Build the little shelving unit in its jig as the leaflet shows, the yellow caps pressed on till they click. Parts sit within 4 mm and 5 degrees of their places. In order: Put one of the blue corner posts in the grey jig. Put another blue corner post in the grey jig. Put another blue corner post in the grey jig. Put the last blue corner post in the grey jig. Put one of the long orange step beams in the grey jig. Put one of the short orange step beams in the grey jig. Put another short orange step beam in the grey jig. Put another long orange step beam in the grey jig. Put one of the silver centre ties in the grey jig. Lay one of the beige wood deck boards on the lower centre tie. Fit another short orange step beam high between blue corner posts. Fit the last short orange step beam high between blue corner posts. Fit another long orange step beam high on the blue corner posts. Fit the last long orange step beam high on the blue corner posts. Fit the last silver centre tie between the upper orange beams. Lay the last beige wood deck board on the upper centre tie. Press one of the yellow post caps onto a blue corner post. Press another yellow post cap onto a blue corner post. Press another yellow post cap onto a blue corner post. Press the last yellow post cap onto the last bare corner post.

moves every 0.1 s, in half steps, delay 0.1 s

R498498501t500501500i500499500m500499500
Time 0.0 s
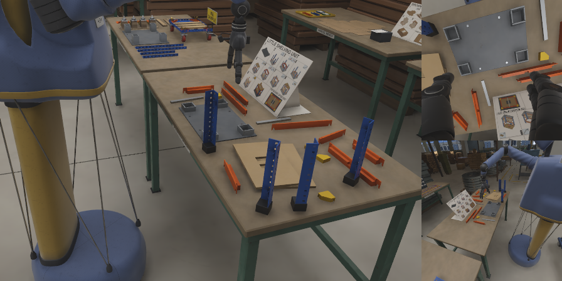C529 R531642663499600500492500600152t500408677i515590678m485590678e517513562

R497496499t500509500i500491500m500491500
R495494498t500512500i500488500m500488500
R492490491500502500500t500511499i500489499m500489499
R490484482500504500500t500508499i500490499m500490499
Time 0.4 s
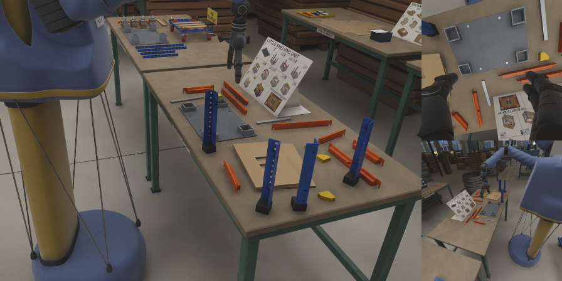C529 R531641662499600500492500600139t500418677i515580679m485580679e517513562

R489480474500504500500t500507500i500489500m500489500
R487480471500506500500t500506500i500488500m500488500
R485482470500506500500t500506500i500488500m500488500
R484484468498506501500t500507500i500488500m500488500
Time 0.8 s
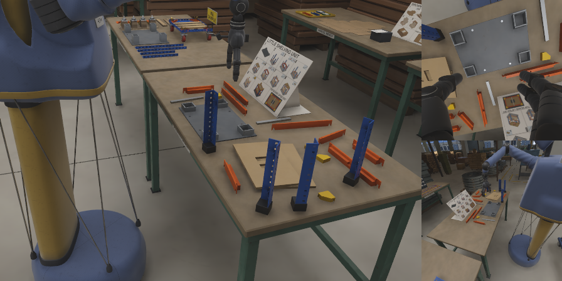C529 R529638656499600501496499600116t500427677i515566678m485566678e516512556

R485486465498506501500t500508500i500488500m500488500
R484490463500506500500t500508500i500488500m500488500e491490465
R483490461500506500500t500509500i500488500m500488500e492492460
R482490462498506501500t500509500i500488500m500488500
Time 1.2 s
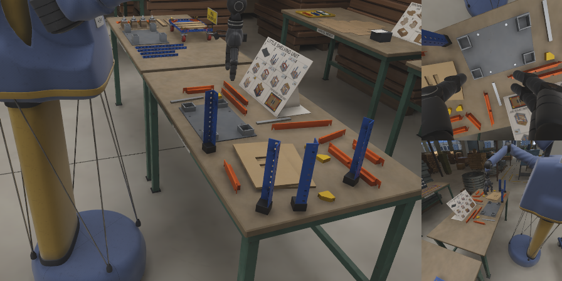C529 R526636648500600501500499600093t500436677i515552678m485552678e514509548

R484490463498506501500t500510500i500488500m500488500
R485492465500506500500t500510500i500488500m500488500
R485492465500506500500t500510500i500488500m500488500
R484490463500506500500t500512500i500488500m500488500
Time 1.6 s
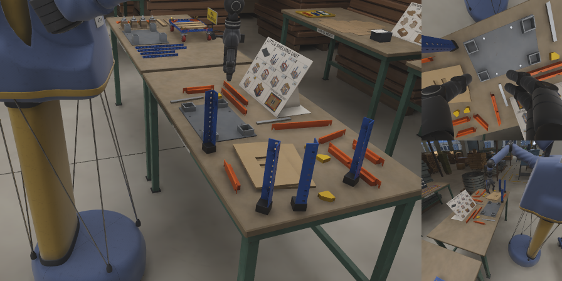C529 R523634640500600501504499600067t500448677i515538678m485538678e512509540

R484490463498506501500t500512500i500488500m500488500
R484490463498506501500t500512500i500488500m500488500e489496464
R482492464498506501500t500512500i500495500m500495500e488496462
R482492464500506500500t500512500i500495500m500495500e487498460
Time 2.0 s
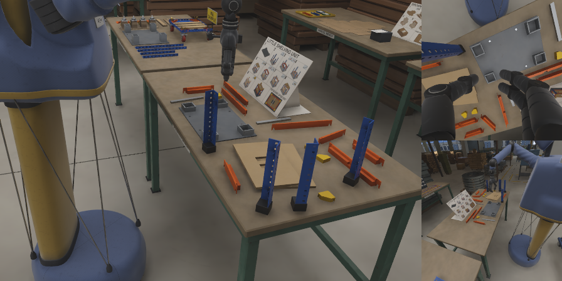C529 R520632632500600500509500600039t500463677i515524678m485524678e510508531

R484490463500506500500t500513500
R485490465500506500500t500504499i500495499m500495499
R485490465498506501500t500517494i500485495m500485495
R485490465498506501500t500505499i500497499m500497499
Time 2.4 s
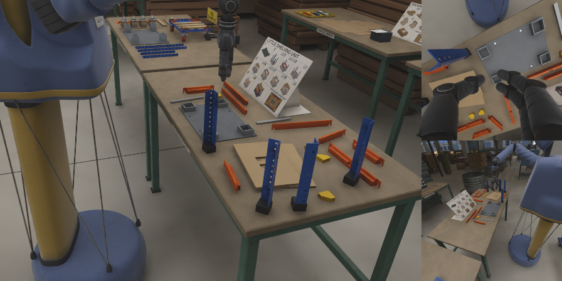C529 R517631624500600501513499599022t500475676i515519678m485519678e507507523

R484490463500506500500t500515495i500491497m500491497
R482492462500506500500t500495503i500508503m500508503
R484492463500506500500e483498460
R484490463498506501500e482496462
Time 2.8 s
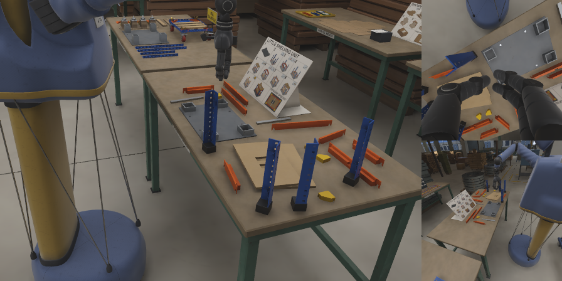C529 R514629616500600501518499598009t500483674i515515677m485515677e504507514

R485490465498506501500e482498462
R482492464498506501500
R484494463500506500500i500501500m500501500
R484496463500506500500
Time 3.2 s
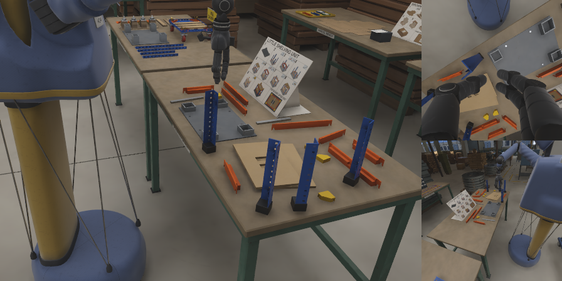C529 R511628607500600500522500598019t500478676i515520678m485520678e500506507

R484498463500506500500
R484498463498506501500
R484500468498506501500
R486504471500506500500e481506467
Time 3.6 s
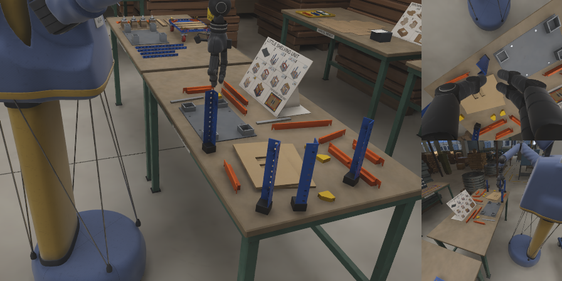C529 R509628599499600500526500596020t500478677i515521678m485521678e496507498

R488508477500504500500
R491512484
R493512494498502501500
R498508501
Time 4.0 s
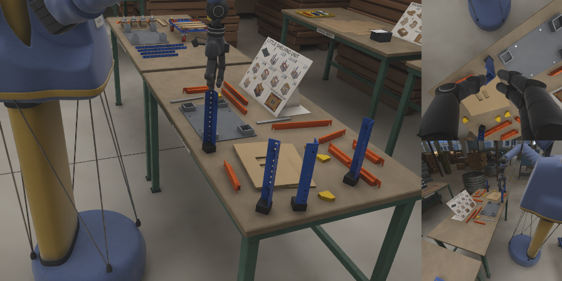C529 R507631594499600500529500596020t500478677i515521678m485521678e493508493

R499502503500500500500
hold
R496498502
hold
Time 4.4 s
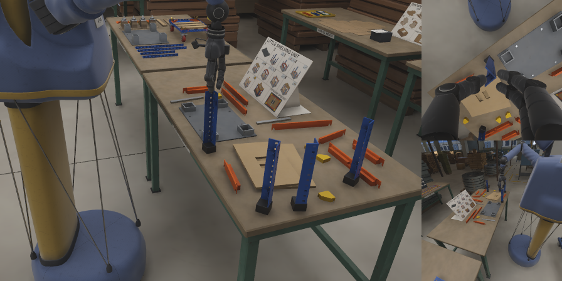C529 R507632594499600500529500596020t500478677i515521678m485521678e493509493

hold
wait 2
R495496504
hold
hold
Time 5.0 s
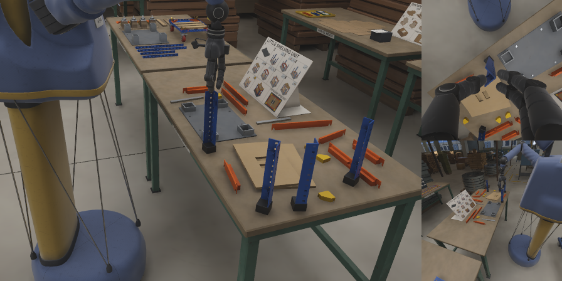C529 R507631595499600500529500596020t500478677i515521678m485521678e494509493

hold
R497504503
R497512503500502500500
R499524503
R498530501
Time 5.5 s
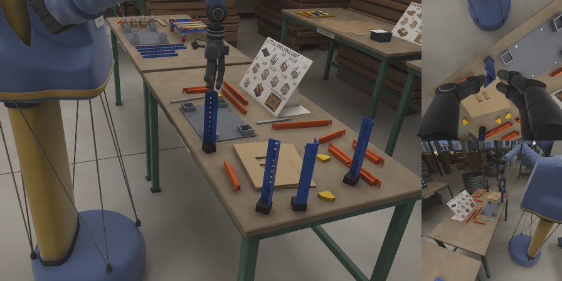C529 R507633595499600500529500596020t500478677i515521678m485521678e494510494

R498526501
R496516502t500504500i500495500m500495500
R496508502t500505500
Rt500505500i500494500m500494500
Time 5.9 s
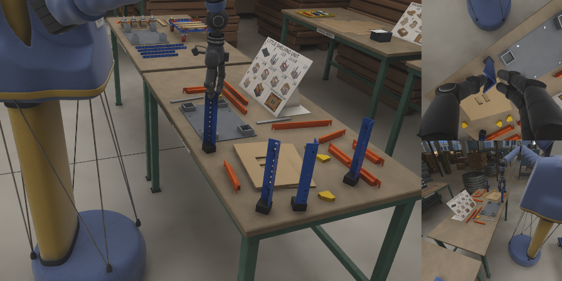C529 R507638595499600500530500595019t500479677i515520678m485520678e496514494

Rt500505500i500494500m500494500
R497496503t500505500i500494500m500494500
Rt500505500i500494500m500494500
Rt500505500i500494500m500494500
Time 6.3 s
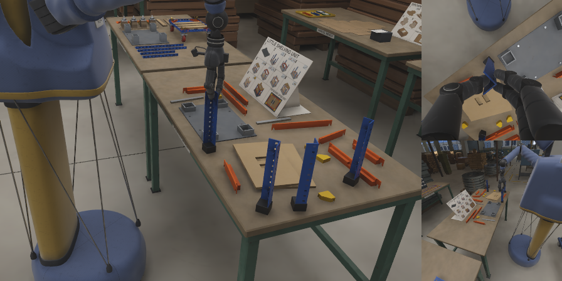C529 R507639595499600500530500595005t500485677i515513678m485513678e496514494

Rt500505500
Rt500506497i500494497m500494497
Rt500516492i500487494m500487494
Rt500524487i500481490m500480490
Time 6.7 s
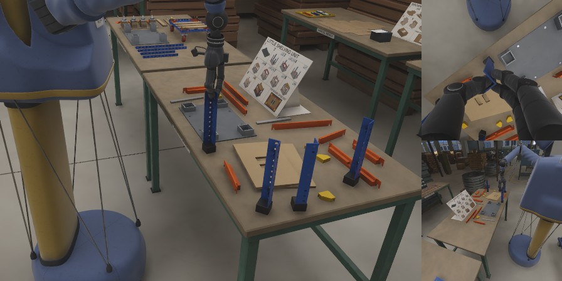C529 R507639595499600500530500595000t500490677i515507678m485508679e496514494

Rt500526485i500479489m500479489
Rt500526485i500479489m500479489
R499490503
R498480505
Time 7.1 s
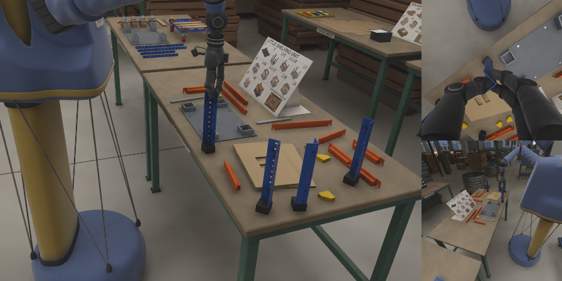C529 R507639595499600500530500595000t500493675i515505677m485505677e496514494

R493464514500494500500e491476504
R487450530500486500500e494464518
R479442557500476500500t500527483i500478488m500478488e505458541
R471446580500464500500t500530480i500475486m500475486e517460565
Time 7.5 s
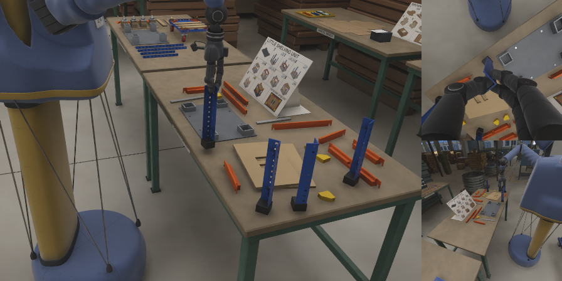C529 R506633597499600501525500597000t500493675i515505677m485505677e495509496

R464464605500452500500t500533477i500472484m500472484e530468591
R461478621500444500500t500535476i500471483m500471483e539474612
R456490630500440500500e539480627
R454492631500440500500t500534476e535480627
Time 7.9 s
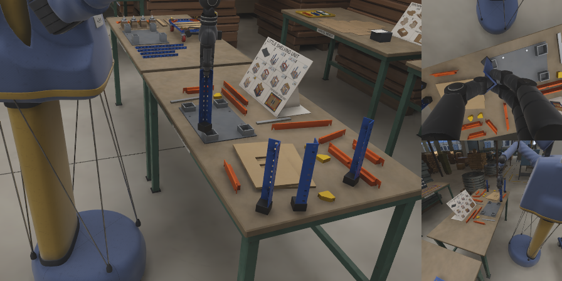C529 R499625618499600500493500600000t500493675i515505677m485505677e502501516

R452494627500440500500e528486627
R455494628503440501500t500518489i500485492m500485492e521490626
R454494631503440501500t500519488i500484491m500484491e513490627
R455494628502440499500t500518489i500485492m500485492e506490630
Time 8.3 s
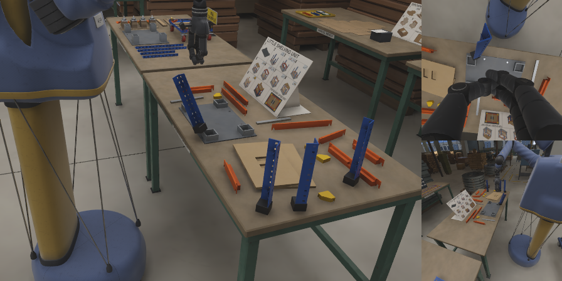C529 R490624645499600500451500587000t500504670i515497673m485496673e508497546

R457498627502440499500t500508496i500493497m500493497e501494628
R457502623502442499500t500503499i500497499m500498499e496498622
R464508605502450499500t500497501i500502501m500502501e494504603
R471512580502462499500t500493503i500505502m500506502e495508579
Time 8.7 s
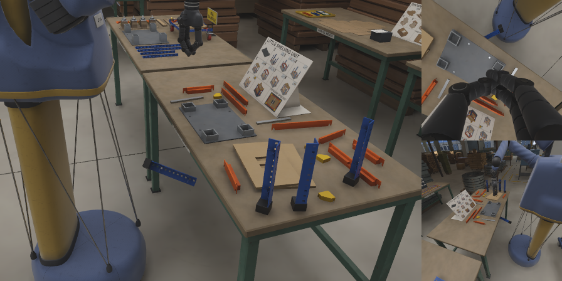C529 R481624671499600499419500558000t500503671i515498674m485497674e507494575

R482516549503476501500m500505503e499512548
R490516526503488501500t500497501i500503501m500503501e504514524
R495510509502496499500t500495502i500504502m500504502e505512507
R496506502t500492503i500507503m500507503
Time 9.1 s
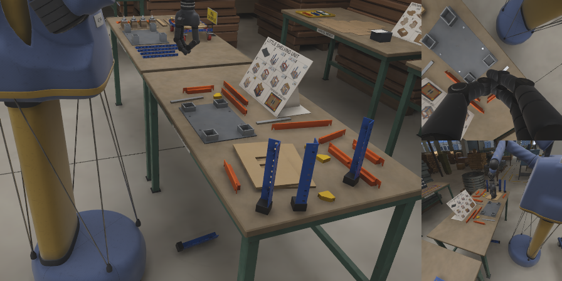C529 R477627683499600500409499541000t500503670i515498674m485498674e506495588

Rt500490503i500508504m500509504
Rt500488504i500510505m500511505
Rt500488504i500511505
hold
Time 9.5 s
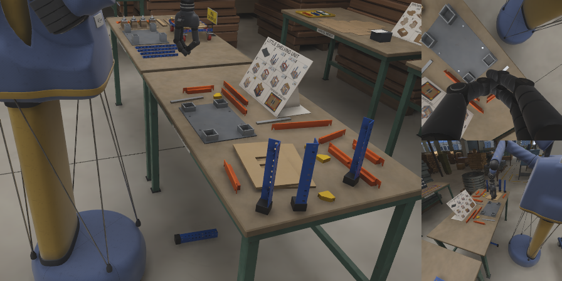C529 R477628683499600500409499541000t500502670i515498674m485497674e507496588

Rt500488503m500512505
Rt500488504
Rt500488504
Ri500513506m500513506
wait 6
R490498517500482500500t500488504i500514506m500514506
R480498535500462500500t500481505i500522507m500522507
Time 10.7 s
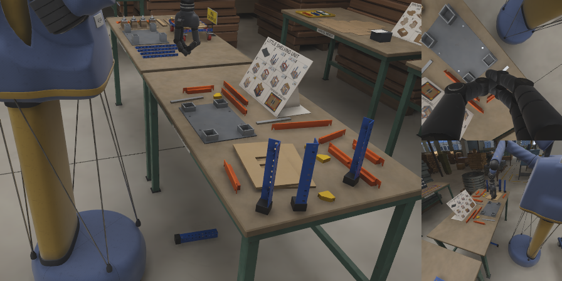C529 R477628683499600500409499541000t500500669i515496674m485496673e507496588

R467498560499434498500t500466506i500532507m500536508e475484567
R461498576499416498500t500458506i500540507m500545507e466478582
R463498570499426498500t500457507m500544508e469482570
R475498548500448500500t500470505i500535505m500531504e478492546
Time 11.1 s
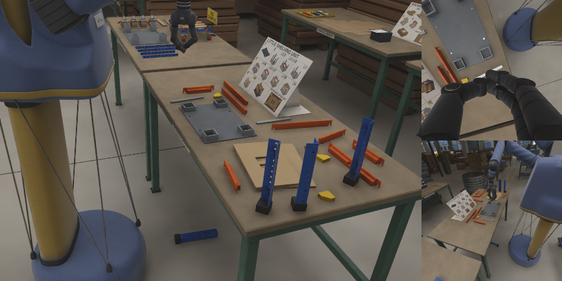C529 R471628694500600500400500499000t500487670i515507675m485511677e502493601

R487496521502474499500t500492501i500514500m500510500
Rt500499501m500503499
R499498498t500501501i500501499m500500499
R500498500500500500500t500502501m500499499
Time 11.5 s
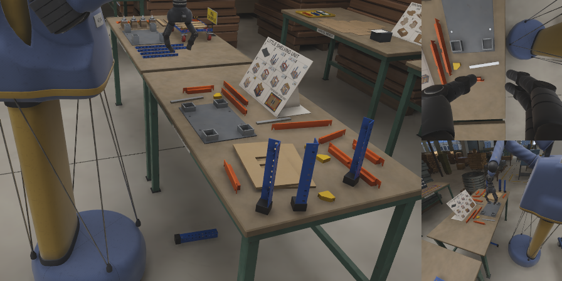C529 R468628700500600500403500475060t500457675i515540680m485540680e498491607

Ri500499499
R496498502i500499499m500499499
Rt500501500
hold
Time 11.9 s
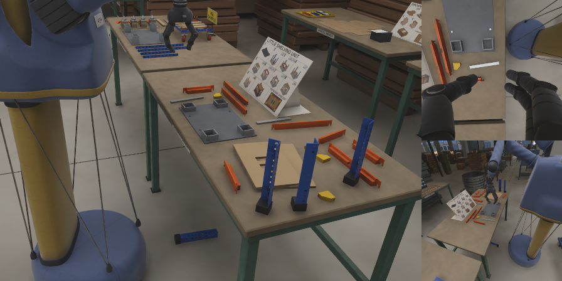C529 R468628700500600500403500475057t500459676i515539679m485539679e498491607

R497500499i500499500m500499500
Rt500501501
R497498499
hold
hold
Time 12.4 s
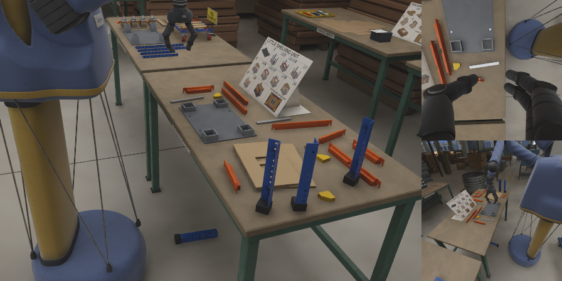C529 R468628700500600500403500475055t500460677i515538678m485538678e498491607

hold
B498501500
B494504500
B487509500
R494498502 B479515500
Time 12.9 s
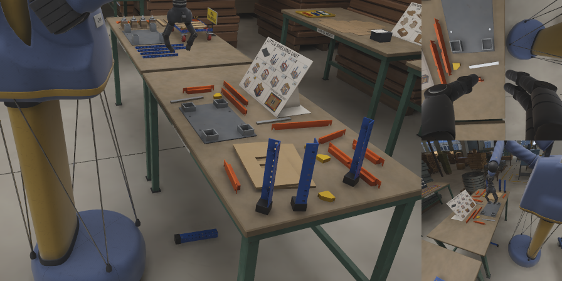C529 R467628700500600500403500475055t500461677i515538678m485538678e497491608

B471520501
B465524501
B459528501
B454531501
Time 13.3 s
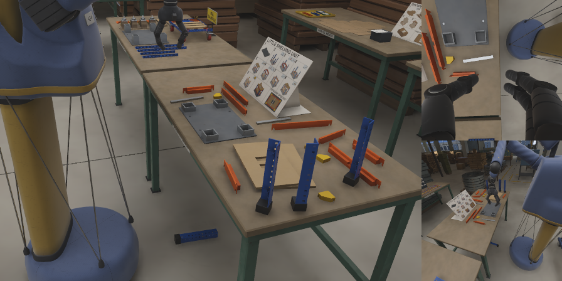C529 R455628707500600500403500475055t500461677i515538678m485538678e485491615

B449534501
B446537501
B443539501
B440541501
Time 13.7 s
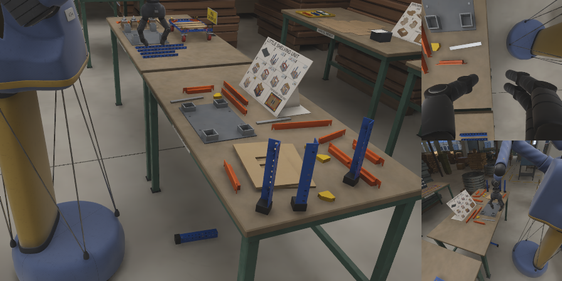C529 R433628720500600500403500475055t500461677i515538678m485538678e464491627

B440541501
B440541501
B441540501
B443539501
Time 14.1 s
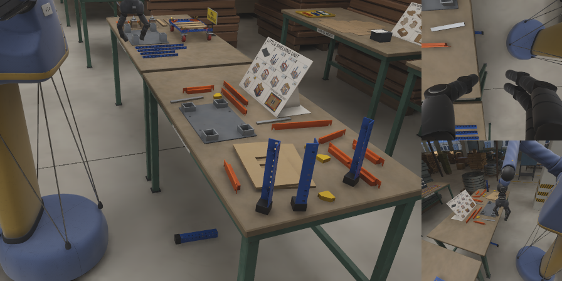C529 R406628735500600500403500474055t500461677i515538678m485538678e438491643

B446537501
B449535501
B454531501
B459527501
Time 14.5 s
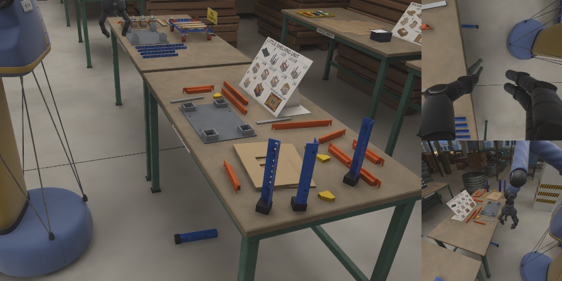C529 R382628749500600500403500474055t500461677i515538678m485538678e414491657

B465524501
B472519500
B479514500
B487509500
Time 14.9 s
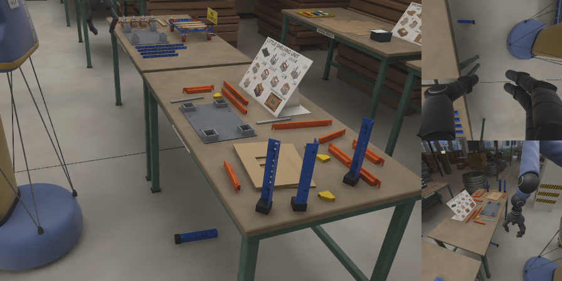C529 R366628759500600500403500474055t500461677i515538678m485538678e398491666

B494504500
hold
hold
hold
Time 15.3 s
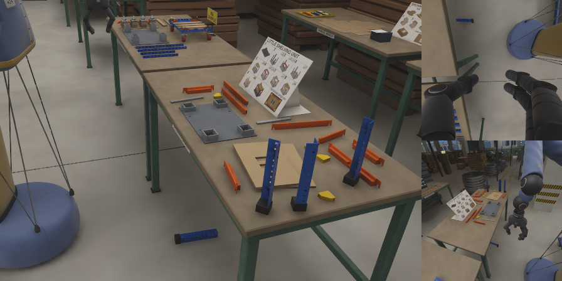C529 R363628760500600500403500474055t500461677i515538678m485538678e394491668

hold
hold
hold
hold
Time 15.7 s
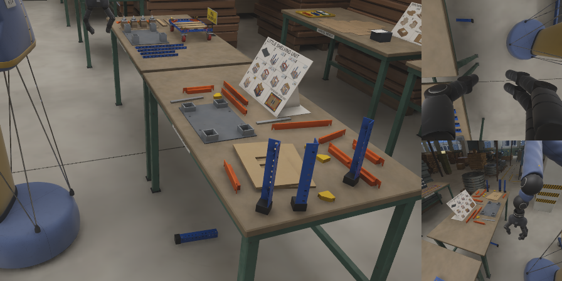C529 R362628760500600500403500474055t500461677i515538678m485538678e394491668

hold
hold
R498504501
R496510502e502514499
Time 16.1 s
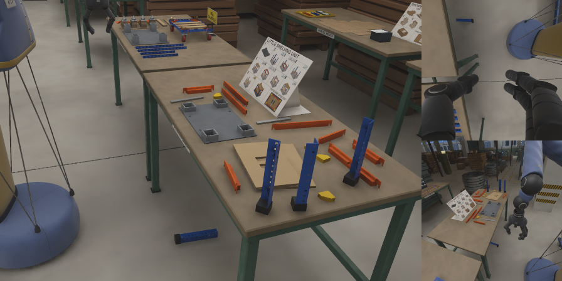C529 R363628760500600500403500474055t500461677i515538678m485538678e394491668

R496518502e501522497
R497524499e501530497
R497528499e503534497
R498536501e504540498
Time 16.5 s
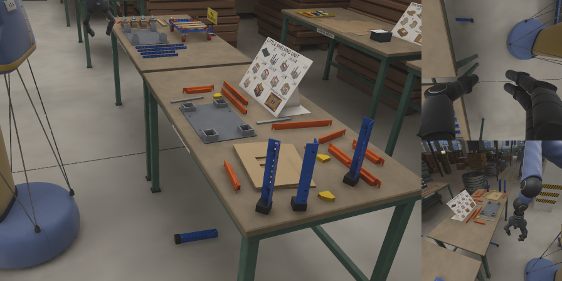C529 R363632760500600500403500474055t500461677i515538678m485538678e394495668

R498542501e503546501
R498548501e504550500
R498548501e504550500
R498546501e503548501
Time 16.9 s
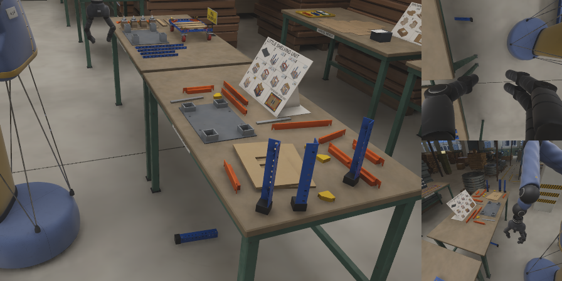C529 R363641760500600500403500474055t500461677i515538678m485538678e394504668

R498540501e502544499
R497538499e501544497
R497540499e501546497
R498544501e502548499
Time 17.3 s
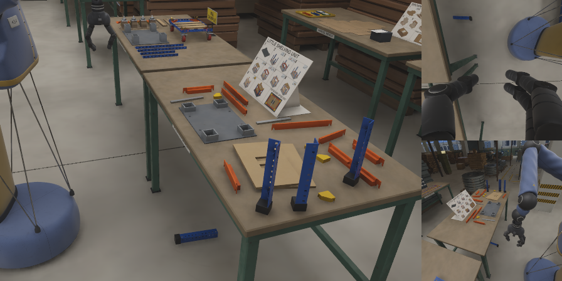C529 R363651760500600500403500474055t500461677i515538678m485538678e395513668

R498544501e502548499
R498542501e502548499
R498544501e502548499
R498540501e502546499
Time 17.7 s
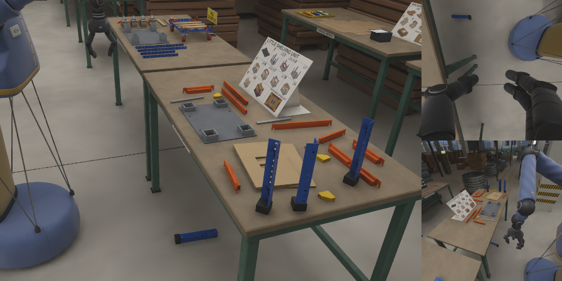C529 R363660760500600500403500474055t500461677i515538678m485538678e395523668

R498538501e501544497
R498540501e501546497
R497546499e502550499
R497544499e502548499
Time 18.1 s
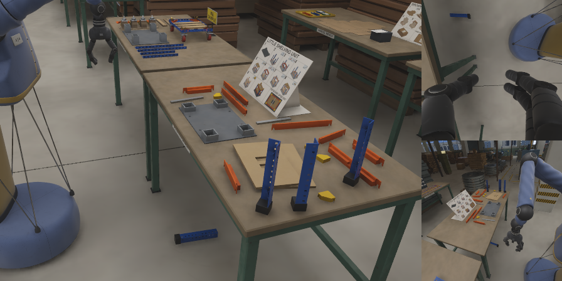C529 R363669760500600500403500474055t500461677i515538678m485538678e394532668

R498544501e504548498
R498542501e502546499
R498542501e502546499
R498538501e502544499
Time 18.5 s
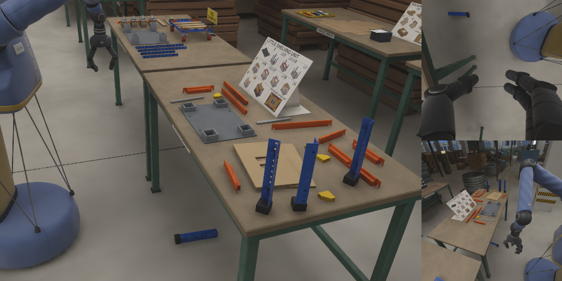C529 R363679760500600500403500474055t500461677i515538678m485538678e395541668

R498538501e502544499
R498542501e502546499
R498542501e502546499
R498540501e502544499
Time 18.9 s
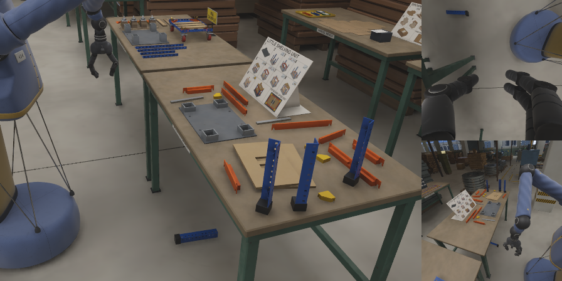C529 R363688760500600500403500474055t500461677i515538678m485538678e395550668

R498538501e501542497
R497540499e501546497
R497546499e504550498
R498542501e504548498
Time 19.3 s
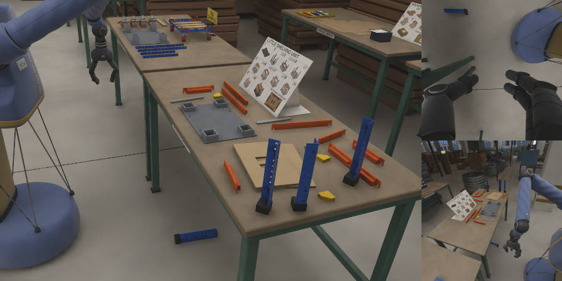C529 R362697760500600500403500474055t500461677i515538678m485538678e394559668

R498540501e502544499
R498538501e502542499
R498540501e502544499
R498540501e502546499
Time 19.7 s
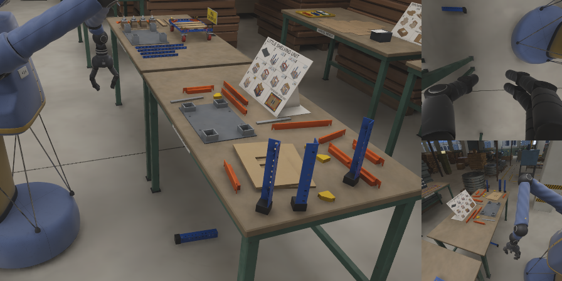C529 R362706760500600500403500474055t500461677i515538678m485538678e395568668

R498542501e502546499
R498540501e502544499
R498540501e502544499
R498540501e502544499
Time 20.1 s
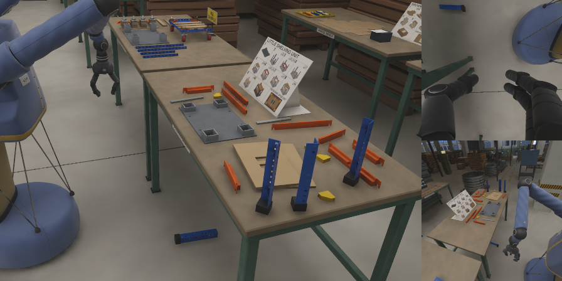C529 R362715760500600500403500474055t500461677i515538678m485538678e395577668

R500540500e501544497
R500536500e500544496
R497532499e499542494
R497526499e500534496
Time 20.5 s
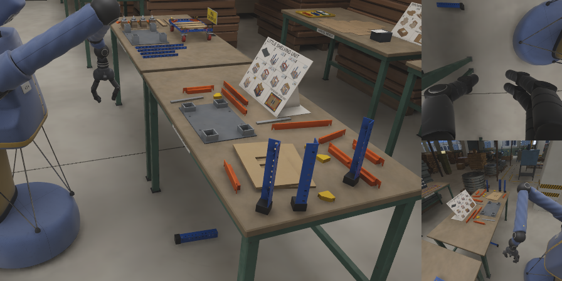C529 R363723760500600500403500474055t500461677i515538678m485538678e394586668

R498520501e502524499
R499514503e503518501
hold
hold
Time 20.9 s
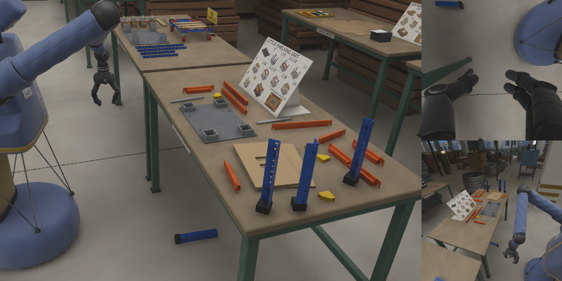C529 R362728760500600500403500474055t500461677i515538678m485538678e394591668

hold
hold
hold
R497504499e502508499
R497512499e502516499
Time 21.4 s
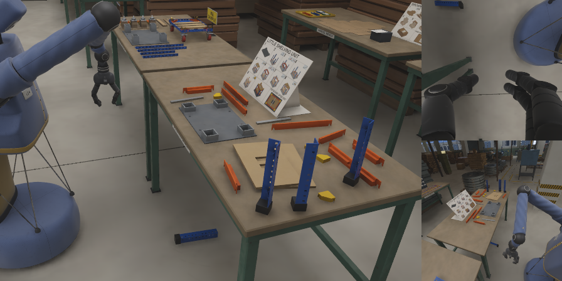C529 R362728760500600500403500474055t500461677i515538678m485538678e394591668

R498520501e502524499
R500526500e502530499
R500532500e502536499
R498540501e502544499
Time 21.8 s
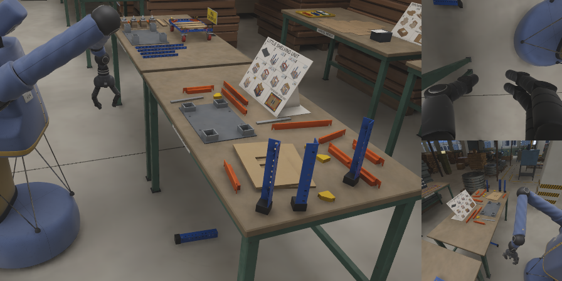C529 R362733760500600500403500474055t500461677i515538678m485538678e394595668

R498548501e503550501
R498554501e505554502
R498546501e504550500
R498542501e502546499
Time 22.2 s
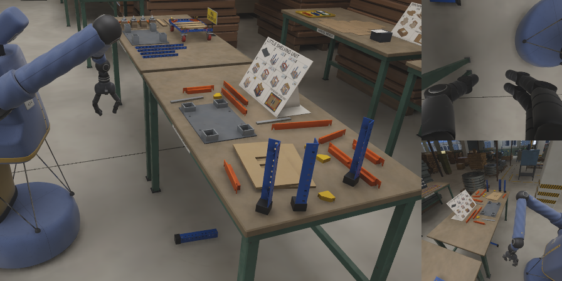C529 R362744760500600500403500474055t500461677i515538678m485538678e395605668

R500540500e501544497
R499542498e502546499
R500542500e502546499
R498542501e502546499
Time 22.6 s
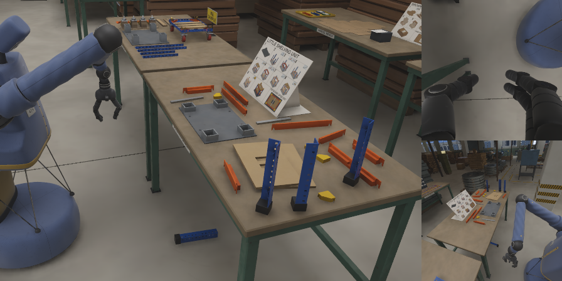C529 R362753760500600500403500474055t500461677i515538678m485538678e395614668

R498544501e502548499
R498542501e502546499
R498542501e502546499
R498540501e502546499
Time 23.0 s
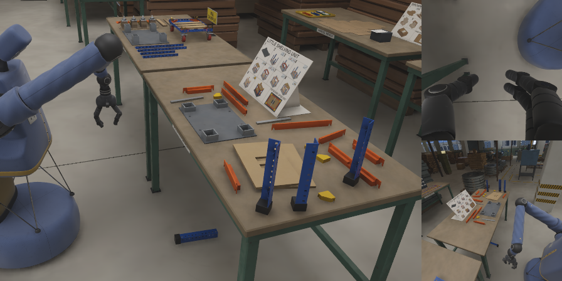C529 R362762760500600500403500474055t500461677i515538678m485538678e395623668

R499544498e502548499
R500542500e502546499
R498540501e502544499
R498538501e502542499
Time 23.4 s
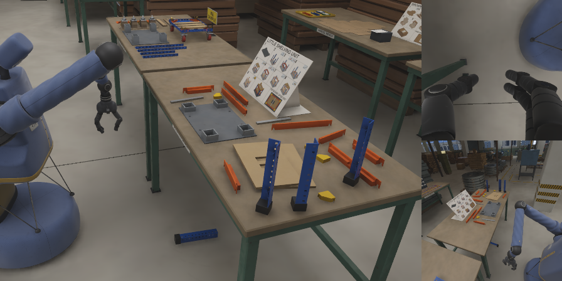C529 R362771760500600500403500474055t500461677i515538678m485538678e395632668

R498538501e502542499
R500538500e502544499
R500540500e502546499
R500540500e501544497
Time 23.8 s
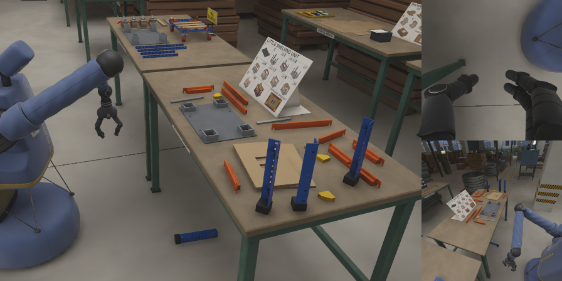C529 R362780760500600500403500474055t500461677i515538678m485538678e395641668

R498542501e502546499
R498542501e502546499
R497542499e502546499
R499540498e502544499
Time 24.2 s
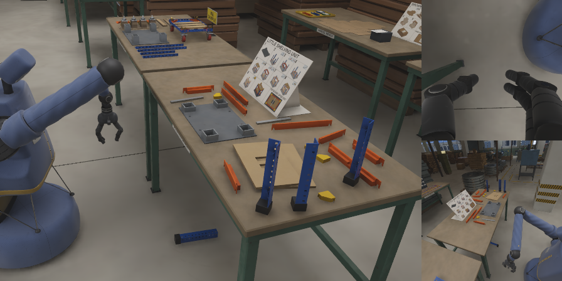C529 R362789760500600500403500474055t500461677i515538678m485538678e395650668

R500538500e502542499
R500538500e502542499
R498540501e502544499
R498540501e502546499
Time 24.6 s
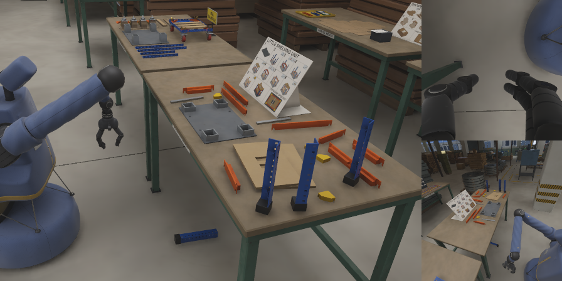C529 R362797760500600500403500474055t500461677i515538678m485538678e395659668

R498542501e502546499
R500540500e502544499
R500538500e502542499
R500534500e501540497
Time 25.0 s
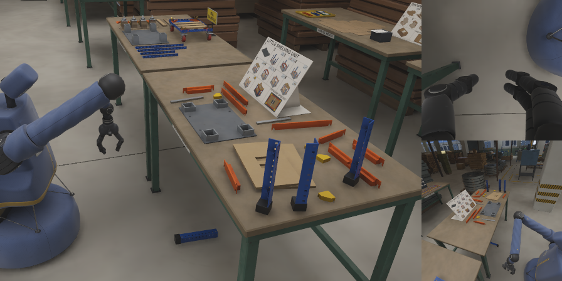C529 R362806760500600500403500474055t500461677i515538678m485538678e395668668

R498526501e498534494
R498518501e498526496
R500510500
hold
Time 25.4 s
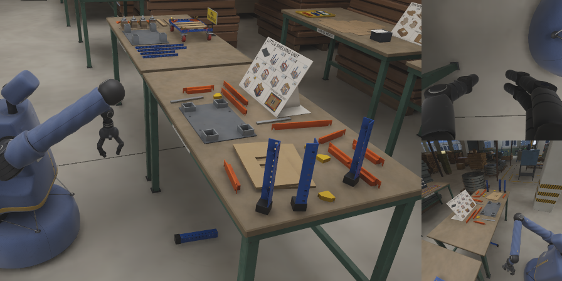C529 R362811760500600500403500474055t500461677i515538678m485538678e394674668

hold
R498500501
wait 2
R507504491500496500500
R515510478500490500500
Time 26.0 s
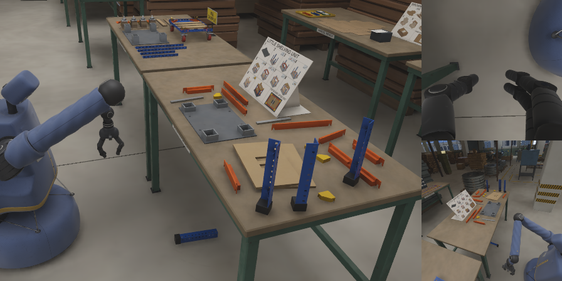C529 R362812760500600500403500474055t500461677i515538678m485538678e394675668

R528518460500480500500
R541526443500470500500
R556536424500460500500e523504431
R567544408500454500500
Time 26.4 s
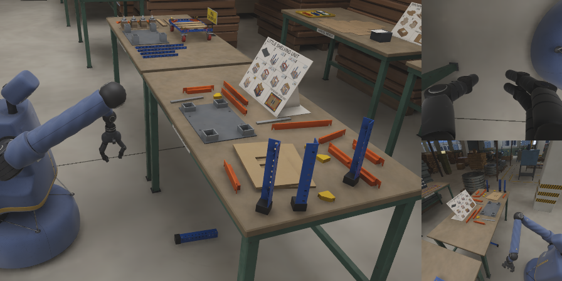C529 R368815752500600500408500461055t500461677i515538678m485538678e397676661

R573546397499450498500
R577548395499448498500e523512412
R577548395498446501500e520512415
R579548394498446501500e518514414
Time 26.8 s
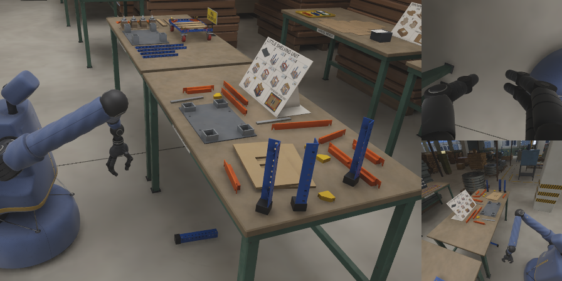C529 R383825732500600501427501431055t500461677i515538678m485538678e402677643

R577548395499446498500e517518417
R577550395499446498500e513520418
R576548398499448498500e511520424
R578548399499448498500e512528421
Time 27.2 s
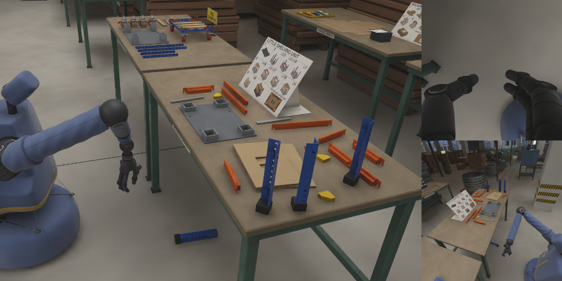C529 R400836710500600500459500409055t500461677i515538678m485538678e405680625

R579546410499452498500e525568400
R583546421499458498500e531600391
R585548435497466499500e531610404
R587544450497472499500e522586439
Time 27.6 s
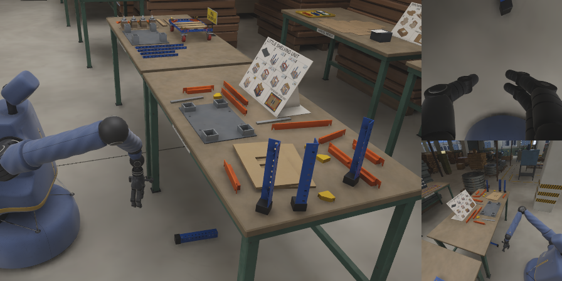C529 R417847691500600501493501400055t500461677i515538678m485538678e409693604

R591542463499476498500e518584455
R592540471499480498500e515568474
R594542475499484498500e513550494
R595538479498484496500e513552501
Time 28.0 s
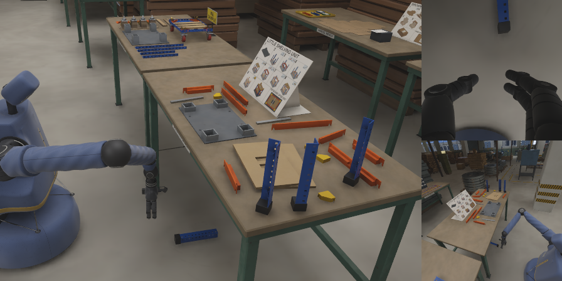C529 R435856681499600500511501401055t500461677i515538678m485538678e413709593

R593538478498484496500e514562496
R586538476499486498500e512554503
R575532481501488497500
R562524487501490497500
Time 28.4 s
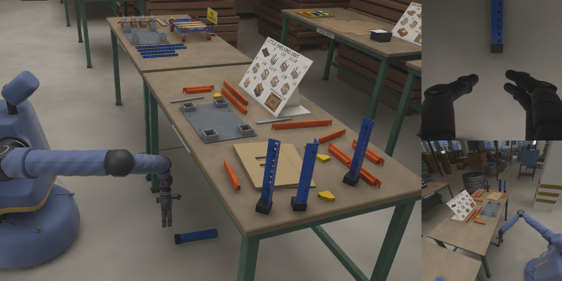C529 R455865676499600500522500402055t500461677i515538678m485538678e415719593

R544514490499492498500
R526508495499494498500
R513504499
hold
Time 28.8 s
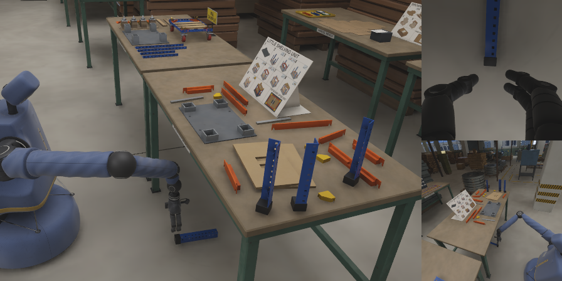C529 R465870674499600500528500404055t500461677i515538678m485538678e417723595

hold
hold
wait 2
R501496502
hold
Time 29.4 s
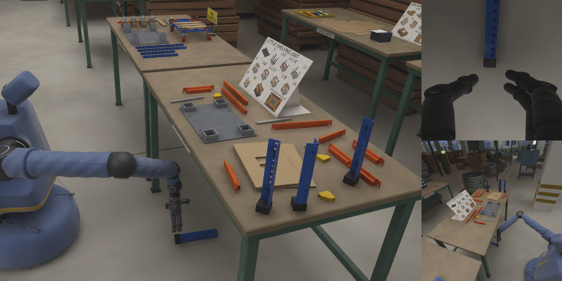C529 R465870674500600500529500404055t500461677i515538678m485538678e417723595

hold
hold
R506500504e503516503
R516506506e505530502
R529514512e509546511
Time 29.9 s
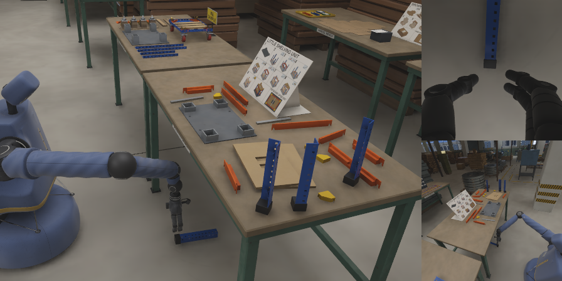C529 R466870674500600500529500404055t500461677i515538678m485538678e417723596

R541522515e511548526
R549526518500502500500
R554528518
R556528519
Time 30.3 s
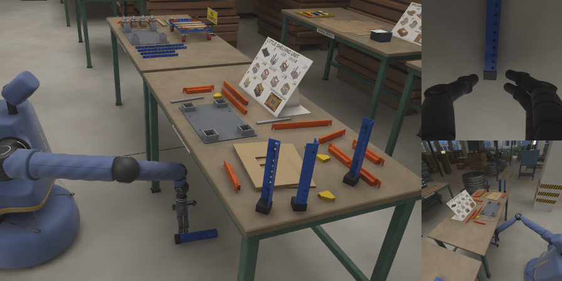C529 R475876677499600500528501404055t500461677i515538678m485538678e419732600

R557528521
R553528521500500500500
R548522516
R536516513
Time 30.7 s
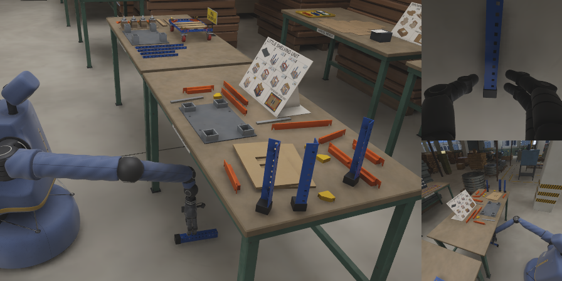C529 R487882682498600501528501404055t500461677i515538678m485538678e421739612

R524508509
R511502504
hold
hold
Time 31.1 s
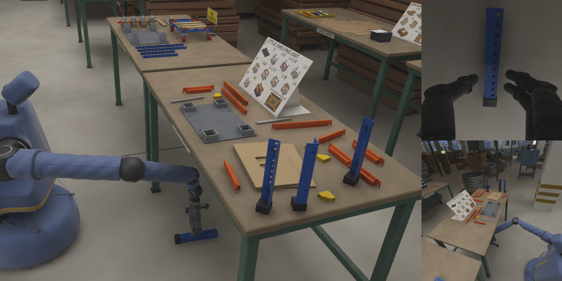C529 R491884683498600501527501404055t500461677i515538678m485538678e421743617

hold
hold
R496508502497502499500
R496522502
R494536502e501544508
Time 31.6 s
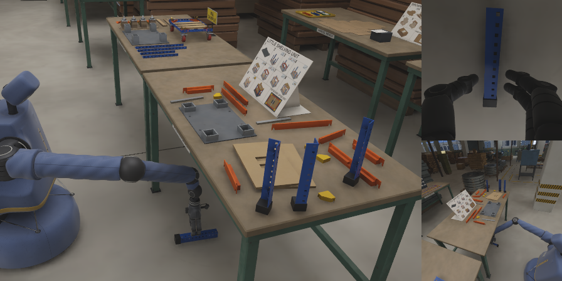C529 R491885683499600500527500404055t500461677i515538678m485538678e422743618

R498542501e498558501
R500538500e499554503
R499528498e498534505
R500510500
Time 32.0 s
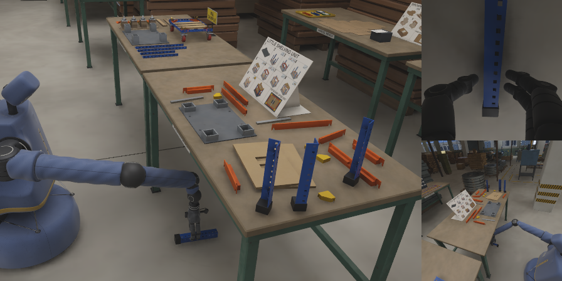C529 R490894683499600500527500404055t500461677i515538678m485538678e421752618

hold
hold
R500496500t500506500i500494500m500494500
hold
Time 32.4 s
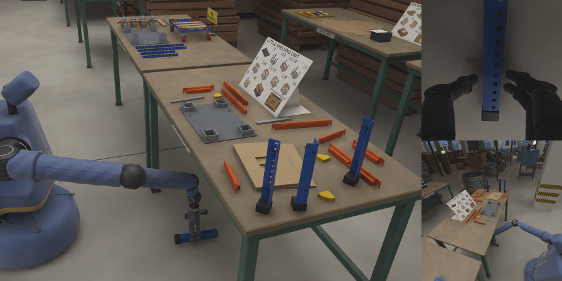C529 R490895683499600500527500404054t500461677i515538678m485538678e421753619

Rt500506500i500494500m500494500
Rt500506500i500494500m500494500
Rt500506500i500494500m500494500
Rt500506500i500494500m500494500
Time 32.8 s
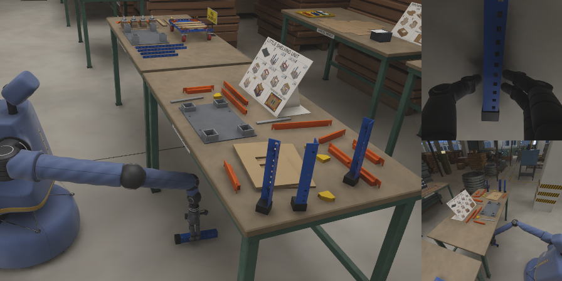C529 R490896683499600500527500404038t500469677i515530678m485530678e421753619

Rt500506500i500494500m500494500
Rt500501500i500494500m500500499
Rt500506498i500496499m500496499
Rt500515494i500490496m500489496
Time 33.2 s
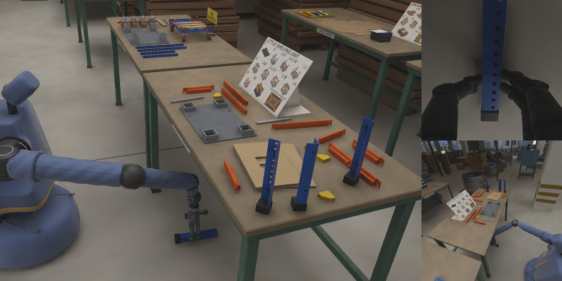C529 R490895683499600500527500404032t500472677i515525679m485527678e421753619

Rt500524490i500484493m500482494
Rt500522491i500483494m500481494
Rt500514495i500487496m500484495
Rt500508499i500489497m500487496
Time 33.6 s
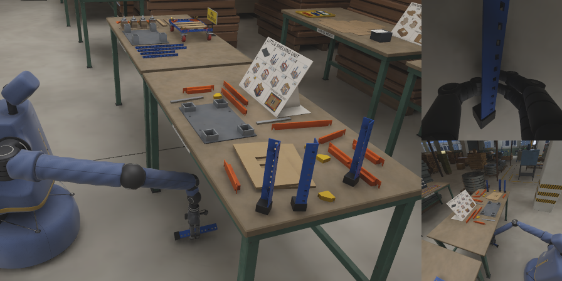C529 R490896683499600499527500404001t500490670i515513674m485515675e421753619

Ri500488496m500487495
Rt500509497i500487495m500486495
Rt500510497i500486495m500485495
R500490500i500486494
R500476500m500485494
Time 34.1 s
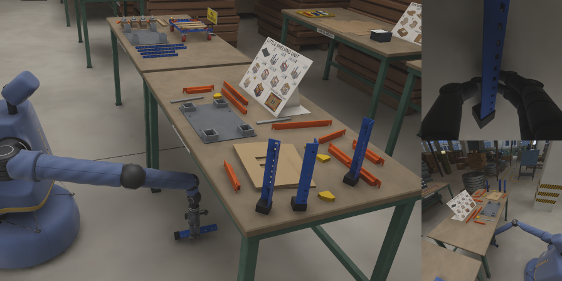C529 R490896683499600500527500404000t500490672i515512675m485514676e421753619

R500460500
R500446500
R479442487i500485493
R447442462
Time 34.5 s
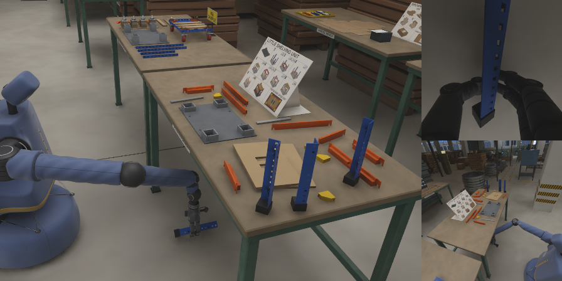C529 R490889683499600500527500404000t500490672i515513676m485514677e421748617

R424450444500502500500
R424454444501502497500
R425460447t500509497i500484492
R428460448
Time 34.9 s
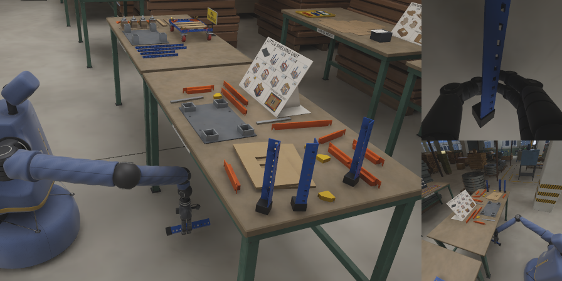C529 R477878674501600500526499403000t500490672i515512676m485514677e419738598

R428460448500500500500
R428460448
R428462448
R431462451498502501500i500483491e473470438
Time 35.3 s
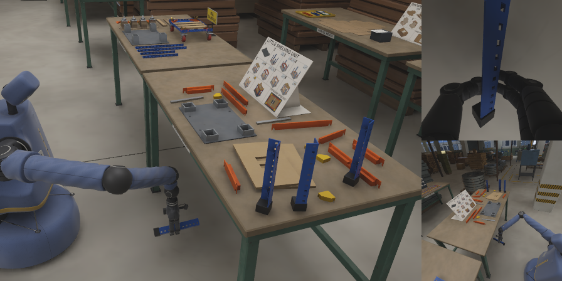C529 R462871663503600500526499403000t500490673i515512676m485514677e414731580

R438458446499502498500
R450450439499502494500
R457446431499504492500
R461444430498504490500t500508498i500482491
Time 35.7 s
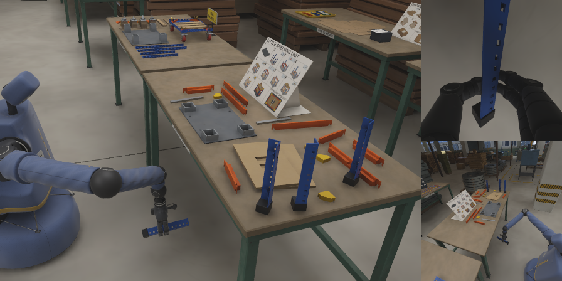C529 R450862652506600500525498403000t500490673i515512676m485514677e406724564

R463444429500504489500
R464444431500504489500
R466444432498504490500e444474426
R466444432498504490500e441474429
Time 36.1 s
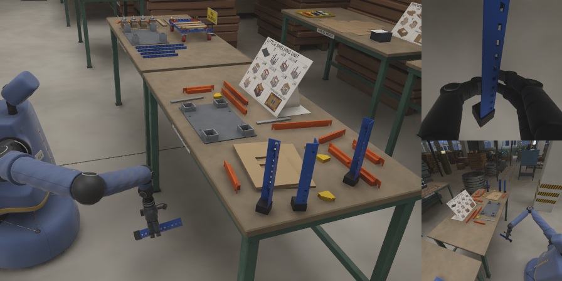C529 R442851637515599499522496402001t500490673i515512676m485514677e394718546

R466444430500504489500t500508498i500482490e434478426
R464444431500504489500
R465444433498504490500
R465444433497504488500t500507498i500481489
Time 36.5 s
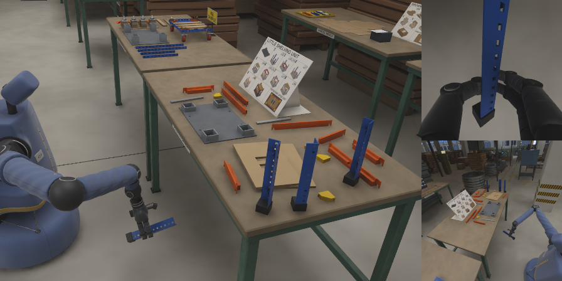C529 R435840622523597499518494402001t500490673i515512676m485514677e380713530

R465446434497504488500
R467448434500504489500
R473456446499502492500e428502444
R479466461498502494500
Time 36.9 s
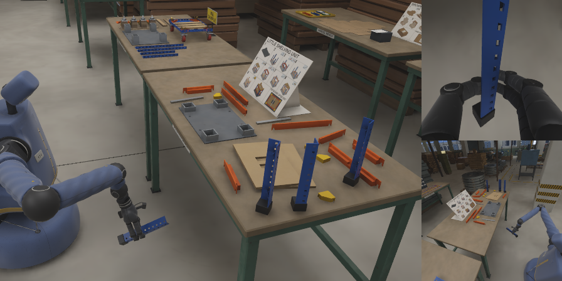C529 R429829608532595497515492401001t500490673i515512675m485514677e363713515

R489478481
hold
R499496498500500500500
hold
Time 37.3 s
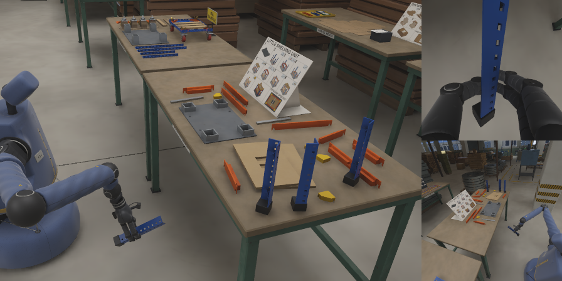C529 R426825602534594496514491401001t500490673i515512675m485514677e356713510

hold
hold
hold
R498490501e500498500
R498482501e500490500
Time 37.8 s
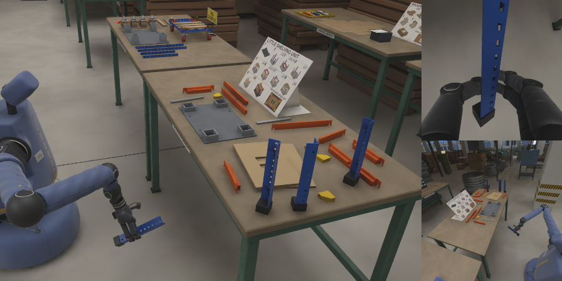C529 R426825602535594497514491401001t500490673i515512675m485514677e356713510

R501474502e500482500
R501470502e499478498
R498464501e499472498
R498458501e499464498
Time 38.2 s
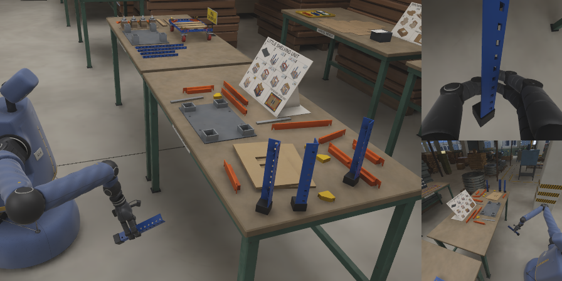C529 R426821602535594497514491401001t500490673i515512675m485514677e356709510

R500452500e499458498
R500446500e497456497
R498440501e497454497
R498438501e497454497
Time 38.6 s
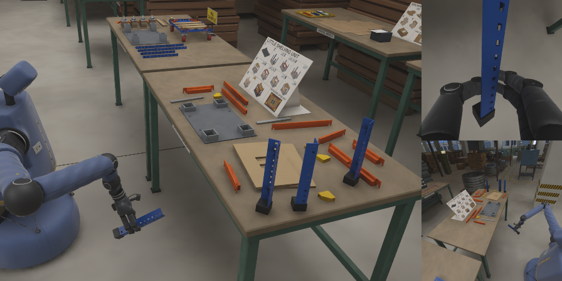C529 R426811602535594497514491401001t500490673i515512675m485514677e356700510

R498442501e497456497
R498446501e497456499
R499454503e499460498
R501456502e499462498
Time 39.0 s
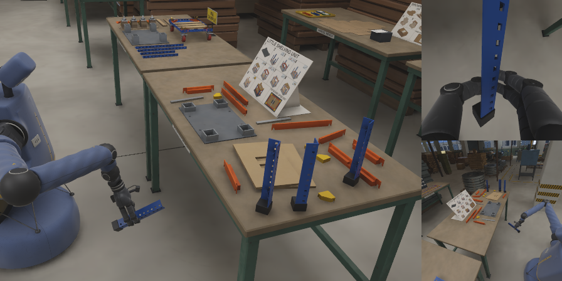C529 R426800602535594497514491401001t500490673i515512675m485514677e355689510

R500454500e499462498
R498450501e497458497
R498452501e499460498
R498452501e499460498
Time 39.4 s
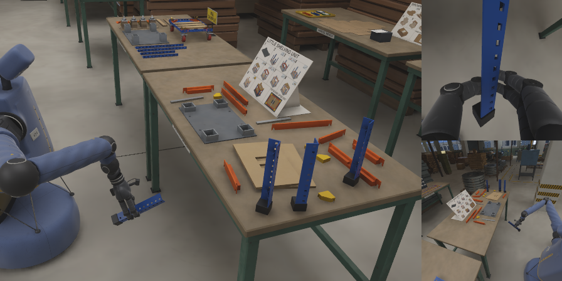C529 R426791602535594497514491401001t500490673i515512675m485514677e356680510

R498450501e498458496
R498448501e497456497
R500446500e497456497
R500450500e499458498
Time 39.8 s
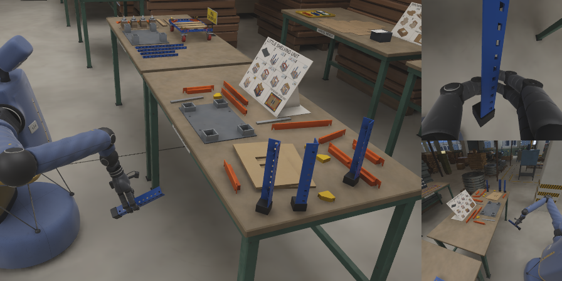C529 R426781602535594497514491401001t500490673i515512675m485514677e356670510

R499450503e499458498
R499450503e499458498
R498446501e497456497
R498448501e497456497
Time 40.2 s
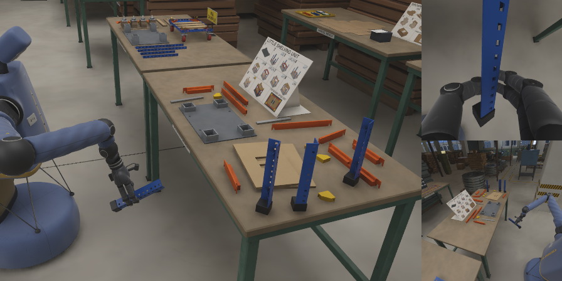C529 R426771602535594497514491401001t500490673i515512675m485514677e356660510

R498452501e497458497
R498452501i500480489m500486494e497460497
R498452501e498462496
R498452501e498460496
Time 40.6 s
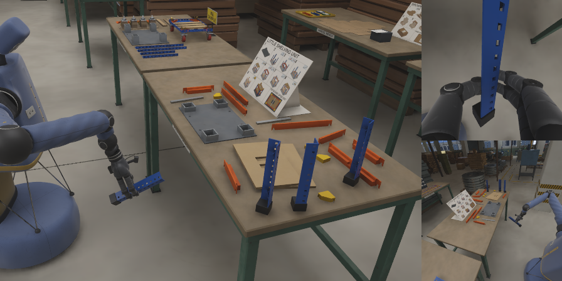C529 R426762602535594497514491401001t500490673i515512675m485514677e356651510

R498450501e498458496
R499448503e497458497
R499450503e497460497
R498454501e497462497
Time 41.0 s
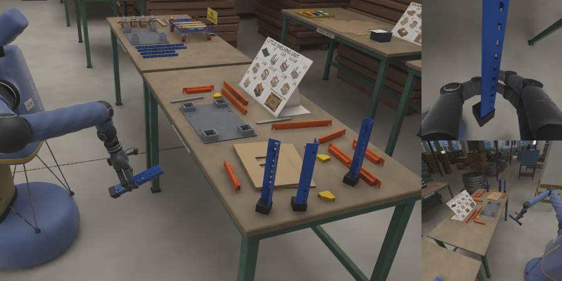C529 R426752602535594497514491401001t500490673i515512675m485514677e356641510

R498454501e498462496
R498450501e498460496
R498448501e497458497
R498450501e497458497
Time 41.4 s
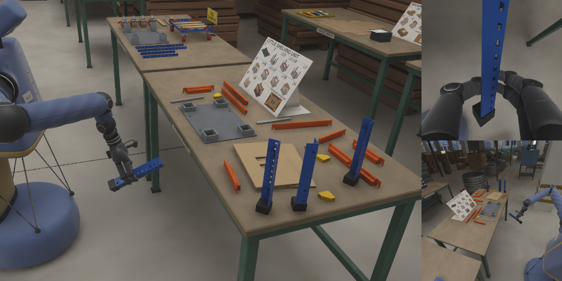C529 R426743602535594497514491401001t500490673i515512675m485514677e356632510

R499452503e498460496
R499450503e498460496
R498452501e498458496
R498458501e498460496
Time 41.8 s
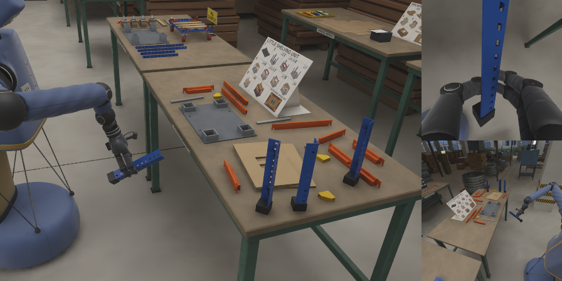C529 R426733602535594497514491401001t500490673i515512675m485514677e356622510

R498464501e499468498
R496472502e498478496
R496478502e497490499
R498484501e495494498
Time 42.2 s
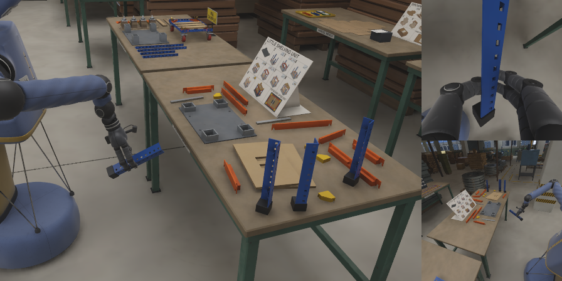C529 R426726602535594496514491401001t500490673i515512675m485514677e356614510

hold
hold
hold
R502484499500502496500
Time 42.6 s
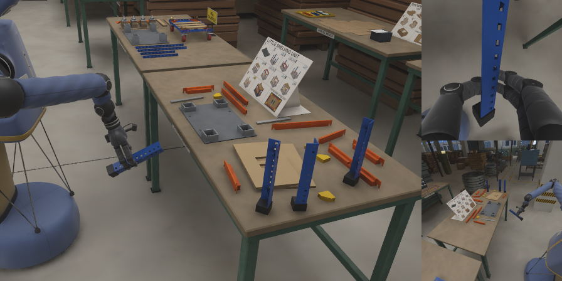C529 R426725602535594497514491401001t500490673i515512675m485514677e356613510

R508470494501504491500
R516450487499506483500
R523436482497506477500
R526424480498508475500
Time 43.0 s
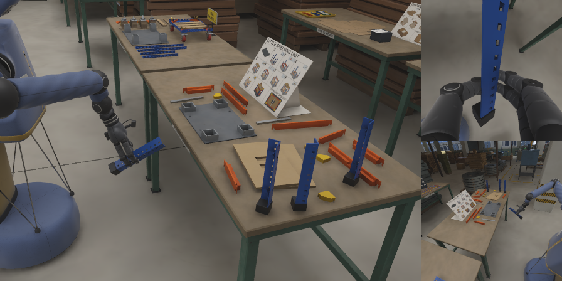C529 R429718599543590495510490401001t500490673i515512675m485514677e353613508

R530420478499510472500e463496479
R532418478498510470500e465496480
R532418478498508470500e466498482
R532418478498510470500e471502482
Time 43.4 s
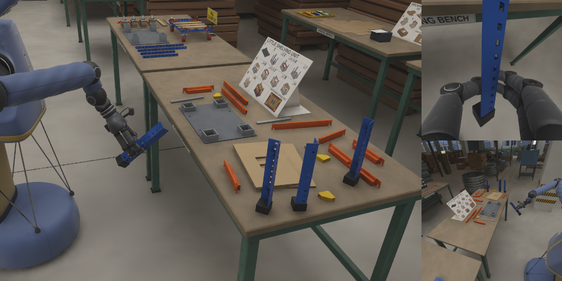C529 R436702594559580491502488401001t500490673i515512675m485514677e347611505

R532420478498510470500e474504485
R533418480497510468500e477500488
R537420484497510468500e485498491
R544424496498510470500e507490506
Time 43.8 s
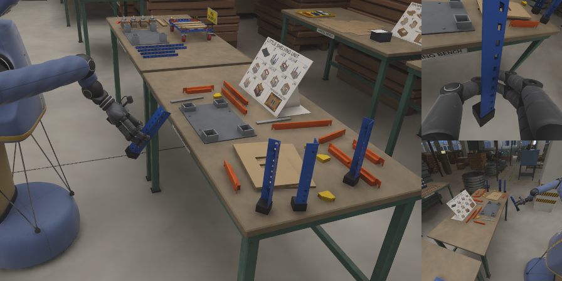C529 R444685589574565486492488401001t500490673i515512675m485514677e342610503

R551434508499508472500e520482517
R558436514499508472500
R558434514499508472500
R556432515499510472500
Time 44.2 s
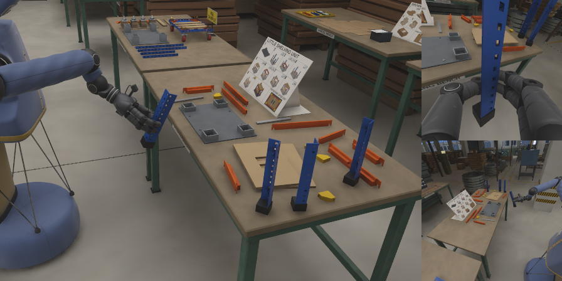C529 R456671590585550481484490402001t500490673i515512675m485514677e346605506

R558434514499510472500e539470535
R560442522497508473500
R562454528498506475500
R567476539498506481500
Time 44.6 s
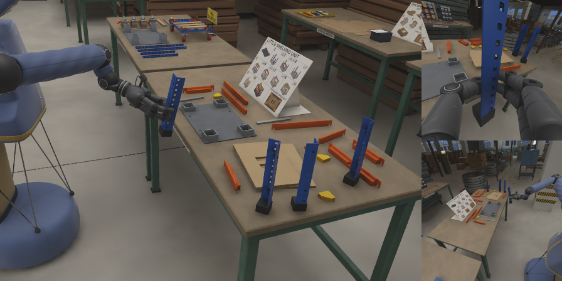C529 R469659593591533475476492403001t500490673i515512675m485514677e355598515

R569494549498504486500
R570500557499504487500e574488571
R570502557499504487500e573492573
R573502558499504487500e572498576
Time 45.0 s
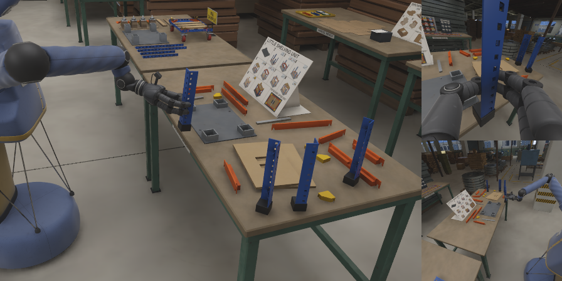C529 R485657603593523472472495404001t500490673i515512675m485514677e370594529

R576506556499504487500e568506573
R569512544500502489500e551514554
R558516528
R538516508500500496500
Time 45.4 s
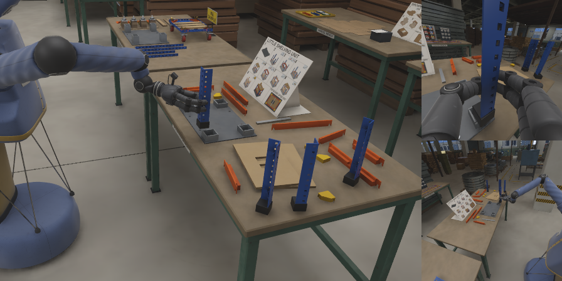C529 R500660612594516469469496405001t500490673i515512675m485514677e385593545

R522512499499500498500
R507506497
hold
hold
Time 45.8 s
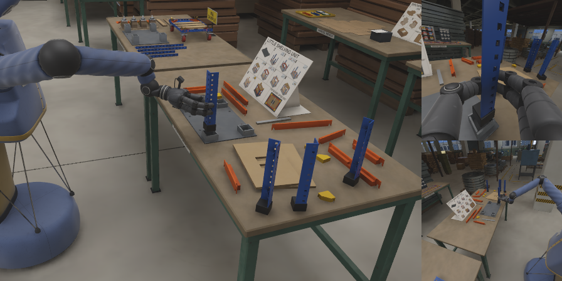C529 R505662612594515469469496405001t500490673i515512675m485514677e387596547

R495496504
hold
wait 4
R495496504
R493496505
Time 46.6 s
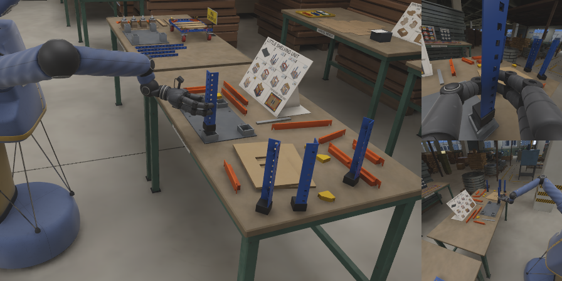C529 R505662612594515469469497405001t500490673i515512675m485514677e387596546

Rm500487495
hold
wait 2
R499498503
R500500504
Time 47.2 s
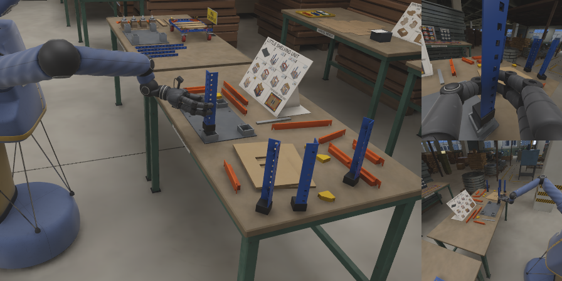C529 R505662613594515469469497405001t500490673i515512675m485514677e387596547

R502502506502500499500
R502502506
R502502506
R500504504
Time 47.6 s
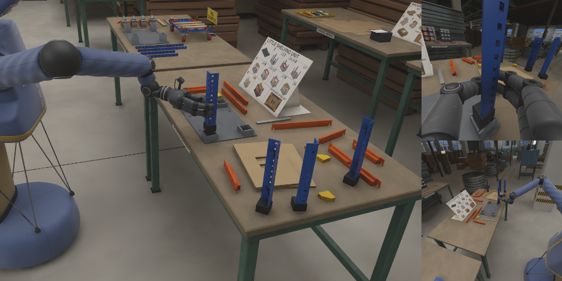C529 R506663613594515469469497405001t500490673i515512675m485514677e387597547

R499506503
R496508502
R496508502
R497508503
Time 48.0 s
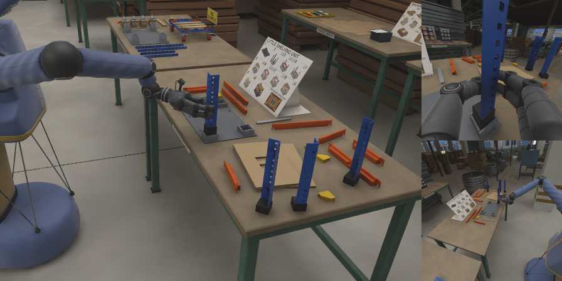C529 R506665613594515469469497405001t500490673i515512675m485514677e388598547

R497506503
R496506502
R496506502502500499500
R496506502
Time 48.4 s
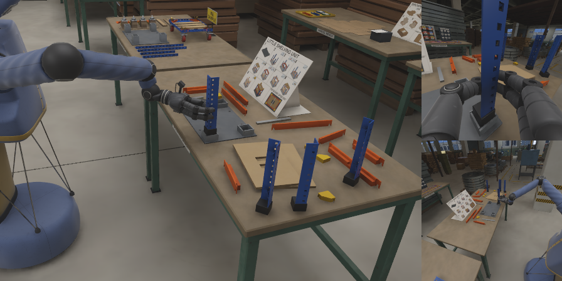C529 R506668613594515469469497405001t500490673i515512675m485514677e389599547

R496506502
R494508502
R494508502
R497508503
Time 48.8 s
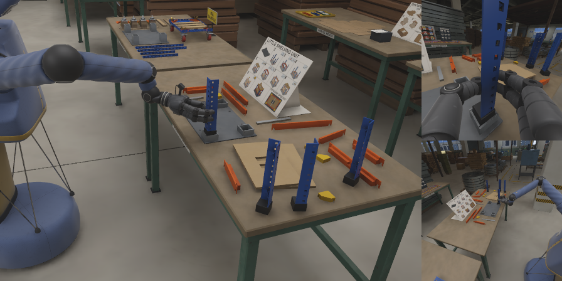C529 R506670613594515470469498405001t500490673i515512675m485514677e389600547

R497506503
R497504503
R496500502
R496498502
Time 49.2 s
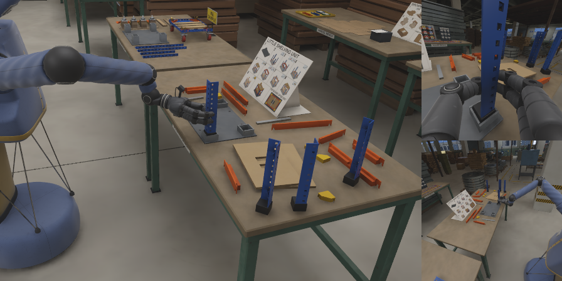C529 R506672613594515470469498405001t500490673i515512675m485514677e390601547

hold
R497498503
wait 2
Rt500505498i500487493m500491496
Rt500501500i500497499m500498500
Rt500499500i500501500m500501500
Rt500498500i500502500m500502500
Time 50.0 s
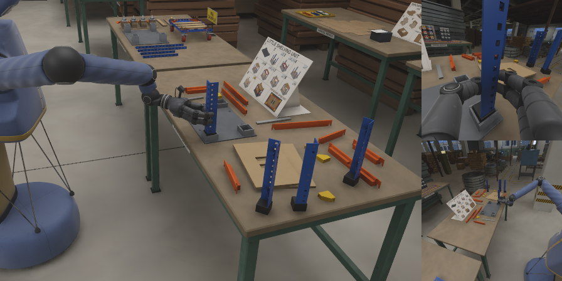C529 R506672613594515470469498405001t500489673i515512675m485514677e390601547

Rt500496500i500503499m500503499
Rt500494501i500505500m500506500
Rt500481502i500518501m500515500
Rt500477502i500520502m500518500
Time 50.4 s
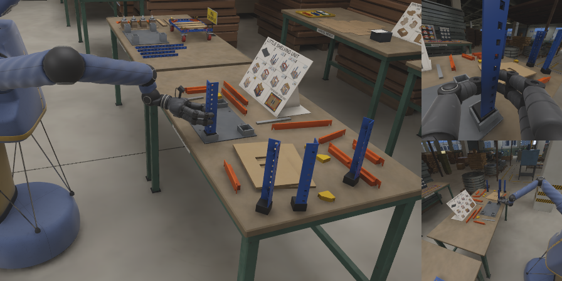C529 R506673613594515470469498405009t500485674i515516675m485518677e390601547

Rt500482502i500516502m500514501
hold
hold
Rm500502500
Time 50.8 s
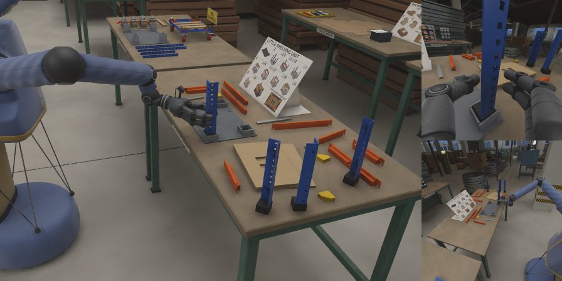C529 R506673613594515470470498405050t500463676i515536678m485535678e390601547

R493496505i500501500
R485496506
R474494511
R457490516e512508512
R448488520e518484536
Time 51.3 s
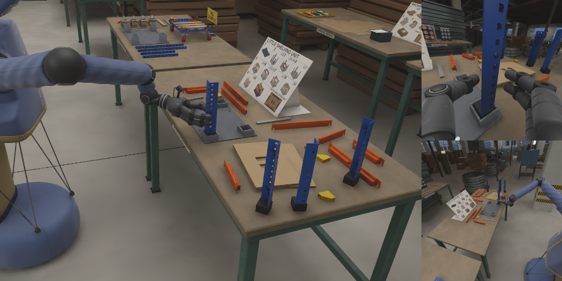C529 R504672614594515470470498405051t500463676i515536678m485537678e390602547

R450490521e517442565
R458490518499502498500e511396596
R459488511501504502500e498382601
R460480489511510519500e462410518
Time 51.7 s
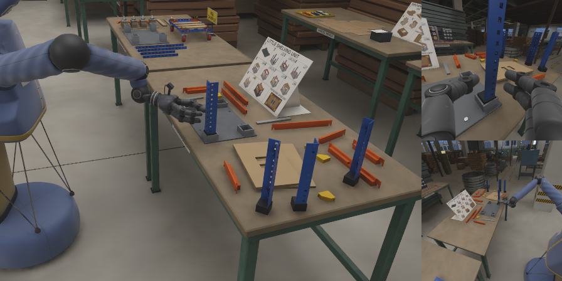C529 R494671617595515471471499404051t500463676i515536678m485537678e392591559

R460476467524514542500e428450433
R460474456532516554500
R461474460533514558500
R465476465533514558500
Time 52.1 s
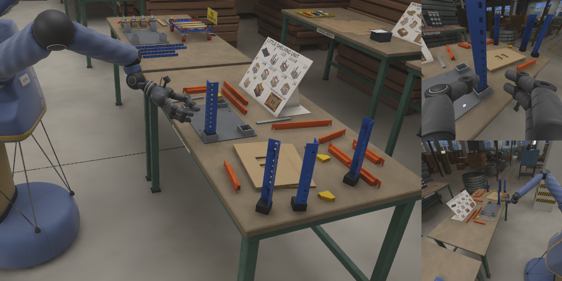C529 R486668612586539467462504407051t500463676i515536678m485537678e380577553

R469476463533514558500e444492441
R478480464533514558500e461492465
R488484468533514558500e485498485
R499490472533514558500e500488511
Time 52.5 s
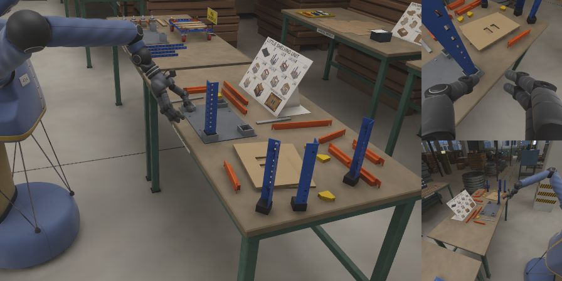C529 R479665604559576473451508413051t500463676i515536678m485537678e369574541

R503494472531514556500e516488526
R503492472530514555500e526490541
R502494473528514551500e532490549
R501494482523512538500e533494547
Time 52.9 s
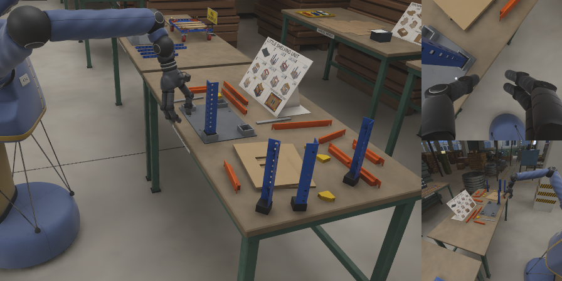C529 R478665598521597490440505420051t500463676i515536678m485537678e370572545

R500496489515508524500e527496538
R498496494507504512500e517496525
hold
hold
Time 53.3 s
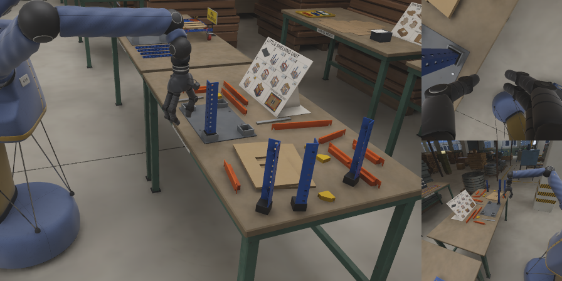C529 R478665596501600502434502425051t500463676i515536678m485537678e374569552

hold
hold
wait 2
R498498501
hold
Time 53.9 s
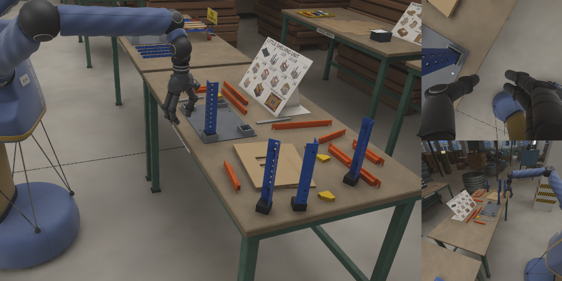C529 R478664596501600501434502425051t500463676i515536678m485537678e374569553

hold
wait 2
R498490501
R498484501e509494505
R496476502e511486504
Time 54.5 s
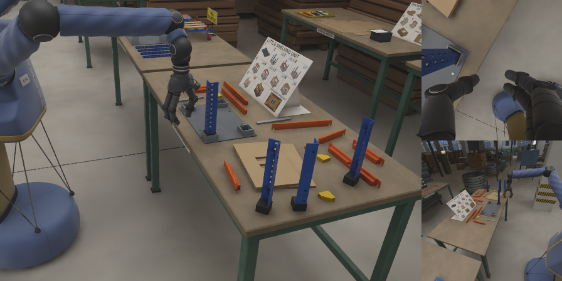C529 R478664595501600502434502425051t500463676i515536678m485537678e374569553

R497470503e510478502
R497466503500500500500e510474502
R498460501e508468503
R498454501e506464504
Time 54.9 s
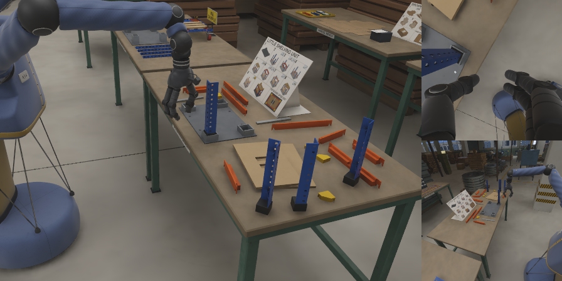C529 R478659596501600501434502425051t500463676i515536678m485537678e375564553

R496446502e504462505
R497448503e507462506
R497452503e508464503
R498458501e508464503
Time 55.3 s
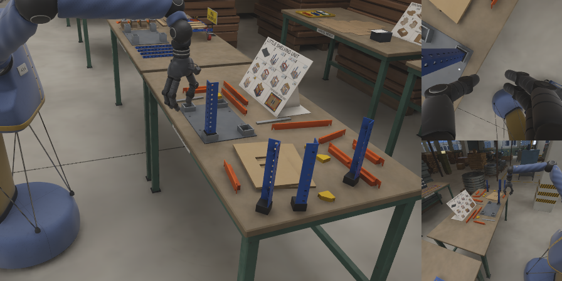C529 R478649596501600502434502425051t500463676i515536678m485537678e374555553

R498458501e507466501
R498456501e508466503
R496456502e507466501
R496456502e507466501
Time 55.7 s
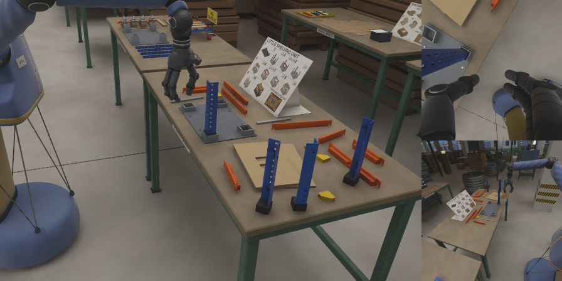C529 R478640595501600502434502425051t500463676i515536678m485537678e374546553

R496458502e507466501
R497458503e508466503
R497456503e508464503
R499454503e508462503
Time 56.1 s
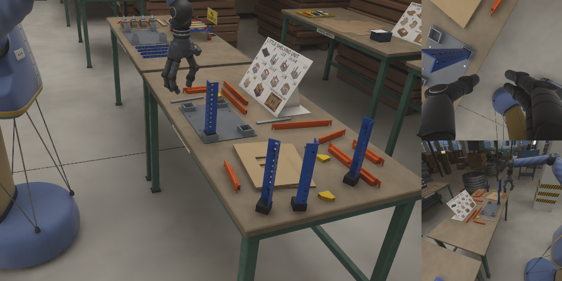C529 R478632595501600501434502425051t500463676i515536678m485537678e374538553

R498452501e508462503
R496454502e508464503
R496454502e508464503
R496456502e508464503
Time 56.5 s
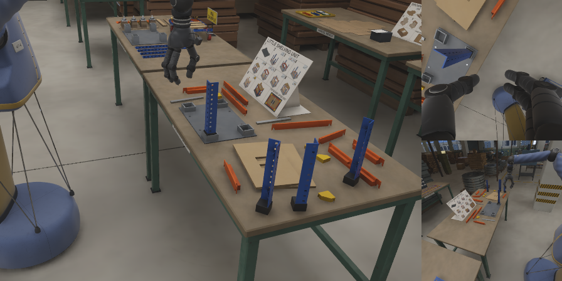C529 R478623595501600501434502425051t500463676i515536678m485537678e374529553

R496456502e508464503
R497456503e508466503
R497456503e508466503
R496456502e508466503
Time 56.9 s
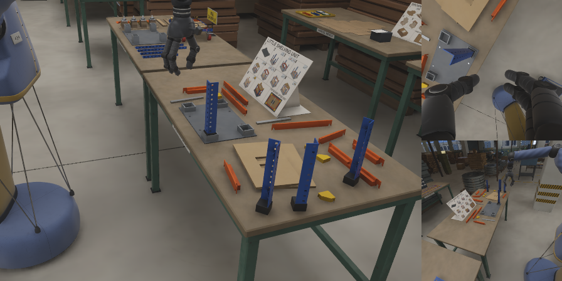C529 R478614595501600501434502425051t500463676i515536678m485537678e374520553

R496460502e508468503
R496458502e508468503
R499460503e510470502
R499456503e508466503
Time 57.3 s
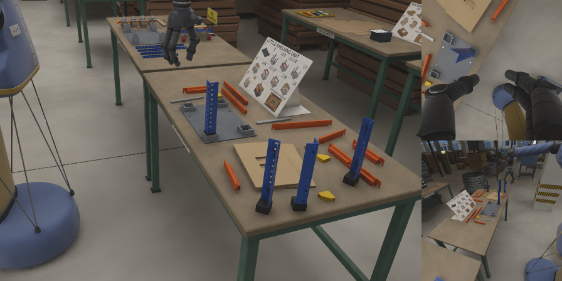C529 R478606595501600501434501425051t500463676i515536678m485537678e374512553

R496456502e508466503
R496456502e508466503
R496458502e508466503
R497460503e508466503
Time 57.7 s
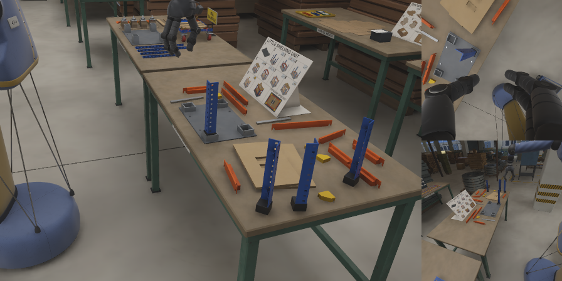C529 R478598595501600501434502425051t500463676i515536678m485537678e374504553

R497456503e508466503
R497456503e508466503
R496456502e508466503
R496458502e508466503
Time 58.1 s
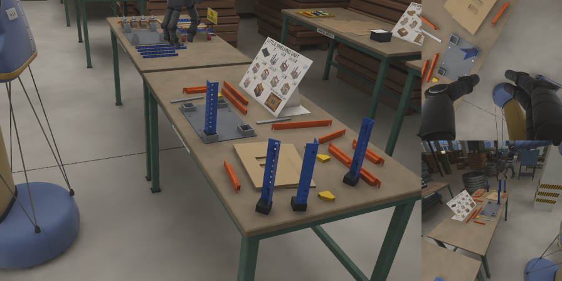C529 R478589595501600501434502425051t500463676i515536678m485537678e374495553

R496458502e508466503
R497458503e510468502
R497458503e510466502
R497454503e508464503
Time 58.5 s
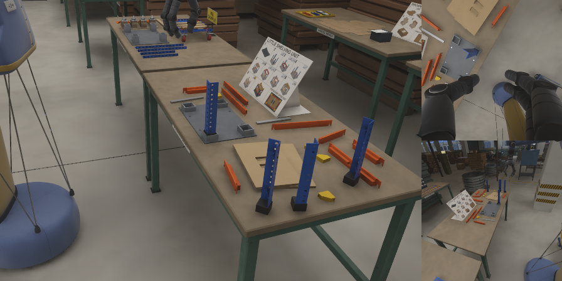C529 R478581595501600501434502425051t500463676i515536678m485537678e374487553

R496454502e508464503
R496454502e508464503
R496456502e508464503
R497460503e510466502
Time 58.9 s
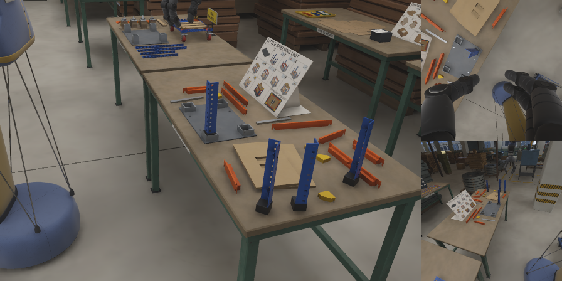C529 R478573595501600501434502425051t500463676i515536678m485537678e374478553

R497466503e511470500
R497472503e509476501
R496480502e508486503
R496488502e508496503
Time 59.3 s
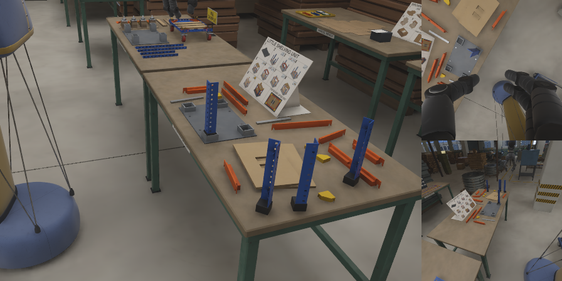C529 R478566595501600501434502425051t500463676i515536678m485537678e375471553

Re508502503
hold
hold
hold
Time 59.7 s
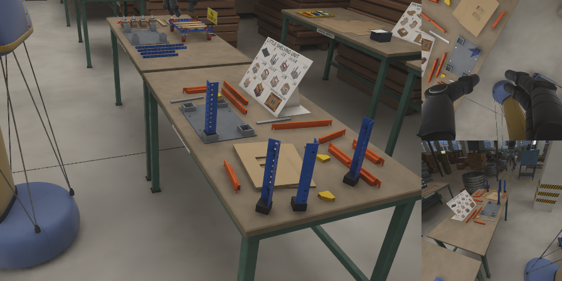C529 R478565595501600501434502425051t500463676i515536678m485537678e375469553

hold
B504498499
B510496498
B516493497
B521491496
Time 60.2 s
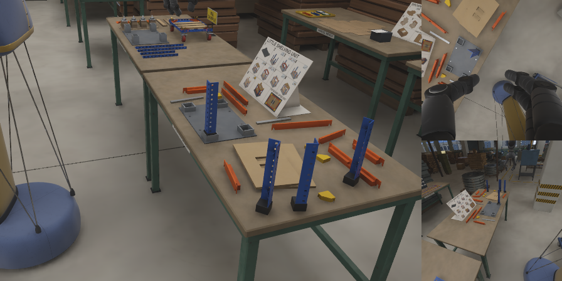C529 R479564594501600501434502425051t500463676i515536678m485537678e376469552

R501498502 B526489494
B531486493
B536484493
B540483492
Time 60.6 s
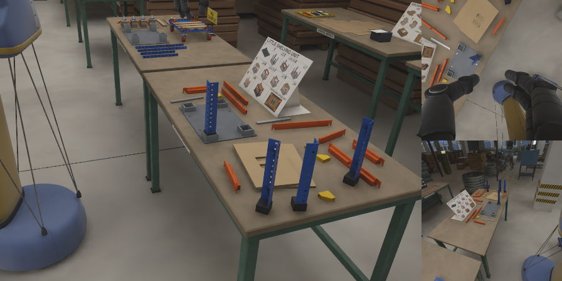C529 R490565587501600501433502426051t500463676i515536678m485537678e385470546

B543481491
B545480490
B548479490
B550478489
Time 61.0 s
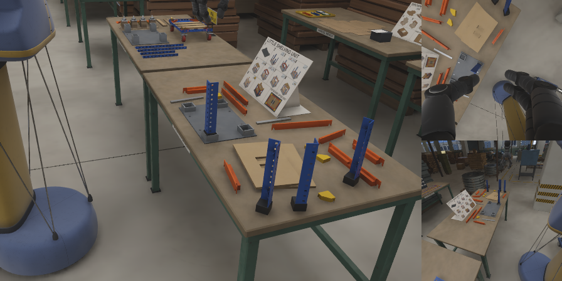C529 R505565575501600501431502428051t500463676i515536678m485537678e400469537

B551477489
B551477490
B550478490
B549478490
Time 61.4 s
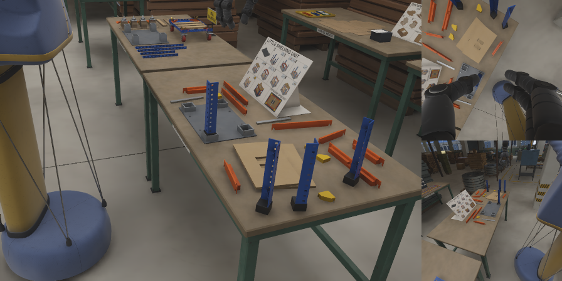C529 R524565560501600502429502430051t500463676i515536678m485537678e417469525

B547479490
B544481490
B541482491
B537483492
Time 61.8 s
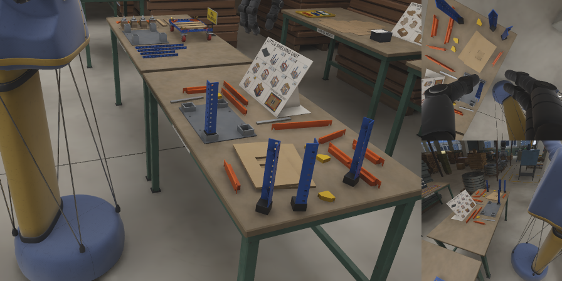C529 R541565545501600501427502432051t500463676i515536678m485537678e432469513

B533485493
B529488494
B524490495
B518492496
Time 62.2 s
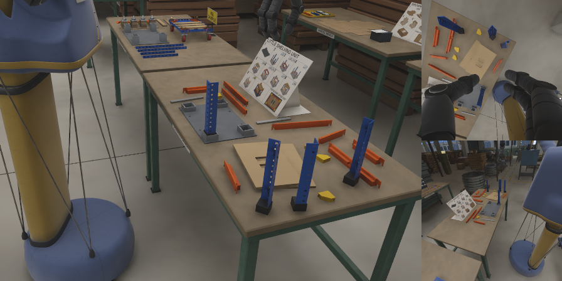C529 R552565534501600502425502434051t500463676i515536678m485537678e443469504

B512495498
B506498499
hold
hold
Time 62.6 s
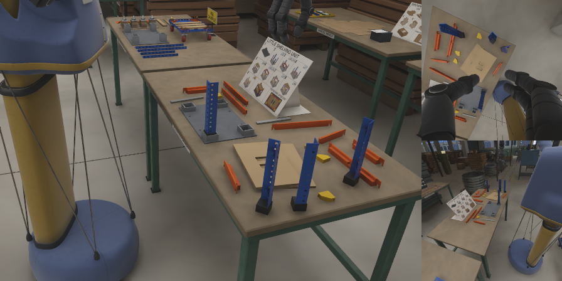C529 R557565530501600501425502434051t500463676i515536678m485537678e448469501

hold
hold
R500500500500502500500i500499500m500499500
R497504499500512500500t500509500i500491500m500490500
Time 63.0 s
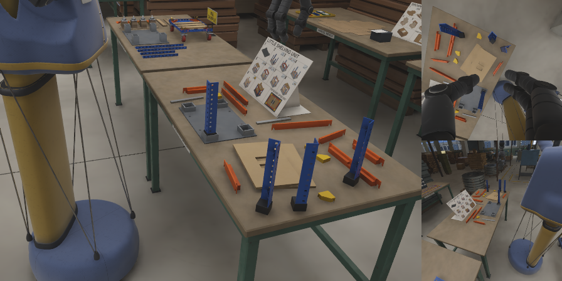C529 R557564530501600501425502434051t500463676i515536678m485537678e448469501

R497512497500524500500t500511500i500488500m500488500
R494526492500546500500t500512500i500488500m500487500
R494540487498568501500t500502500i500498500m500497500
R495552483498584501500t500509497i500493498m500492497
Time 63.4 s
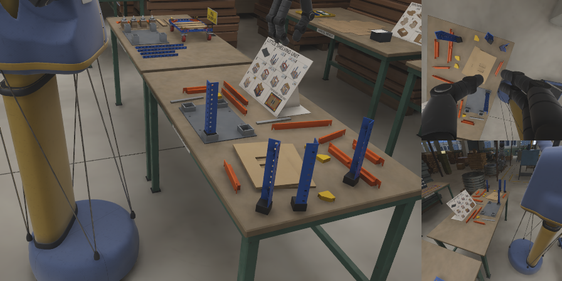C529 R557568529501600501414501449031t500473676i515526678m485526678e448472499

R495558478498594501500t500502500i500499500m500499500e512550473
R495560478499598498500t500509498i500493498m500492498e510548474
R493558479499598498500t500498502i500501501m500501501
R493558479500600500500t500502500i500497500m500498500
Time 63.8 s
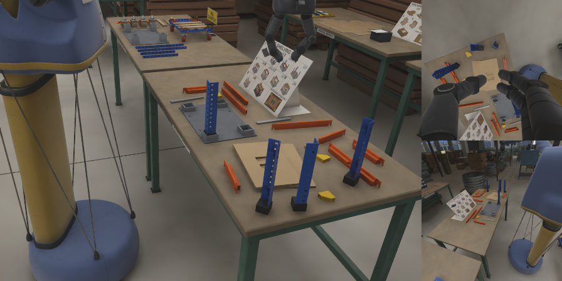C529 R556580524501600500401501512021t500478675i515522677m485521677e450481493

R494560476500602500500t500510497i500491498m500492498
R497562477498602501500t500503500i500498500m500498500e511554480
R496562476499602498500t500497501i500502501m500502501e512550482
R497560477499604498500e509552481
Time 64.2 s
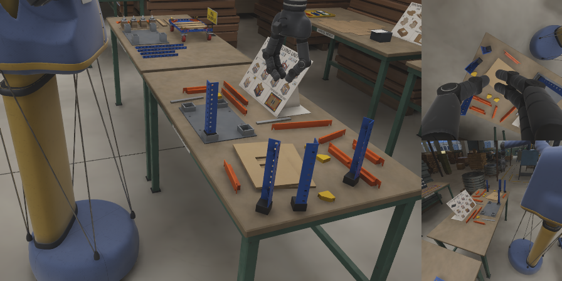C529 R555594518499600499434500575008t500485674i515516676m485516676e452492488

R494560476499604498500e508558479
R496560476502602499500t500498501e507558480
R496560476501604497500e505556481
R496560476499604498500e506556482
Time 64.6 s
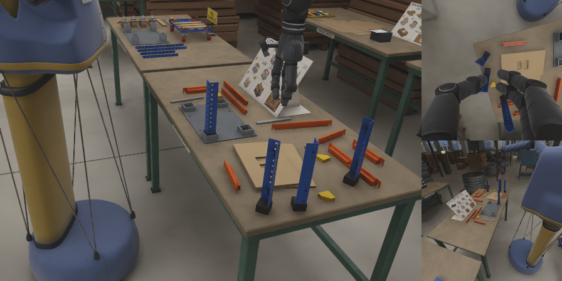C529 R555607513499600499503501600019t500479676i515521678m485520678e452503483

R496560476499602498500e504556483
R497560477501600497500e503548486
R498558479501592497500e501528493
R497550484501578497500e505526496
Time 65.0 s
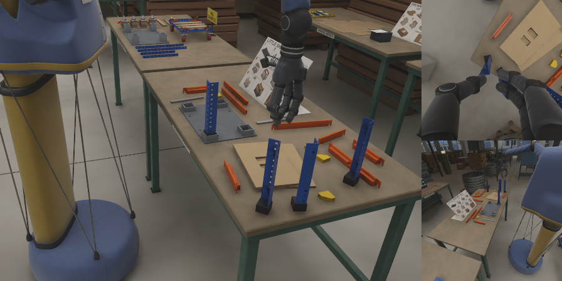C529 R555621507499600500570501572020t500478677i515521678m485520678e452513480

R497538488501556497500e504528494
R497528493502534499500
R497516499500516500500
R497508503
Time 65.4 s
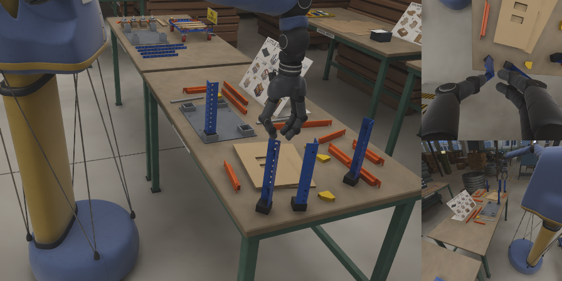C529 R555630504499600501593500536020t500478677i515521678m485520678e452517478

hold
hold
hold
hold
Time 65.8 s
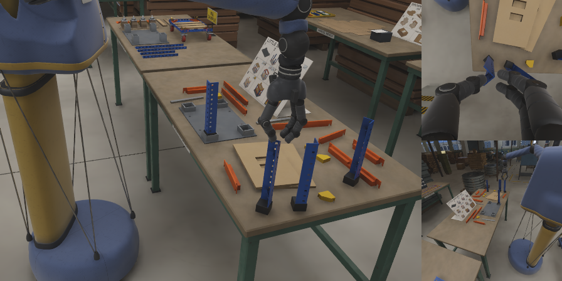C529 R555632504499600501594500533020t500478677i515521678m485520678e452518478

R496504502
R494512502
R493522503501500497500
R493528503
R494526501
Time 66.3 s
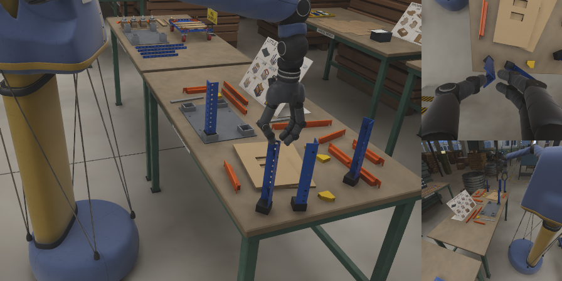C529 R555635504500600501594500534020t500478677i515521678m485520678e452519477

R498516501
R499506503
hold
hold
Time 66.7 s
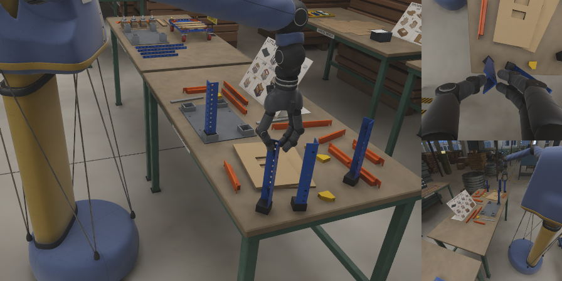C529 R554639504500600501594499534020t500478677i515521678m485520678e452522477

Rt500504500i500496500m500496500
Rt500505500m500495500
Rt500505500i500495500
Rt500505500i500495500m500495500
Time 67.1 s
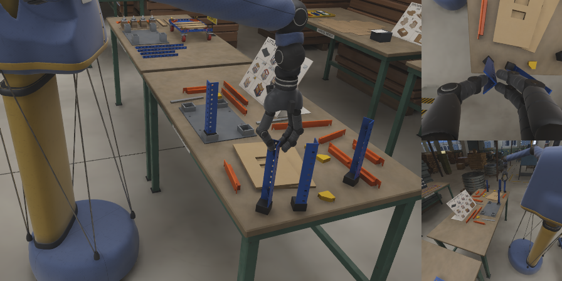C529 R554639504501600501594499533013t500482677i515518678m485517678e451522477

Rt500505500i500495500m500495500
Rt500505500i500495500m500495500
Rt500505500i500495500m500495500
Rt500505500i500495500m500495500
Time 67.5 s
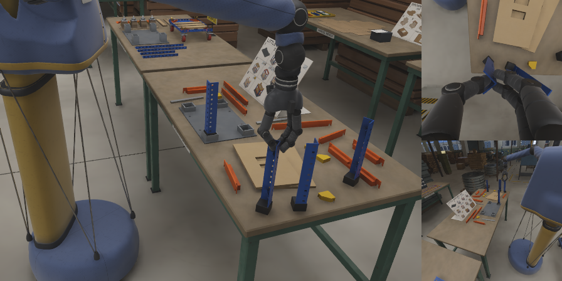C529 R554639504501600501594499533002t500487677i515512678m485511678e452522477

Rt500501500i500498500m500499500
Rt500511494i500491496m500492496
Rt500523487i500483491m500483491
Rt500528484i500479489m500478489
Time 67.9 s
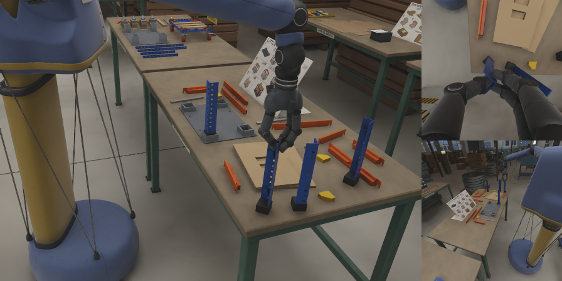C529 R554639504501600501594499533000t500492675i515508677m485508677e452522477

Rt500525485
Rt500524486
hold
R497494503
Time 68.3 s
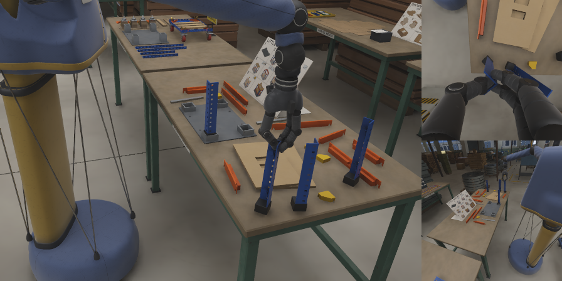C529 R554639504501600501594499533000t500494675i515507677m485507677e451522477

R497492503
hold
hold
hold
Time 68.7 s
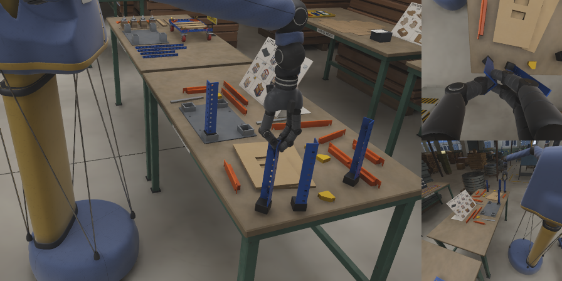C529 R554639504501600501594499533000t500494675i515507677m485507677e451522477

R497490503
R498482510
R494470527500498500500
R488462549500494500500e509484511
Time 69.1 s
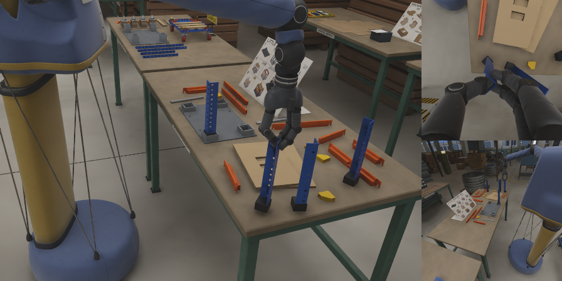C529 R554637505501600501594499534000t500494675i515507677m485507677e451521477

R484458579500490500500t500525484i500479489m500478488e514476518
R481460604500488500500t500528482i500476487m500475486
R477470625500486500500t500532479i500473485m500472484
R476480632500484500500t500533477i500472484m500471483e533490532
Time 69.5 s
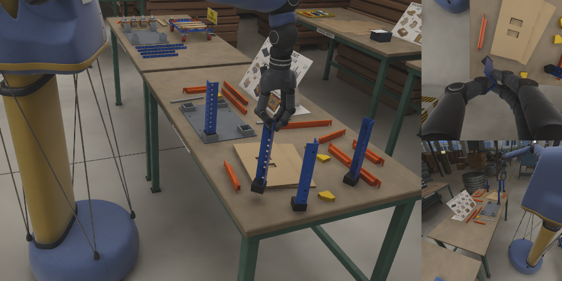C529 R551630522501600501591498540000t500494675i515506676m485506677e452516479

R475488635501484502500e537490536
R474490637501484502500e542490543
R473490636501484502500e543494545
R475490635502484499500e545494548
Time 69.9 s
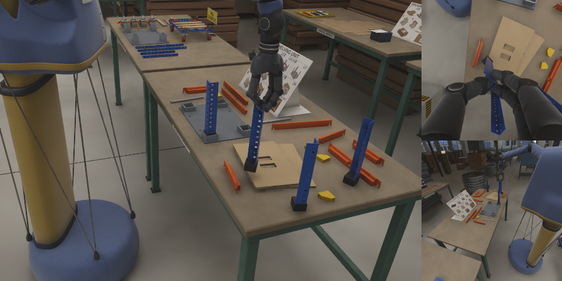C529 R546628550501600501586499551000t500494674i515506676m485506676e460513486

R476490637502484499500e547468563
R474490637502484499500e549460573
R474488637501484502500e551476574
R473492636501484502500e550492572
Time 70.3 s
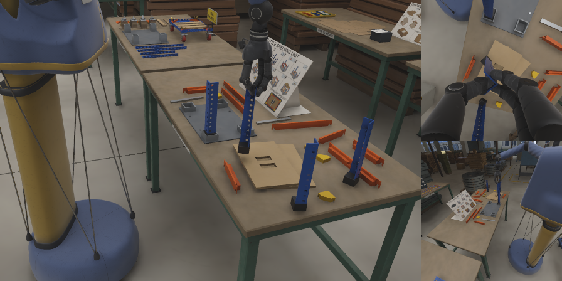C529 R541626579501600501580498561000t500494674i515506676m485506676e469507499

R475492635502484499500e549496573
R473492636502484499500e548496577
R473490636502484499500e546494582
R474490637503484501500e547498589
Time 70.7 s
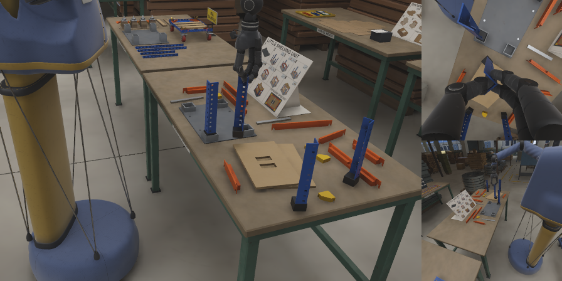C529 R536626607501600501572498569000t500494674i515506676m485506676e480504516

R474490637503484501500e544500592
R475492635502484499500e541500596
R475492635502484499500e537502597
R475490635502484499500e534504601
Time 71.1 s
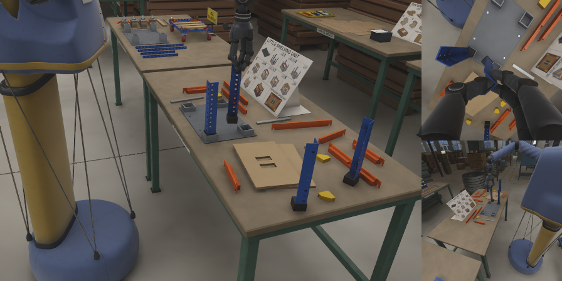C529 R531625635501600502563498577000t500494674i515506676m485506676e489503536

R473492636502484499500e531502608
R471492636500484500500e527502613
R473492636502484499500e521502615
R473494636502484499500e516504613
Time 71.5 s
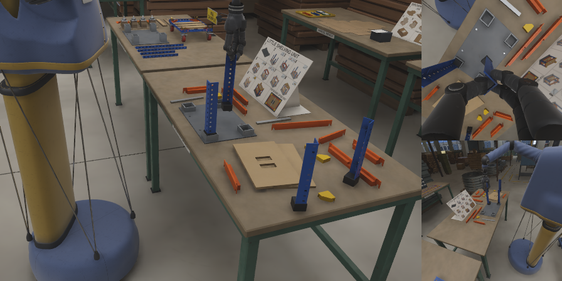C529 R526623663500600502554498584000t500494674i515506676m485506676e496502559

R476496632501484497500e513508612
R476502626501484497500e509512612
R479510607502486499500e506516595
R482518584502490499500e504520575
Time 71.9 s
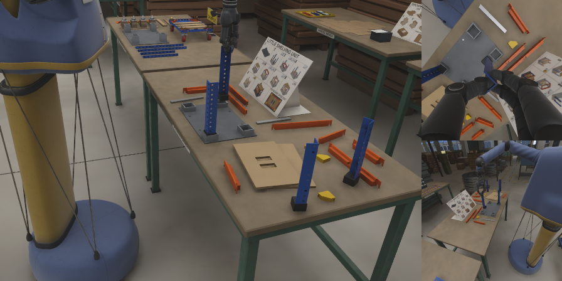C529 R522624690501600503544497590000t500494674i515506676m485506676e499502584

R490520552
R494520527502498499500
R497512508
hold
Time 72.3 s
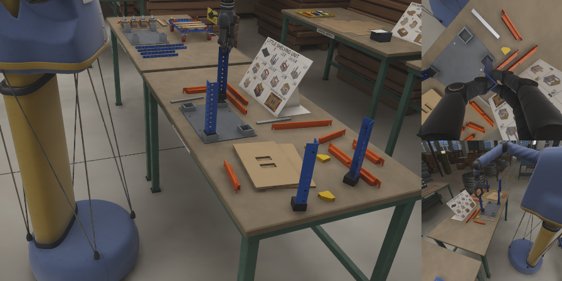C529 R520628700501600503541497591000t500494674i515506676m485506676e499506595

R497498499
hold
hold
hold
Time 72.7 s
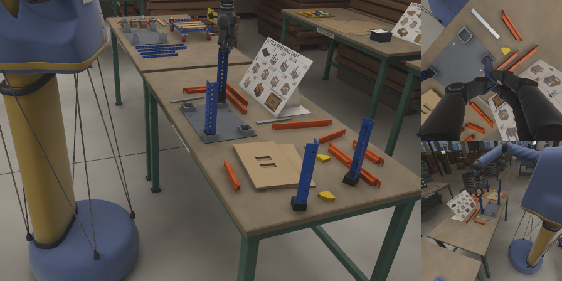C529 R520629700501600504541496591000t500494674i515506676m485506676e500507595

Rt500532478
hold
hold
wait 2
R498500501
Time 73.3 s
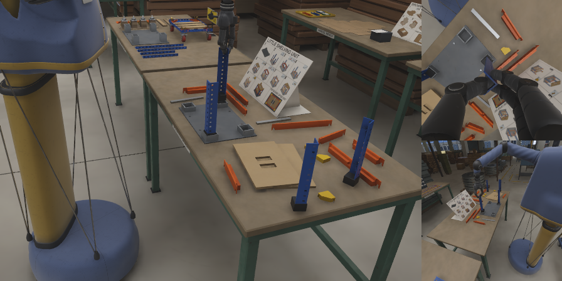C529 R520629700501600504541496591000t500494674i515506676m485506676e500507595

hold
hold
hold
hold
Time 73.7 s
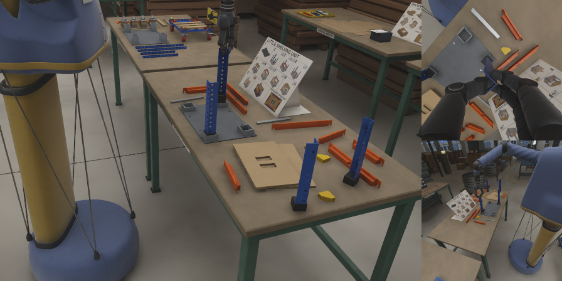C529 R520629700501600504541496591000t500494674i515506676m485506676e500507595

R498498505
R499500507
R501504506
R500506504
R499508503
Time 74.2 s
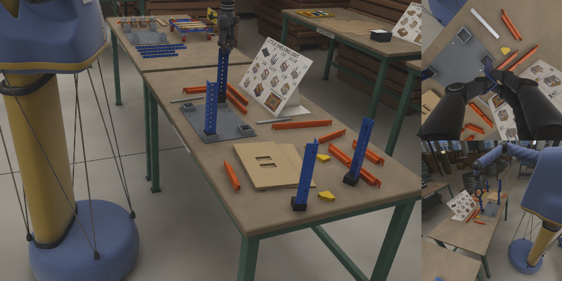C529 R520630700501600504541496591000t500494674i515506676m485506676e500508596

R496508502
R496508502
R496508502
R496508502
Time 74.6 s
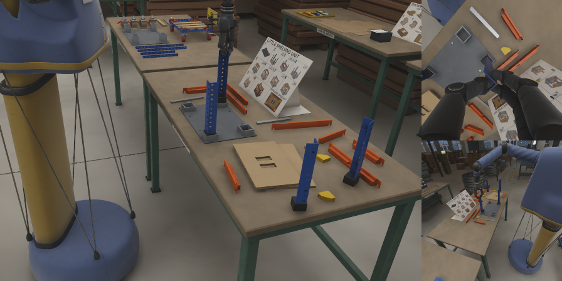C529 R520632701501600504541496591000t500494674i515506676m485506676e500509596

R496508502
R498508501t500532479m500471482
R498508501
R498508501
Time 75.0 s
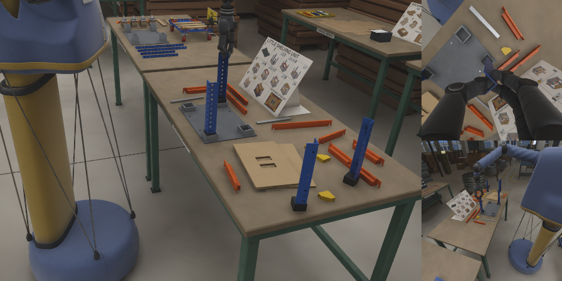C529 R520635700501600504541496591000t500494674i515506676m485506676e501511596

R496508502
R498508501
R497506499
R498506501
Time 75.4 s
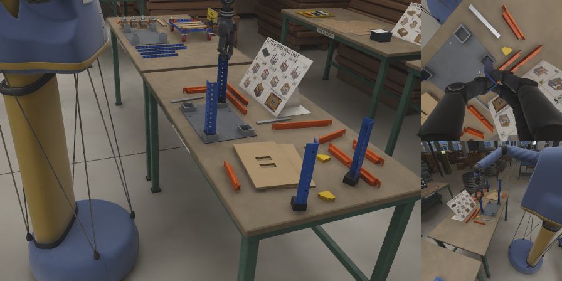C529 R520637700501600504541496591000t500494674i515506676m485506676e501513596

R496506502
hold
R498498501
hold
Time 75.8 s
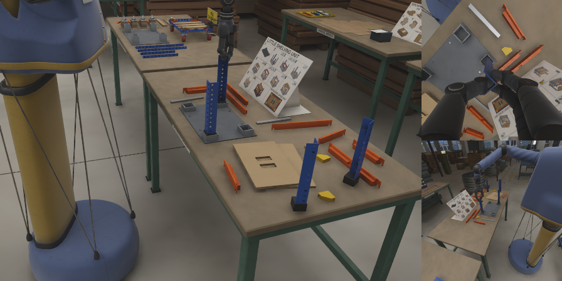C529 R520638700501600504541496591000t500494674i515506676m485506676e501513596

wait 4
Rt500522487i500481490m500480489
Rt500505498i500495498m500495498
Rt500499500i500501500m500501500
Rt500498500i500502500m500502500
Rt500497500i500503500m500503500
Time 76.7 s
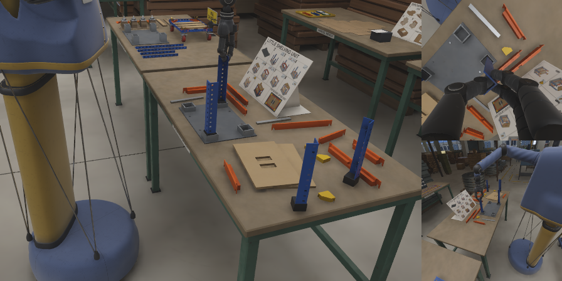C529 R520638700501600504541496591000t500492675i515508677m485508677e501513596

Rt500495500i500505500m500505500
Rt500490501i500510501m500510501
R496498502t500490501i500510501
Ri500506501
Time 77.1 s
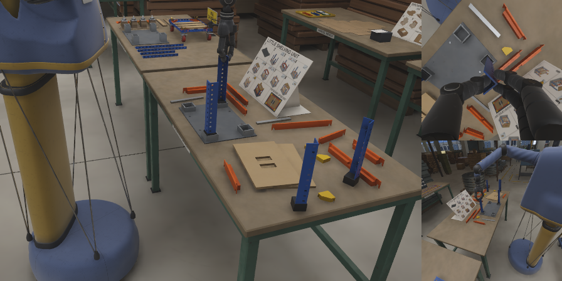C529 R520638700501600504541496591008t500485676i515515677m485515677e501513596

Rm500502500
hold
R498496501
R498488501
R499472498
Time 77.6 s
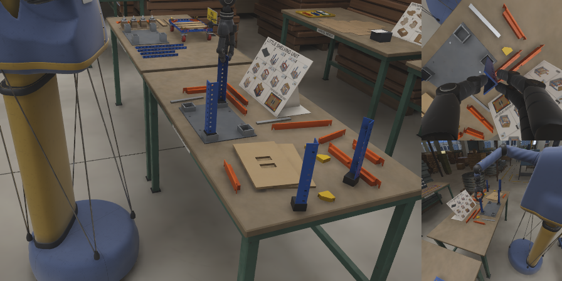C529 R520638700501600504541496591016t500480676i515519678m485518678e501513596

R501458491502504499500t500498500i500502500m500502500
R507450471502510499500
R517450443500516500500i500501500
R526462413498524501500e496480424
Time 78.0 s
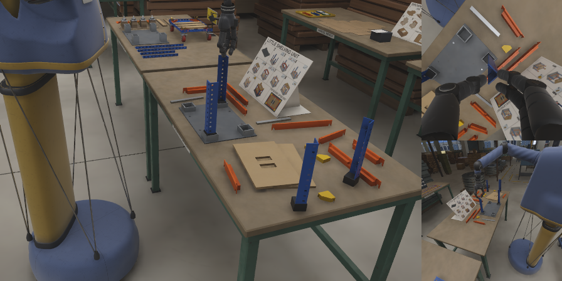C529 R521629696502600505545495589019t500478676i515520678m485520678e501509591

R533476390498530501500e495488407
R537488378498534501500e494498394
R539494372498536501500e492506390
R540496370498536501500e488510390
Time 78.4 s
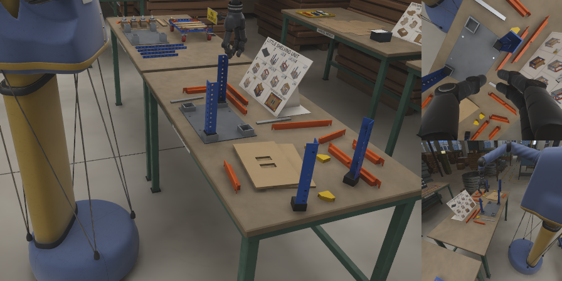C529 R529625672502600504564496577020t500478676i515521678m485520678e499506572

R539496372498536501500e483508394
R537496373498536501500e479508400
R540494374498538501500e476508404
R541496372498538501500e469490413
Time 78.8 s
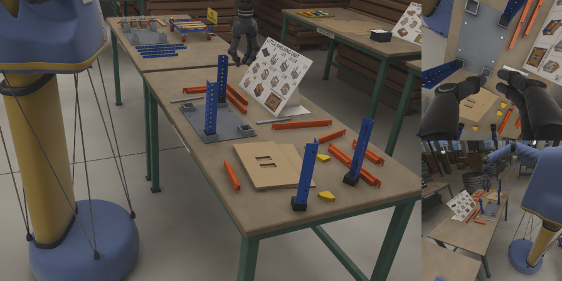C529 R538625645502600503582496558020t500478676i515520678m485520678e495507549

R541496372498536501500e465476424
R539496372500536500500e466486425
R540494374500536500500e467502423
R539496372498536501500e468512426
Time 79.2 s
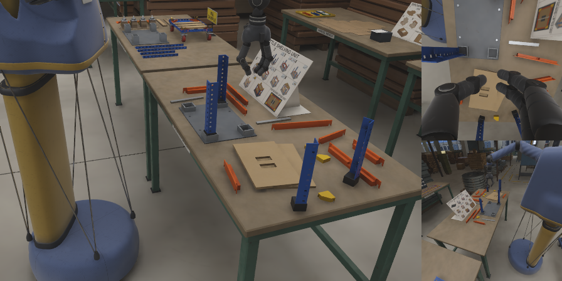C529 R547625617502600502594497534020t500478676i515520678m485520678e488504531

R541496372498536501500e471518432
R541496373498536501500e471516436
R541496373500538500500e470516441
R539496372500538500500e473518446
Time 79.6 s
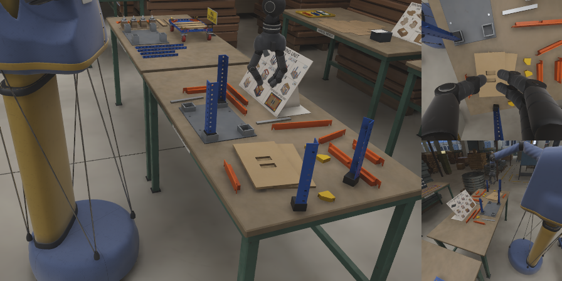C529 R556624590502600502600498508020t500478676i515520678m485520678e481506516

R538496371498536501500e475520452
R539496372497536499500e479516461
R541496373497536499500e481518467
R541494372500536500500e486518473
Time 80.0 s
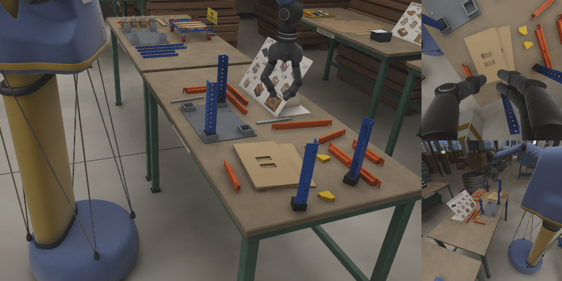C529 R564624562501600502598499481020t500478676i515520678m485520678e474509505

R539496372500536500500e488518477
R539496372500538500500e496522485
R541496373498538501500e501526493
R540498374497536499500e510522502
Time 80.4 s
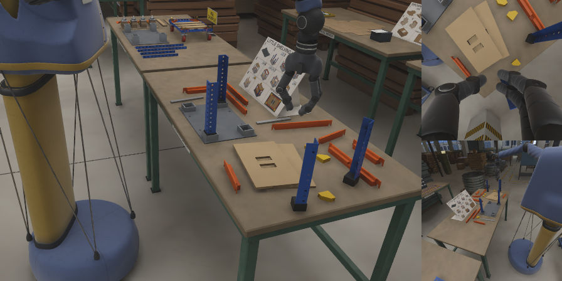C529 R573624534501600503589501455020t500478676i515520678m485520678e471512499

R538504381497534499500
R532512397497528499500
R523520421497522499500
R514524452497514499500
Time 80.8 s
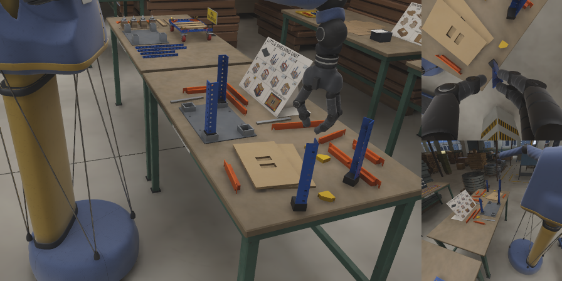C529 R581627510500600502577501436020t500478676i515520678m485520678e472517499

R508522477497508499500
R502516495
R498506501
hold
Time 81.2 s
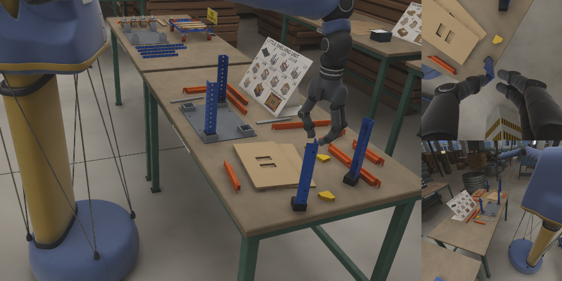C529 R583631505500600501573501432020t500478676i515520678m485520678e474521500

hold
hold
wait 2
R496496506
hold
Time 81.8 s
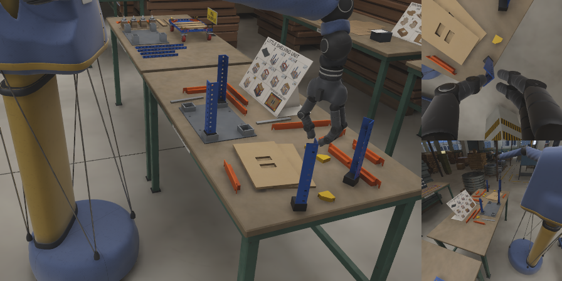C529 R583631505501600501574500432020t500478676i515520678m485520678e474521499

hold
R497496503
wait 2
R494502502
R493508503500502500500
R492520501e510514509
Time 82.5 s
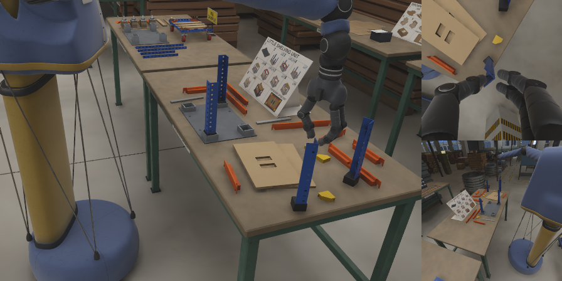C529 R583632506501600501574500432020t500478676i515520678m485520678e474521499

R494530501
R494530502
R497522503t500501500i500498500m500499500
R497508503t500504500i500495500m500496500
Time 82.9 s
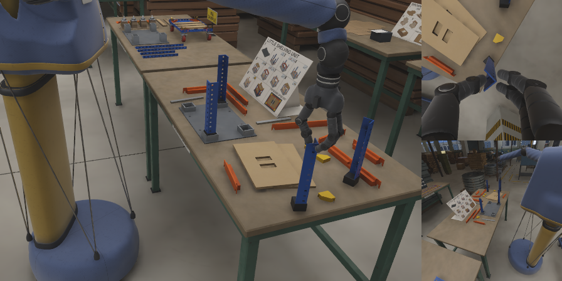C529 R582638505500600501573501432020t500478676i515520678m485520678e474524499

hold
Rt500504500i500495500m500496500
R496496502t500504500i500495500m500496500
Rt500504500i500495500m500496500
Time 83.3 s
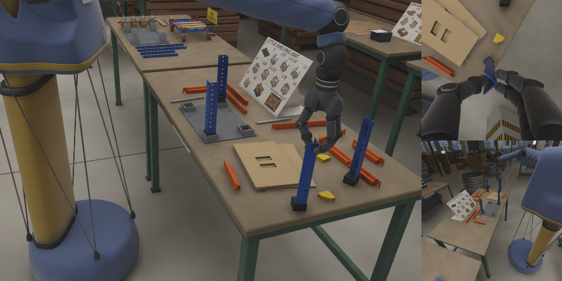C529 R582639506501600501573500432012t500482676i515516678m485517678e474524499

Rt500504500i500495500m500496500
Rt500504500i500495500m500496500
Rt500504500i500495500m500496500
Rt500504500m500496500
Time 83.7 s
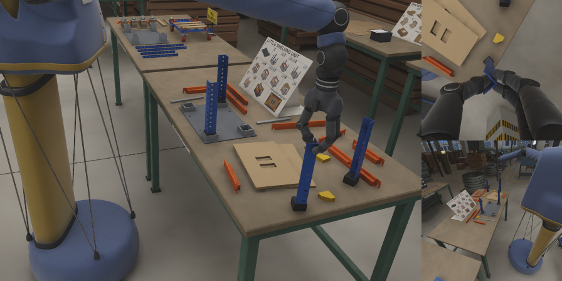C529 R582639505501600501573500432002t500487676i515510678m485512678e474525499

Rt500504500m500496500
R495492504t500508496i500492496m500493497
R496486506t500522487i500480490m500483491
R493474518500492500500t500534476i500470482m500473484
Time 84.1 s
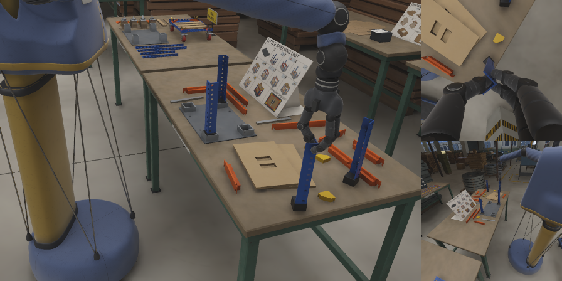C529 R582639506501600501573500432000t500490676i515507678m485508678e474524498

R488462538500484500500t500534476i500470482m500473484
R480454565500470500500t500533477m500474485
R471456591500458500500e499468509
R466464613500446500500t500532478e501466513
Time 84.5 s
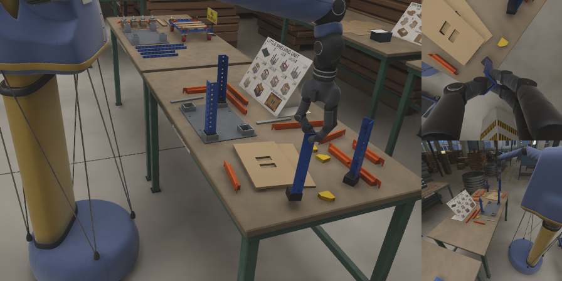C529 R580633513501600501580500441000t500493674i515505677m485506676e472520498

R460476626500440500500e505472517
R457486629500436500500e508478518
R453490629500436500500e511482521
R450488628500436500500e513478525
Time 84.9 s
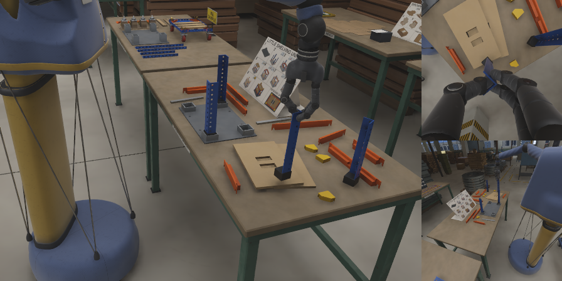C529 R572628537501600501598499479000t500493674i515505677m485505676e471512499

R447490629500436500500e514480529
R446488628500436500500e516478532
R443490627503434501500e519482535
R443490625503434501500e520482537
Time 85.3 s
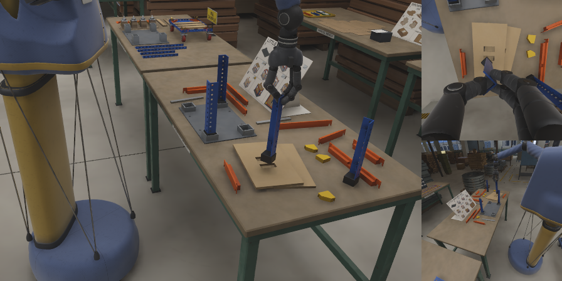C529 R562627563502600500597498525000t500493674i515505677m485505676e473506505

R439492622501436502500e519480540
R437492623500436500500e522480545
R435490622500434500500e522482547
R432490621503434501500e521480550
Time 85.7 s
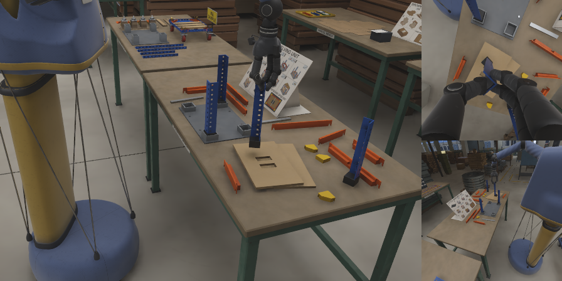C529 R550626589502600501575498567000t500493674i515505677m485505676e477501513

R429490618503436501500e523484553
R427490614501436502500e523482558
R425490615501436502500e524484561
R423492614503436501500e523482569
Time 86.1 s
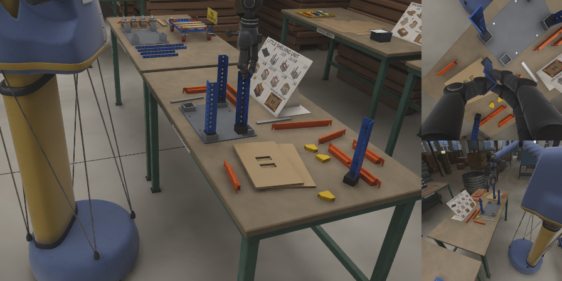C529 R535624613501600502536497593000t500493674i515505677m485505676e482496525

R420492613503436501500e521482569
R419492611503436501500e520482572
R418492609501436502500e522486576
R416490608503436501500e519484579
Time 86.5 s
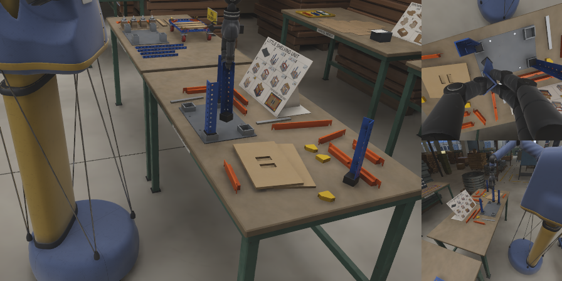C529 R519623636499600503490497599000t500493674i515505677m485505676e486491540

R412492605503436501500e516484582
R412492603503436501500i500470482m500475486e513484586
R407492603501436502500e511486591
R408496600501438502500e508488595
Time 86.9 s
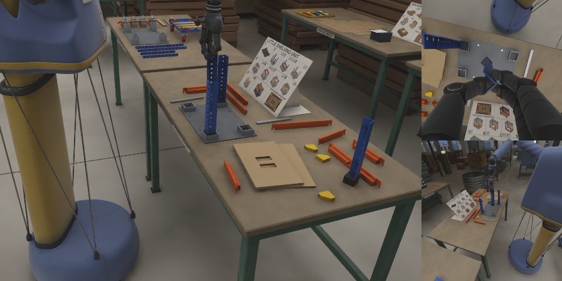C529 R501622658498600504446496584000t500493674i515505677m485505676e489486559

R410502595503440501500e506494595
R424510581503448501500e506500585
R438518564503458501500
R457522542501472502500
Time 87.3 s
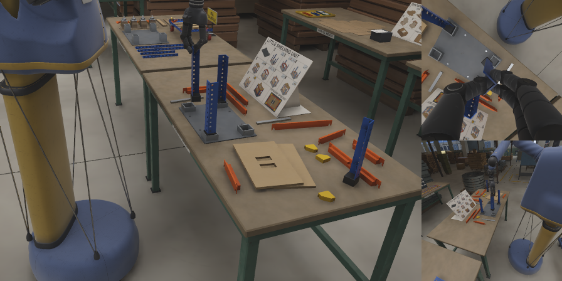C529 R483623678496600503415495553000t500493674i515505677m485505676e491483580

R475522524500486500500
R489514509500494500500
R494506502
R496500502
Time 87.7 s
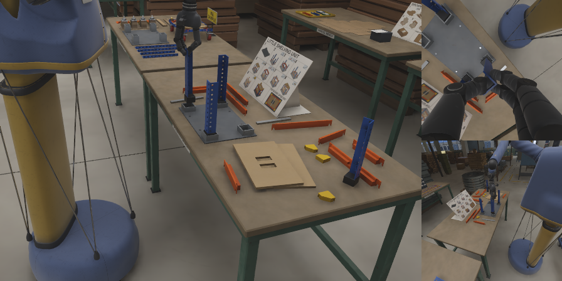C529 R477628683495600502409495541000t500493674i515505677m485505676e492486588

hold
hold
hold
hold
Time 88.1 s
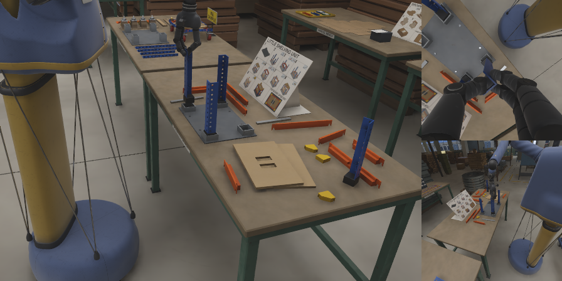C529 R477628683495600502409494541000t500493674i515505677m485505676e492486588

R499498503
hold
R498498501
R498498501
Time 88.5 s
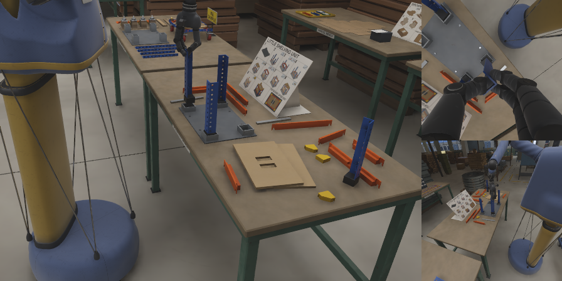C529 R477628683495600502409494541000t500493674i515505677m485505676e492486588

hold
hold
R498498501
R497500499
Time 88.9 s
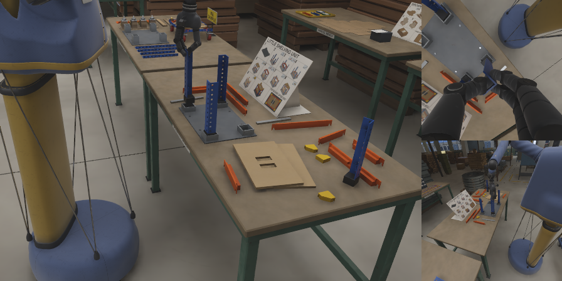C529 R477629683495600502409494541000t500493674i515505677m485505676e492486588

R497500497
R496502495
R497504497
R497508499
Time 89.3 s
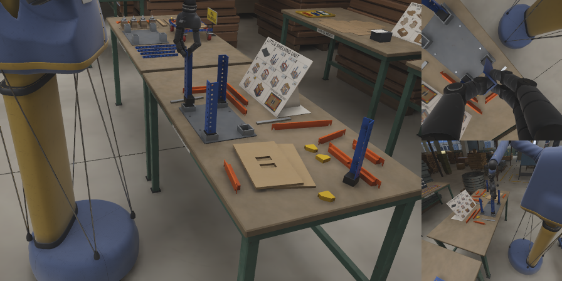C529 R477629682495600502409494541000t500493674i515505677m485505676e492487587

R496508502
R497508503
R499508503t500532479i500469481
R498510501
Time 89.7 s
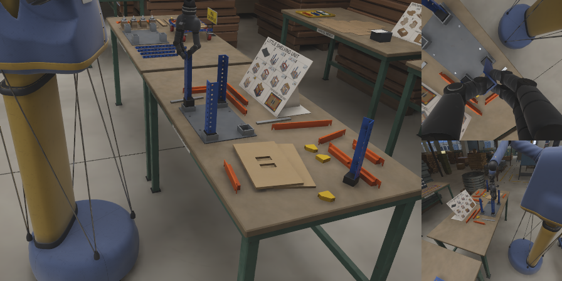C529 R477631682495600502409494541000t500493674i515505677m485505676e493488587

R496510502
R497510503
R498508505
R499508507
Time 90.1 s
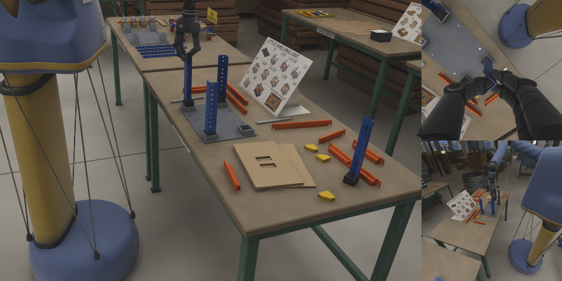C529 R477634682495600502409494541000t500493674i515505677m485505676e494490588

R499508507497500499500
R499508507e499500518
R499506507497500499500e500502515
R501506506e502508510
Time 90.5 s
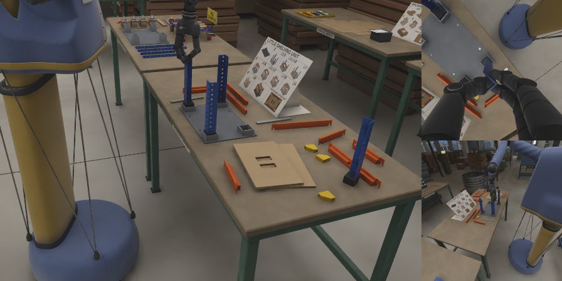C529 R477636683495600501409495541000t500493674i515505677m485505676e494491591

R500508504498500501500e503510507
R499508503
R497504503
R498498501
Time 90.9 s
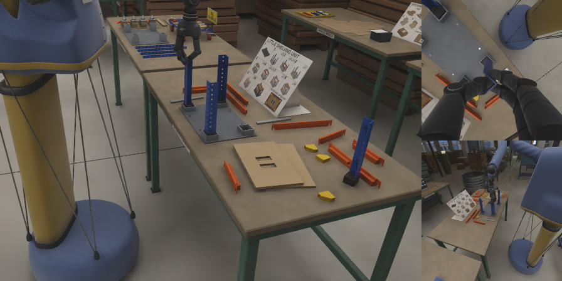C529 R477638684494600500409495541000t500493674i515505677m485505676e495492593

hold
hold
R497498503
hold
hold
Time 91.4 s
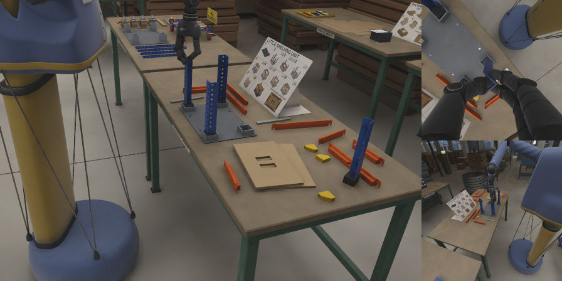C529 R477638684494600500409495541000t500493674i515505677m485505676e495492592

Rt500526484i500474485m500480490
Rt500511495i500490495m500492497
Rt500499500i500501500m500501500
Rt500498500i500502500m500502500
R498500501t500497500i500503500m500503500
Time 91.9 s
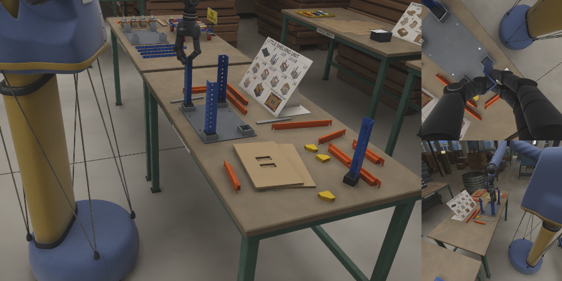C529 R477638684494600500409495541000t500492675i515506677m485507676e495492593

Rt500497500i500503500m500503500
Rt500491501i500511500m500509501
Rt500489501i500512500m500511501
Rt500493501i500509500m500508501
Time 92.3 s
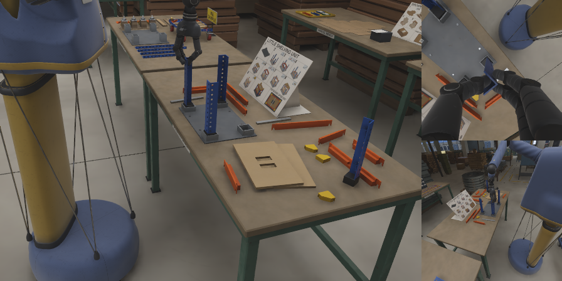C529 R477638684494600500409495541006t500485675i515513677m485513677e495492592

Ri500503501m500503501
Rt500500501
hold
R497494503
R497484503
R497470503t500498500i500502500m500502500
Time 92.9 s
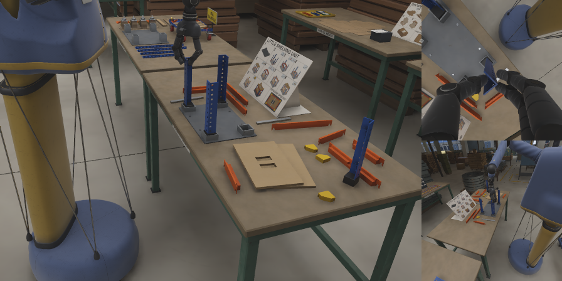C529 R477638684494600500409495541016t500480677i515519678m485518678e495492592

R499454503
R496446502
R496452502
R499464503e488476492
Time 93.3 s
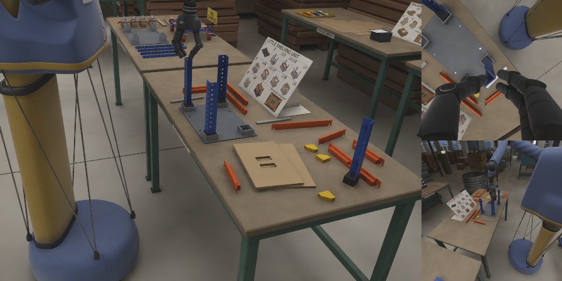C529 R477630684495600500409495541019t500478677i515520678m485520678e492487590

R499480503
R499492503
hold
hold
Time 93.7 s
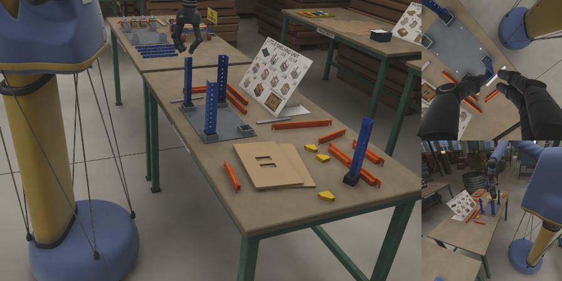C529 R477625684495600500409495541020t500478677i515521678m485520678e491483589

hold
B500496504
B501489512
B502481523
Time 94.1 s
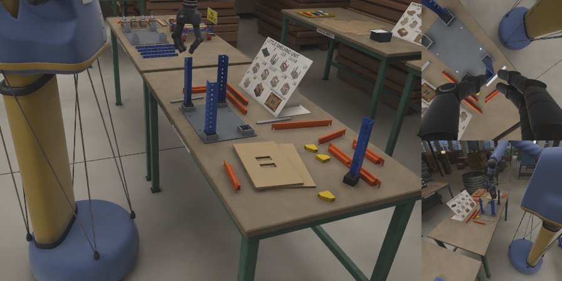C529 R477625684494600500409495541020t500478677i515521678m485520678e491483589

B502473532
B503465541
B504457549
B505451556
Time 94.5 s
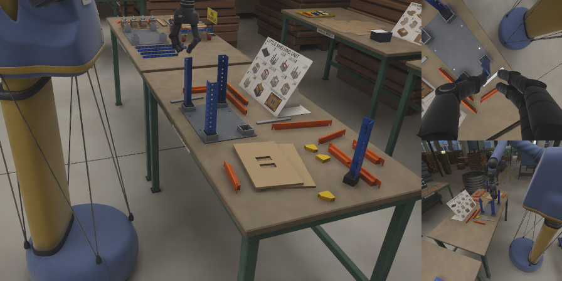C529 R474625684494600499406495533020t500478677i515521678m485520678e496483591

B506447562
B507443567
B507439570
B507438571
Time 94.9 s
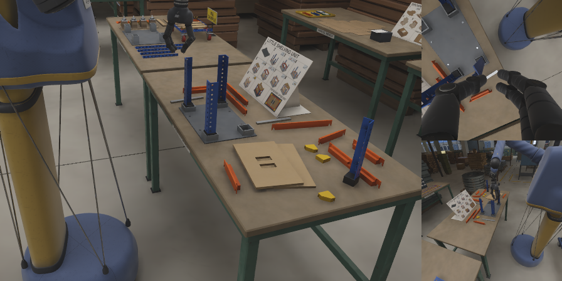C529 R467625683495600498401495515020t500478677i515521678m485520678e505483596

B508438572
B508439571
B507441569
B506444565
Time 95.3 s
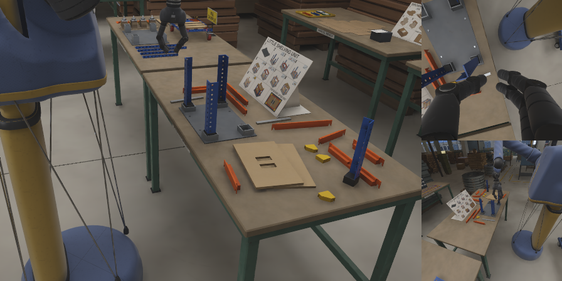C529 R460625680495600497400495494020t500478677i515521678m485520678e515483603

B506449559
B505455552
B504461545
B503468537
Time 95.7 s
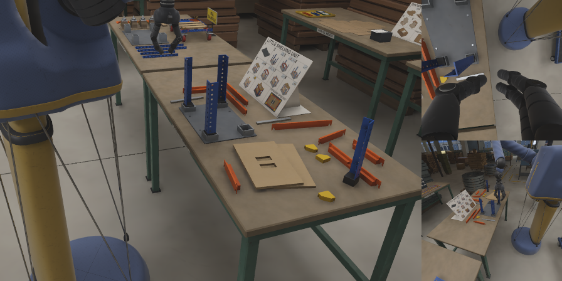C529 R454625677496600497403495477020t500478677i515521678m485520678e521483611

B502476528
B501484518
B501493508
hold
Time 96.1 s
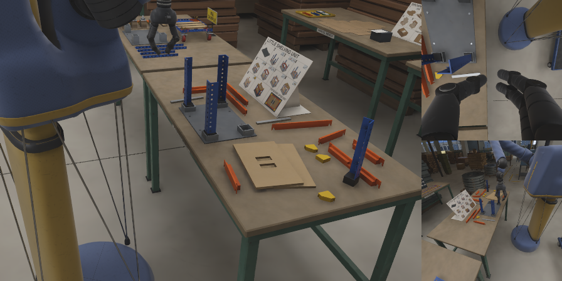C529 R451625676496600496405495469020t500478677i515521678m485520678e524483615

R496498502
hold
hold
hold
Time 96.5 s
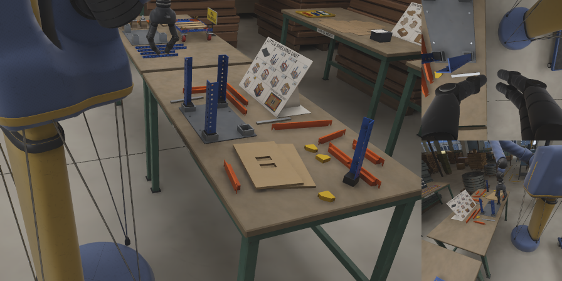C529 R451625676496600496405495468020t500478677i515521678m485520678e524483615

hold
hold
hold
R506492493500506500500
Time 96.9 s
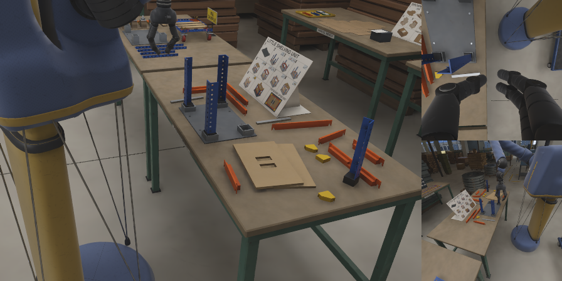C529 R451625676496600496405495469020t500478677i515521678m485520678e525483615

R519486483500512500500
R543480468500524500500
R565480453500534500500e557496430
R588484436500546500500e573498406
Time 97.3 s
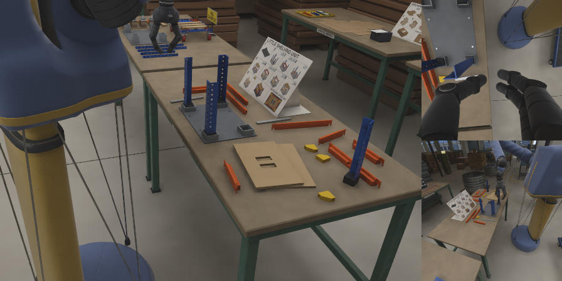C529 R456623673496600497403495477020t500478677i515521678m485520678e529483610

R600490424500554500500e581506389
R606496422499560498500e581512380
R608498421499560498500e573516377
R608500423497560499500e566518376
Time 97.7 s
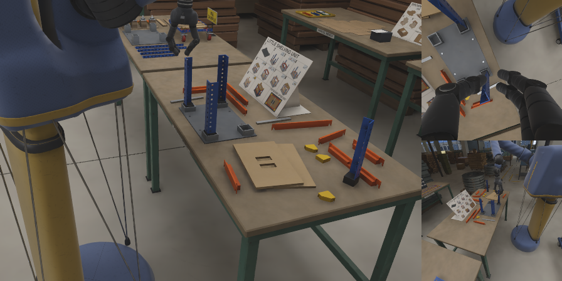C529 R476621658495600499401495515020t500478677i515521678m485520678e545483587

R607500424497560499500e560516372
R607500424497560499500e551518369
R608500421499558498500e543520366
R608500421498558496500e536522367
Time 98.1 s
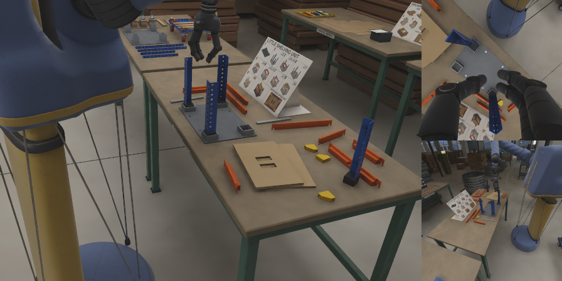C529 R500621642494600501417495556020t500478677i515521678m485520678e558486559

R610498422498560496500e529522370
R609498425497560497500e523526375
R609500425497558499500e514526376
R607500424497558499500e508528381
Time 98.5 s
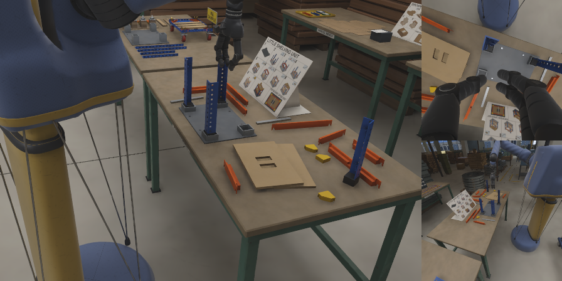C529 R524621625496600502448496585020t500478677i515521678m485520678e564491531

R608498423498558496500e504530383
R608498423498560496500e499532392
R608500423497560497500e496532399
R609500425497558497500e494532409
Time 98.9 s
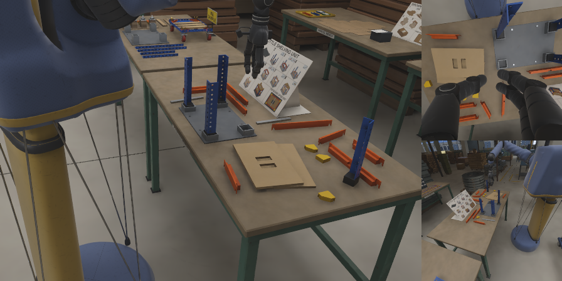C529 R547622609497600503488497599020t500478677i515521678m485520678e565497506

R609498425497558497500e492532414
R609498425498558496500e489532420
R609498425498560496500e489532429
R611498424498560496500e489530439
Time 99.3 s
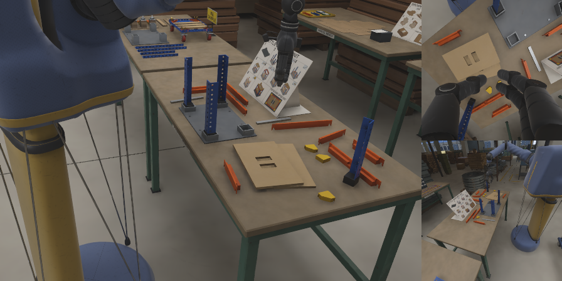C529 R571622592498600502531498595020t500478677i515521678m485520678e562503487

R612498426499558498500e489528448
R609498425497558499500e492530456
R609498425497558497500e494526466
R612498426498560496500e495522474
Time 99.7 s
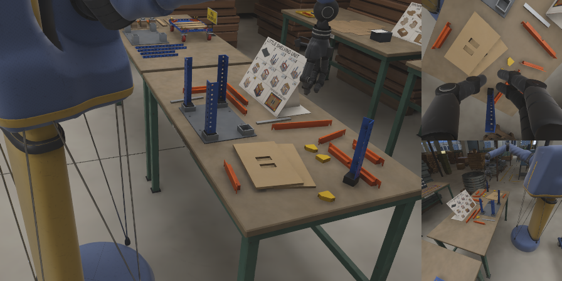C529 R594623576499600502568499573020t500478677i515521678m485520678e560509475

R612498426499560498500e497518484
R611500424497558499500e501518493
R607504426497556497500e505516502
R594514436498550496500e507516506
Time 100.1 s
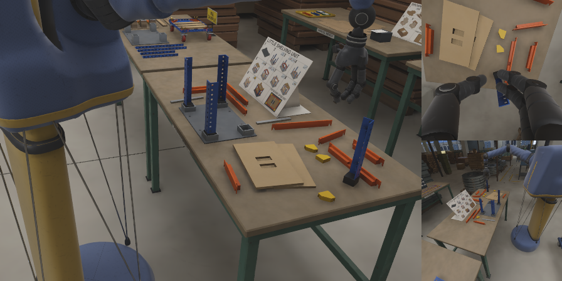C529 R618624559499600502593500538020t500478677i515521678m485520678e559513470

R578520449498542496500
R555524466499530498500
R533522481499518498500
R513514494
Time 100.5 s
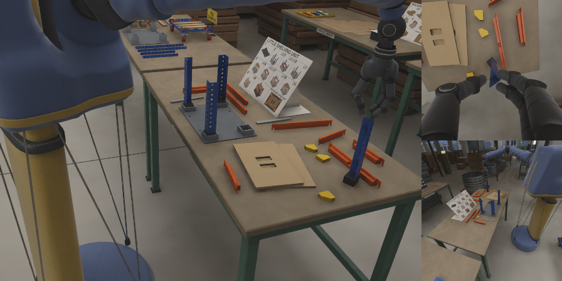C529 R635629547499600502600501508020t500478677i515521678m485520678e560517471

R501506502
hold
R496496502499500498500
hold
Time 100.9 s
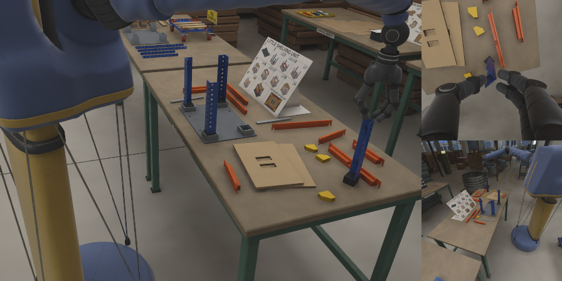C529 R637632547500600501600500504020t500478677i515521678m485520678e561518471

hold
hold
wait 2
R496494500
hold
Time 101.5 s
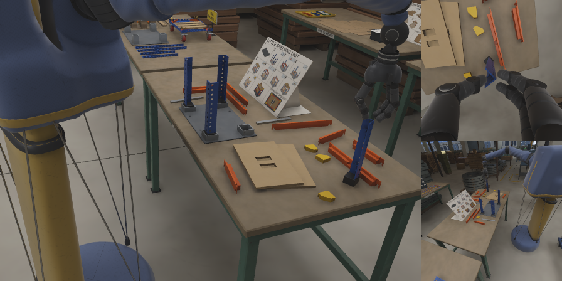C529 R637632547500600501600500504020t500478677i515521678m485520678e561518471

hold
hold
R496502500
R497510497
R497522497500502500500
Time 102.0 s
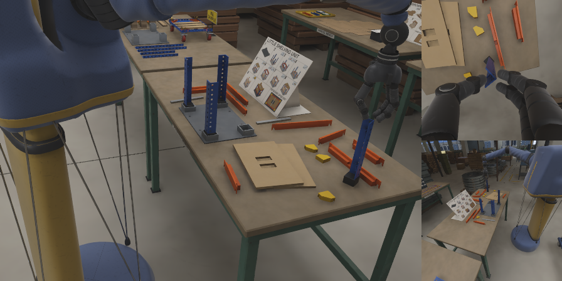C529 R637632546500600501600500504020t500478677i515521678m485520678e561518471

R497528497e508532503
R497524499e508532503
R497516499t500504500i500496500m500496500
R496506500t500505500i500495500m500495500
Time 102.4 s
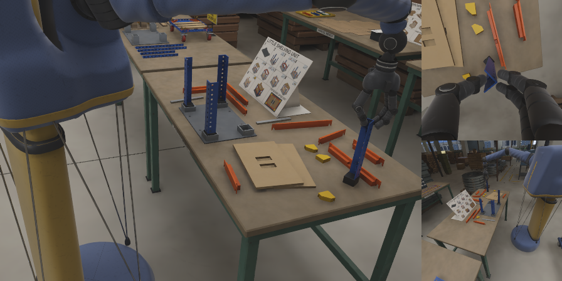C529 R637638546500600501600500504020t500478677i515521678m485520678e561522471

Rt500505500i500495500m500495500
Rt500505500i500495500m500495500
Rt500505500i500495500m500495500
Rt500505500i500495500m500495500
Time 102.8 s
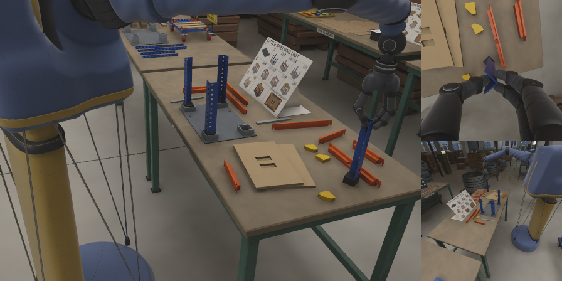C529 R637639546500600501600500504007t500485677i515515678m485514678e561523471

Rt500505500i500495500m500495500
Rt500505500i500495500m500495500
R496494502t500504498i500496498m500497498
R496490502500498500500t500515492i500488494m500488494
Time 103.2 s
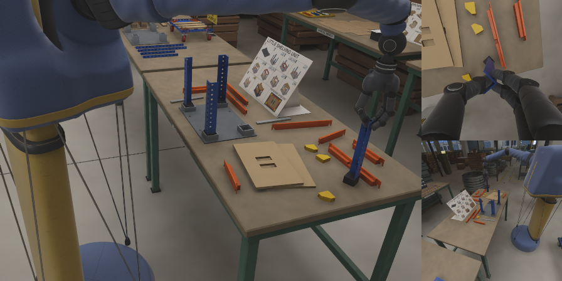C529 R637639546500600501600500503000t500490677i515509678m485509678e561523471

R493484503500494500500t500528482i500477487m500477487
R485472511500480500500t500535476i500472484m500472484
R476464519499462498500t500533477
R462460534499438498500
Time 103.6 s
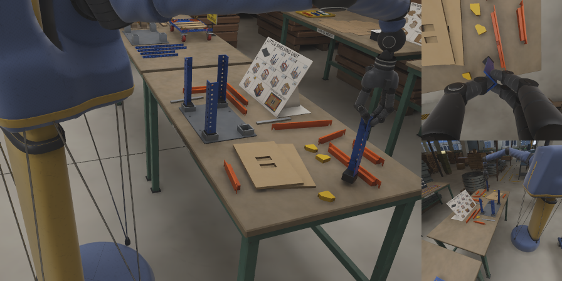C529 R635635547500600501599500514000t500494674i515506676m485506676e561522470

R454464544500418500500e502478514
R446474551500404500500m500473485e502470521
R443482555500396500500
R439488556500392500500
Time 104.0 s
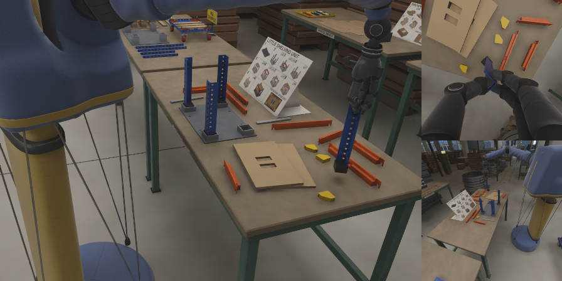C529 R626630557501600501573499568000t500494674i515506676m485506676e560517471

R439492555498392501500e507482525
R440492552499394503500e506476530
R440490554501394502500e506472534
R441490556501394502500e507482532
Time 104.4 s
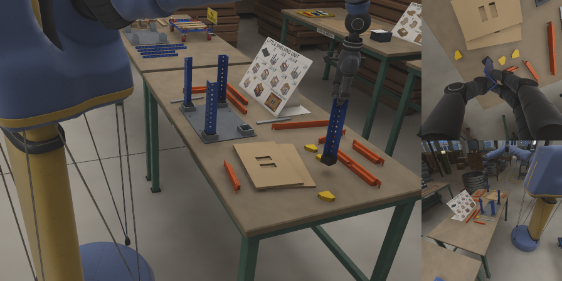C529 R614629568499600501504499600000t500494674i515506676m485506676e561512476

R439490556501392502500e512504528
R440492554501392502500e513506529
R440492554501392502500e509490535
R440490554501394502500e507478543
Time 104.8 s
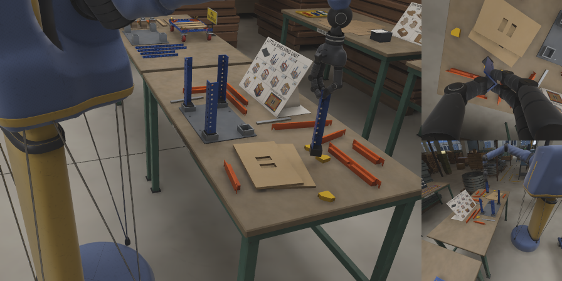C529 R602628579498600501433498574000t500494674i515506676m485506676e563510482

R439490555501394502500e506474545
R439488555501392502500e506472550
R440490552501392502500e508490544
R441490551501394502500e511504541
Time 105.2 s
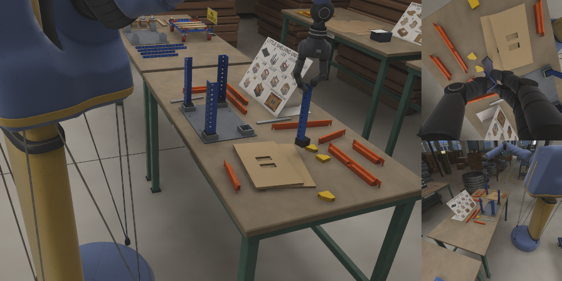C529 R590627591497600499400497505000t500494674i515506676m485506676e564504492

R441490551501394502500e509496546
R440490552501392502500e504480550
R439488555501392502500e501474554
R439488555500392500500e499472559
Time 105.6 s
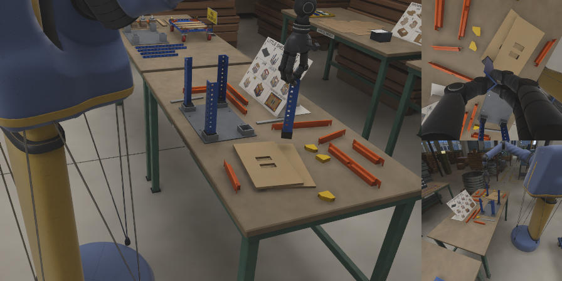C529 R578625602498600497425496433000t500494674i515506676m485506676e565501502

R440488552500394500500e498472555
R441490549500394500500e505500548
R441490549500394500500e507508543
R441490551500392500500e502494549
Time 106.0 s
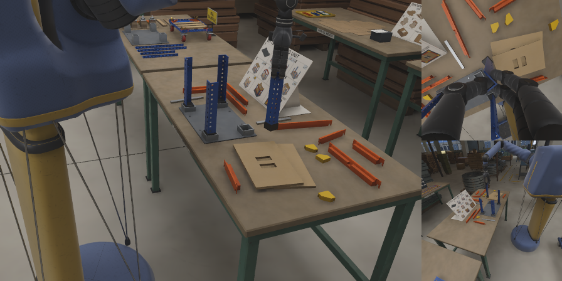C529 R566624613500600496493496400000t500494674i515506676m485506676e565496514

R442488553500392500500e494478553
R440494552500396500500e492478553
R443498549502400499500e492482551
R452506540500416500500e505510537
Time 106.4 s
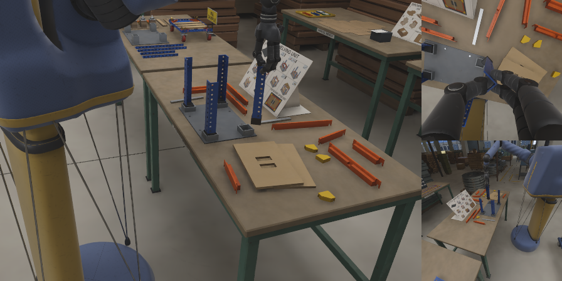C529 R554623624503600498565496424000t500494674i515506676m485506676e564492526

R462514529500434500500e516538522
R477520517500458500500
R487516510502478499500
R492508506
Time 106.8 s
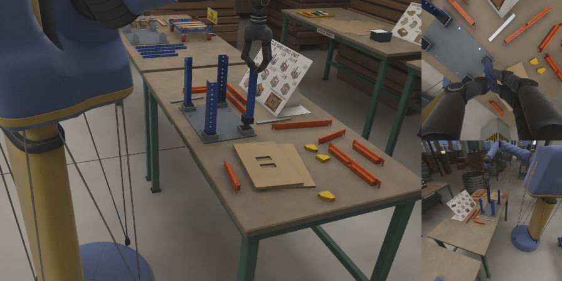C529 R548627629504600499590496457000t500494674i515506676m485506676e566495533

R494502502
R496498500
hold
hold
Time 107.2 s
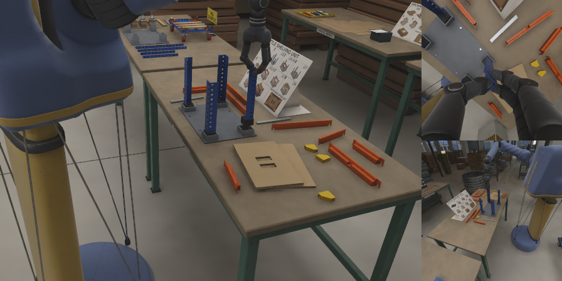C529 R548628630505600500591496459000t500494674i515506676m485506676e566496534

hold
hold
R496496500
R492498497
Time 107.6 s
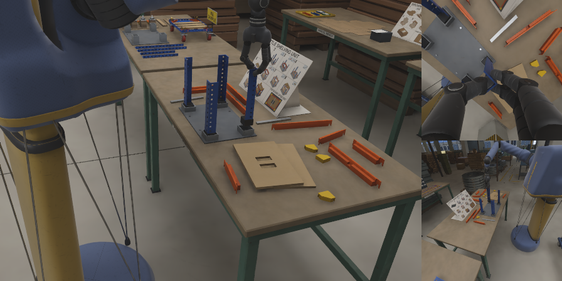C529 R548628630505600500591496458000t500494674i515506676m485506676e566496534

R491500495
R491504495
R494506496500498500500
R496508500
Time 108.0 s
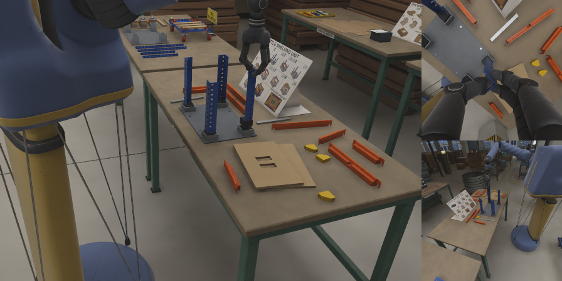C529 R547629629505600500591496459000t500494674i515506676m485506676e566497533

R496508502500500500500
R496508502
R497508499
R497508499
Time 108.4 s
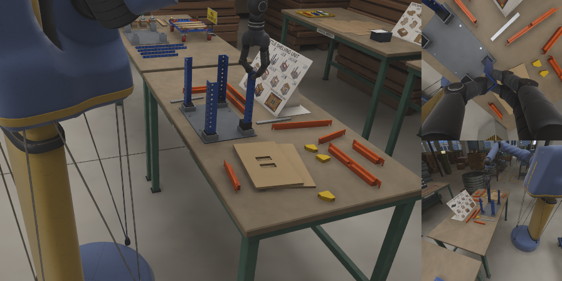C529 R547632629504600500591496459000t500494674i515506676m485506676e567498534

R498508501
R498508501
R499508503499500503500t500532478m500472484
R499506503
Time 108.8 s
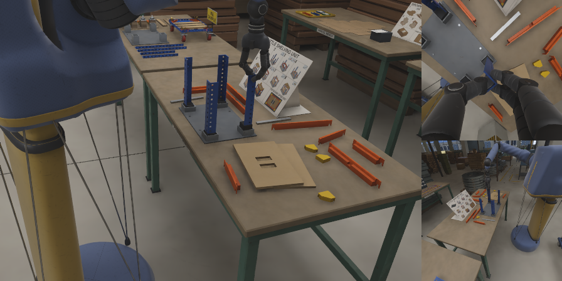C529 R547634629504600500591496459000t500494674i515506676m485506676e567500534

R501506502
R500508500
R498508501
R496506502
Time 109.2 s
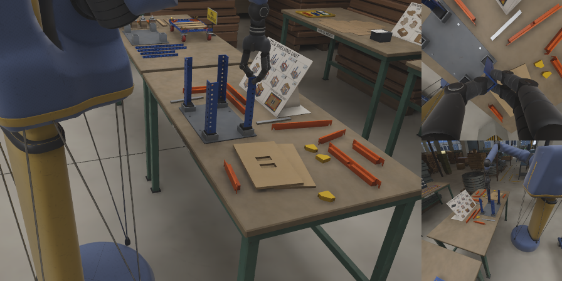C529 R548637629503600499591497459000t500494674i515506676m485506676e568501535

R496502502
hold
hold
R497498499t500525485i500480490m500479489
Rt500509496i500493497m500492497
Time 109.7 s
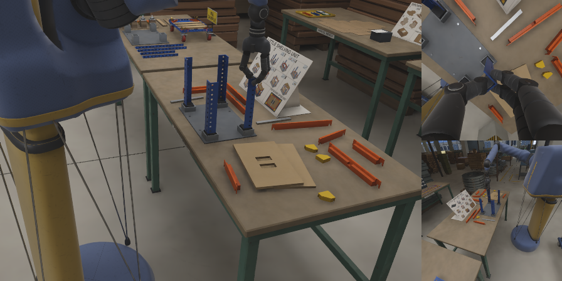C529 R548638629503600499591497459000t500494674i515506676m485506676e568502536

Rt500499500i500501500m500501500
Rt500498500i500502500m500502500
Rt500497500i500503500m500503500
Rt500497500i500504500m500504500
Rt500491501i500509501m500509501
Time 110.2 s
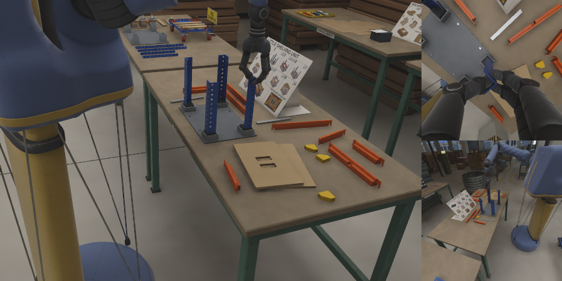C529 R548638629503600499591497459000t500491675i515509677m485509677e568502535

Rt500489501i500509501m500509501
Rt500492501i500506501
hold
hold
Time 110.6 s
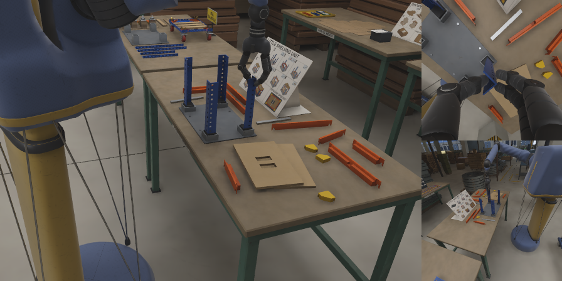C529 R548638629503600499591497459014t500481676i515517678m485517678e568503535

R496494502
R496490502
R498478501500502500500e495486498
R500464500498506501500t500495500i500506500m500505500e494482492
R507454506500522500500t500494500i500507500m500506500e495484489
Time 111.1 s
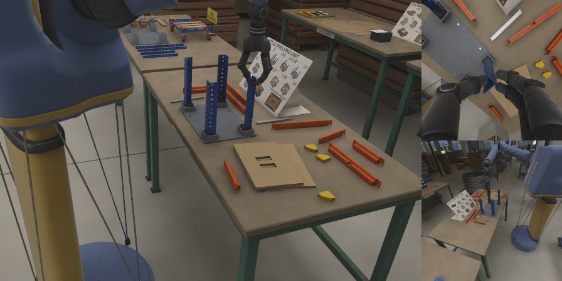C529 R548636629503600499591497458016t500480676i515518678m485519678e568501535

R519454509500540500500e497490488
R532468513500564500500e501502497
R542490517500584500500e508522503
R550514520500598500500e512536512
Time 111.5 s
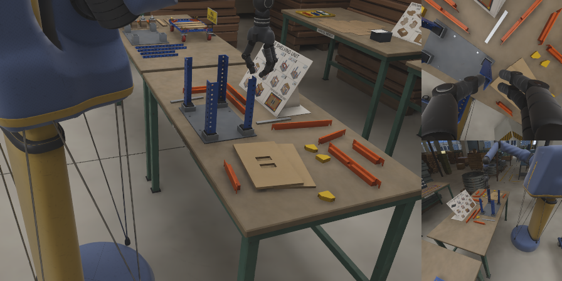C529 R552628631502600499576497435027t500474676i515524678m485524678e567498534

R553534523500604500500e515548515
R553546523500608500500e516556517
R553554521502610499500e517562514
R553556521501608497500e517566514
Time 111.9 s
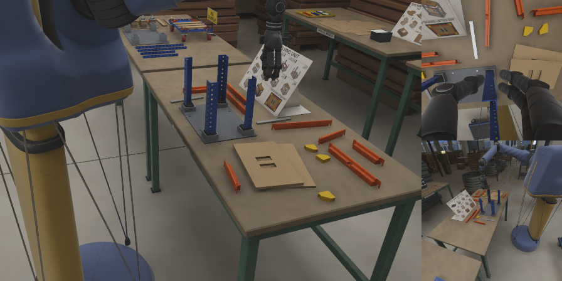C529 R564634635500600497512497401028t500474676i515525678m485524678e569507537

R553556521501608497500e515566515
R553558523501608497500e513570516
R553558523501608497500e511566515
R553558523501608497500e509568520
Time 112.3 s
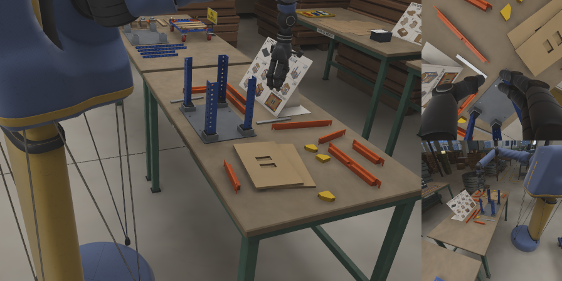C529 R575647640498600498438497422028t500474676i515525678m485524678e572520540

R553556521501608497500e507568521
R553556521501608497500e506570519
R553556521500608496500e504572520
R553556523500608496500e502570525
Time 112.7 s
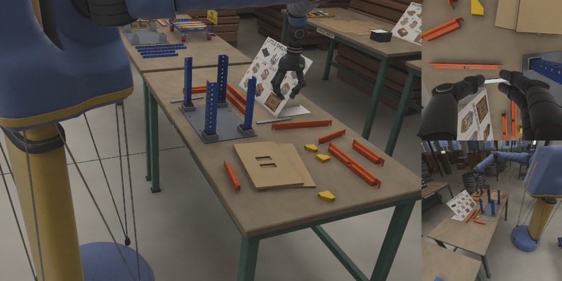C529 R587659644497600499401497489028t500474676i515525678m485524678e574533545

R553558523500608496500e500572530
R553556521500608496500e496570532
R550556520501604497500e493570534
R547550519501594497500e492564536
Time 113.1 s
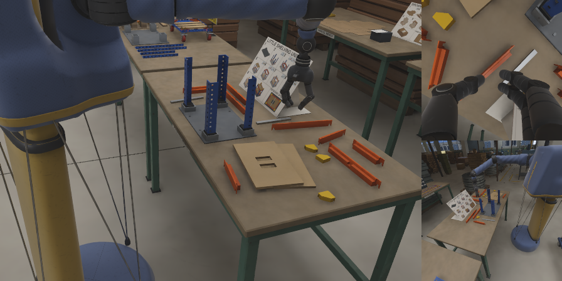C529 R599672649498600500422499563028t500474676i515525678m485524678e573547551

R541544515500582496500e489556531
R524542509500558496500e491550525
R514526507501536497500
R506512504
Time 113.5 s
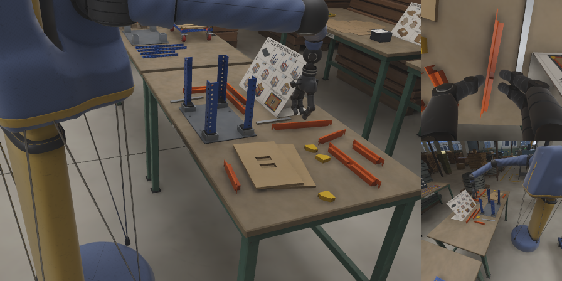C529 R608683652499600500470500595028t500474676i515525678m485524678e572558557

R500508500502504499500
hold
hold
R496498502499500498500
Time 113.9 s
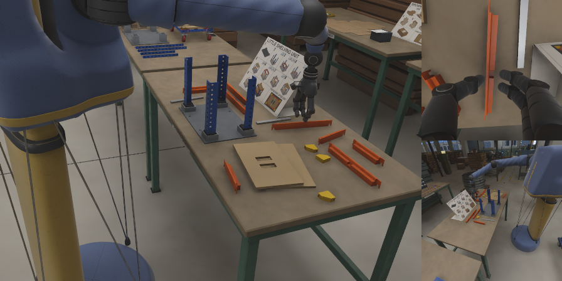C529 R609686652499600501477499597028t500474676i515525678m485524678e572560557

hold
hold
hold
hold
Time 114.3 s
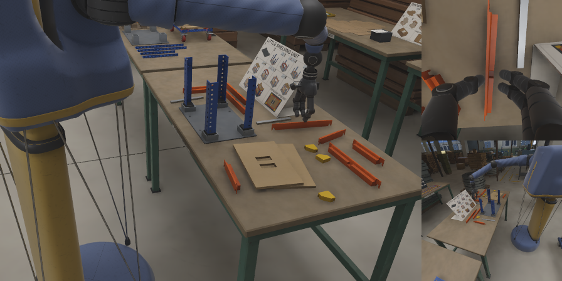C529 R609686653500600500477500597028t500474676i515525678m485524678e572560557

R497496499
hold
R497496499
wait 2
R497506497
R495516493501502502500
R495528493
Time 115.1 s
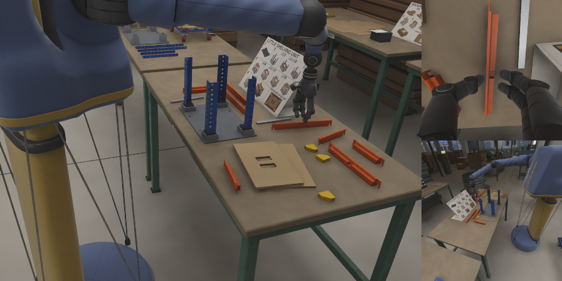C529 R609687652499600500477500597028t500474676i515525678m485524678e572561557

R498534494
R497530497
R496520500500500500500t500503500i500497500m500496500
R496508500i500496500
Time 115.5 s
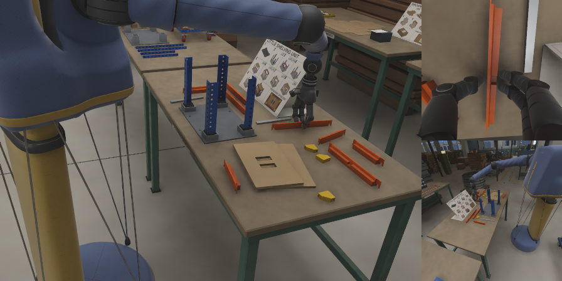C529 R609694651498600501478499597028t500474676i515525678m485524678e571565557

Rt500504500m500496500
Rt500503500i500496500m500496500
Rt500503500i500496500m500496500
Rt500503500i500496500m500501500
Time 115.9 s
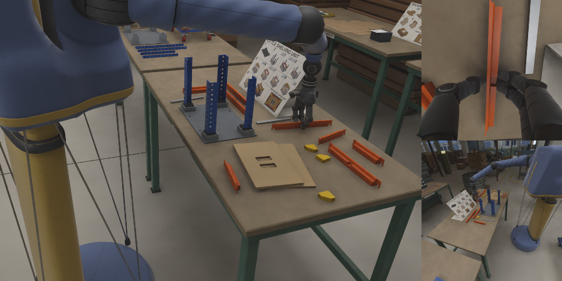C529 R609695651498600501478499597019t500478676i515520678m485520678e571566557

Rt500499500i500496500
Rt500504499i500498499m500496499
Rt500513495i500491496m500488496
Rt500522491i500485494m500482494
Rt500522490i500483493m500483493
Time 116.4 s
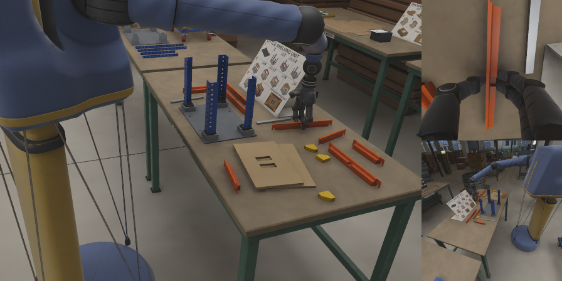C529 R609695651498600501478499597016t500480676i515518678m485518678e571566557

R496490502t500522490m500482493
R498484501i500483493
R497472499
R494460496500498500500
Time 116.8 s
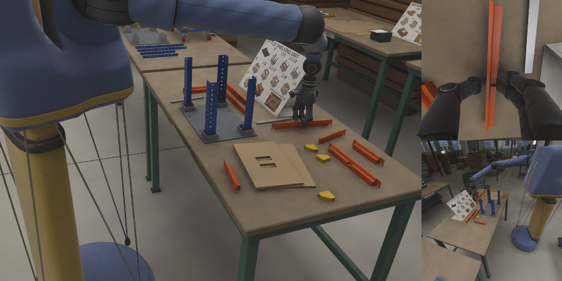C529 R609694651498600501478499597014t500481676i515517677m485518677e571565557

R489438489500490500500e507464486
R485422480500478500500
R474402470500466500500
R462394462498456501500
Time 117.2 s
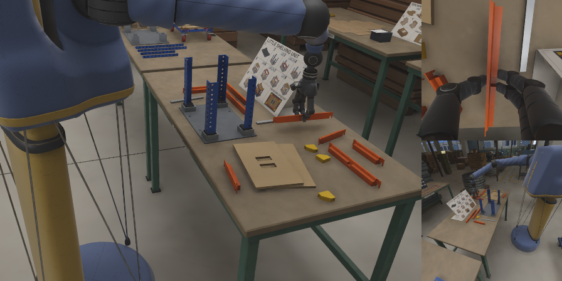C529 R607683649499600501470499595014t500481676i515517677m485518677e573558552

R450384465498448501500
R441382469498444501500e504424455
R431382477499444503500e501424462
R422384486499444503500
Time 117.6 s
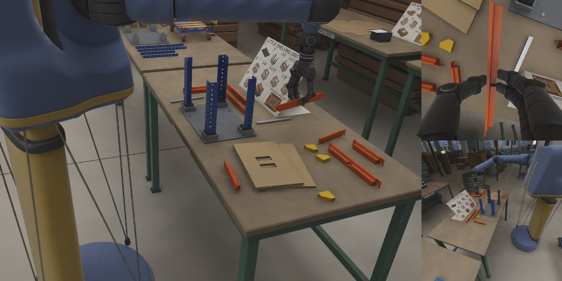C529 R598660642500600501439499579014t500481676i515517677m485518677e575543540

R414390498499444503500
R406400503498442501500
R401404512498444501500
R395412519498446501500e491446519
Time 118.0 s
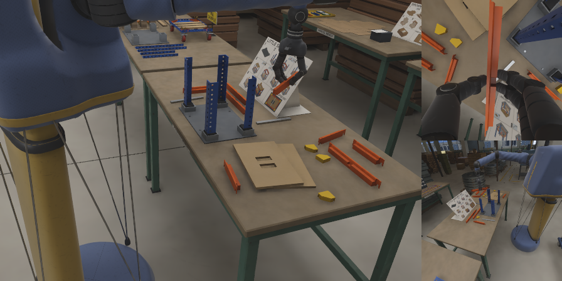C529 R582638640500600501413499548014t500481676i515517677m485518677e574529534

R388426528497446503500e490454537
R381440538499448503500e487454547
R376462545499448503500e477428564
R373480548498450501500e462392579
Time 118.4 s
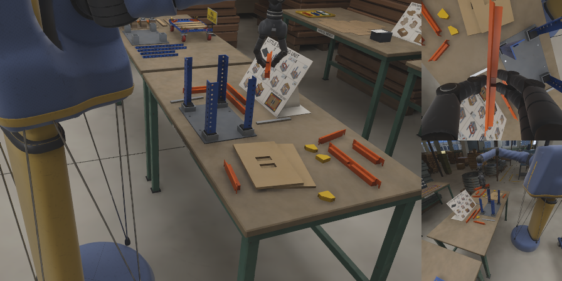C529 R560623645499600500401499512014t500481676i515517677m485518677e572518539

R373494550498452501500e459406587
R380506549501456502500e467452581
R399530543501464502500
R425556534501474502500
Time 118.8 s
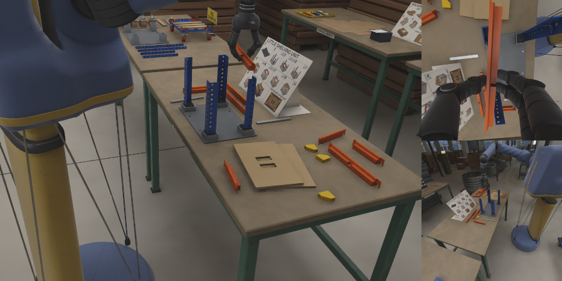C529 R534622655500600499403500478014t500481676i515517677m485518677e564501557

R453586522501484502500
R474610511e510572539
R488624503e513580529
R496626502e510586528
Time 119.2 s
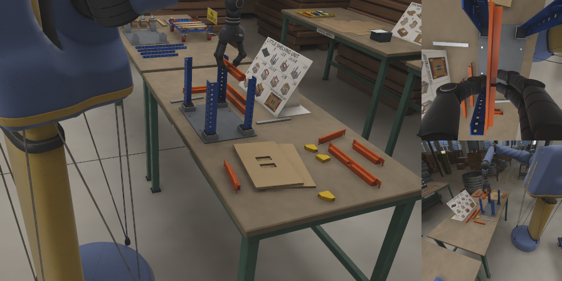C529 R524639660499600499406499465014t500481676i515517677m485518677e564510569

R503616503e511584519
R512600503502500499500
R518574507e510570502
R525550509e509556496
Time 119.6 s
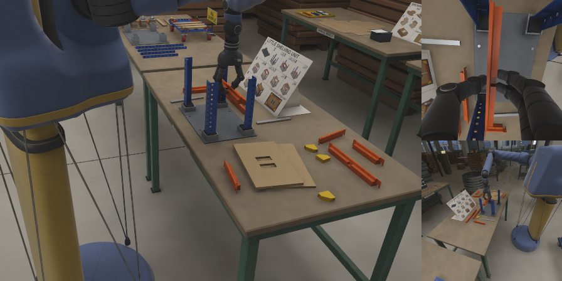C529 R525663661499600499406499465014t500481676i515517677m485518677e566526574

R524528509
R518512507
R509504507
R503500503
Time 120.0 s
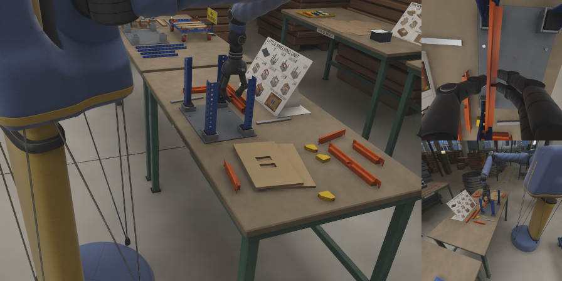C529 R530671663499600500406499465014t500481676i515517677m485518677e567533574

hold
hold
hold
hold
hold
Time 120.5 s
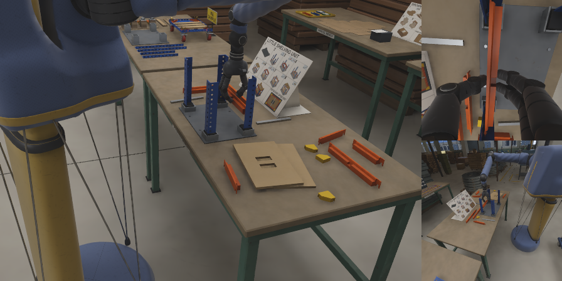C529 R531672663499600500406499465014t500481676i515517677m485518677e567534574

R498496501
R502498504498498501500
R503502503
R505504502
R503506501
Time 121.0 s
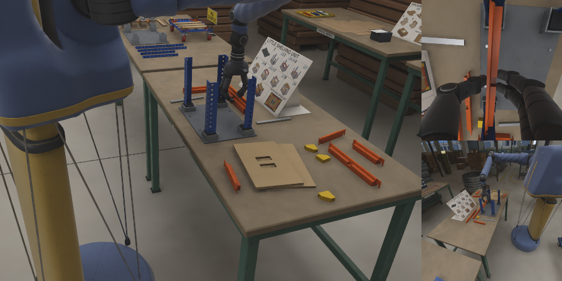C529 R532673663499600499407498464014t500481676i515517677m485518677e567534575

R501506502
R498508501
R498508501500500500500
R498508501
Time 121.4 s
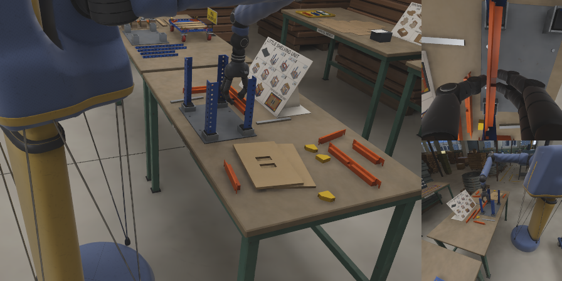C529 R532675664498600499407498464014t500481676i515517677m485518677e567536575

R501508502
R498508501
R497508499
R497508499
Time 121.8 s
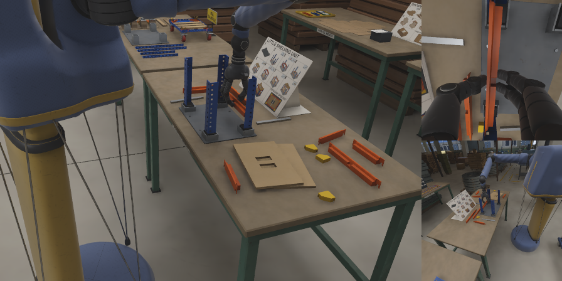C529 R532677664498600499407498464014t500481676i515517677m485518677e567537576

R498508501
R496508502
R497508499
R497504499
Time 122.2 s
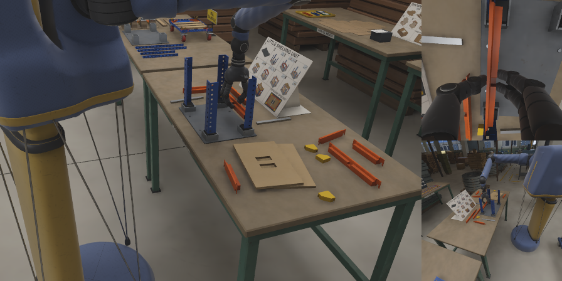C529 R532680664498600499407498464014t500481676i515518677m485518677e566539576

hold
hold
Rt500516493i500487495m500486495
Rt500505498i500495499m500495499
Rt500499500i500501500m500501500
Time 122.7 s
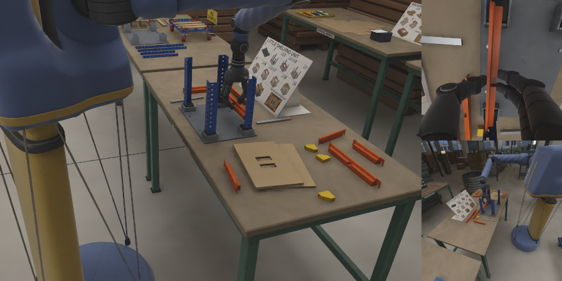C529 R533680664498600499407498464014t500481675i515518677m485518678e567540576

Rt500498500i500502500m500502500
Rt500497500i500503500m500503500
hold
hold
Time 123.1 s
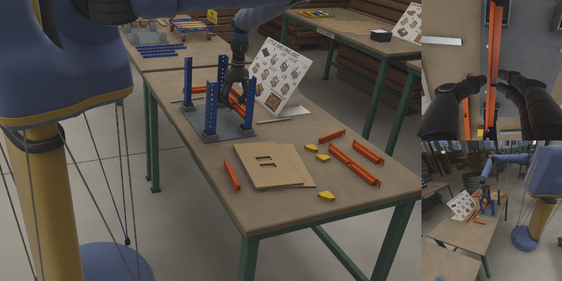C529 R533680664498600499407498464020t500478676i515521678m485521678e567540576

Rt500499500i500502500m500502500
Rt500498501i500502500m500502500
Ri500502500m500502500
R496490502
R496476500500498500500t500499500i500501500
R493460499500492500500t500499500i500501500m500501500e500472496
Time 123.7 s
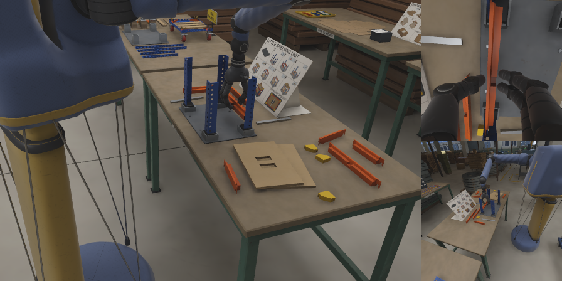C529 R532679664498600499407498464025t500475677i515523678m485523678e567539576

R481440497500478500500i500501500e494454502
R468422501500458500500t500499500
R448412505500434500500
R432410514500414500500
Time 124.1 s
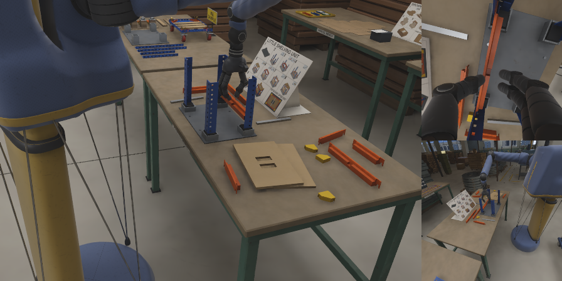C529 R528666664499600499417498445027t500474676i515524678m485524678e566530576

R421414529499404498500e463420551
R418422548499404498500e454426565
R421444569500412500500e447444579
R426470586500422500500
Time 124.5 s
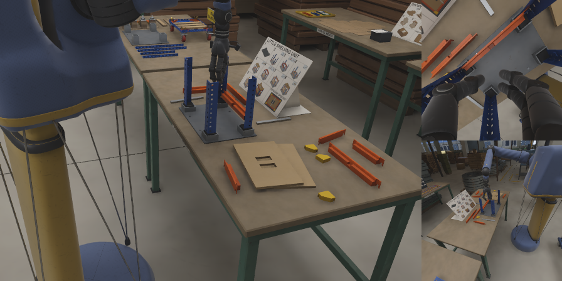C529 R512649671500600500470500405028t500474676i515524678m485524678e559513585

R434504596500436500500
R441534601500448500500
R449556605500462500500e439542602
R455566608502470499500e436552599
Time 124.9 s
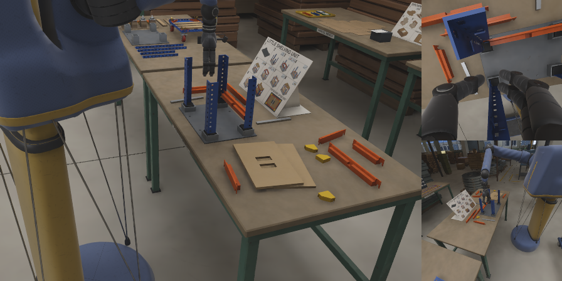C529 R499652691500600499514499401028t500474676i515524678m485524678e546511605

R460570609502478499500e434558594
R463572607503484501500
R467572610504488498500
R470572608504490498500
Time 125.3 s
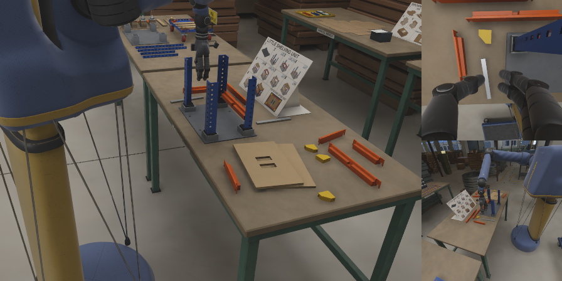C529 R491667714499600499529499404028t500474676i515524678m485524678e531522626

R474566601504494498500e430590569
R480560585e446592551
R486548558504500498500e459574535
R492536536e475564522
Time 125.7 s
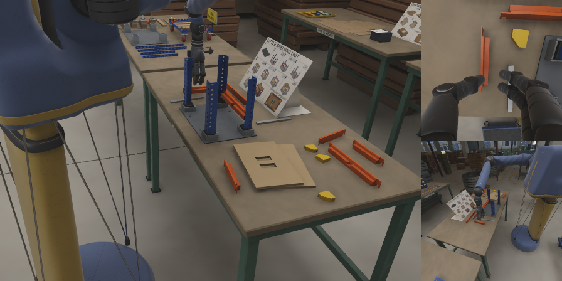C529 R486681734499600499534499406028t500474676i515524678m485524678e517539641

R497522514e494550507
R499510503e502534499
Re503520501
hold
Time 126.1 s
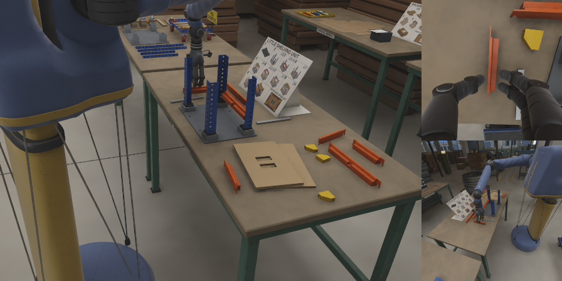C529 R486686737500600500534500406028t500474676i515524678m485524678e514548643

hold
hold
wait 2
R501498497
hold
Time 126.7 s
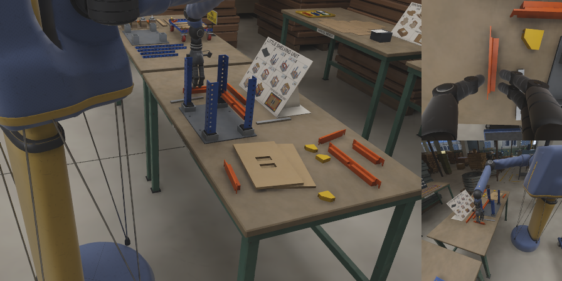C529 R486686737500600500533500406028t500474676i515524678m485524678e514549643

hold
hold
R497506499
R497516497
R497530497498500501500
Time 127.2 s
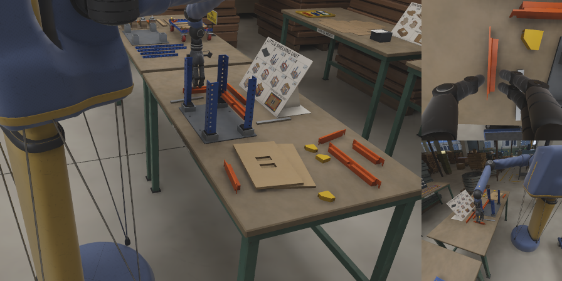C529 R486686737500600500533500406028t500474676i515524678m485524678e514549643

R497536497
R497532499
R497522499t500504500i500496500m500496500
R499510498t500505500i500495500m500495500
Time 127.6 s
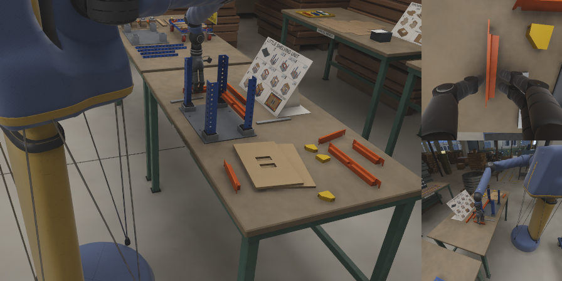C529 R486693737499600499533500406028t500474676i515524678m485524678e513554644

Ri500495500m500495500
Rt500505500i500495500m500495500
Rt500505500i500495500m500495500
Rt500499500i500499500m500499500
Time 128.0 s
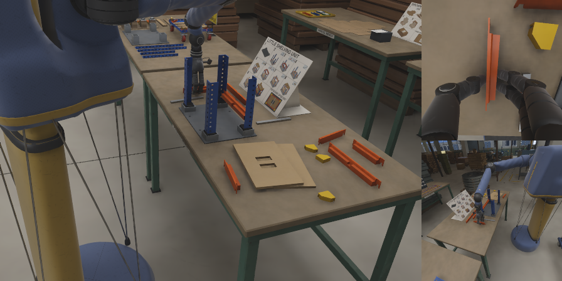C529 R486695737499600500533500406018t500479677i515519678m485519678e513555644

Rt500508496i500494497m500494497
Rt500517493i500487495m500487495
R497498499t500525489i500483493m500482493
R497492499t500523490i500483493
R498484496i500482493m500482493
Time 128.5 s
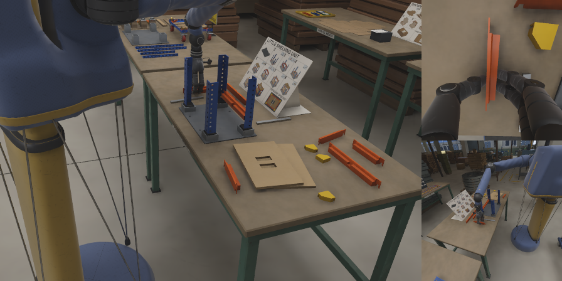C529 R486695737499600500533500406014t500481676i515517678m485518678e513555644

R501464487
R502442475
R506416463
R509402450
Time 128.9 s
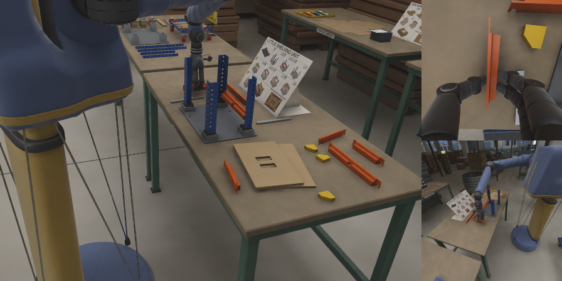C529 R486688734500600500533500406014t500481676i515517678m485518678e516550642

R512390441
R512384436
R512382436
R510382437
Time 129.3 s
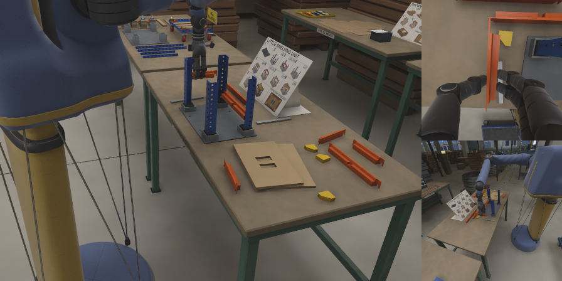C529 R489667723500600501533501406014t500481676i515517678m485518678e528534631

R510384437
R509384435498498501500e537420439
R511392430e535424435
R513402425e535432430
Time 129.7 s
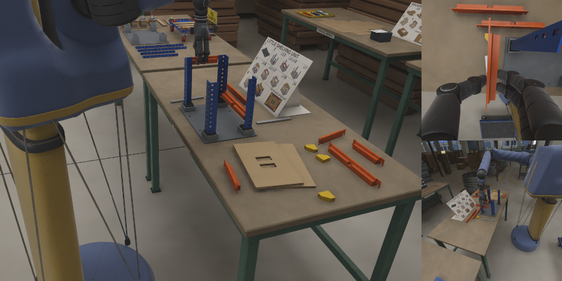C529 R491643710500600501534501406014t500481676i515517678m485518678e538517618

R515428413
R517456403
R516498406
R513536418498498501500
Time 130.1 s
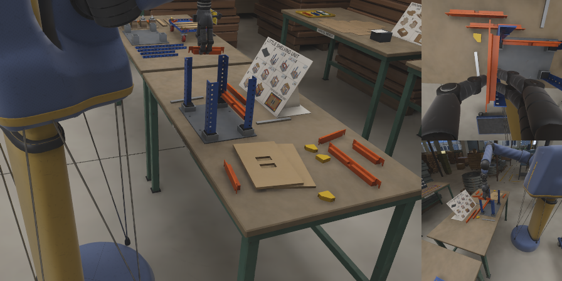C529 R495627692500600501534501406014t500481676i515517678m485517678e546505602

R509576444
R504602468e520564500
R499618487e510572518
R497618497497500499500
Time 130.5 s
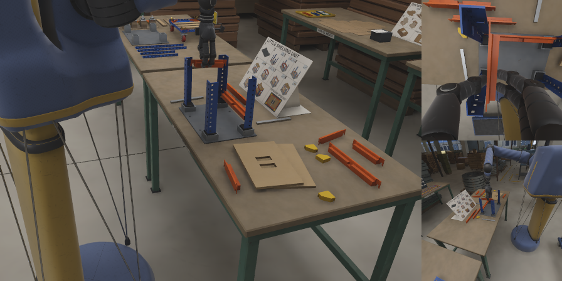C529 R498641679500600501535501406014t500481676i515517678m485517678e553513595

R494608507
R489590515
R487566521
R487542525
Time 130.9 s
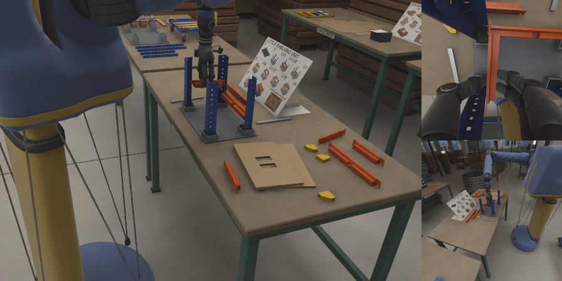C529 R497665680500600499535499406014t500481676i515517678m485517678e553529602

R487520525
R489510520
R492504512
R496500506
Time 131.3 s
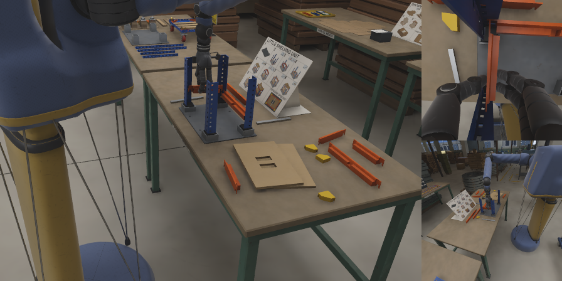C529 R495671685500600499535499406014t500481676i515517678m485517678e550534607

hold
hold
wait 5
R496498502
hold
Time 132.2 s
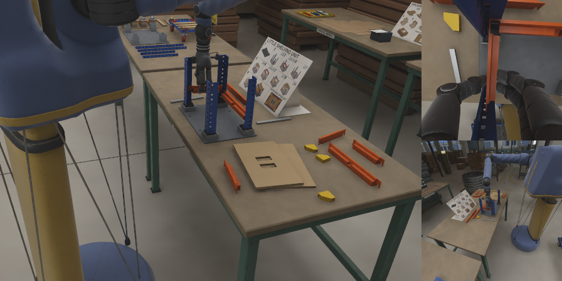C529 R495672686500600500535500406014t500481676i515517678m485517678e550534607

hold
hold
R496498502
R495498504500500496500
R492500508501500491500
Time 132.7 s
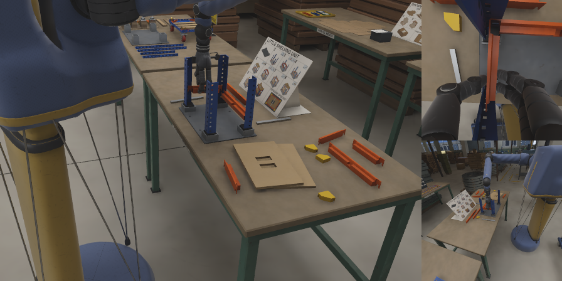C529 R495672686500600500535500406014t500481676i515517678m485517678e549535608

R491500508500498489500
R491502508501498491500
R493504505499500494500
R496508502
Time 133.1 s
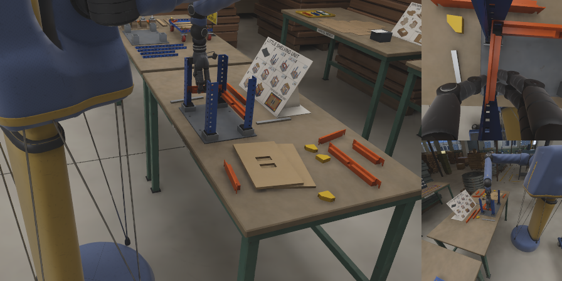C529 R494673688506600500535497407014t500481676i515518678m485517678e546534612

R496508502
R497508503
R497508503
R497510503
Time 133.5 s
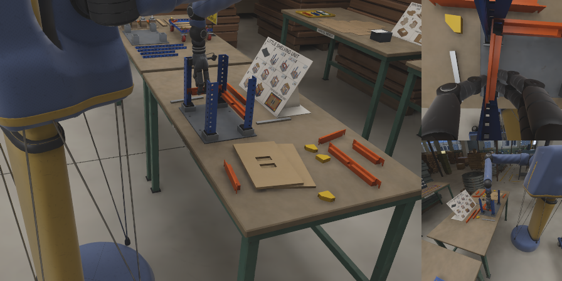C529 R494675688507600499535497406014t500481676i515518678m485517678e545535614

R498496501500500500500
hold
R496496502t500521491i500480492
R496498502500498500500
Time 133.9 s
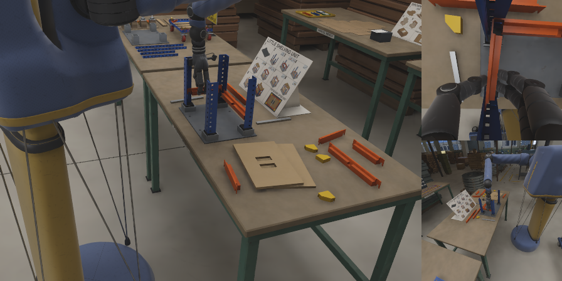C529 R494675688508600499534497406014t500482675i515518678m485517678e545535614

hold
hold
R496496502
R496492502
R496488502
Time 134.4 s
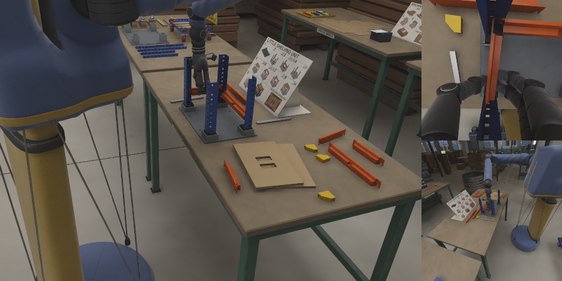C529 R494675688508600499535497406014t500481676i515518678m485517678e545535614

R496484502
R496486502
R496488502
hold
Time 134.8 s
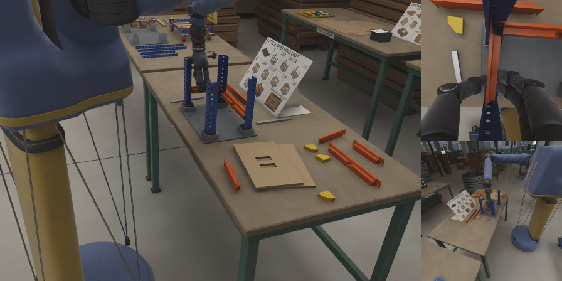C529 R494672688507600499535497406014t500481676i515518678m485517678e545534614

hold
hold
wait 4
R497498499498498501500
R499502498497496503500
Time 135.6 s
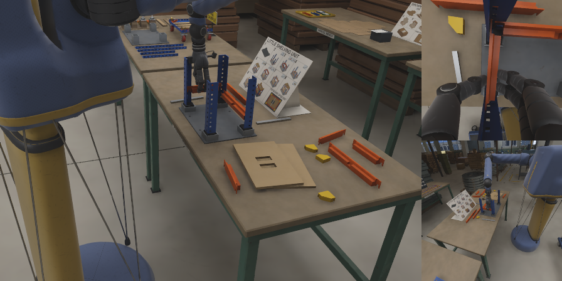C529 R494672688507600499535497407014t500481676i515518678m485517678e545534614

R499504498
R499508498
R498508501
R496510502
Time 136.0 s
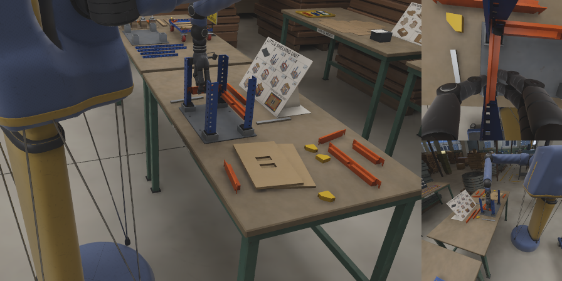C529 R494674688506600498537496407014t500481676i515518678m485517678e545535613

R497508503
R496508502
R498508501
R498510501
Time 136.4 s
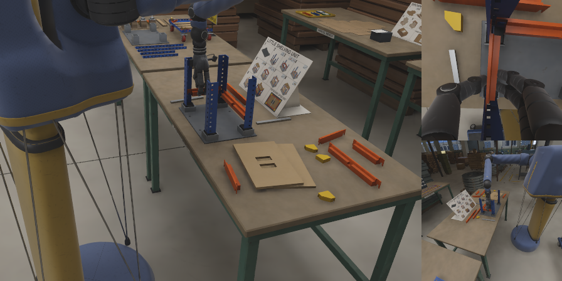C529 R494676688506600498537496407014t500481676i515518678m485517678e545536614

R498510501
R496510500
R496508500
R496508500
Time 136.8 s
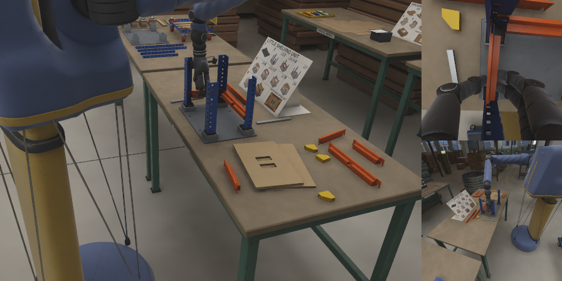C529 R494679688506600498537496407014t500481676i515518678m485517678e545538614

R498504501
R498502501
hold
hold
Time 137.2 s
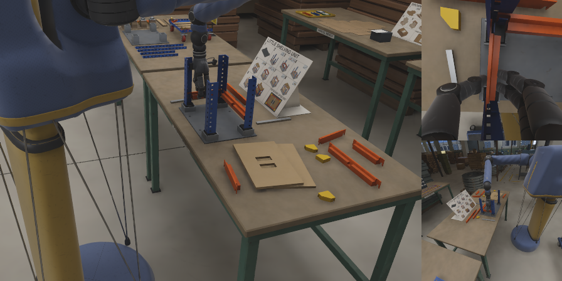C529 R494680688506600498537496407014t500481676i515518678m485517678e545539614

Rt500517493i500484493m500485494
Rt500506498i500494498m500494498
Rt500499500i500501500m500501500
Rt500498500i500502500m500502500
Rt500497500i500503500m500503500
Rt500497500i500503500m500503500
Rt500497500
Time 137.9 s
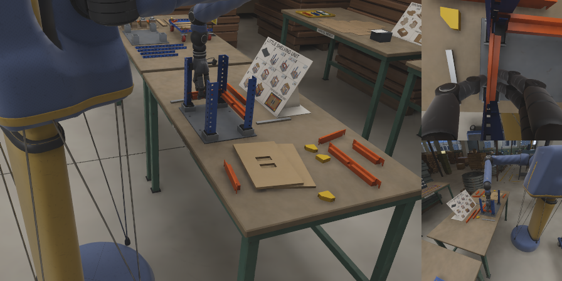C529 R494680688506600498537496407019t500479676i515520678m485520678e545540614

Ri500503500m500503500
hold
R497494499
R497490499t500499501
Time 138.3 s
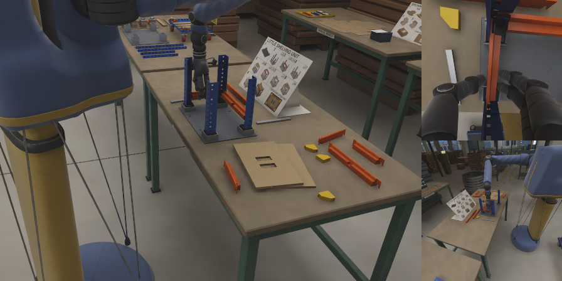C529 R494680688506600498537496407025t500476676i515524678m485523678e545540614

R496476500
R497458499t500499500m500501500
R506436489t500499500
R517424473
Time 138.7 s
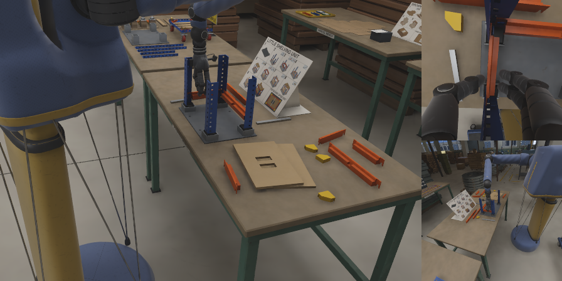C529 R494674688506600499537496407027t500475677i515524678m485524678e545536614

R532422447498502501500e534442442
R544428425498504501500e546446419
R555438405500508500500e554452398
R558446392498512501500e556460387
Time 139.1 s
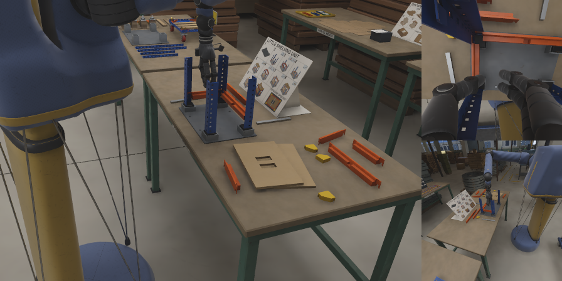C529 R502659676506600499535497406028t500474677i515524678m485525678e552525601

R558448386498516501500e553466379
R555450385498520501500e550470372
R550450383498524501500e544474368
R546454380498528501500e538478364
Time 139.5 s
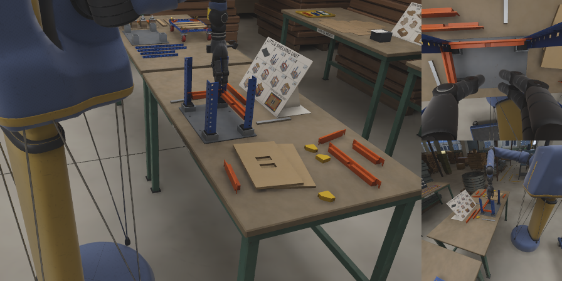C529 R514648652505600499524497403028t500474677i515524678m485525678e563516576

R540464376498534501500e533486359
R537480373499538503500e526498358
R531504376499542503500
R527526375496546502500
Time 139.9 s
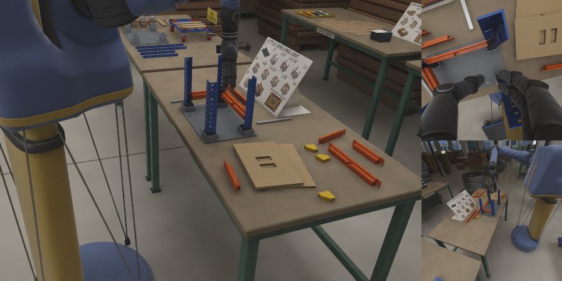C529 R523642626504600498499498400028t500474677i515524678m485525678e570512546

R520546378498548501500
R516560380498550501500e510554376
R510566381500554500500e503556375
R505566380500558500500e496556369
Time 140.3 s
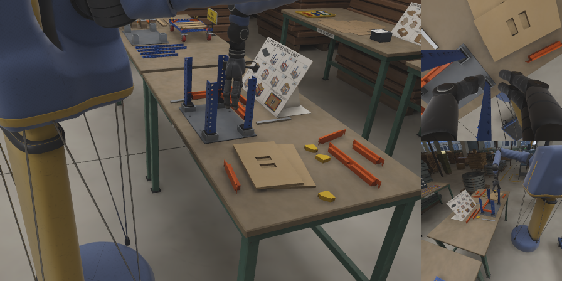C529 R528653600501600497464498407028t500474677i515524678m485525678e573521519

R500566378501560502500e486562360
R498566379500564500500e479560359
R492566379502566499500e467560357
R489566383502568499500
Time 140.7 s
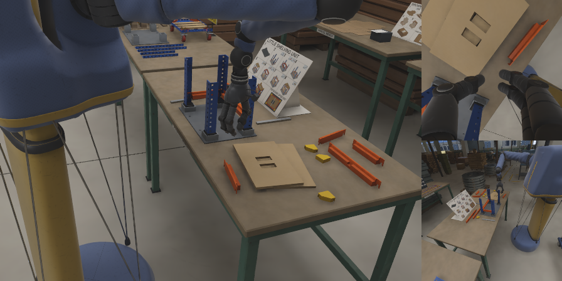C529 R529667574500600498427498432028t500474677i515524678m485525678e570533492

R487564393502564499500
R487558408502556499500
R489548433501542497500
R491538458499528498500e470538441
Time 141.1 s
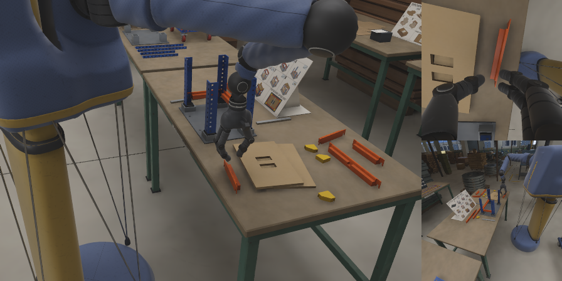C529 R527681553499600500405499470028t500474677i515524678m485525678e561545466

R494522481500514500500e480534463
R497514493e483524475
Re488516483
R498494501
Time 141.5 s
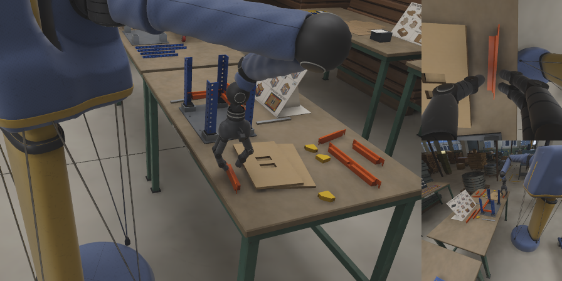C529 R526686549499600500402499479028t500474677i515524678m485525678e557551458

hold
hold
R498498501
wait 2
R496504500e498510494
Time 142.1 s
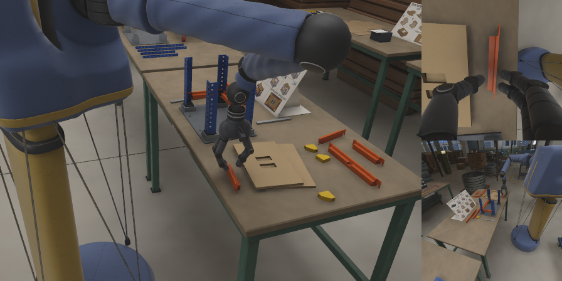C529 R526686549499600500402499479028t500474677i515524678m485525678e557551458

R496514500497500499500e497518497
R497526499e497530497
R498534501
R496536500
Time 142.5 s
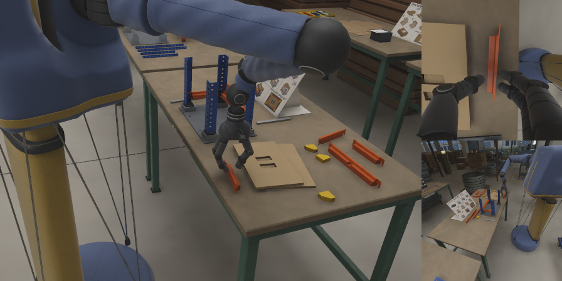C529 R526688549500600499402499479028t500474677i515524678m485525678e557554458

R498520501t500503500i500496500m500496500
R496510500t500505500i500495500m500495500
Rt500505500i500495500m500495500
Rt500505500i500495500m500495500
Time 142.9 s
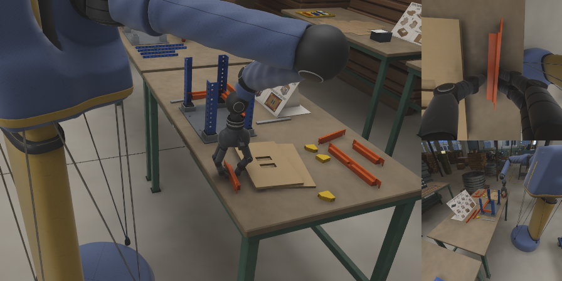C529 R526694549500600499402499479023t500476677i515522678m485522678e558557460

Rt500505500i500495500m500495500
Rt500501500i500499500m500498500
Rt500508497i500494498m500494498
Rt500517493i500487495m500488495
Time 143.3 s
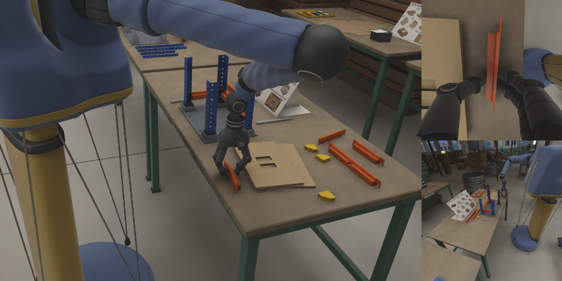C529 R526694549500600499402500479017t500479677i515519679m485519679e558557460

Rt500524488i500481492m500482492
R498492501t500523489
R498482501t500523489i500481492m500482492
R501460508500496500500
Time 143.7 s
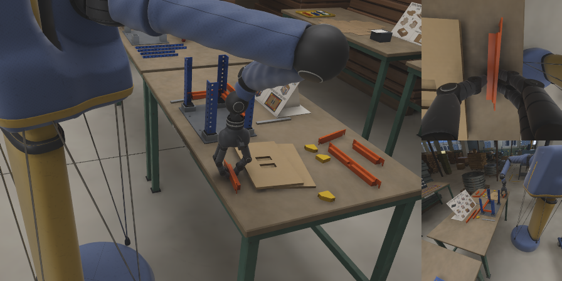C529 R526694549500600499402499479014t500481676i515517678m485518678e558557460

R506440519500490500500
R515418539500480500500
R523402558499470498500e520458531
R527394573499458498500e528450549
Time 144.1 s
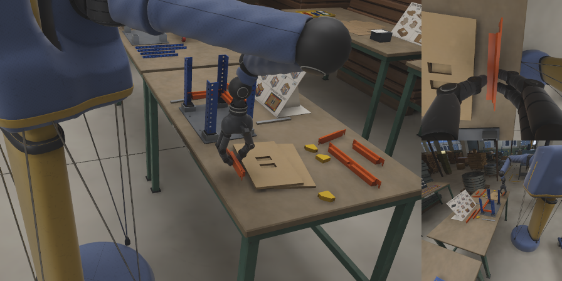C529 R529680554500600500405500469014t500481676i515517678m485518678e558553460

R529394583498452501500e531450563
R525394589498448501500e530448570
R522394591500446500500e526442571
R513396592500446500500
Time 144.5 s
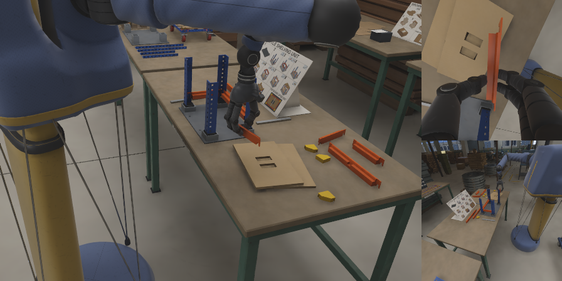C529 R535659571500600499422500438014t500481676i515517678m485518678e565542473

R505394593500446500500
R495396594498444501500
R488398594498442501500e516436587
R477408599500440500500e511436596
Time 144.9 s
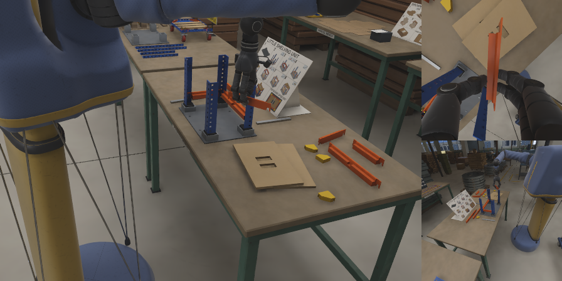C529 R536637591500600499453499412014t500481676i515517678m485518678e570530491

R465422602502436499500e507444602
R453446607502432499500e506458615
R443470610500430500500e503466625
R436504599500436500500e493456627
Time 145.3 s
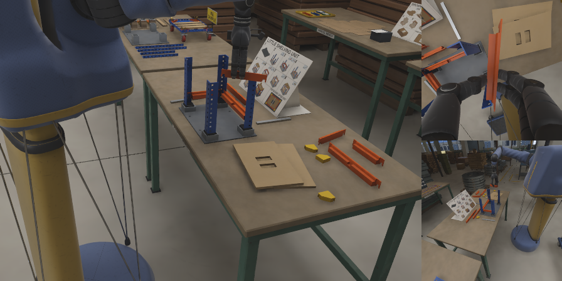C529 R528623613500600500498500400014t500481676i515517678m485518677e572517514

R440534584502446499500e482442616
R456568554503462501500e488482588
R471596530503478501500e505538557
R487620510503490501500e514578538
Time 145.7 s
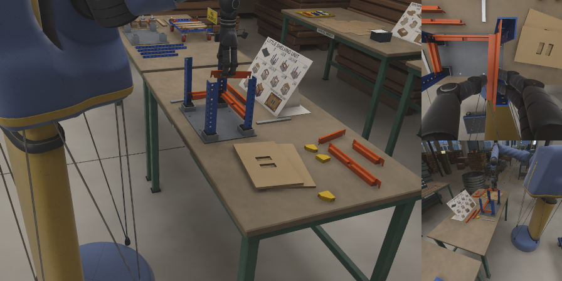C529 R518633628500600499533499406014t500481676i515517678m485518677e569508541

R496632500
R501628491
R502612484
R506584473e512578477
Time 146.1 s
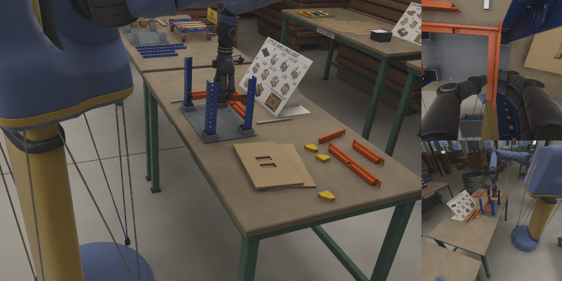C529 R517659629500600499536500407014t500481676i515517678m485518677e572524549

R508558468e512558462
R509532470e508538462
R507516475
R502508484
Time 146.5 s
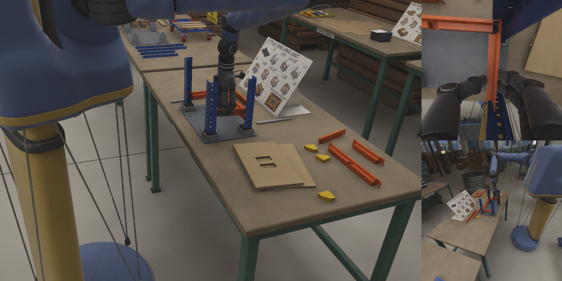C529 R519671623500600500536500407014t500481676i515517678m485518677e574536545

R501500493
hold
hold
hold
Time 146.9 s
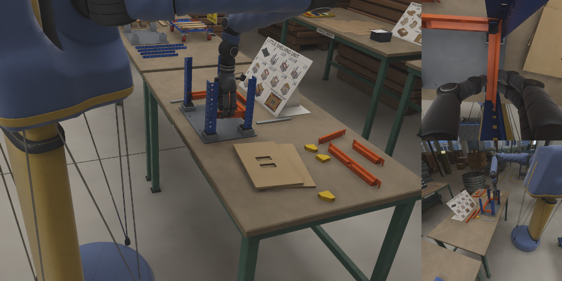C529 R520672622500600500536500407014t500481676i515517678m485518677e574537542

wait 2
R496498500499500494500t500522490i500480491m500482493
R493498499497500484500
R492498497496500480500
R496498495496500486500
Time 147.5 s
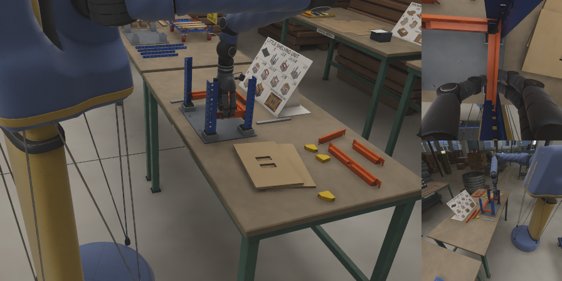C529 R520672621505600500536498407014t500481676i515517678m485518678e574537546

R499502494
R501506493
R499508494
R497508499
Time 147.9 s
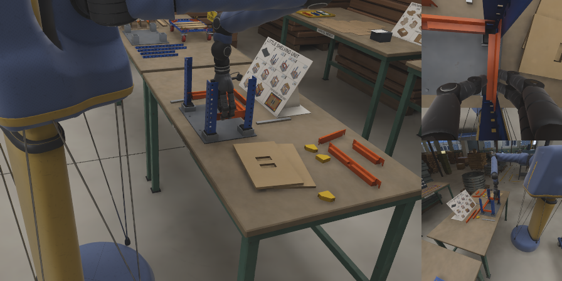C529 R520673620510599498535495407014t500481676i515517678m485518678e573537550

R498508501
R497508499
R497508499
R497508499
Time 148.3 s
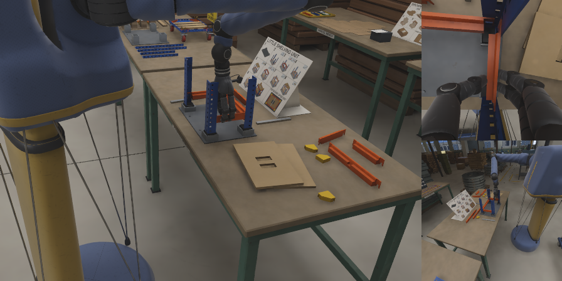C529 R520675620510599498535494407014t500481676i515517678m485518678e573538550

R497508499
R497508499
R497508499
R498508501
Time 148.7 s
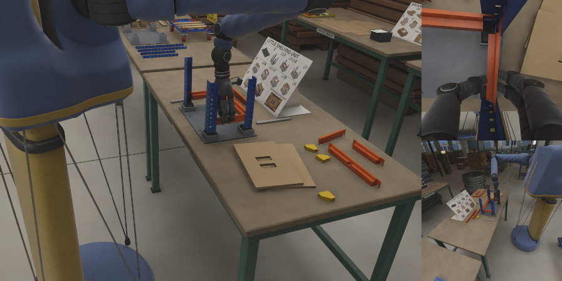C529 R520677620510599498535494407014t500481676i515517678m485518678e573540550

R498508501
R496506502
R496504500
hold
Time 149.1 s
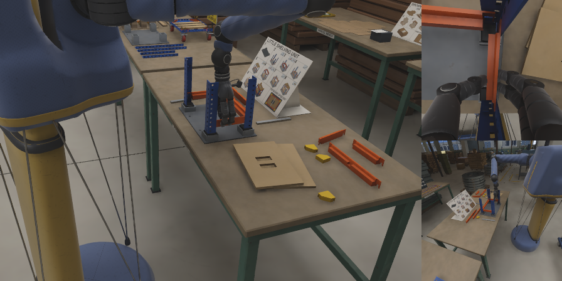C529 R520680620510599498535494407014t500481676i515517678m485518678e573542550

hold
hold
Rt500512496i500489496m500490497
Rt500501500i500499500m500499500
Rt500499500i500501500m500501500
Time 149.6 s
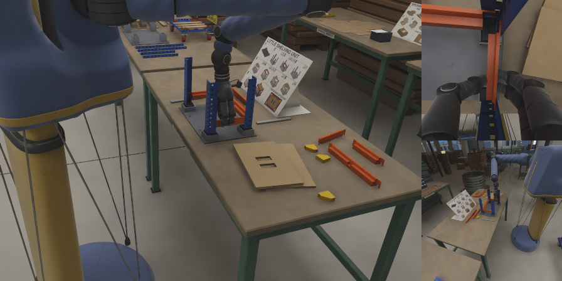C529 R520680620510599498535494407014t500481676i515517678m485518678e573542551

R498500501t500498500i500503500m500503500
Rt500497500i500504500m500504500
hold
Rt500498499
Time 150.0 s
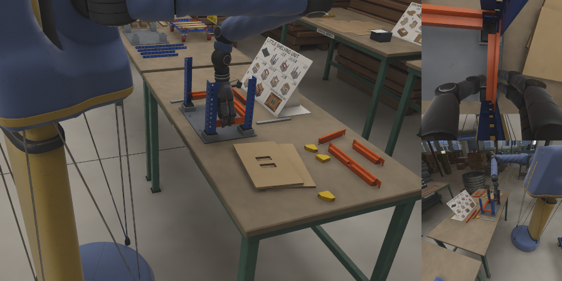C529 R520680620510599498535494407021t500477677i515521678m485521678e573542551

Rt500499500i500502500m500502500
Rt500499500i500502500
hold
Rt500499500
R497494499
R497484499e500488496
R496470500e502476488
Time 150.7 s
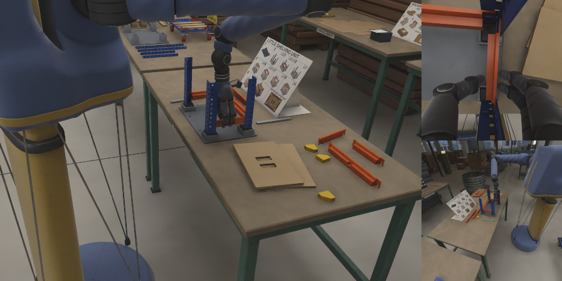C529 R520680620510599498535494407026t500475676i515524678m485524678e573542550

R497450497500502500500t500499500i500501500m500501500e501468482
R501428487500508500500e501456467
R510418472501520502500e503446442
R524430449499538503500
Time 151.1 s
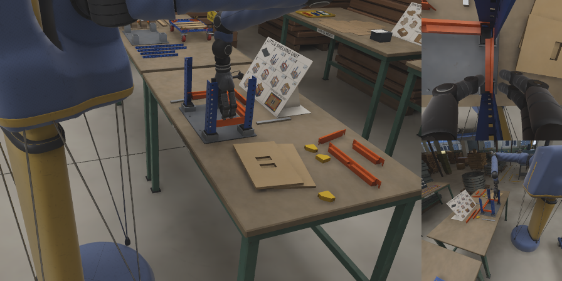C529 R521668618510599498532495405028t500474676i515524678m485524678e573535548

R544452431500552504500
R567478419502562504500
R586500417502566504500e498512357
R602514424501564502500e493516366
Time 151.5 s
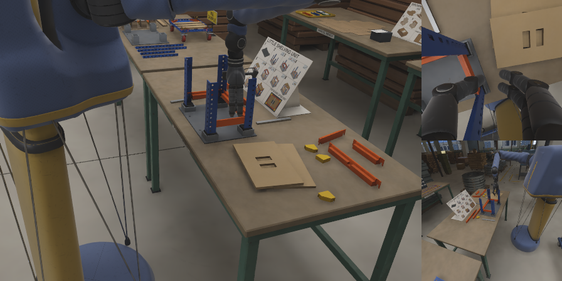C529 R532660603506600496493497400028t500474676i515525678m485524678e574529525

R612518437501556502500e488520381
R618520445501550502500e486522395
R621520452502546499500e485520415
R623520458502542499500e487520434
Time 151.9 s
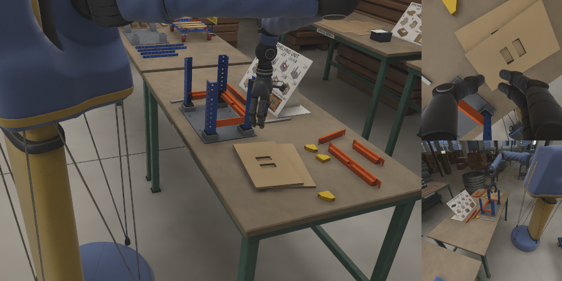C529 R556665590502600495455497411028t500474676i515525678m485524678e572533500

R625520462502538499500e489518450
R627520465502536499500e492518460
R628520469503534497500e494516476
R627520472503532497500
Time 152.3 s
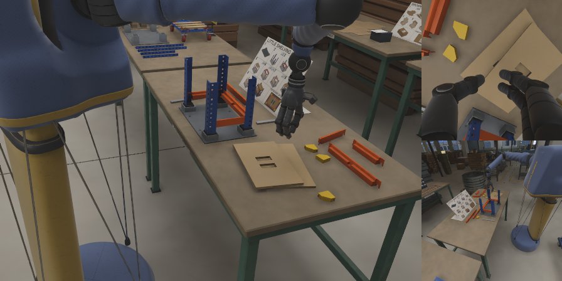C529 R583669582499600496432497427028t500474676i515525678m485524678e570536489

R628518473501532497500
R629518475501530497500
R630520479503528497500
R627522481503526497500e511518541
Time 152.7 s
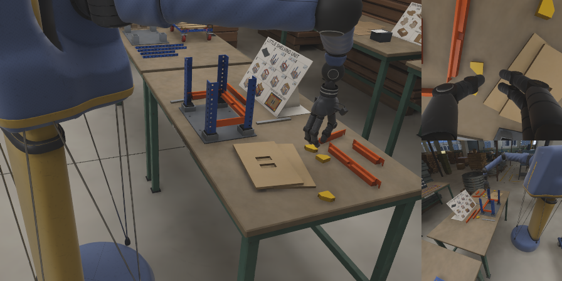C529 R611674576499600498417498445028t500474676i515525678m485524678e570539488

R619524484501524497500
R606528487501522497500
R581534491500516496500
R552530495500510496500
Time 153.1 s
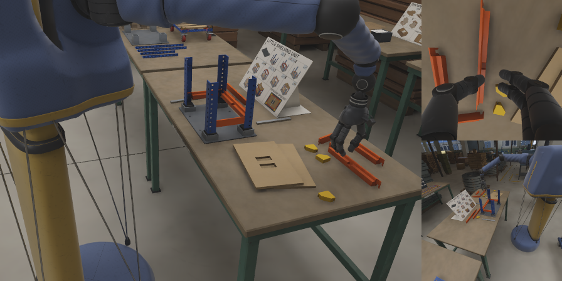C529 R635681572498600499408498460028t500474676i515525678m485524678e572543497

R526522500500506496500
R507512501501502497500
R499504503
hold
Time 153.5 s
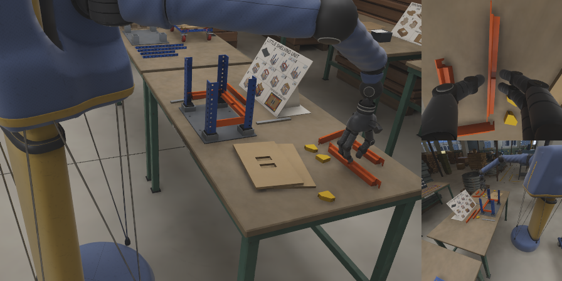C529 R641686571499600500407499464028t500474676i515525678m485524678e573547501

hold
hold
R496496502
hold
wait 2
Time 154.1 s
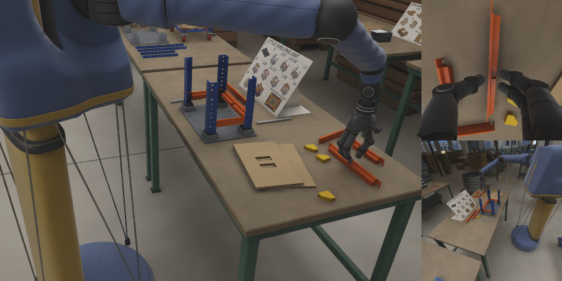C529 R641686571499600500407499463028t500474676i515525678m485524678e573548502

hold
hold
R497494499
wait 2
R496496502
R496498502
R496504500
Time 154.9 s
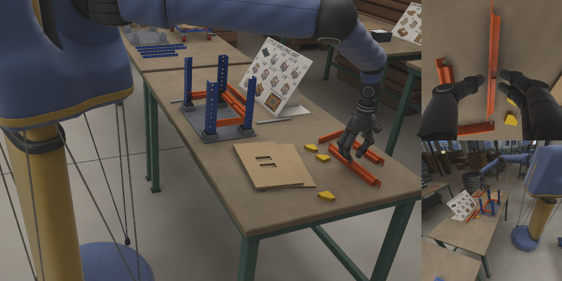C529 R641686571499600500407499463028t500474676i515525678m485524678e573547501

R495512498
R495524498
R495534498
R497530499
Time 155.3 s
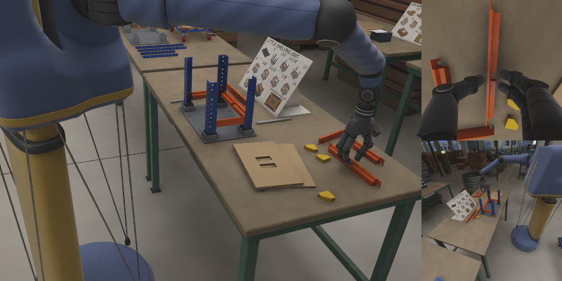C529 R640690571499600500407499463028t500474676i515525678m485524678e573549502

R498520501t500503500i500496500m500497500
R497508499t500504500i500494500m500495500
Rt500504500m500495500
R497496499t500504500i500494500m500495500
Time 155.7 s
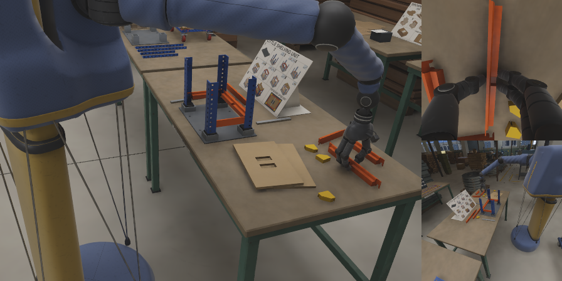C529 R641695571499600500407499463022t500477676i515521678m485521678e573552504

Rt500504500i500494500m500495500
Rt500499500i500499499m500498500
Rt500507497i500494497m500494497
Rt500517493i500487495m500488495
Rt500524489i500482493m500483493
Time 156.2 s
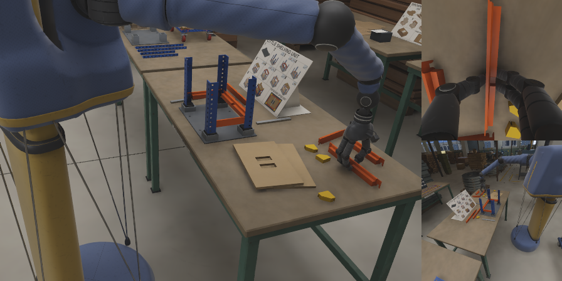C529 R641695571499600500407499463017t500478676i515518678m485518678e573552503

R496488500
R496480500i500482493m500483493
R489460505499490498500
R479442511500478500500e501468497
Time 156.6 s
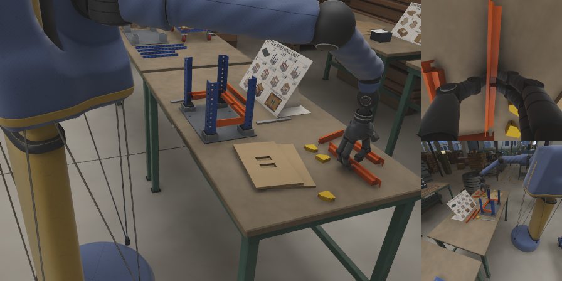C529 R641693571499600500407499463014t500481675i515517678m485517677e573552503

R459424522500456500500
R441414534500434500500
R421414545498414501500
R411416551498400501500e496466491
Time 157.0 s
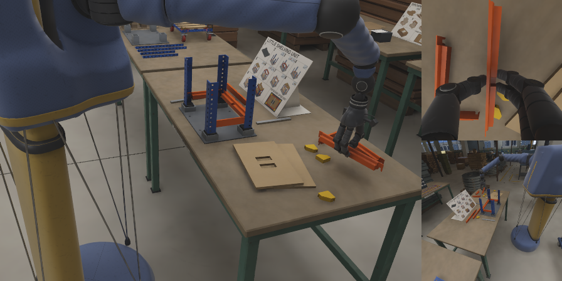C529 R633680575501600500422500437014t500481675i515517678m485517677e572542498

R403418557499392503500e496464495
R398422557499392503500e496458502
R395420560499394503500e497446514
R393424561499398503500
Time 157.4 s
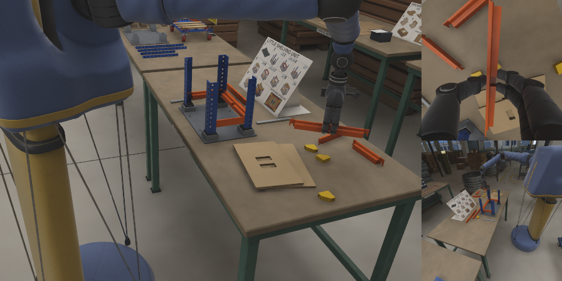C529 R614663586501600500486500401014t500481675i515517678m485517677e571532495

R393424561499402503500
R393426561499406503500
R394428563499412503500e498452536
R392428564499418503500e497448545
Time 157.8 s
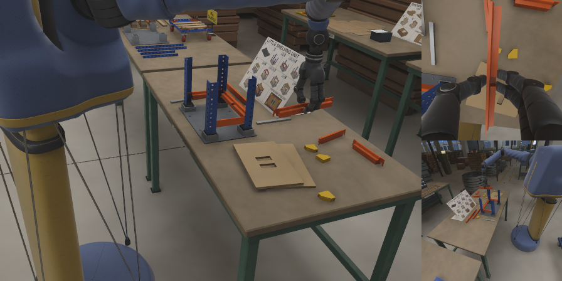C529 R593648598501600500554500416014t500481675i515517678m485517677e570521499

R392428562499424503500e496450547
R392428562501428502500e495452548
R391436564501434502500e494456557
R389444565499440503500e495460565
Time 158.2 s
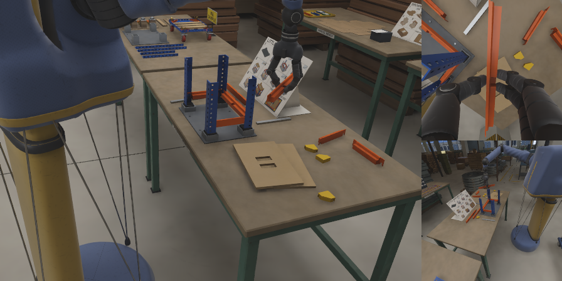C529 R571634611501600501591499458014t500481675i515517678m485517677e569510508

R383460568499448503500e496468576
R382474570501456502500e495474585
R379496569501462502500e495484594
R382512566499468503500
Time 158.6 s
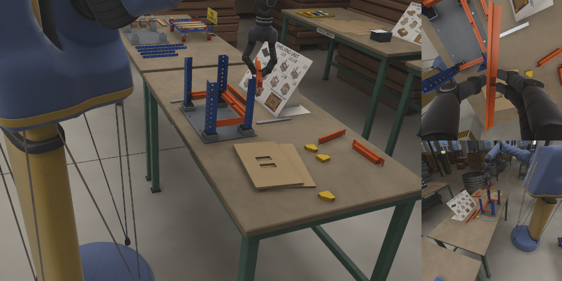C529 R548625625501600501600499495014t500481675i515517678m485517677e568501525

R391538560499472503500
R401558558501476502500
R412582549503480501500e498550601
R419596545503484501500
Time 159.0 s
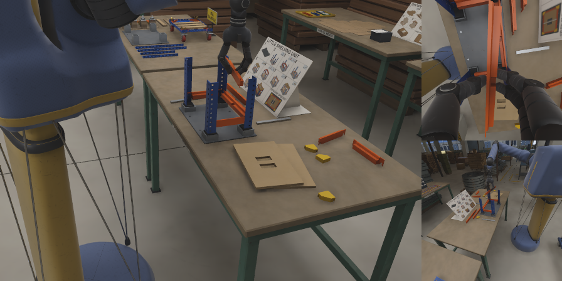C529 R526633638500600500599500517014t500481675i515517678m485517677e567503547

R422604542501486502500
R424606541500488500500
R429598533502488499500e486572589
R434584524502488499500
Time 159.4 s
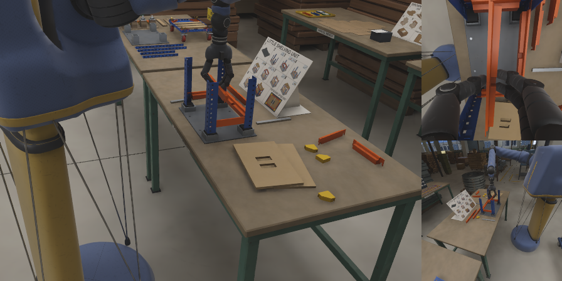C529 R509654647499600500596501527014t500481675i515517678m485517677e565516570

R442562512503490501500
R452544499503494501500
R465526493502496499500
R473516492
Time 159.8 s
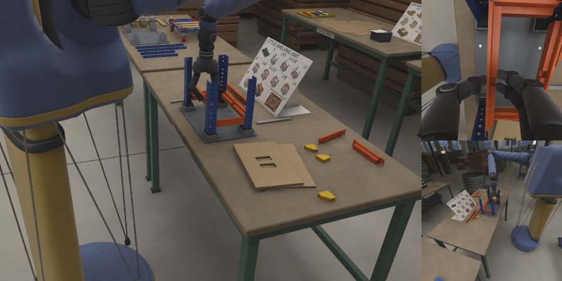C529 R498669650499600500594500534014t500481675i515517678m485517677e563527583

R483504496
R490500498
hold
R496498500
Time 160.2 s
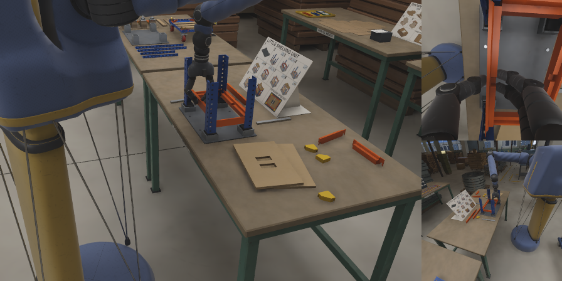C529 R494671649500600501594500535014t500481675i515517678m485517677e562529585

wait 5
R497498499
hold
hold
hold
R496498500
R493502499501500497500
R493504499
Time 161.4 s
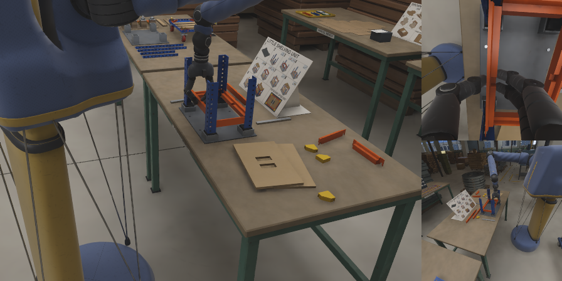C529 R494671649500600501594500535014t500481675i515517678m485517677e562529585

R492506497503500497500
R493506499503500497500
R493508499
R496508500
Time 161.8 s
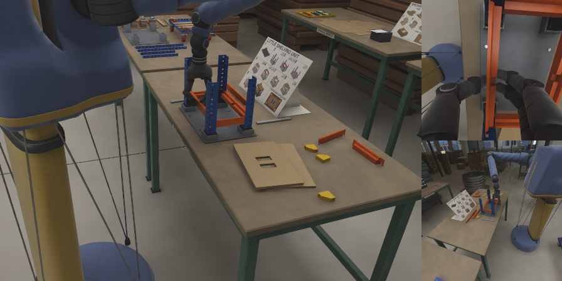C529 R493673648502600502594497535014t500481675i515517678m485517677e561531586

R496508500
R496508500
R496508500
R497508499
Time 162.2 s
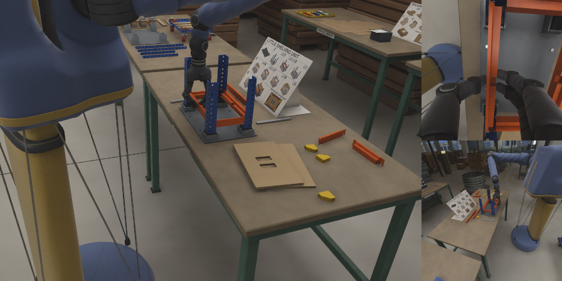C529 R492676648502600503594497535014t500481675i515517678m485517677e561533587

R497508499
R497510499
R496510500
R496510500
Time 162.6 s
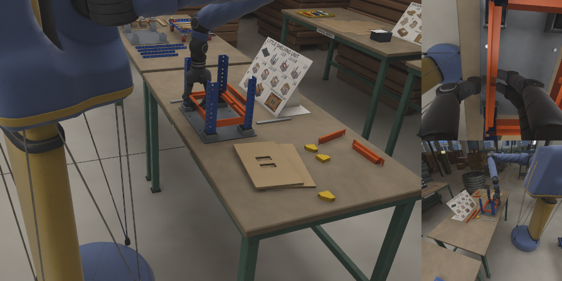C529 R492678648502600503594497535014t500481675i515517678m485517677e561535588

R498508501
R498504501
hold
hold
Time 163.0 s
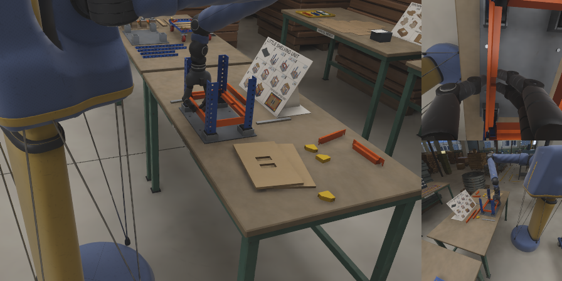C529 R492680648502600502594497535014t500481675i515517678m485517677e561536588

R497498499
R497500499t500513495i500489496m500489496
Rt500502499i500498499m500498499
Rt500499500i500501500m500501500
Rt500498500i500502500m500502500
Rt500497500i500503500m500503500
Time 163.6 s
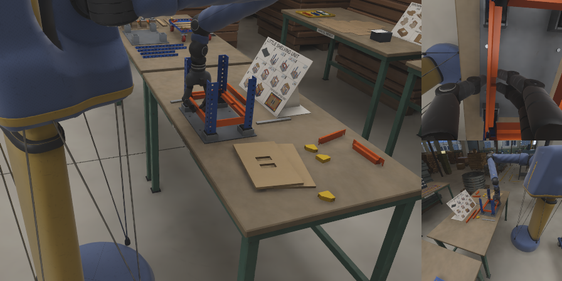C529 R492680648502600503594497535016t500479675i515518678m485519678e561537588

hold
Rt500498500m500502500
Ri500503500m500502500
R498496501t500499501i500503500m500502500
R498490501t500499501m500502500
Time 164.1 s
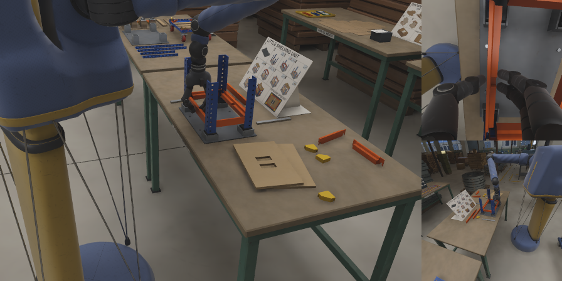C529 R492681648502600503594497535023t500476676i515521678m485522678e561537588

R498478501t500499501
R496458500e499466494
R496446500
R496448502
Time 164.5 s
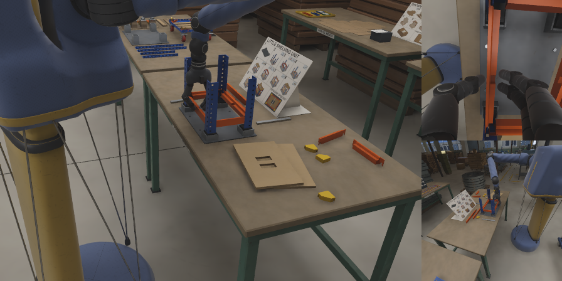C529 R492676648502600503594497535026t500475677i515524678m485524678e561533587

R498462501
hold
R498494501
hold
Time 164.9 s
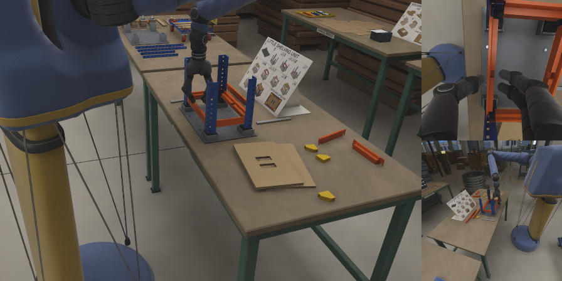C529 R492669648502600503594497535026t500475677i515524678m485524678e561527586

hold
Rt500498501i500502501m500502501
Rt500485505i500515504m500515505
Rt500466506i500538505m500535505
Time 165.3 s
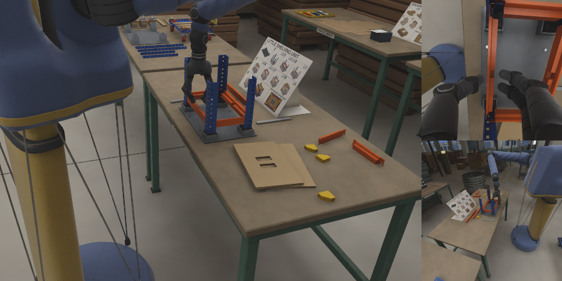C529 R492669648502600503594497535029t500474677i515525679m485525678e561527586

Rt500449502i500553501m500555501
Rt500448496i500551496m500552496
Rt500465493i500533494m500534494
Rt500482495
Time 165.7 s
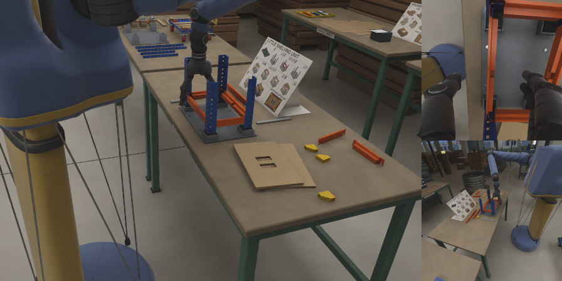C529 R492669648502600503594497535142t500417680i515582681m485582681e561527586

Rt500494497
hold
Rt500508500i500494500m500494500
R503498501t500513500i500488500m500488500
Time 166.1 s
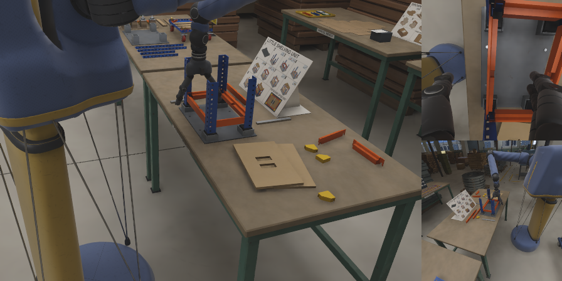C529 R492669648502600503594497535152t500408677i515590678m485590678e561527586

R512498503500502500500t500512500i500489500m500489500
R526498504500504500500t500509499i500490499m500489499
R535498505500506500500t500507500i500490500m500489500
R542496506500508500500t500506500i500489500m500489500
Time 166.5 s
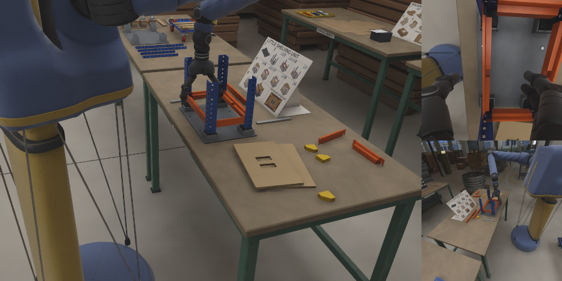C529 R496669649502600502594497533130t500423677i515575678m485575678e562527584

R547496508500510500500t500506500i500489500m500488500
R549498507499512498500t500507500i500489500m500489500
R549498507499512498500t500507500i500489500m500489500
R547498508500512500500t500508500i500489500m500488500
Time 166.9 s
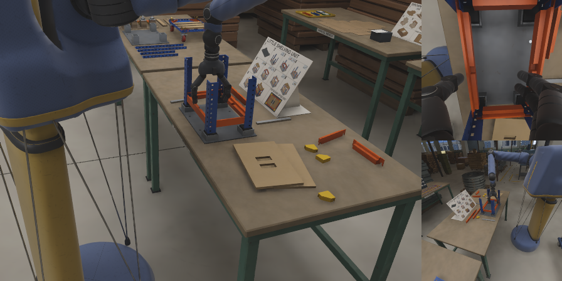C529 R507669650502600502596497526108t500431677i515562678m485561678e564527578

R549498507500514500500t500508500i500489500m500488500e512500471
R549500507500514500500t500509500i500489498m500488496e507500480
R548500510502514499500t500509500i500488493m500488490
R547500508500512500500t500509499i500488487m500487483
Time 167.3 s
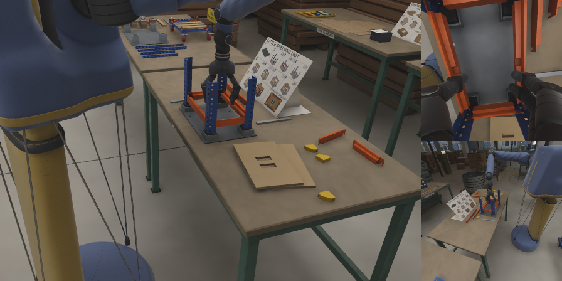C529 R518669652502600502599498517084t500441677i515548677m485546676e566526573

R549500507499514498500t500509500i500487484m500489486
R549500507499514498500t500511494i500489489m500490492
R549502507500516500500t500512489i500490494m500490497
R549500507500520500500t500512485i500491498m500489499
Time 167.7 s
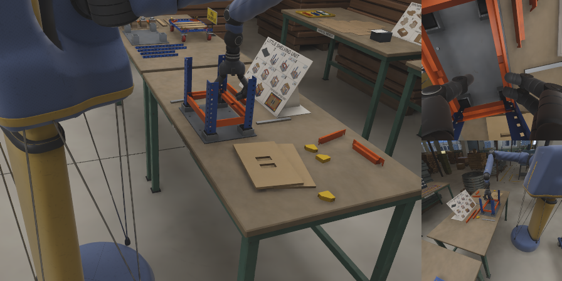C529 R529670653502600501600498507055t500453674i515532661m485531661e568527570

R549500507502524499500t500512487i500494499m500495499
R550500509502526499500t500510492i500495500m500495500
R547500508500528500500t500507497i500496500m500498500
R547500508499530498500t500505499
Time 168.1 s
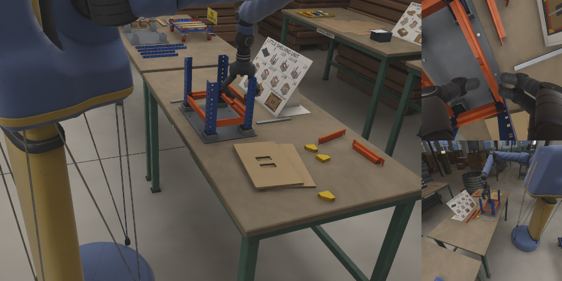C529 R540670655501600501599499489033t500468658i515524660m485523660e569529566

R549502507499532498500t500505500
R547504508500532500500t500503500
R547506508500534500500t500506499i500497499m500497499
R546512506500534500500t500504500i500499500m500499500e503518497
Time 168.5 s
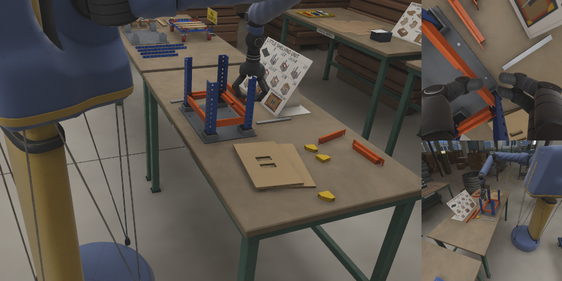C529 R550671657501600500594499466026t500473658i515522660m485522660e570532564

R544516507502534499500t500505498i500496498m500496498
R543520508502534499500t500500501i500501501m500501501
R542522506500536500500t500500501
R542524506500538500500i500502501
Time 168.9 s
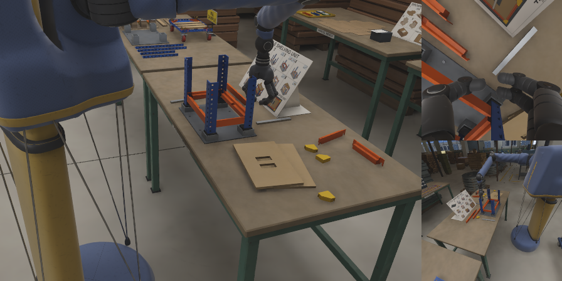C529 R560676658500600500583500444020t500477658i515520659m485520659e570536563

R541522509502538499500
R540524507502538499500
R540524507501538497500
R540526507500540500500
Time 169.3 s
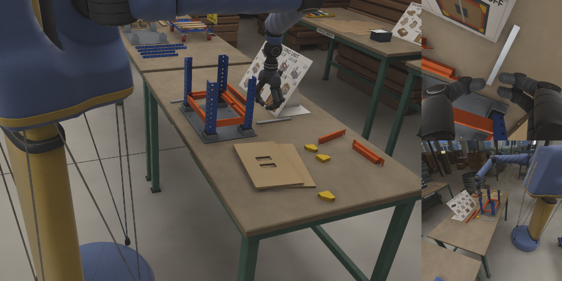C529 R569681660500600500564500423022t500477659i515521660m485521660e571542563

R536528508500538500500
R533528506502534499500
R525526502501528497500
R518522501501520497500
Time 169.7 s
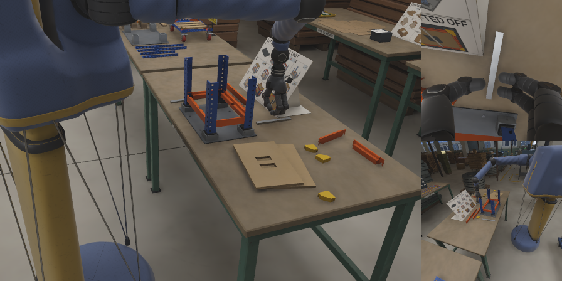C529 R577688661499600500541500409022t500477659i515521660m485521660e570549564

R508518503502512499500
R501512502
hold
R497498499
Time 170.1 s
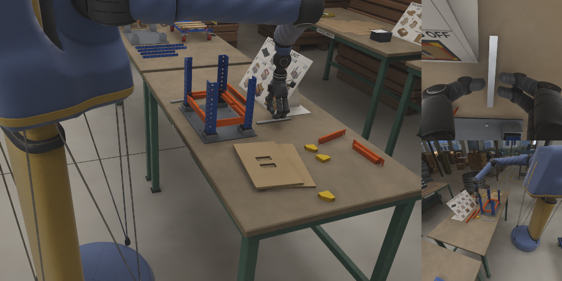C529 R579692661500600501534501406022t500477659i515521660m485521660e570553565

R497498499
hold
hold
R498496501
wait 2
R496510502497500499500
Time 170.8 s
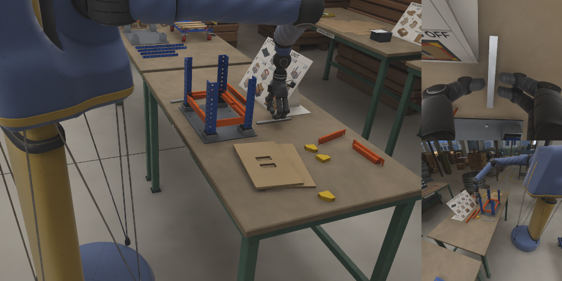C529 R579692661500600501534501406022t500477659i515521660m485521660e570554565

R496522502497502499500
R496528502
R498524501
R497514499
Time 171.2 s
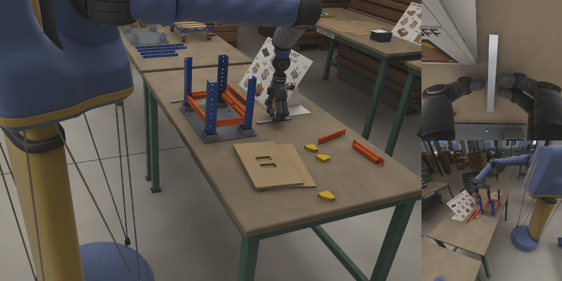C529 R579696661500600500534500406022t500477659i515521660m485521660e569556567

hold
hold
Rt500505500i500496500m500496500
Rt500506500i500495500m500495500
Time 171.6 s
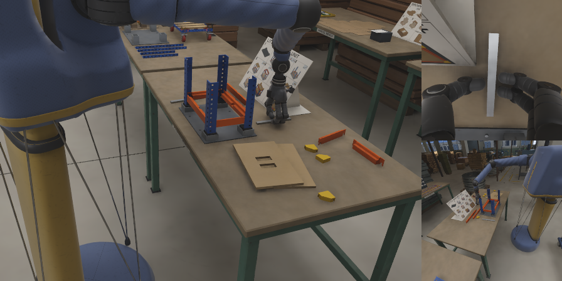C529 R579698661500600500534500406022t500477659i515521660m485521660e569557567

Ri500495500m500495500
Rt500504500i500495500m500495500
Rt500503500i500495500m500495500
Rt500498500i500495500m500499500
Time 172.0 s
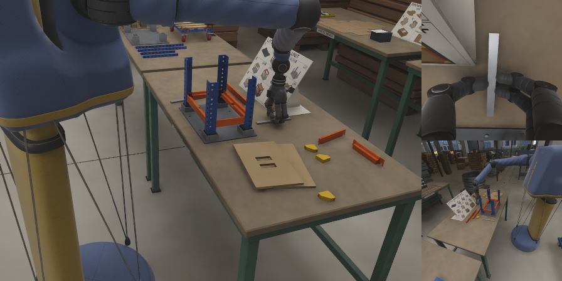C529 R579698661500600500534500406011t500483659i515516660m485516660e569558567

Rt500500499i500500499m500499499
Rt500502498i500499499m500498498
Rt500503498
Rt500503498m500497499
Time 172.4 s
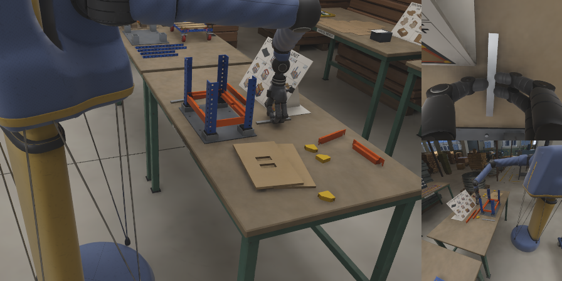C529 R579698661500600500534500406009t500483658i515514660m485514660e569557567

Ri500498499
Rt500504498
Ri500497499
R498496501m500497499
R498490501
R496480502e499490503
R496458500e502474499
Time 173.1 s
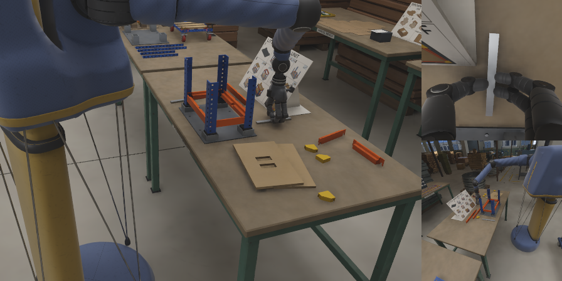C529 R579697661500600500534500406009t500483658i515514660m485514660e569557567

R497432499
R496404500
R492384501
R475380498
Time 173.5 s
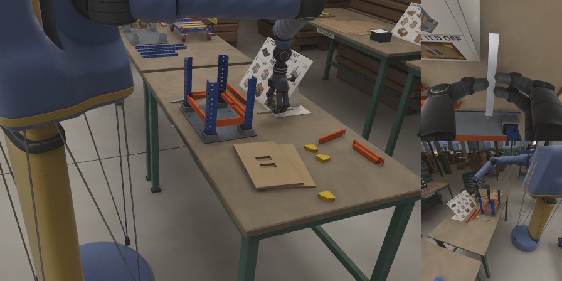C529 R579682661501600500534500406009t500483658i515514660m485514660e570549564

R455384497
R430396495499498503500
R413406494e499450487
R396418490e497452493
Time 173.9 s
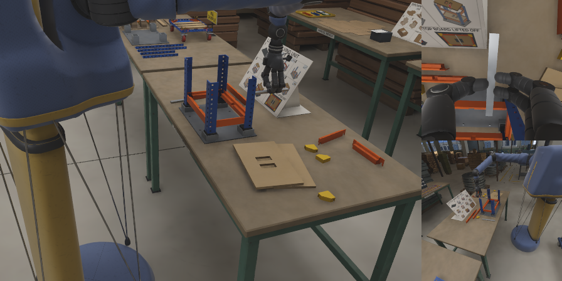C529 R569659660500600500534500406009t500483658i515514660m485514660e571536559

R386426492e496460500
R381452492e489450515
R383480491499498503500e487458525
R383520491
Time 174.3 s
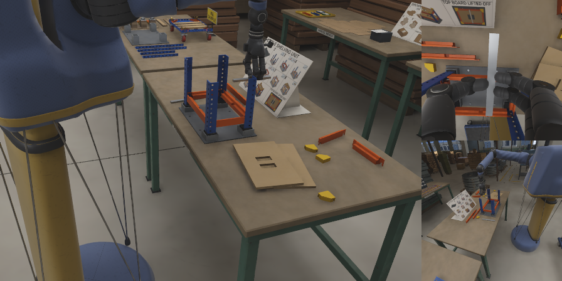C529 R546647658501600501535500406009t500483658i515514660m485514660e570525558

R388552492
R394578491
R405584491
R418580492
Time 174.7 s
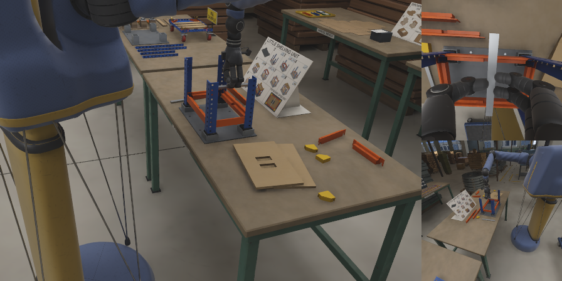C529 R524659656500600500535500406009t500483658i515514660m485514660e569528566

R435566495e496550530
R457548497e497536519
R478530499e497524512
R491516499
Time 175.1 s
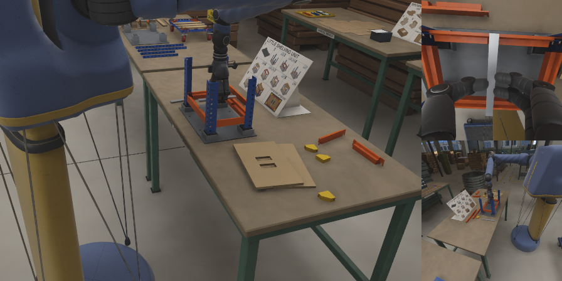C529 R513672656499600500535500406009t500483658i515514660m485514660e567538574

R496506500
hold
hold
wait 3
R498498501
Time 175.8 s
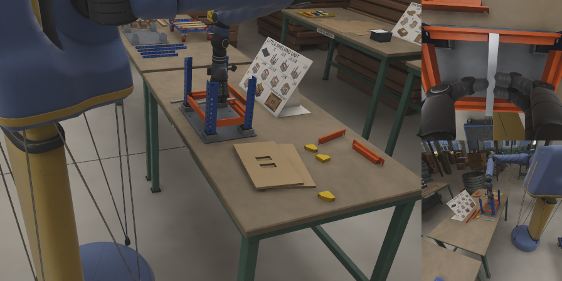C529 R512674656499600500535500406009t500483658i515514660m485514660e567540575

R499502503500498500500
R499506503
R498508501497498499500
R496508500
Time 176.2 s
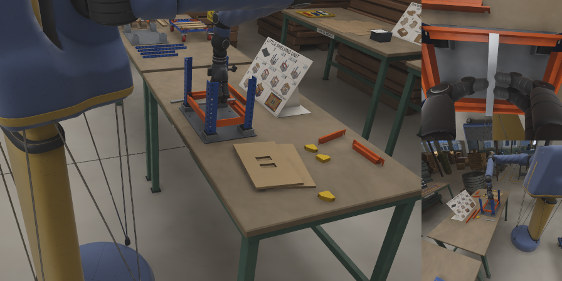C529 R513675656499600500536500407009t500483658i515514660m485514660e567541575

R496508502i500496498m500496499
R498508501
R497508499
R497508499
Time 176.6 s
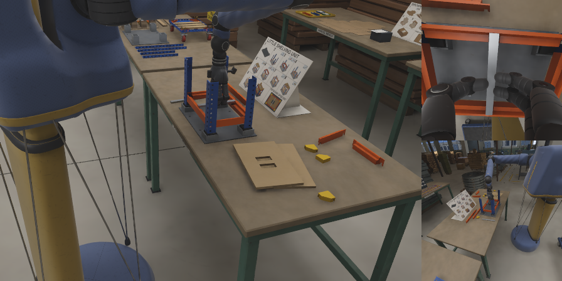C529 R513677656499600499537499407009t500483659i515514660m485514661e566542576

R498508501
R498508501
R496508502
R496508500
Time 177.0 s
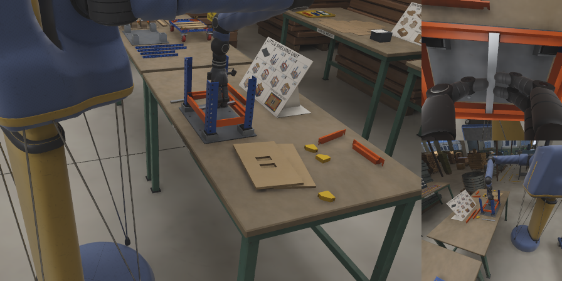C529 R512679656499600499537499407009t500483659i515514660m485514661e566544577

R497508499
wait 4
R498500501t500503499i500497499m500497499
Rt500501500i500499500m500499500
Rt500499500i500501500m500501500
Rt500498500i500503500m500502500
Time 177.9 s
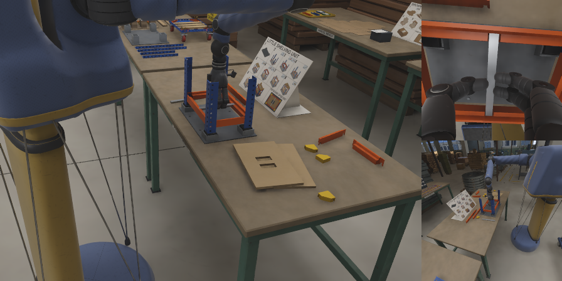C529 R512681656499600499537499407009t500482659i515514660m485514661e566545577

Rt500496500i500504500m500504500
Rt500495500i500505500m500505500
R496498500t500497500i500505500m500506500
Ri500503500m500504500
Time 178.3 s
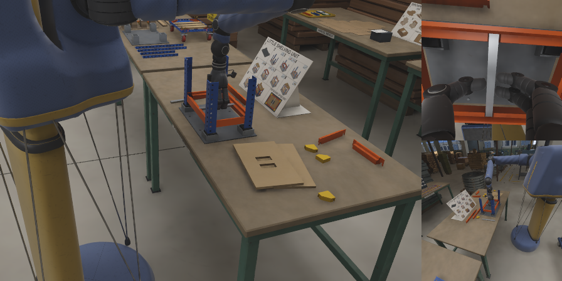C529 R513681656499600499537499407017t500478659i515518660m485518660e566545577

hold
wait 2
R498494501
R499490498
R502476490
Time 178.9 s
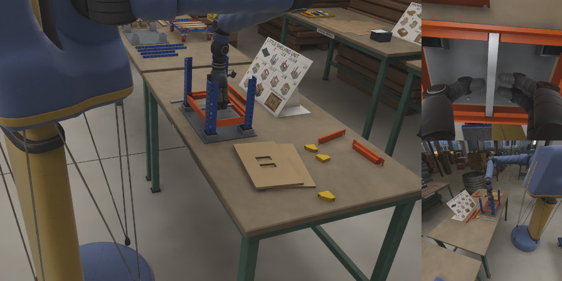C529 R512681656499600499537499407021t500477659i515520660m485521661e566545577

R508462479t500498500i500503500m500503500
R519444459500502500500
R530432437500504500500t500498500i500503500e523452421
R540428415500506500500e524446398
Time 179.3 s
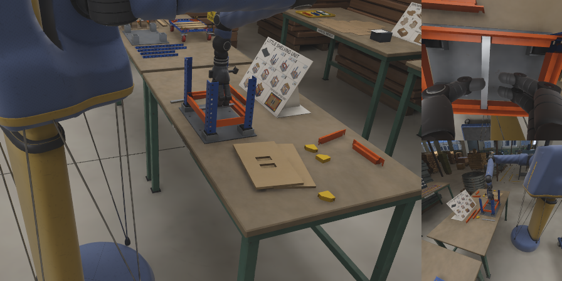C529 R515674651500600499536499407024t500476659i515522660m485523661e568541571

R547428402500506500500
R552428397500506500500
R554428397498506501500
R552432397e504460363
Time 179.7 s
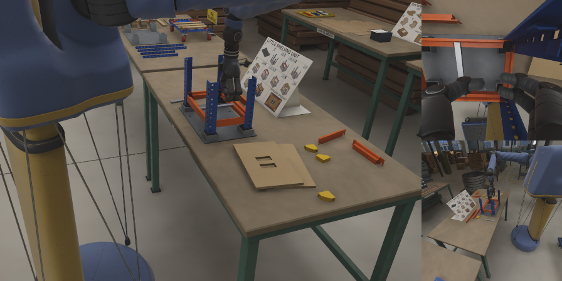C529 R525659632500600501532501405026t500475659i515523660m485524661e573530545

R553438395497504499500e497466362
R551458395497506499500e494484363
R551484395497508499500e490504369
R551522402e489526383
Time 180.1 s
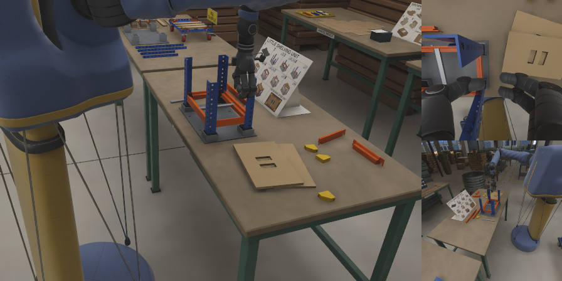C529 R537647610500600500529500404026t500475659i515523660m485524661e573523516

R548554408498504501500e487542394
R543580412498504501500e488554405
R541592417499506498500e486558417
R540598420e484558422
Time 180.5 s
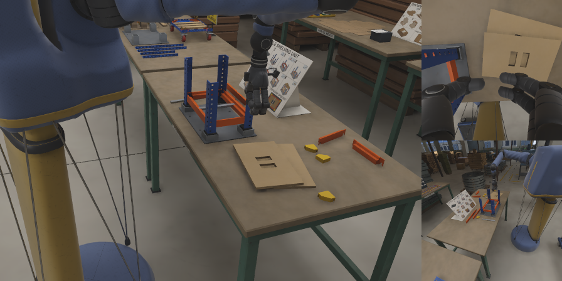C529 R547657590499600500525500403026t500475659i515523660m485524661e570530493

R538598421501504497500e480554424
R534590427501504497500
R528580438499504498500
R519560459
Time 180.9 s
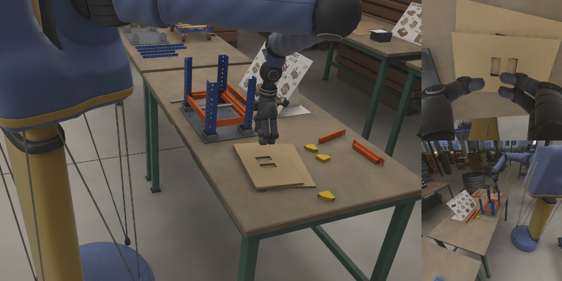C529 R556678573500600500522500402026t500475659i515524660m485524661e567541479

R513542475501502497500
R504524489
R498510496
hold
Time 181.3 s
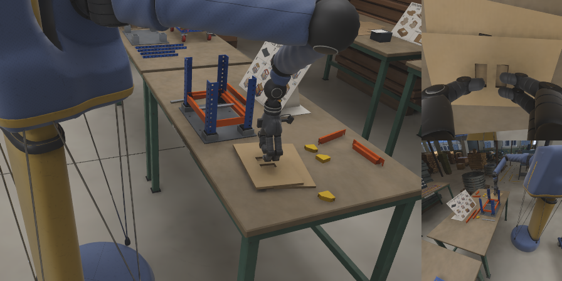C529 R559689567500600500521500402026t500475659i515524660m485524661e565546475

R498498501500500500500e494522485
hold
hold
R498494501
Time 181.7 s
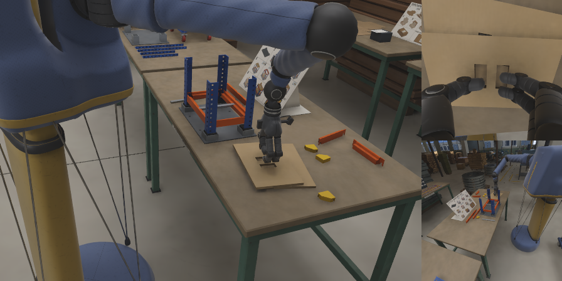C529 R559689567500600500521500402026t500475659i515524660m485524661e565549473

hold
hold
hold
R496504502
R496510502
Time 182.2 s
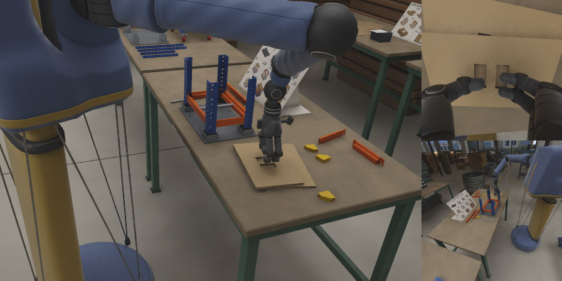C529 R559689567500600500521500402026t500475659i515524660m485524661e565549473

R496520502
R496524502
R496522502
R498514501
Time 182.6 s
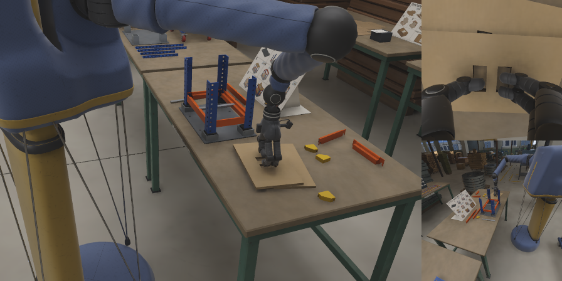C529 R559694567500600500521500402026t500475659i515524660m485524661e565551475

R498506501
hold
hold
Rt500505500i500496500m500495500
Rt500506500i500495500
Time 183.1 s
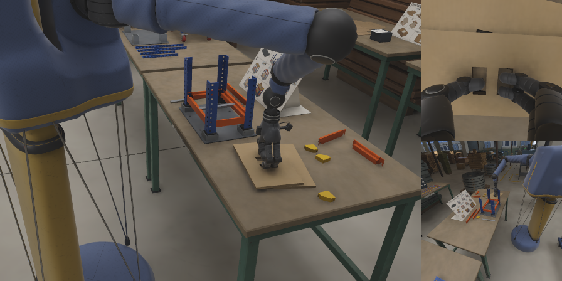C529 R559696567500600500521500402026t500475659i515524660m485524661e566552476

Ri500495500m500494500
Rt500503500i500495500m500494500
Rt500502500i500495500m500499499
Rt500498500i500495500
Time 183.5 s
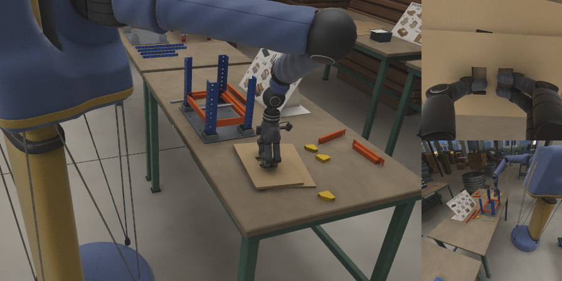C529 R559696567500600500521500402015t500481659i515518660m485519661e566552476

Rt500501498i500498499m500497498
Rt500503497i500497497m500495498
Rt500507496i500496497m500494498
hold
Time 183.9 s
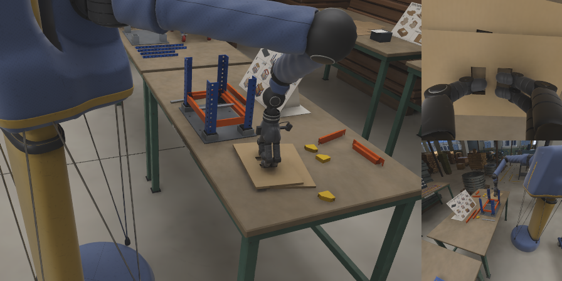C529 R559696567500600500521500402015t500480659i515517660m485517660e566552476

Rm500494498
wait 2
R497490499
R496478502
R494454507
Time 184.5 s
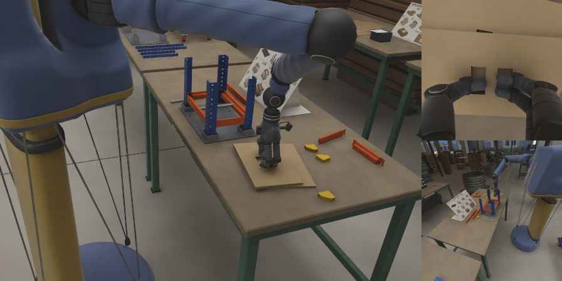C529 R559695567500600500521500402014t500480659i515517660m485517660e566552475

R492426512
R488396518498498501500e498460494
R484376524
R482362529e499446507
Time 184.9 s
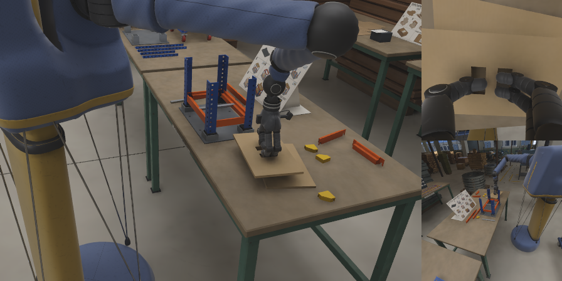C529 R558682569500600500521500402014t500480659i515517660m485517660e565547473

R482360529496500502500e500444511
R483358531496498502500e501440517
R481360532496498502500e501440522
R477368543496498502500e505440533
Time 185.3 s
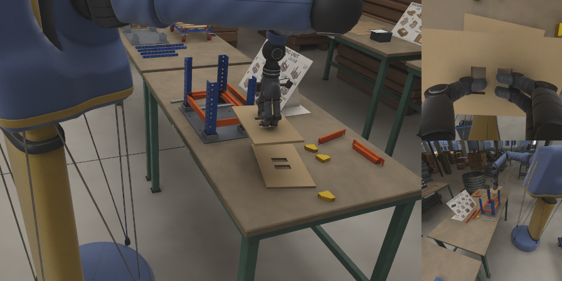C529 R555654575500600498522498402014t500480659i515517660m485517660e565535475

R471380554494498502500e511440556
R460404574493498503500e519442590
R451428593491496504500t500507496i500495498m500493497e524446616
R443454610491494504500e523454640
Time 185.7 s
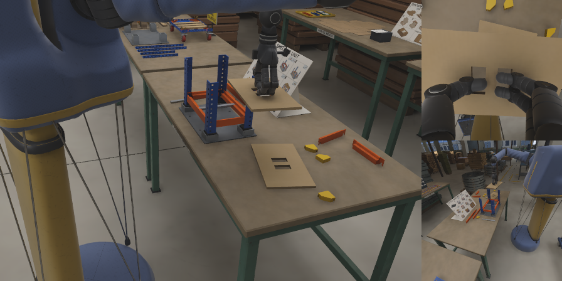C529 R549630585499600496523496403014t500480659i515517660m485517660e567522486

R438472618491494504500e519466655
R435480617491496504500e510472659
R435482617492496501500e502478656
R434482620492494501500e492480658
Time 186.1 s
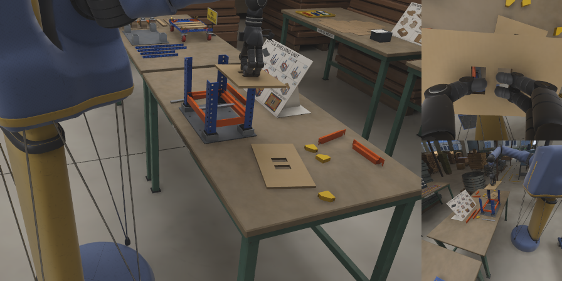C529 R537624609497599488527489404014t500480659i515517660m485517661e571513519

R430482621493494503500e482482656
R431482623493494503500e472484653
R433484622493494503500e462486651
R439492611493494503500e450462637
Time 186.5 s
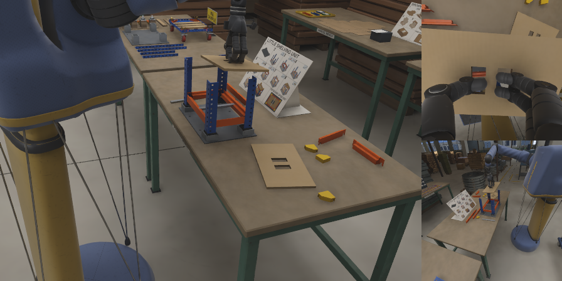C529 R524621634496598482531484406014t500480659i515517660m485516661e567508554

R446504593494496502500e438436618
R462518564498496501500e444442587
R478528535500498500500e459462557
R491530515e477482532
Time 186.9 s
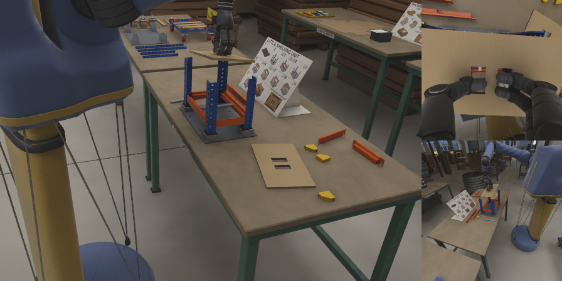C529 R513622654495597476535479409014t500480659i515517660m485516661e555497580

R499524503e489494515
R500516500e492492508
R497506499e490486507
Re492488506
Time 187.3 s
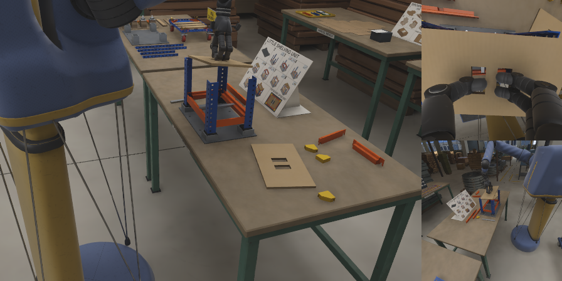C529 R512629656495597476535479409014t500480659i515517660m485516661e552494585

hold
hold
hold
Rm500493495
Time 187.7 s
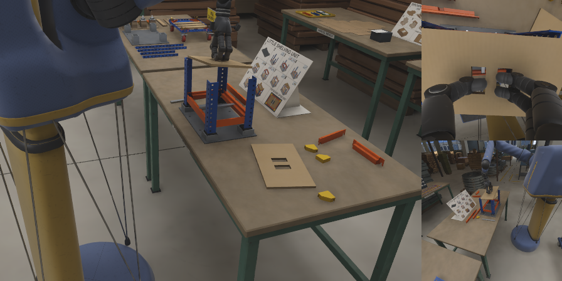C529 R512629656495597476535480409014t500480659i515517660m485516661e551492586

hold
hold
R496496502497498499500
R496498502496498500500
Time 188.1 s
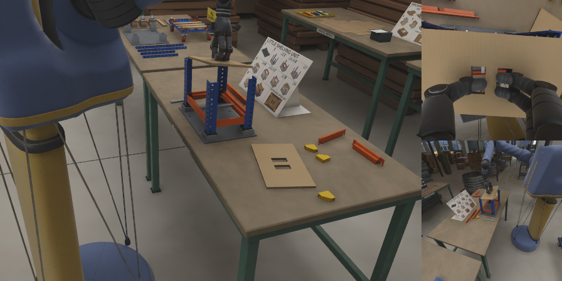C529 R512629656495597476535480409014t500480659i515516660m485516660e551492586

R496504502
R497510499
R497514499
R497514499
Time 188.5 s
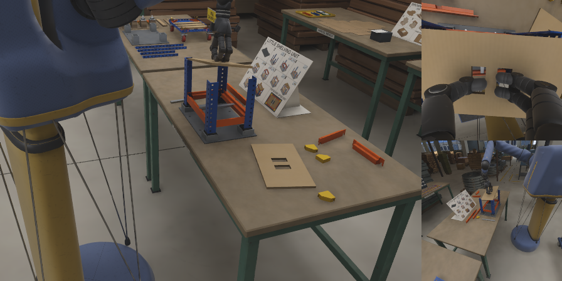C529 R512630656495597474536478409014t500480659i515516660m485516660e550493588

R502516499
R506518498
R504520498
R499520498
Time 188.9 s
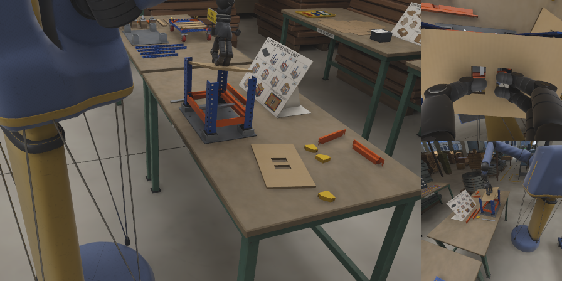C529 R513635656495597474536478409014t500480659i515516660m485516660e551496588

R494522502
R491526504e498518516
R487530506
R487528506
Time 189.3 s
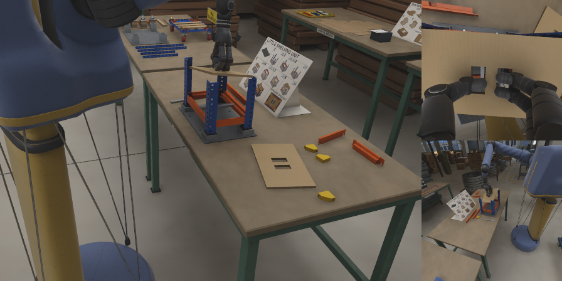C529 R513640656495597474536478409014t500480659i515516660m485516660e551500590

R493524503
R498520501
R504520498
R507524497
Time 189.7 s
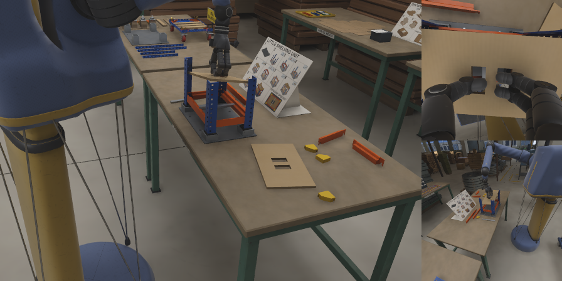C529 R512647657495597474536478409014t500480659i515516660m485516660e552504593

R506522498
R500520500502500499500
R496520500506500498500
R495524498508500499500
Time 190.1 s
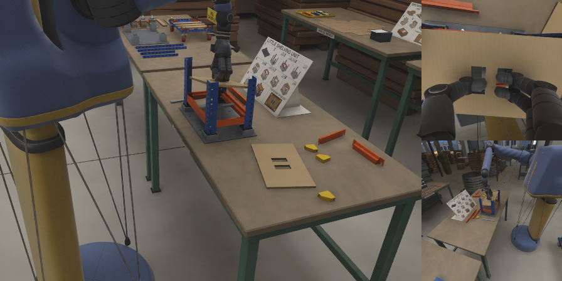C529 R513652656495597475536478409014t500480659i515516660m485516660e553508593

R496530495512498497500
R497538497516498497500
R495544498518500497500e519532479
R495548498518500497500e519534479
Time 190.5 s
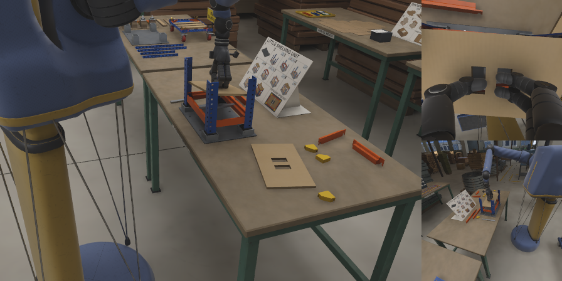C529 R513659656497598483536485408014t500480659i515516660m485516660e556513590

R493544499518498497500
R494538496516498497500
R497528497512500497500
R497518497508500499500
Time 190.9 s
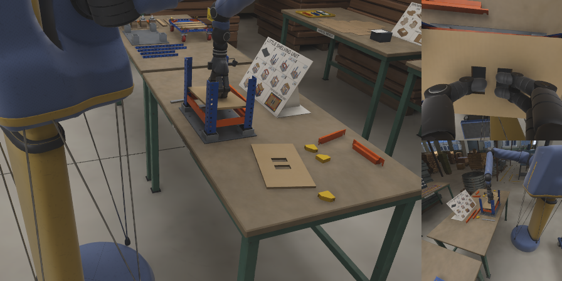C529 R512670656499600495537495407014t500480659i515516660m485516660e560519586

R496506500506500498500
hold
hold
hold
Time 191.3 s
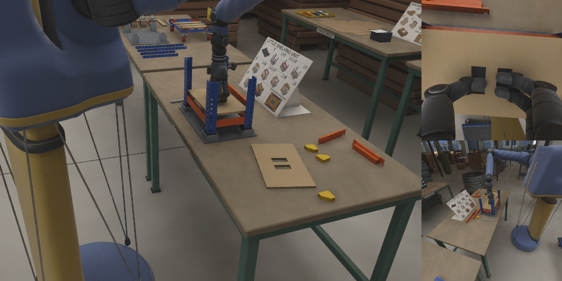C529 R512673656500600499537499407014t500480659i515516660m485516660e561522584

hold
R498498501503500501500
R498502501504500500500e512522482
R497504499506500499500e516536476
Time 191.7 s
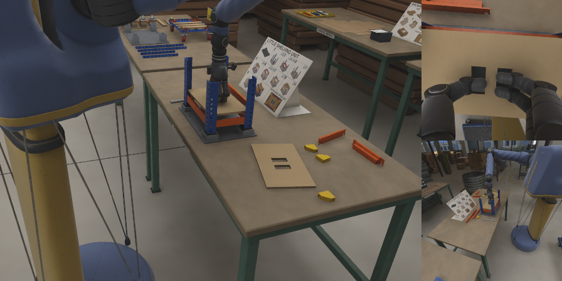C529 R512673656500600500537500407014t500480659i515516660m485516660e561522583

R497506499e518540475
R497506499e514532481
R496508500502500499500e506522493
R496508502e503514497
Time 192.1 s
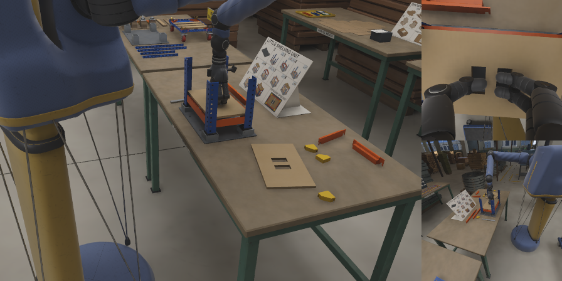C529 R512675655500600502537502407014t500480659i515516660m485516660e564529579

R496508502e502510499
R497508499e503510497
R497506499e503510497
R497506499e503510497
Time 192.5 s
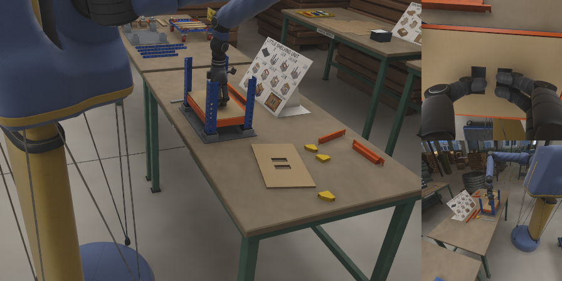C529 R512678656500600503537503407014t500480659i515516660m485516660e564531580

Re499504503
Ri500496499
R498496501
hold
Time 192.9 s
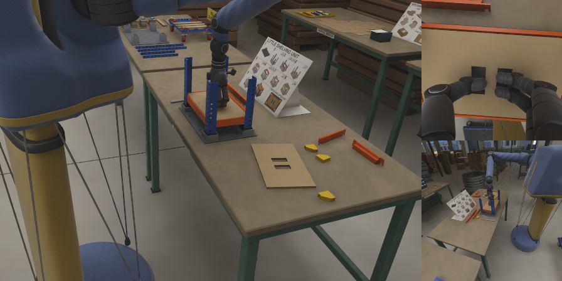C529 R512678656500600503537503407014t500480659i515516660m485516660e564531580

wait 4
R497498499t500504498i500498499m500496498
Rt500499500i500499500m500499500
Rt500498500i500502500m500502500
Rt500497500i500503500m500503500
R496498502t500495500i500507500m500506500
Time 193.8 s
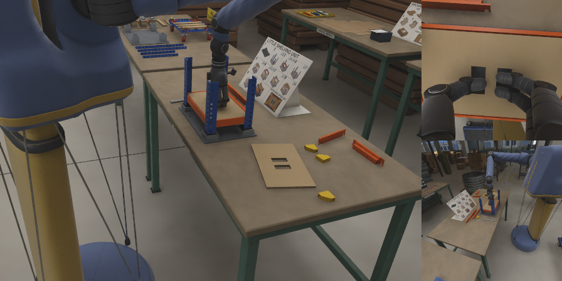C529 R512678656500600503537503407015t500479659i515516660m485516660e564531580

Ri500506500m500506501
Rt500498500
Rt500500499m500502500
hold
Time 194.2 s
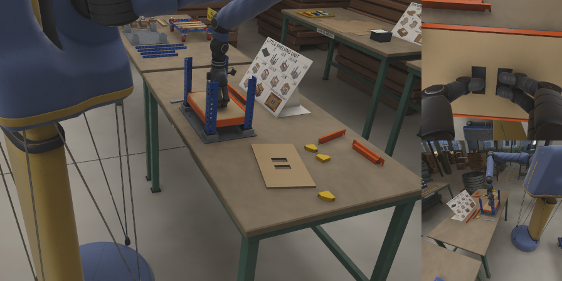C529 R512678656500600503537503407026t500474659i515523660m485523660e564531580

hold
R497496499
R497492499
R498480501
R496462502
R496452500
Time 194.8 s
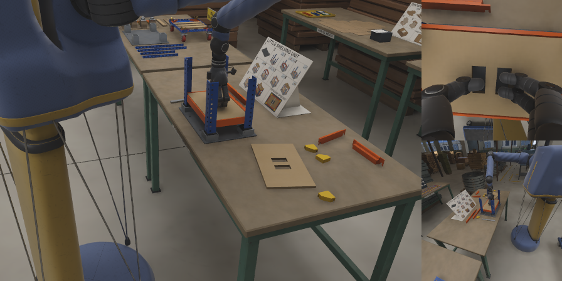C529 R512677656500600503537503407026t500475658i515523660m485523660e564530579

R496456500
R498470501
R498486501
hold
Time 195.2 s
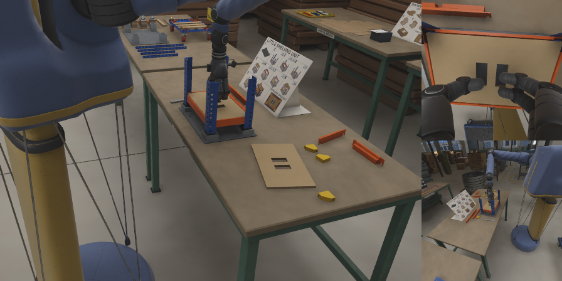C529 R512669656500600503537503407026t500475658i515523660m485523660e564525577

hold
Rt500500501m500501501
Rt500493508i500508507m500508508
Rt500475518i500528518m500529518
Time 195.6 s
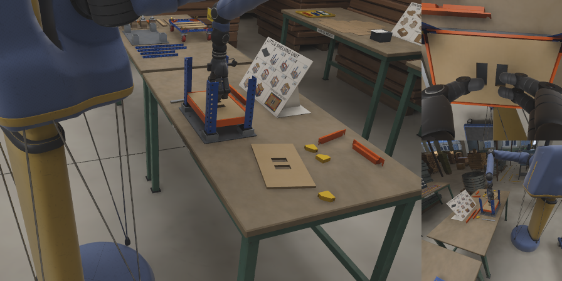C529 R512669656500600503537503407027t500474659i515524661m485524661e564525577

Rt500450519i500552518m500551518
Rt500445510i500556509m500556509
Rt500463501i500539500
Rt500479496i500519497m500519497
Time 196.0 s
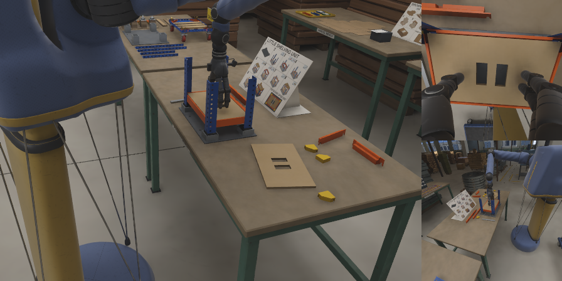C529 R512669656500600503537503407136t500421680i515579680m485579680e564525577

Rt500492498
hold
R498496501t500505500i500496500m500496500
R502496506t500512500i500488500m500488500
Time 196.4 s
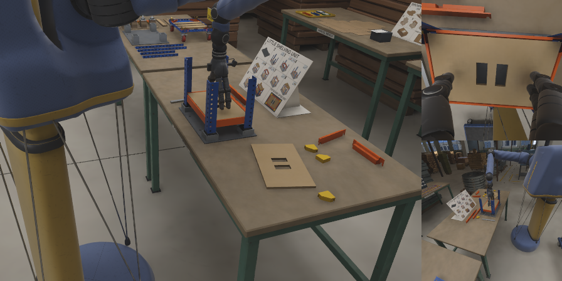C529 R512668656500600503537503407152t500408677i515590678m485590678e564525577

R510496513500502500500t500511500i500488500m500488500
R527496521500508500500t500510499i500489499m500489499
R543496529500514500500t500507500i500489500m500489500
R560496529500524500500t500506500i500488500m500488500
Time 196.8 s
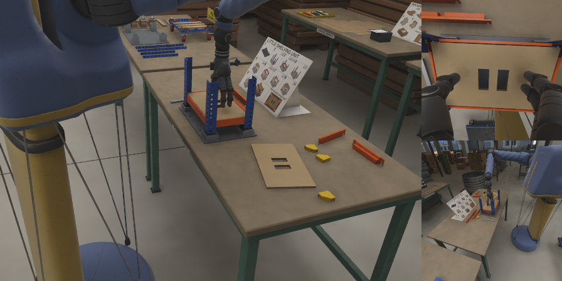C529 R517668659500600503533503406129t500423677i515575678m485575678e564525577

R572496526500532500500t500506500i500488500m500488500
R579496516500540500500t500506500i500488500m500488500e506508484
R579498507499544498500t500507500i500488500m500488500
R581496500499548498500t500508499i500488500m500488500
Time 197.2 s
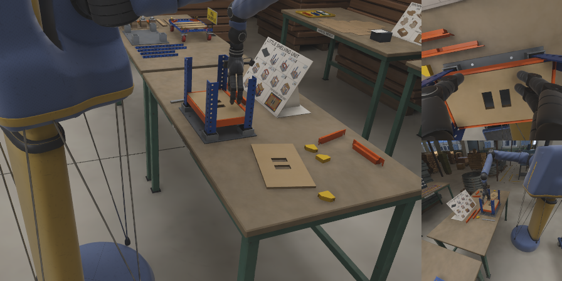C529 R533668663500600502509502400107t500430677i515560678m485560678e566526575

R580498494499552498500t500509500i500488500m500488500
R581498487499554498500t500509500i500488500m500488500
R582502484500554500500t500510500i500488500m500488500
R581502481500556500500t500510500i500488500m500488500
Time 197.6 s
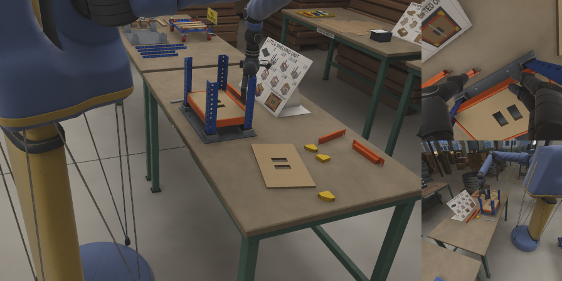C529 R550668662501600501471501404082t500441677i515546678m485546678e568529568

R579506477499556498500t500509500i500488500m500488500
R577506476499556498500t500511500i500488500m500488500e510520472
R577506476499558498500t500512500i500488500m500488500e509520475
R578506473501558497500t500512500i500495500m500495500e510524467
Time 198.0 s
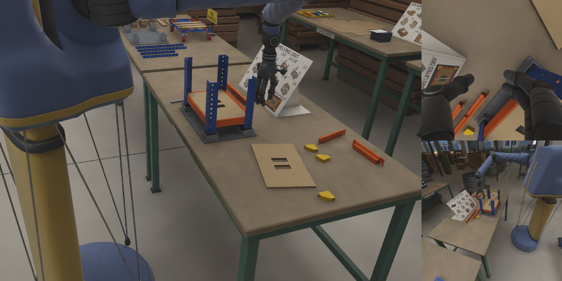C529 R567670657501600500435500424056t500453677i515532678m485531678e571533561

R577508471501558497500t500512500i500495500m500495500e509528470
R578508469500558500500t500512500i500497500e508530473
R578506469500560500500t500505500i500499500m500499500e507528475
R575508468500560500500t500503499i500496499m500496499e506526478
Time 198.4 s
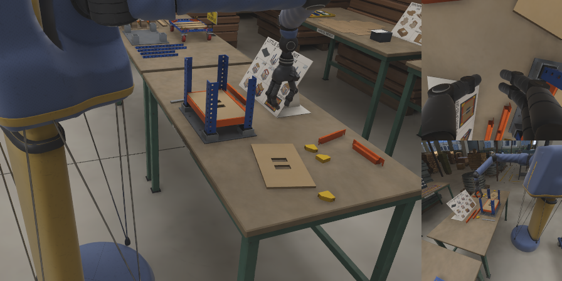C529 R585672651500600499409500458035t500468677i515526678m485525678e573538554

R573508467499560498500t500504500i500499500m500499500
R574506464499558498500t500504499i500498499m500498499
R575506466502558499500t500507498i500496499m500496499
R574508464502560499500t500501500i500499500m500499500
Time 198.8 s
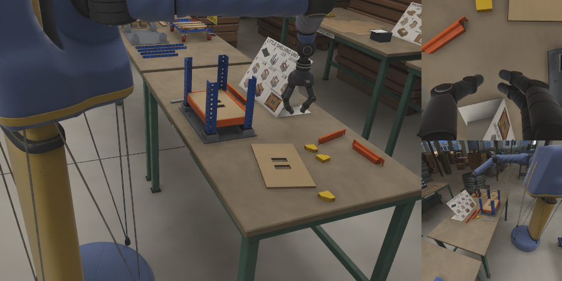C529 R601674644500600499400500500029t500472676i515524677m485523678e574542549

R575508461500560500500t500503500i500498500m500498500
R573506462499560498500t500500501i500503501m500503501
R573506462499560498500
R571508463501558497500
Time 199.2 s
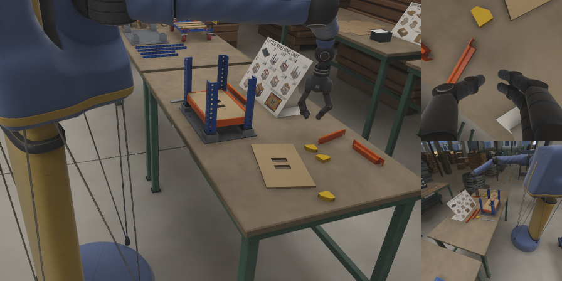C529 R617677636499600499410499543026t500475676i515523678m485523678e574548545

R569514464502556499500e501530508
R562522467499550498500
R549524472499542498500
R531526480499530498500
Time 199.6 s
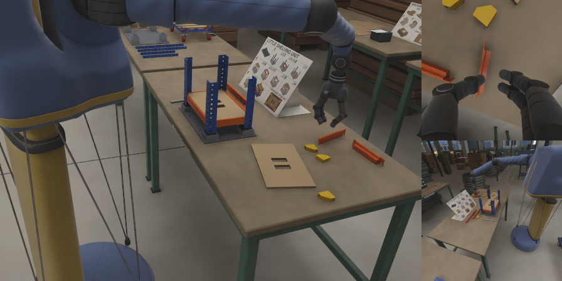C529 R631681628498600500433499574027t500474676i515524678m485524678e574554544

R519522488501518497500
R507512497
R499506498
R496500500500500500500
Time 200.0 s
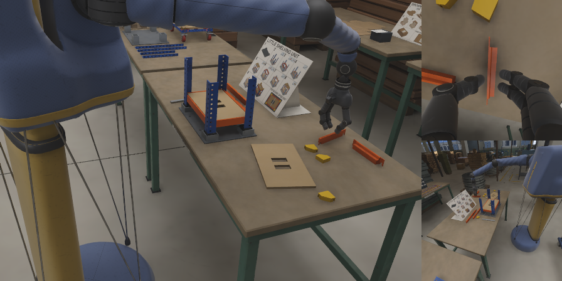C529 R636686626499600500442499581027t500474676i515524678m485524678e574558545

hold
hold
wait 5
R496504502
R496514500
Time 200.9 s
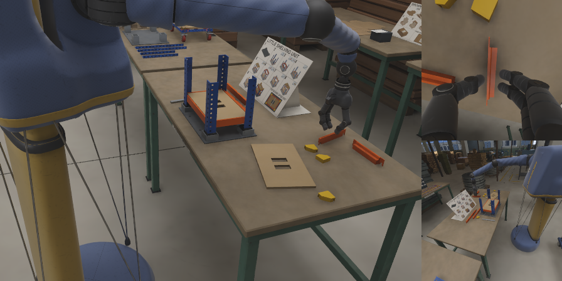C529 R635686626498600500442499582027t500474676i515524678m485524678e574558545

R496528500499500498500
R497534499
R496530500
R497520499t500503500i500496500m500496500
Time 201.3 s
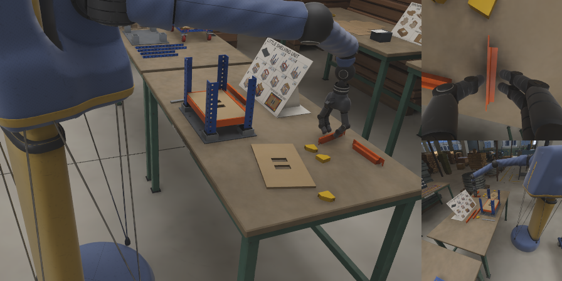C529 R635692626499600500442500582027t500474676i515524678m485524678e573562547

R497506499t500504500i500495500m500495500
Rt500504500i500495500m500495500
Rt500504500i500495500m500495500
Rt500504500i500495500m500495500
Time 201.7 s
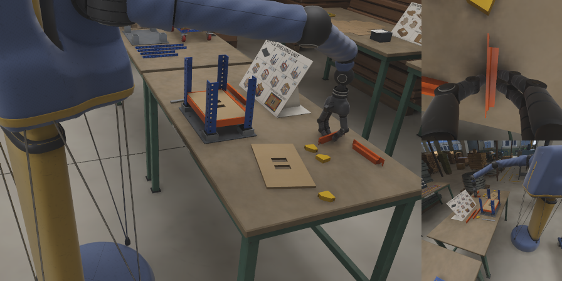C529 R635695626499600500442500582020t500478676i515520678m485520678e573564547

Rt500499500i500495500m500499500
Rt500505498i500497498m500496498
Rt500514494i500491496m500490496
Rt500523490i500485493m500484493
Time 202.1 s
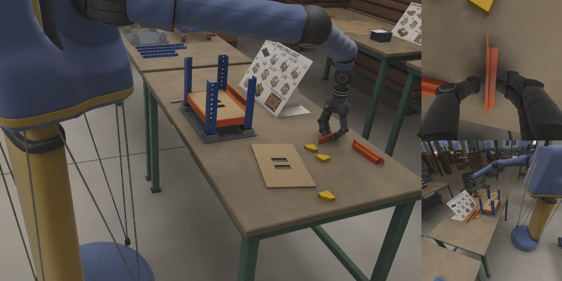C529 R635695626499600500442500582017t500478677i515517678m485518678e573564547

Rt500523490i500483493m500483493
Rm500482493
R496490500
R489480500
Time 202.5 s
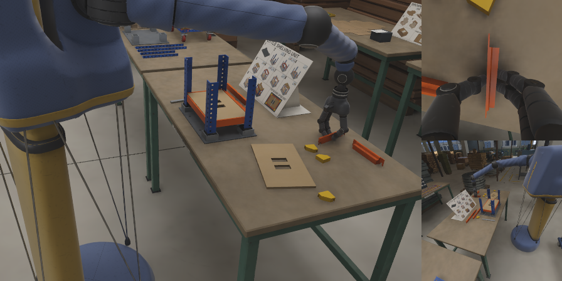C529 R635695626499600500442500582014t500481676i515517678m485517678e573564547

R476464499500502500500
R457446501500504500500
R433426501500504500500e509460459
R413414500500504500500e509456450
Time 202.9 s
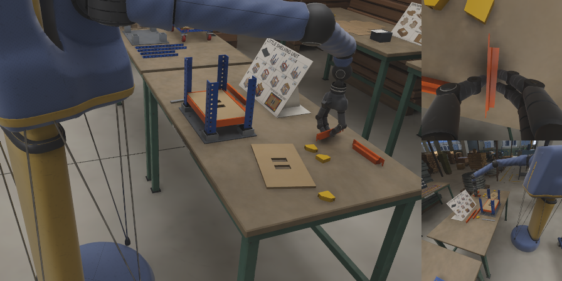C529 R631689626499600500443500582014t500481676i515517678m485517678e574560542

R400406500501506502500e508456449
R395406499499508503500e502460454
R393402500499508503500e503458462
R392404503499506503500
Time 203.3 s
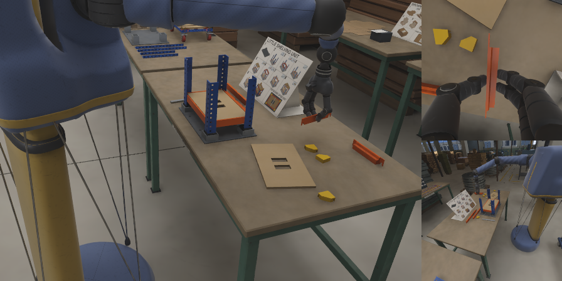C529 R612670626500600500447500585014t500481676i515517678m485517678e575549529

R392404501500506504500
R393406500500506504500
R393404500499506503500
R392406503499506503500e497460497
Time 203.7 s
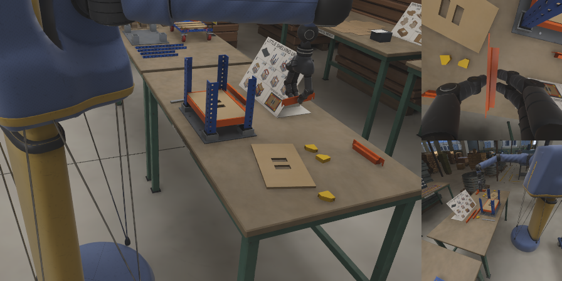C529 R591651626500600501451499587014t500481676i515517678m485517678e575541520

R390406503499508503500e497452497
R387414501497508503500e495446504
R381428501497508503500e495448513
R372448501497508503500e494450518
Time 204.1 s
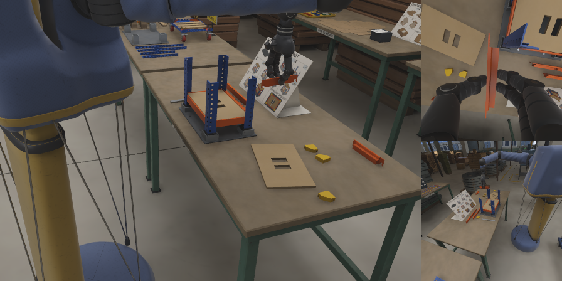C529 R569632626500600501455499589014t500481676i515517678m485517678e574531519

R366466501499508503500e490430526
R363486500499508503500e482404538
R374506500499508503500e477400549
R393522498499508503500e483434546
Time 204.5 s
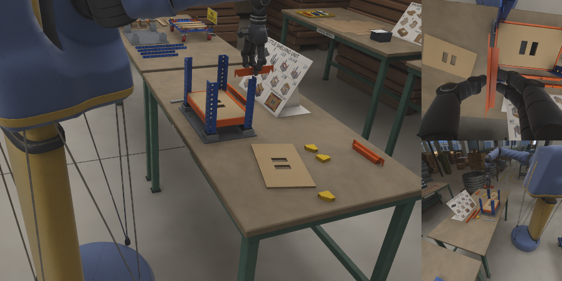C529 R542625625500600500461500592014t500481676i515517678m485517678e572515525

R425534497e496486532
R455542496500504504500e502516521
R478538494e507526506
R491528495
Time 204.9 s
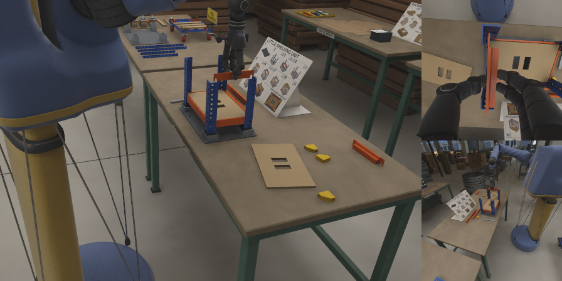C529 R526632625500600500465500593014t500481676i515517678m485517678e570508534

R496514500
R496504502
hold
hold
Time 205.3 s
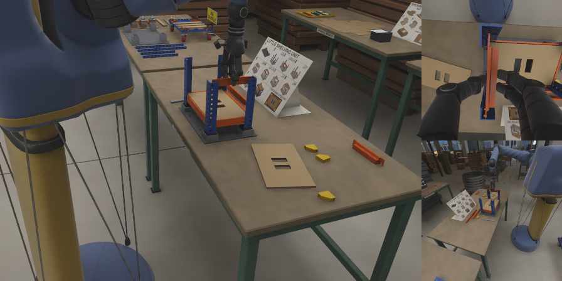C529 R525636624499600500465500594014t500481676i515517678m485517678e571511534

hold
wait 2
R497498499
R498500496
R499500492502498499500
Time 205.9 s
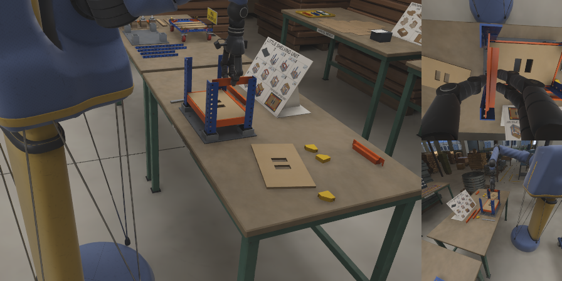C529 R525636624499600500465499594014t500481676i515517678m485517678e571511534

R501502491
R501504491502498499500
R499506494
R497506497
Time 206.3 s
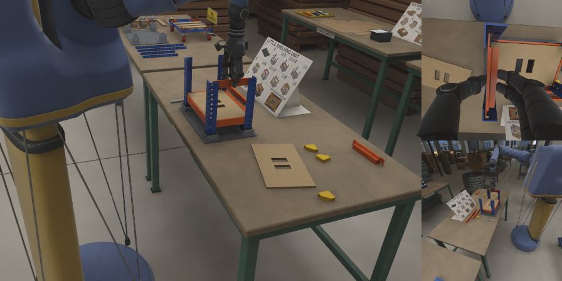C529 R526638623499600501464498593014t500481676i515517678m485517678e571512532

R497506499
R497508499
R497508497
R497508497
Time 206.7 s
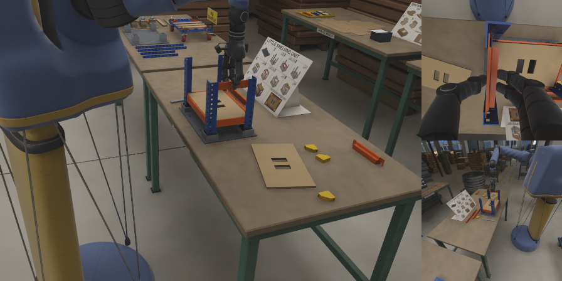C529 R526640622499600501464498593014t500481676i515517678m485517678e572514531

R497508499
R497508499
R497508499
R497510499
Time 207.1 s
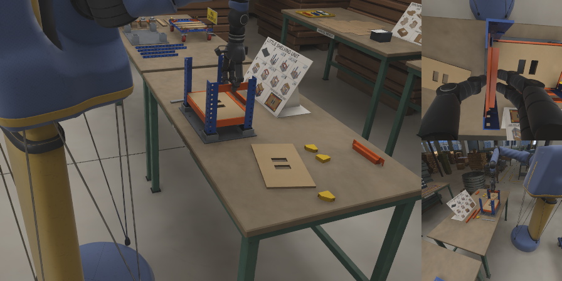C529 R526642622499600501464498593014t500481676i515517678m485517678e572515532

R497510499
R496508500
R496506502
hold
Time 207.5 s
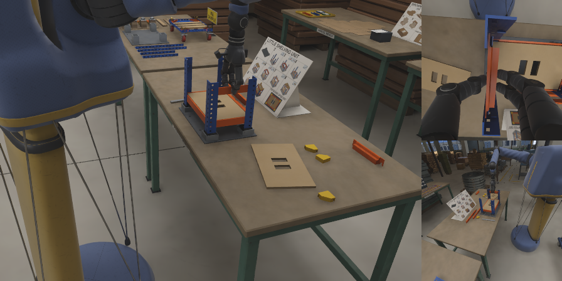C529 R526645622499600501464498593014t500481676i515517678m485517678e572517532

R498500501
hold
hold
R498498501
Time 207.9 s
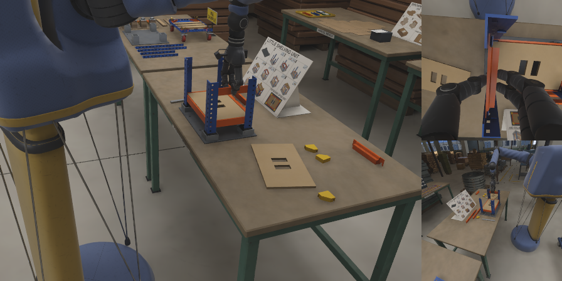C529 R526645622499600501464498593014t500481676i515517678m485517678e572518532

hold
Ri500482493
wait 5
Rt500520491i500483493m500483493
Rt500510496i500492497m500492497
Rt500499500i500500501m500500501
Rt500498500i500502500m500502500
Rt500497500i500503500m500503500
Rt500497500i500503499m500503499
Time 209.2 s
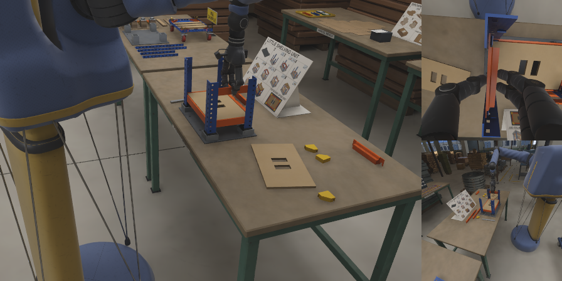C529 R526645622499600501464498593018t500479676i515519678m485519678e572518532

hold
Rt500499500i500502500m500502500
R496496500t500499500i500502500m500502500
hold
Rt500499500i500502500
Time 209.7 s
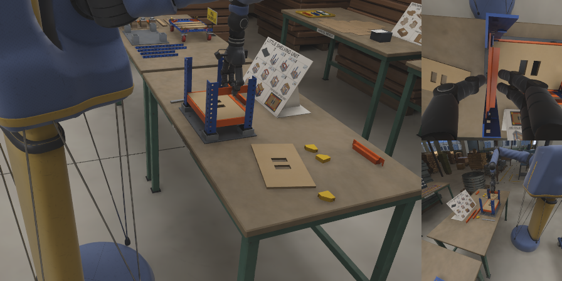C529 R526645622499600501464498593024t500476676i515523678m485523678e572518532

R498486501m500501500
R498470501t500498500m500501500
R508450499500496500500t500498500
R522434495500490500500t500499500
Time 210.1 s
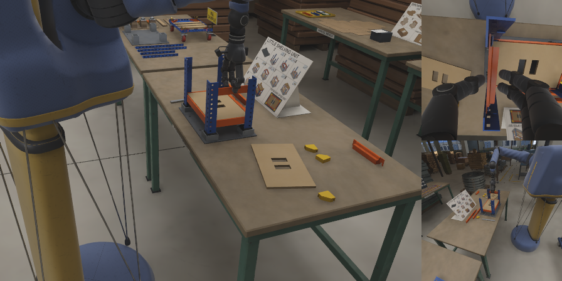C529 R527641622499600501463498593027t500475676i515524678m485524678e572516531

R548430490500482500500t500500501e492464445
R572438486500474500500e491470439
R598460480500468500500e492486436
R612486478498462501500e497502442
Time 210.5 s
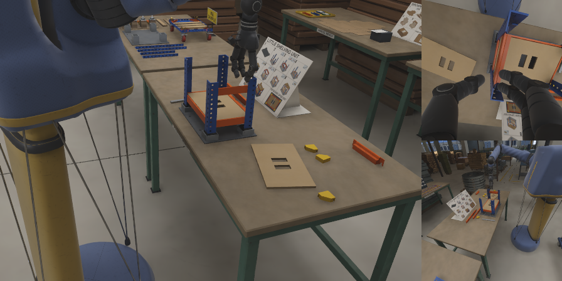C529 R539628619498600502450498586027t500474677i515524678m485524678e570509521

R619510477497460499500e501514456
R619528477499460498500e503520466
R616542476499460498500e504524474
R614552477500460496500e505528487
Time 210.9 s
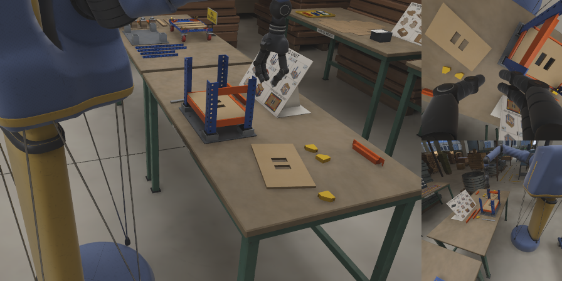C529 R564632614497600501427497569027t500474677i515524678m485524678e570510512

R612558476500460496500e507530495
R612556476500460496500e507530501
R613556475500460496500e508530508
R613558475500460496500e508530518
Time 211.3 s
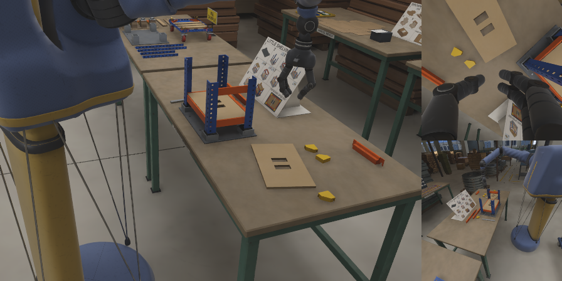C529 R589644609497600500411498545027t500474677i515524678m485524678e571515510

R612558478500462496500e509538522
R612558478501462497500e512558519
R612558478500460496500e513574516
R613558475500460496500e512566528
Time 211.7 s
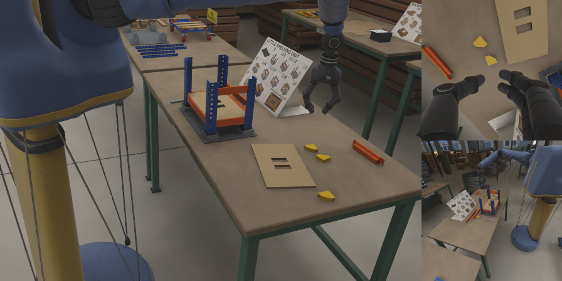C529 R613656604497600500402497518027t500474677i515524678m485524678e573523513

R612558478500462496500e510560544
R613554480500462496500e509564551
R611556479500460496500e506564560
R612556478500460496500e506574569
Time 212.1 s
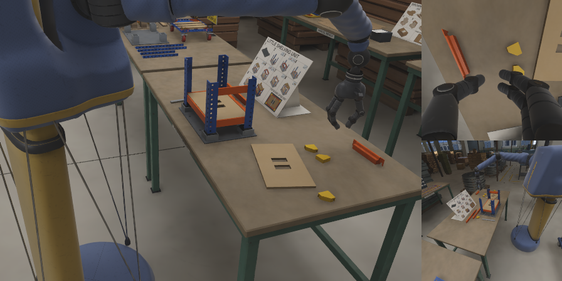C529 R638669599498600500401498490027t500474677i515524678m485524678e575535520

R602554480500464496500e501574578
R589552484500470496500e498572586
R563546490500476496500e493572575
R539534494498484496500e490568563
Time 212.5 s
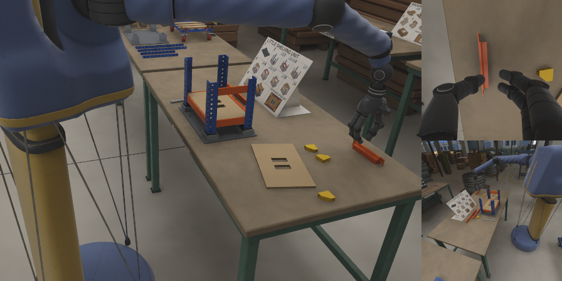C529 R659681595498600500406498466027t500474677i515524678m485524678e575548535

R518522497498492496500e491546545
R504512500e494530531
hold
hold
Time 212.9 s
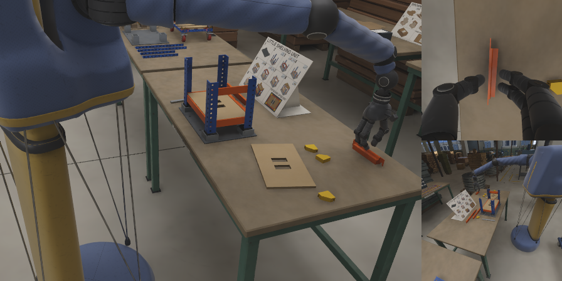C529 R663685594499600499408499461027t500474677i515524678m485524678e574555541

hold
hold
hold
R494498501
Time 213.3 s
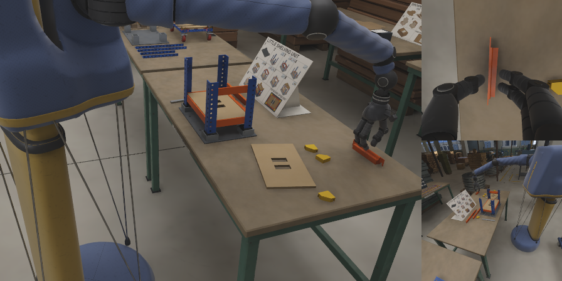C529 R663685594500600499408499461027t500474677i515524678m485524678e575556541

hold
hold
R496498500
R495506498
R494516496
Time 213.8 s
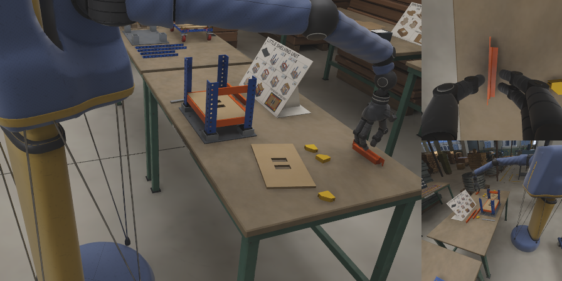C529 R663686594500600499408500461027t500474677i515524678m485524678e574556541

R494528496
R496534500
R496530500
R495520498t500505500i500497500m500497500
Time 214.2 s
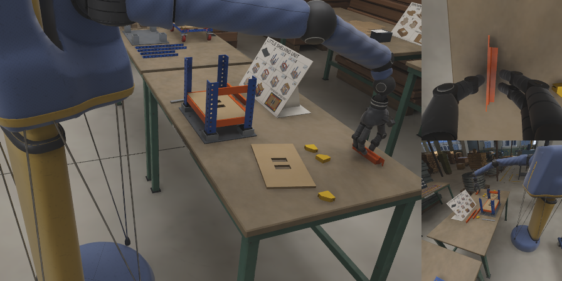C529 R662692594500600499408499461027t500474677i515524678m485524678e574560543

R495508498i500496500m500496500
Rt500505500
Rt500505500i500496500m500496500
Rt500505499i500496500m500496500
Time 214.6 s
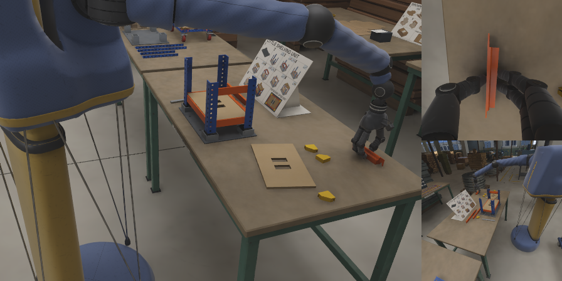C529 R662695594500600499408500461020t500479677i515521678m485521678e574562543

Rt500500499i500496500m500501500
Rt500509497i500495498m500495498
Rt500518492i500488495m500488495
Rt500525489i500483493m500482493
R494492501
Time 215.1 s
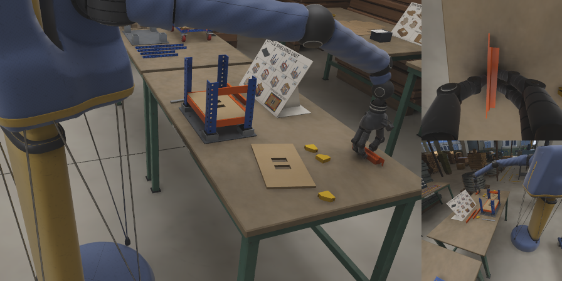C529 R662695594500600500408500461015t500482676i515519678m485519677e574562543

R490484502t500522490i500483493
R476470510500496500500m500482493
R457458521500490500500
R433446535501484502500
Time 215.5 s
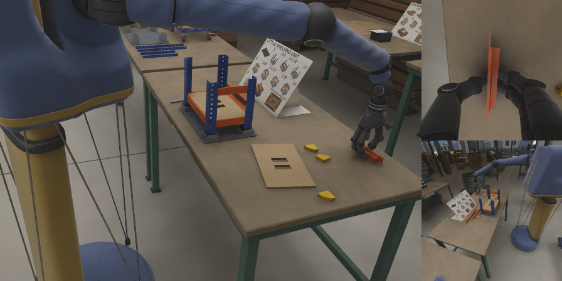C529 R661693595500600499408500460014t500483676i515519678m485519677e574560541

R413442546501478502500
R400442556500474500500
R392444562500472500500
R387446566499470503500e501458497
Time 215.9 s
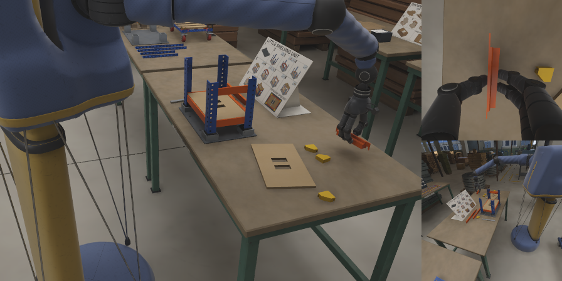C529 R645682604501600500415500447014t500483676i515519678m485519677e575548531

R390446563499470503500e499460507
R389446565499470503500e498462512
R388444563501470502500e498470516
R388446563499470503500e498472525
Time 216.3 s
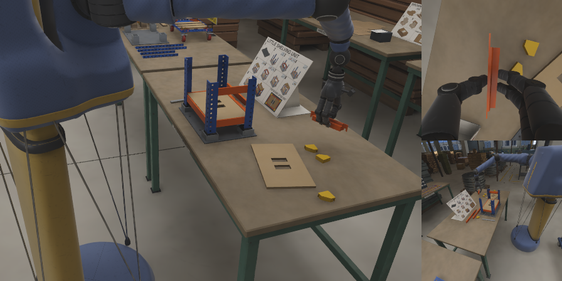C529 R622671617501600499428500430014t500483676i515519678m485519677e575538529

R390448563499472503500e497470528
R389446567501470502500e495468535
R389446565499470503500
R388444563499470503500
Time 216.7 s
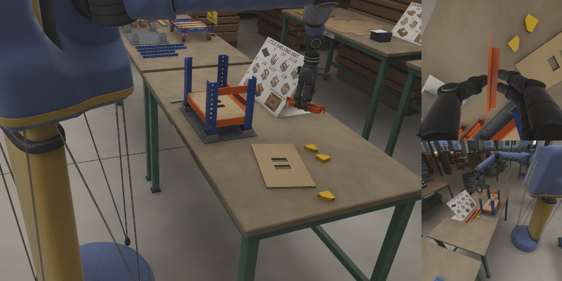C529 R600661630501600500445501417014t500483676i515519678m485519677e574531533

R388446563499470503500
R388448563499470503500e491472554
R388448563499470503500e488466558
R388450563501470502500e485466561
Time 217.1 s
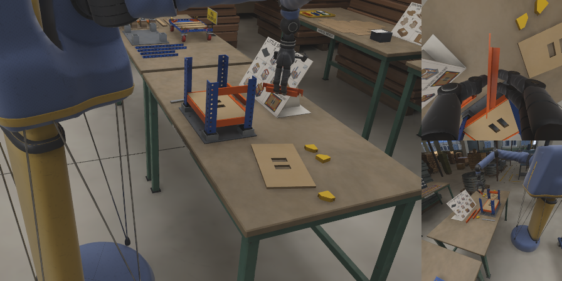C529 R577650643501600500464500407014t500483676i515519678m485519677e573524542

R386452564500470500500
R386454564498470501500
R386456564499470503500
R386458564501470502500
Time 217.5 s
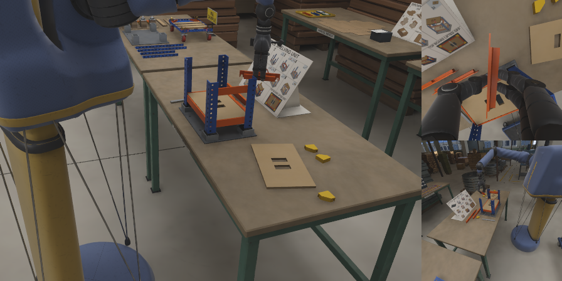C529 R553640657501600499486500401014t500483676i515519678m485519677e569516556

R384458565501470502500e462452584
R386458564500470500500e450432591
R386458564500470500500i500482492e449444589
R385464562500470500500e455472582
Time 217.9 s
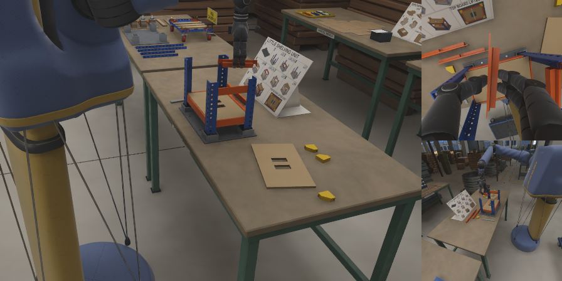C529 R530632670501600500508500400014t500483676i515519678m485519677e561506574

R387474561499472503500e457486582
R402492555501474502500e459498576
R420512547501478502500
R442530533501486502500
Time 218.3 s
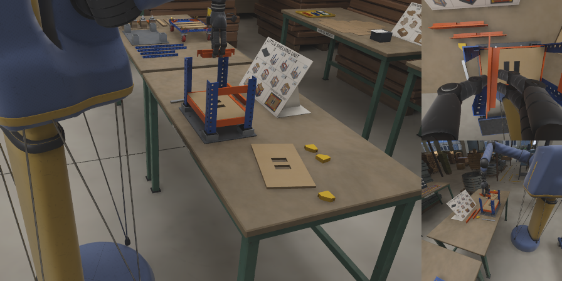C529 R508627683501600499528499404014t500483676i515519677m485519677e551501592

R466536521500492500500
R482532510
R491524504
R496512502
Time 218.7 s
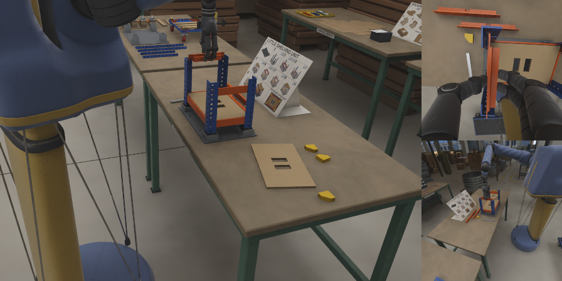C529 R499634688501600499535499406014t500483676i515519677m485519677e547506601

R498506501
Rt500521491
hold
hold
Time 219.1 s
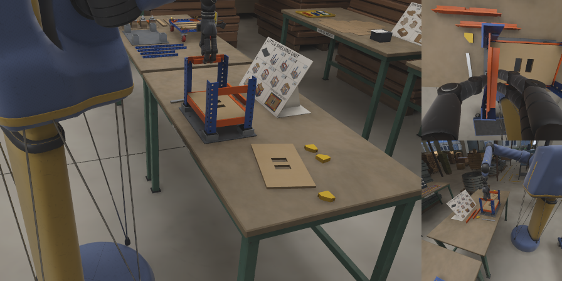C529 R499637688500600499535499406014t500482676i515519677m485519677e548507601

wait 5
R497498499
hold
hold
hold
R496498502
R495500504
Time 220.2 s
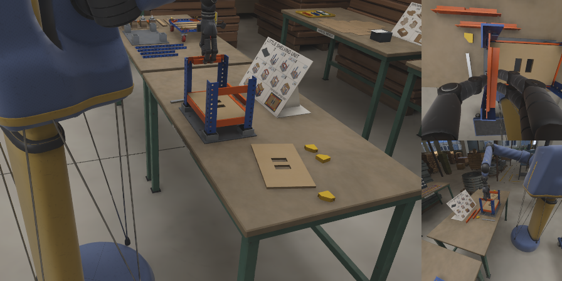C529 R499637688501600500535499406014t500482676i515518677m485519677e548507601

R494502507
R495502509
R496504506498500501500
R497506503
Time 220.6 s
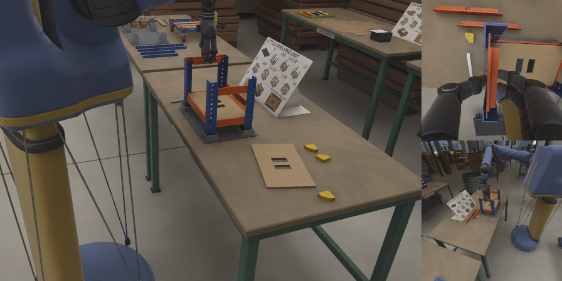C529 R499638689500600499535499406014t500482676i515518677m485519677e547508602

R496508502
R496508502
R494508502
R494508502
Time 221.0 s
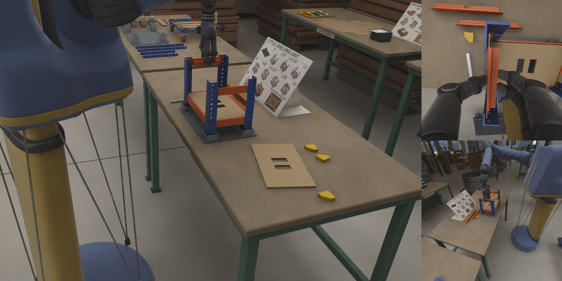C529 R499640690500600499535499406014t500482676i515518677m485519677e547510603

R496508502
R498508501
R496508500
R496510500
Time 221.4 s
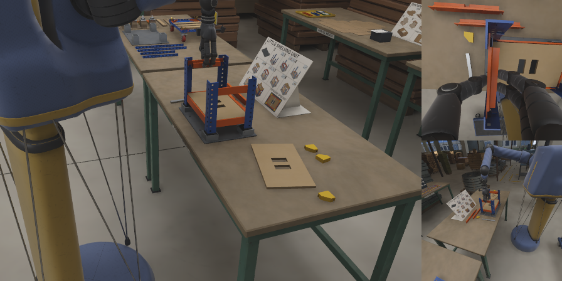C529 R499642690500600499535499406014t500482676i515518677m485519677e547511604

R496508500
R498508501
R498506501
R496506500
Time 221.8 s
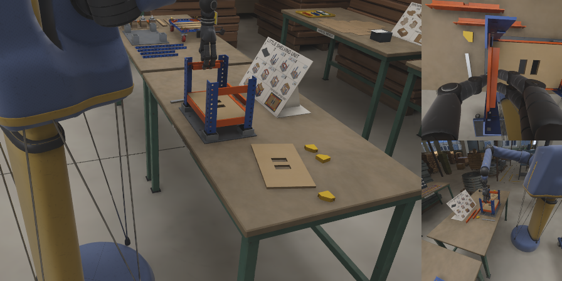C529 R499645690500600499535499406014t500482676i515518677m485519677e547513605

R496504500
hold
hold
Rt500511496i500491497m500491497
Rt500501500i500499500m500499500
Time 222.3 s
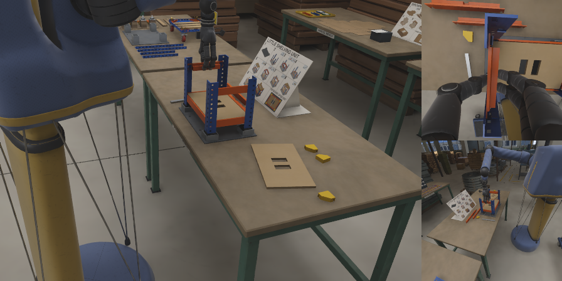C529 R499645690500600499535499406014t500482676i515518677m485519677e547513605

Rt500498500i500501500m500501500
Rt500497500i500502500m500503500
Rt500497500i500503500m500503500
Rm500503500
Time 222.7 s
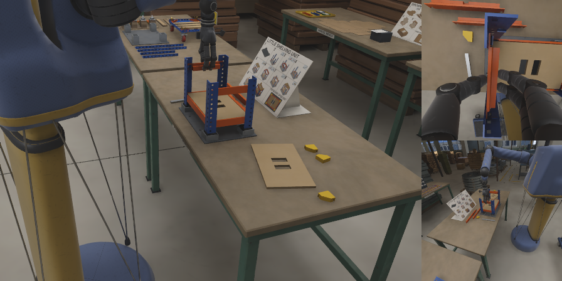C529 R499646690500600499535499406019t500479676i515521678m485521678e547514605

Rt500498500m500501500
Rt500497500
Ri500501500
R498494501t500498500m500501500
R498486501i500501500
R499474503500502500500e498484496
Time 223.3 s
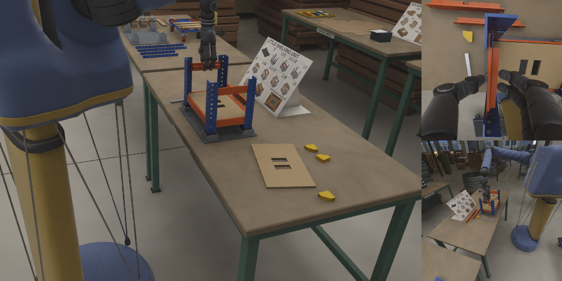C529 R499645690500600499535499406026t500475676i515523678m485523678e547514605

R502456510500508500500t500499500i500501500e496476495
R510438524500518500500e492470497
R522434545500534500500
R536438569500550500500
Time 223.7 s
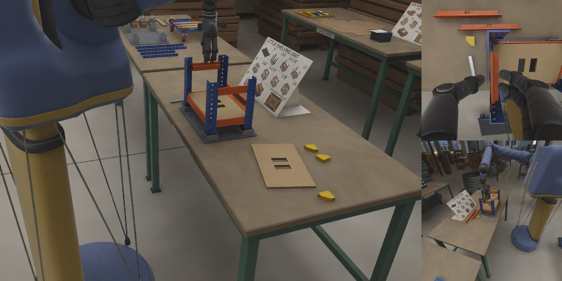C529 R501635694500600499526499404027t500474676i515524678m485524678e546508604

R546462587500564500500
R554492595499572498500e466516552
R552526595501572497500e458526564
R549552590501568497500e459550568
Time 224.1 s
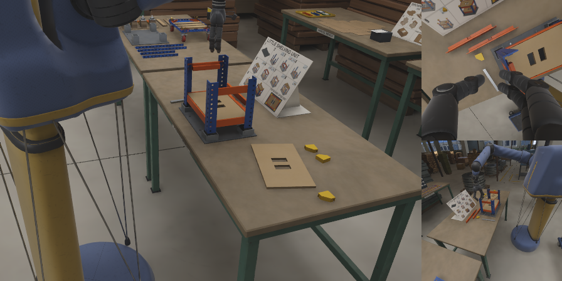C529 R511630712499600498480498402027t500474676i515524678m485524678e541509611

R544578581503562497500e469582564
R542596571503556497500e470598561
R537606567503552497500
R537608565501550497500
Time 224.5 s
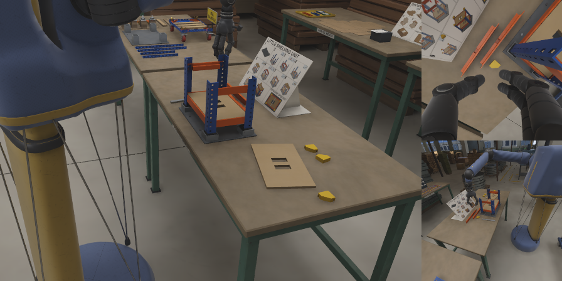C529 R521647728498600498440498420027t500474676i515524678m485524678e534522624

R535608566503550497500
R534608564503550497500
R530602559503546497500
R527592552502538495500
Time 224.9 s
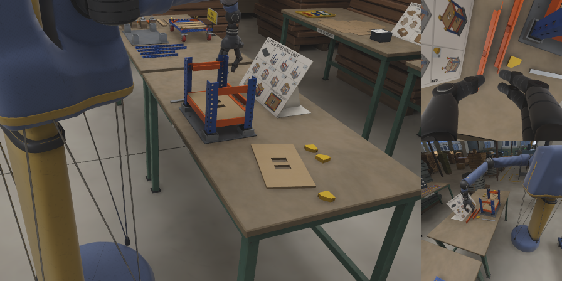C529 R529669742498600498415497447027t500474676i515524678m485524678e522545637

R519574540502528495500e399590559
R511554526503520497500e415568545
R506530513503510497500e443546529
R502516504e465532515
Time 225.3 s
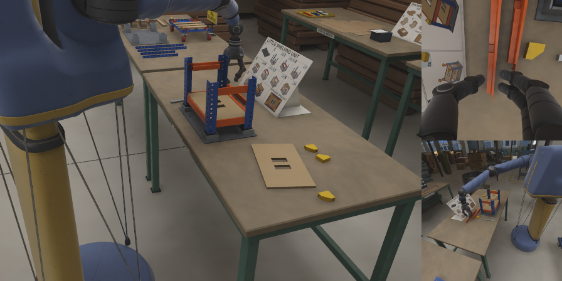C529 R533684750498600499407498464028t500474676i515524678m485524678e505562648

R498508496501500497500e480520509
hold
hold
hold
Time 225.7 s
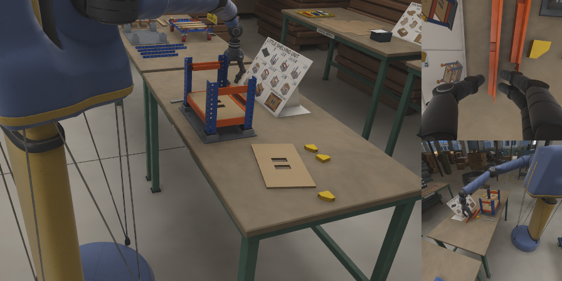C529 R533686750499600499406499465028t500474676i515524678m485524678e502564650

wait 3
R496496491
hold
R499498492
R499498494
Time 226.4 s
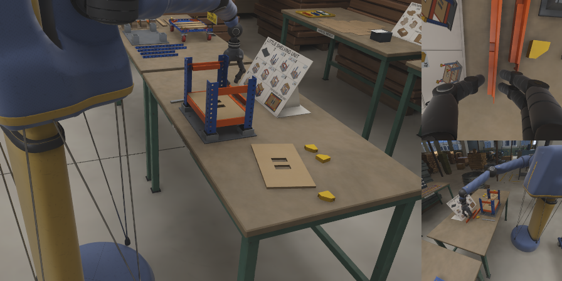C529 R533685750500600499407499464028t500474676i515524678m485524678e503563649

hold
hold
R497504493
R496512491500502500500
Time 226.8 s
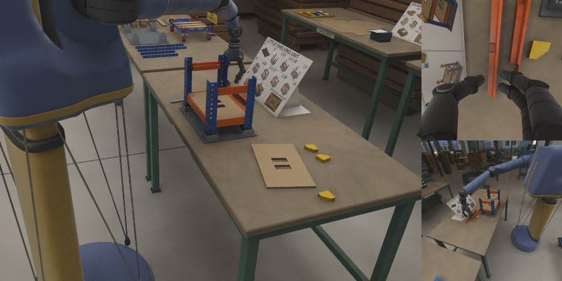C529 R533686750500600499407499464028t500474676i515524678m485524678e504563649

R496526491
R498536494
R498536494500500500500
R496526495t500501500
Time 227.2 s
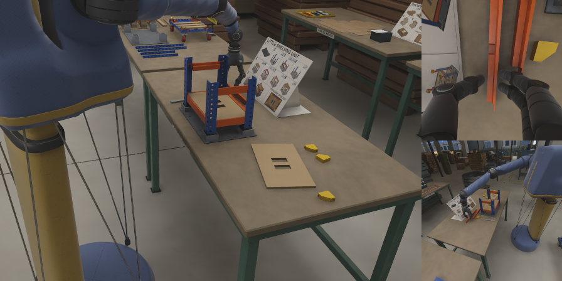C529 R533692749499600499406499465028t500474676i515524678m485524678e501568649

R496514495t500505500i500495500m500496500
R496504495500500500500
Rt500505500m500496500
Rt500505500i500495500m500496500
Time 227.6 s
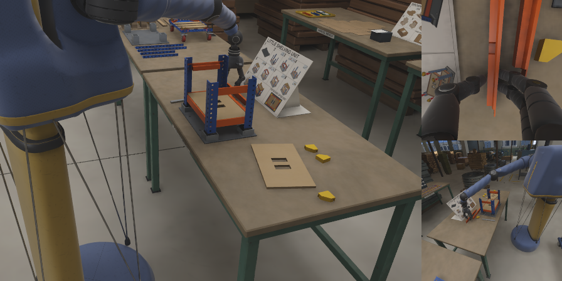C529 R533695749499600499406498465020t500478676i515521678m485521678e497572651

Rt500505500i500495500m500496500
Rt500501500i500499500m500500501
Rt500509496i500493497m500494497
Rt500518492i500487494m500487494
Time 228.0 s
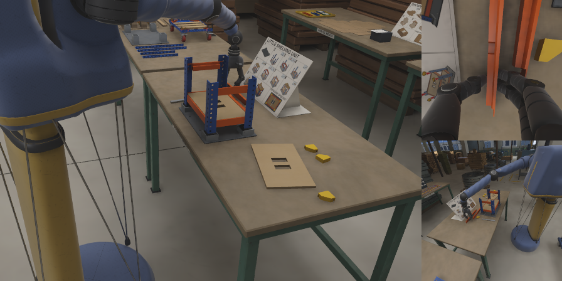C529 R533695749499600499406499465017t500480677i515519679m485520679e497573651

Rt500523488i500482492m500482492
Rt500522490
R496494491t500522490
R496486491
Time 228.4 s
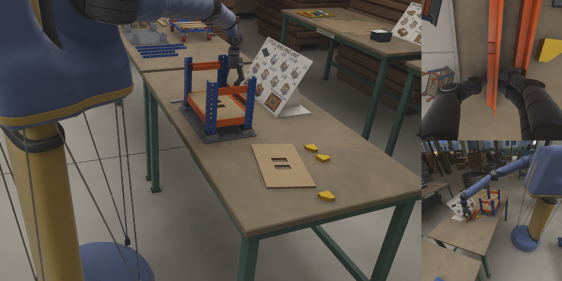C529 R533695749499600499406499465014t500482675i515518677m485519677e497573651

R495468489
R494448485
R492420477
R487398469
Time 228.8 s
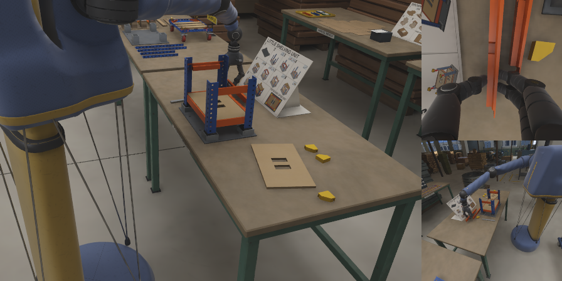C529 R533688748499600499406499465014t500482675i515518678m485518677e504566648

R482380462
R477376456
R474374455
R473374453e542412460
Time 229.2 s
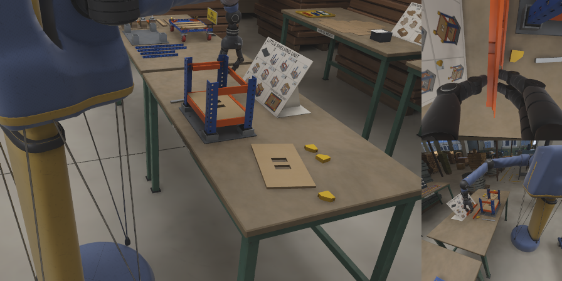C529 R529664741500600500406500465014t500482675i515518678m485518677e523546637

R473374453496500502500
R473376453
R468386446e519412463
R462400438e509392461
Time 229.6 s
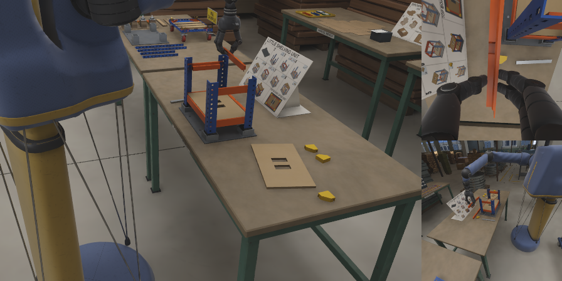C529 R524638731500600500406500465014t500482675i515518678m485518677e533527626

R455424421e513398453
R448450405496500500500e524428444
R441474393e526440443
R438492385e527456445
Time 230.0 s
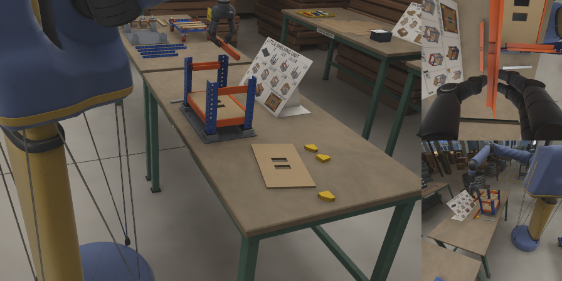C529 R515625713501600500406501465014t500482675i515518678m485518677e538506614

R436500382494500502500e531476445
R434504382e534492446
R435502384496500500500e531494450
R435502384496500500500e527496456
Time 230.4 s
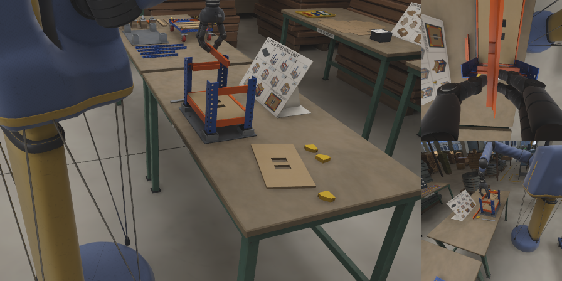C529 R502625689501600499406501465014t500482675i515518678m485518677e545499600

R439512393e524504464
R447524407
R458534433494500501500
R471540458
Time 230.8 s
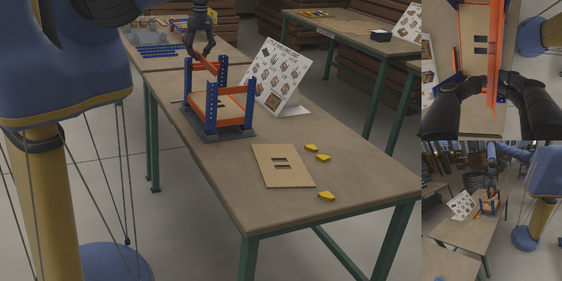C529 R491628668502600498406501465014t500482675i515518678m485518677e550498592

R482538479
R490528491
R494516496
R495508498
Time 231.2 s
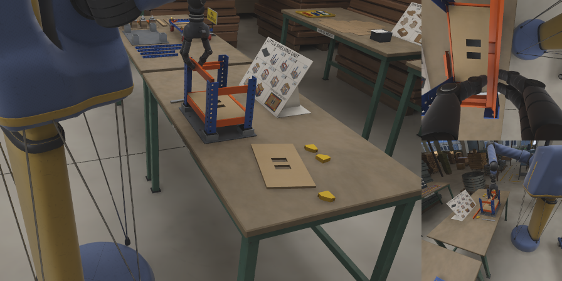C529 R488636664502600496406500465014t500482675i515518678m485518677e551504593

Ri500481493m500483494
hold
hold
hold
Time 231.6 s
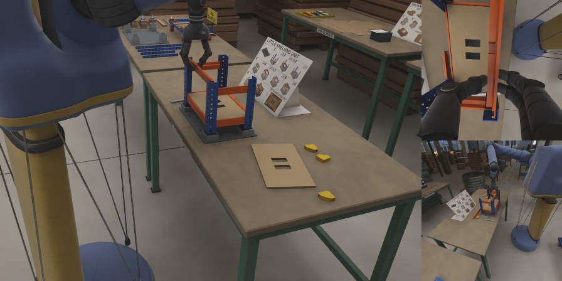C529 R488637663502600496406500465014t500482675i515518678m485518677e551505594

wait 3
R497496503
R496496506
hold
hold
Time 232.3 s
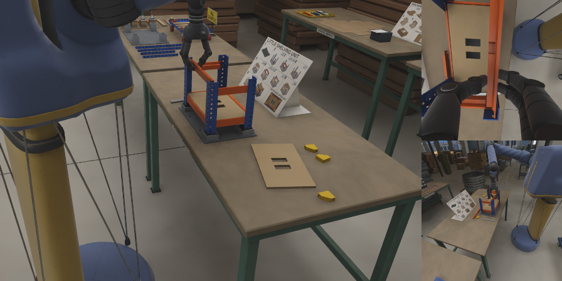C529 R488637664501600496406500465014t500482675i515518678m485518677e551505594

R498498501
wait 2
R495500498499500503500
R492502497495502504500
R494506496495502504500
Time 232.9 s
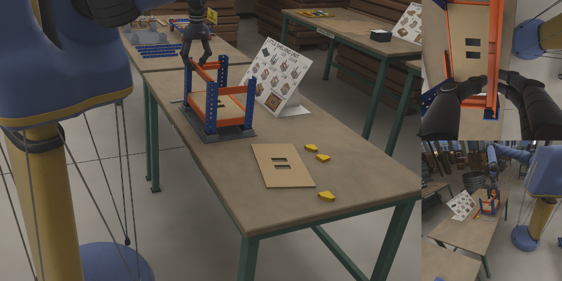C529 R488637664501600495407499465014t500482675i515518678m485518677e552505594

R493508499495500504500t500521491i500481491
R495508498
R496508500
R496508500500500500500e504504498
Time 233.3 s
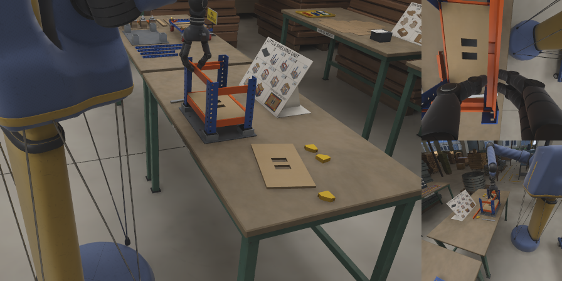C529 R487639664498600493406495465014t500482676i515518678m485518677e552508594

R495510498
R496510500
R496510500
R498508501
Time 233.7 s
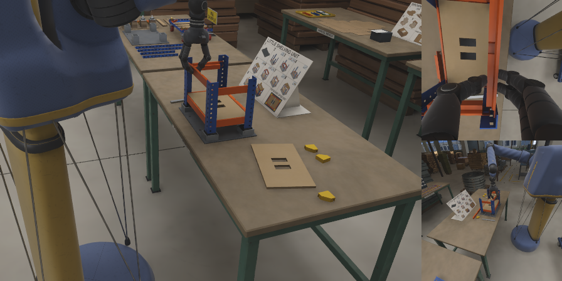C529 R487641663497600493406495465014t500482676i515518678m485518677e552509595

R497508499
R497510499
R496510502
R496508502
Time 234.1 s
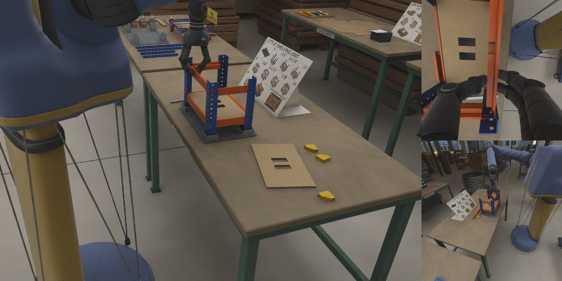C529 R487644663497600493406495465014t500482676i515518678m485518677e553510595

R497506499
R497502499
hold
hold
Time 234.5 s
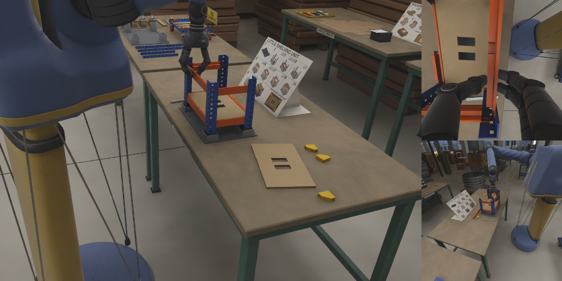C529 R487645663497600493406495465014t500482676i515518678m485518677e553512596

R498498501
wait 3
Rt500517493i500484493m500486495
Rt500507498i500494498m500495499
Rt500499500i500501500m500501500
Rt500498500i500502500m500502500
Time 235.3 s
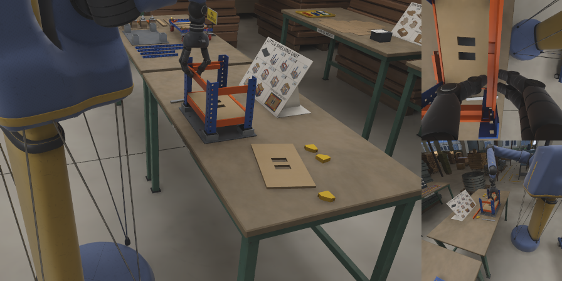C529 R487645663497600493406495465015t500481676i515519678m485519677e553512596

R496498500500500500500t500497500i500503500m500503500
R496498500t500497500
Ri500502500m500502500
Rt500498500i500502500m500501500
Rt500498500m500501500
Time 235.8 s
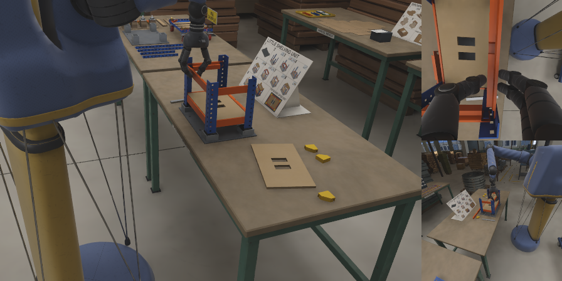C529 R487645663497600493406495465023t500477676i515522678m485523678e553512595

Rt500498500
R498494501i500501500m500501500
R499482503
R502466506t500499500i500501500m500501500
R515450520
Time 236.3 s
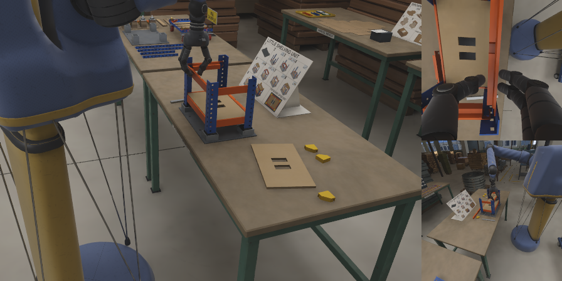C529 R487643664497600493406495465026t500475676i515524678m485524678e553511595

R532442539502500499500
R554446564e490468498
R570456581504500498500e486476508
R580464596e484484518
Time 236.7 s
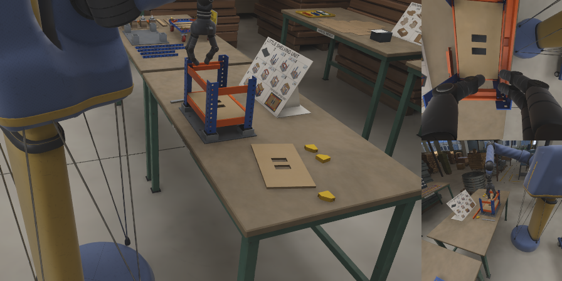C529 R496633673497600494406495465028t500474676i515524678m485525678e552504593

R585470601504500498500e481492526
R585478601505500496500e478500535
R586484600505500496500e476506541
R584500599505500496500e475518548
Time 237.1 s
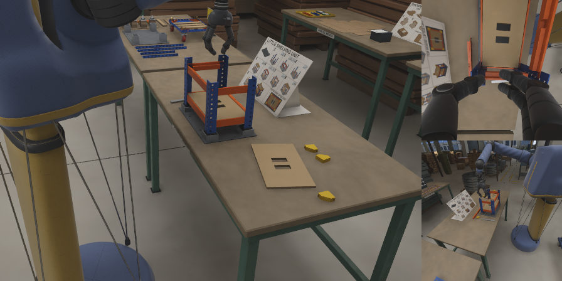C529 R514627694498600496406497465028t500474676i515524678m485525678e547502599

R577522593506500498500e475536554
R563554575e480554554
R549582557505500496500e485566550
R530608535e493580540
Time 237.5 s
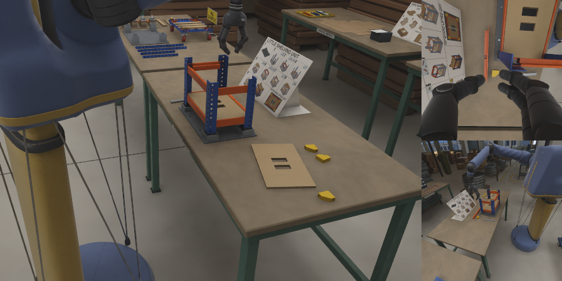C529 R530634712497600498406497465028t500474676i515524678m485524678e542507609

R512624519e497588534
R502636504e499594529
R496636500
R493628499
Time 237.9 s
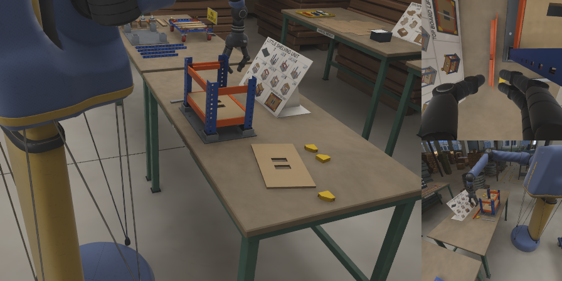C529 R533660716499600499406498465028t500474676i515524678m485524678e541524617

R495616498
R497590499
R495562498
R496532500
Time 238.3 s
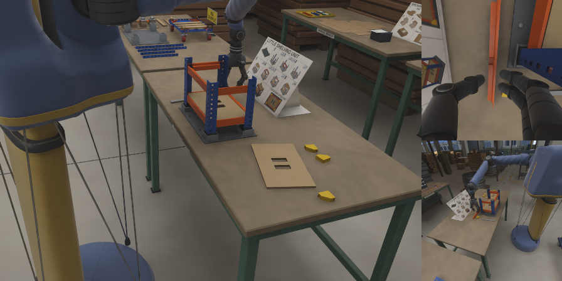C529 R533682716499600499406499465028t500474676i515524678m485524678e540540620

R495516498
hold
hold
hold
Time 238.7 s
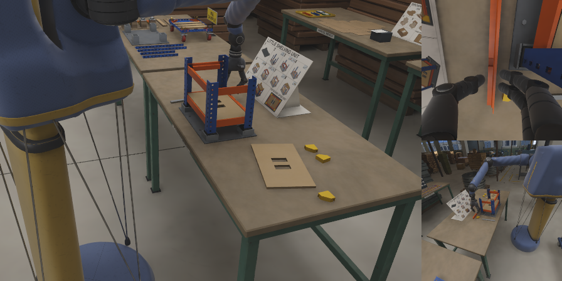C529 R533686716499600499406499465028t500474676i515524678m485524678e540544621

R496506500
R494518501
R494530501
R498536501e487528516
R497534499
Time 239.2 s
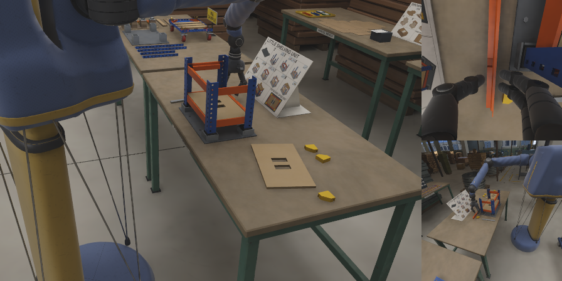C529 R532690716499600499406499465028t500474676i515524678m485524678e539547621

R497522499t500503500i500496500m500496500
R497510499t500504500i500495500
Ri500495500m500496500
Rt500504500i500495500m500496500
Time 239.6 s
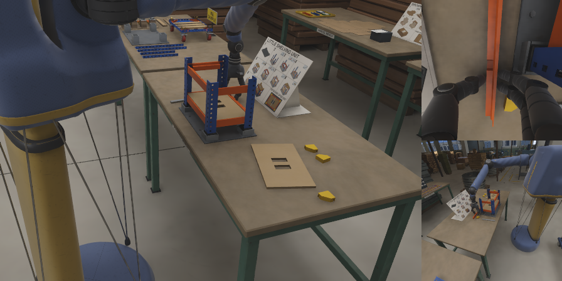C529 R532695716499600499406499465023t500476676i515522678m485522678e538550623

Rt500504500i500495500m500496500
Rt500504500i500495500m500496500
Rt500503499i500497499m500498499
Rt500512495i500491496m500491496
Rt500520491i500485494m500485494
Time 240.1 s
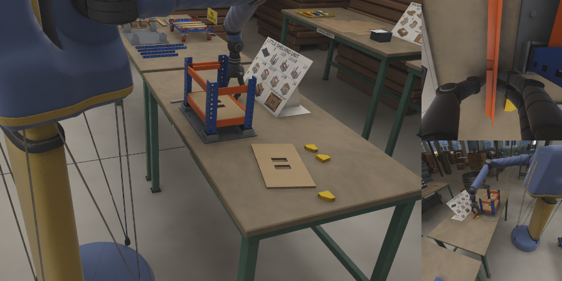C529 R532695716499600500406499465017t500479677i515518678m485519678e538550623

Rt500523490i500483493m500483494
Ri500483493
R497494499
R497488499m500483493
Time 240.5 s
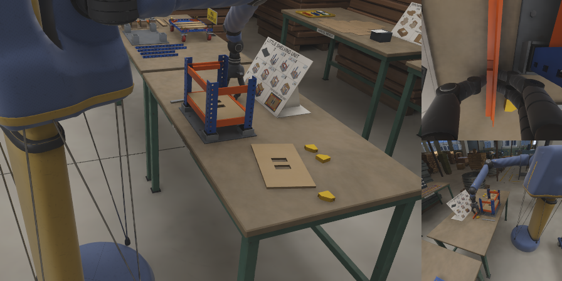C529 R532695716499600500406499465014t500481676i515517677m485517677e538550623

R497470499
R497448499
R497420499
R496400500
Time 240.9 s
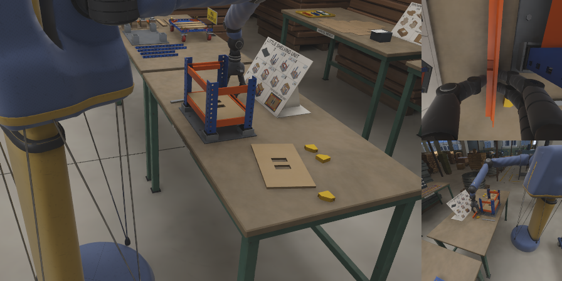C529 R532690716499600500406499465014t500481676i515517677m485517677e539546621

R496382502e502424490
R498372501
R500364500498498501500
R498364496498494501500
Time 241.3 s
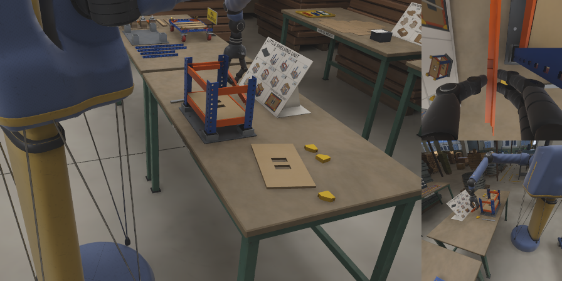C529 R532667716500600500406500465014t500481676i515517678m485517677e542530617

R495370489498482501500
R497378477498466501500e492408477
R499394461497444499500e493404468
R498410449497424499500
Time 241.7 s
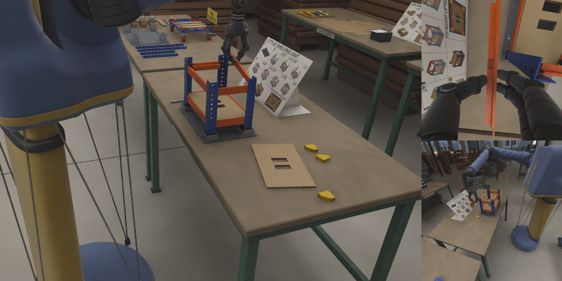C529 R533640713499600500412500453014t500481676i515517678m485517677e542511611

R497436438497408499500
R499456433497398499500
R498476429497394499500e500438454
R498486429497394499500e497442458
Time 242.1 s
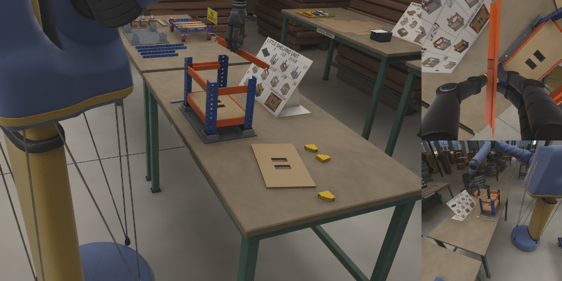C529 R533626701501600500457500410014t500481676i515517678m485517677e542493600

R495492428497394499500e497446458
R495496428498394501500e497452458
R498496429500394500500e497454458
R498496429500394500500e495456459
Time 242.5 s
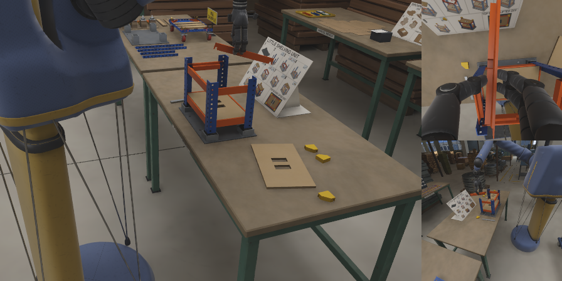C529 R533625686501600500532500405014t500481676i515517678m485517677e541480590

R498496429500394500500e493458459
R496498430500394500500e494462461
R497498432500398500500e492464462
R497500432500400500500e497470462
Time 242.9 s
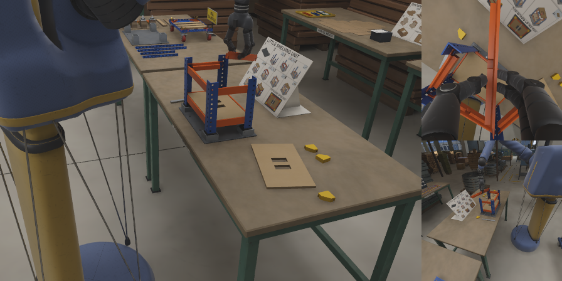C529 R533625671501600502589500454014t500481676i515517678m485517677e540470581

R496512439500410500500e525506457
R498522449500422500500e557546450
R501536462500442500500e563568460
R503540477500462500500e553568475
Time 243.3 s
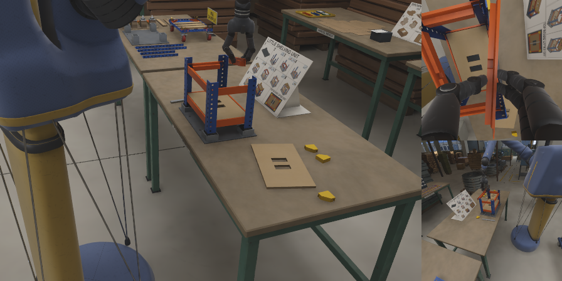C529 R533628658499600503598500518014t500481676i515517678m485517677e544470571

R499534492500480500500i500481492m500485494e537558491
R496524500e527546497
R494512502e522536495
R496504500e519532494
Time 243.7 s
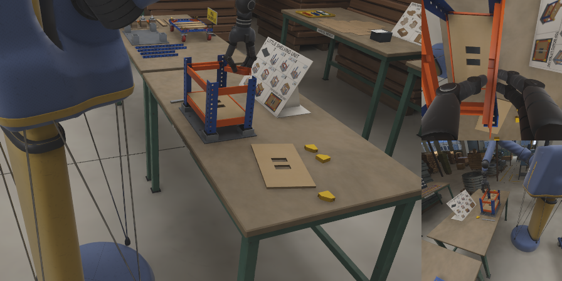C529 R534636655499600503594500535014t500480676i515518678m485516677e552480568

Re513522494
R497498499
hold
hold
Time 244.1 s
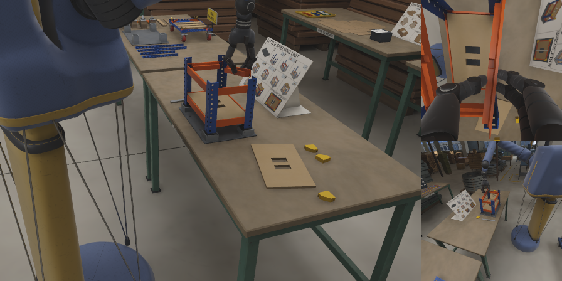C529 R534637655499600503594500535014t500480676i515518678m485516677e555484566

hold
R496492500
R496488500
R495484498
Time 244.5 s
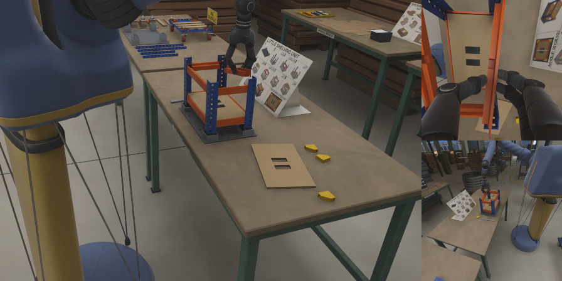C529 R534636655499600503594500535014t500480676i515518678m485516677e555484566

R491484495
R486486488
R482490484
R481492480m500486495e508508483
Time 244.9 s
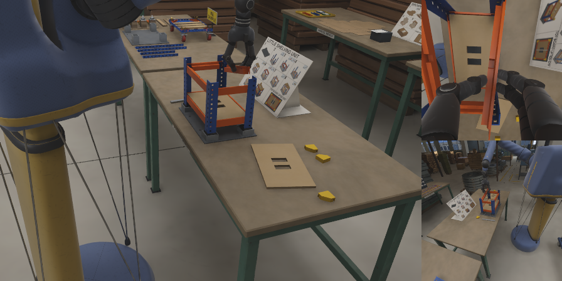C529 R533634654499600503594500534014t500480676i515518678m485516677e554482565

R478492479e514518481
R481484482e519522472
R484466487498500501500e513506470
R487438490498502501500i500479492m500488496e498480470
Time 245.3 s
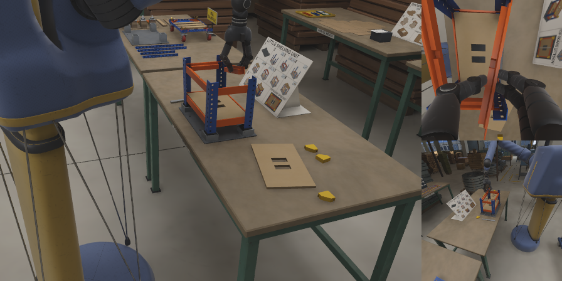C529 R529632650499600503594500534014t500480676i515519678m485515676e556484560

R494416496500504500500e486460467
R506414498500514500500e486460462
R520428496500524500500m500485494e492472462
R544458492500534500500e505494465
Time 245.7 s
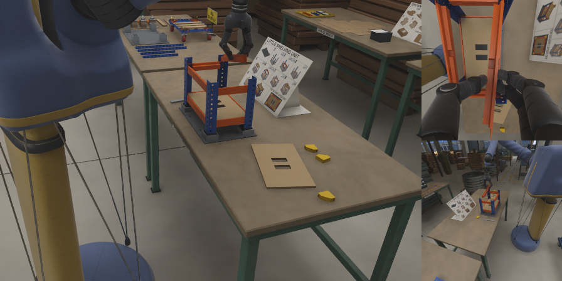C529 R529618648499600503596500529014t500481676i515518678m485517677e554477553

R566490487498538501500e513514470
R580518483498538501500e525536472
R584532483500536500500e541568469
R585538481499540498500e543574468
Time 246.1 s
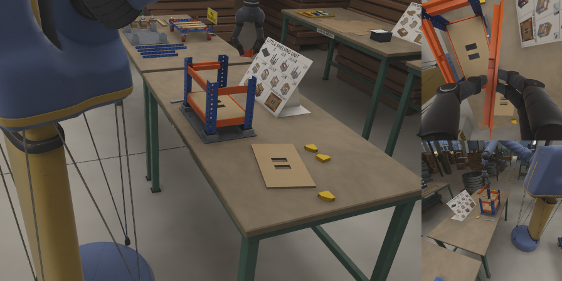C529 R542615646499600502600501504014t500481676i515518678m485517677e556478547

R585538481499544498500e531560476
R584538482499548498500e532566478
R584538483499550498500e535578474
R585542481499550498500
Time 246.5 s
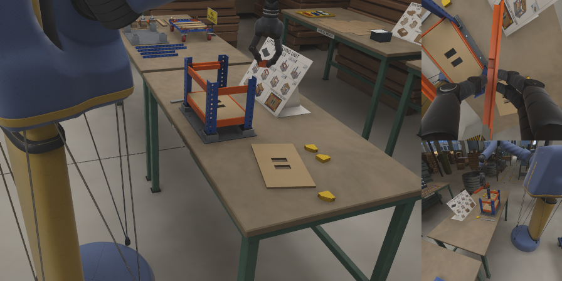C529 R561623642500600501596501472014t500481676i515518678m485517677e564492541

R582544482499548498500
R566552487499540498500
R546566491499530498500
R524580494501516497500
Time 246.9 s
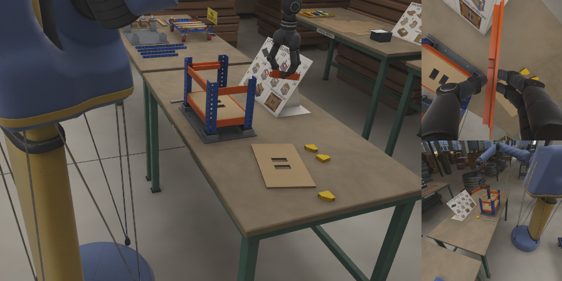C529 R578634638499600500581501442014t500481676i515518678m485517677e568504538

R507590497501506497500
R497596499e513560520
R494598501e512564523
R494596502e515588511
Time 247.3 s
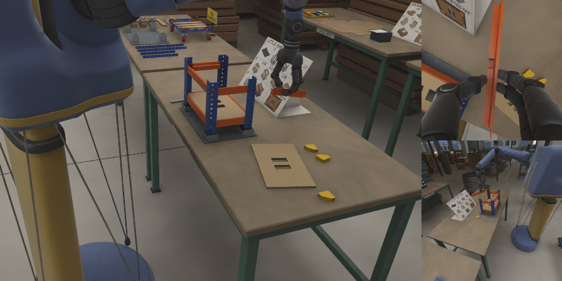C529 R582653637500600500576500436014t500481676i515518678m485516677e571516541

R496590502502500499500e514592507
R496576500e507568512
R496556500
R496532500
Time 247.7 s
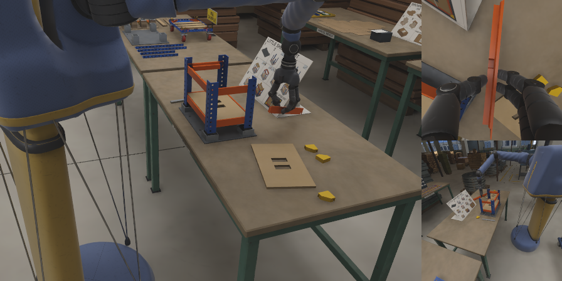C529 R582672638499600500576500435014t500481676i515518678m485516677e574531543

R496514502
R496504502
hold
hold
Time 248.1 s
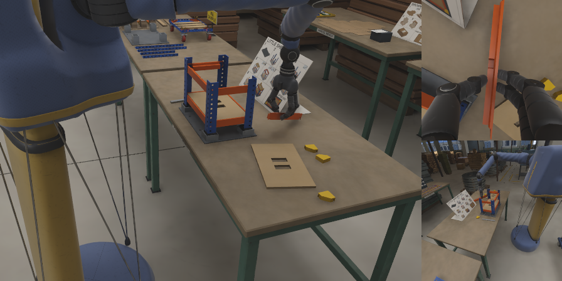C529 R581678638500600500576500436014t500481676i515518678m485516677e574534544

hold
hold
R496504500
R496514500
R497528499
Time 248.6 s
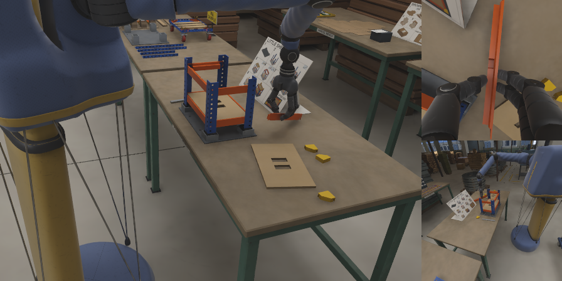C529 R581679638500600500577500436014t500481676i515518678m485517677e574534544

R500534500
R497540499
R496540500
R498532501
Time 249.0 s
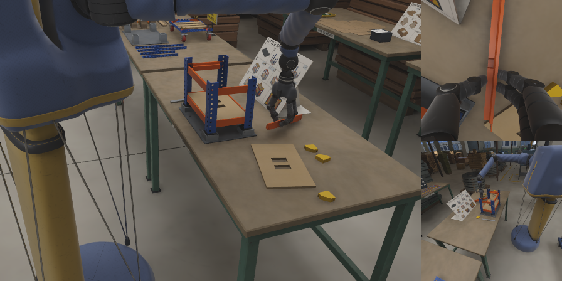C529 R581687638500600501576500436014t500480676i515517677m485517677e574539546

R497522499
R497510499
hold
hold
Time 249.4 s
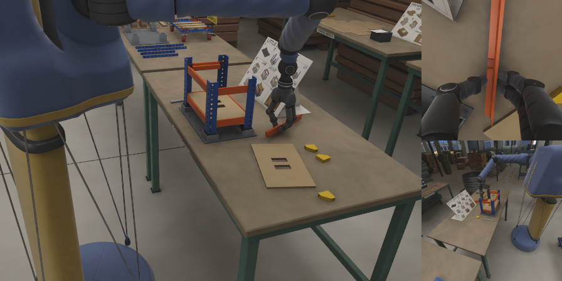C529 R581692638500600501576500435014t500481676i515517677m485517678e574543547

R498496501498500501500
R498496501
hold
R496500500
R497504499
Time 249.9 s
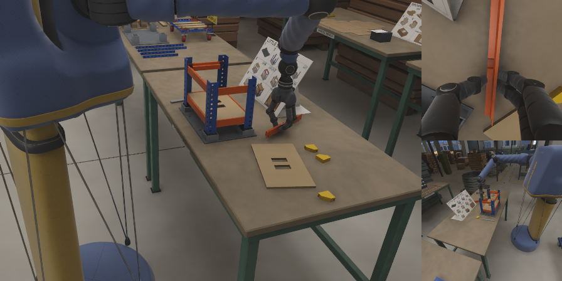C529 R582692638500600500576500435014t500481676i515517677m485517678e574543547

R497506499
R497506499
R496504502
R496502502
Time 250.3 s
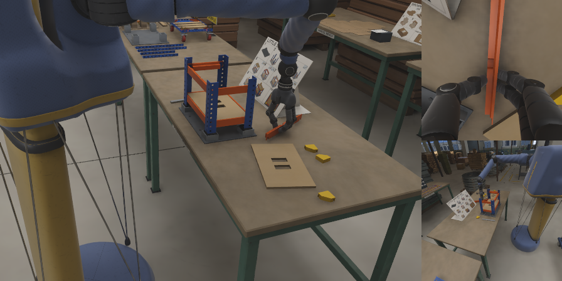C529 R582693637500600500576500435014t500481676i515517677m485517678e574544548

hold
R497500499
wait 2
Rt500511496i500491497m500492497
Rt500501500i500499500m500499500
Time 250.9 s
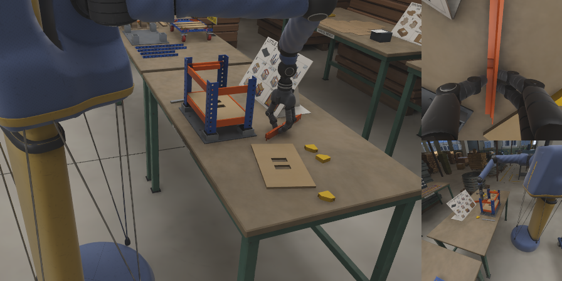C529 R581694638500600500576500436014t500480676i515517677m485517678e574544548

Rt500499500i500501500m500502500
Rt500498500i500503500m500503500
Rt500497500i500504500m500504500
hold
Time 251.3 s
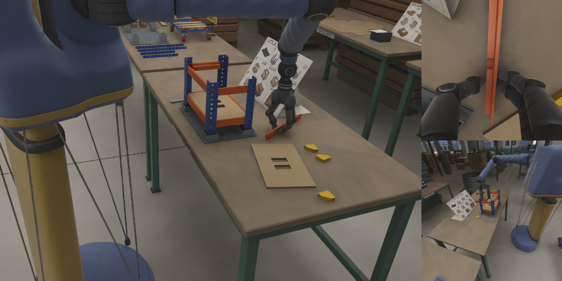C529 R581694638500600500576500436018t500478676i515519677m485519678e574544548

Rt500498499i500503500m500503500
Rt500499500i500502500m500502500
Ri500502500m500502500
hold
R498486501
R498468501
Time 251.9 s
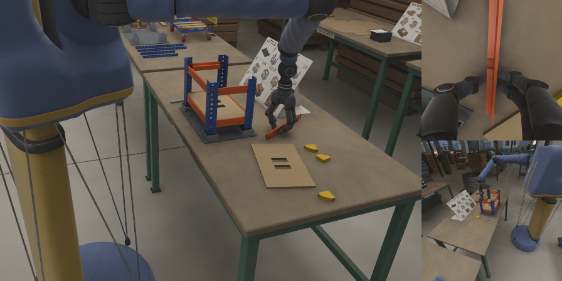C529 R581694638500600500576500435026t500475676i515523678m485523678e574544548

R497458499
R496460500
R497470499
R498484501
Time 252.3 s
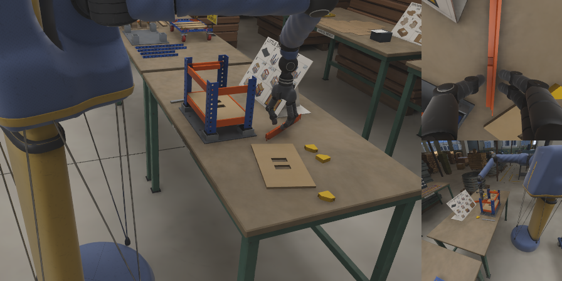C529 R581687637500600500576500436026t500475677i515523678m485524678e574540546

hold
hold
hold
hold
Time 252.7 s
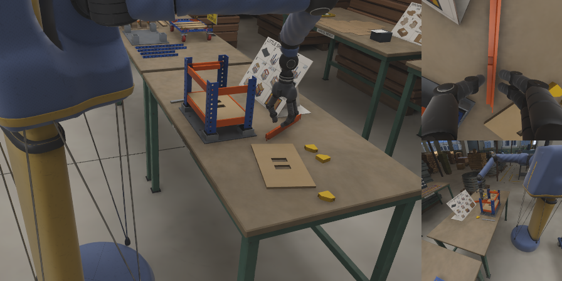C529 R582686638500600500576500436026t500475677i515523678m485524678e574539546

R498492501499510498500t500499500i500501500m500501500
R499488503499524498500
R500484504500548500500e501508497
R500480504502570499500e501510493
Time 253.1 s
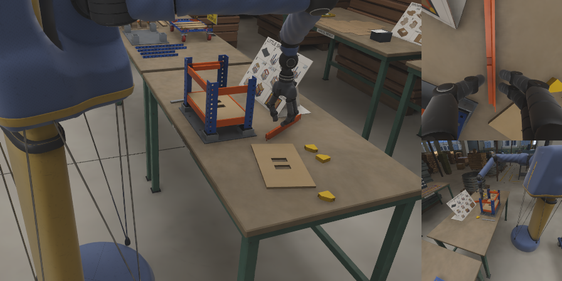C529 R582684638500600500568500427027t500474677i515524678m485524678e574540546

R501480506502588499500
R501482508500598500500
R504488509500604500500
R507490510499606498500
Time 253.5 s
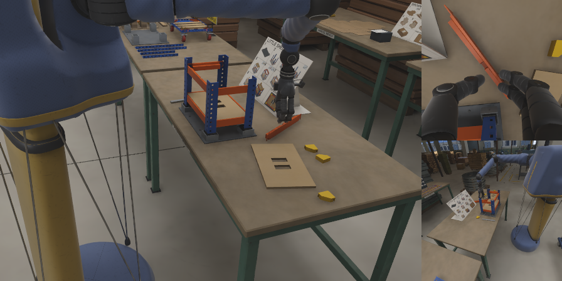C529 R583681639500600500510500400028t500474677i515524678m485525678e574543543

R503496507500606500500e501532502
R504496509500604500500
R503496507500606500500
R503496507499606498500
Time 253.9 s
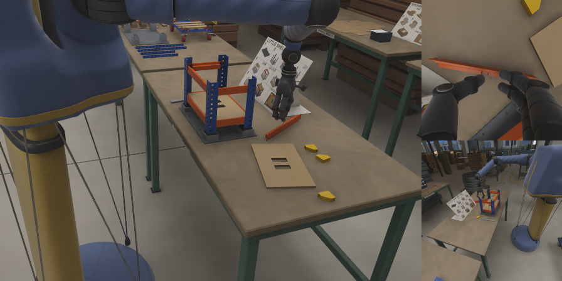C529 R584681641500600499438499421028t500474677i515524678m485525678e575549543

R503496507499606498500
R504498509500604500500e498528505
R504498509502604499500
R504498509501604497500
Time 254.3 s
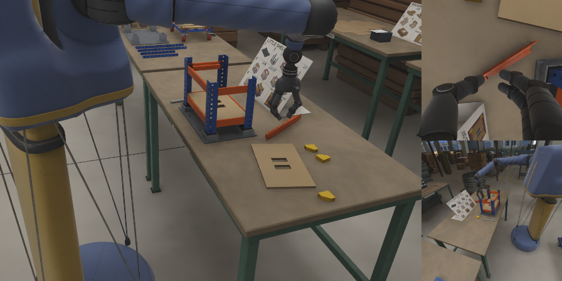C529 R586681643499600499401499487028t500474677i515524678m485525678e574555542

R503502507500600500500
R502508506500588500500e497518514
R500514504500570500500e498500516
R501514506500546500500e498498516
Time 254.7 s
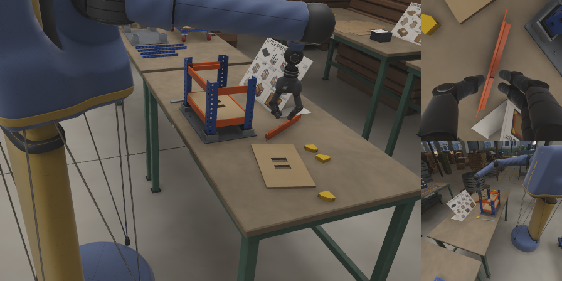C529 R587682644499600499414499552028t500474677i515524678m485525678e574560543

R498516501500526500500
R497512499
R497506499
hold
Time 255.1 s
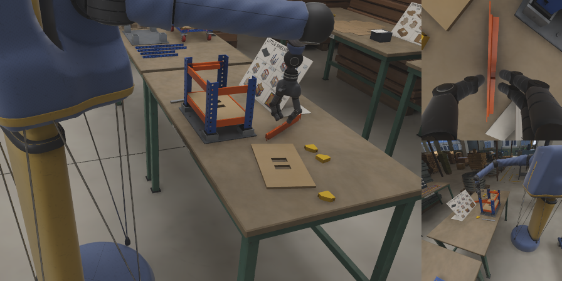C529 R587686645499600500424499565028t500474677i515524678m485525678e574561544

hold
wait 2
R498504501
R498514501
R496528500
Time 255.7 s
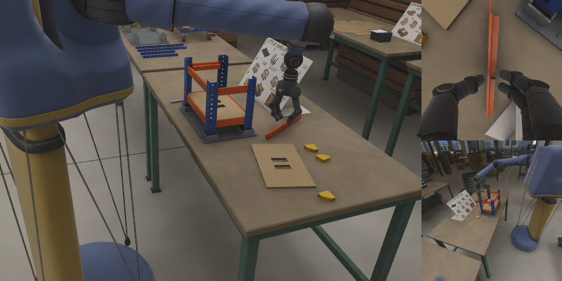C529 R587686645499600500424499565028t500474677i515524678m485525678e574561544

R497534499
R497530499
R498520501t500504500i500497500m500496500
R496508502t500505500i500496500m500495500
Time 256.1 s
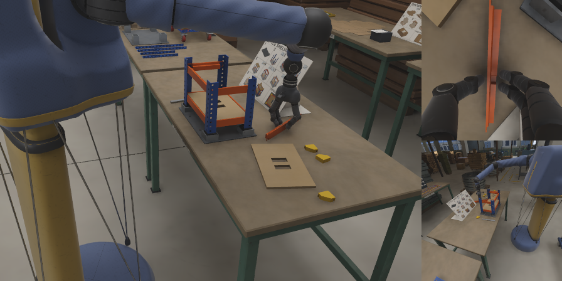C529 R587693645498600499424499565028t500474677i515524678m485525678e573565546

Rt500505500m500495500
Rt500505500i500496500m500495500
Rt500501500i500496500m500495500
Rt500499500m500499500
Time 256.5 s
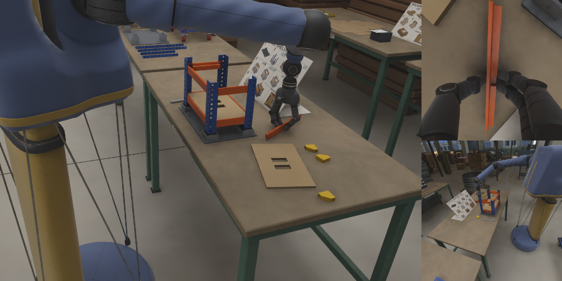C529 R587694645499600500424499565018t500479677i515520678m485520678e573566546

Rt500502499i500501500m500499499
Rt500512496i500495498m500493497
Rt500520492i500489496m500486495
Rt500525489i500482493m500481493
Rt500523490
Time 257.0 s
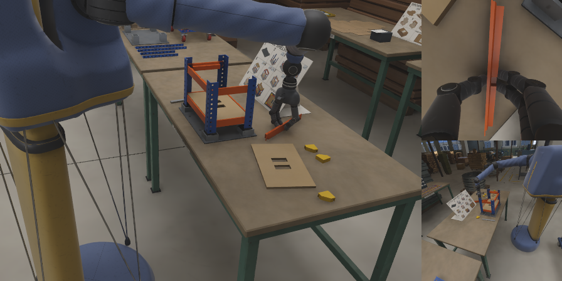C529 R587695645499600500424499565014t500482676i515519678m485518678e573566546

R497490499
R497480499
R496456502m500481492
R496432502
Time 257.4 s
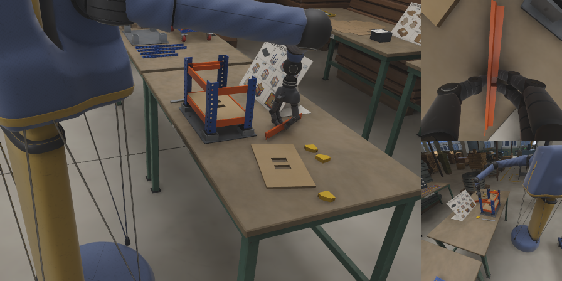C529 R587692644499600500424499565014t500482676i515519677m485518678e573565545

R496404502e506450489
R498384501e505438487
R499368503e503434488
R496364502500498500500e504434489
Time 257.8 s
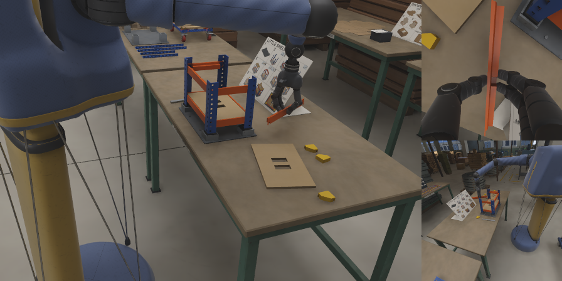C529 R587672645499600500424499565014t500482676i515519677m485518678e574555542

R489368505498494501500
R479372507498490501500e498434505
R460386513498480501500e494414516
R442398518498470501500e488390523
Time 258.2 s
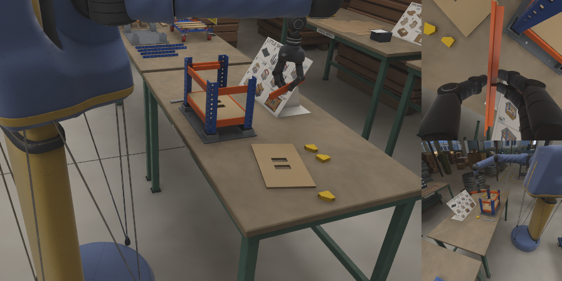C529 R584646646499600500421499561014t500482676i515519677m485518678e575541540

R418410527498458501500e485400530
R399426533498448501500e486430532
R387444535500442500500e478420544
R385458536498440501500e468400557
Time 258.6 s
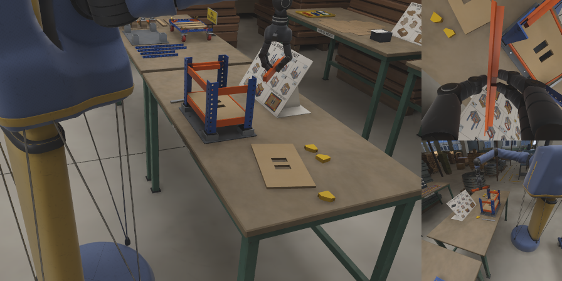C529 R567629651500600500405500532014t500482676i515519677m485518678e572521545

R381474536498438501500e459396568
R376490536498436501500e463428570
R386506534500440500500e474472566
R404522530501450502500e485502556
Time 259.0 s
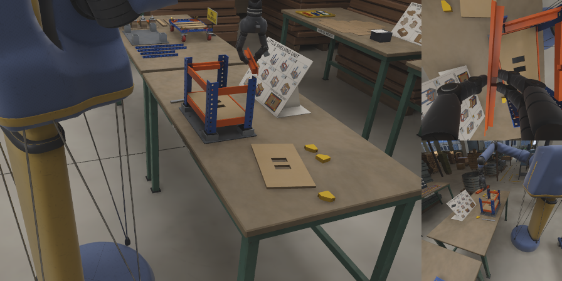C529 R542626659501600499401501488014t500482676i515519677m485518678e564501558

R435534521499464503500e493516544
R460540513499478503500e499524533
R481536506501490502500e503528518
R493526503e505522507
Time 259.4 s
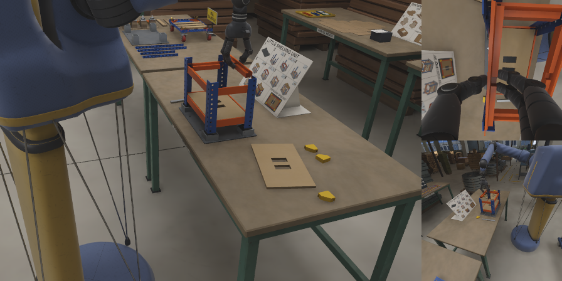C529 R531633663500600499406500465014t500482676i515519677m485518678e562502568

R496514502
R498504501
hold
hold
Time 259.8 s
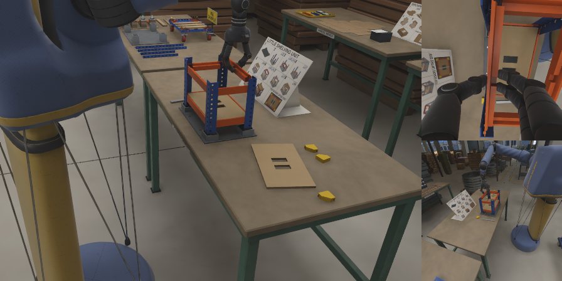C529 R530637663500600499406500465014t500482676i515519677m485518678e562505570

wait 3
R496498502
R499500503500498500500
R502500504499498503500
R506502504497498503500
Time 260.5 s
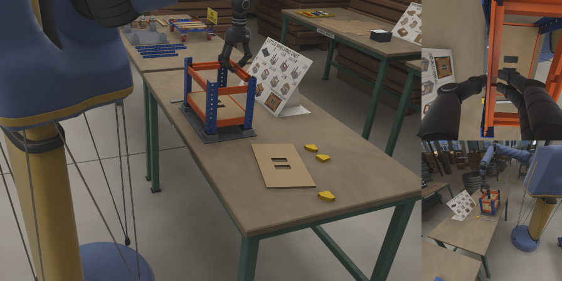C529 R531637663499600499407499464014t500482676i515519677m485518678e562505570

R506504504
R502504504498498501500
R498504501
R497506499
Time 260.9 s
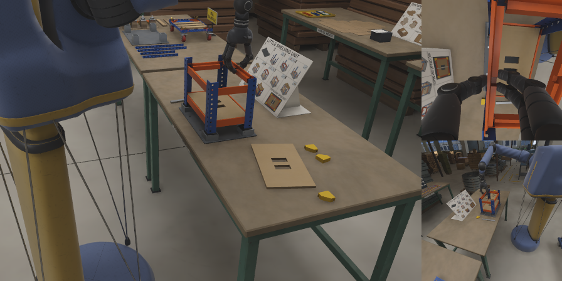C529 R532638664498600498407497463014t500482676i515519677m485518678e563507571

R498508501
R498508501
R498508501
R498508501
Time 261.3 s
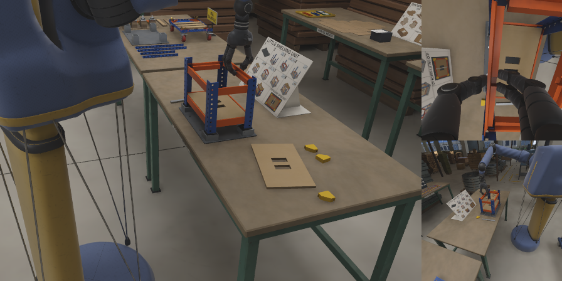C529 R532641664498600498407497463014t500482676i515519677m485518678e563508571

R498508501
R496508500
R496508500t500521490i500481492
R496508502
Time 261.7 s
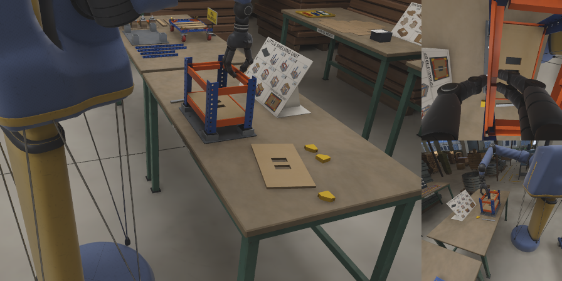C529 R532643664498600498407497463014t500482676i515519677m485518678e563510572

R498508501
R497506499
R497502499
hold
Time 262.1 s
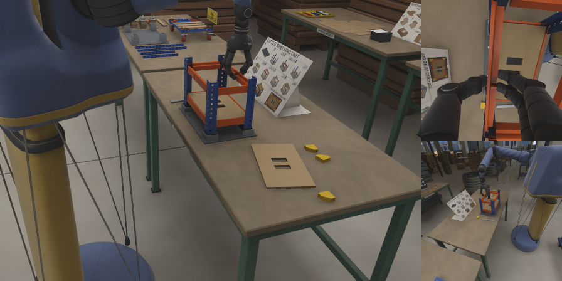C529 R533645664498600498407497463014t500482676i515518677m485518678e563511572

R496500502
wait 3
Rt500516494i500486495m500485495
R496498500t500505498i500495498m500495498
Rt500499500i500501500m500501500
Rt500498500i500502500m500502500
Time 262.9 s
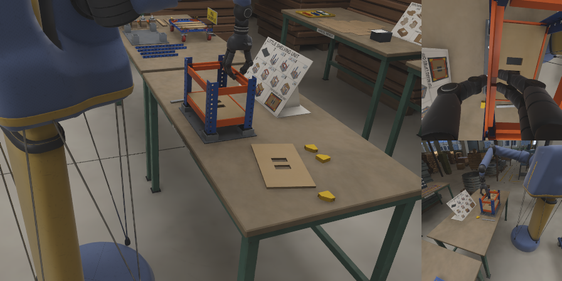C529 R533645664498600498407497463015t500481676i515519677m485518678e563511572

Rt500497500i500503500m500503500
Rt500497500i500503500m500503500
R498496501
Rt500498500m500502500
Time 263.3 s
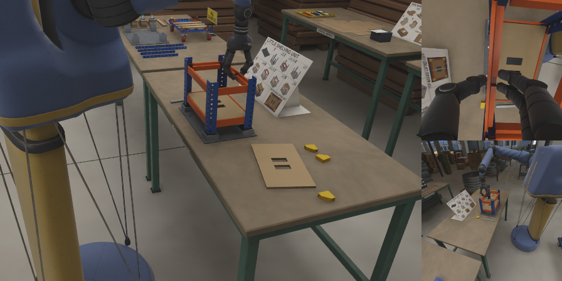C529 R533645664498600498407497463021t500478676i515522678m485521678e563511572

Rt500498500
Ri500501500m500501500
R496496500m500501500
R496488500t500499500
R497478499
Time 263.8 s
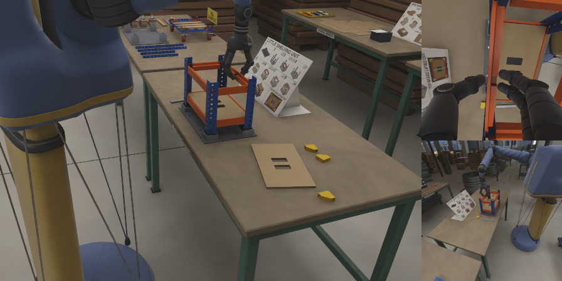C529 R533645664498600498407497463026t500475676i515524678m485523678e563511572

R497462499
R496450500e495472489
R496452502500500500500e494472492
R496462502e497480493
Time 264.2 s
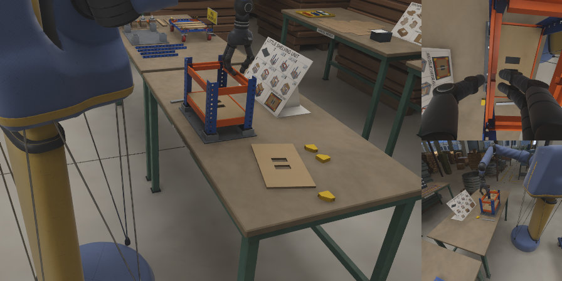C529 R533638664498600498407497463027t500475676i515524678m485524678e563507570

R498480501
hold
hold
hold
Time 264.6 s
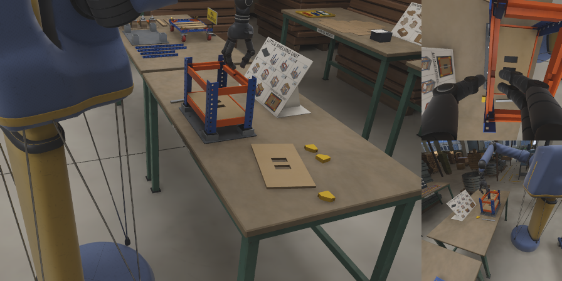C529 R533634664498600498407497463027t500475676i515524678m485524678e562504569

Ri500501500
Rt500490504i500510503m500510503
Rt500469507i500531506m500531506
Rt500451504i500549503m500547503
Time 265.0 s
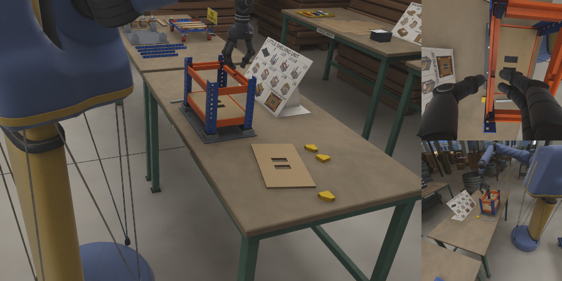C529 R533634664498600498407497463031t500473677i515526678m485526679e562504569

Rt500448497i500550498m500555497
Rt500464494i500538494m500539494
Rt500480494i500521495
hold
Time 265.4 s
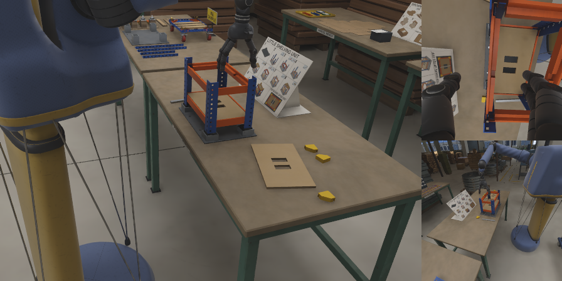C529 R533634664497600498407497463143t500416679i515581681m485583681e562504569

hold
hold
R493498503500502500500t500505500i500496500m500496500
R488498507500506500500t500513500i500488500m500488500
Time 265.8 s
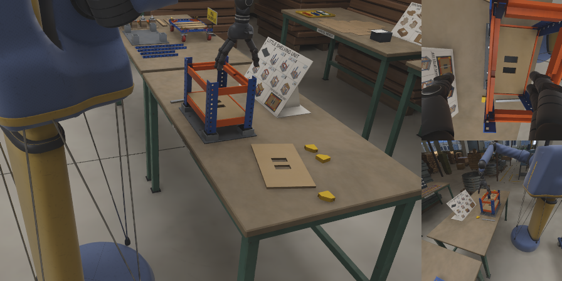C529 R533634664498600498407497463152t500409676i515590678m485590678e562504569

R481498512500512500500t500513500i500488500
R473498518500518500500t500510500i500489500m500490500
R467498525500522500500t500506500i500489500m500490500
R464500528501526497500t500505500i500489500m500489500
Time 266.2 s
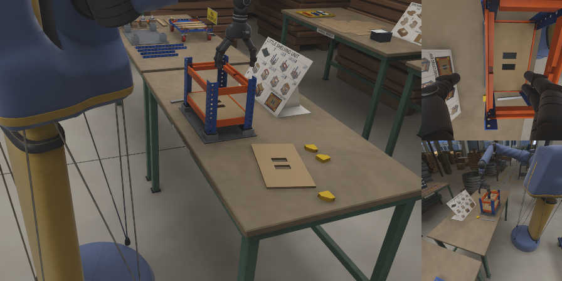C529 R530634667497600498405497470132t500423677i515576678m485577679e562505572

R462500529501526497500t500505500i500489500m500490500
R462498527500526500500t500507500i500489500m500490500e491510530
R462498527500526500500t500507500i500489500m500489500e491512530
R462498529500528500500t500508500i500489500m500489500e488510533
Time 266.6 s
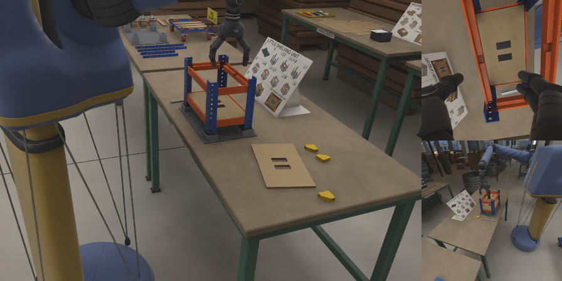C529 R522634672498600499401497489112t500429677i515563678m485565679e560507579

R461500530500528500500t500508500i500489500m500489500e490514533
R463500531502526499500t500509500i500489497m500489500
R462500529502526499500t500509500i500488492m500489495
R461498530500526500500t500509500i500488487m500488490
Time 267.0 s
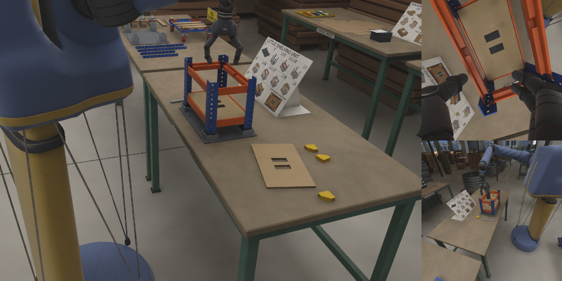C529 R515635679498600499400498509089t500439677i515549678m485551679e557509586

R461498530500526500500t500509500i500488485m500488484
R462500529500526500500t500510495i500489489m500489486
R462498529500528500500t500512489i500490494m500490491
R462498529500526500500t500512485i500491499m500490497e484510533
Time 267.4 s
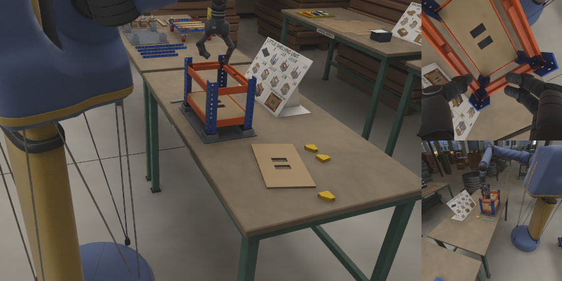C529 R508635685497600500404498528060t500451676i515533662m485535663e554512593

R462500529501526497500t500512486i500495500m500494499
R462500529501526497500t500510492i500495500m500495500
R461502530500526500500t500507497i500496500m500495500e476498536
R462504529500526500500t500506499e470482537
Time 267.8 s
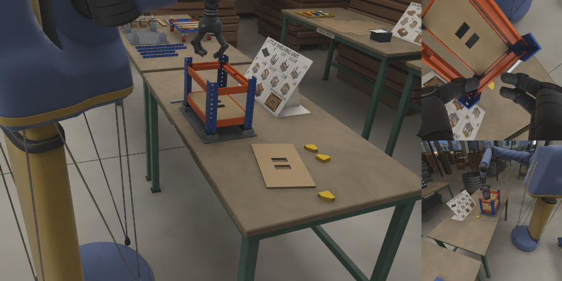C529 R500635691498600500411499546036t500467659i515525660m485526660e550514600

R462504529500526500500t500505500e472490536
R462502527500526500500m500501500e477508534
R462504529500528500500t500505499i500497499m500498499e481518532
R464506528500528500500t500503500i500499500m500499500
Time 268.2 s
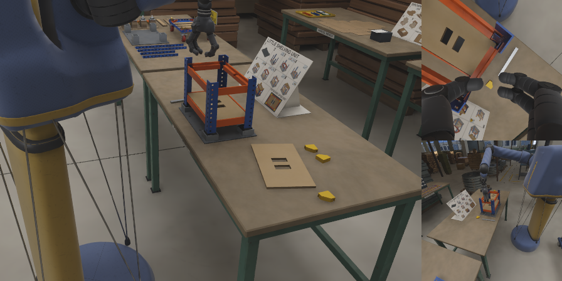C529 R493636697498600500422499562026t500473659i515522660m485522660e544512608

R464508528500526500500t500503499i500497499m500497499
R464508528502524499500t500508496i500494497m500492497
R464512528501524497500t500501500i500501500m500500501
R465516526499524498500m500502501
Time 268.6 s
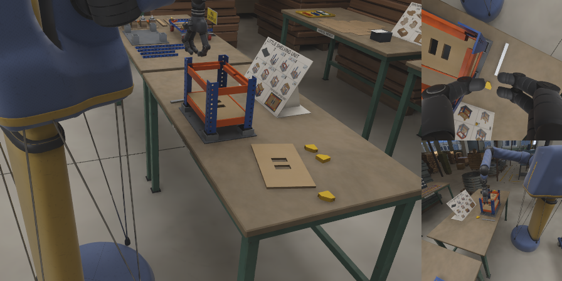C529 R486638703498600500435499576018t500478657i515519659m485519659e540516615

R465522526500522500500e477526534
R471528523500522500500e474508531
R475542517500518500500e468502533
R478556516502514499500e478526529
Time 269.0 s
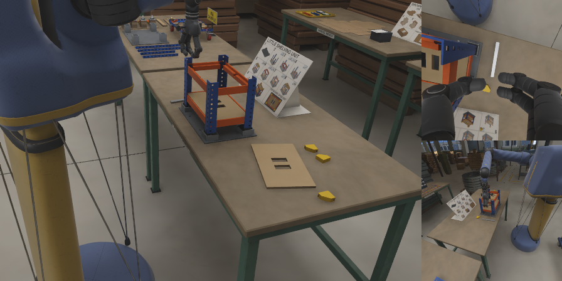C529 R480643709499600499449500586021t500478658i515521660m485521660e535519622

R484582509502508499500e489556524
R491602504500506500500e492572523
R496618502e495586519
R497624499
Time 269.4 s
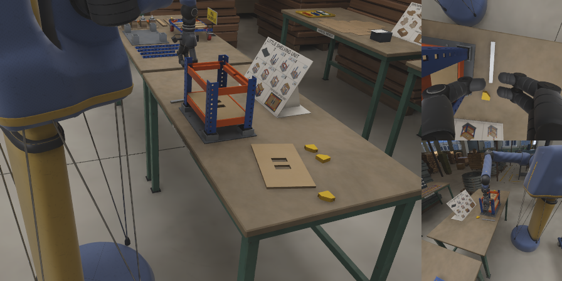C529 R477660711499600499456500590021t500477658i515521660m485521660e531528628

R497618499e498604510
R497602499e495590509
R497578497e493562505
R497552497e493538505
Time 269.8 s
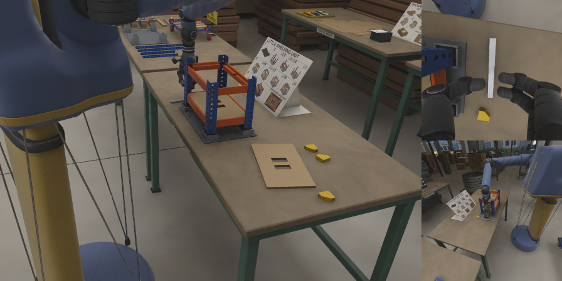C529 R477684711498600499456500590021t500477658i515521660m485521660e530547631

R497528499e498528501
R498512501e498516501
hold
hold
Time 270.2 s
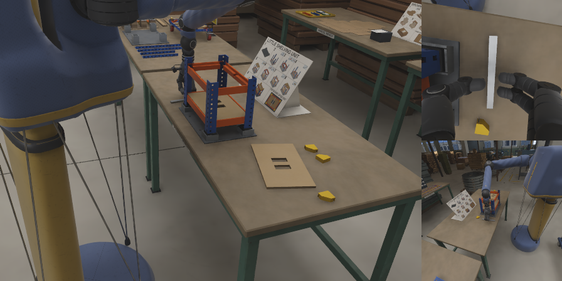C529 R477692711499600499456500590021t500477658i515521660m485521660e529553631

hold
hold
hold
R497508499
R497520497
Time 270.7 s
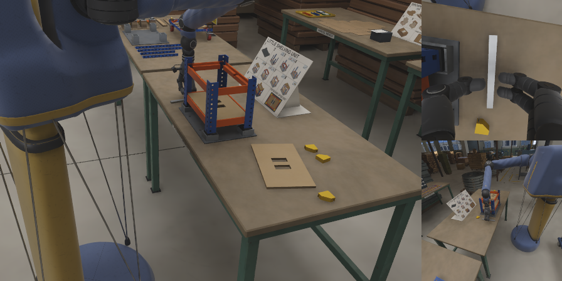C529 R477692711499600500456500590021t500477658i515521660m485521660e529552631

R497526497
R497522499
R497514499
hold
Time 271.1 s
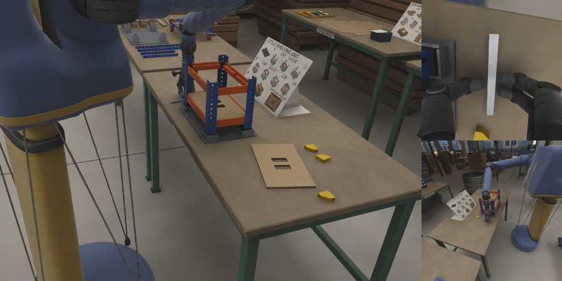C529 R476698711498600499456500590021t500477658i515521660m485521660e528556632

hold
Rt500505500i500496500m500496500
Rm500495500
Ri500495500
Rt500503500i500495500m500495500
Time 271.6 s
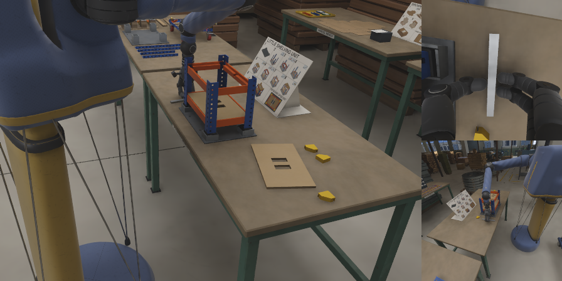C529 R476698711499600500456500590015t500481658i515519660m485518660e528557632

Ri500496500m500495500
Rt500503500i500495500m500495500
Rt500498500i500495500m500501500
Rt500500499i500499499m500499499
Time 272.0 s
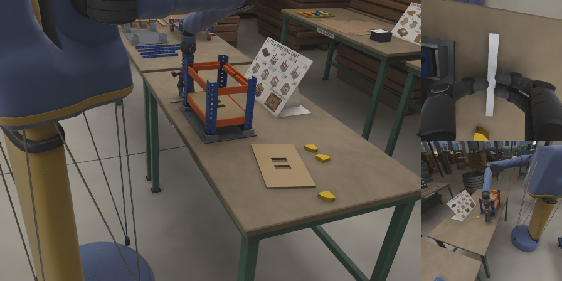C529 R476698711499600500456500590009t500483659i515514660m485514660e528556632

Rt500503498i500499498m500498498
Rt500505497i500499498m500497498
Rt500504498
Rt500504498i500497499m500496499
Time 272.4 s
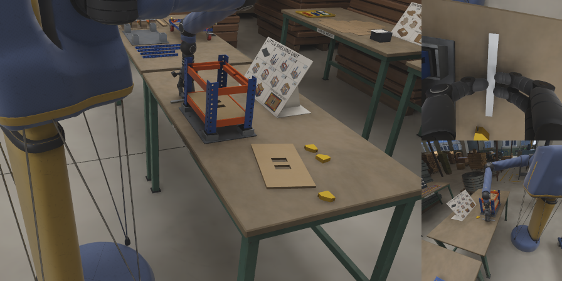C529 R476698711499600500456500590009t500482658i515514660m485514660e528557632

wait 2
R498492501
R498482501
R498460501
R497438499e509460492
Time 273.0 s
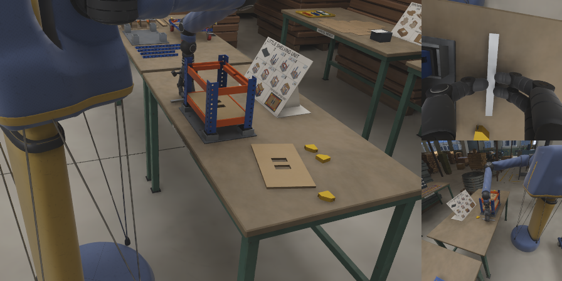C529 R477696711499600500456500590009t500482658i515514660m485514660e529556632

R497410499
R498388501e511426491
R496372502e507416491
R496368500e509416485
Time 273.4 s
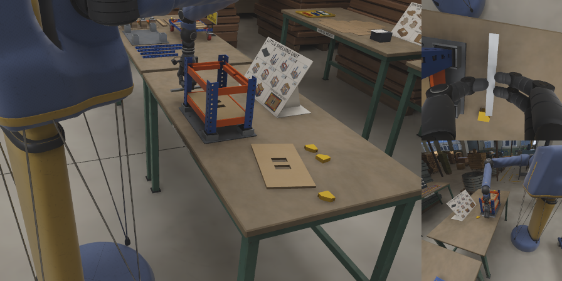C529 R477679711499600500456499590009t500482658i515514660m485514660e531544629

R499368498e509420481
R504372494e511422476
R511378480e516424467
R521388463500502500500e528430453
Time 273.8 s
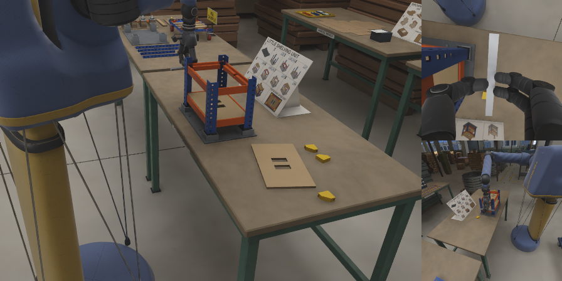C529 R477652710499600500456499590009t500482658i515514660m485514660e534526625

R537406439e543442434
R549426420498504501500e552446419
R558448408498504501500e546432410
R563470399498504501500e549442405
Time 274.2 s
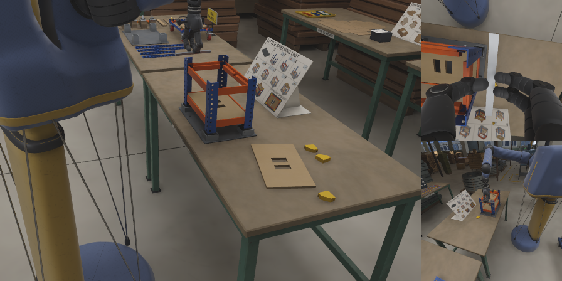C529 R485633699499600501458499591009t500482658i515514660m485514660e542512611

R565492394498504501500e557474399
R565508392498506501500e562500395
R565518394e558512397
R561524400498504501500e553518401
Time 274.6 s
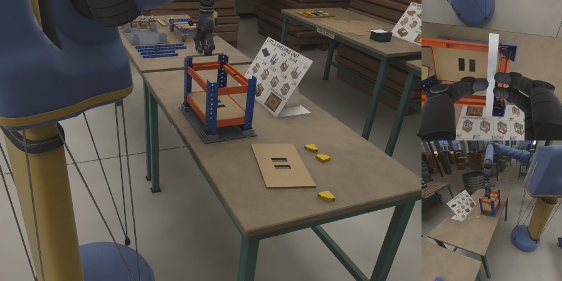C529 R499630677499600501461498592009t500482658i515514660m485514660e553504590

R551526417498504501500e541520419
R538526436
R521522463
R509518481499502498500
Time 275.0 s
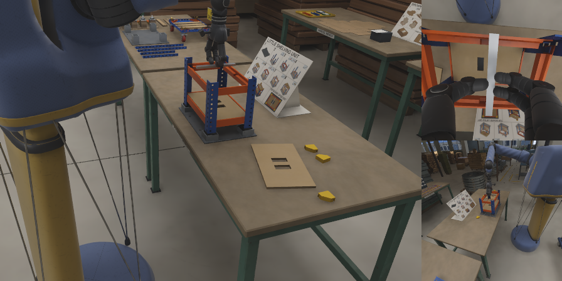C529 R510635659498600501463498593009t500482658i515514660m485514660e562507572

R500510496
R497504499
hold
hold
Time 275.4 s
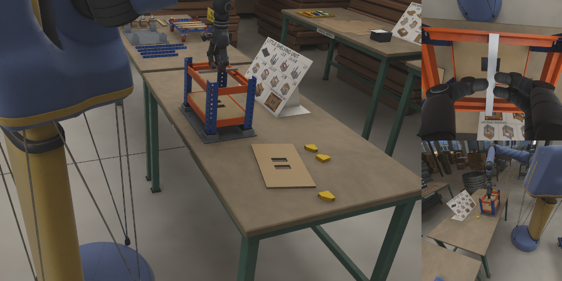C529 R512638656499600501464499593009t500482658i515514660m485514660e563509570

hold
hold
hold
R496498502
R498502501
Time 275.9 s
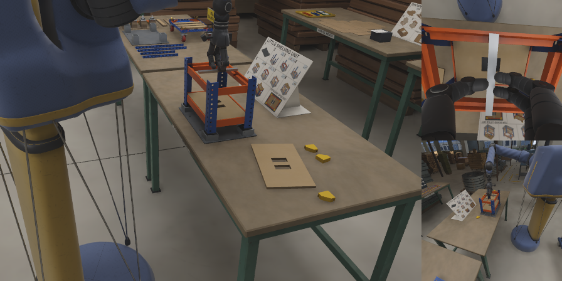C529 R512639656499600501464499593009t500482658i515514660m485514660e563509570

R497506499502498499500
R497508499
R497508499
R498508501
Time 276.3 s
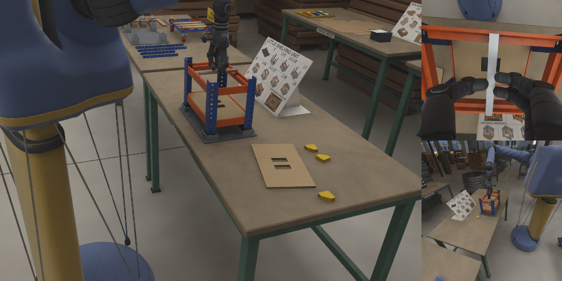C529 R512640656499600502463498593009t500482658i515514660m485514660e564510570

R496508502
R496510500
R497510499
R497508499
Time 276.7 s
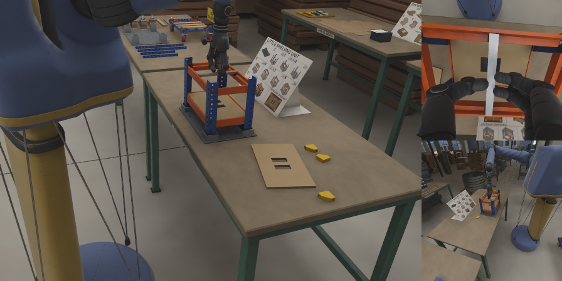C529 R512642656499600502463498593009t500482658i515514660m485514660e564512570

R497508499
R496510500
R496510502e501506502
R498506501
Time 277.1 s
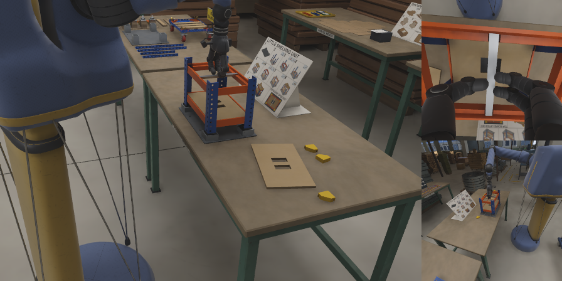C529 R512645656499600502463498593009t500482658i515514660m485514660e564514571

R497502499
Rt500504498m500496497
hold
hold
Rt500502499i500499499m500498499
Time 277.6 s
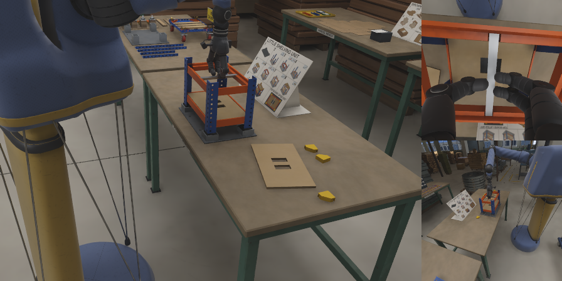C529 R512646656499600502463498593009t500482658i515514660m485514660e564514571

Rt500501500i500500501m500500501
Rt500498500i500502500m500502500
Rt500497500i500503500m500503500
Rt500495500i500505500m500505500
R496498502i500505500m500505500
Rt500498500i500504500m500504500
hold
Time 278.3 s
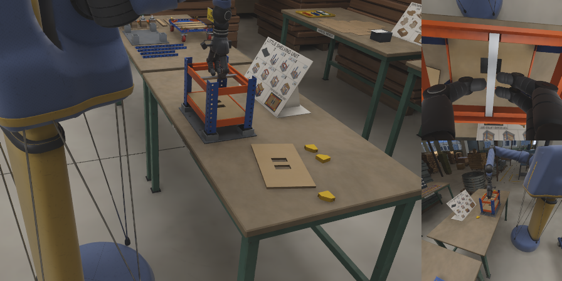C529 R512646656499600502463498593018t500478658i515518660m485518660e564514571

hold
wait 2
R497494499
R500484496500496500500
R507472486500486500500
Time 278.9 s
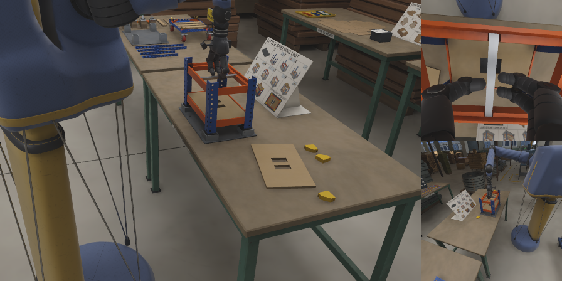C529 R512646656499600502463498593020t500478658i515520660m485520660e564514571

R523460466500468500500t500497500i500503500m500503500
R538450442499446498500e511458424
R550450424499430498500t500498500e511456404
R556460417500424500500e511462393
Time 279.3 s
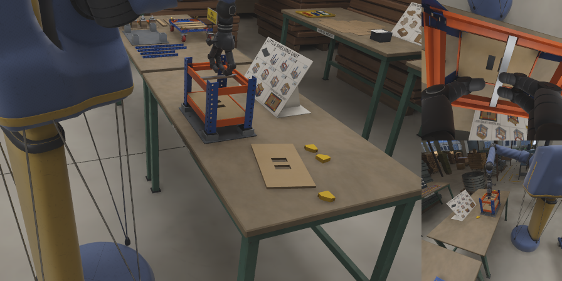C529 R517639649499600502443498582024t500476658i515522660m485522660e566508561

R557470415498420501500
R556480417497420499500
R557492419497420499500
R557506419497420499500e504500409
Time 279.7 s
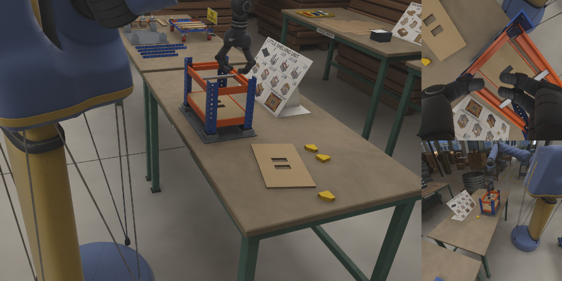C529 R529632632498600501408498538026t500475658i515523660m485523660e567501539

R556524417497420499500e504510418
R556542417498420496500e505522421
R554562418499422498500e508536427
R552578419499424498500e508546433
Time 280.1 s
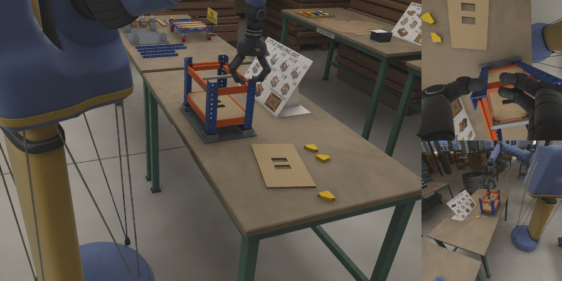C529 R542637614498600500402498482026t500475658i515523660m485523660e568503520

R551584421499426498500e507550440
R552586423499426498500e506552439
R552586423501426497500e503552440
R552588423501426497500e501548441
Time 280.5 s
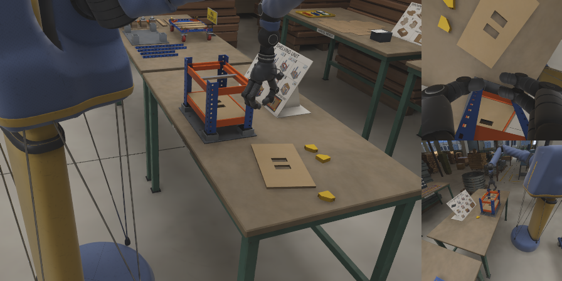C529 R554655597499600499426498433026t500475658i515523660m485523660e570512507

R551588421501426497500e499546442
R551588421501426497500
R548582429501430497500e497564442
R542576436499436498500e495586433
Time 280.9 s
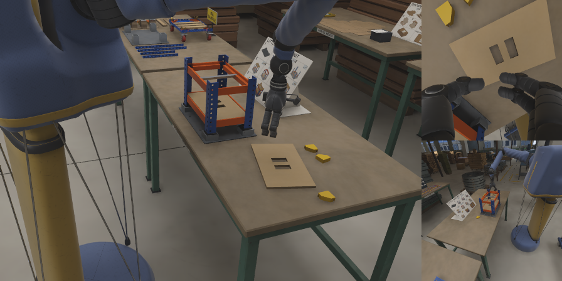C529 R566674581500600499470499405026t500475658i515523660m485523660e570522495

R533562451501452497500e491588434
R522548465501468497500e491570449
R510528483501482497500e494550470
R500512496e496532486
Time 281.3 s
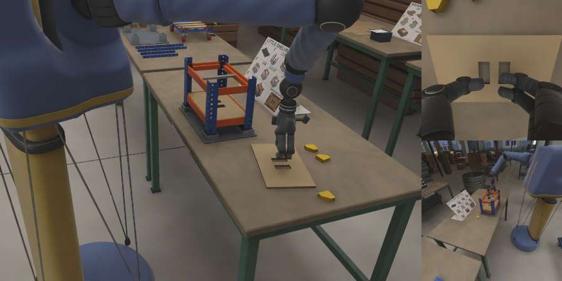C529 R573689570500600500506500400026t500475658i515523660m485523660e568537483

R496502502e499518494
Re499508498
R498496501
hold
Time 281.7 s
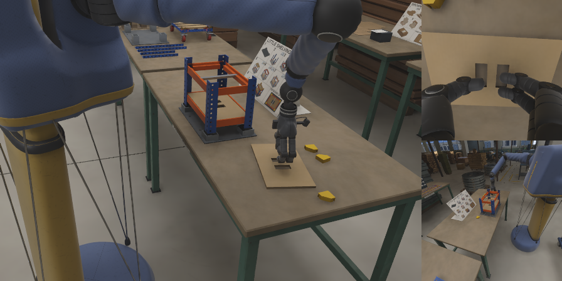C529 R574690570501600500509500400026t500475658i515523660m485523660e568540481

hold
hold
hold
R498504501e501514497
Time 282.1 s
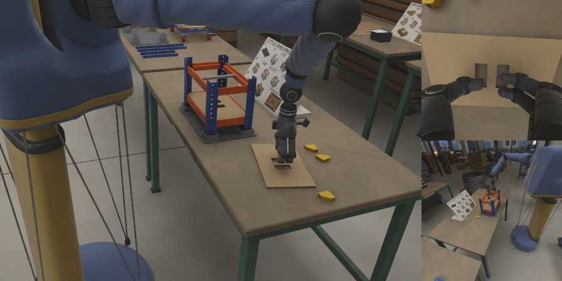C529 R574691569501600500509500400026t500475658i515523660m485523660e568541481

R498512501e498526496
R497522499e499536494
R497530499499500503500
R500522500
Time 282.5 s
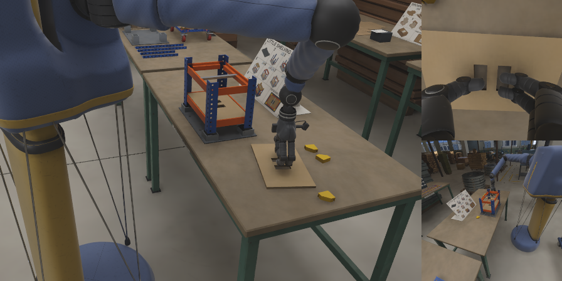C529 R574695569500600500509500400026t500475658i515523660m485523660e568545481

R498518501500500500500e496536491
hold
R497500497
hold
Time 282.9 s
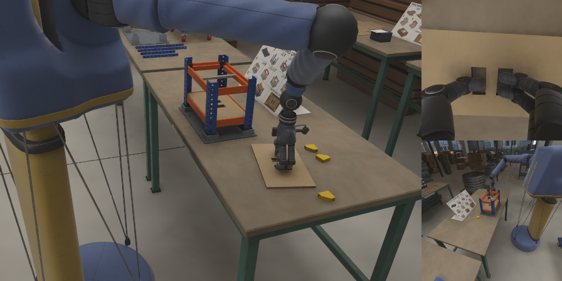C529 R574698569500600500509500400026t500475658i515523660m485523660e567551480

Rt500505500i500496500m500496500
Rt500506500i500495500m500495500
Ri500495500m500495500
Rt500503500i500495500m500495500
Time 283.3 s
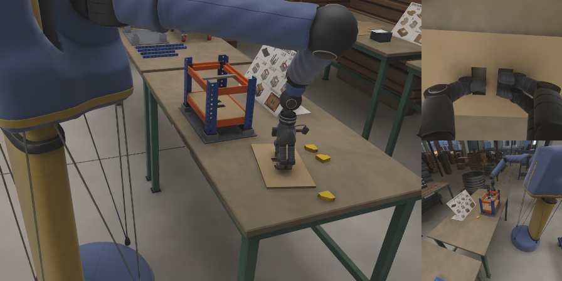C529 R574698569500600500509500400017t500480658i515520660m485520660e567551480

Rt500498500i500495500m500499500
Rt500499499i500499499m500499499
Rt500501498i500499498m500498498
Rt500502499
Rt500503499i500498499m500497499
Rt500503499
Rt500504499i500497500
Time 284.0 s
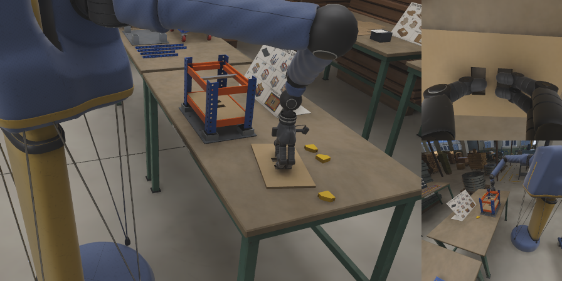C529 R574698569500600500509500400015t500479658i515517659m485517659e567551480

Rm500496499
R498496501t500505498i500496499
Rt500506497m500495498
Ri500495498
Rt500507497m500494498
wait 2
R496490500500502500500
R494480502
R491456510500508500500
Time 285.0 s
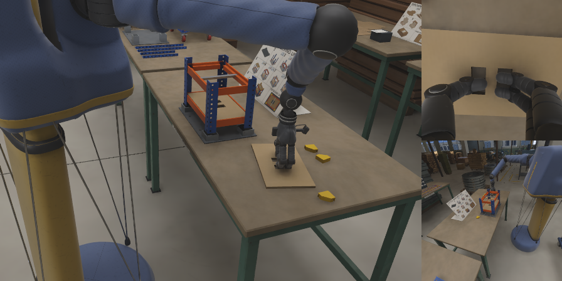C529 R574698569500600500509500400014t500480659i515517660m485517660e567550480

R486432517500516500500
R477402527499526498500
R470384537499532498500e500458500
R468374542500538500500e501456508
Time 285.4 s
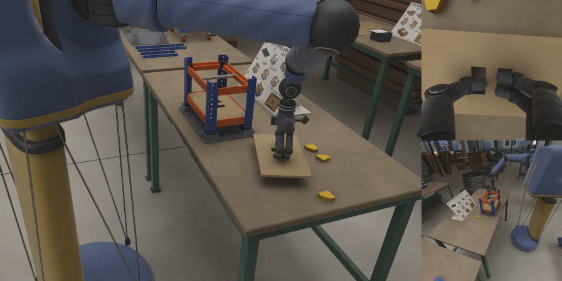C529 R572685573500600500498500400014t500480659i515517660m485517660e567546478

R467370545500540500500e503452516
R467370545498542501500e504450520
R466368547498542501500e505450526
R463372551499544503500e505450526
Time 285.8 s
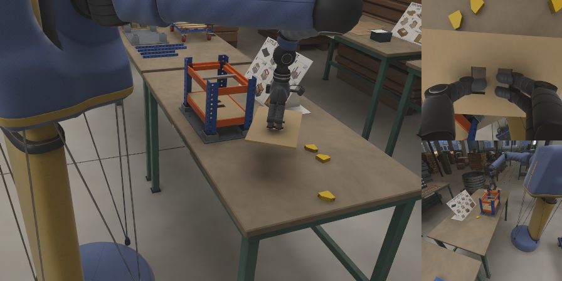C529 R565659581501600500470500405014t500480659i515517660m485517660e567536480

R459378552499548503500e505448537
R453394564498560501500e510450559
R444418576500570500500e512452573
R440448582500574500500e510444589
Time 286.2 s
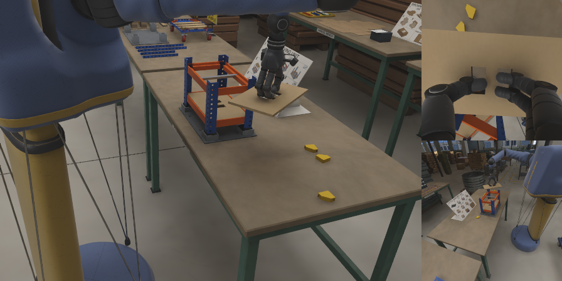C529 R558635592500600500438500422014t500480659i515517660m485517660e568525489

R441472582500574500500e505434598
R443484579501574502500e501442598
R441490580501576502500e503468592
R439494581501578502500e505492593
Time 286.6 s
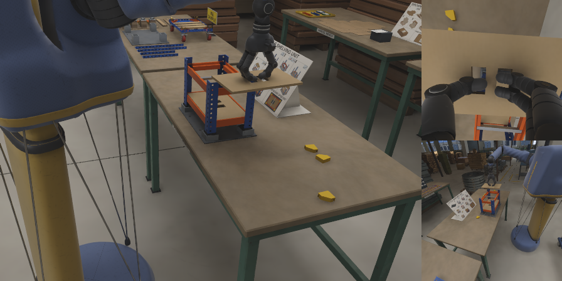C529 R546629609501600499406500465014t500480659i515517660m485517660e570512510

R438496583500580500500e505502598
R439496585502580499500e502504595
R435496587502582499500e499508594
R435494587503582501500e493506595
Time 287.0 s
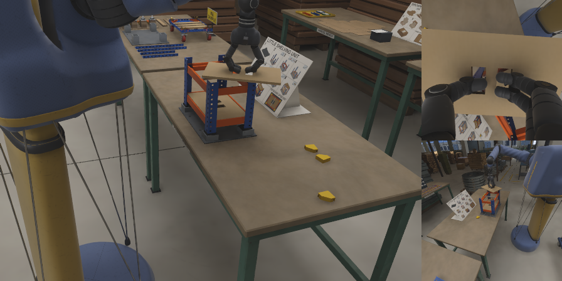C529 R534628626500600499402500521014t500480659i515517660m485517660e571510532

R434496585503582501500
R436500584502580499500e485502596
R440508582500578500500e475486600
R446518573501570502500t500508495i500496499m500494496e477496588
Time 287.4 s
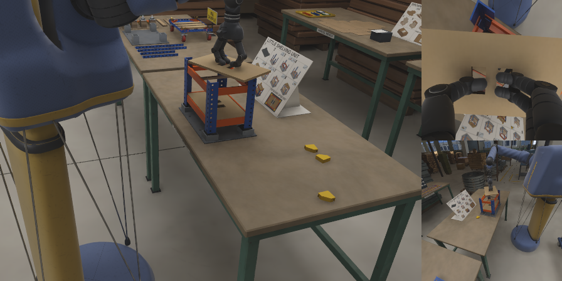C529 R521629645500600500431500572014t500480659i515517660m485517660e568510554

R461528551503550501500e487516560
R475532528503530501500e497532534
R491528508e503530512
R497518499
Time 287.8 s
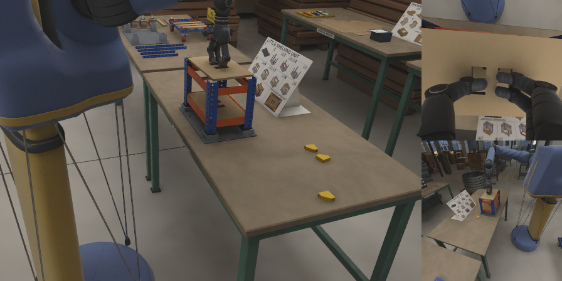C529 R512635656499600499463500593014t500480659i515517661m485517660e564512569

R497510497
hold
hold
R496496502
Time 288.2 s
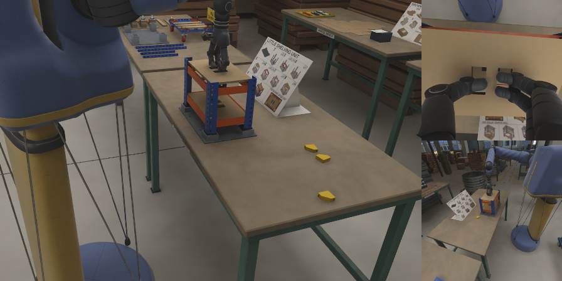C529 R512638656499600500464499593014t500480659i515517661m485517660e565514569

hold
hold
hold
hold
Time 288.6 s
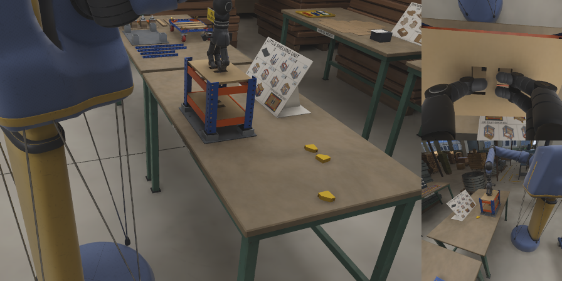C529 R512638656499600500464499593014t500480659i515517661m485517660e565514569

R497500499503500501500
R499504498
R501506497501500502500
R499506498501500502500
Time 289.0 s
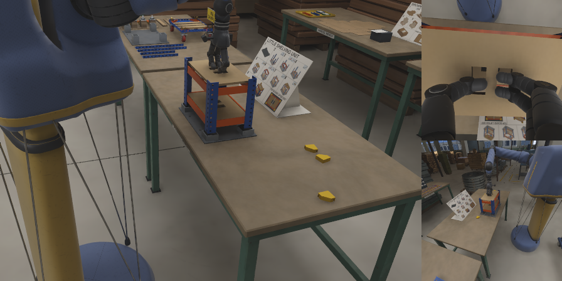C529 R512639656498600501464498593014t500480659i515517661m485517660e566515568

R497508499
R496508500
R496506500
R497506499
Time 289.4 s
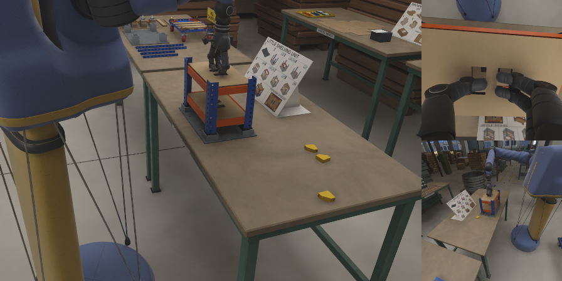C529 R513642656497600502464497593014t500480659i515517661m485517660e566517567

R497506499
R498504501
R498500501
hold
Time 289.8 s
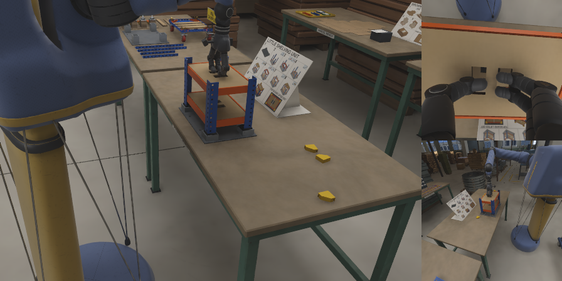C529 R513643656497600502464497593014t500480659i515517661m485517660e567519568

hold
hold
R498496501
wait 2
R496496500
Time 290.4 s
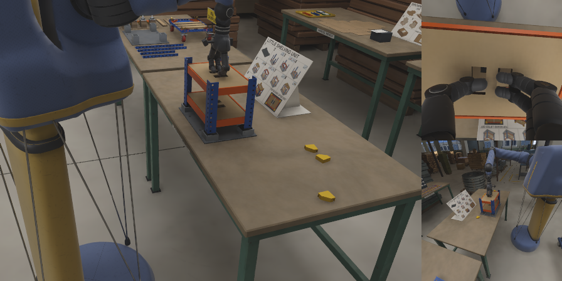C529 R513643656497600502464497593014t500480659i515517661m485517660e567519568

hold
hold
R498496501
hold
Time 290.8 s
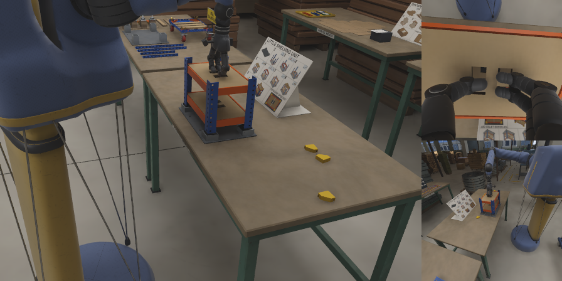C529 R513643656497600502464497593014t500480659i515517661m485517660e567519568

R498498501t500505497m500494497
Rt500502499i500498499m500498499
Rt500499500i500501500m500501500
Rt500498500i500502500m500502500
Rt500496500i500504500m500504500
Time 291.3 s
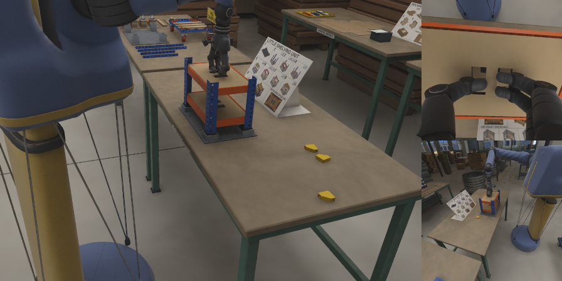C529 R513643656497600502464497593014t500480659i515517661m485517660e567519568

Rt500495500i500507500m500506500
Ri500505499
hold
hold
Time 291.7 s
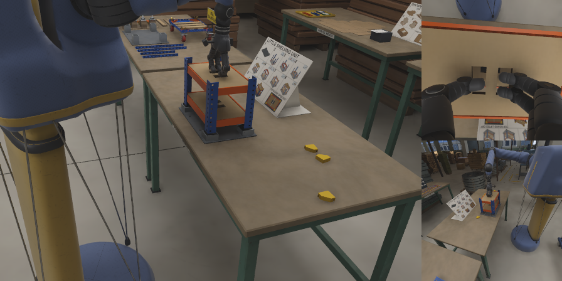C529 R513643656497600502464497593025t500475659i515523661m485523660e567519568

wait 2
R496496500
R496492500
R496474500
R496456500
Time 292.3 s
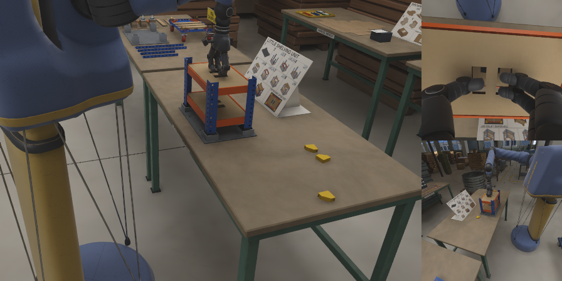C529 R513642656497600502464497593026t500475659i515524660m485524660e567518568

R496452500
R496460502
R498474501
hold
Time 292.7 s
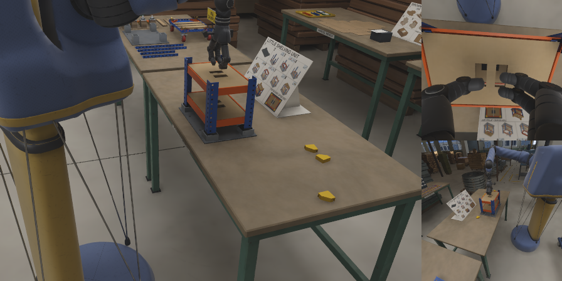C529 R513634656497600502464497593026t500475659i515524660m485524660e566514566

hold
hold
hold
Rt500494506i500506506m500506506
Rt500476517i500526517m500526517
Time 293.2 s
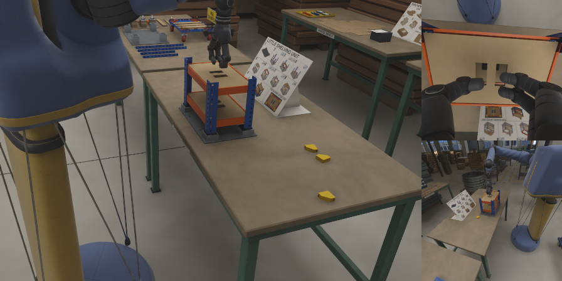C529 R513633656497600502464497593026t500475659i515524660m485524660e566513566

Rt500456520i500550519m500550519
R496498502t500445511i500555511m500555511
Rt500462503i500536502m500536502
Rt500475497i500521497m500521497
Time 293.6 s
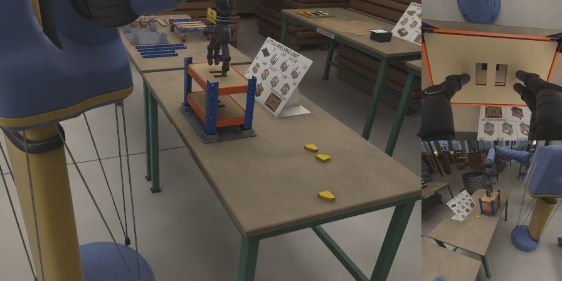C529 R513633656497600502464497593115t500433680i515570681m485570681e566513566

hold
hold
R505494496500502500500t500502500i500497500m500498500
R515490489500506500500t500512500i500488500m500489500e504494479
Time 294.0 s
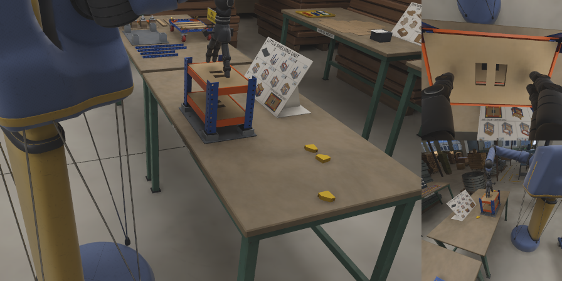C529 R513633656497600502464497593152t500408677i515590678m485590678e566513566

R531484480500510500500i500488500m500489500
R545480472500514500500t500510499i500489499m500490499e510486448
R560476463500518500500t500507499i500489499m500490499e504460437
R569474457499520498500t500507500i500489500m500489500e502458434
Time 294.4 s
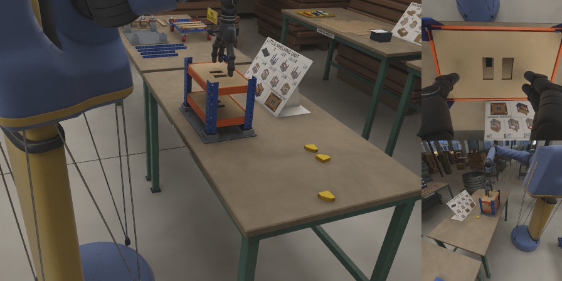C529 R519631652497600502470497595134t500420677i515577678m485578679e567511559

R572476456499522498500t500506500i500488500m500488500e508482427
R574480455500522500500t500507500i500487500m500488500e511500424
R575486457498522501500t500507500i500488500m500488500e509502431
R574492455497522499500t500508500i500488500m500488500
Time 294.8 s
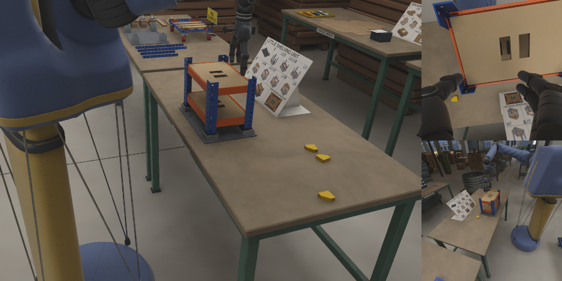C529 R535627643497600502485497599112t500429677i515562678m485564678e568505543

R575500457499524498500t500508500i500488500m500488500
R575506457499522498500t500509500i500488500m500488500
R571518457499522498500t500510500i500488500m500488500e507520449
R567530458499520498500t500510500i500488500m500488500
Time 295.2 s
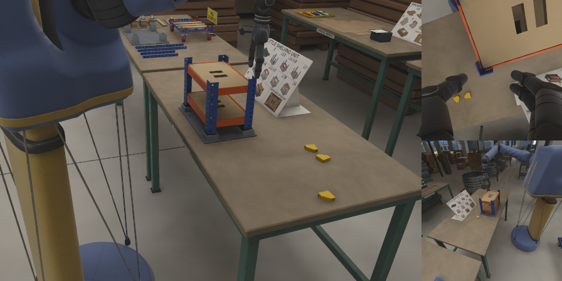C529 R551627634497600502501498600087t500438677i515547678m485549678e570508530

R560542463499518498500t500510500i500488500m500488500
R558552467499518498500t500510500i500488500m500488500
R555558466499518498500t500511500i500495500m500495500
R555560466499518498500t500512500i500496500m500495500e508538473
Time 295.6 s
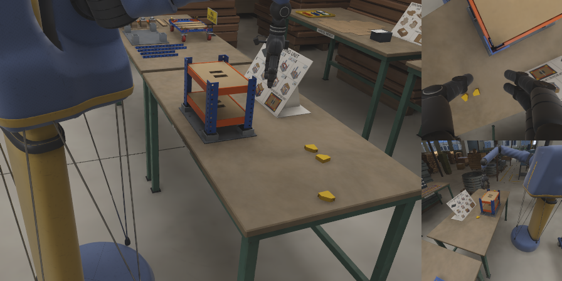C529 R565636626498600502515499599061t500451677i515533678m485535678e571514522

R553560466499516498500t500512500i500498500m500496500e509548475
R554560468499516498500i500499500m500499500
R555560466499518498500t500503499i500496500m500496500
R556558467501518497500t500504499i500499500m500499500
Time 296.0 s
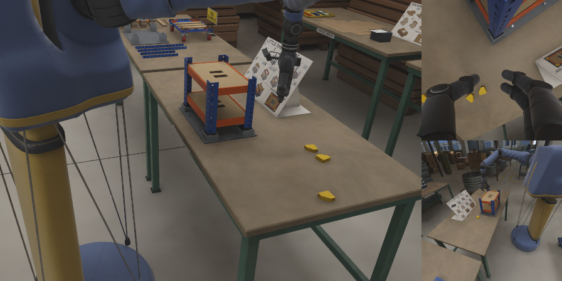C529 R577649619498600501528499596043t500464677i515530678m485530678e573523517

R553560466501516497500t500504499i500499500m500498500
R552562465499516498500t500508499i500496499m500496499
R553560466499516498500t500501500i500500499m500499500e503534492
R554558468499518498500t500500501i500502500m500501500e503532497
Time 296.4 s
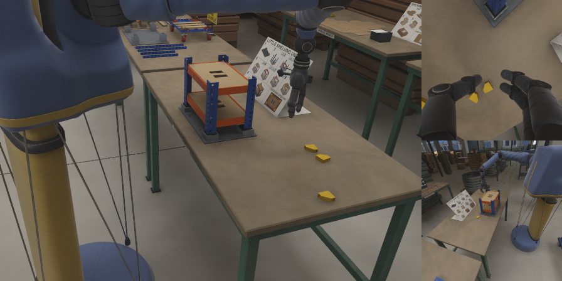C529 R589663611498600501539500592036t500469676i515528678m485528678e574531513

R556558467499518498500i500503501e503538497
R554558468501516497500e502540495
R549556468501514497500e502538495
R543550473501514497500e502532499
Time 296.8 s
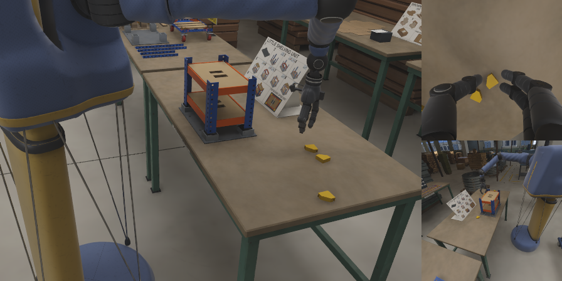C529 R602676605499600500550500586037t500469677i515529678m485529678e574538512

R529542481499510498500e502530506
R515532489499506498500e502528506
R505516496e502514506
R501506497e501508506
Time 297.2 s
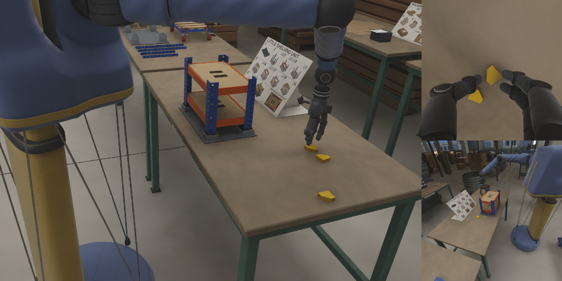C529 R609686600499600500557500582037t500469677i515529678m485529678e575544512

R498500501
hold
hold
hold
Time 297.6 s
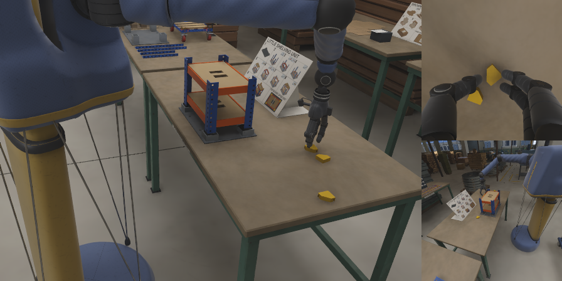C529 R609687600499600500557500582037t500469677i515529678m485529678e575544512

R498504501
R498512501
R498522501
R498528501
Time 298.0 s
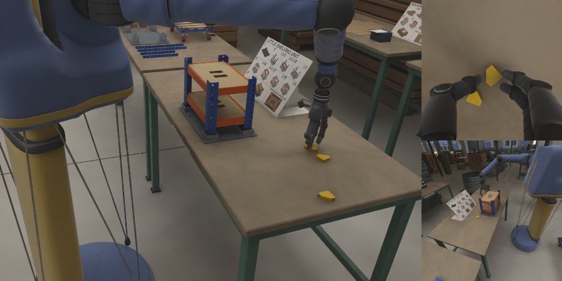C529 R609689600499600500557500582037t500469677i515529678m485529678e575545513

R496526500
R496516502502502499500t500505500i500495500m500496500
R498506501t500506500m500495500
R497500499500500500500t500506500i500495500m500495500
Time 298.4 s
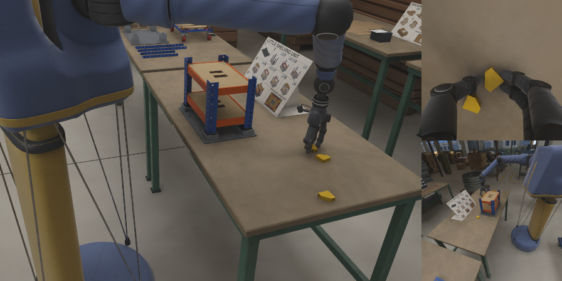C529 R609694600499600501558500582033t500471677i515527678m485527678e575548514

Rt500506500i500495500m500495500
Rt500501500i500494500m500495500
Rt500503498i500498499m500499499
Rt500506497i500497498m500497498
Rt500510497i500496498m500496498
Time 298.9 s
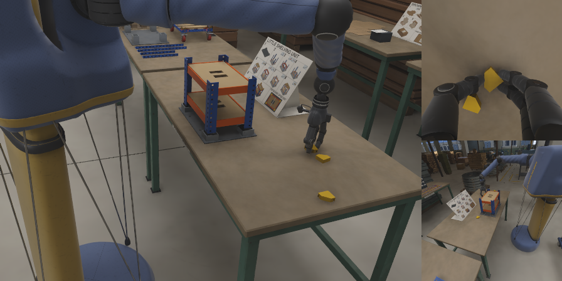C529 R609694600499600501557500582027t500474677i515523679m485523678e575549514

Ri500495498
R496490500m500495499
R492482501500494500500
R477466503500482500500t500507498i500494499
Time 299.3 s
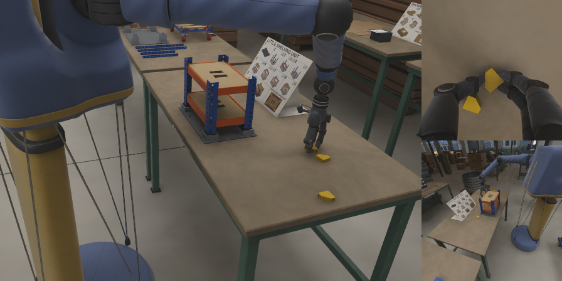C529 R609694600499600501557500582025t500476676i515524678m485524678e575548514

R459448507500466500500i500493498m500494498e499464494
R435428511500444500500e498448490
R416416512500426500500e496458480
R403410511498414501500e495470474
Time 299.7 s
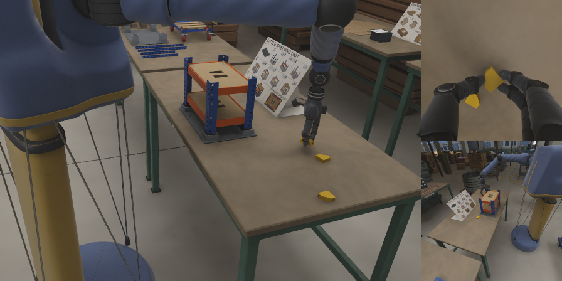C529 R602685602499600501536499593025t500476676i515524678m485524678e574541511

R399406513498408501500e495460483
R398406516498406501500e495448498
R396408516498406501500e493442505
R394406517498404501500e492442508
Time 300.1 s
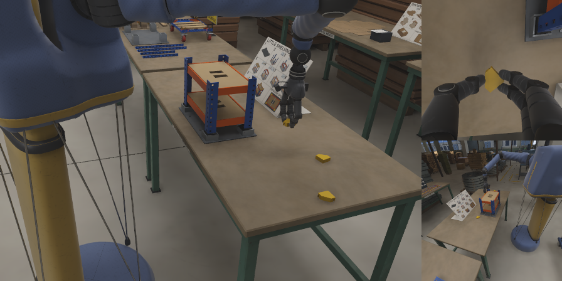C529 R582666604500600501472499596025t500476677i515524678m485524678e573531507

R393408515496404502500e492440512
R392412516497402503500e492444521
R388416518497398503500e491444525
R382422518498396501500e491446530
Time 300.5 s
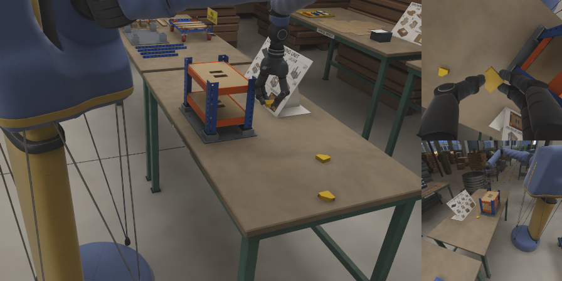C529 R560647607500600500417500556025t500476677i515524678m485524678e571518509

R379428517498394501500e490444537
R377434518496390502500e491446545
R377440518496390502500e489450555
R379454517497392503500e488456559
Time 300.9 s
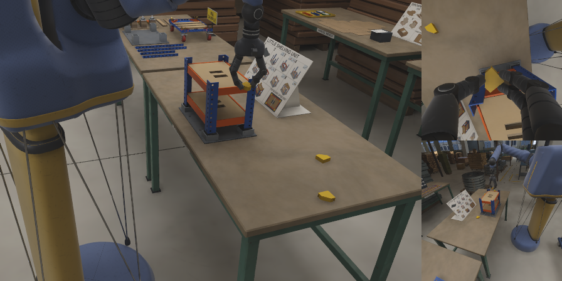C529 R536633610501600500402501482025t500476677i515524678m485524678e569505517

R385466517499396503500e487464562
R400484515499410503500e491478560
R420498512499430503500
R447508508499454503500
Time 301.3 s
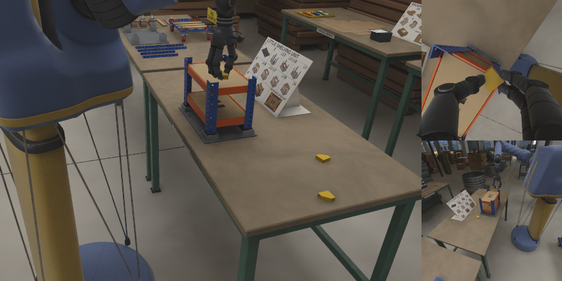C529 R513626613502600499439500421025t500476677i515524678m485524678e566497532

R469512504499476503500
R487508501501490502500
R494504501
R496500502500500500500
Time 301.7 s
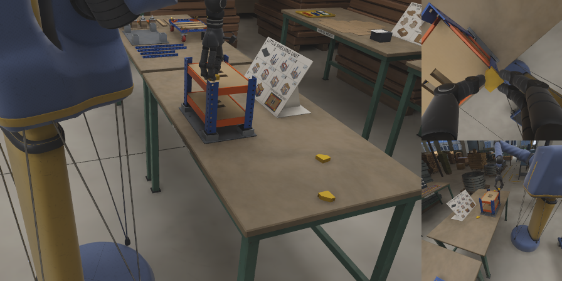C529 R506628614501600499458499409025t500476677i515524678m485524678e566497538

hold
hold
hold
hold
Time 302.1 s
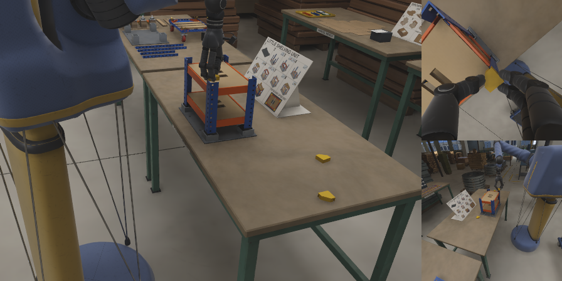C529 R506628615500600499458499409025t500476677i515524678m485524678e566498539

hold
R497500499
R497502499
R497506499
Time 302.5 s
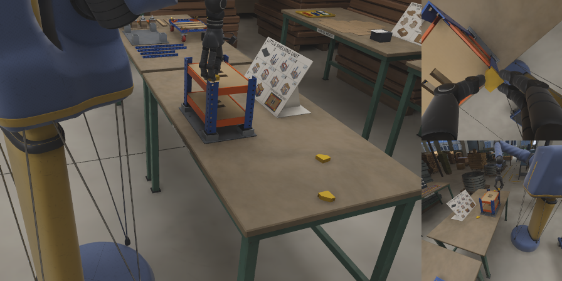C529 R506629615500600499458499409025t500476677i515524678m485524678e566498538

R498508501
R496508502
R496508500499500498500
R496508500
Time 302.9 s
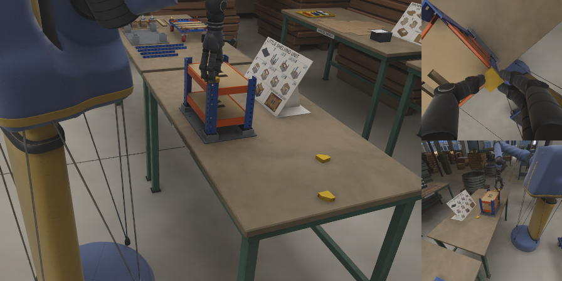C529 R506630615500600499458499409025t500476677i515524678m485524678e567499539

R496510500
R498510501
R498508501
hold
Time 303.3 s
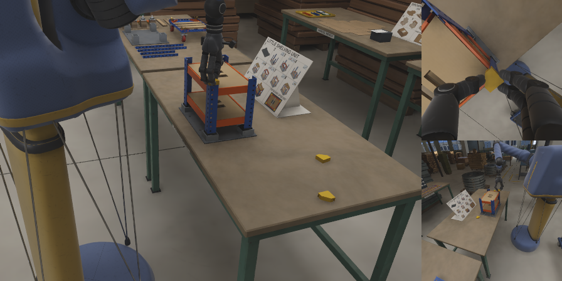C529 R506633614501600499458499409025t500476677i515524678m485524678e567501541

R496500500
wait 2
Rt500511496i500491497m500492498
Rt500524490i500481493m500482494
R497506499t500536481i500471488m500472489
R497510499t500539478i500468486m500469486e503506497
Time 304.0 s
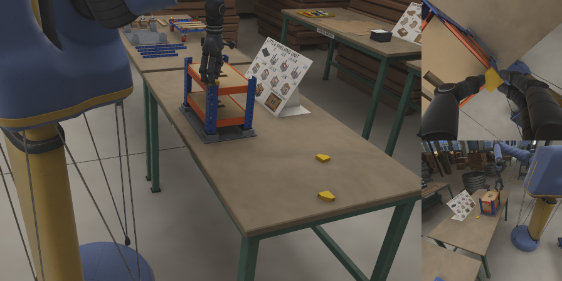C529 R506634615501600499458499409023t500477676i515523677m485523677e567501541

R497514499
R497516499
hold
Rt500538479i500469487m500470487
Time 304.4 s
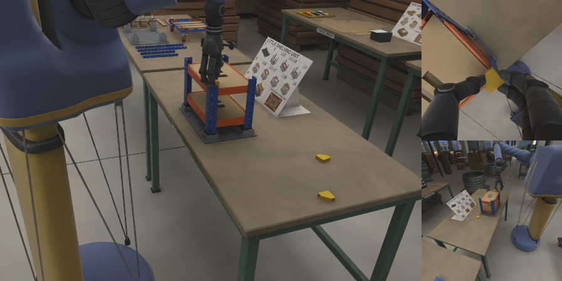C529 R506634615501600499458499409021t500478675i515522677m485522677e567501541

R497514499500500500500
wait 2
R497510497
R497508497
R497502499
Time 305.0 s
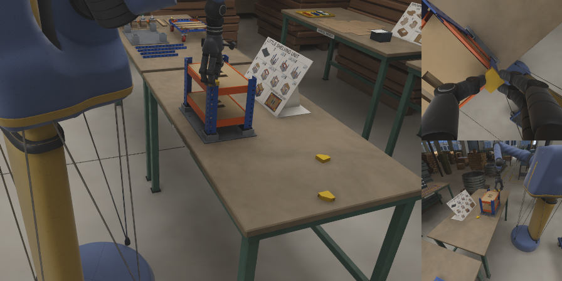C529 R506634615501600498458499409021t500479675i515522677m485522677e567501542

R497498499t500530486i500476491m500477491
R497496497t500511497i500491498m500492498
R495492498t500499500i500501500m500501500
R496492500t500498500i500502500m500502500
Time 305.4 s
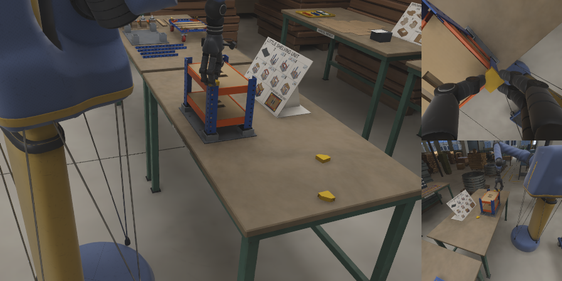C529 R506634614501600498458499409023t500477676i515523678m485523677e567501541

R497492499t500498499i500503499m500503499
R499482498t500499499
R506474498t500499499i500502500
R524470494500498500500i500501500m500501500
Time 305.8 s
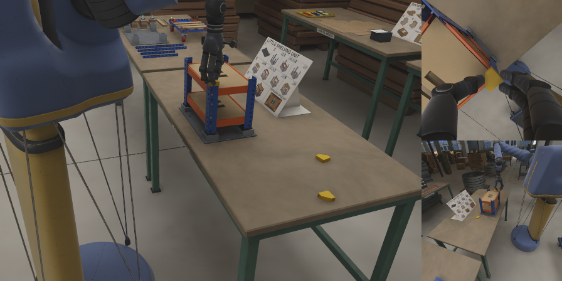C529 R507631614501600499458499409029t500474675i515526677m485526676e567500540

R546474487500496500500t500497501i500501501m500501501
R574490479500496500500t500497501i500502501m500502501e505506415
R595510472500496500500t500497501e507522410
R607532470500494500500t500498501m500501501e510540413
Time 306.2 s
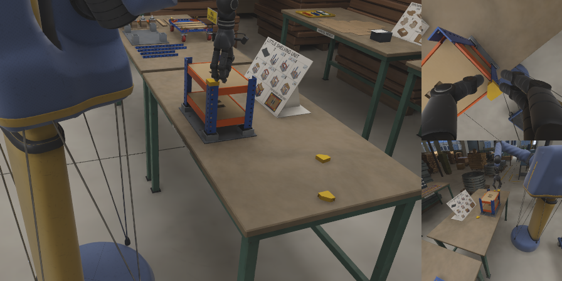C529 R519628611501600499461499408033t500472676i515528678m485528677e567499528

R608548469500494500500i500501500e512548421
R608558469499494498500t500499500e511552430
R608562469501494497500t500499500e507552440
R608564469501494497500e505548446
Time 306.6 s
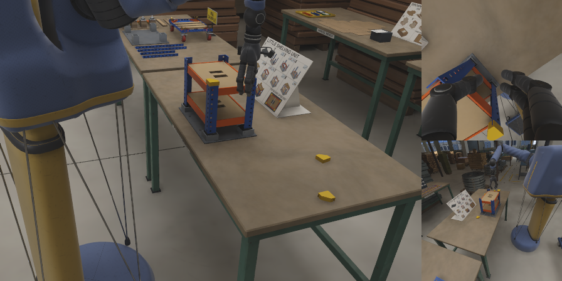C529 R542639604499600499465498406036t500470677i515529678m485529678e569507512

R608564469501494497500
R608564467501494497500
R608564469501494497500
R607566470501494497500e504536479
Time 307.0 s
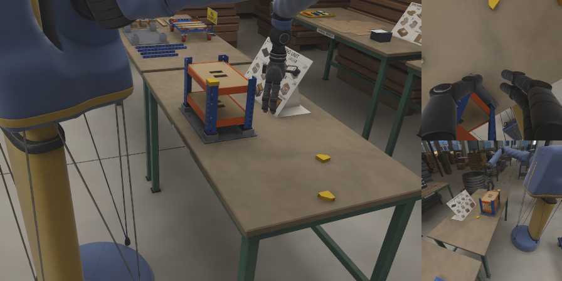C529 R566653597499600499469499405036t500470677i515529678m485529678e570517502

R607566470501494497500
R608564469500494496500
R608564469501494497500
R608564469501494497500e507536512
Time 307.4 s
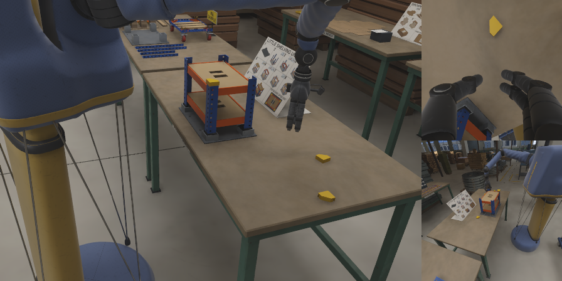C529 R589667590499600499473499404036t500470677i515529678m485529678e571524499

R605564470501494497500e509538520
R594558475e508560509
R578552479501496497500e507584495
R554544483e503582488
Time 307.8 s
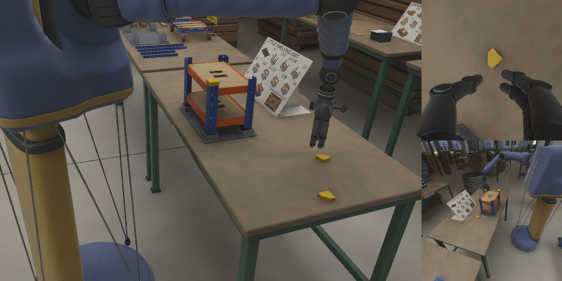C529 R610680584499600499476499403036t500470677i515529678m485529678e572533501

R531532491e502562495
R513518499e502534504
R503506503e504514505
Re503512503
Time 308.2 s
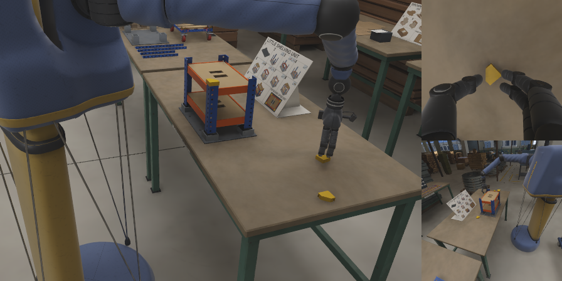C529 R617687582499600500477500403036t500470677i515529678m485529678e573544499

hold
hold
hold
R496504502499498498500
R496512502
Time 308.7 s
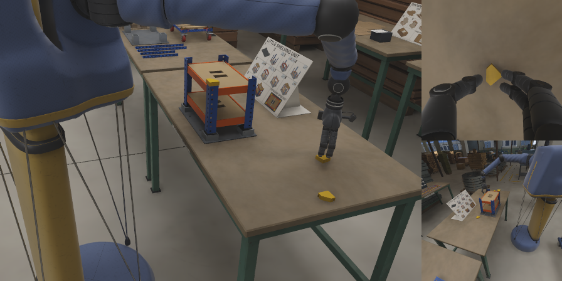C529 R617687583500600500477500403036t500470677i515529678m485529678e573545499

R496522502
R498528501
R498526501
R498516501t500504500i500496500m500496500
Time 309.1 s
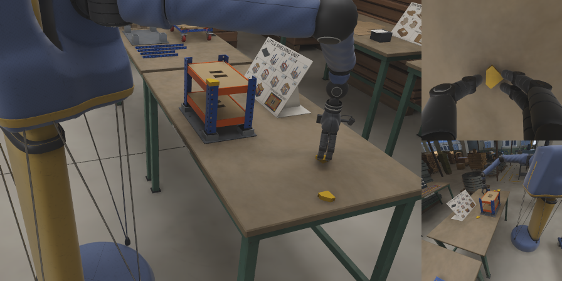C529 R617692583500600499478499402036t500470677i515529678m485529678e573548501

R496506502t500505500i500495500m500495500
Rt500505500m500495500
Rt500505500i500495500m500495500
Rt500501500i500495500m500495500
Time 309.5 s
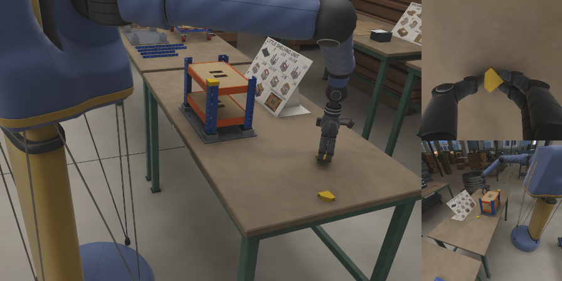C529 R617695583500600500478500402029t500473677i515525678m485525678e573549501

Ri500499500m500499500
Rt500504499i500498499m500498499
Rt500508497i500496498m500496498
R496498500t500509497i500495498m500495498
R496492500
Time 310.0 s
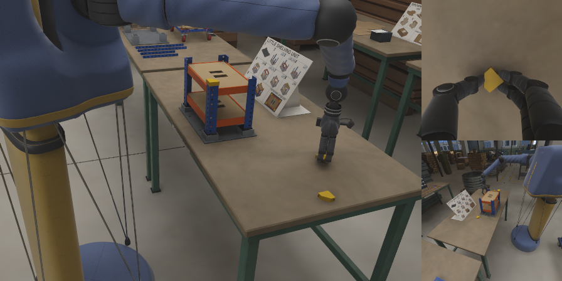C529 R617695583500600500478500402026t500475676i515523678m485523678e573549501

R492484501500498500500i500495499m500494499
R481466511500490500500
R467448520500484500500
R450426535499474498500
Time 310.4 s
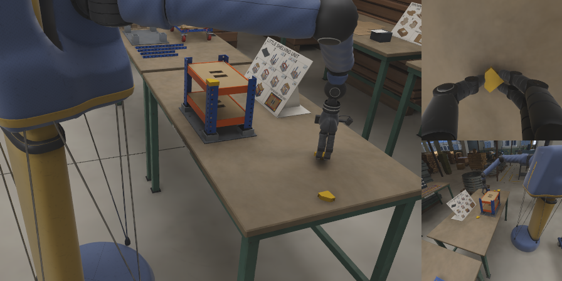C529 R615690584500600500483500402025t500475676i515523678m485523678e573548500

R433414542500466500500e499454509
R423406548500460500500
R417404551498458501500
R416402553498456501500
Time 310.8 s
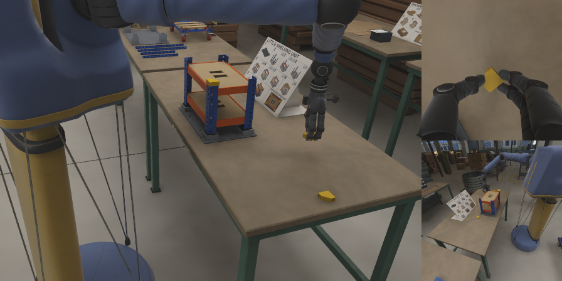C529 R601673593502600500508500400025t500475676i515523678m485523678e572538500

R417404555499456503500
R415404556499456503500e499448529
R415402556499456503500e498444536
R415402556498454501500
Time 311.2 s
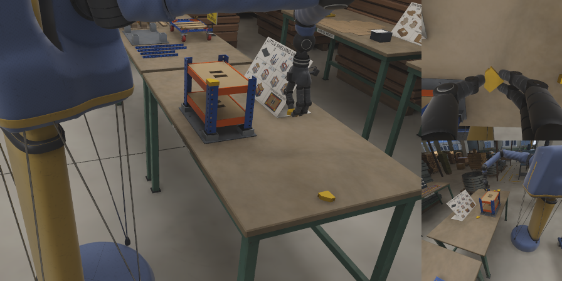C529 R584653604502600500538500408025t500475676i515523678m485523678e572527503

R414404554498454501500
R413406557499454503500
R412414558499454503500e493448551
R408430559499452503500e493452560
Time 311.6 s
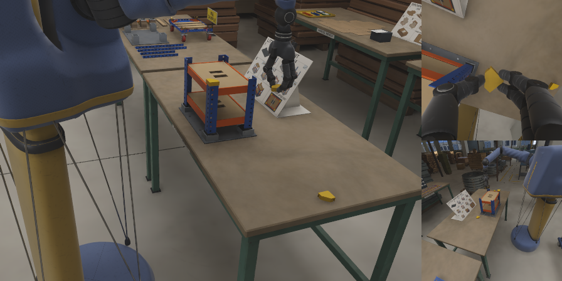C529 R567634616502600501567499425025t500475676i515523678m485523678e571515511

R406450560498450501500e494462568
R414474554498454501500e496476563
R430494545501462502500
R455508528501476502500
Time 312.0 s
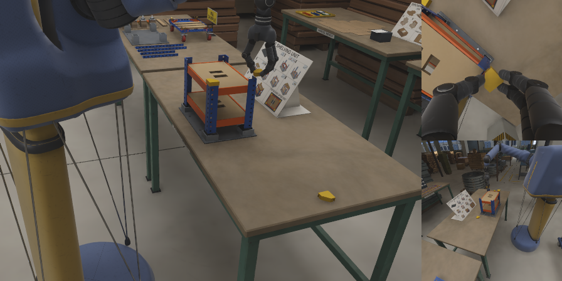C529 R549626627502600500588499452025t500475676i515523678m485523678e569506525

R475510513501488502500
R489508505
R494504502
hold
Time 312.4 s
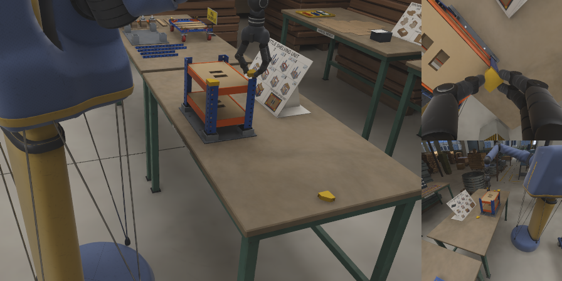C529 R545628630501600501591500459025t500475676i515523678m485523678e570507530

hold
hold
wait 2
R497498499499500498500
R497502499
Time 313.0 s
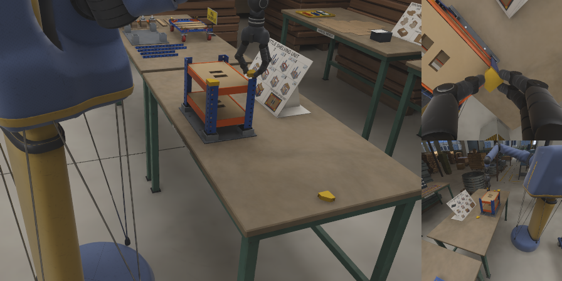C529 R545628630501600501591500459025t500475676i515523678m485523678e570507530

R497506499497500497500
R500508500
R498508501
R498508501
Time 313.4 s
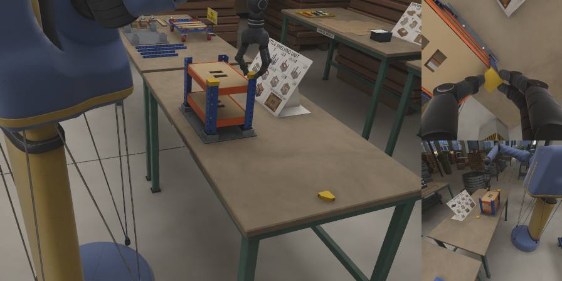C529 R545630630502600499591498459025t500475676i515523678m485523678e570507532

R497508499
R496510500
R496510500
R496508502
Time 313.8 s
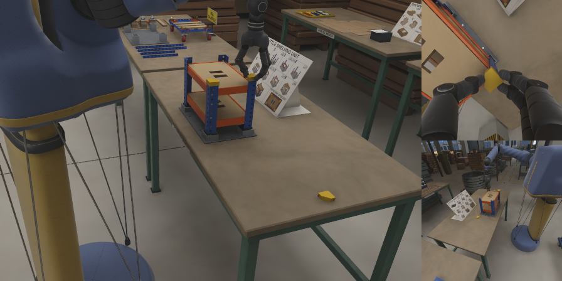C529 R545633630502600499591498459025t500476676i515523678m485523678e570509533

R496504502i500494498m500493498
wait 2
R497500499t500516495i500487496m500486495
Rt500529487i500476490m500476489
R497504499t500539480i500469486m500468485
R497510499t500538479
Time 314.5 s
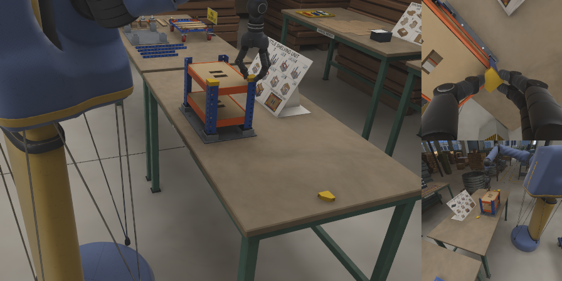C529 R545633630502600499591498459023t500476676i515522678m485522677e570510533

R497514499i500469486
R497516499
R497514499t500538479
hold
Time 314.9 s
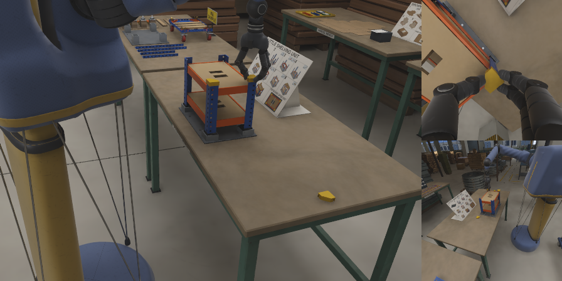C529 R545634630502600499591498459021t500478675i515522677m485522677e571510533

hold
R497512499500500500500
R497508499
R497502499
R497498499t500530486i500476491m500476491
R497494499t500511497i500492498m500491498
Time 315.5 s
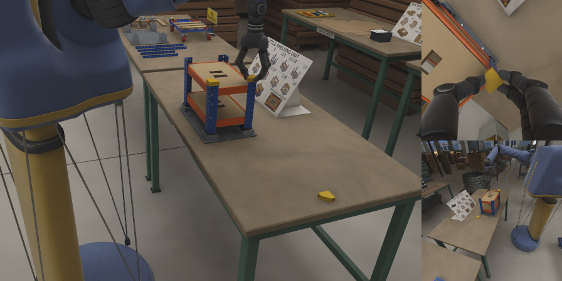C529 R545634630503600499591497459021t500478675i515522677m485522677e570510533

R497492499t500499500i500501500m500501500e498494496
Rt500498500i500502500m500502500
R496492500t500498499i500503499m500503499
R495482504t500499499
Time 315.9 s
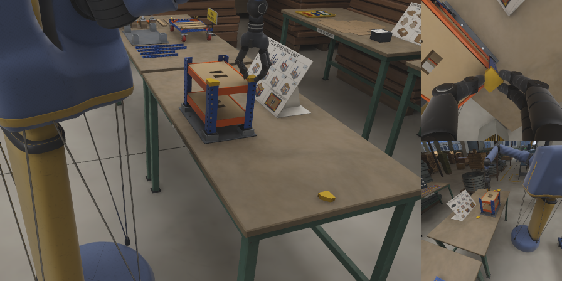C529 R546634630502600499591498459027t500474676i515524678m485524678e570509533

R496470511t500499499i500502499m500502499
R496464532i500501500
R497468558i500502501m500502501
R495478589t500498501i500502501m500502501
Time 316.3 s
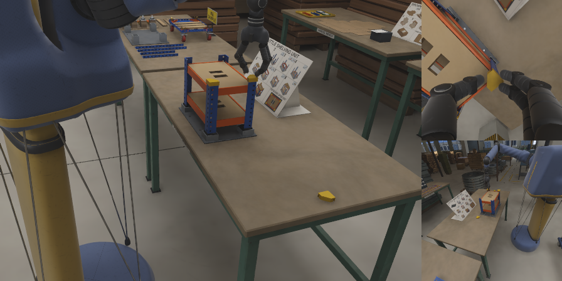C529 R546628634502600500591498459030t500473675i515526677m485526677e569506535

R494492613t500497502i500502501m500502501e486500604
R492506628e481506617
R488516629500502500500m500501500e478516621
R486520630t500499500i500501500m500501500e474522618
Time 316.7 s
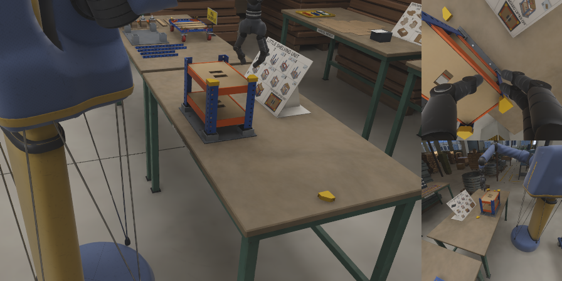C529 R545628658502600499591498459035t500470677i515528678m485528678e566505556

R483522629502502499500e468526618
R477524629504502498500e463530616
R472524627
R470534622502502499500
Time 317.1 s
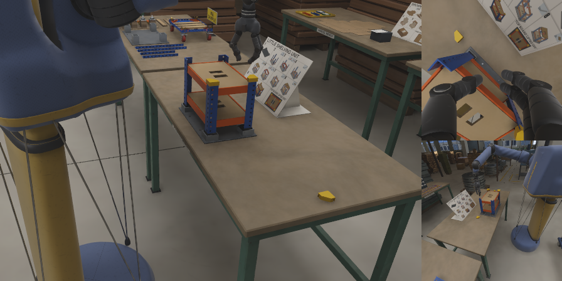C529 R541633685501600499591499458036t500470677i515529678m485529678e559509582

R466548615503502501500
R464568598
R462582584504504498500
R456598571
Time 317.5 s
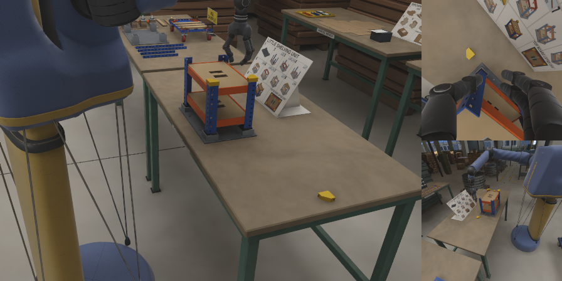C529 R534645708500600499590500457037t500470677i515529678m485529678e549519604

R454608559
R446612547502502499500
R441610540502504499500
R443602529
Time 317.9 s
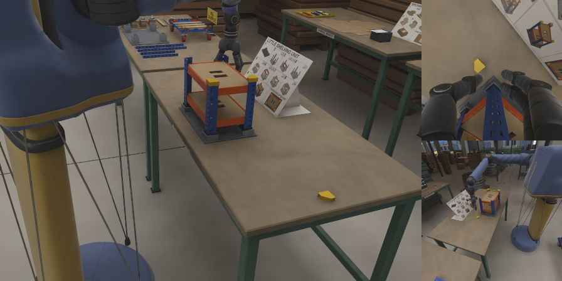C529 R524667720499600499589500454037t500470677i515529678m485529678e540535620

R447590518504502498500
R462568508
R475548502503502501500
R487526501
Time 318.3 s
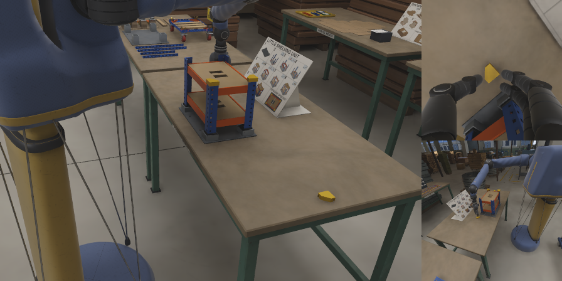C529 R515684724500600500588500453037t500470677i515529678m485529678e534549627

R494512501
hold
hold
hold
R497506499
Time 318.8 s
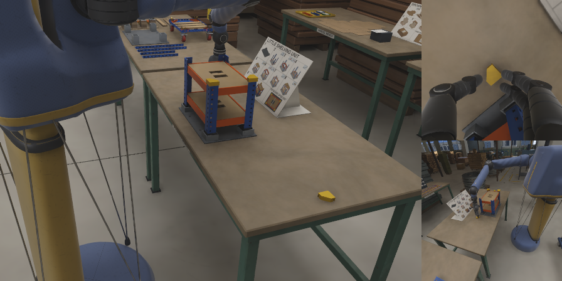C529 R514687724499600500588501453037t500470677i515529678m485529678e533552628

R497514499
R496526500499498498500
R496530502
R496528500
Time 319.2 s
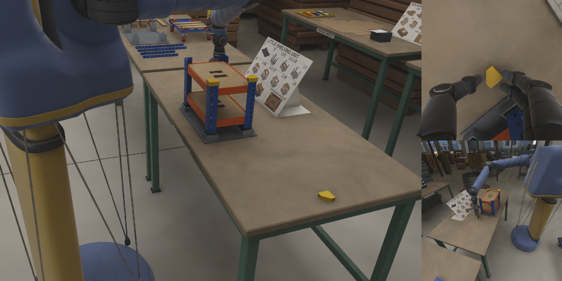C529 R514691724500600500589500453037t500470677i515529678m485529678e532554628

R499520498t500504500i500496500m500496500
Rt500505500i500495500
Rm500496500
Rt500505500i500495500m500496500
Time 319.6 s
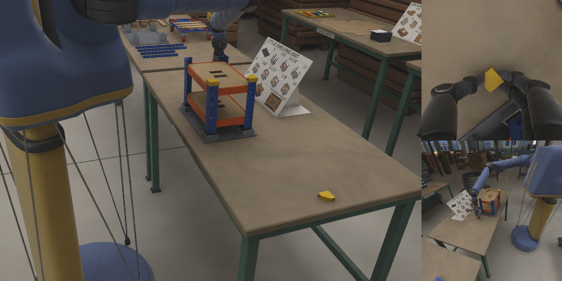C529 R514695725500600500588501453030t500473677i515525678m485526678e531557629

Rt500505500i500495500m500496500
R499502498t500501500i500495500m500496500
Rt500502499i500499499m500499499
Rt500505498i500497499m500498499
Rt500509497i500496498m500496498
hold
R497500499i500495499
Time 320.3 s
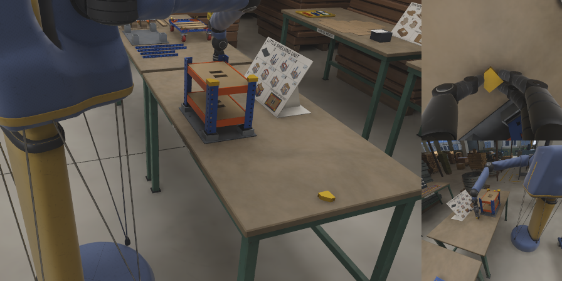C529 R514695724499600500588501453026t500474676i515522678m485523678e532557629

R497496499500502500500
R493486499500506500500
R481466497499520498500i500494498m500495499
R467446494499536498500
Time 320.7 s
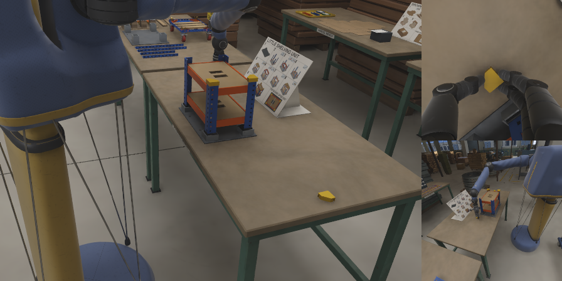C529 R514694724499600500588501452025t500475676i515523678m485523677e532556628

R449426492500558500500
R435414486500576500500
R432410483500586500500e508482494
R436412482498586501500
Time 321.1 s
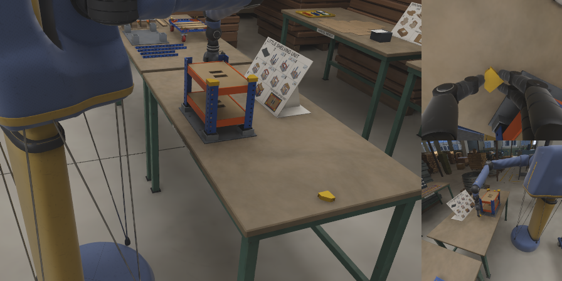C529 R504680723500600501563500422025t500475676i515522678m485523678e535552626

R441414480498586501500
R443414474498586501500
R448416470498586501500
R456418469498582501500e508462492
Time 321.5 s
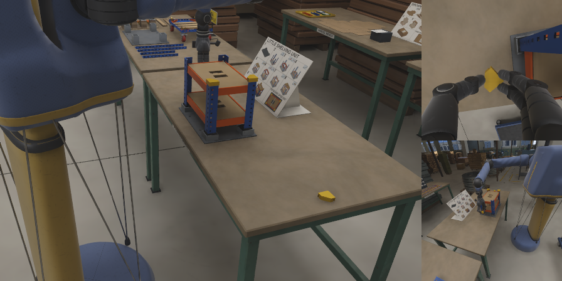C529 R493662718500600500505500400025t500475676i515522678m485523678e537548623

R462422466498578501500e504442494
R465420465496578502500e503428492
R468422461497578503500e503422488
R471424458499578503500e507418480
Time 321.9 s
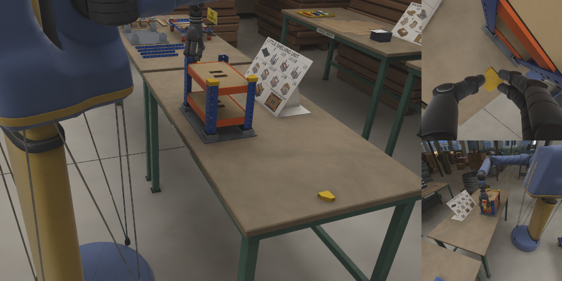C529 R485645711500600500449500414025t500475676i515522678m485523678e539537621

R476428454498580501500e509422475
R482438449496580502500e512436471
R486448447497580503500e516452467
R490460446499580503500e518454462
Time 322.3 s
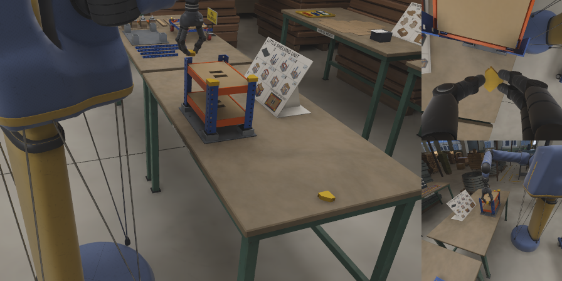C529 R480631701499600500411499455025t500475676i515522678m485523678e541521615

R493474442498582501500e523476462
R493486438498580501500e527488460
R497498442499570503500e517466462
R499506452499558503500e504442468
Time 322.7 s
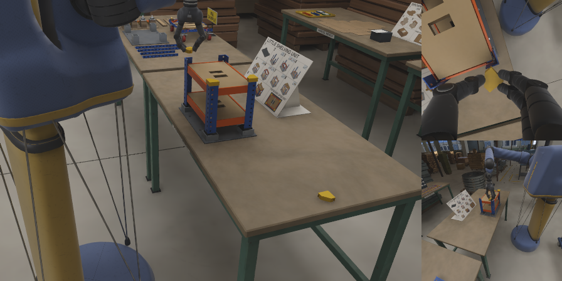C529 R479625689499600500401499512025t500475676i515522678m485523678e546515607

R498510470498538501500e497454482
R498510486498520501500e497476493
R498508496e497484497
Re497484497
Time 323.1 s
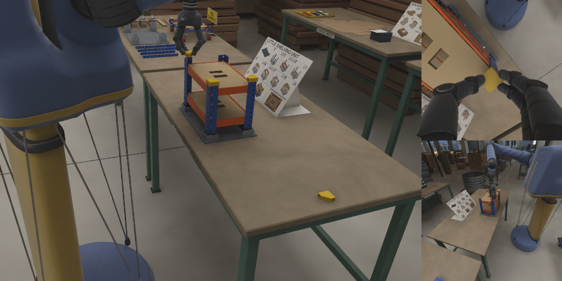C529 R479627682498600500409498541025t500475676i515522678m485523678e546505603

R497500499
hold
hold
hold
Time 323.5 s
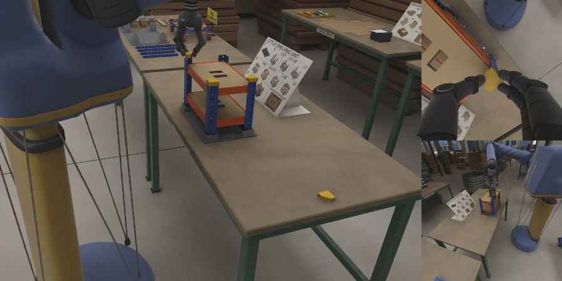C529 R480628682498600500409498541025t500475676i515522678m485523678e545502603

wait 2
R496502500
R493506499501500502500
R495508498
R497508499
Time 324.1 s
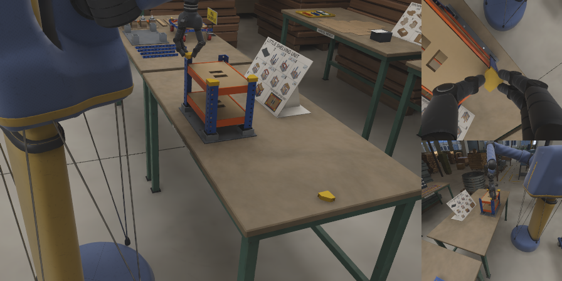C529 R479629682497600500409497541025t500475676i515522678m485523678e545503603

R496508500
R496508500
R496508500
R498508501
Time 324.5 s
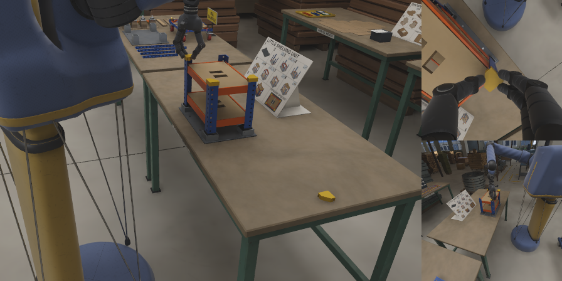C529 R479631682497600500409497541025t500475676i515522678m485523678e546505603

R498508501
R496506500
R496504500
hold
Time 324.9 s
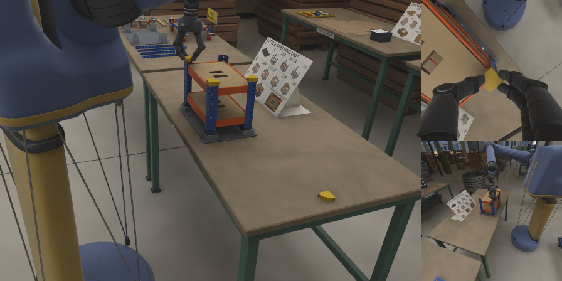C529 R479633682497600500409497541025t500475676i515522678m485523678e546506603

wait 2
Rt500516495i500488496m500486495
R496506500t500529487i500477491m500476490
R496510500t500538479i500470486m500469485
R496514500m500469486
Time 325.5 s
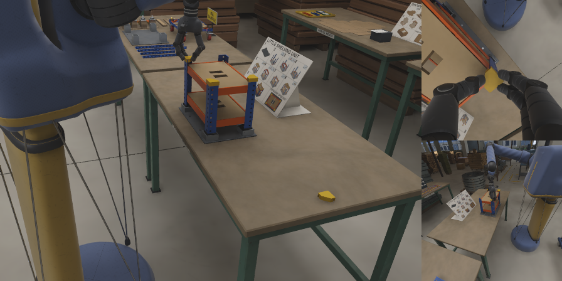C529 R479633682497600501409497541022t500477675i515521677m485522677e546507603

R496516500t500537480i500470486
R496516500
Rt500537480i500470487m500470487
hold
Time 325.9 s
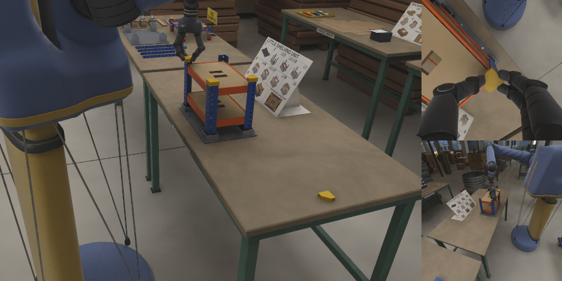C529 R479634682497600501409497541021t500478675i515521677m485522676e546507604

hold
R496510500
R496508500e499502503
R496502500e500498500
R496498500t500529486i500477491m500477491e500498500
R496496500t500510497i500492498m500492498
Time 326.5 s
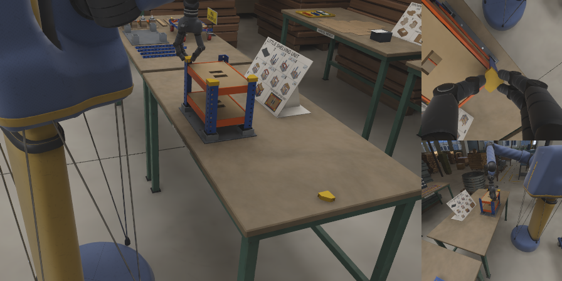C529 R479634682497600501409497541021t500478675i515521677m485522677e546507604

R496494500t500499500i500501500m500501500
R496492500t500498500i500502500m500502500
R497492499t500498499i500502499m500503499
R498484496
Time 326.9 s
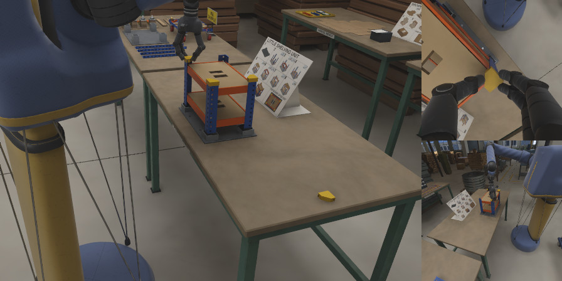C529 R479633682497600500409497541027t500474676i515523677m485525677e546506603

R502474490502502499500t500499500i500501500m500501500
R516468476502506499500i500501500
R533468455500512500500t500498501i500503501m500501501
R553476431498520501500t500498501i500504501m500502501e540488422
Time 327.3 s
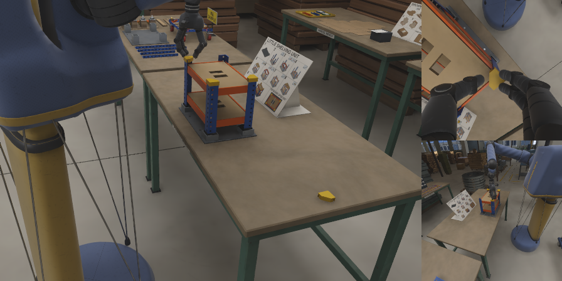C529 R482628678497600501410497544030t500473675i515525677m485526677e547503600

R567488413497524499500t500497501e550496404
R575500400499528498500e555504389
R576508398499528498500m500501500e554512383
R578510397497528499500i500501500m500501500e550514378
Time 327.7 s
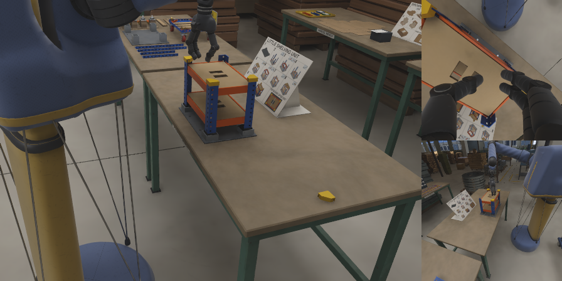C529 R497626660498600502420497560035t500470676i515528678m485528678e557502580

R578512397497530499500e546518374
R578512397497530499500e540518370
R577512395497528499500e532520367
R578510397499528498500e524522363
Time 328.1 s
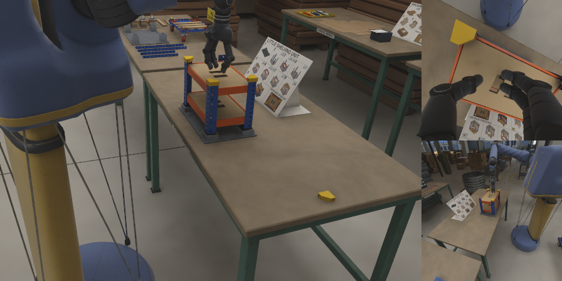C529 R514629638498600502434498575036t500470676i515529678m485529678e567505553

R579512394497530499500e519524361
R577512395497530499500e513526362
R578514397497528499500e505530361
R577520400499528498500e498536364
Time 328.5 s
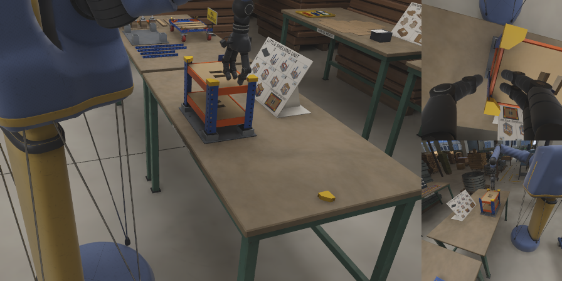C529 R531632615498600501451498587036t500470676i515529678m485529678e570509524

R575526400499528498500e492538369
R573534401497528499500e487540379
R574544403497528499500e483548385
R573550406499526498500e479552389
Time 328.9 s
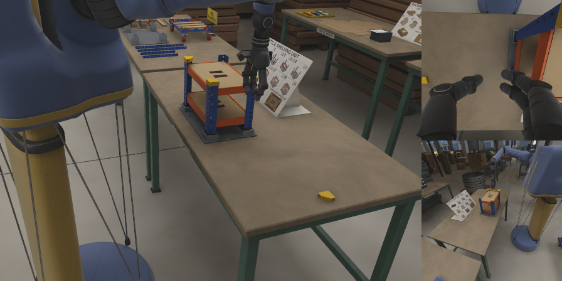C529 R548639594498600501470498595036t500470676i515529678m485529678e569517496

R571552406499526498500e476554393
R570552405499526498500e472548403
R570554405499526498500e468546411
R570554405499526498500e466546417
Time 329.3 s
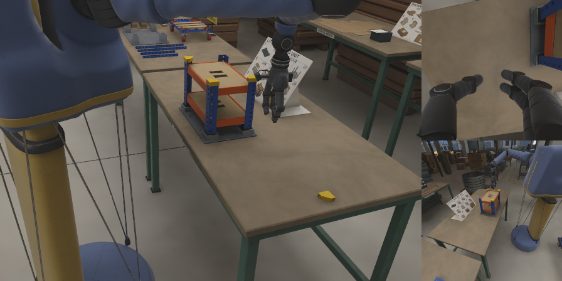C529 R563651574499600501489499599036t500470676i515529678m485529678e564527474

R571554406499526498500e466542421
R573554406499528498500
R572554404499526498500
R570552405498526496500
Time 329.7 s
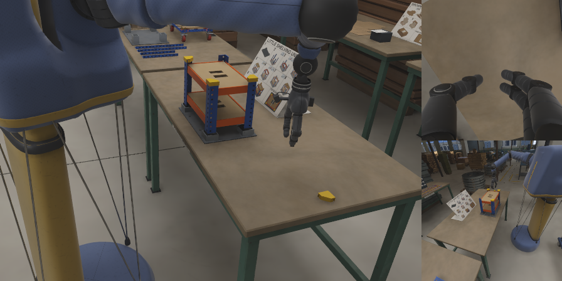C529 R579663554498600501509499600036t500470676i515529678m485529678e556535457

R571552406498526496500e473528457
R571552406499526498500e477520462
R570552409499526498500
R560552418499522498500
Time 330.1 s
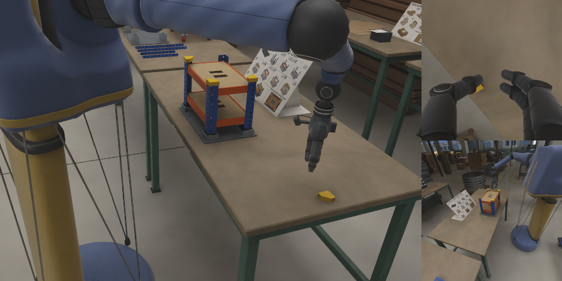C529 R595674534499600501527499596036t500470676i515529678m485529678e550542447

R550552433499518498500
R535538455499514498500
R521528473499508498500e501518502
R509516490e503518501
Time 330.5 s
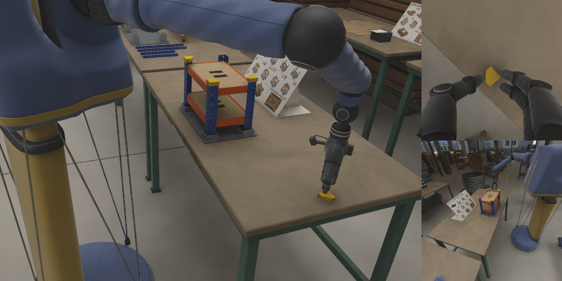C529 R604685521498600501539500592036t500470676i515529678m485529678e548545444

R501506497e503516501
hold
R496498502499502498500
hold
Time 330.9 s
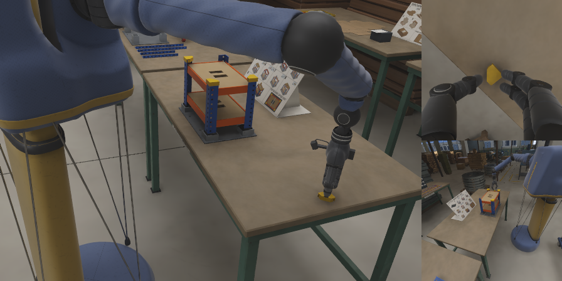C529 R605687520499600501539500592036t500470676i515529678m485529678e548547444

hold
hold
R496504502
R496512502
R496522502
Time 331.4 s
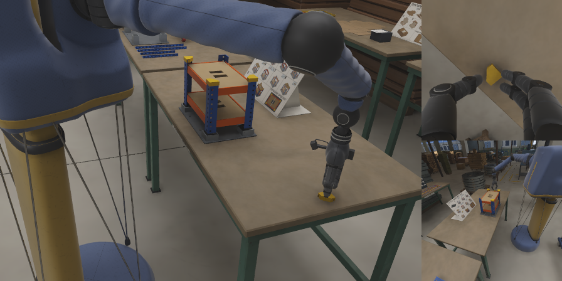C529 R605687520499600500540500592036t500470676i515529678m485529678e548548444

R498528501501500497500e504520509
R498526501
R496518500t500504500i500496500m500496500
R496506502500500500500
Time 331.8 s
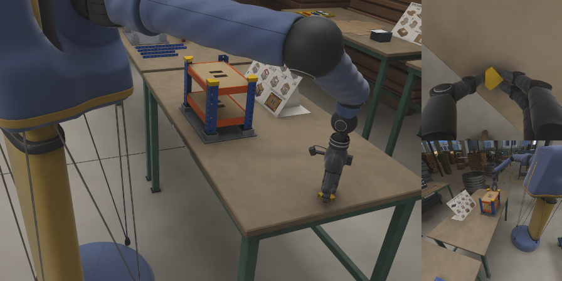C529 R605694520500600500540500592036t500470676i515529678m485529678e549550445

Rt500504500i500495500m500496500
Rt500504500i500495500m500496500
Rt500504500m500496500
Rt500499500i500499500m500495500
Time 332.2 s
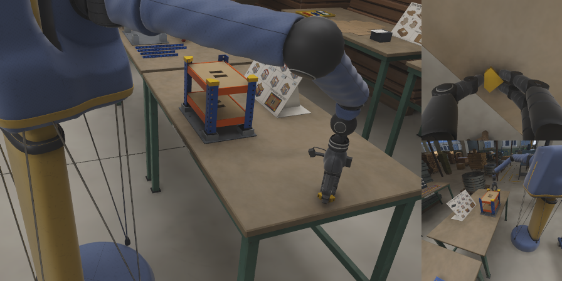C529 R605694521500600500540500592028t500474677i515524678m485524678e550550446

Rt500502500i500499500m500499500
Rt500505498i500497499m500498499
Rt500509497i500495498m500496498
hold
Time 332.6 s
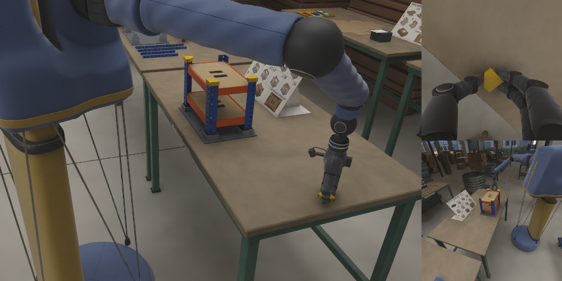C529 R605694521500600500540500592026t500474676i515523678m485523678e550550446

R497498499i500495499m500495499
R496492502m500495499
R493484505
R487468521i500494498
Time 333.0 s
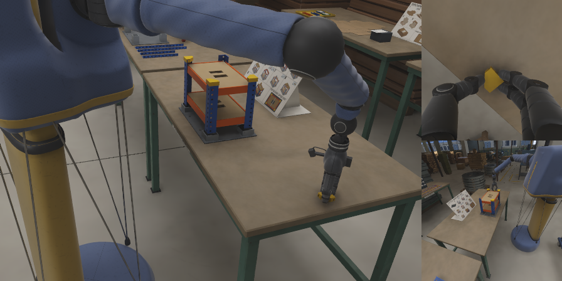C529 R605694521500600501540500592025t500475676i515523678m485523678e550550446

R477454538
R467440564
R456430584
R450424597500500500500
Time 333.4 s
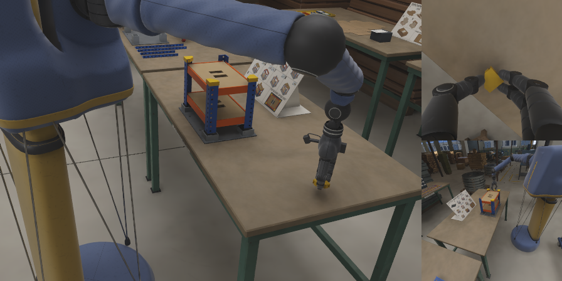C529 R600684530500600501540499592025t500475676i515523678m485523678e550549446

R446422603e527478543
R445424604e533474556
R447424605e535474557
R446424603e534478564
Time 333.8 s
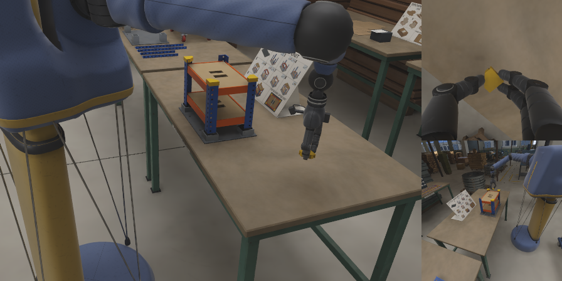C529 R590669552501600501540499592025t500475676i515523678m485523678e555544454

R446424603501500502500e534470570
R446426603e533470573
R445422606e533466577
R446426603e531468582
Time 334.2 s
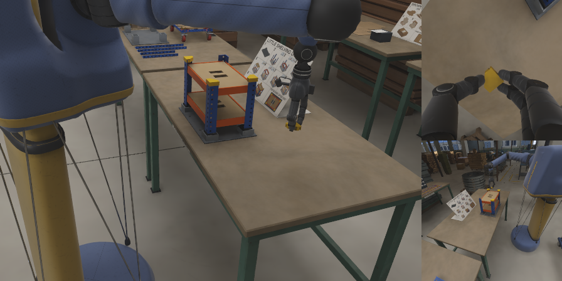C529 R579653574501600501540499592025t500475676i515523678m485523678e562538468

R447424605501500502500e528464586
R447424605e525464589
R445424604e522462591
R445428604e518458597
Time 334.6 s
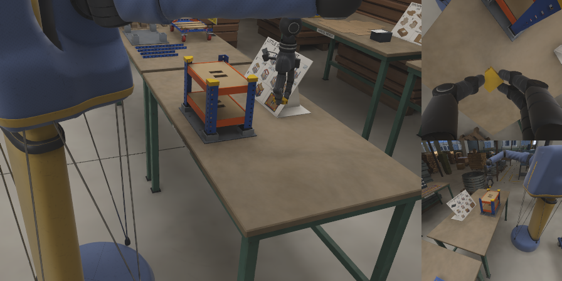C529 R568638596500600501540499591025t500475676i515523678m485523678e569530487

R445432606e514456603
R443444611e504426616
R440460615e495412624
R439474617e493436625
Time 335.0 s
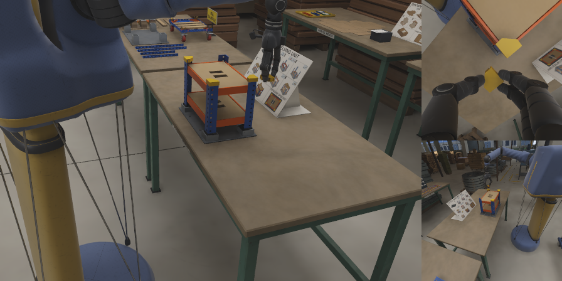C529 R557626618500600501540499591025t500475676i515523678m485523678e572518510

R438488620e495476624
R438498620e494496622
R436500621e488500625
R437496623e483502623
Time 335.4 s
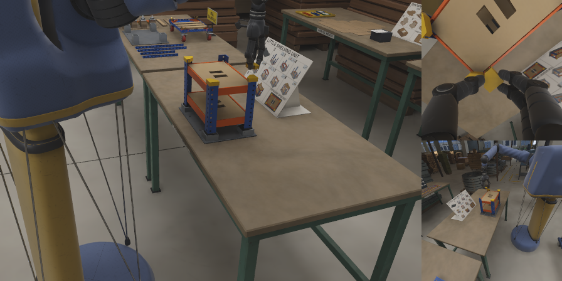C529 R545624644500600500540500591025t500475676i515523678m485523678e570508539

R437498623e478504621
R435498622e471504619
R435498622504500498500e465508617
R438500620e460510615
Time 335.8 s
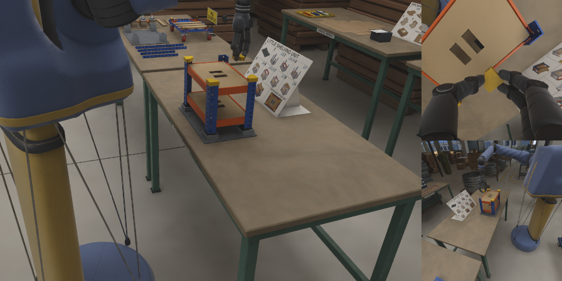C529 R532624670500600501540500591025t500475676i515523678m485523678e564508566

R440502615e450494613
R449504598e446478597
R460508578t500506499m500494498e456488575
R475512548e476506545
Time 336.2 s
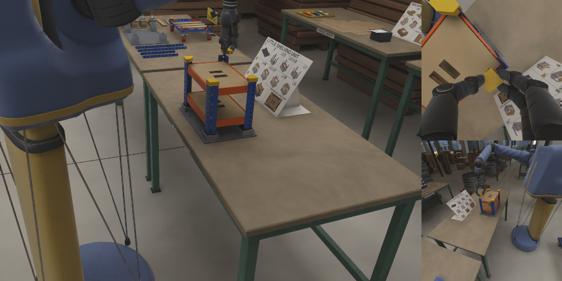C529 R521626692500600501540499591025t500475676i515523678m485523678e554506590

R486512523
R494508507
R496504502
hold
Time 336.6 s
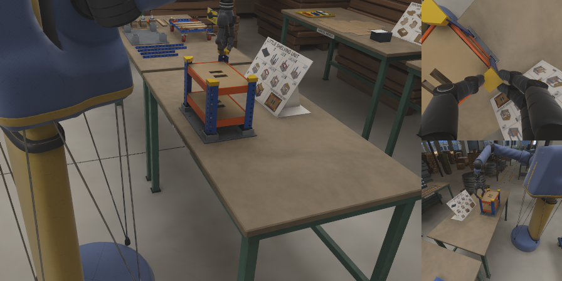C529 R518628697500600502540499591025t500475676i515522678m485523678e550506597

hold
hold
hold
hold
hold
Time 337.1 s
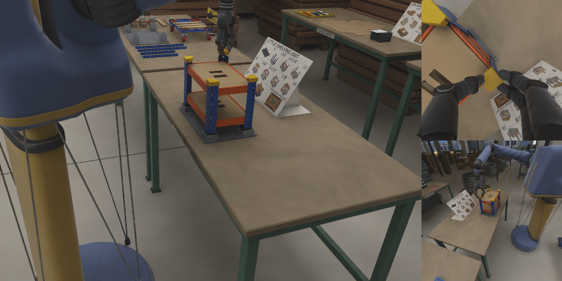C529 R518628697500600502540498591025t500475676i515522678m485523678e550507597

R497498499500502500500
R498500501
R501502502498500501500
R501506502496500502500
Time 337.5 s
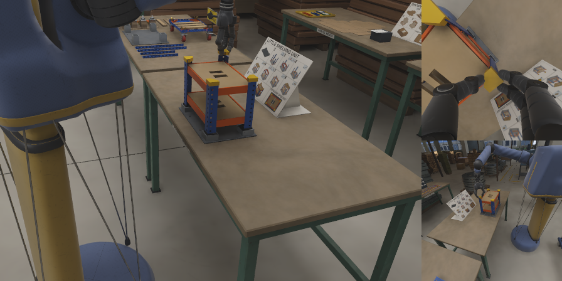C529 R518629697500600502541498591025t500475676i515522678m485523678e550507597

R501508502
R498508501
R497508499
R496508500
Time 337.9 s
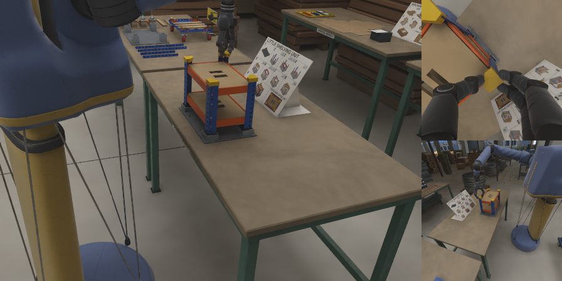C529 R519631698499600500541500591025t500475676i515522678m485523678e550508598

R496510500
R496510502
R498508501
R497504499
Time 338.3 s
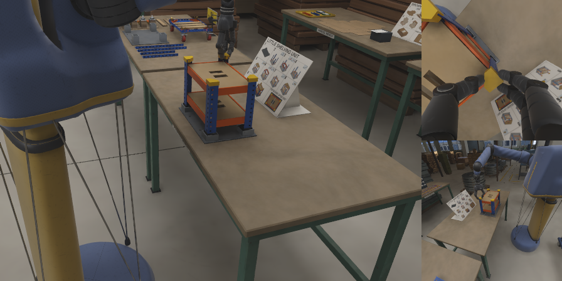C529 R519633698499600500541500591025t500475677i515522677m485522678e550510599

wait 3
Rt500517494i500488496m500488496
R496502500t500530486i500477491m500477491
R496506500t500539478i500469486m500469486
R498510501t500538479
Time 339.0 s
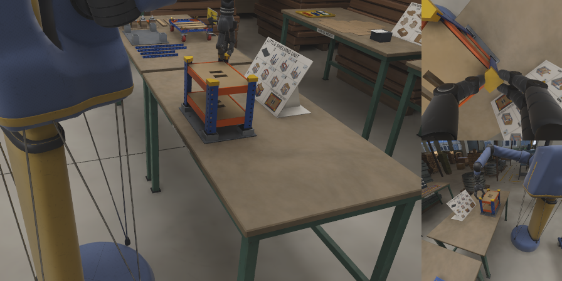C529 R519634697499600500541500591022t500477676i515522677m485522677e550511599

R498514501i500469486m500469486
R497518499498500501500
R496518500
hold
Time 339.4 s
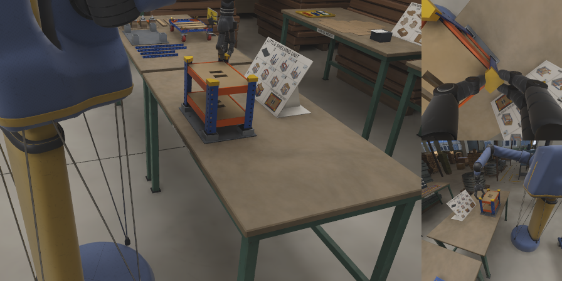C529 R519634697499600500541500591021t500478675i515522677m485522677e550511599

hold
R497516499
hold
R497512499
R497510499
R497504499
R497500499t500530486i500477491m500477491
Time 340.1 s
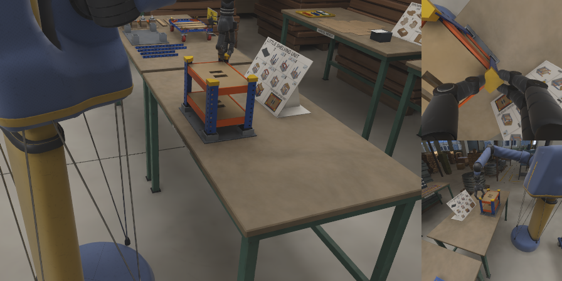C529 R519634698499600501541500591021t500477675i515521677m485521677e550512599

R497498499t500511497i500492498m500492498
R497494499t500499500i500501500m500501500
Rt500498500i500502500m500502500
R496494500t500498499i500502499m500502499
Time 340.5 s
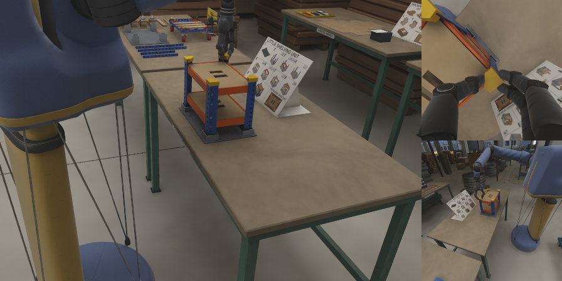C529 R519634698499600500541500591025t500475676i515523677m485523677e550511599

R496484500t500499499e493488505
R496470500i500501500m500501500
R489454505
R481444511t500495501i500506501m500506501
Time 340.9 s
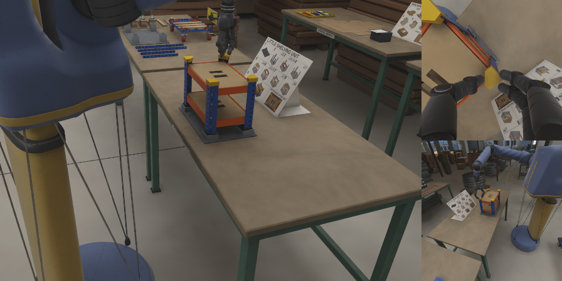C529 R519630698499600500541501591029t500474675i515525677m485525677e550508599

R469440524t500486501i500515501m500515501
R456444534499500498500t500481501i500519501m500519501
R443450544t500485501e459476546
R438460548m500509500e446462551
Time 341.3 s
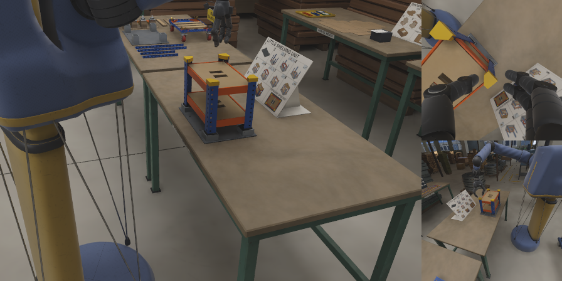C529 R512618703499600500541500591059t500459676i515540678m485540678e546503602

R441468545i500504500e443456549
R449472539i500502500e452468540
R464480527t500499500e471488528
R477488517
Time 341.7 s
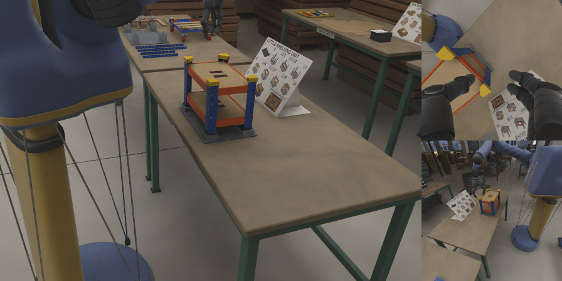C529 R501612712500600499541501591069t500454677i515545678m485545678e535494611

hold
R494498502
hold
hold
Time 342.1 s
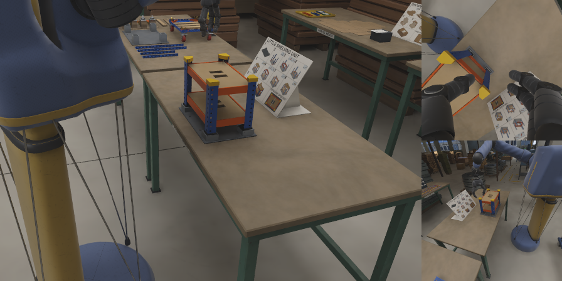C529 R500611713499600500541501591070t500453677i515545678m485545678e533494613

hold
hold
hold
hold
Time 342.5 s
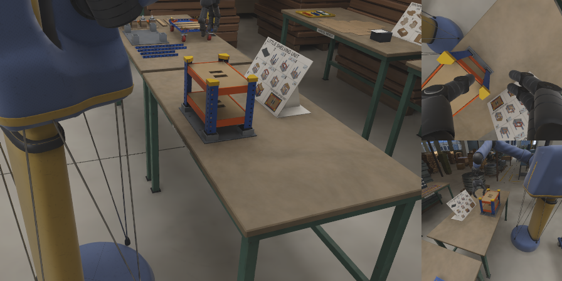C529 R499611713499600500541501591070t500453677i515545678m485545678e533494613

hold
hold
hold
hold
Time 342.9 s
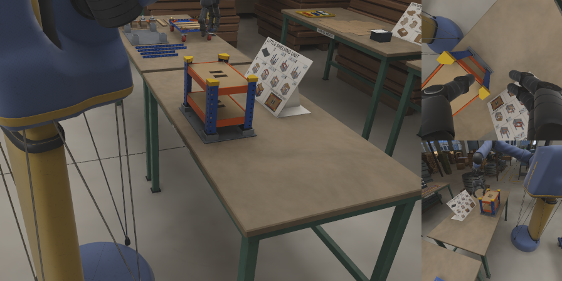C529 R499611713499600500541501591070t500453677i515545678m485545678e533494613

done
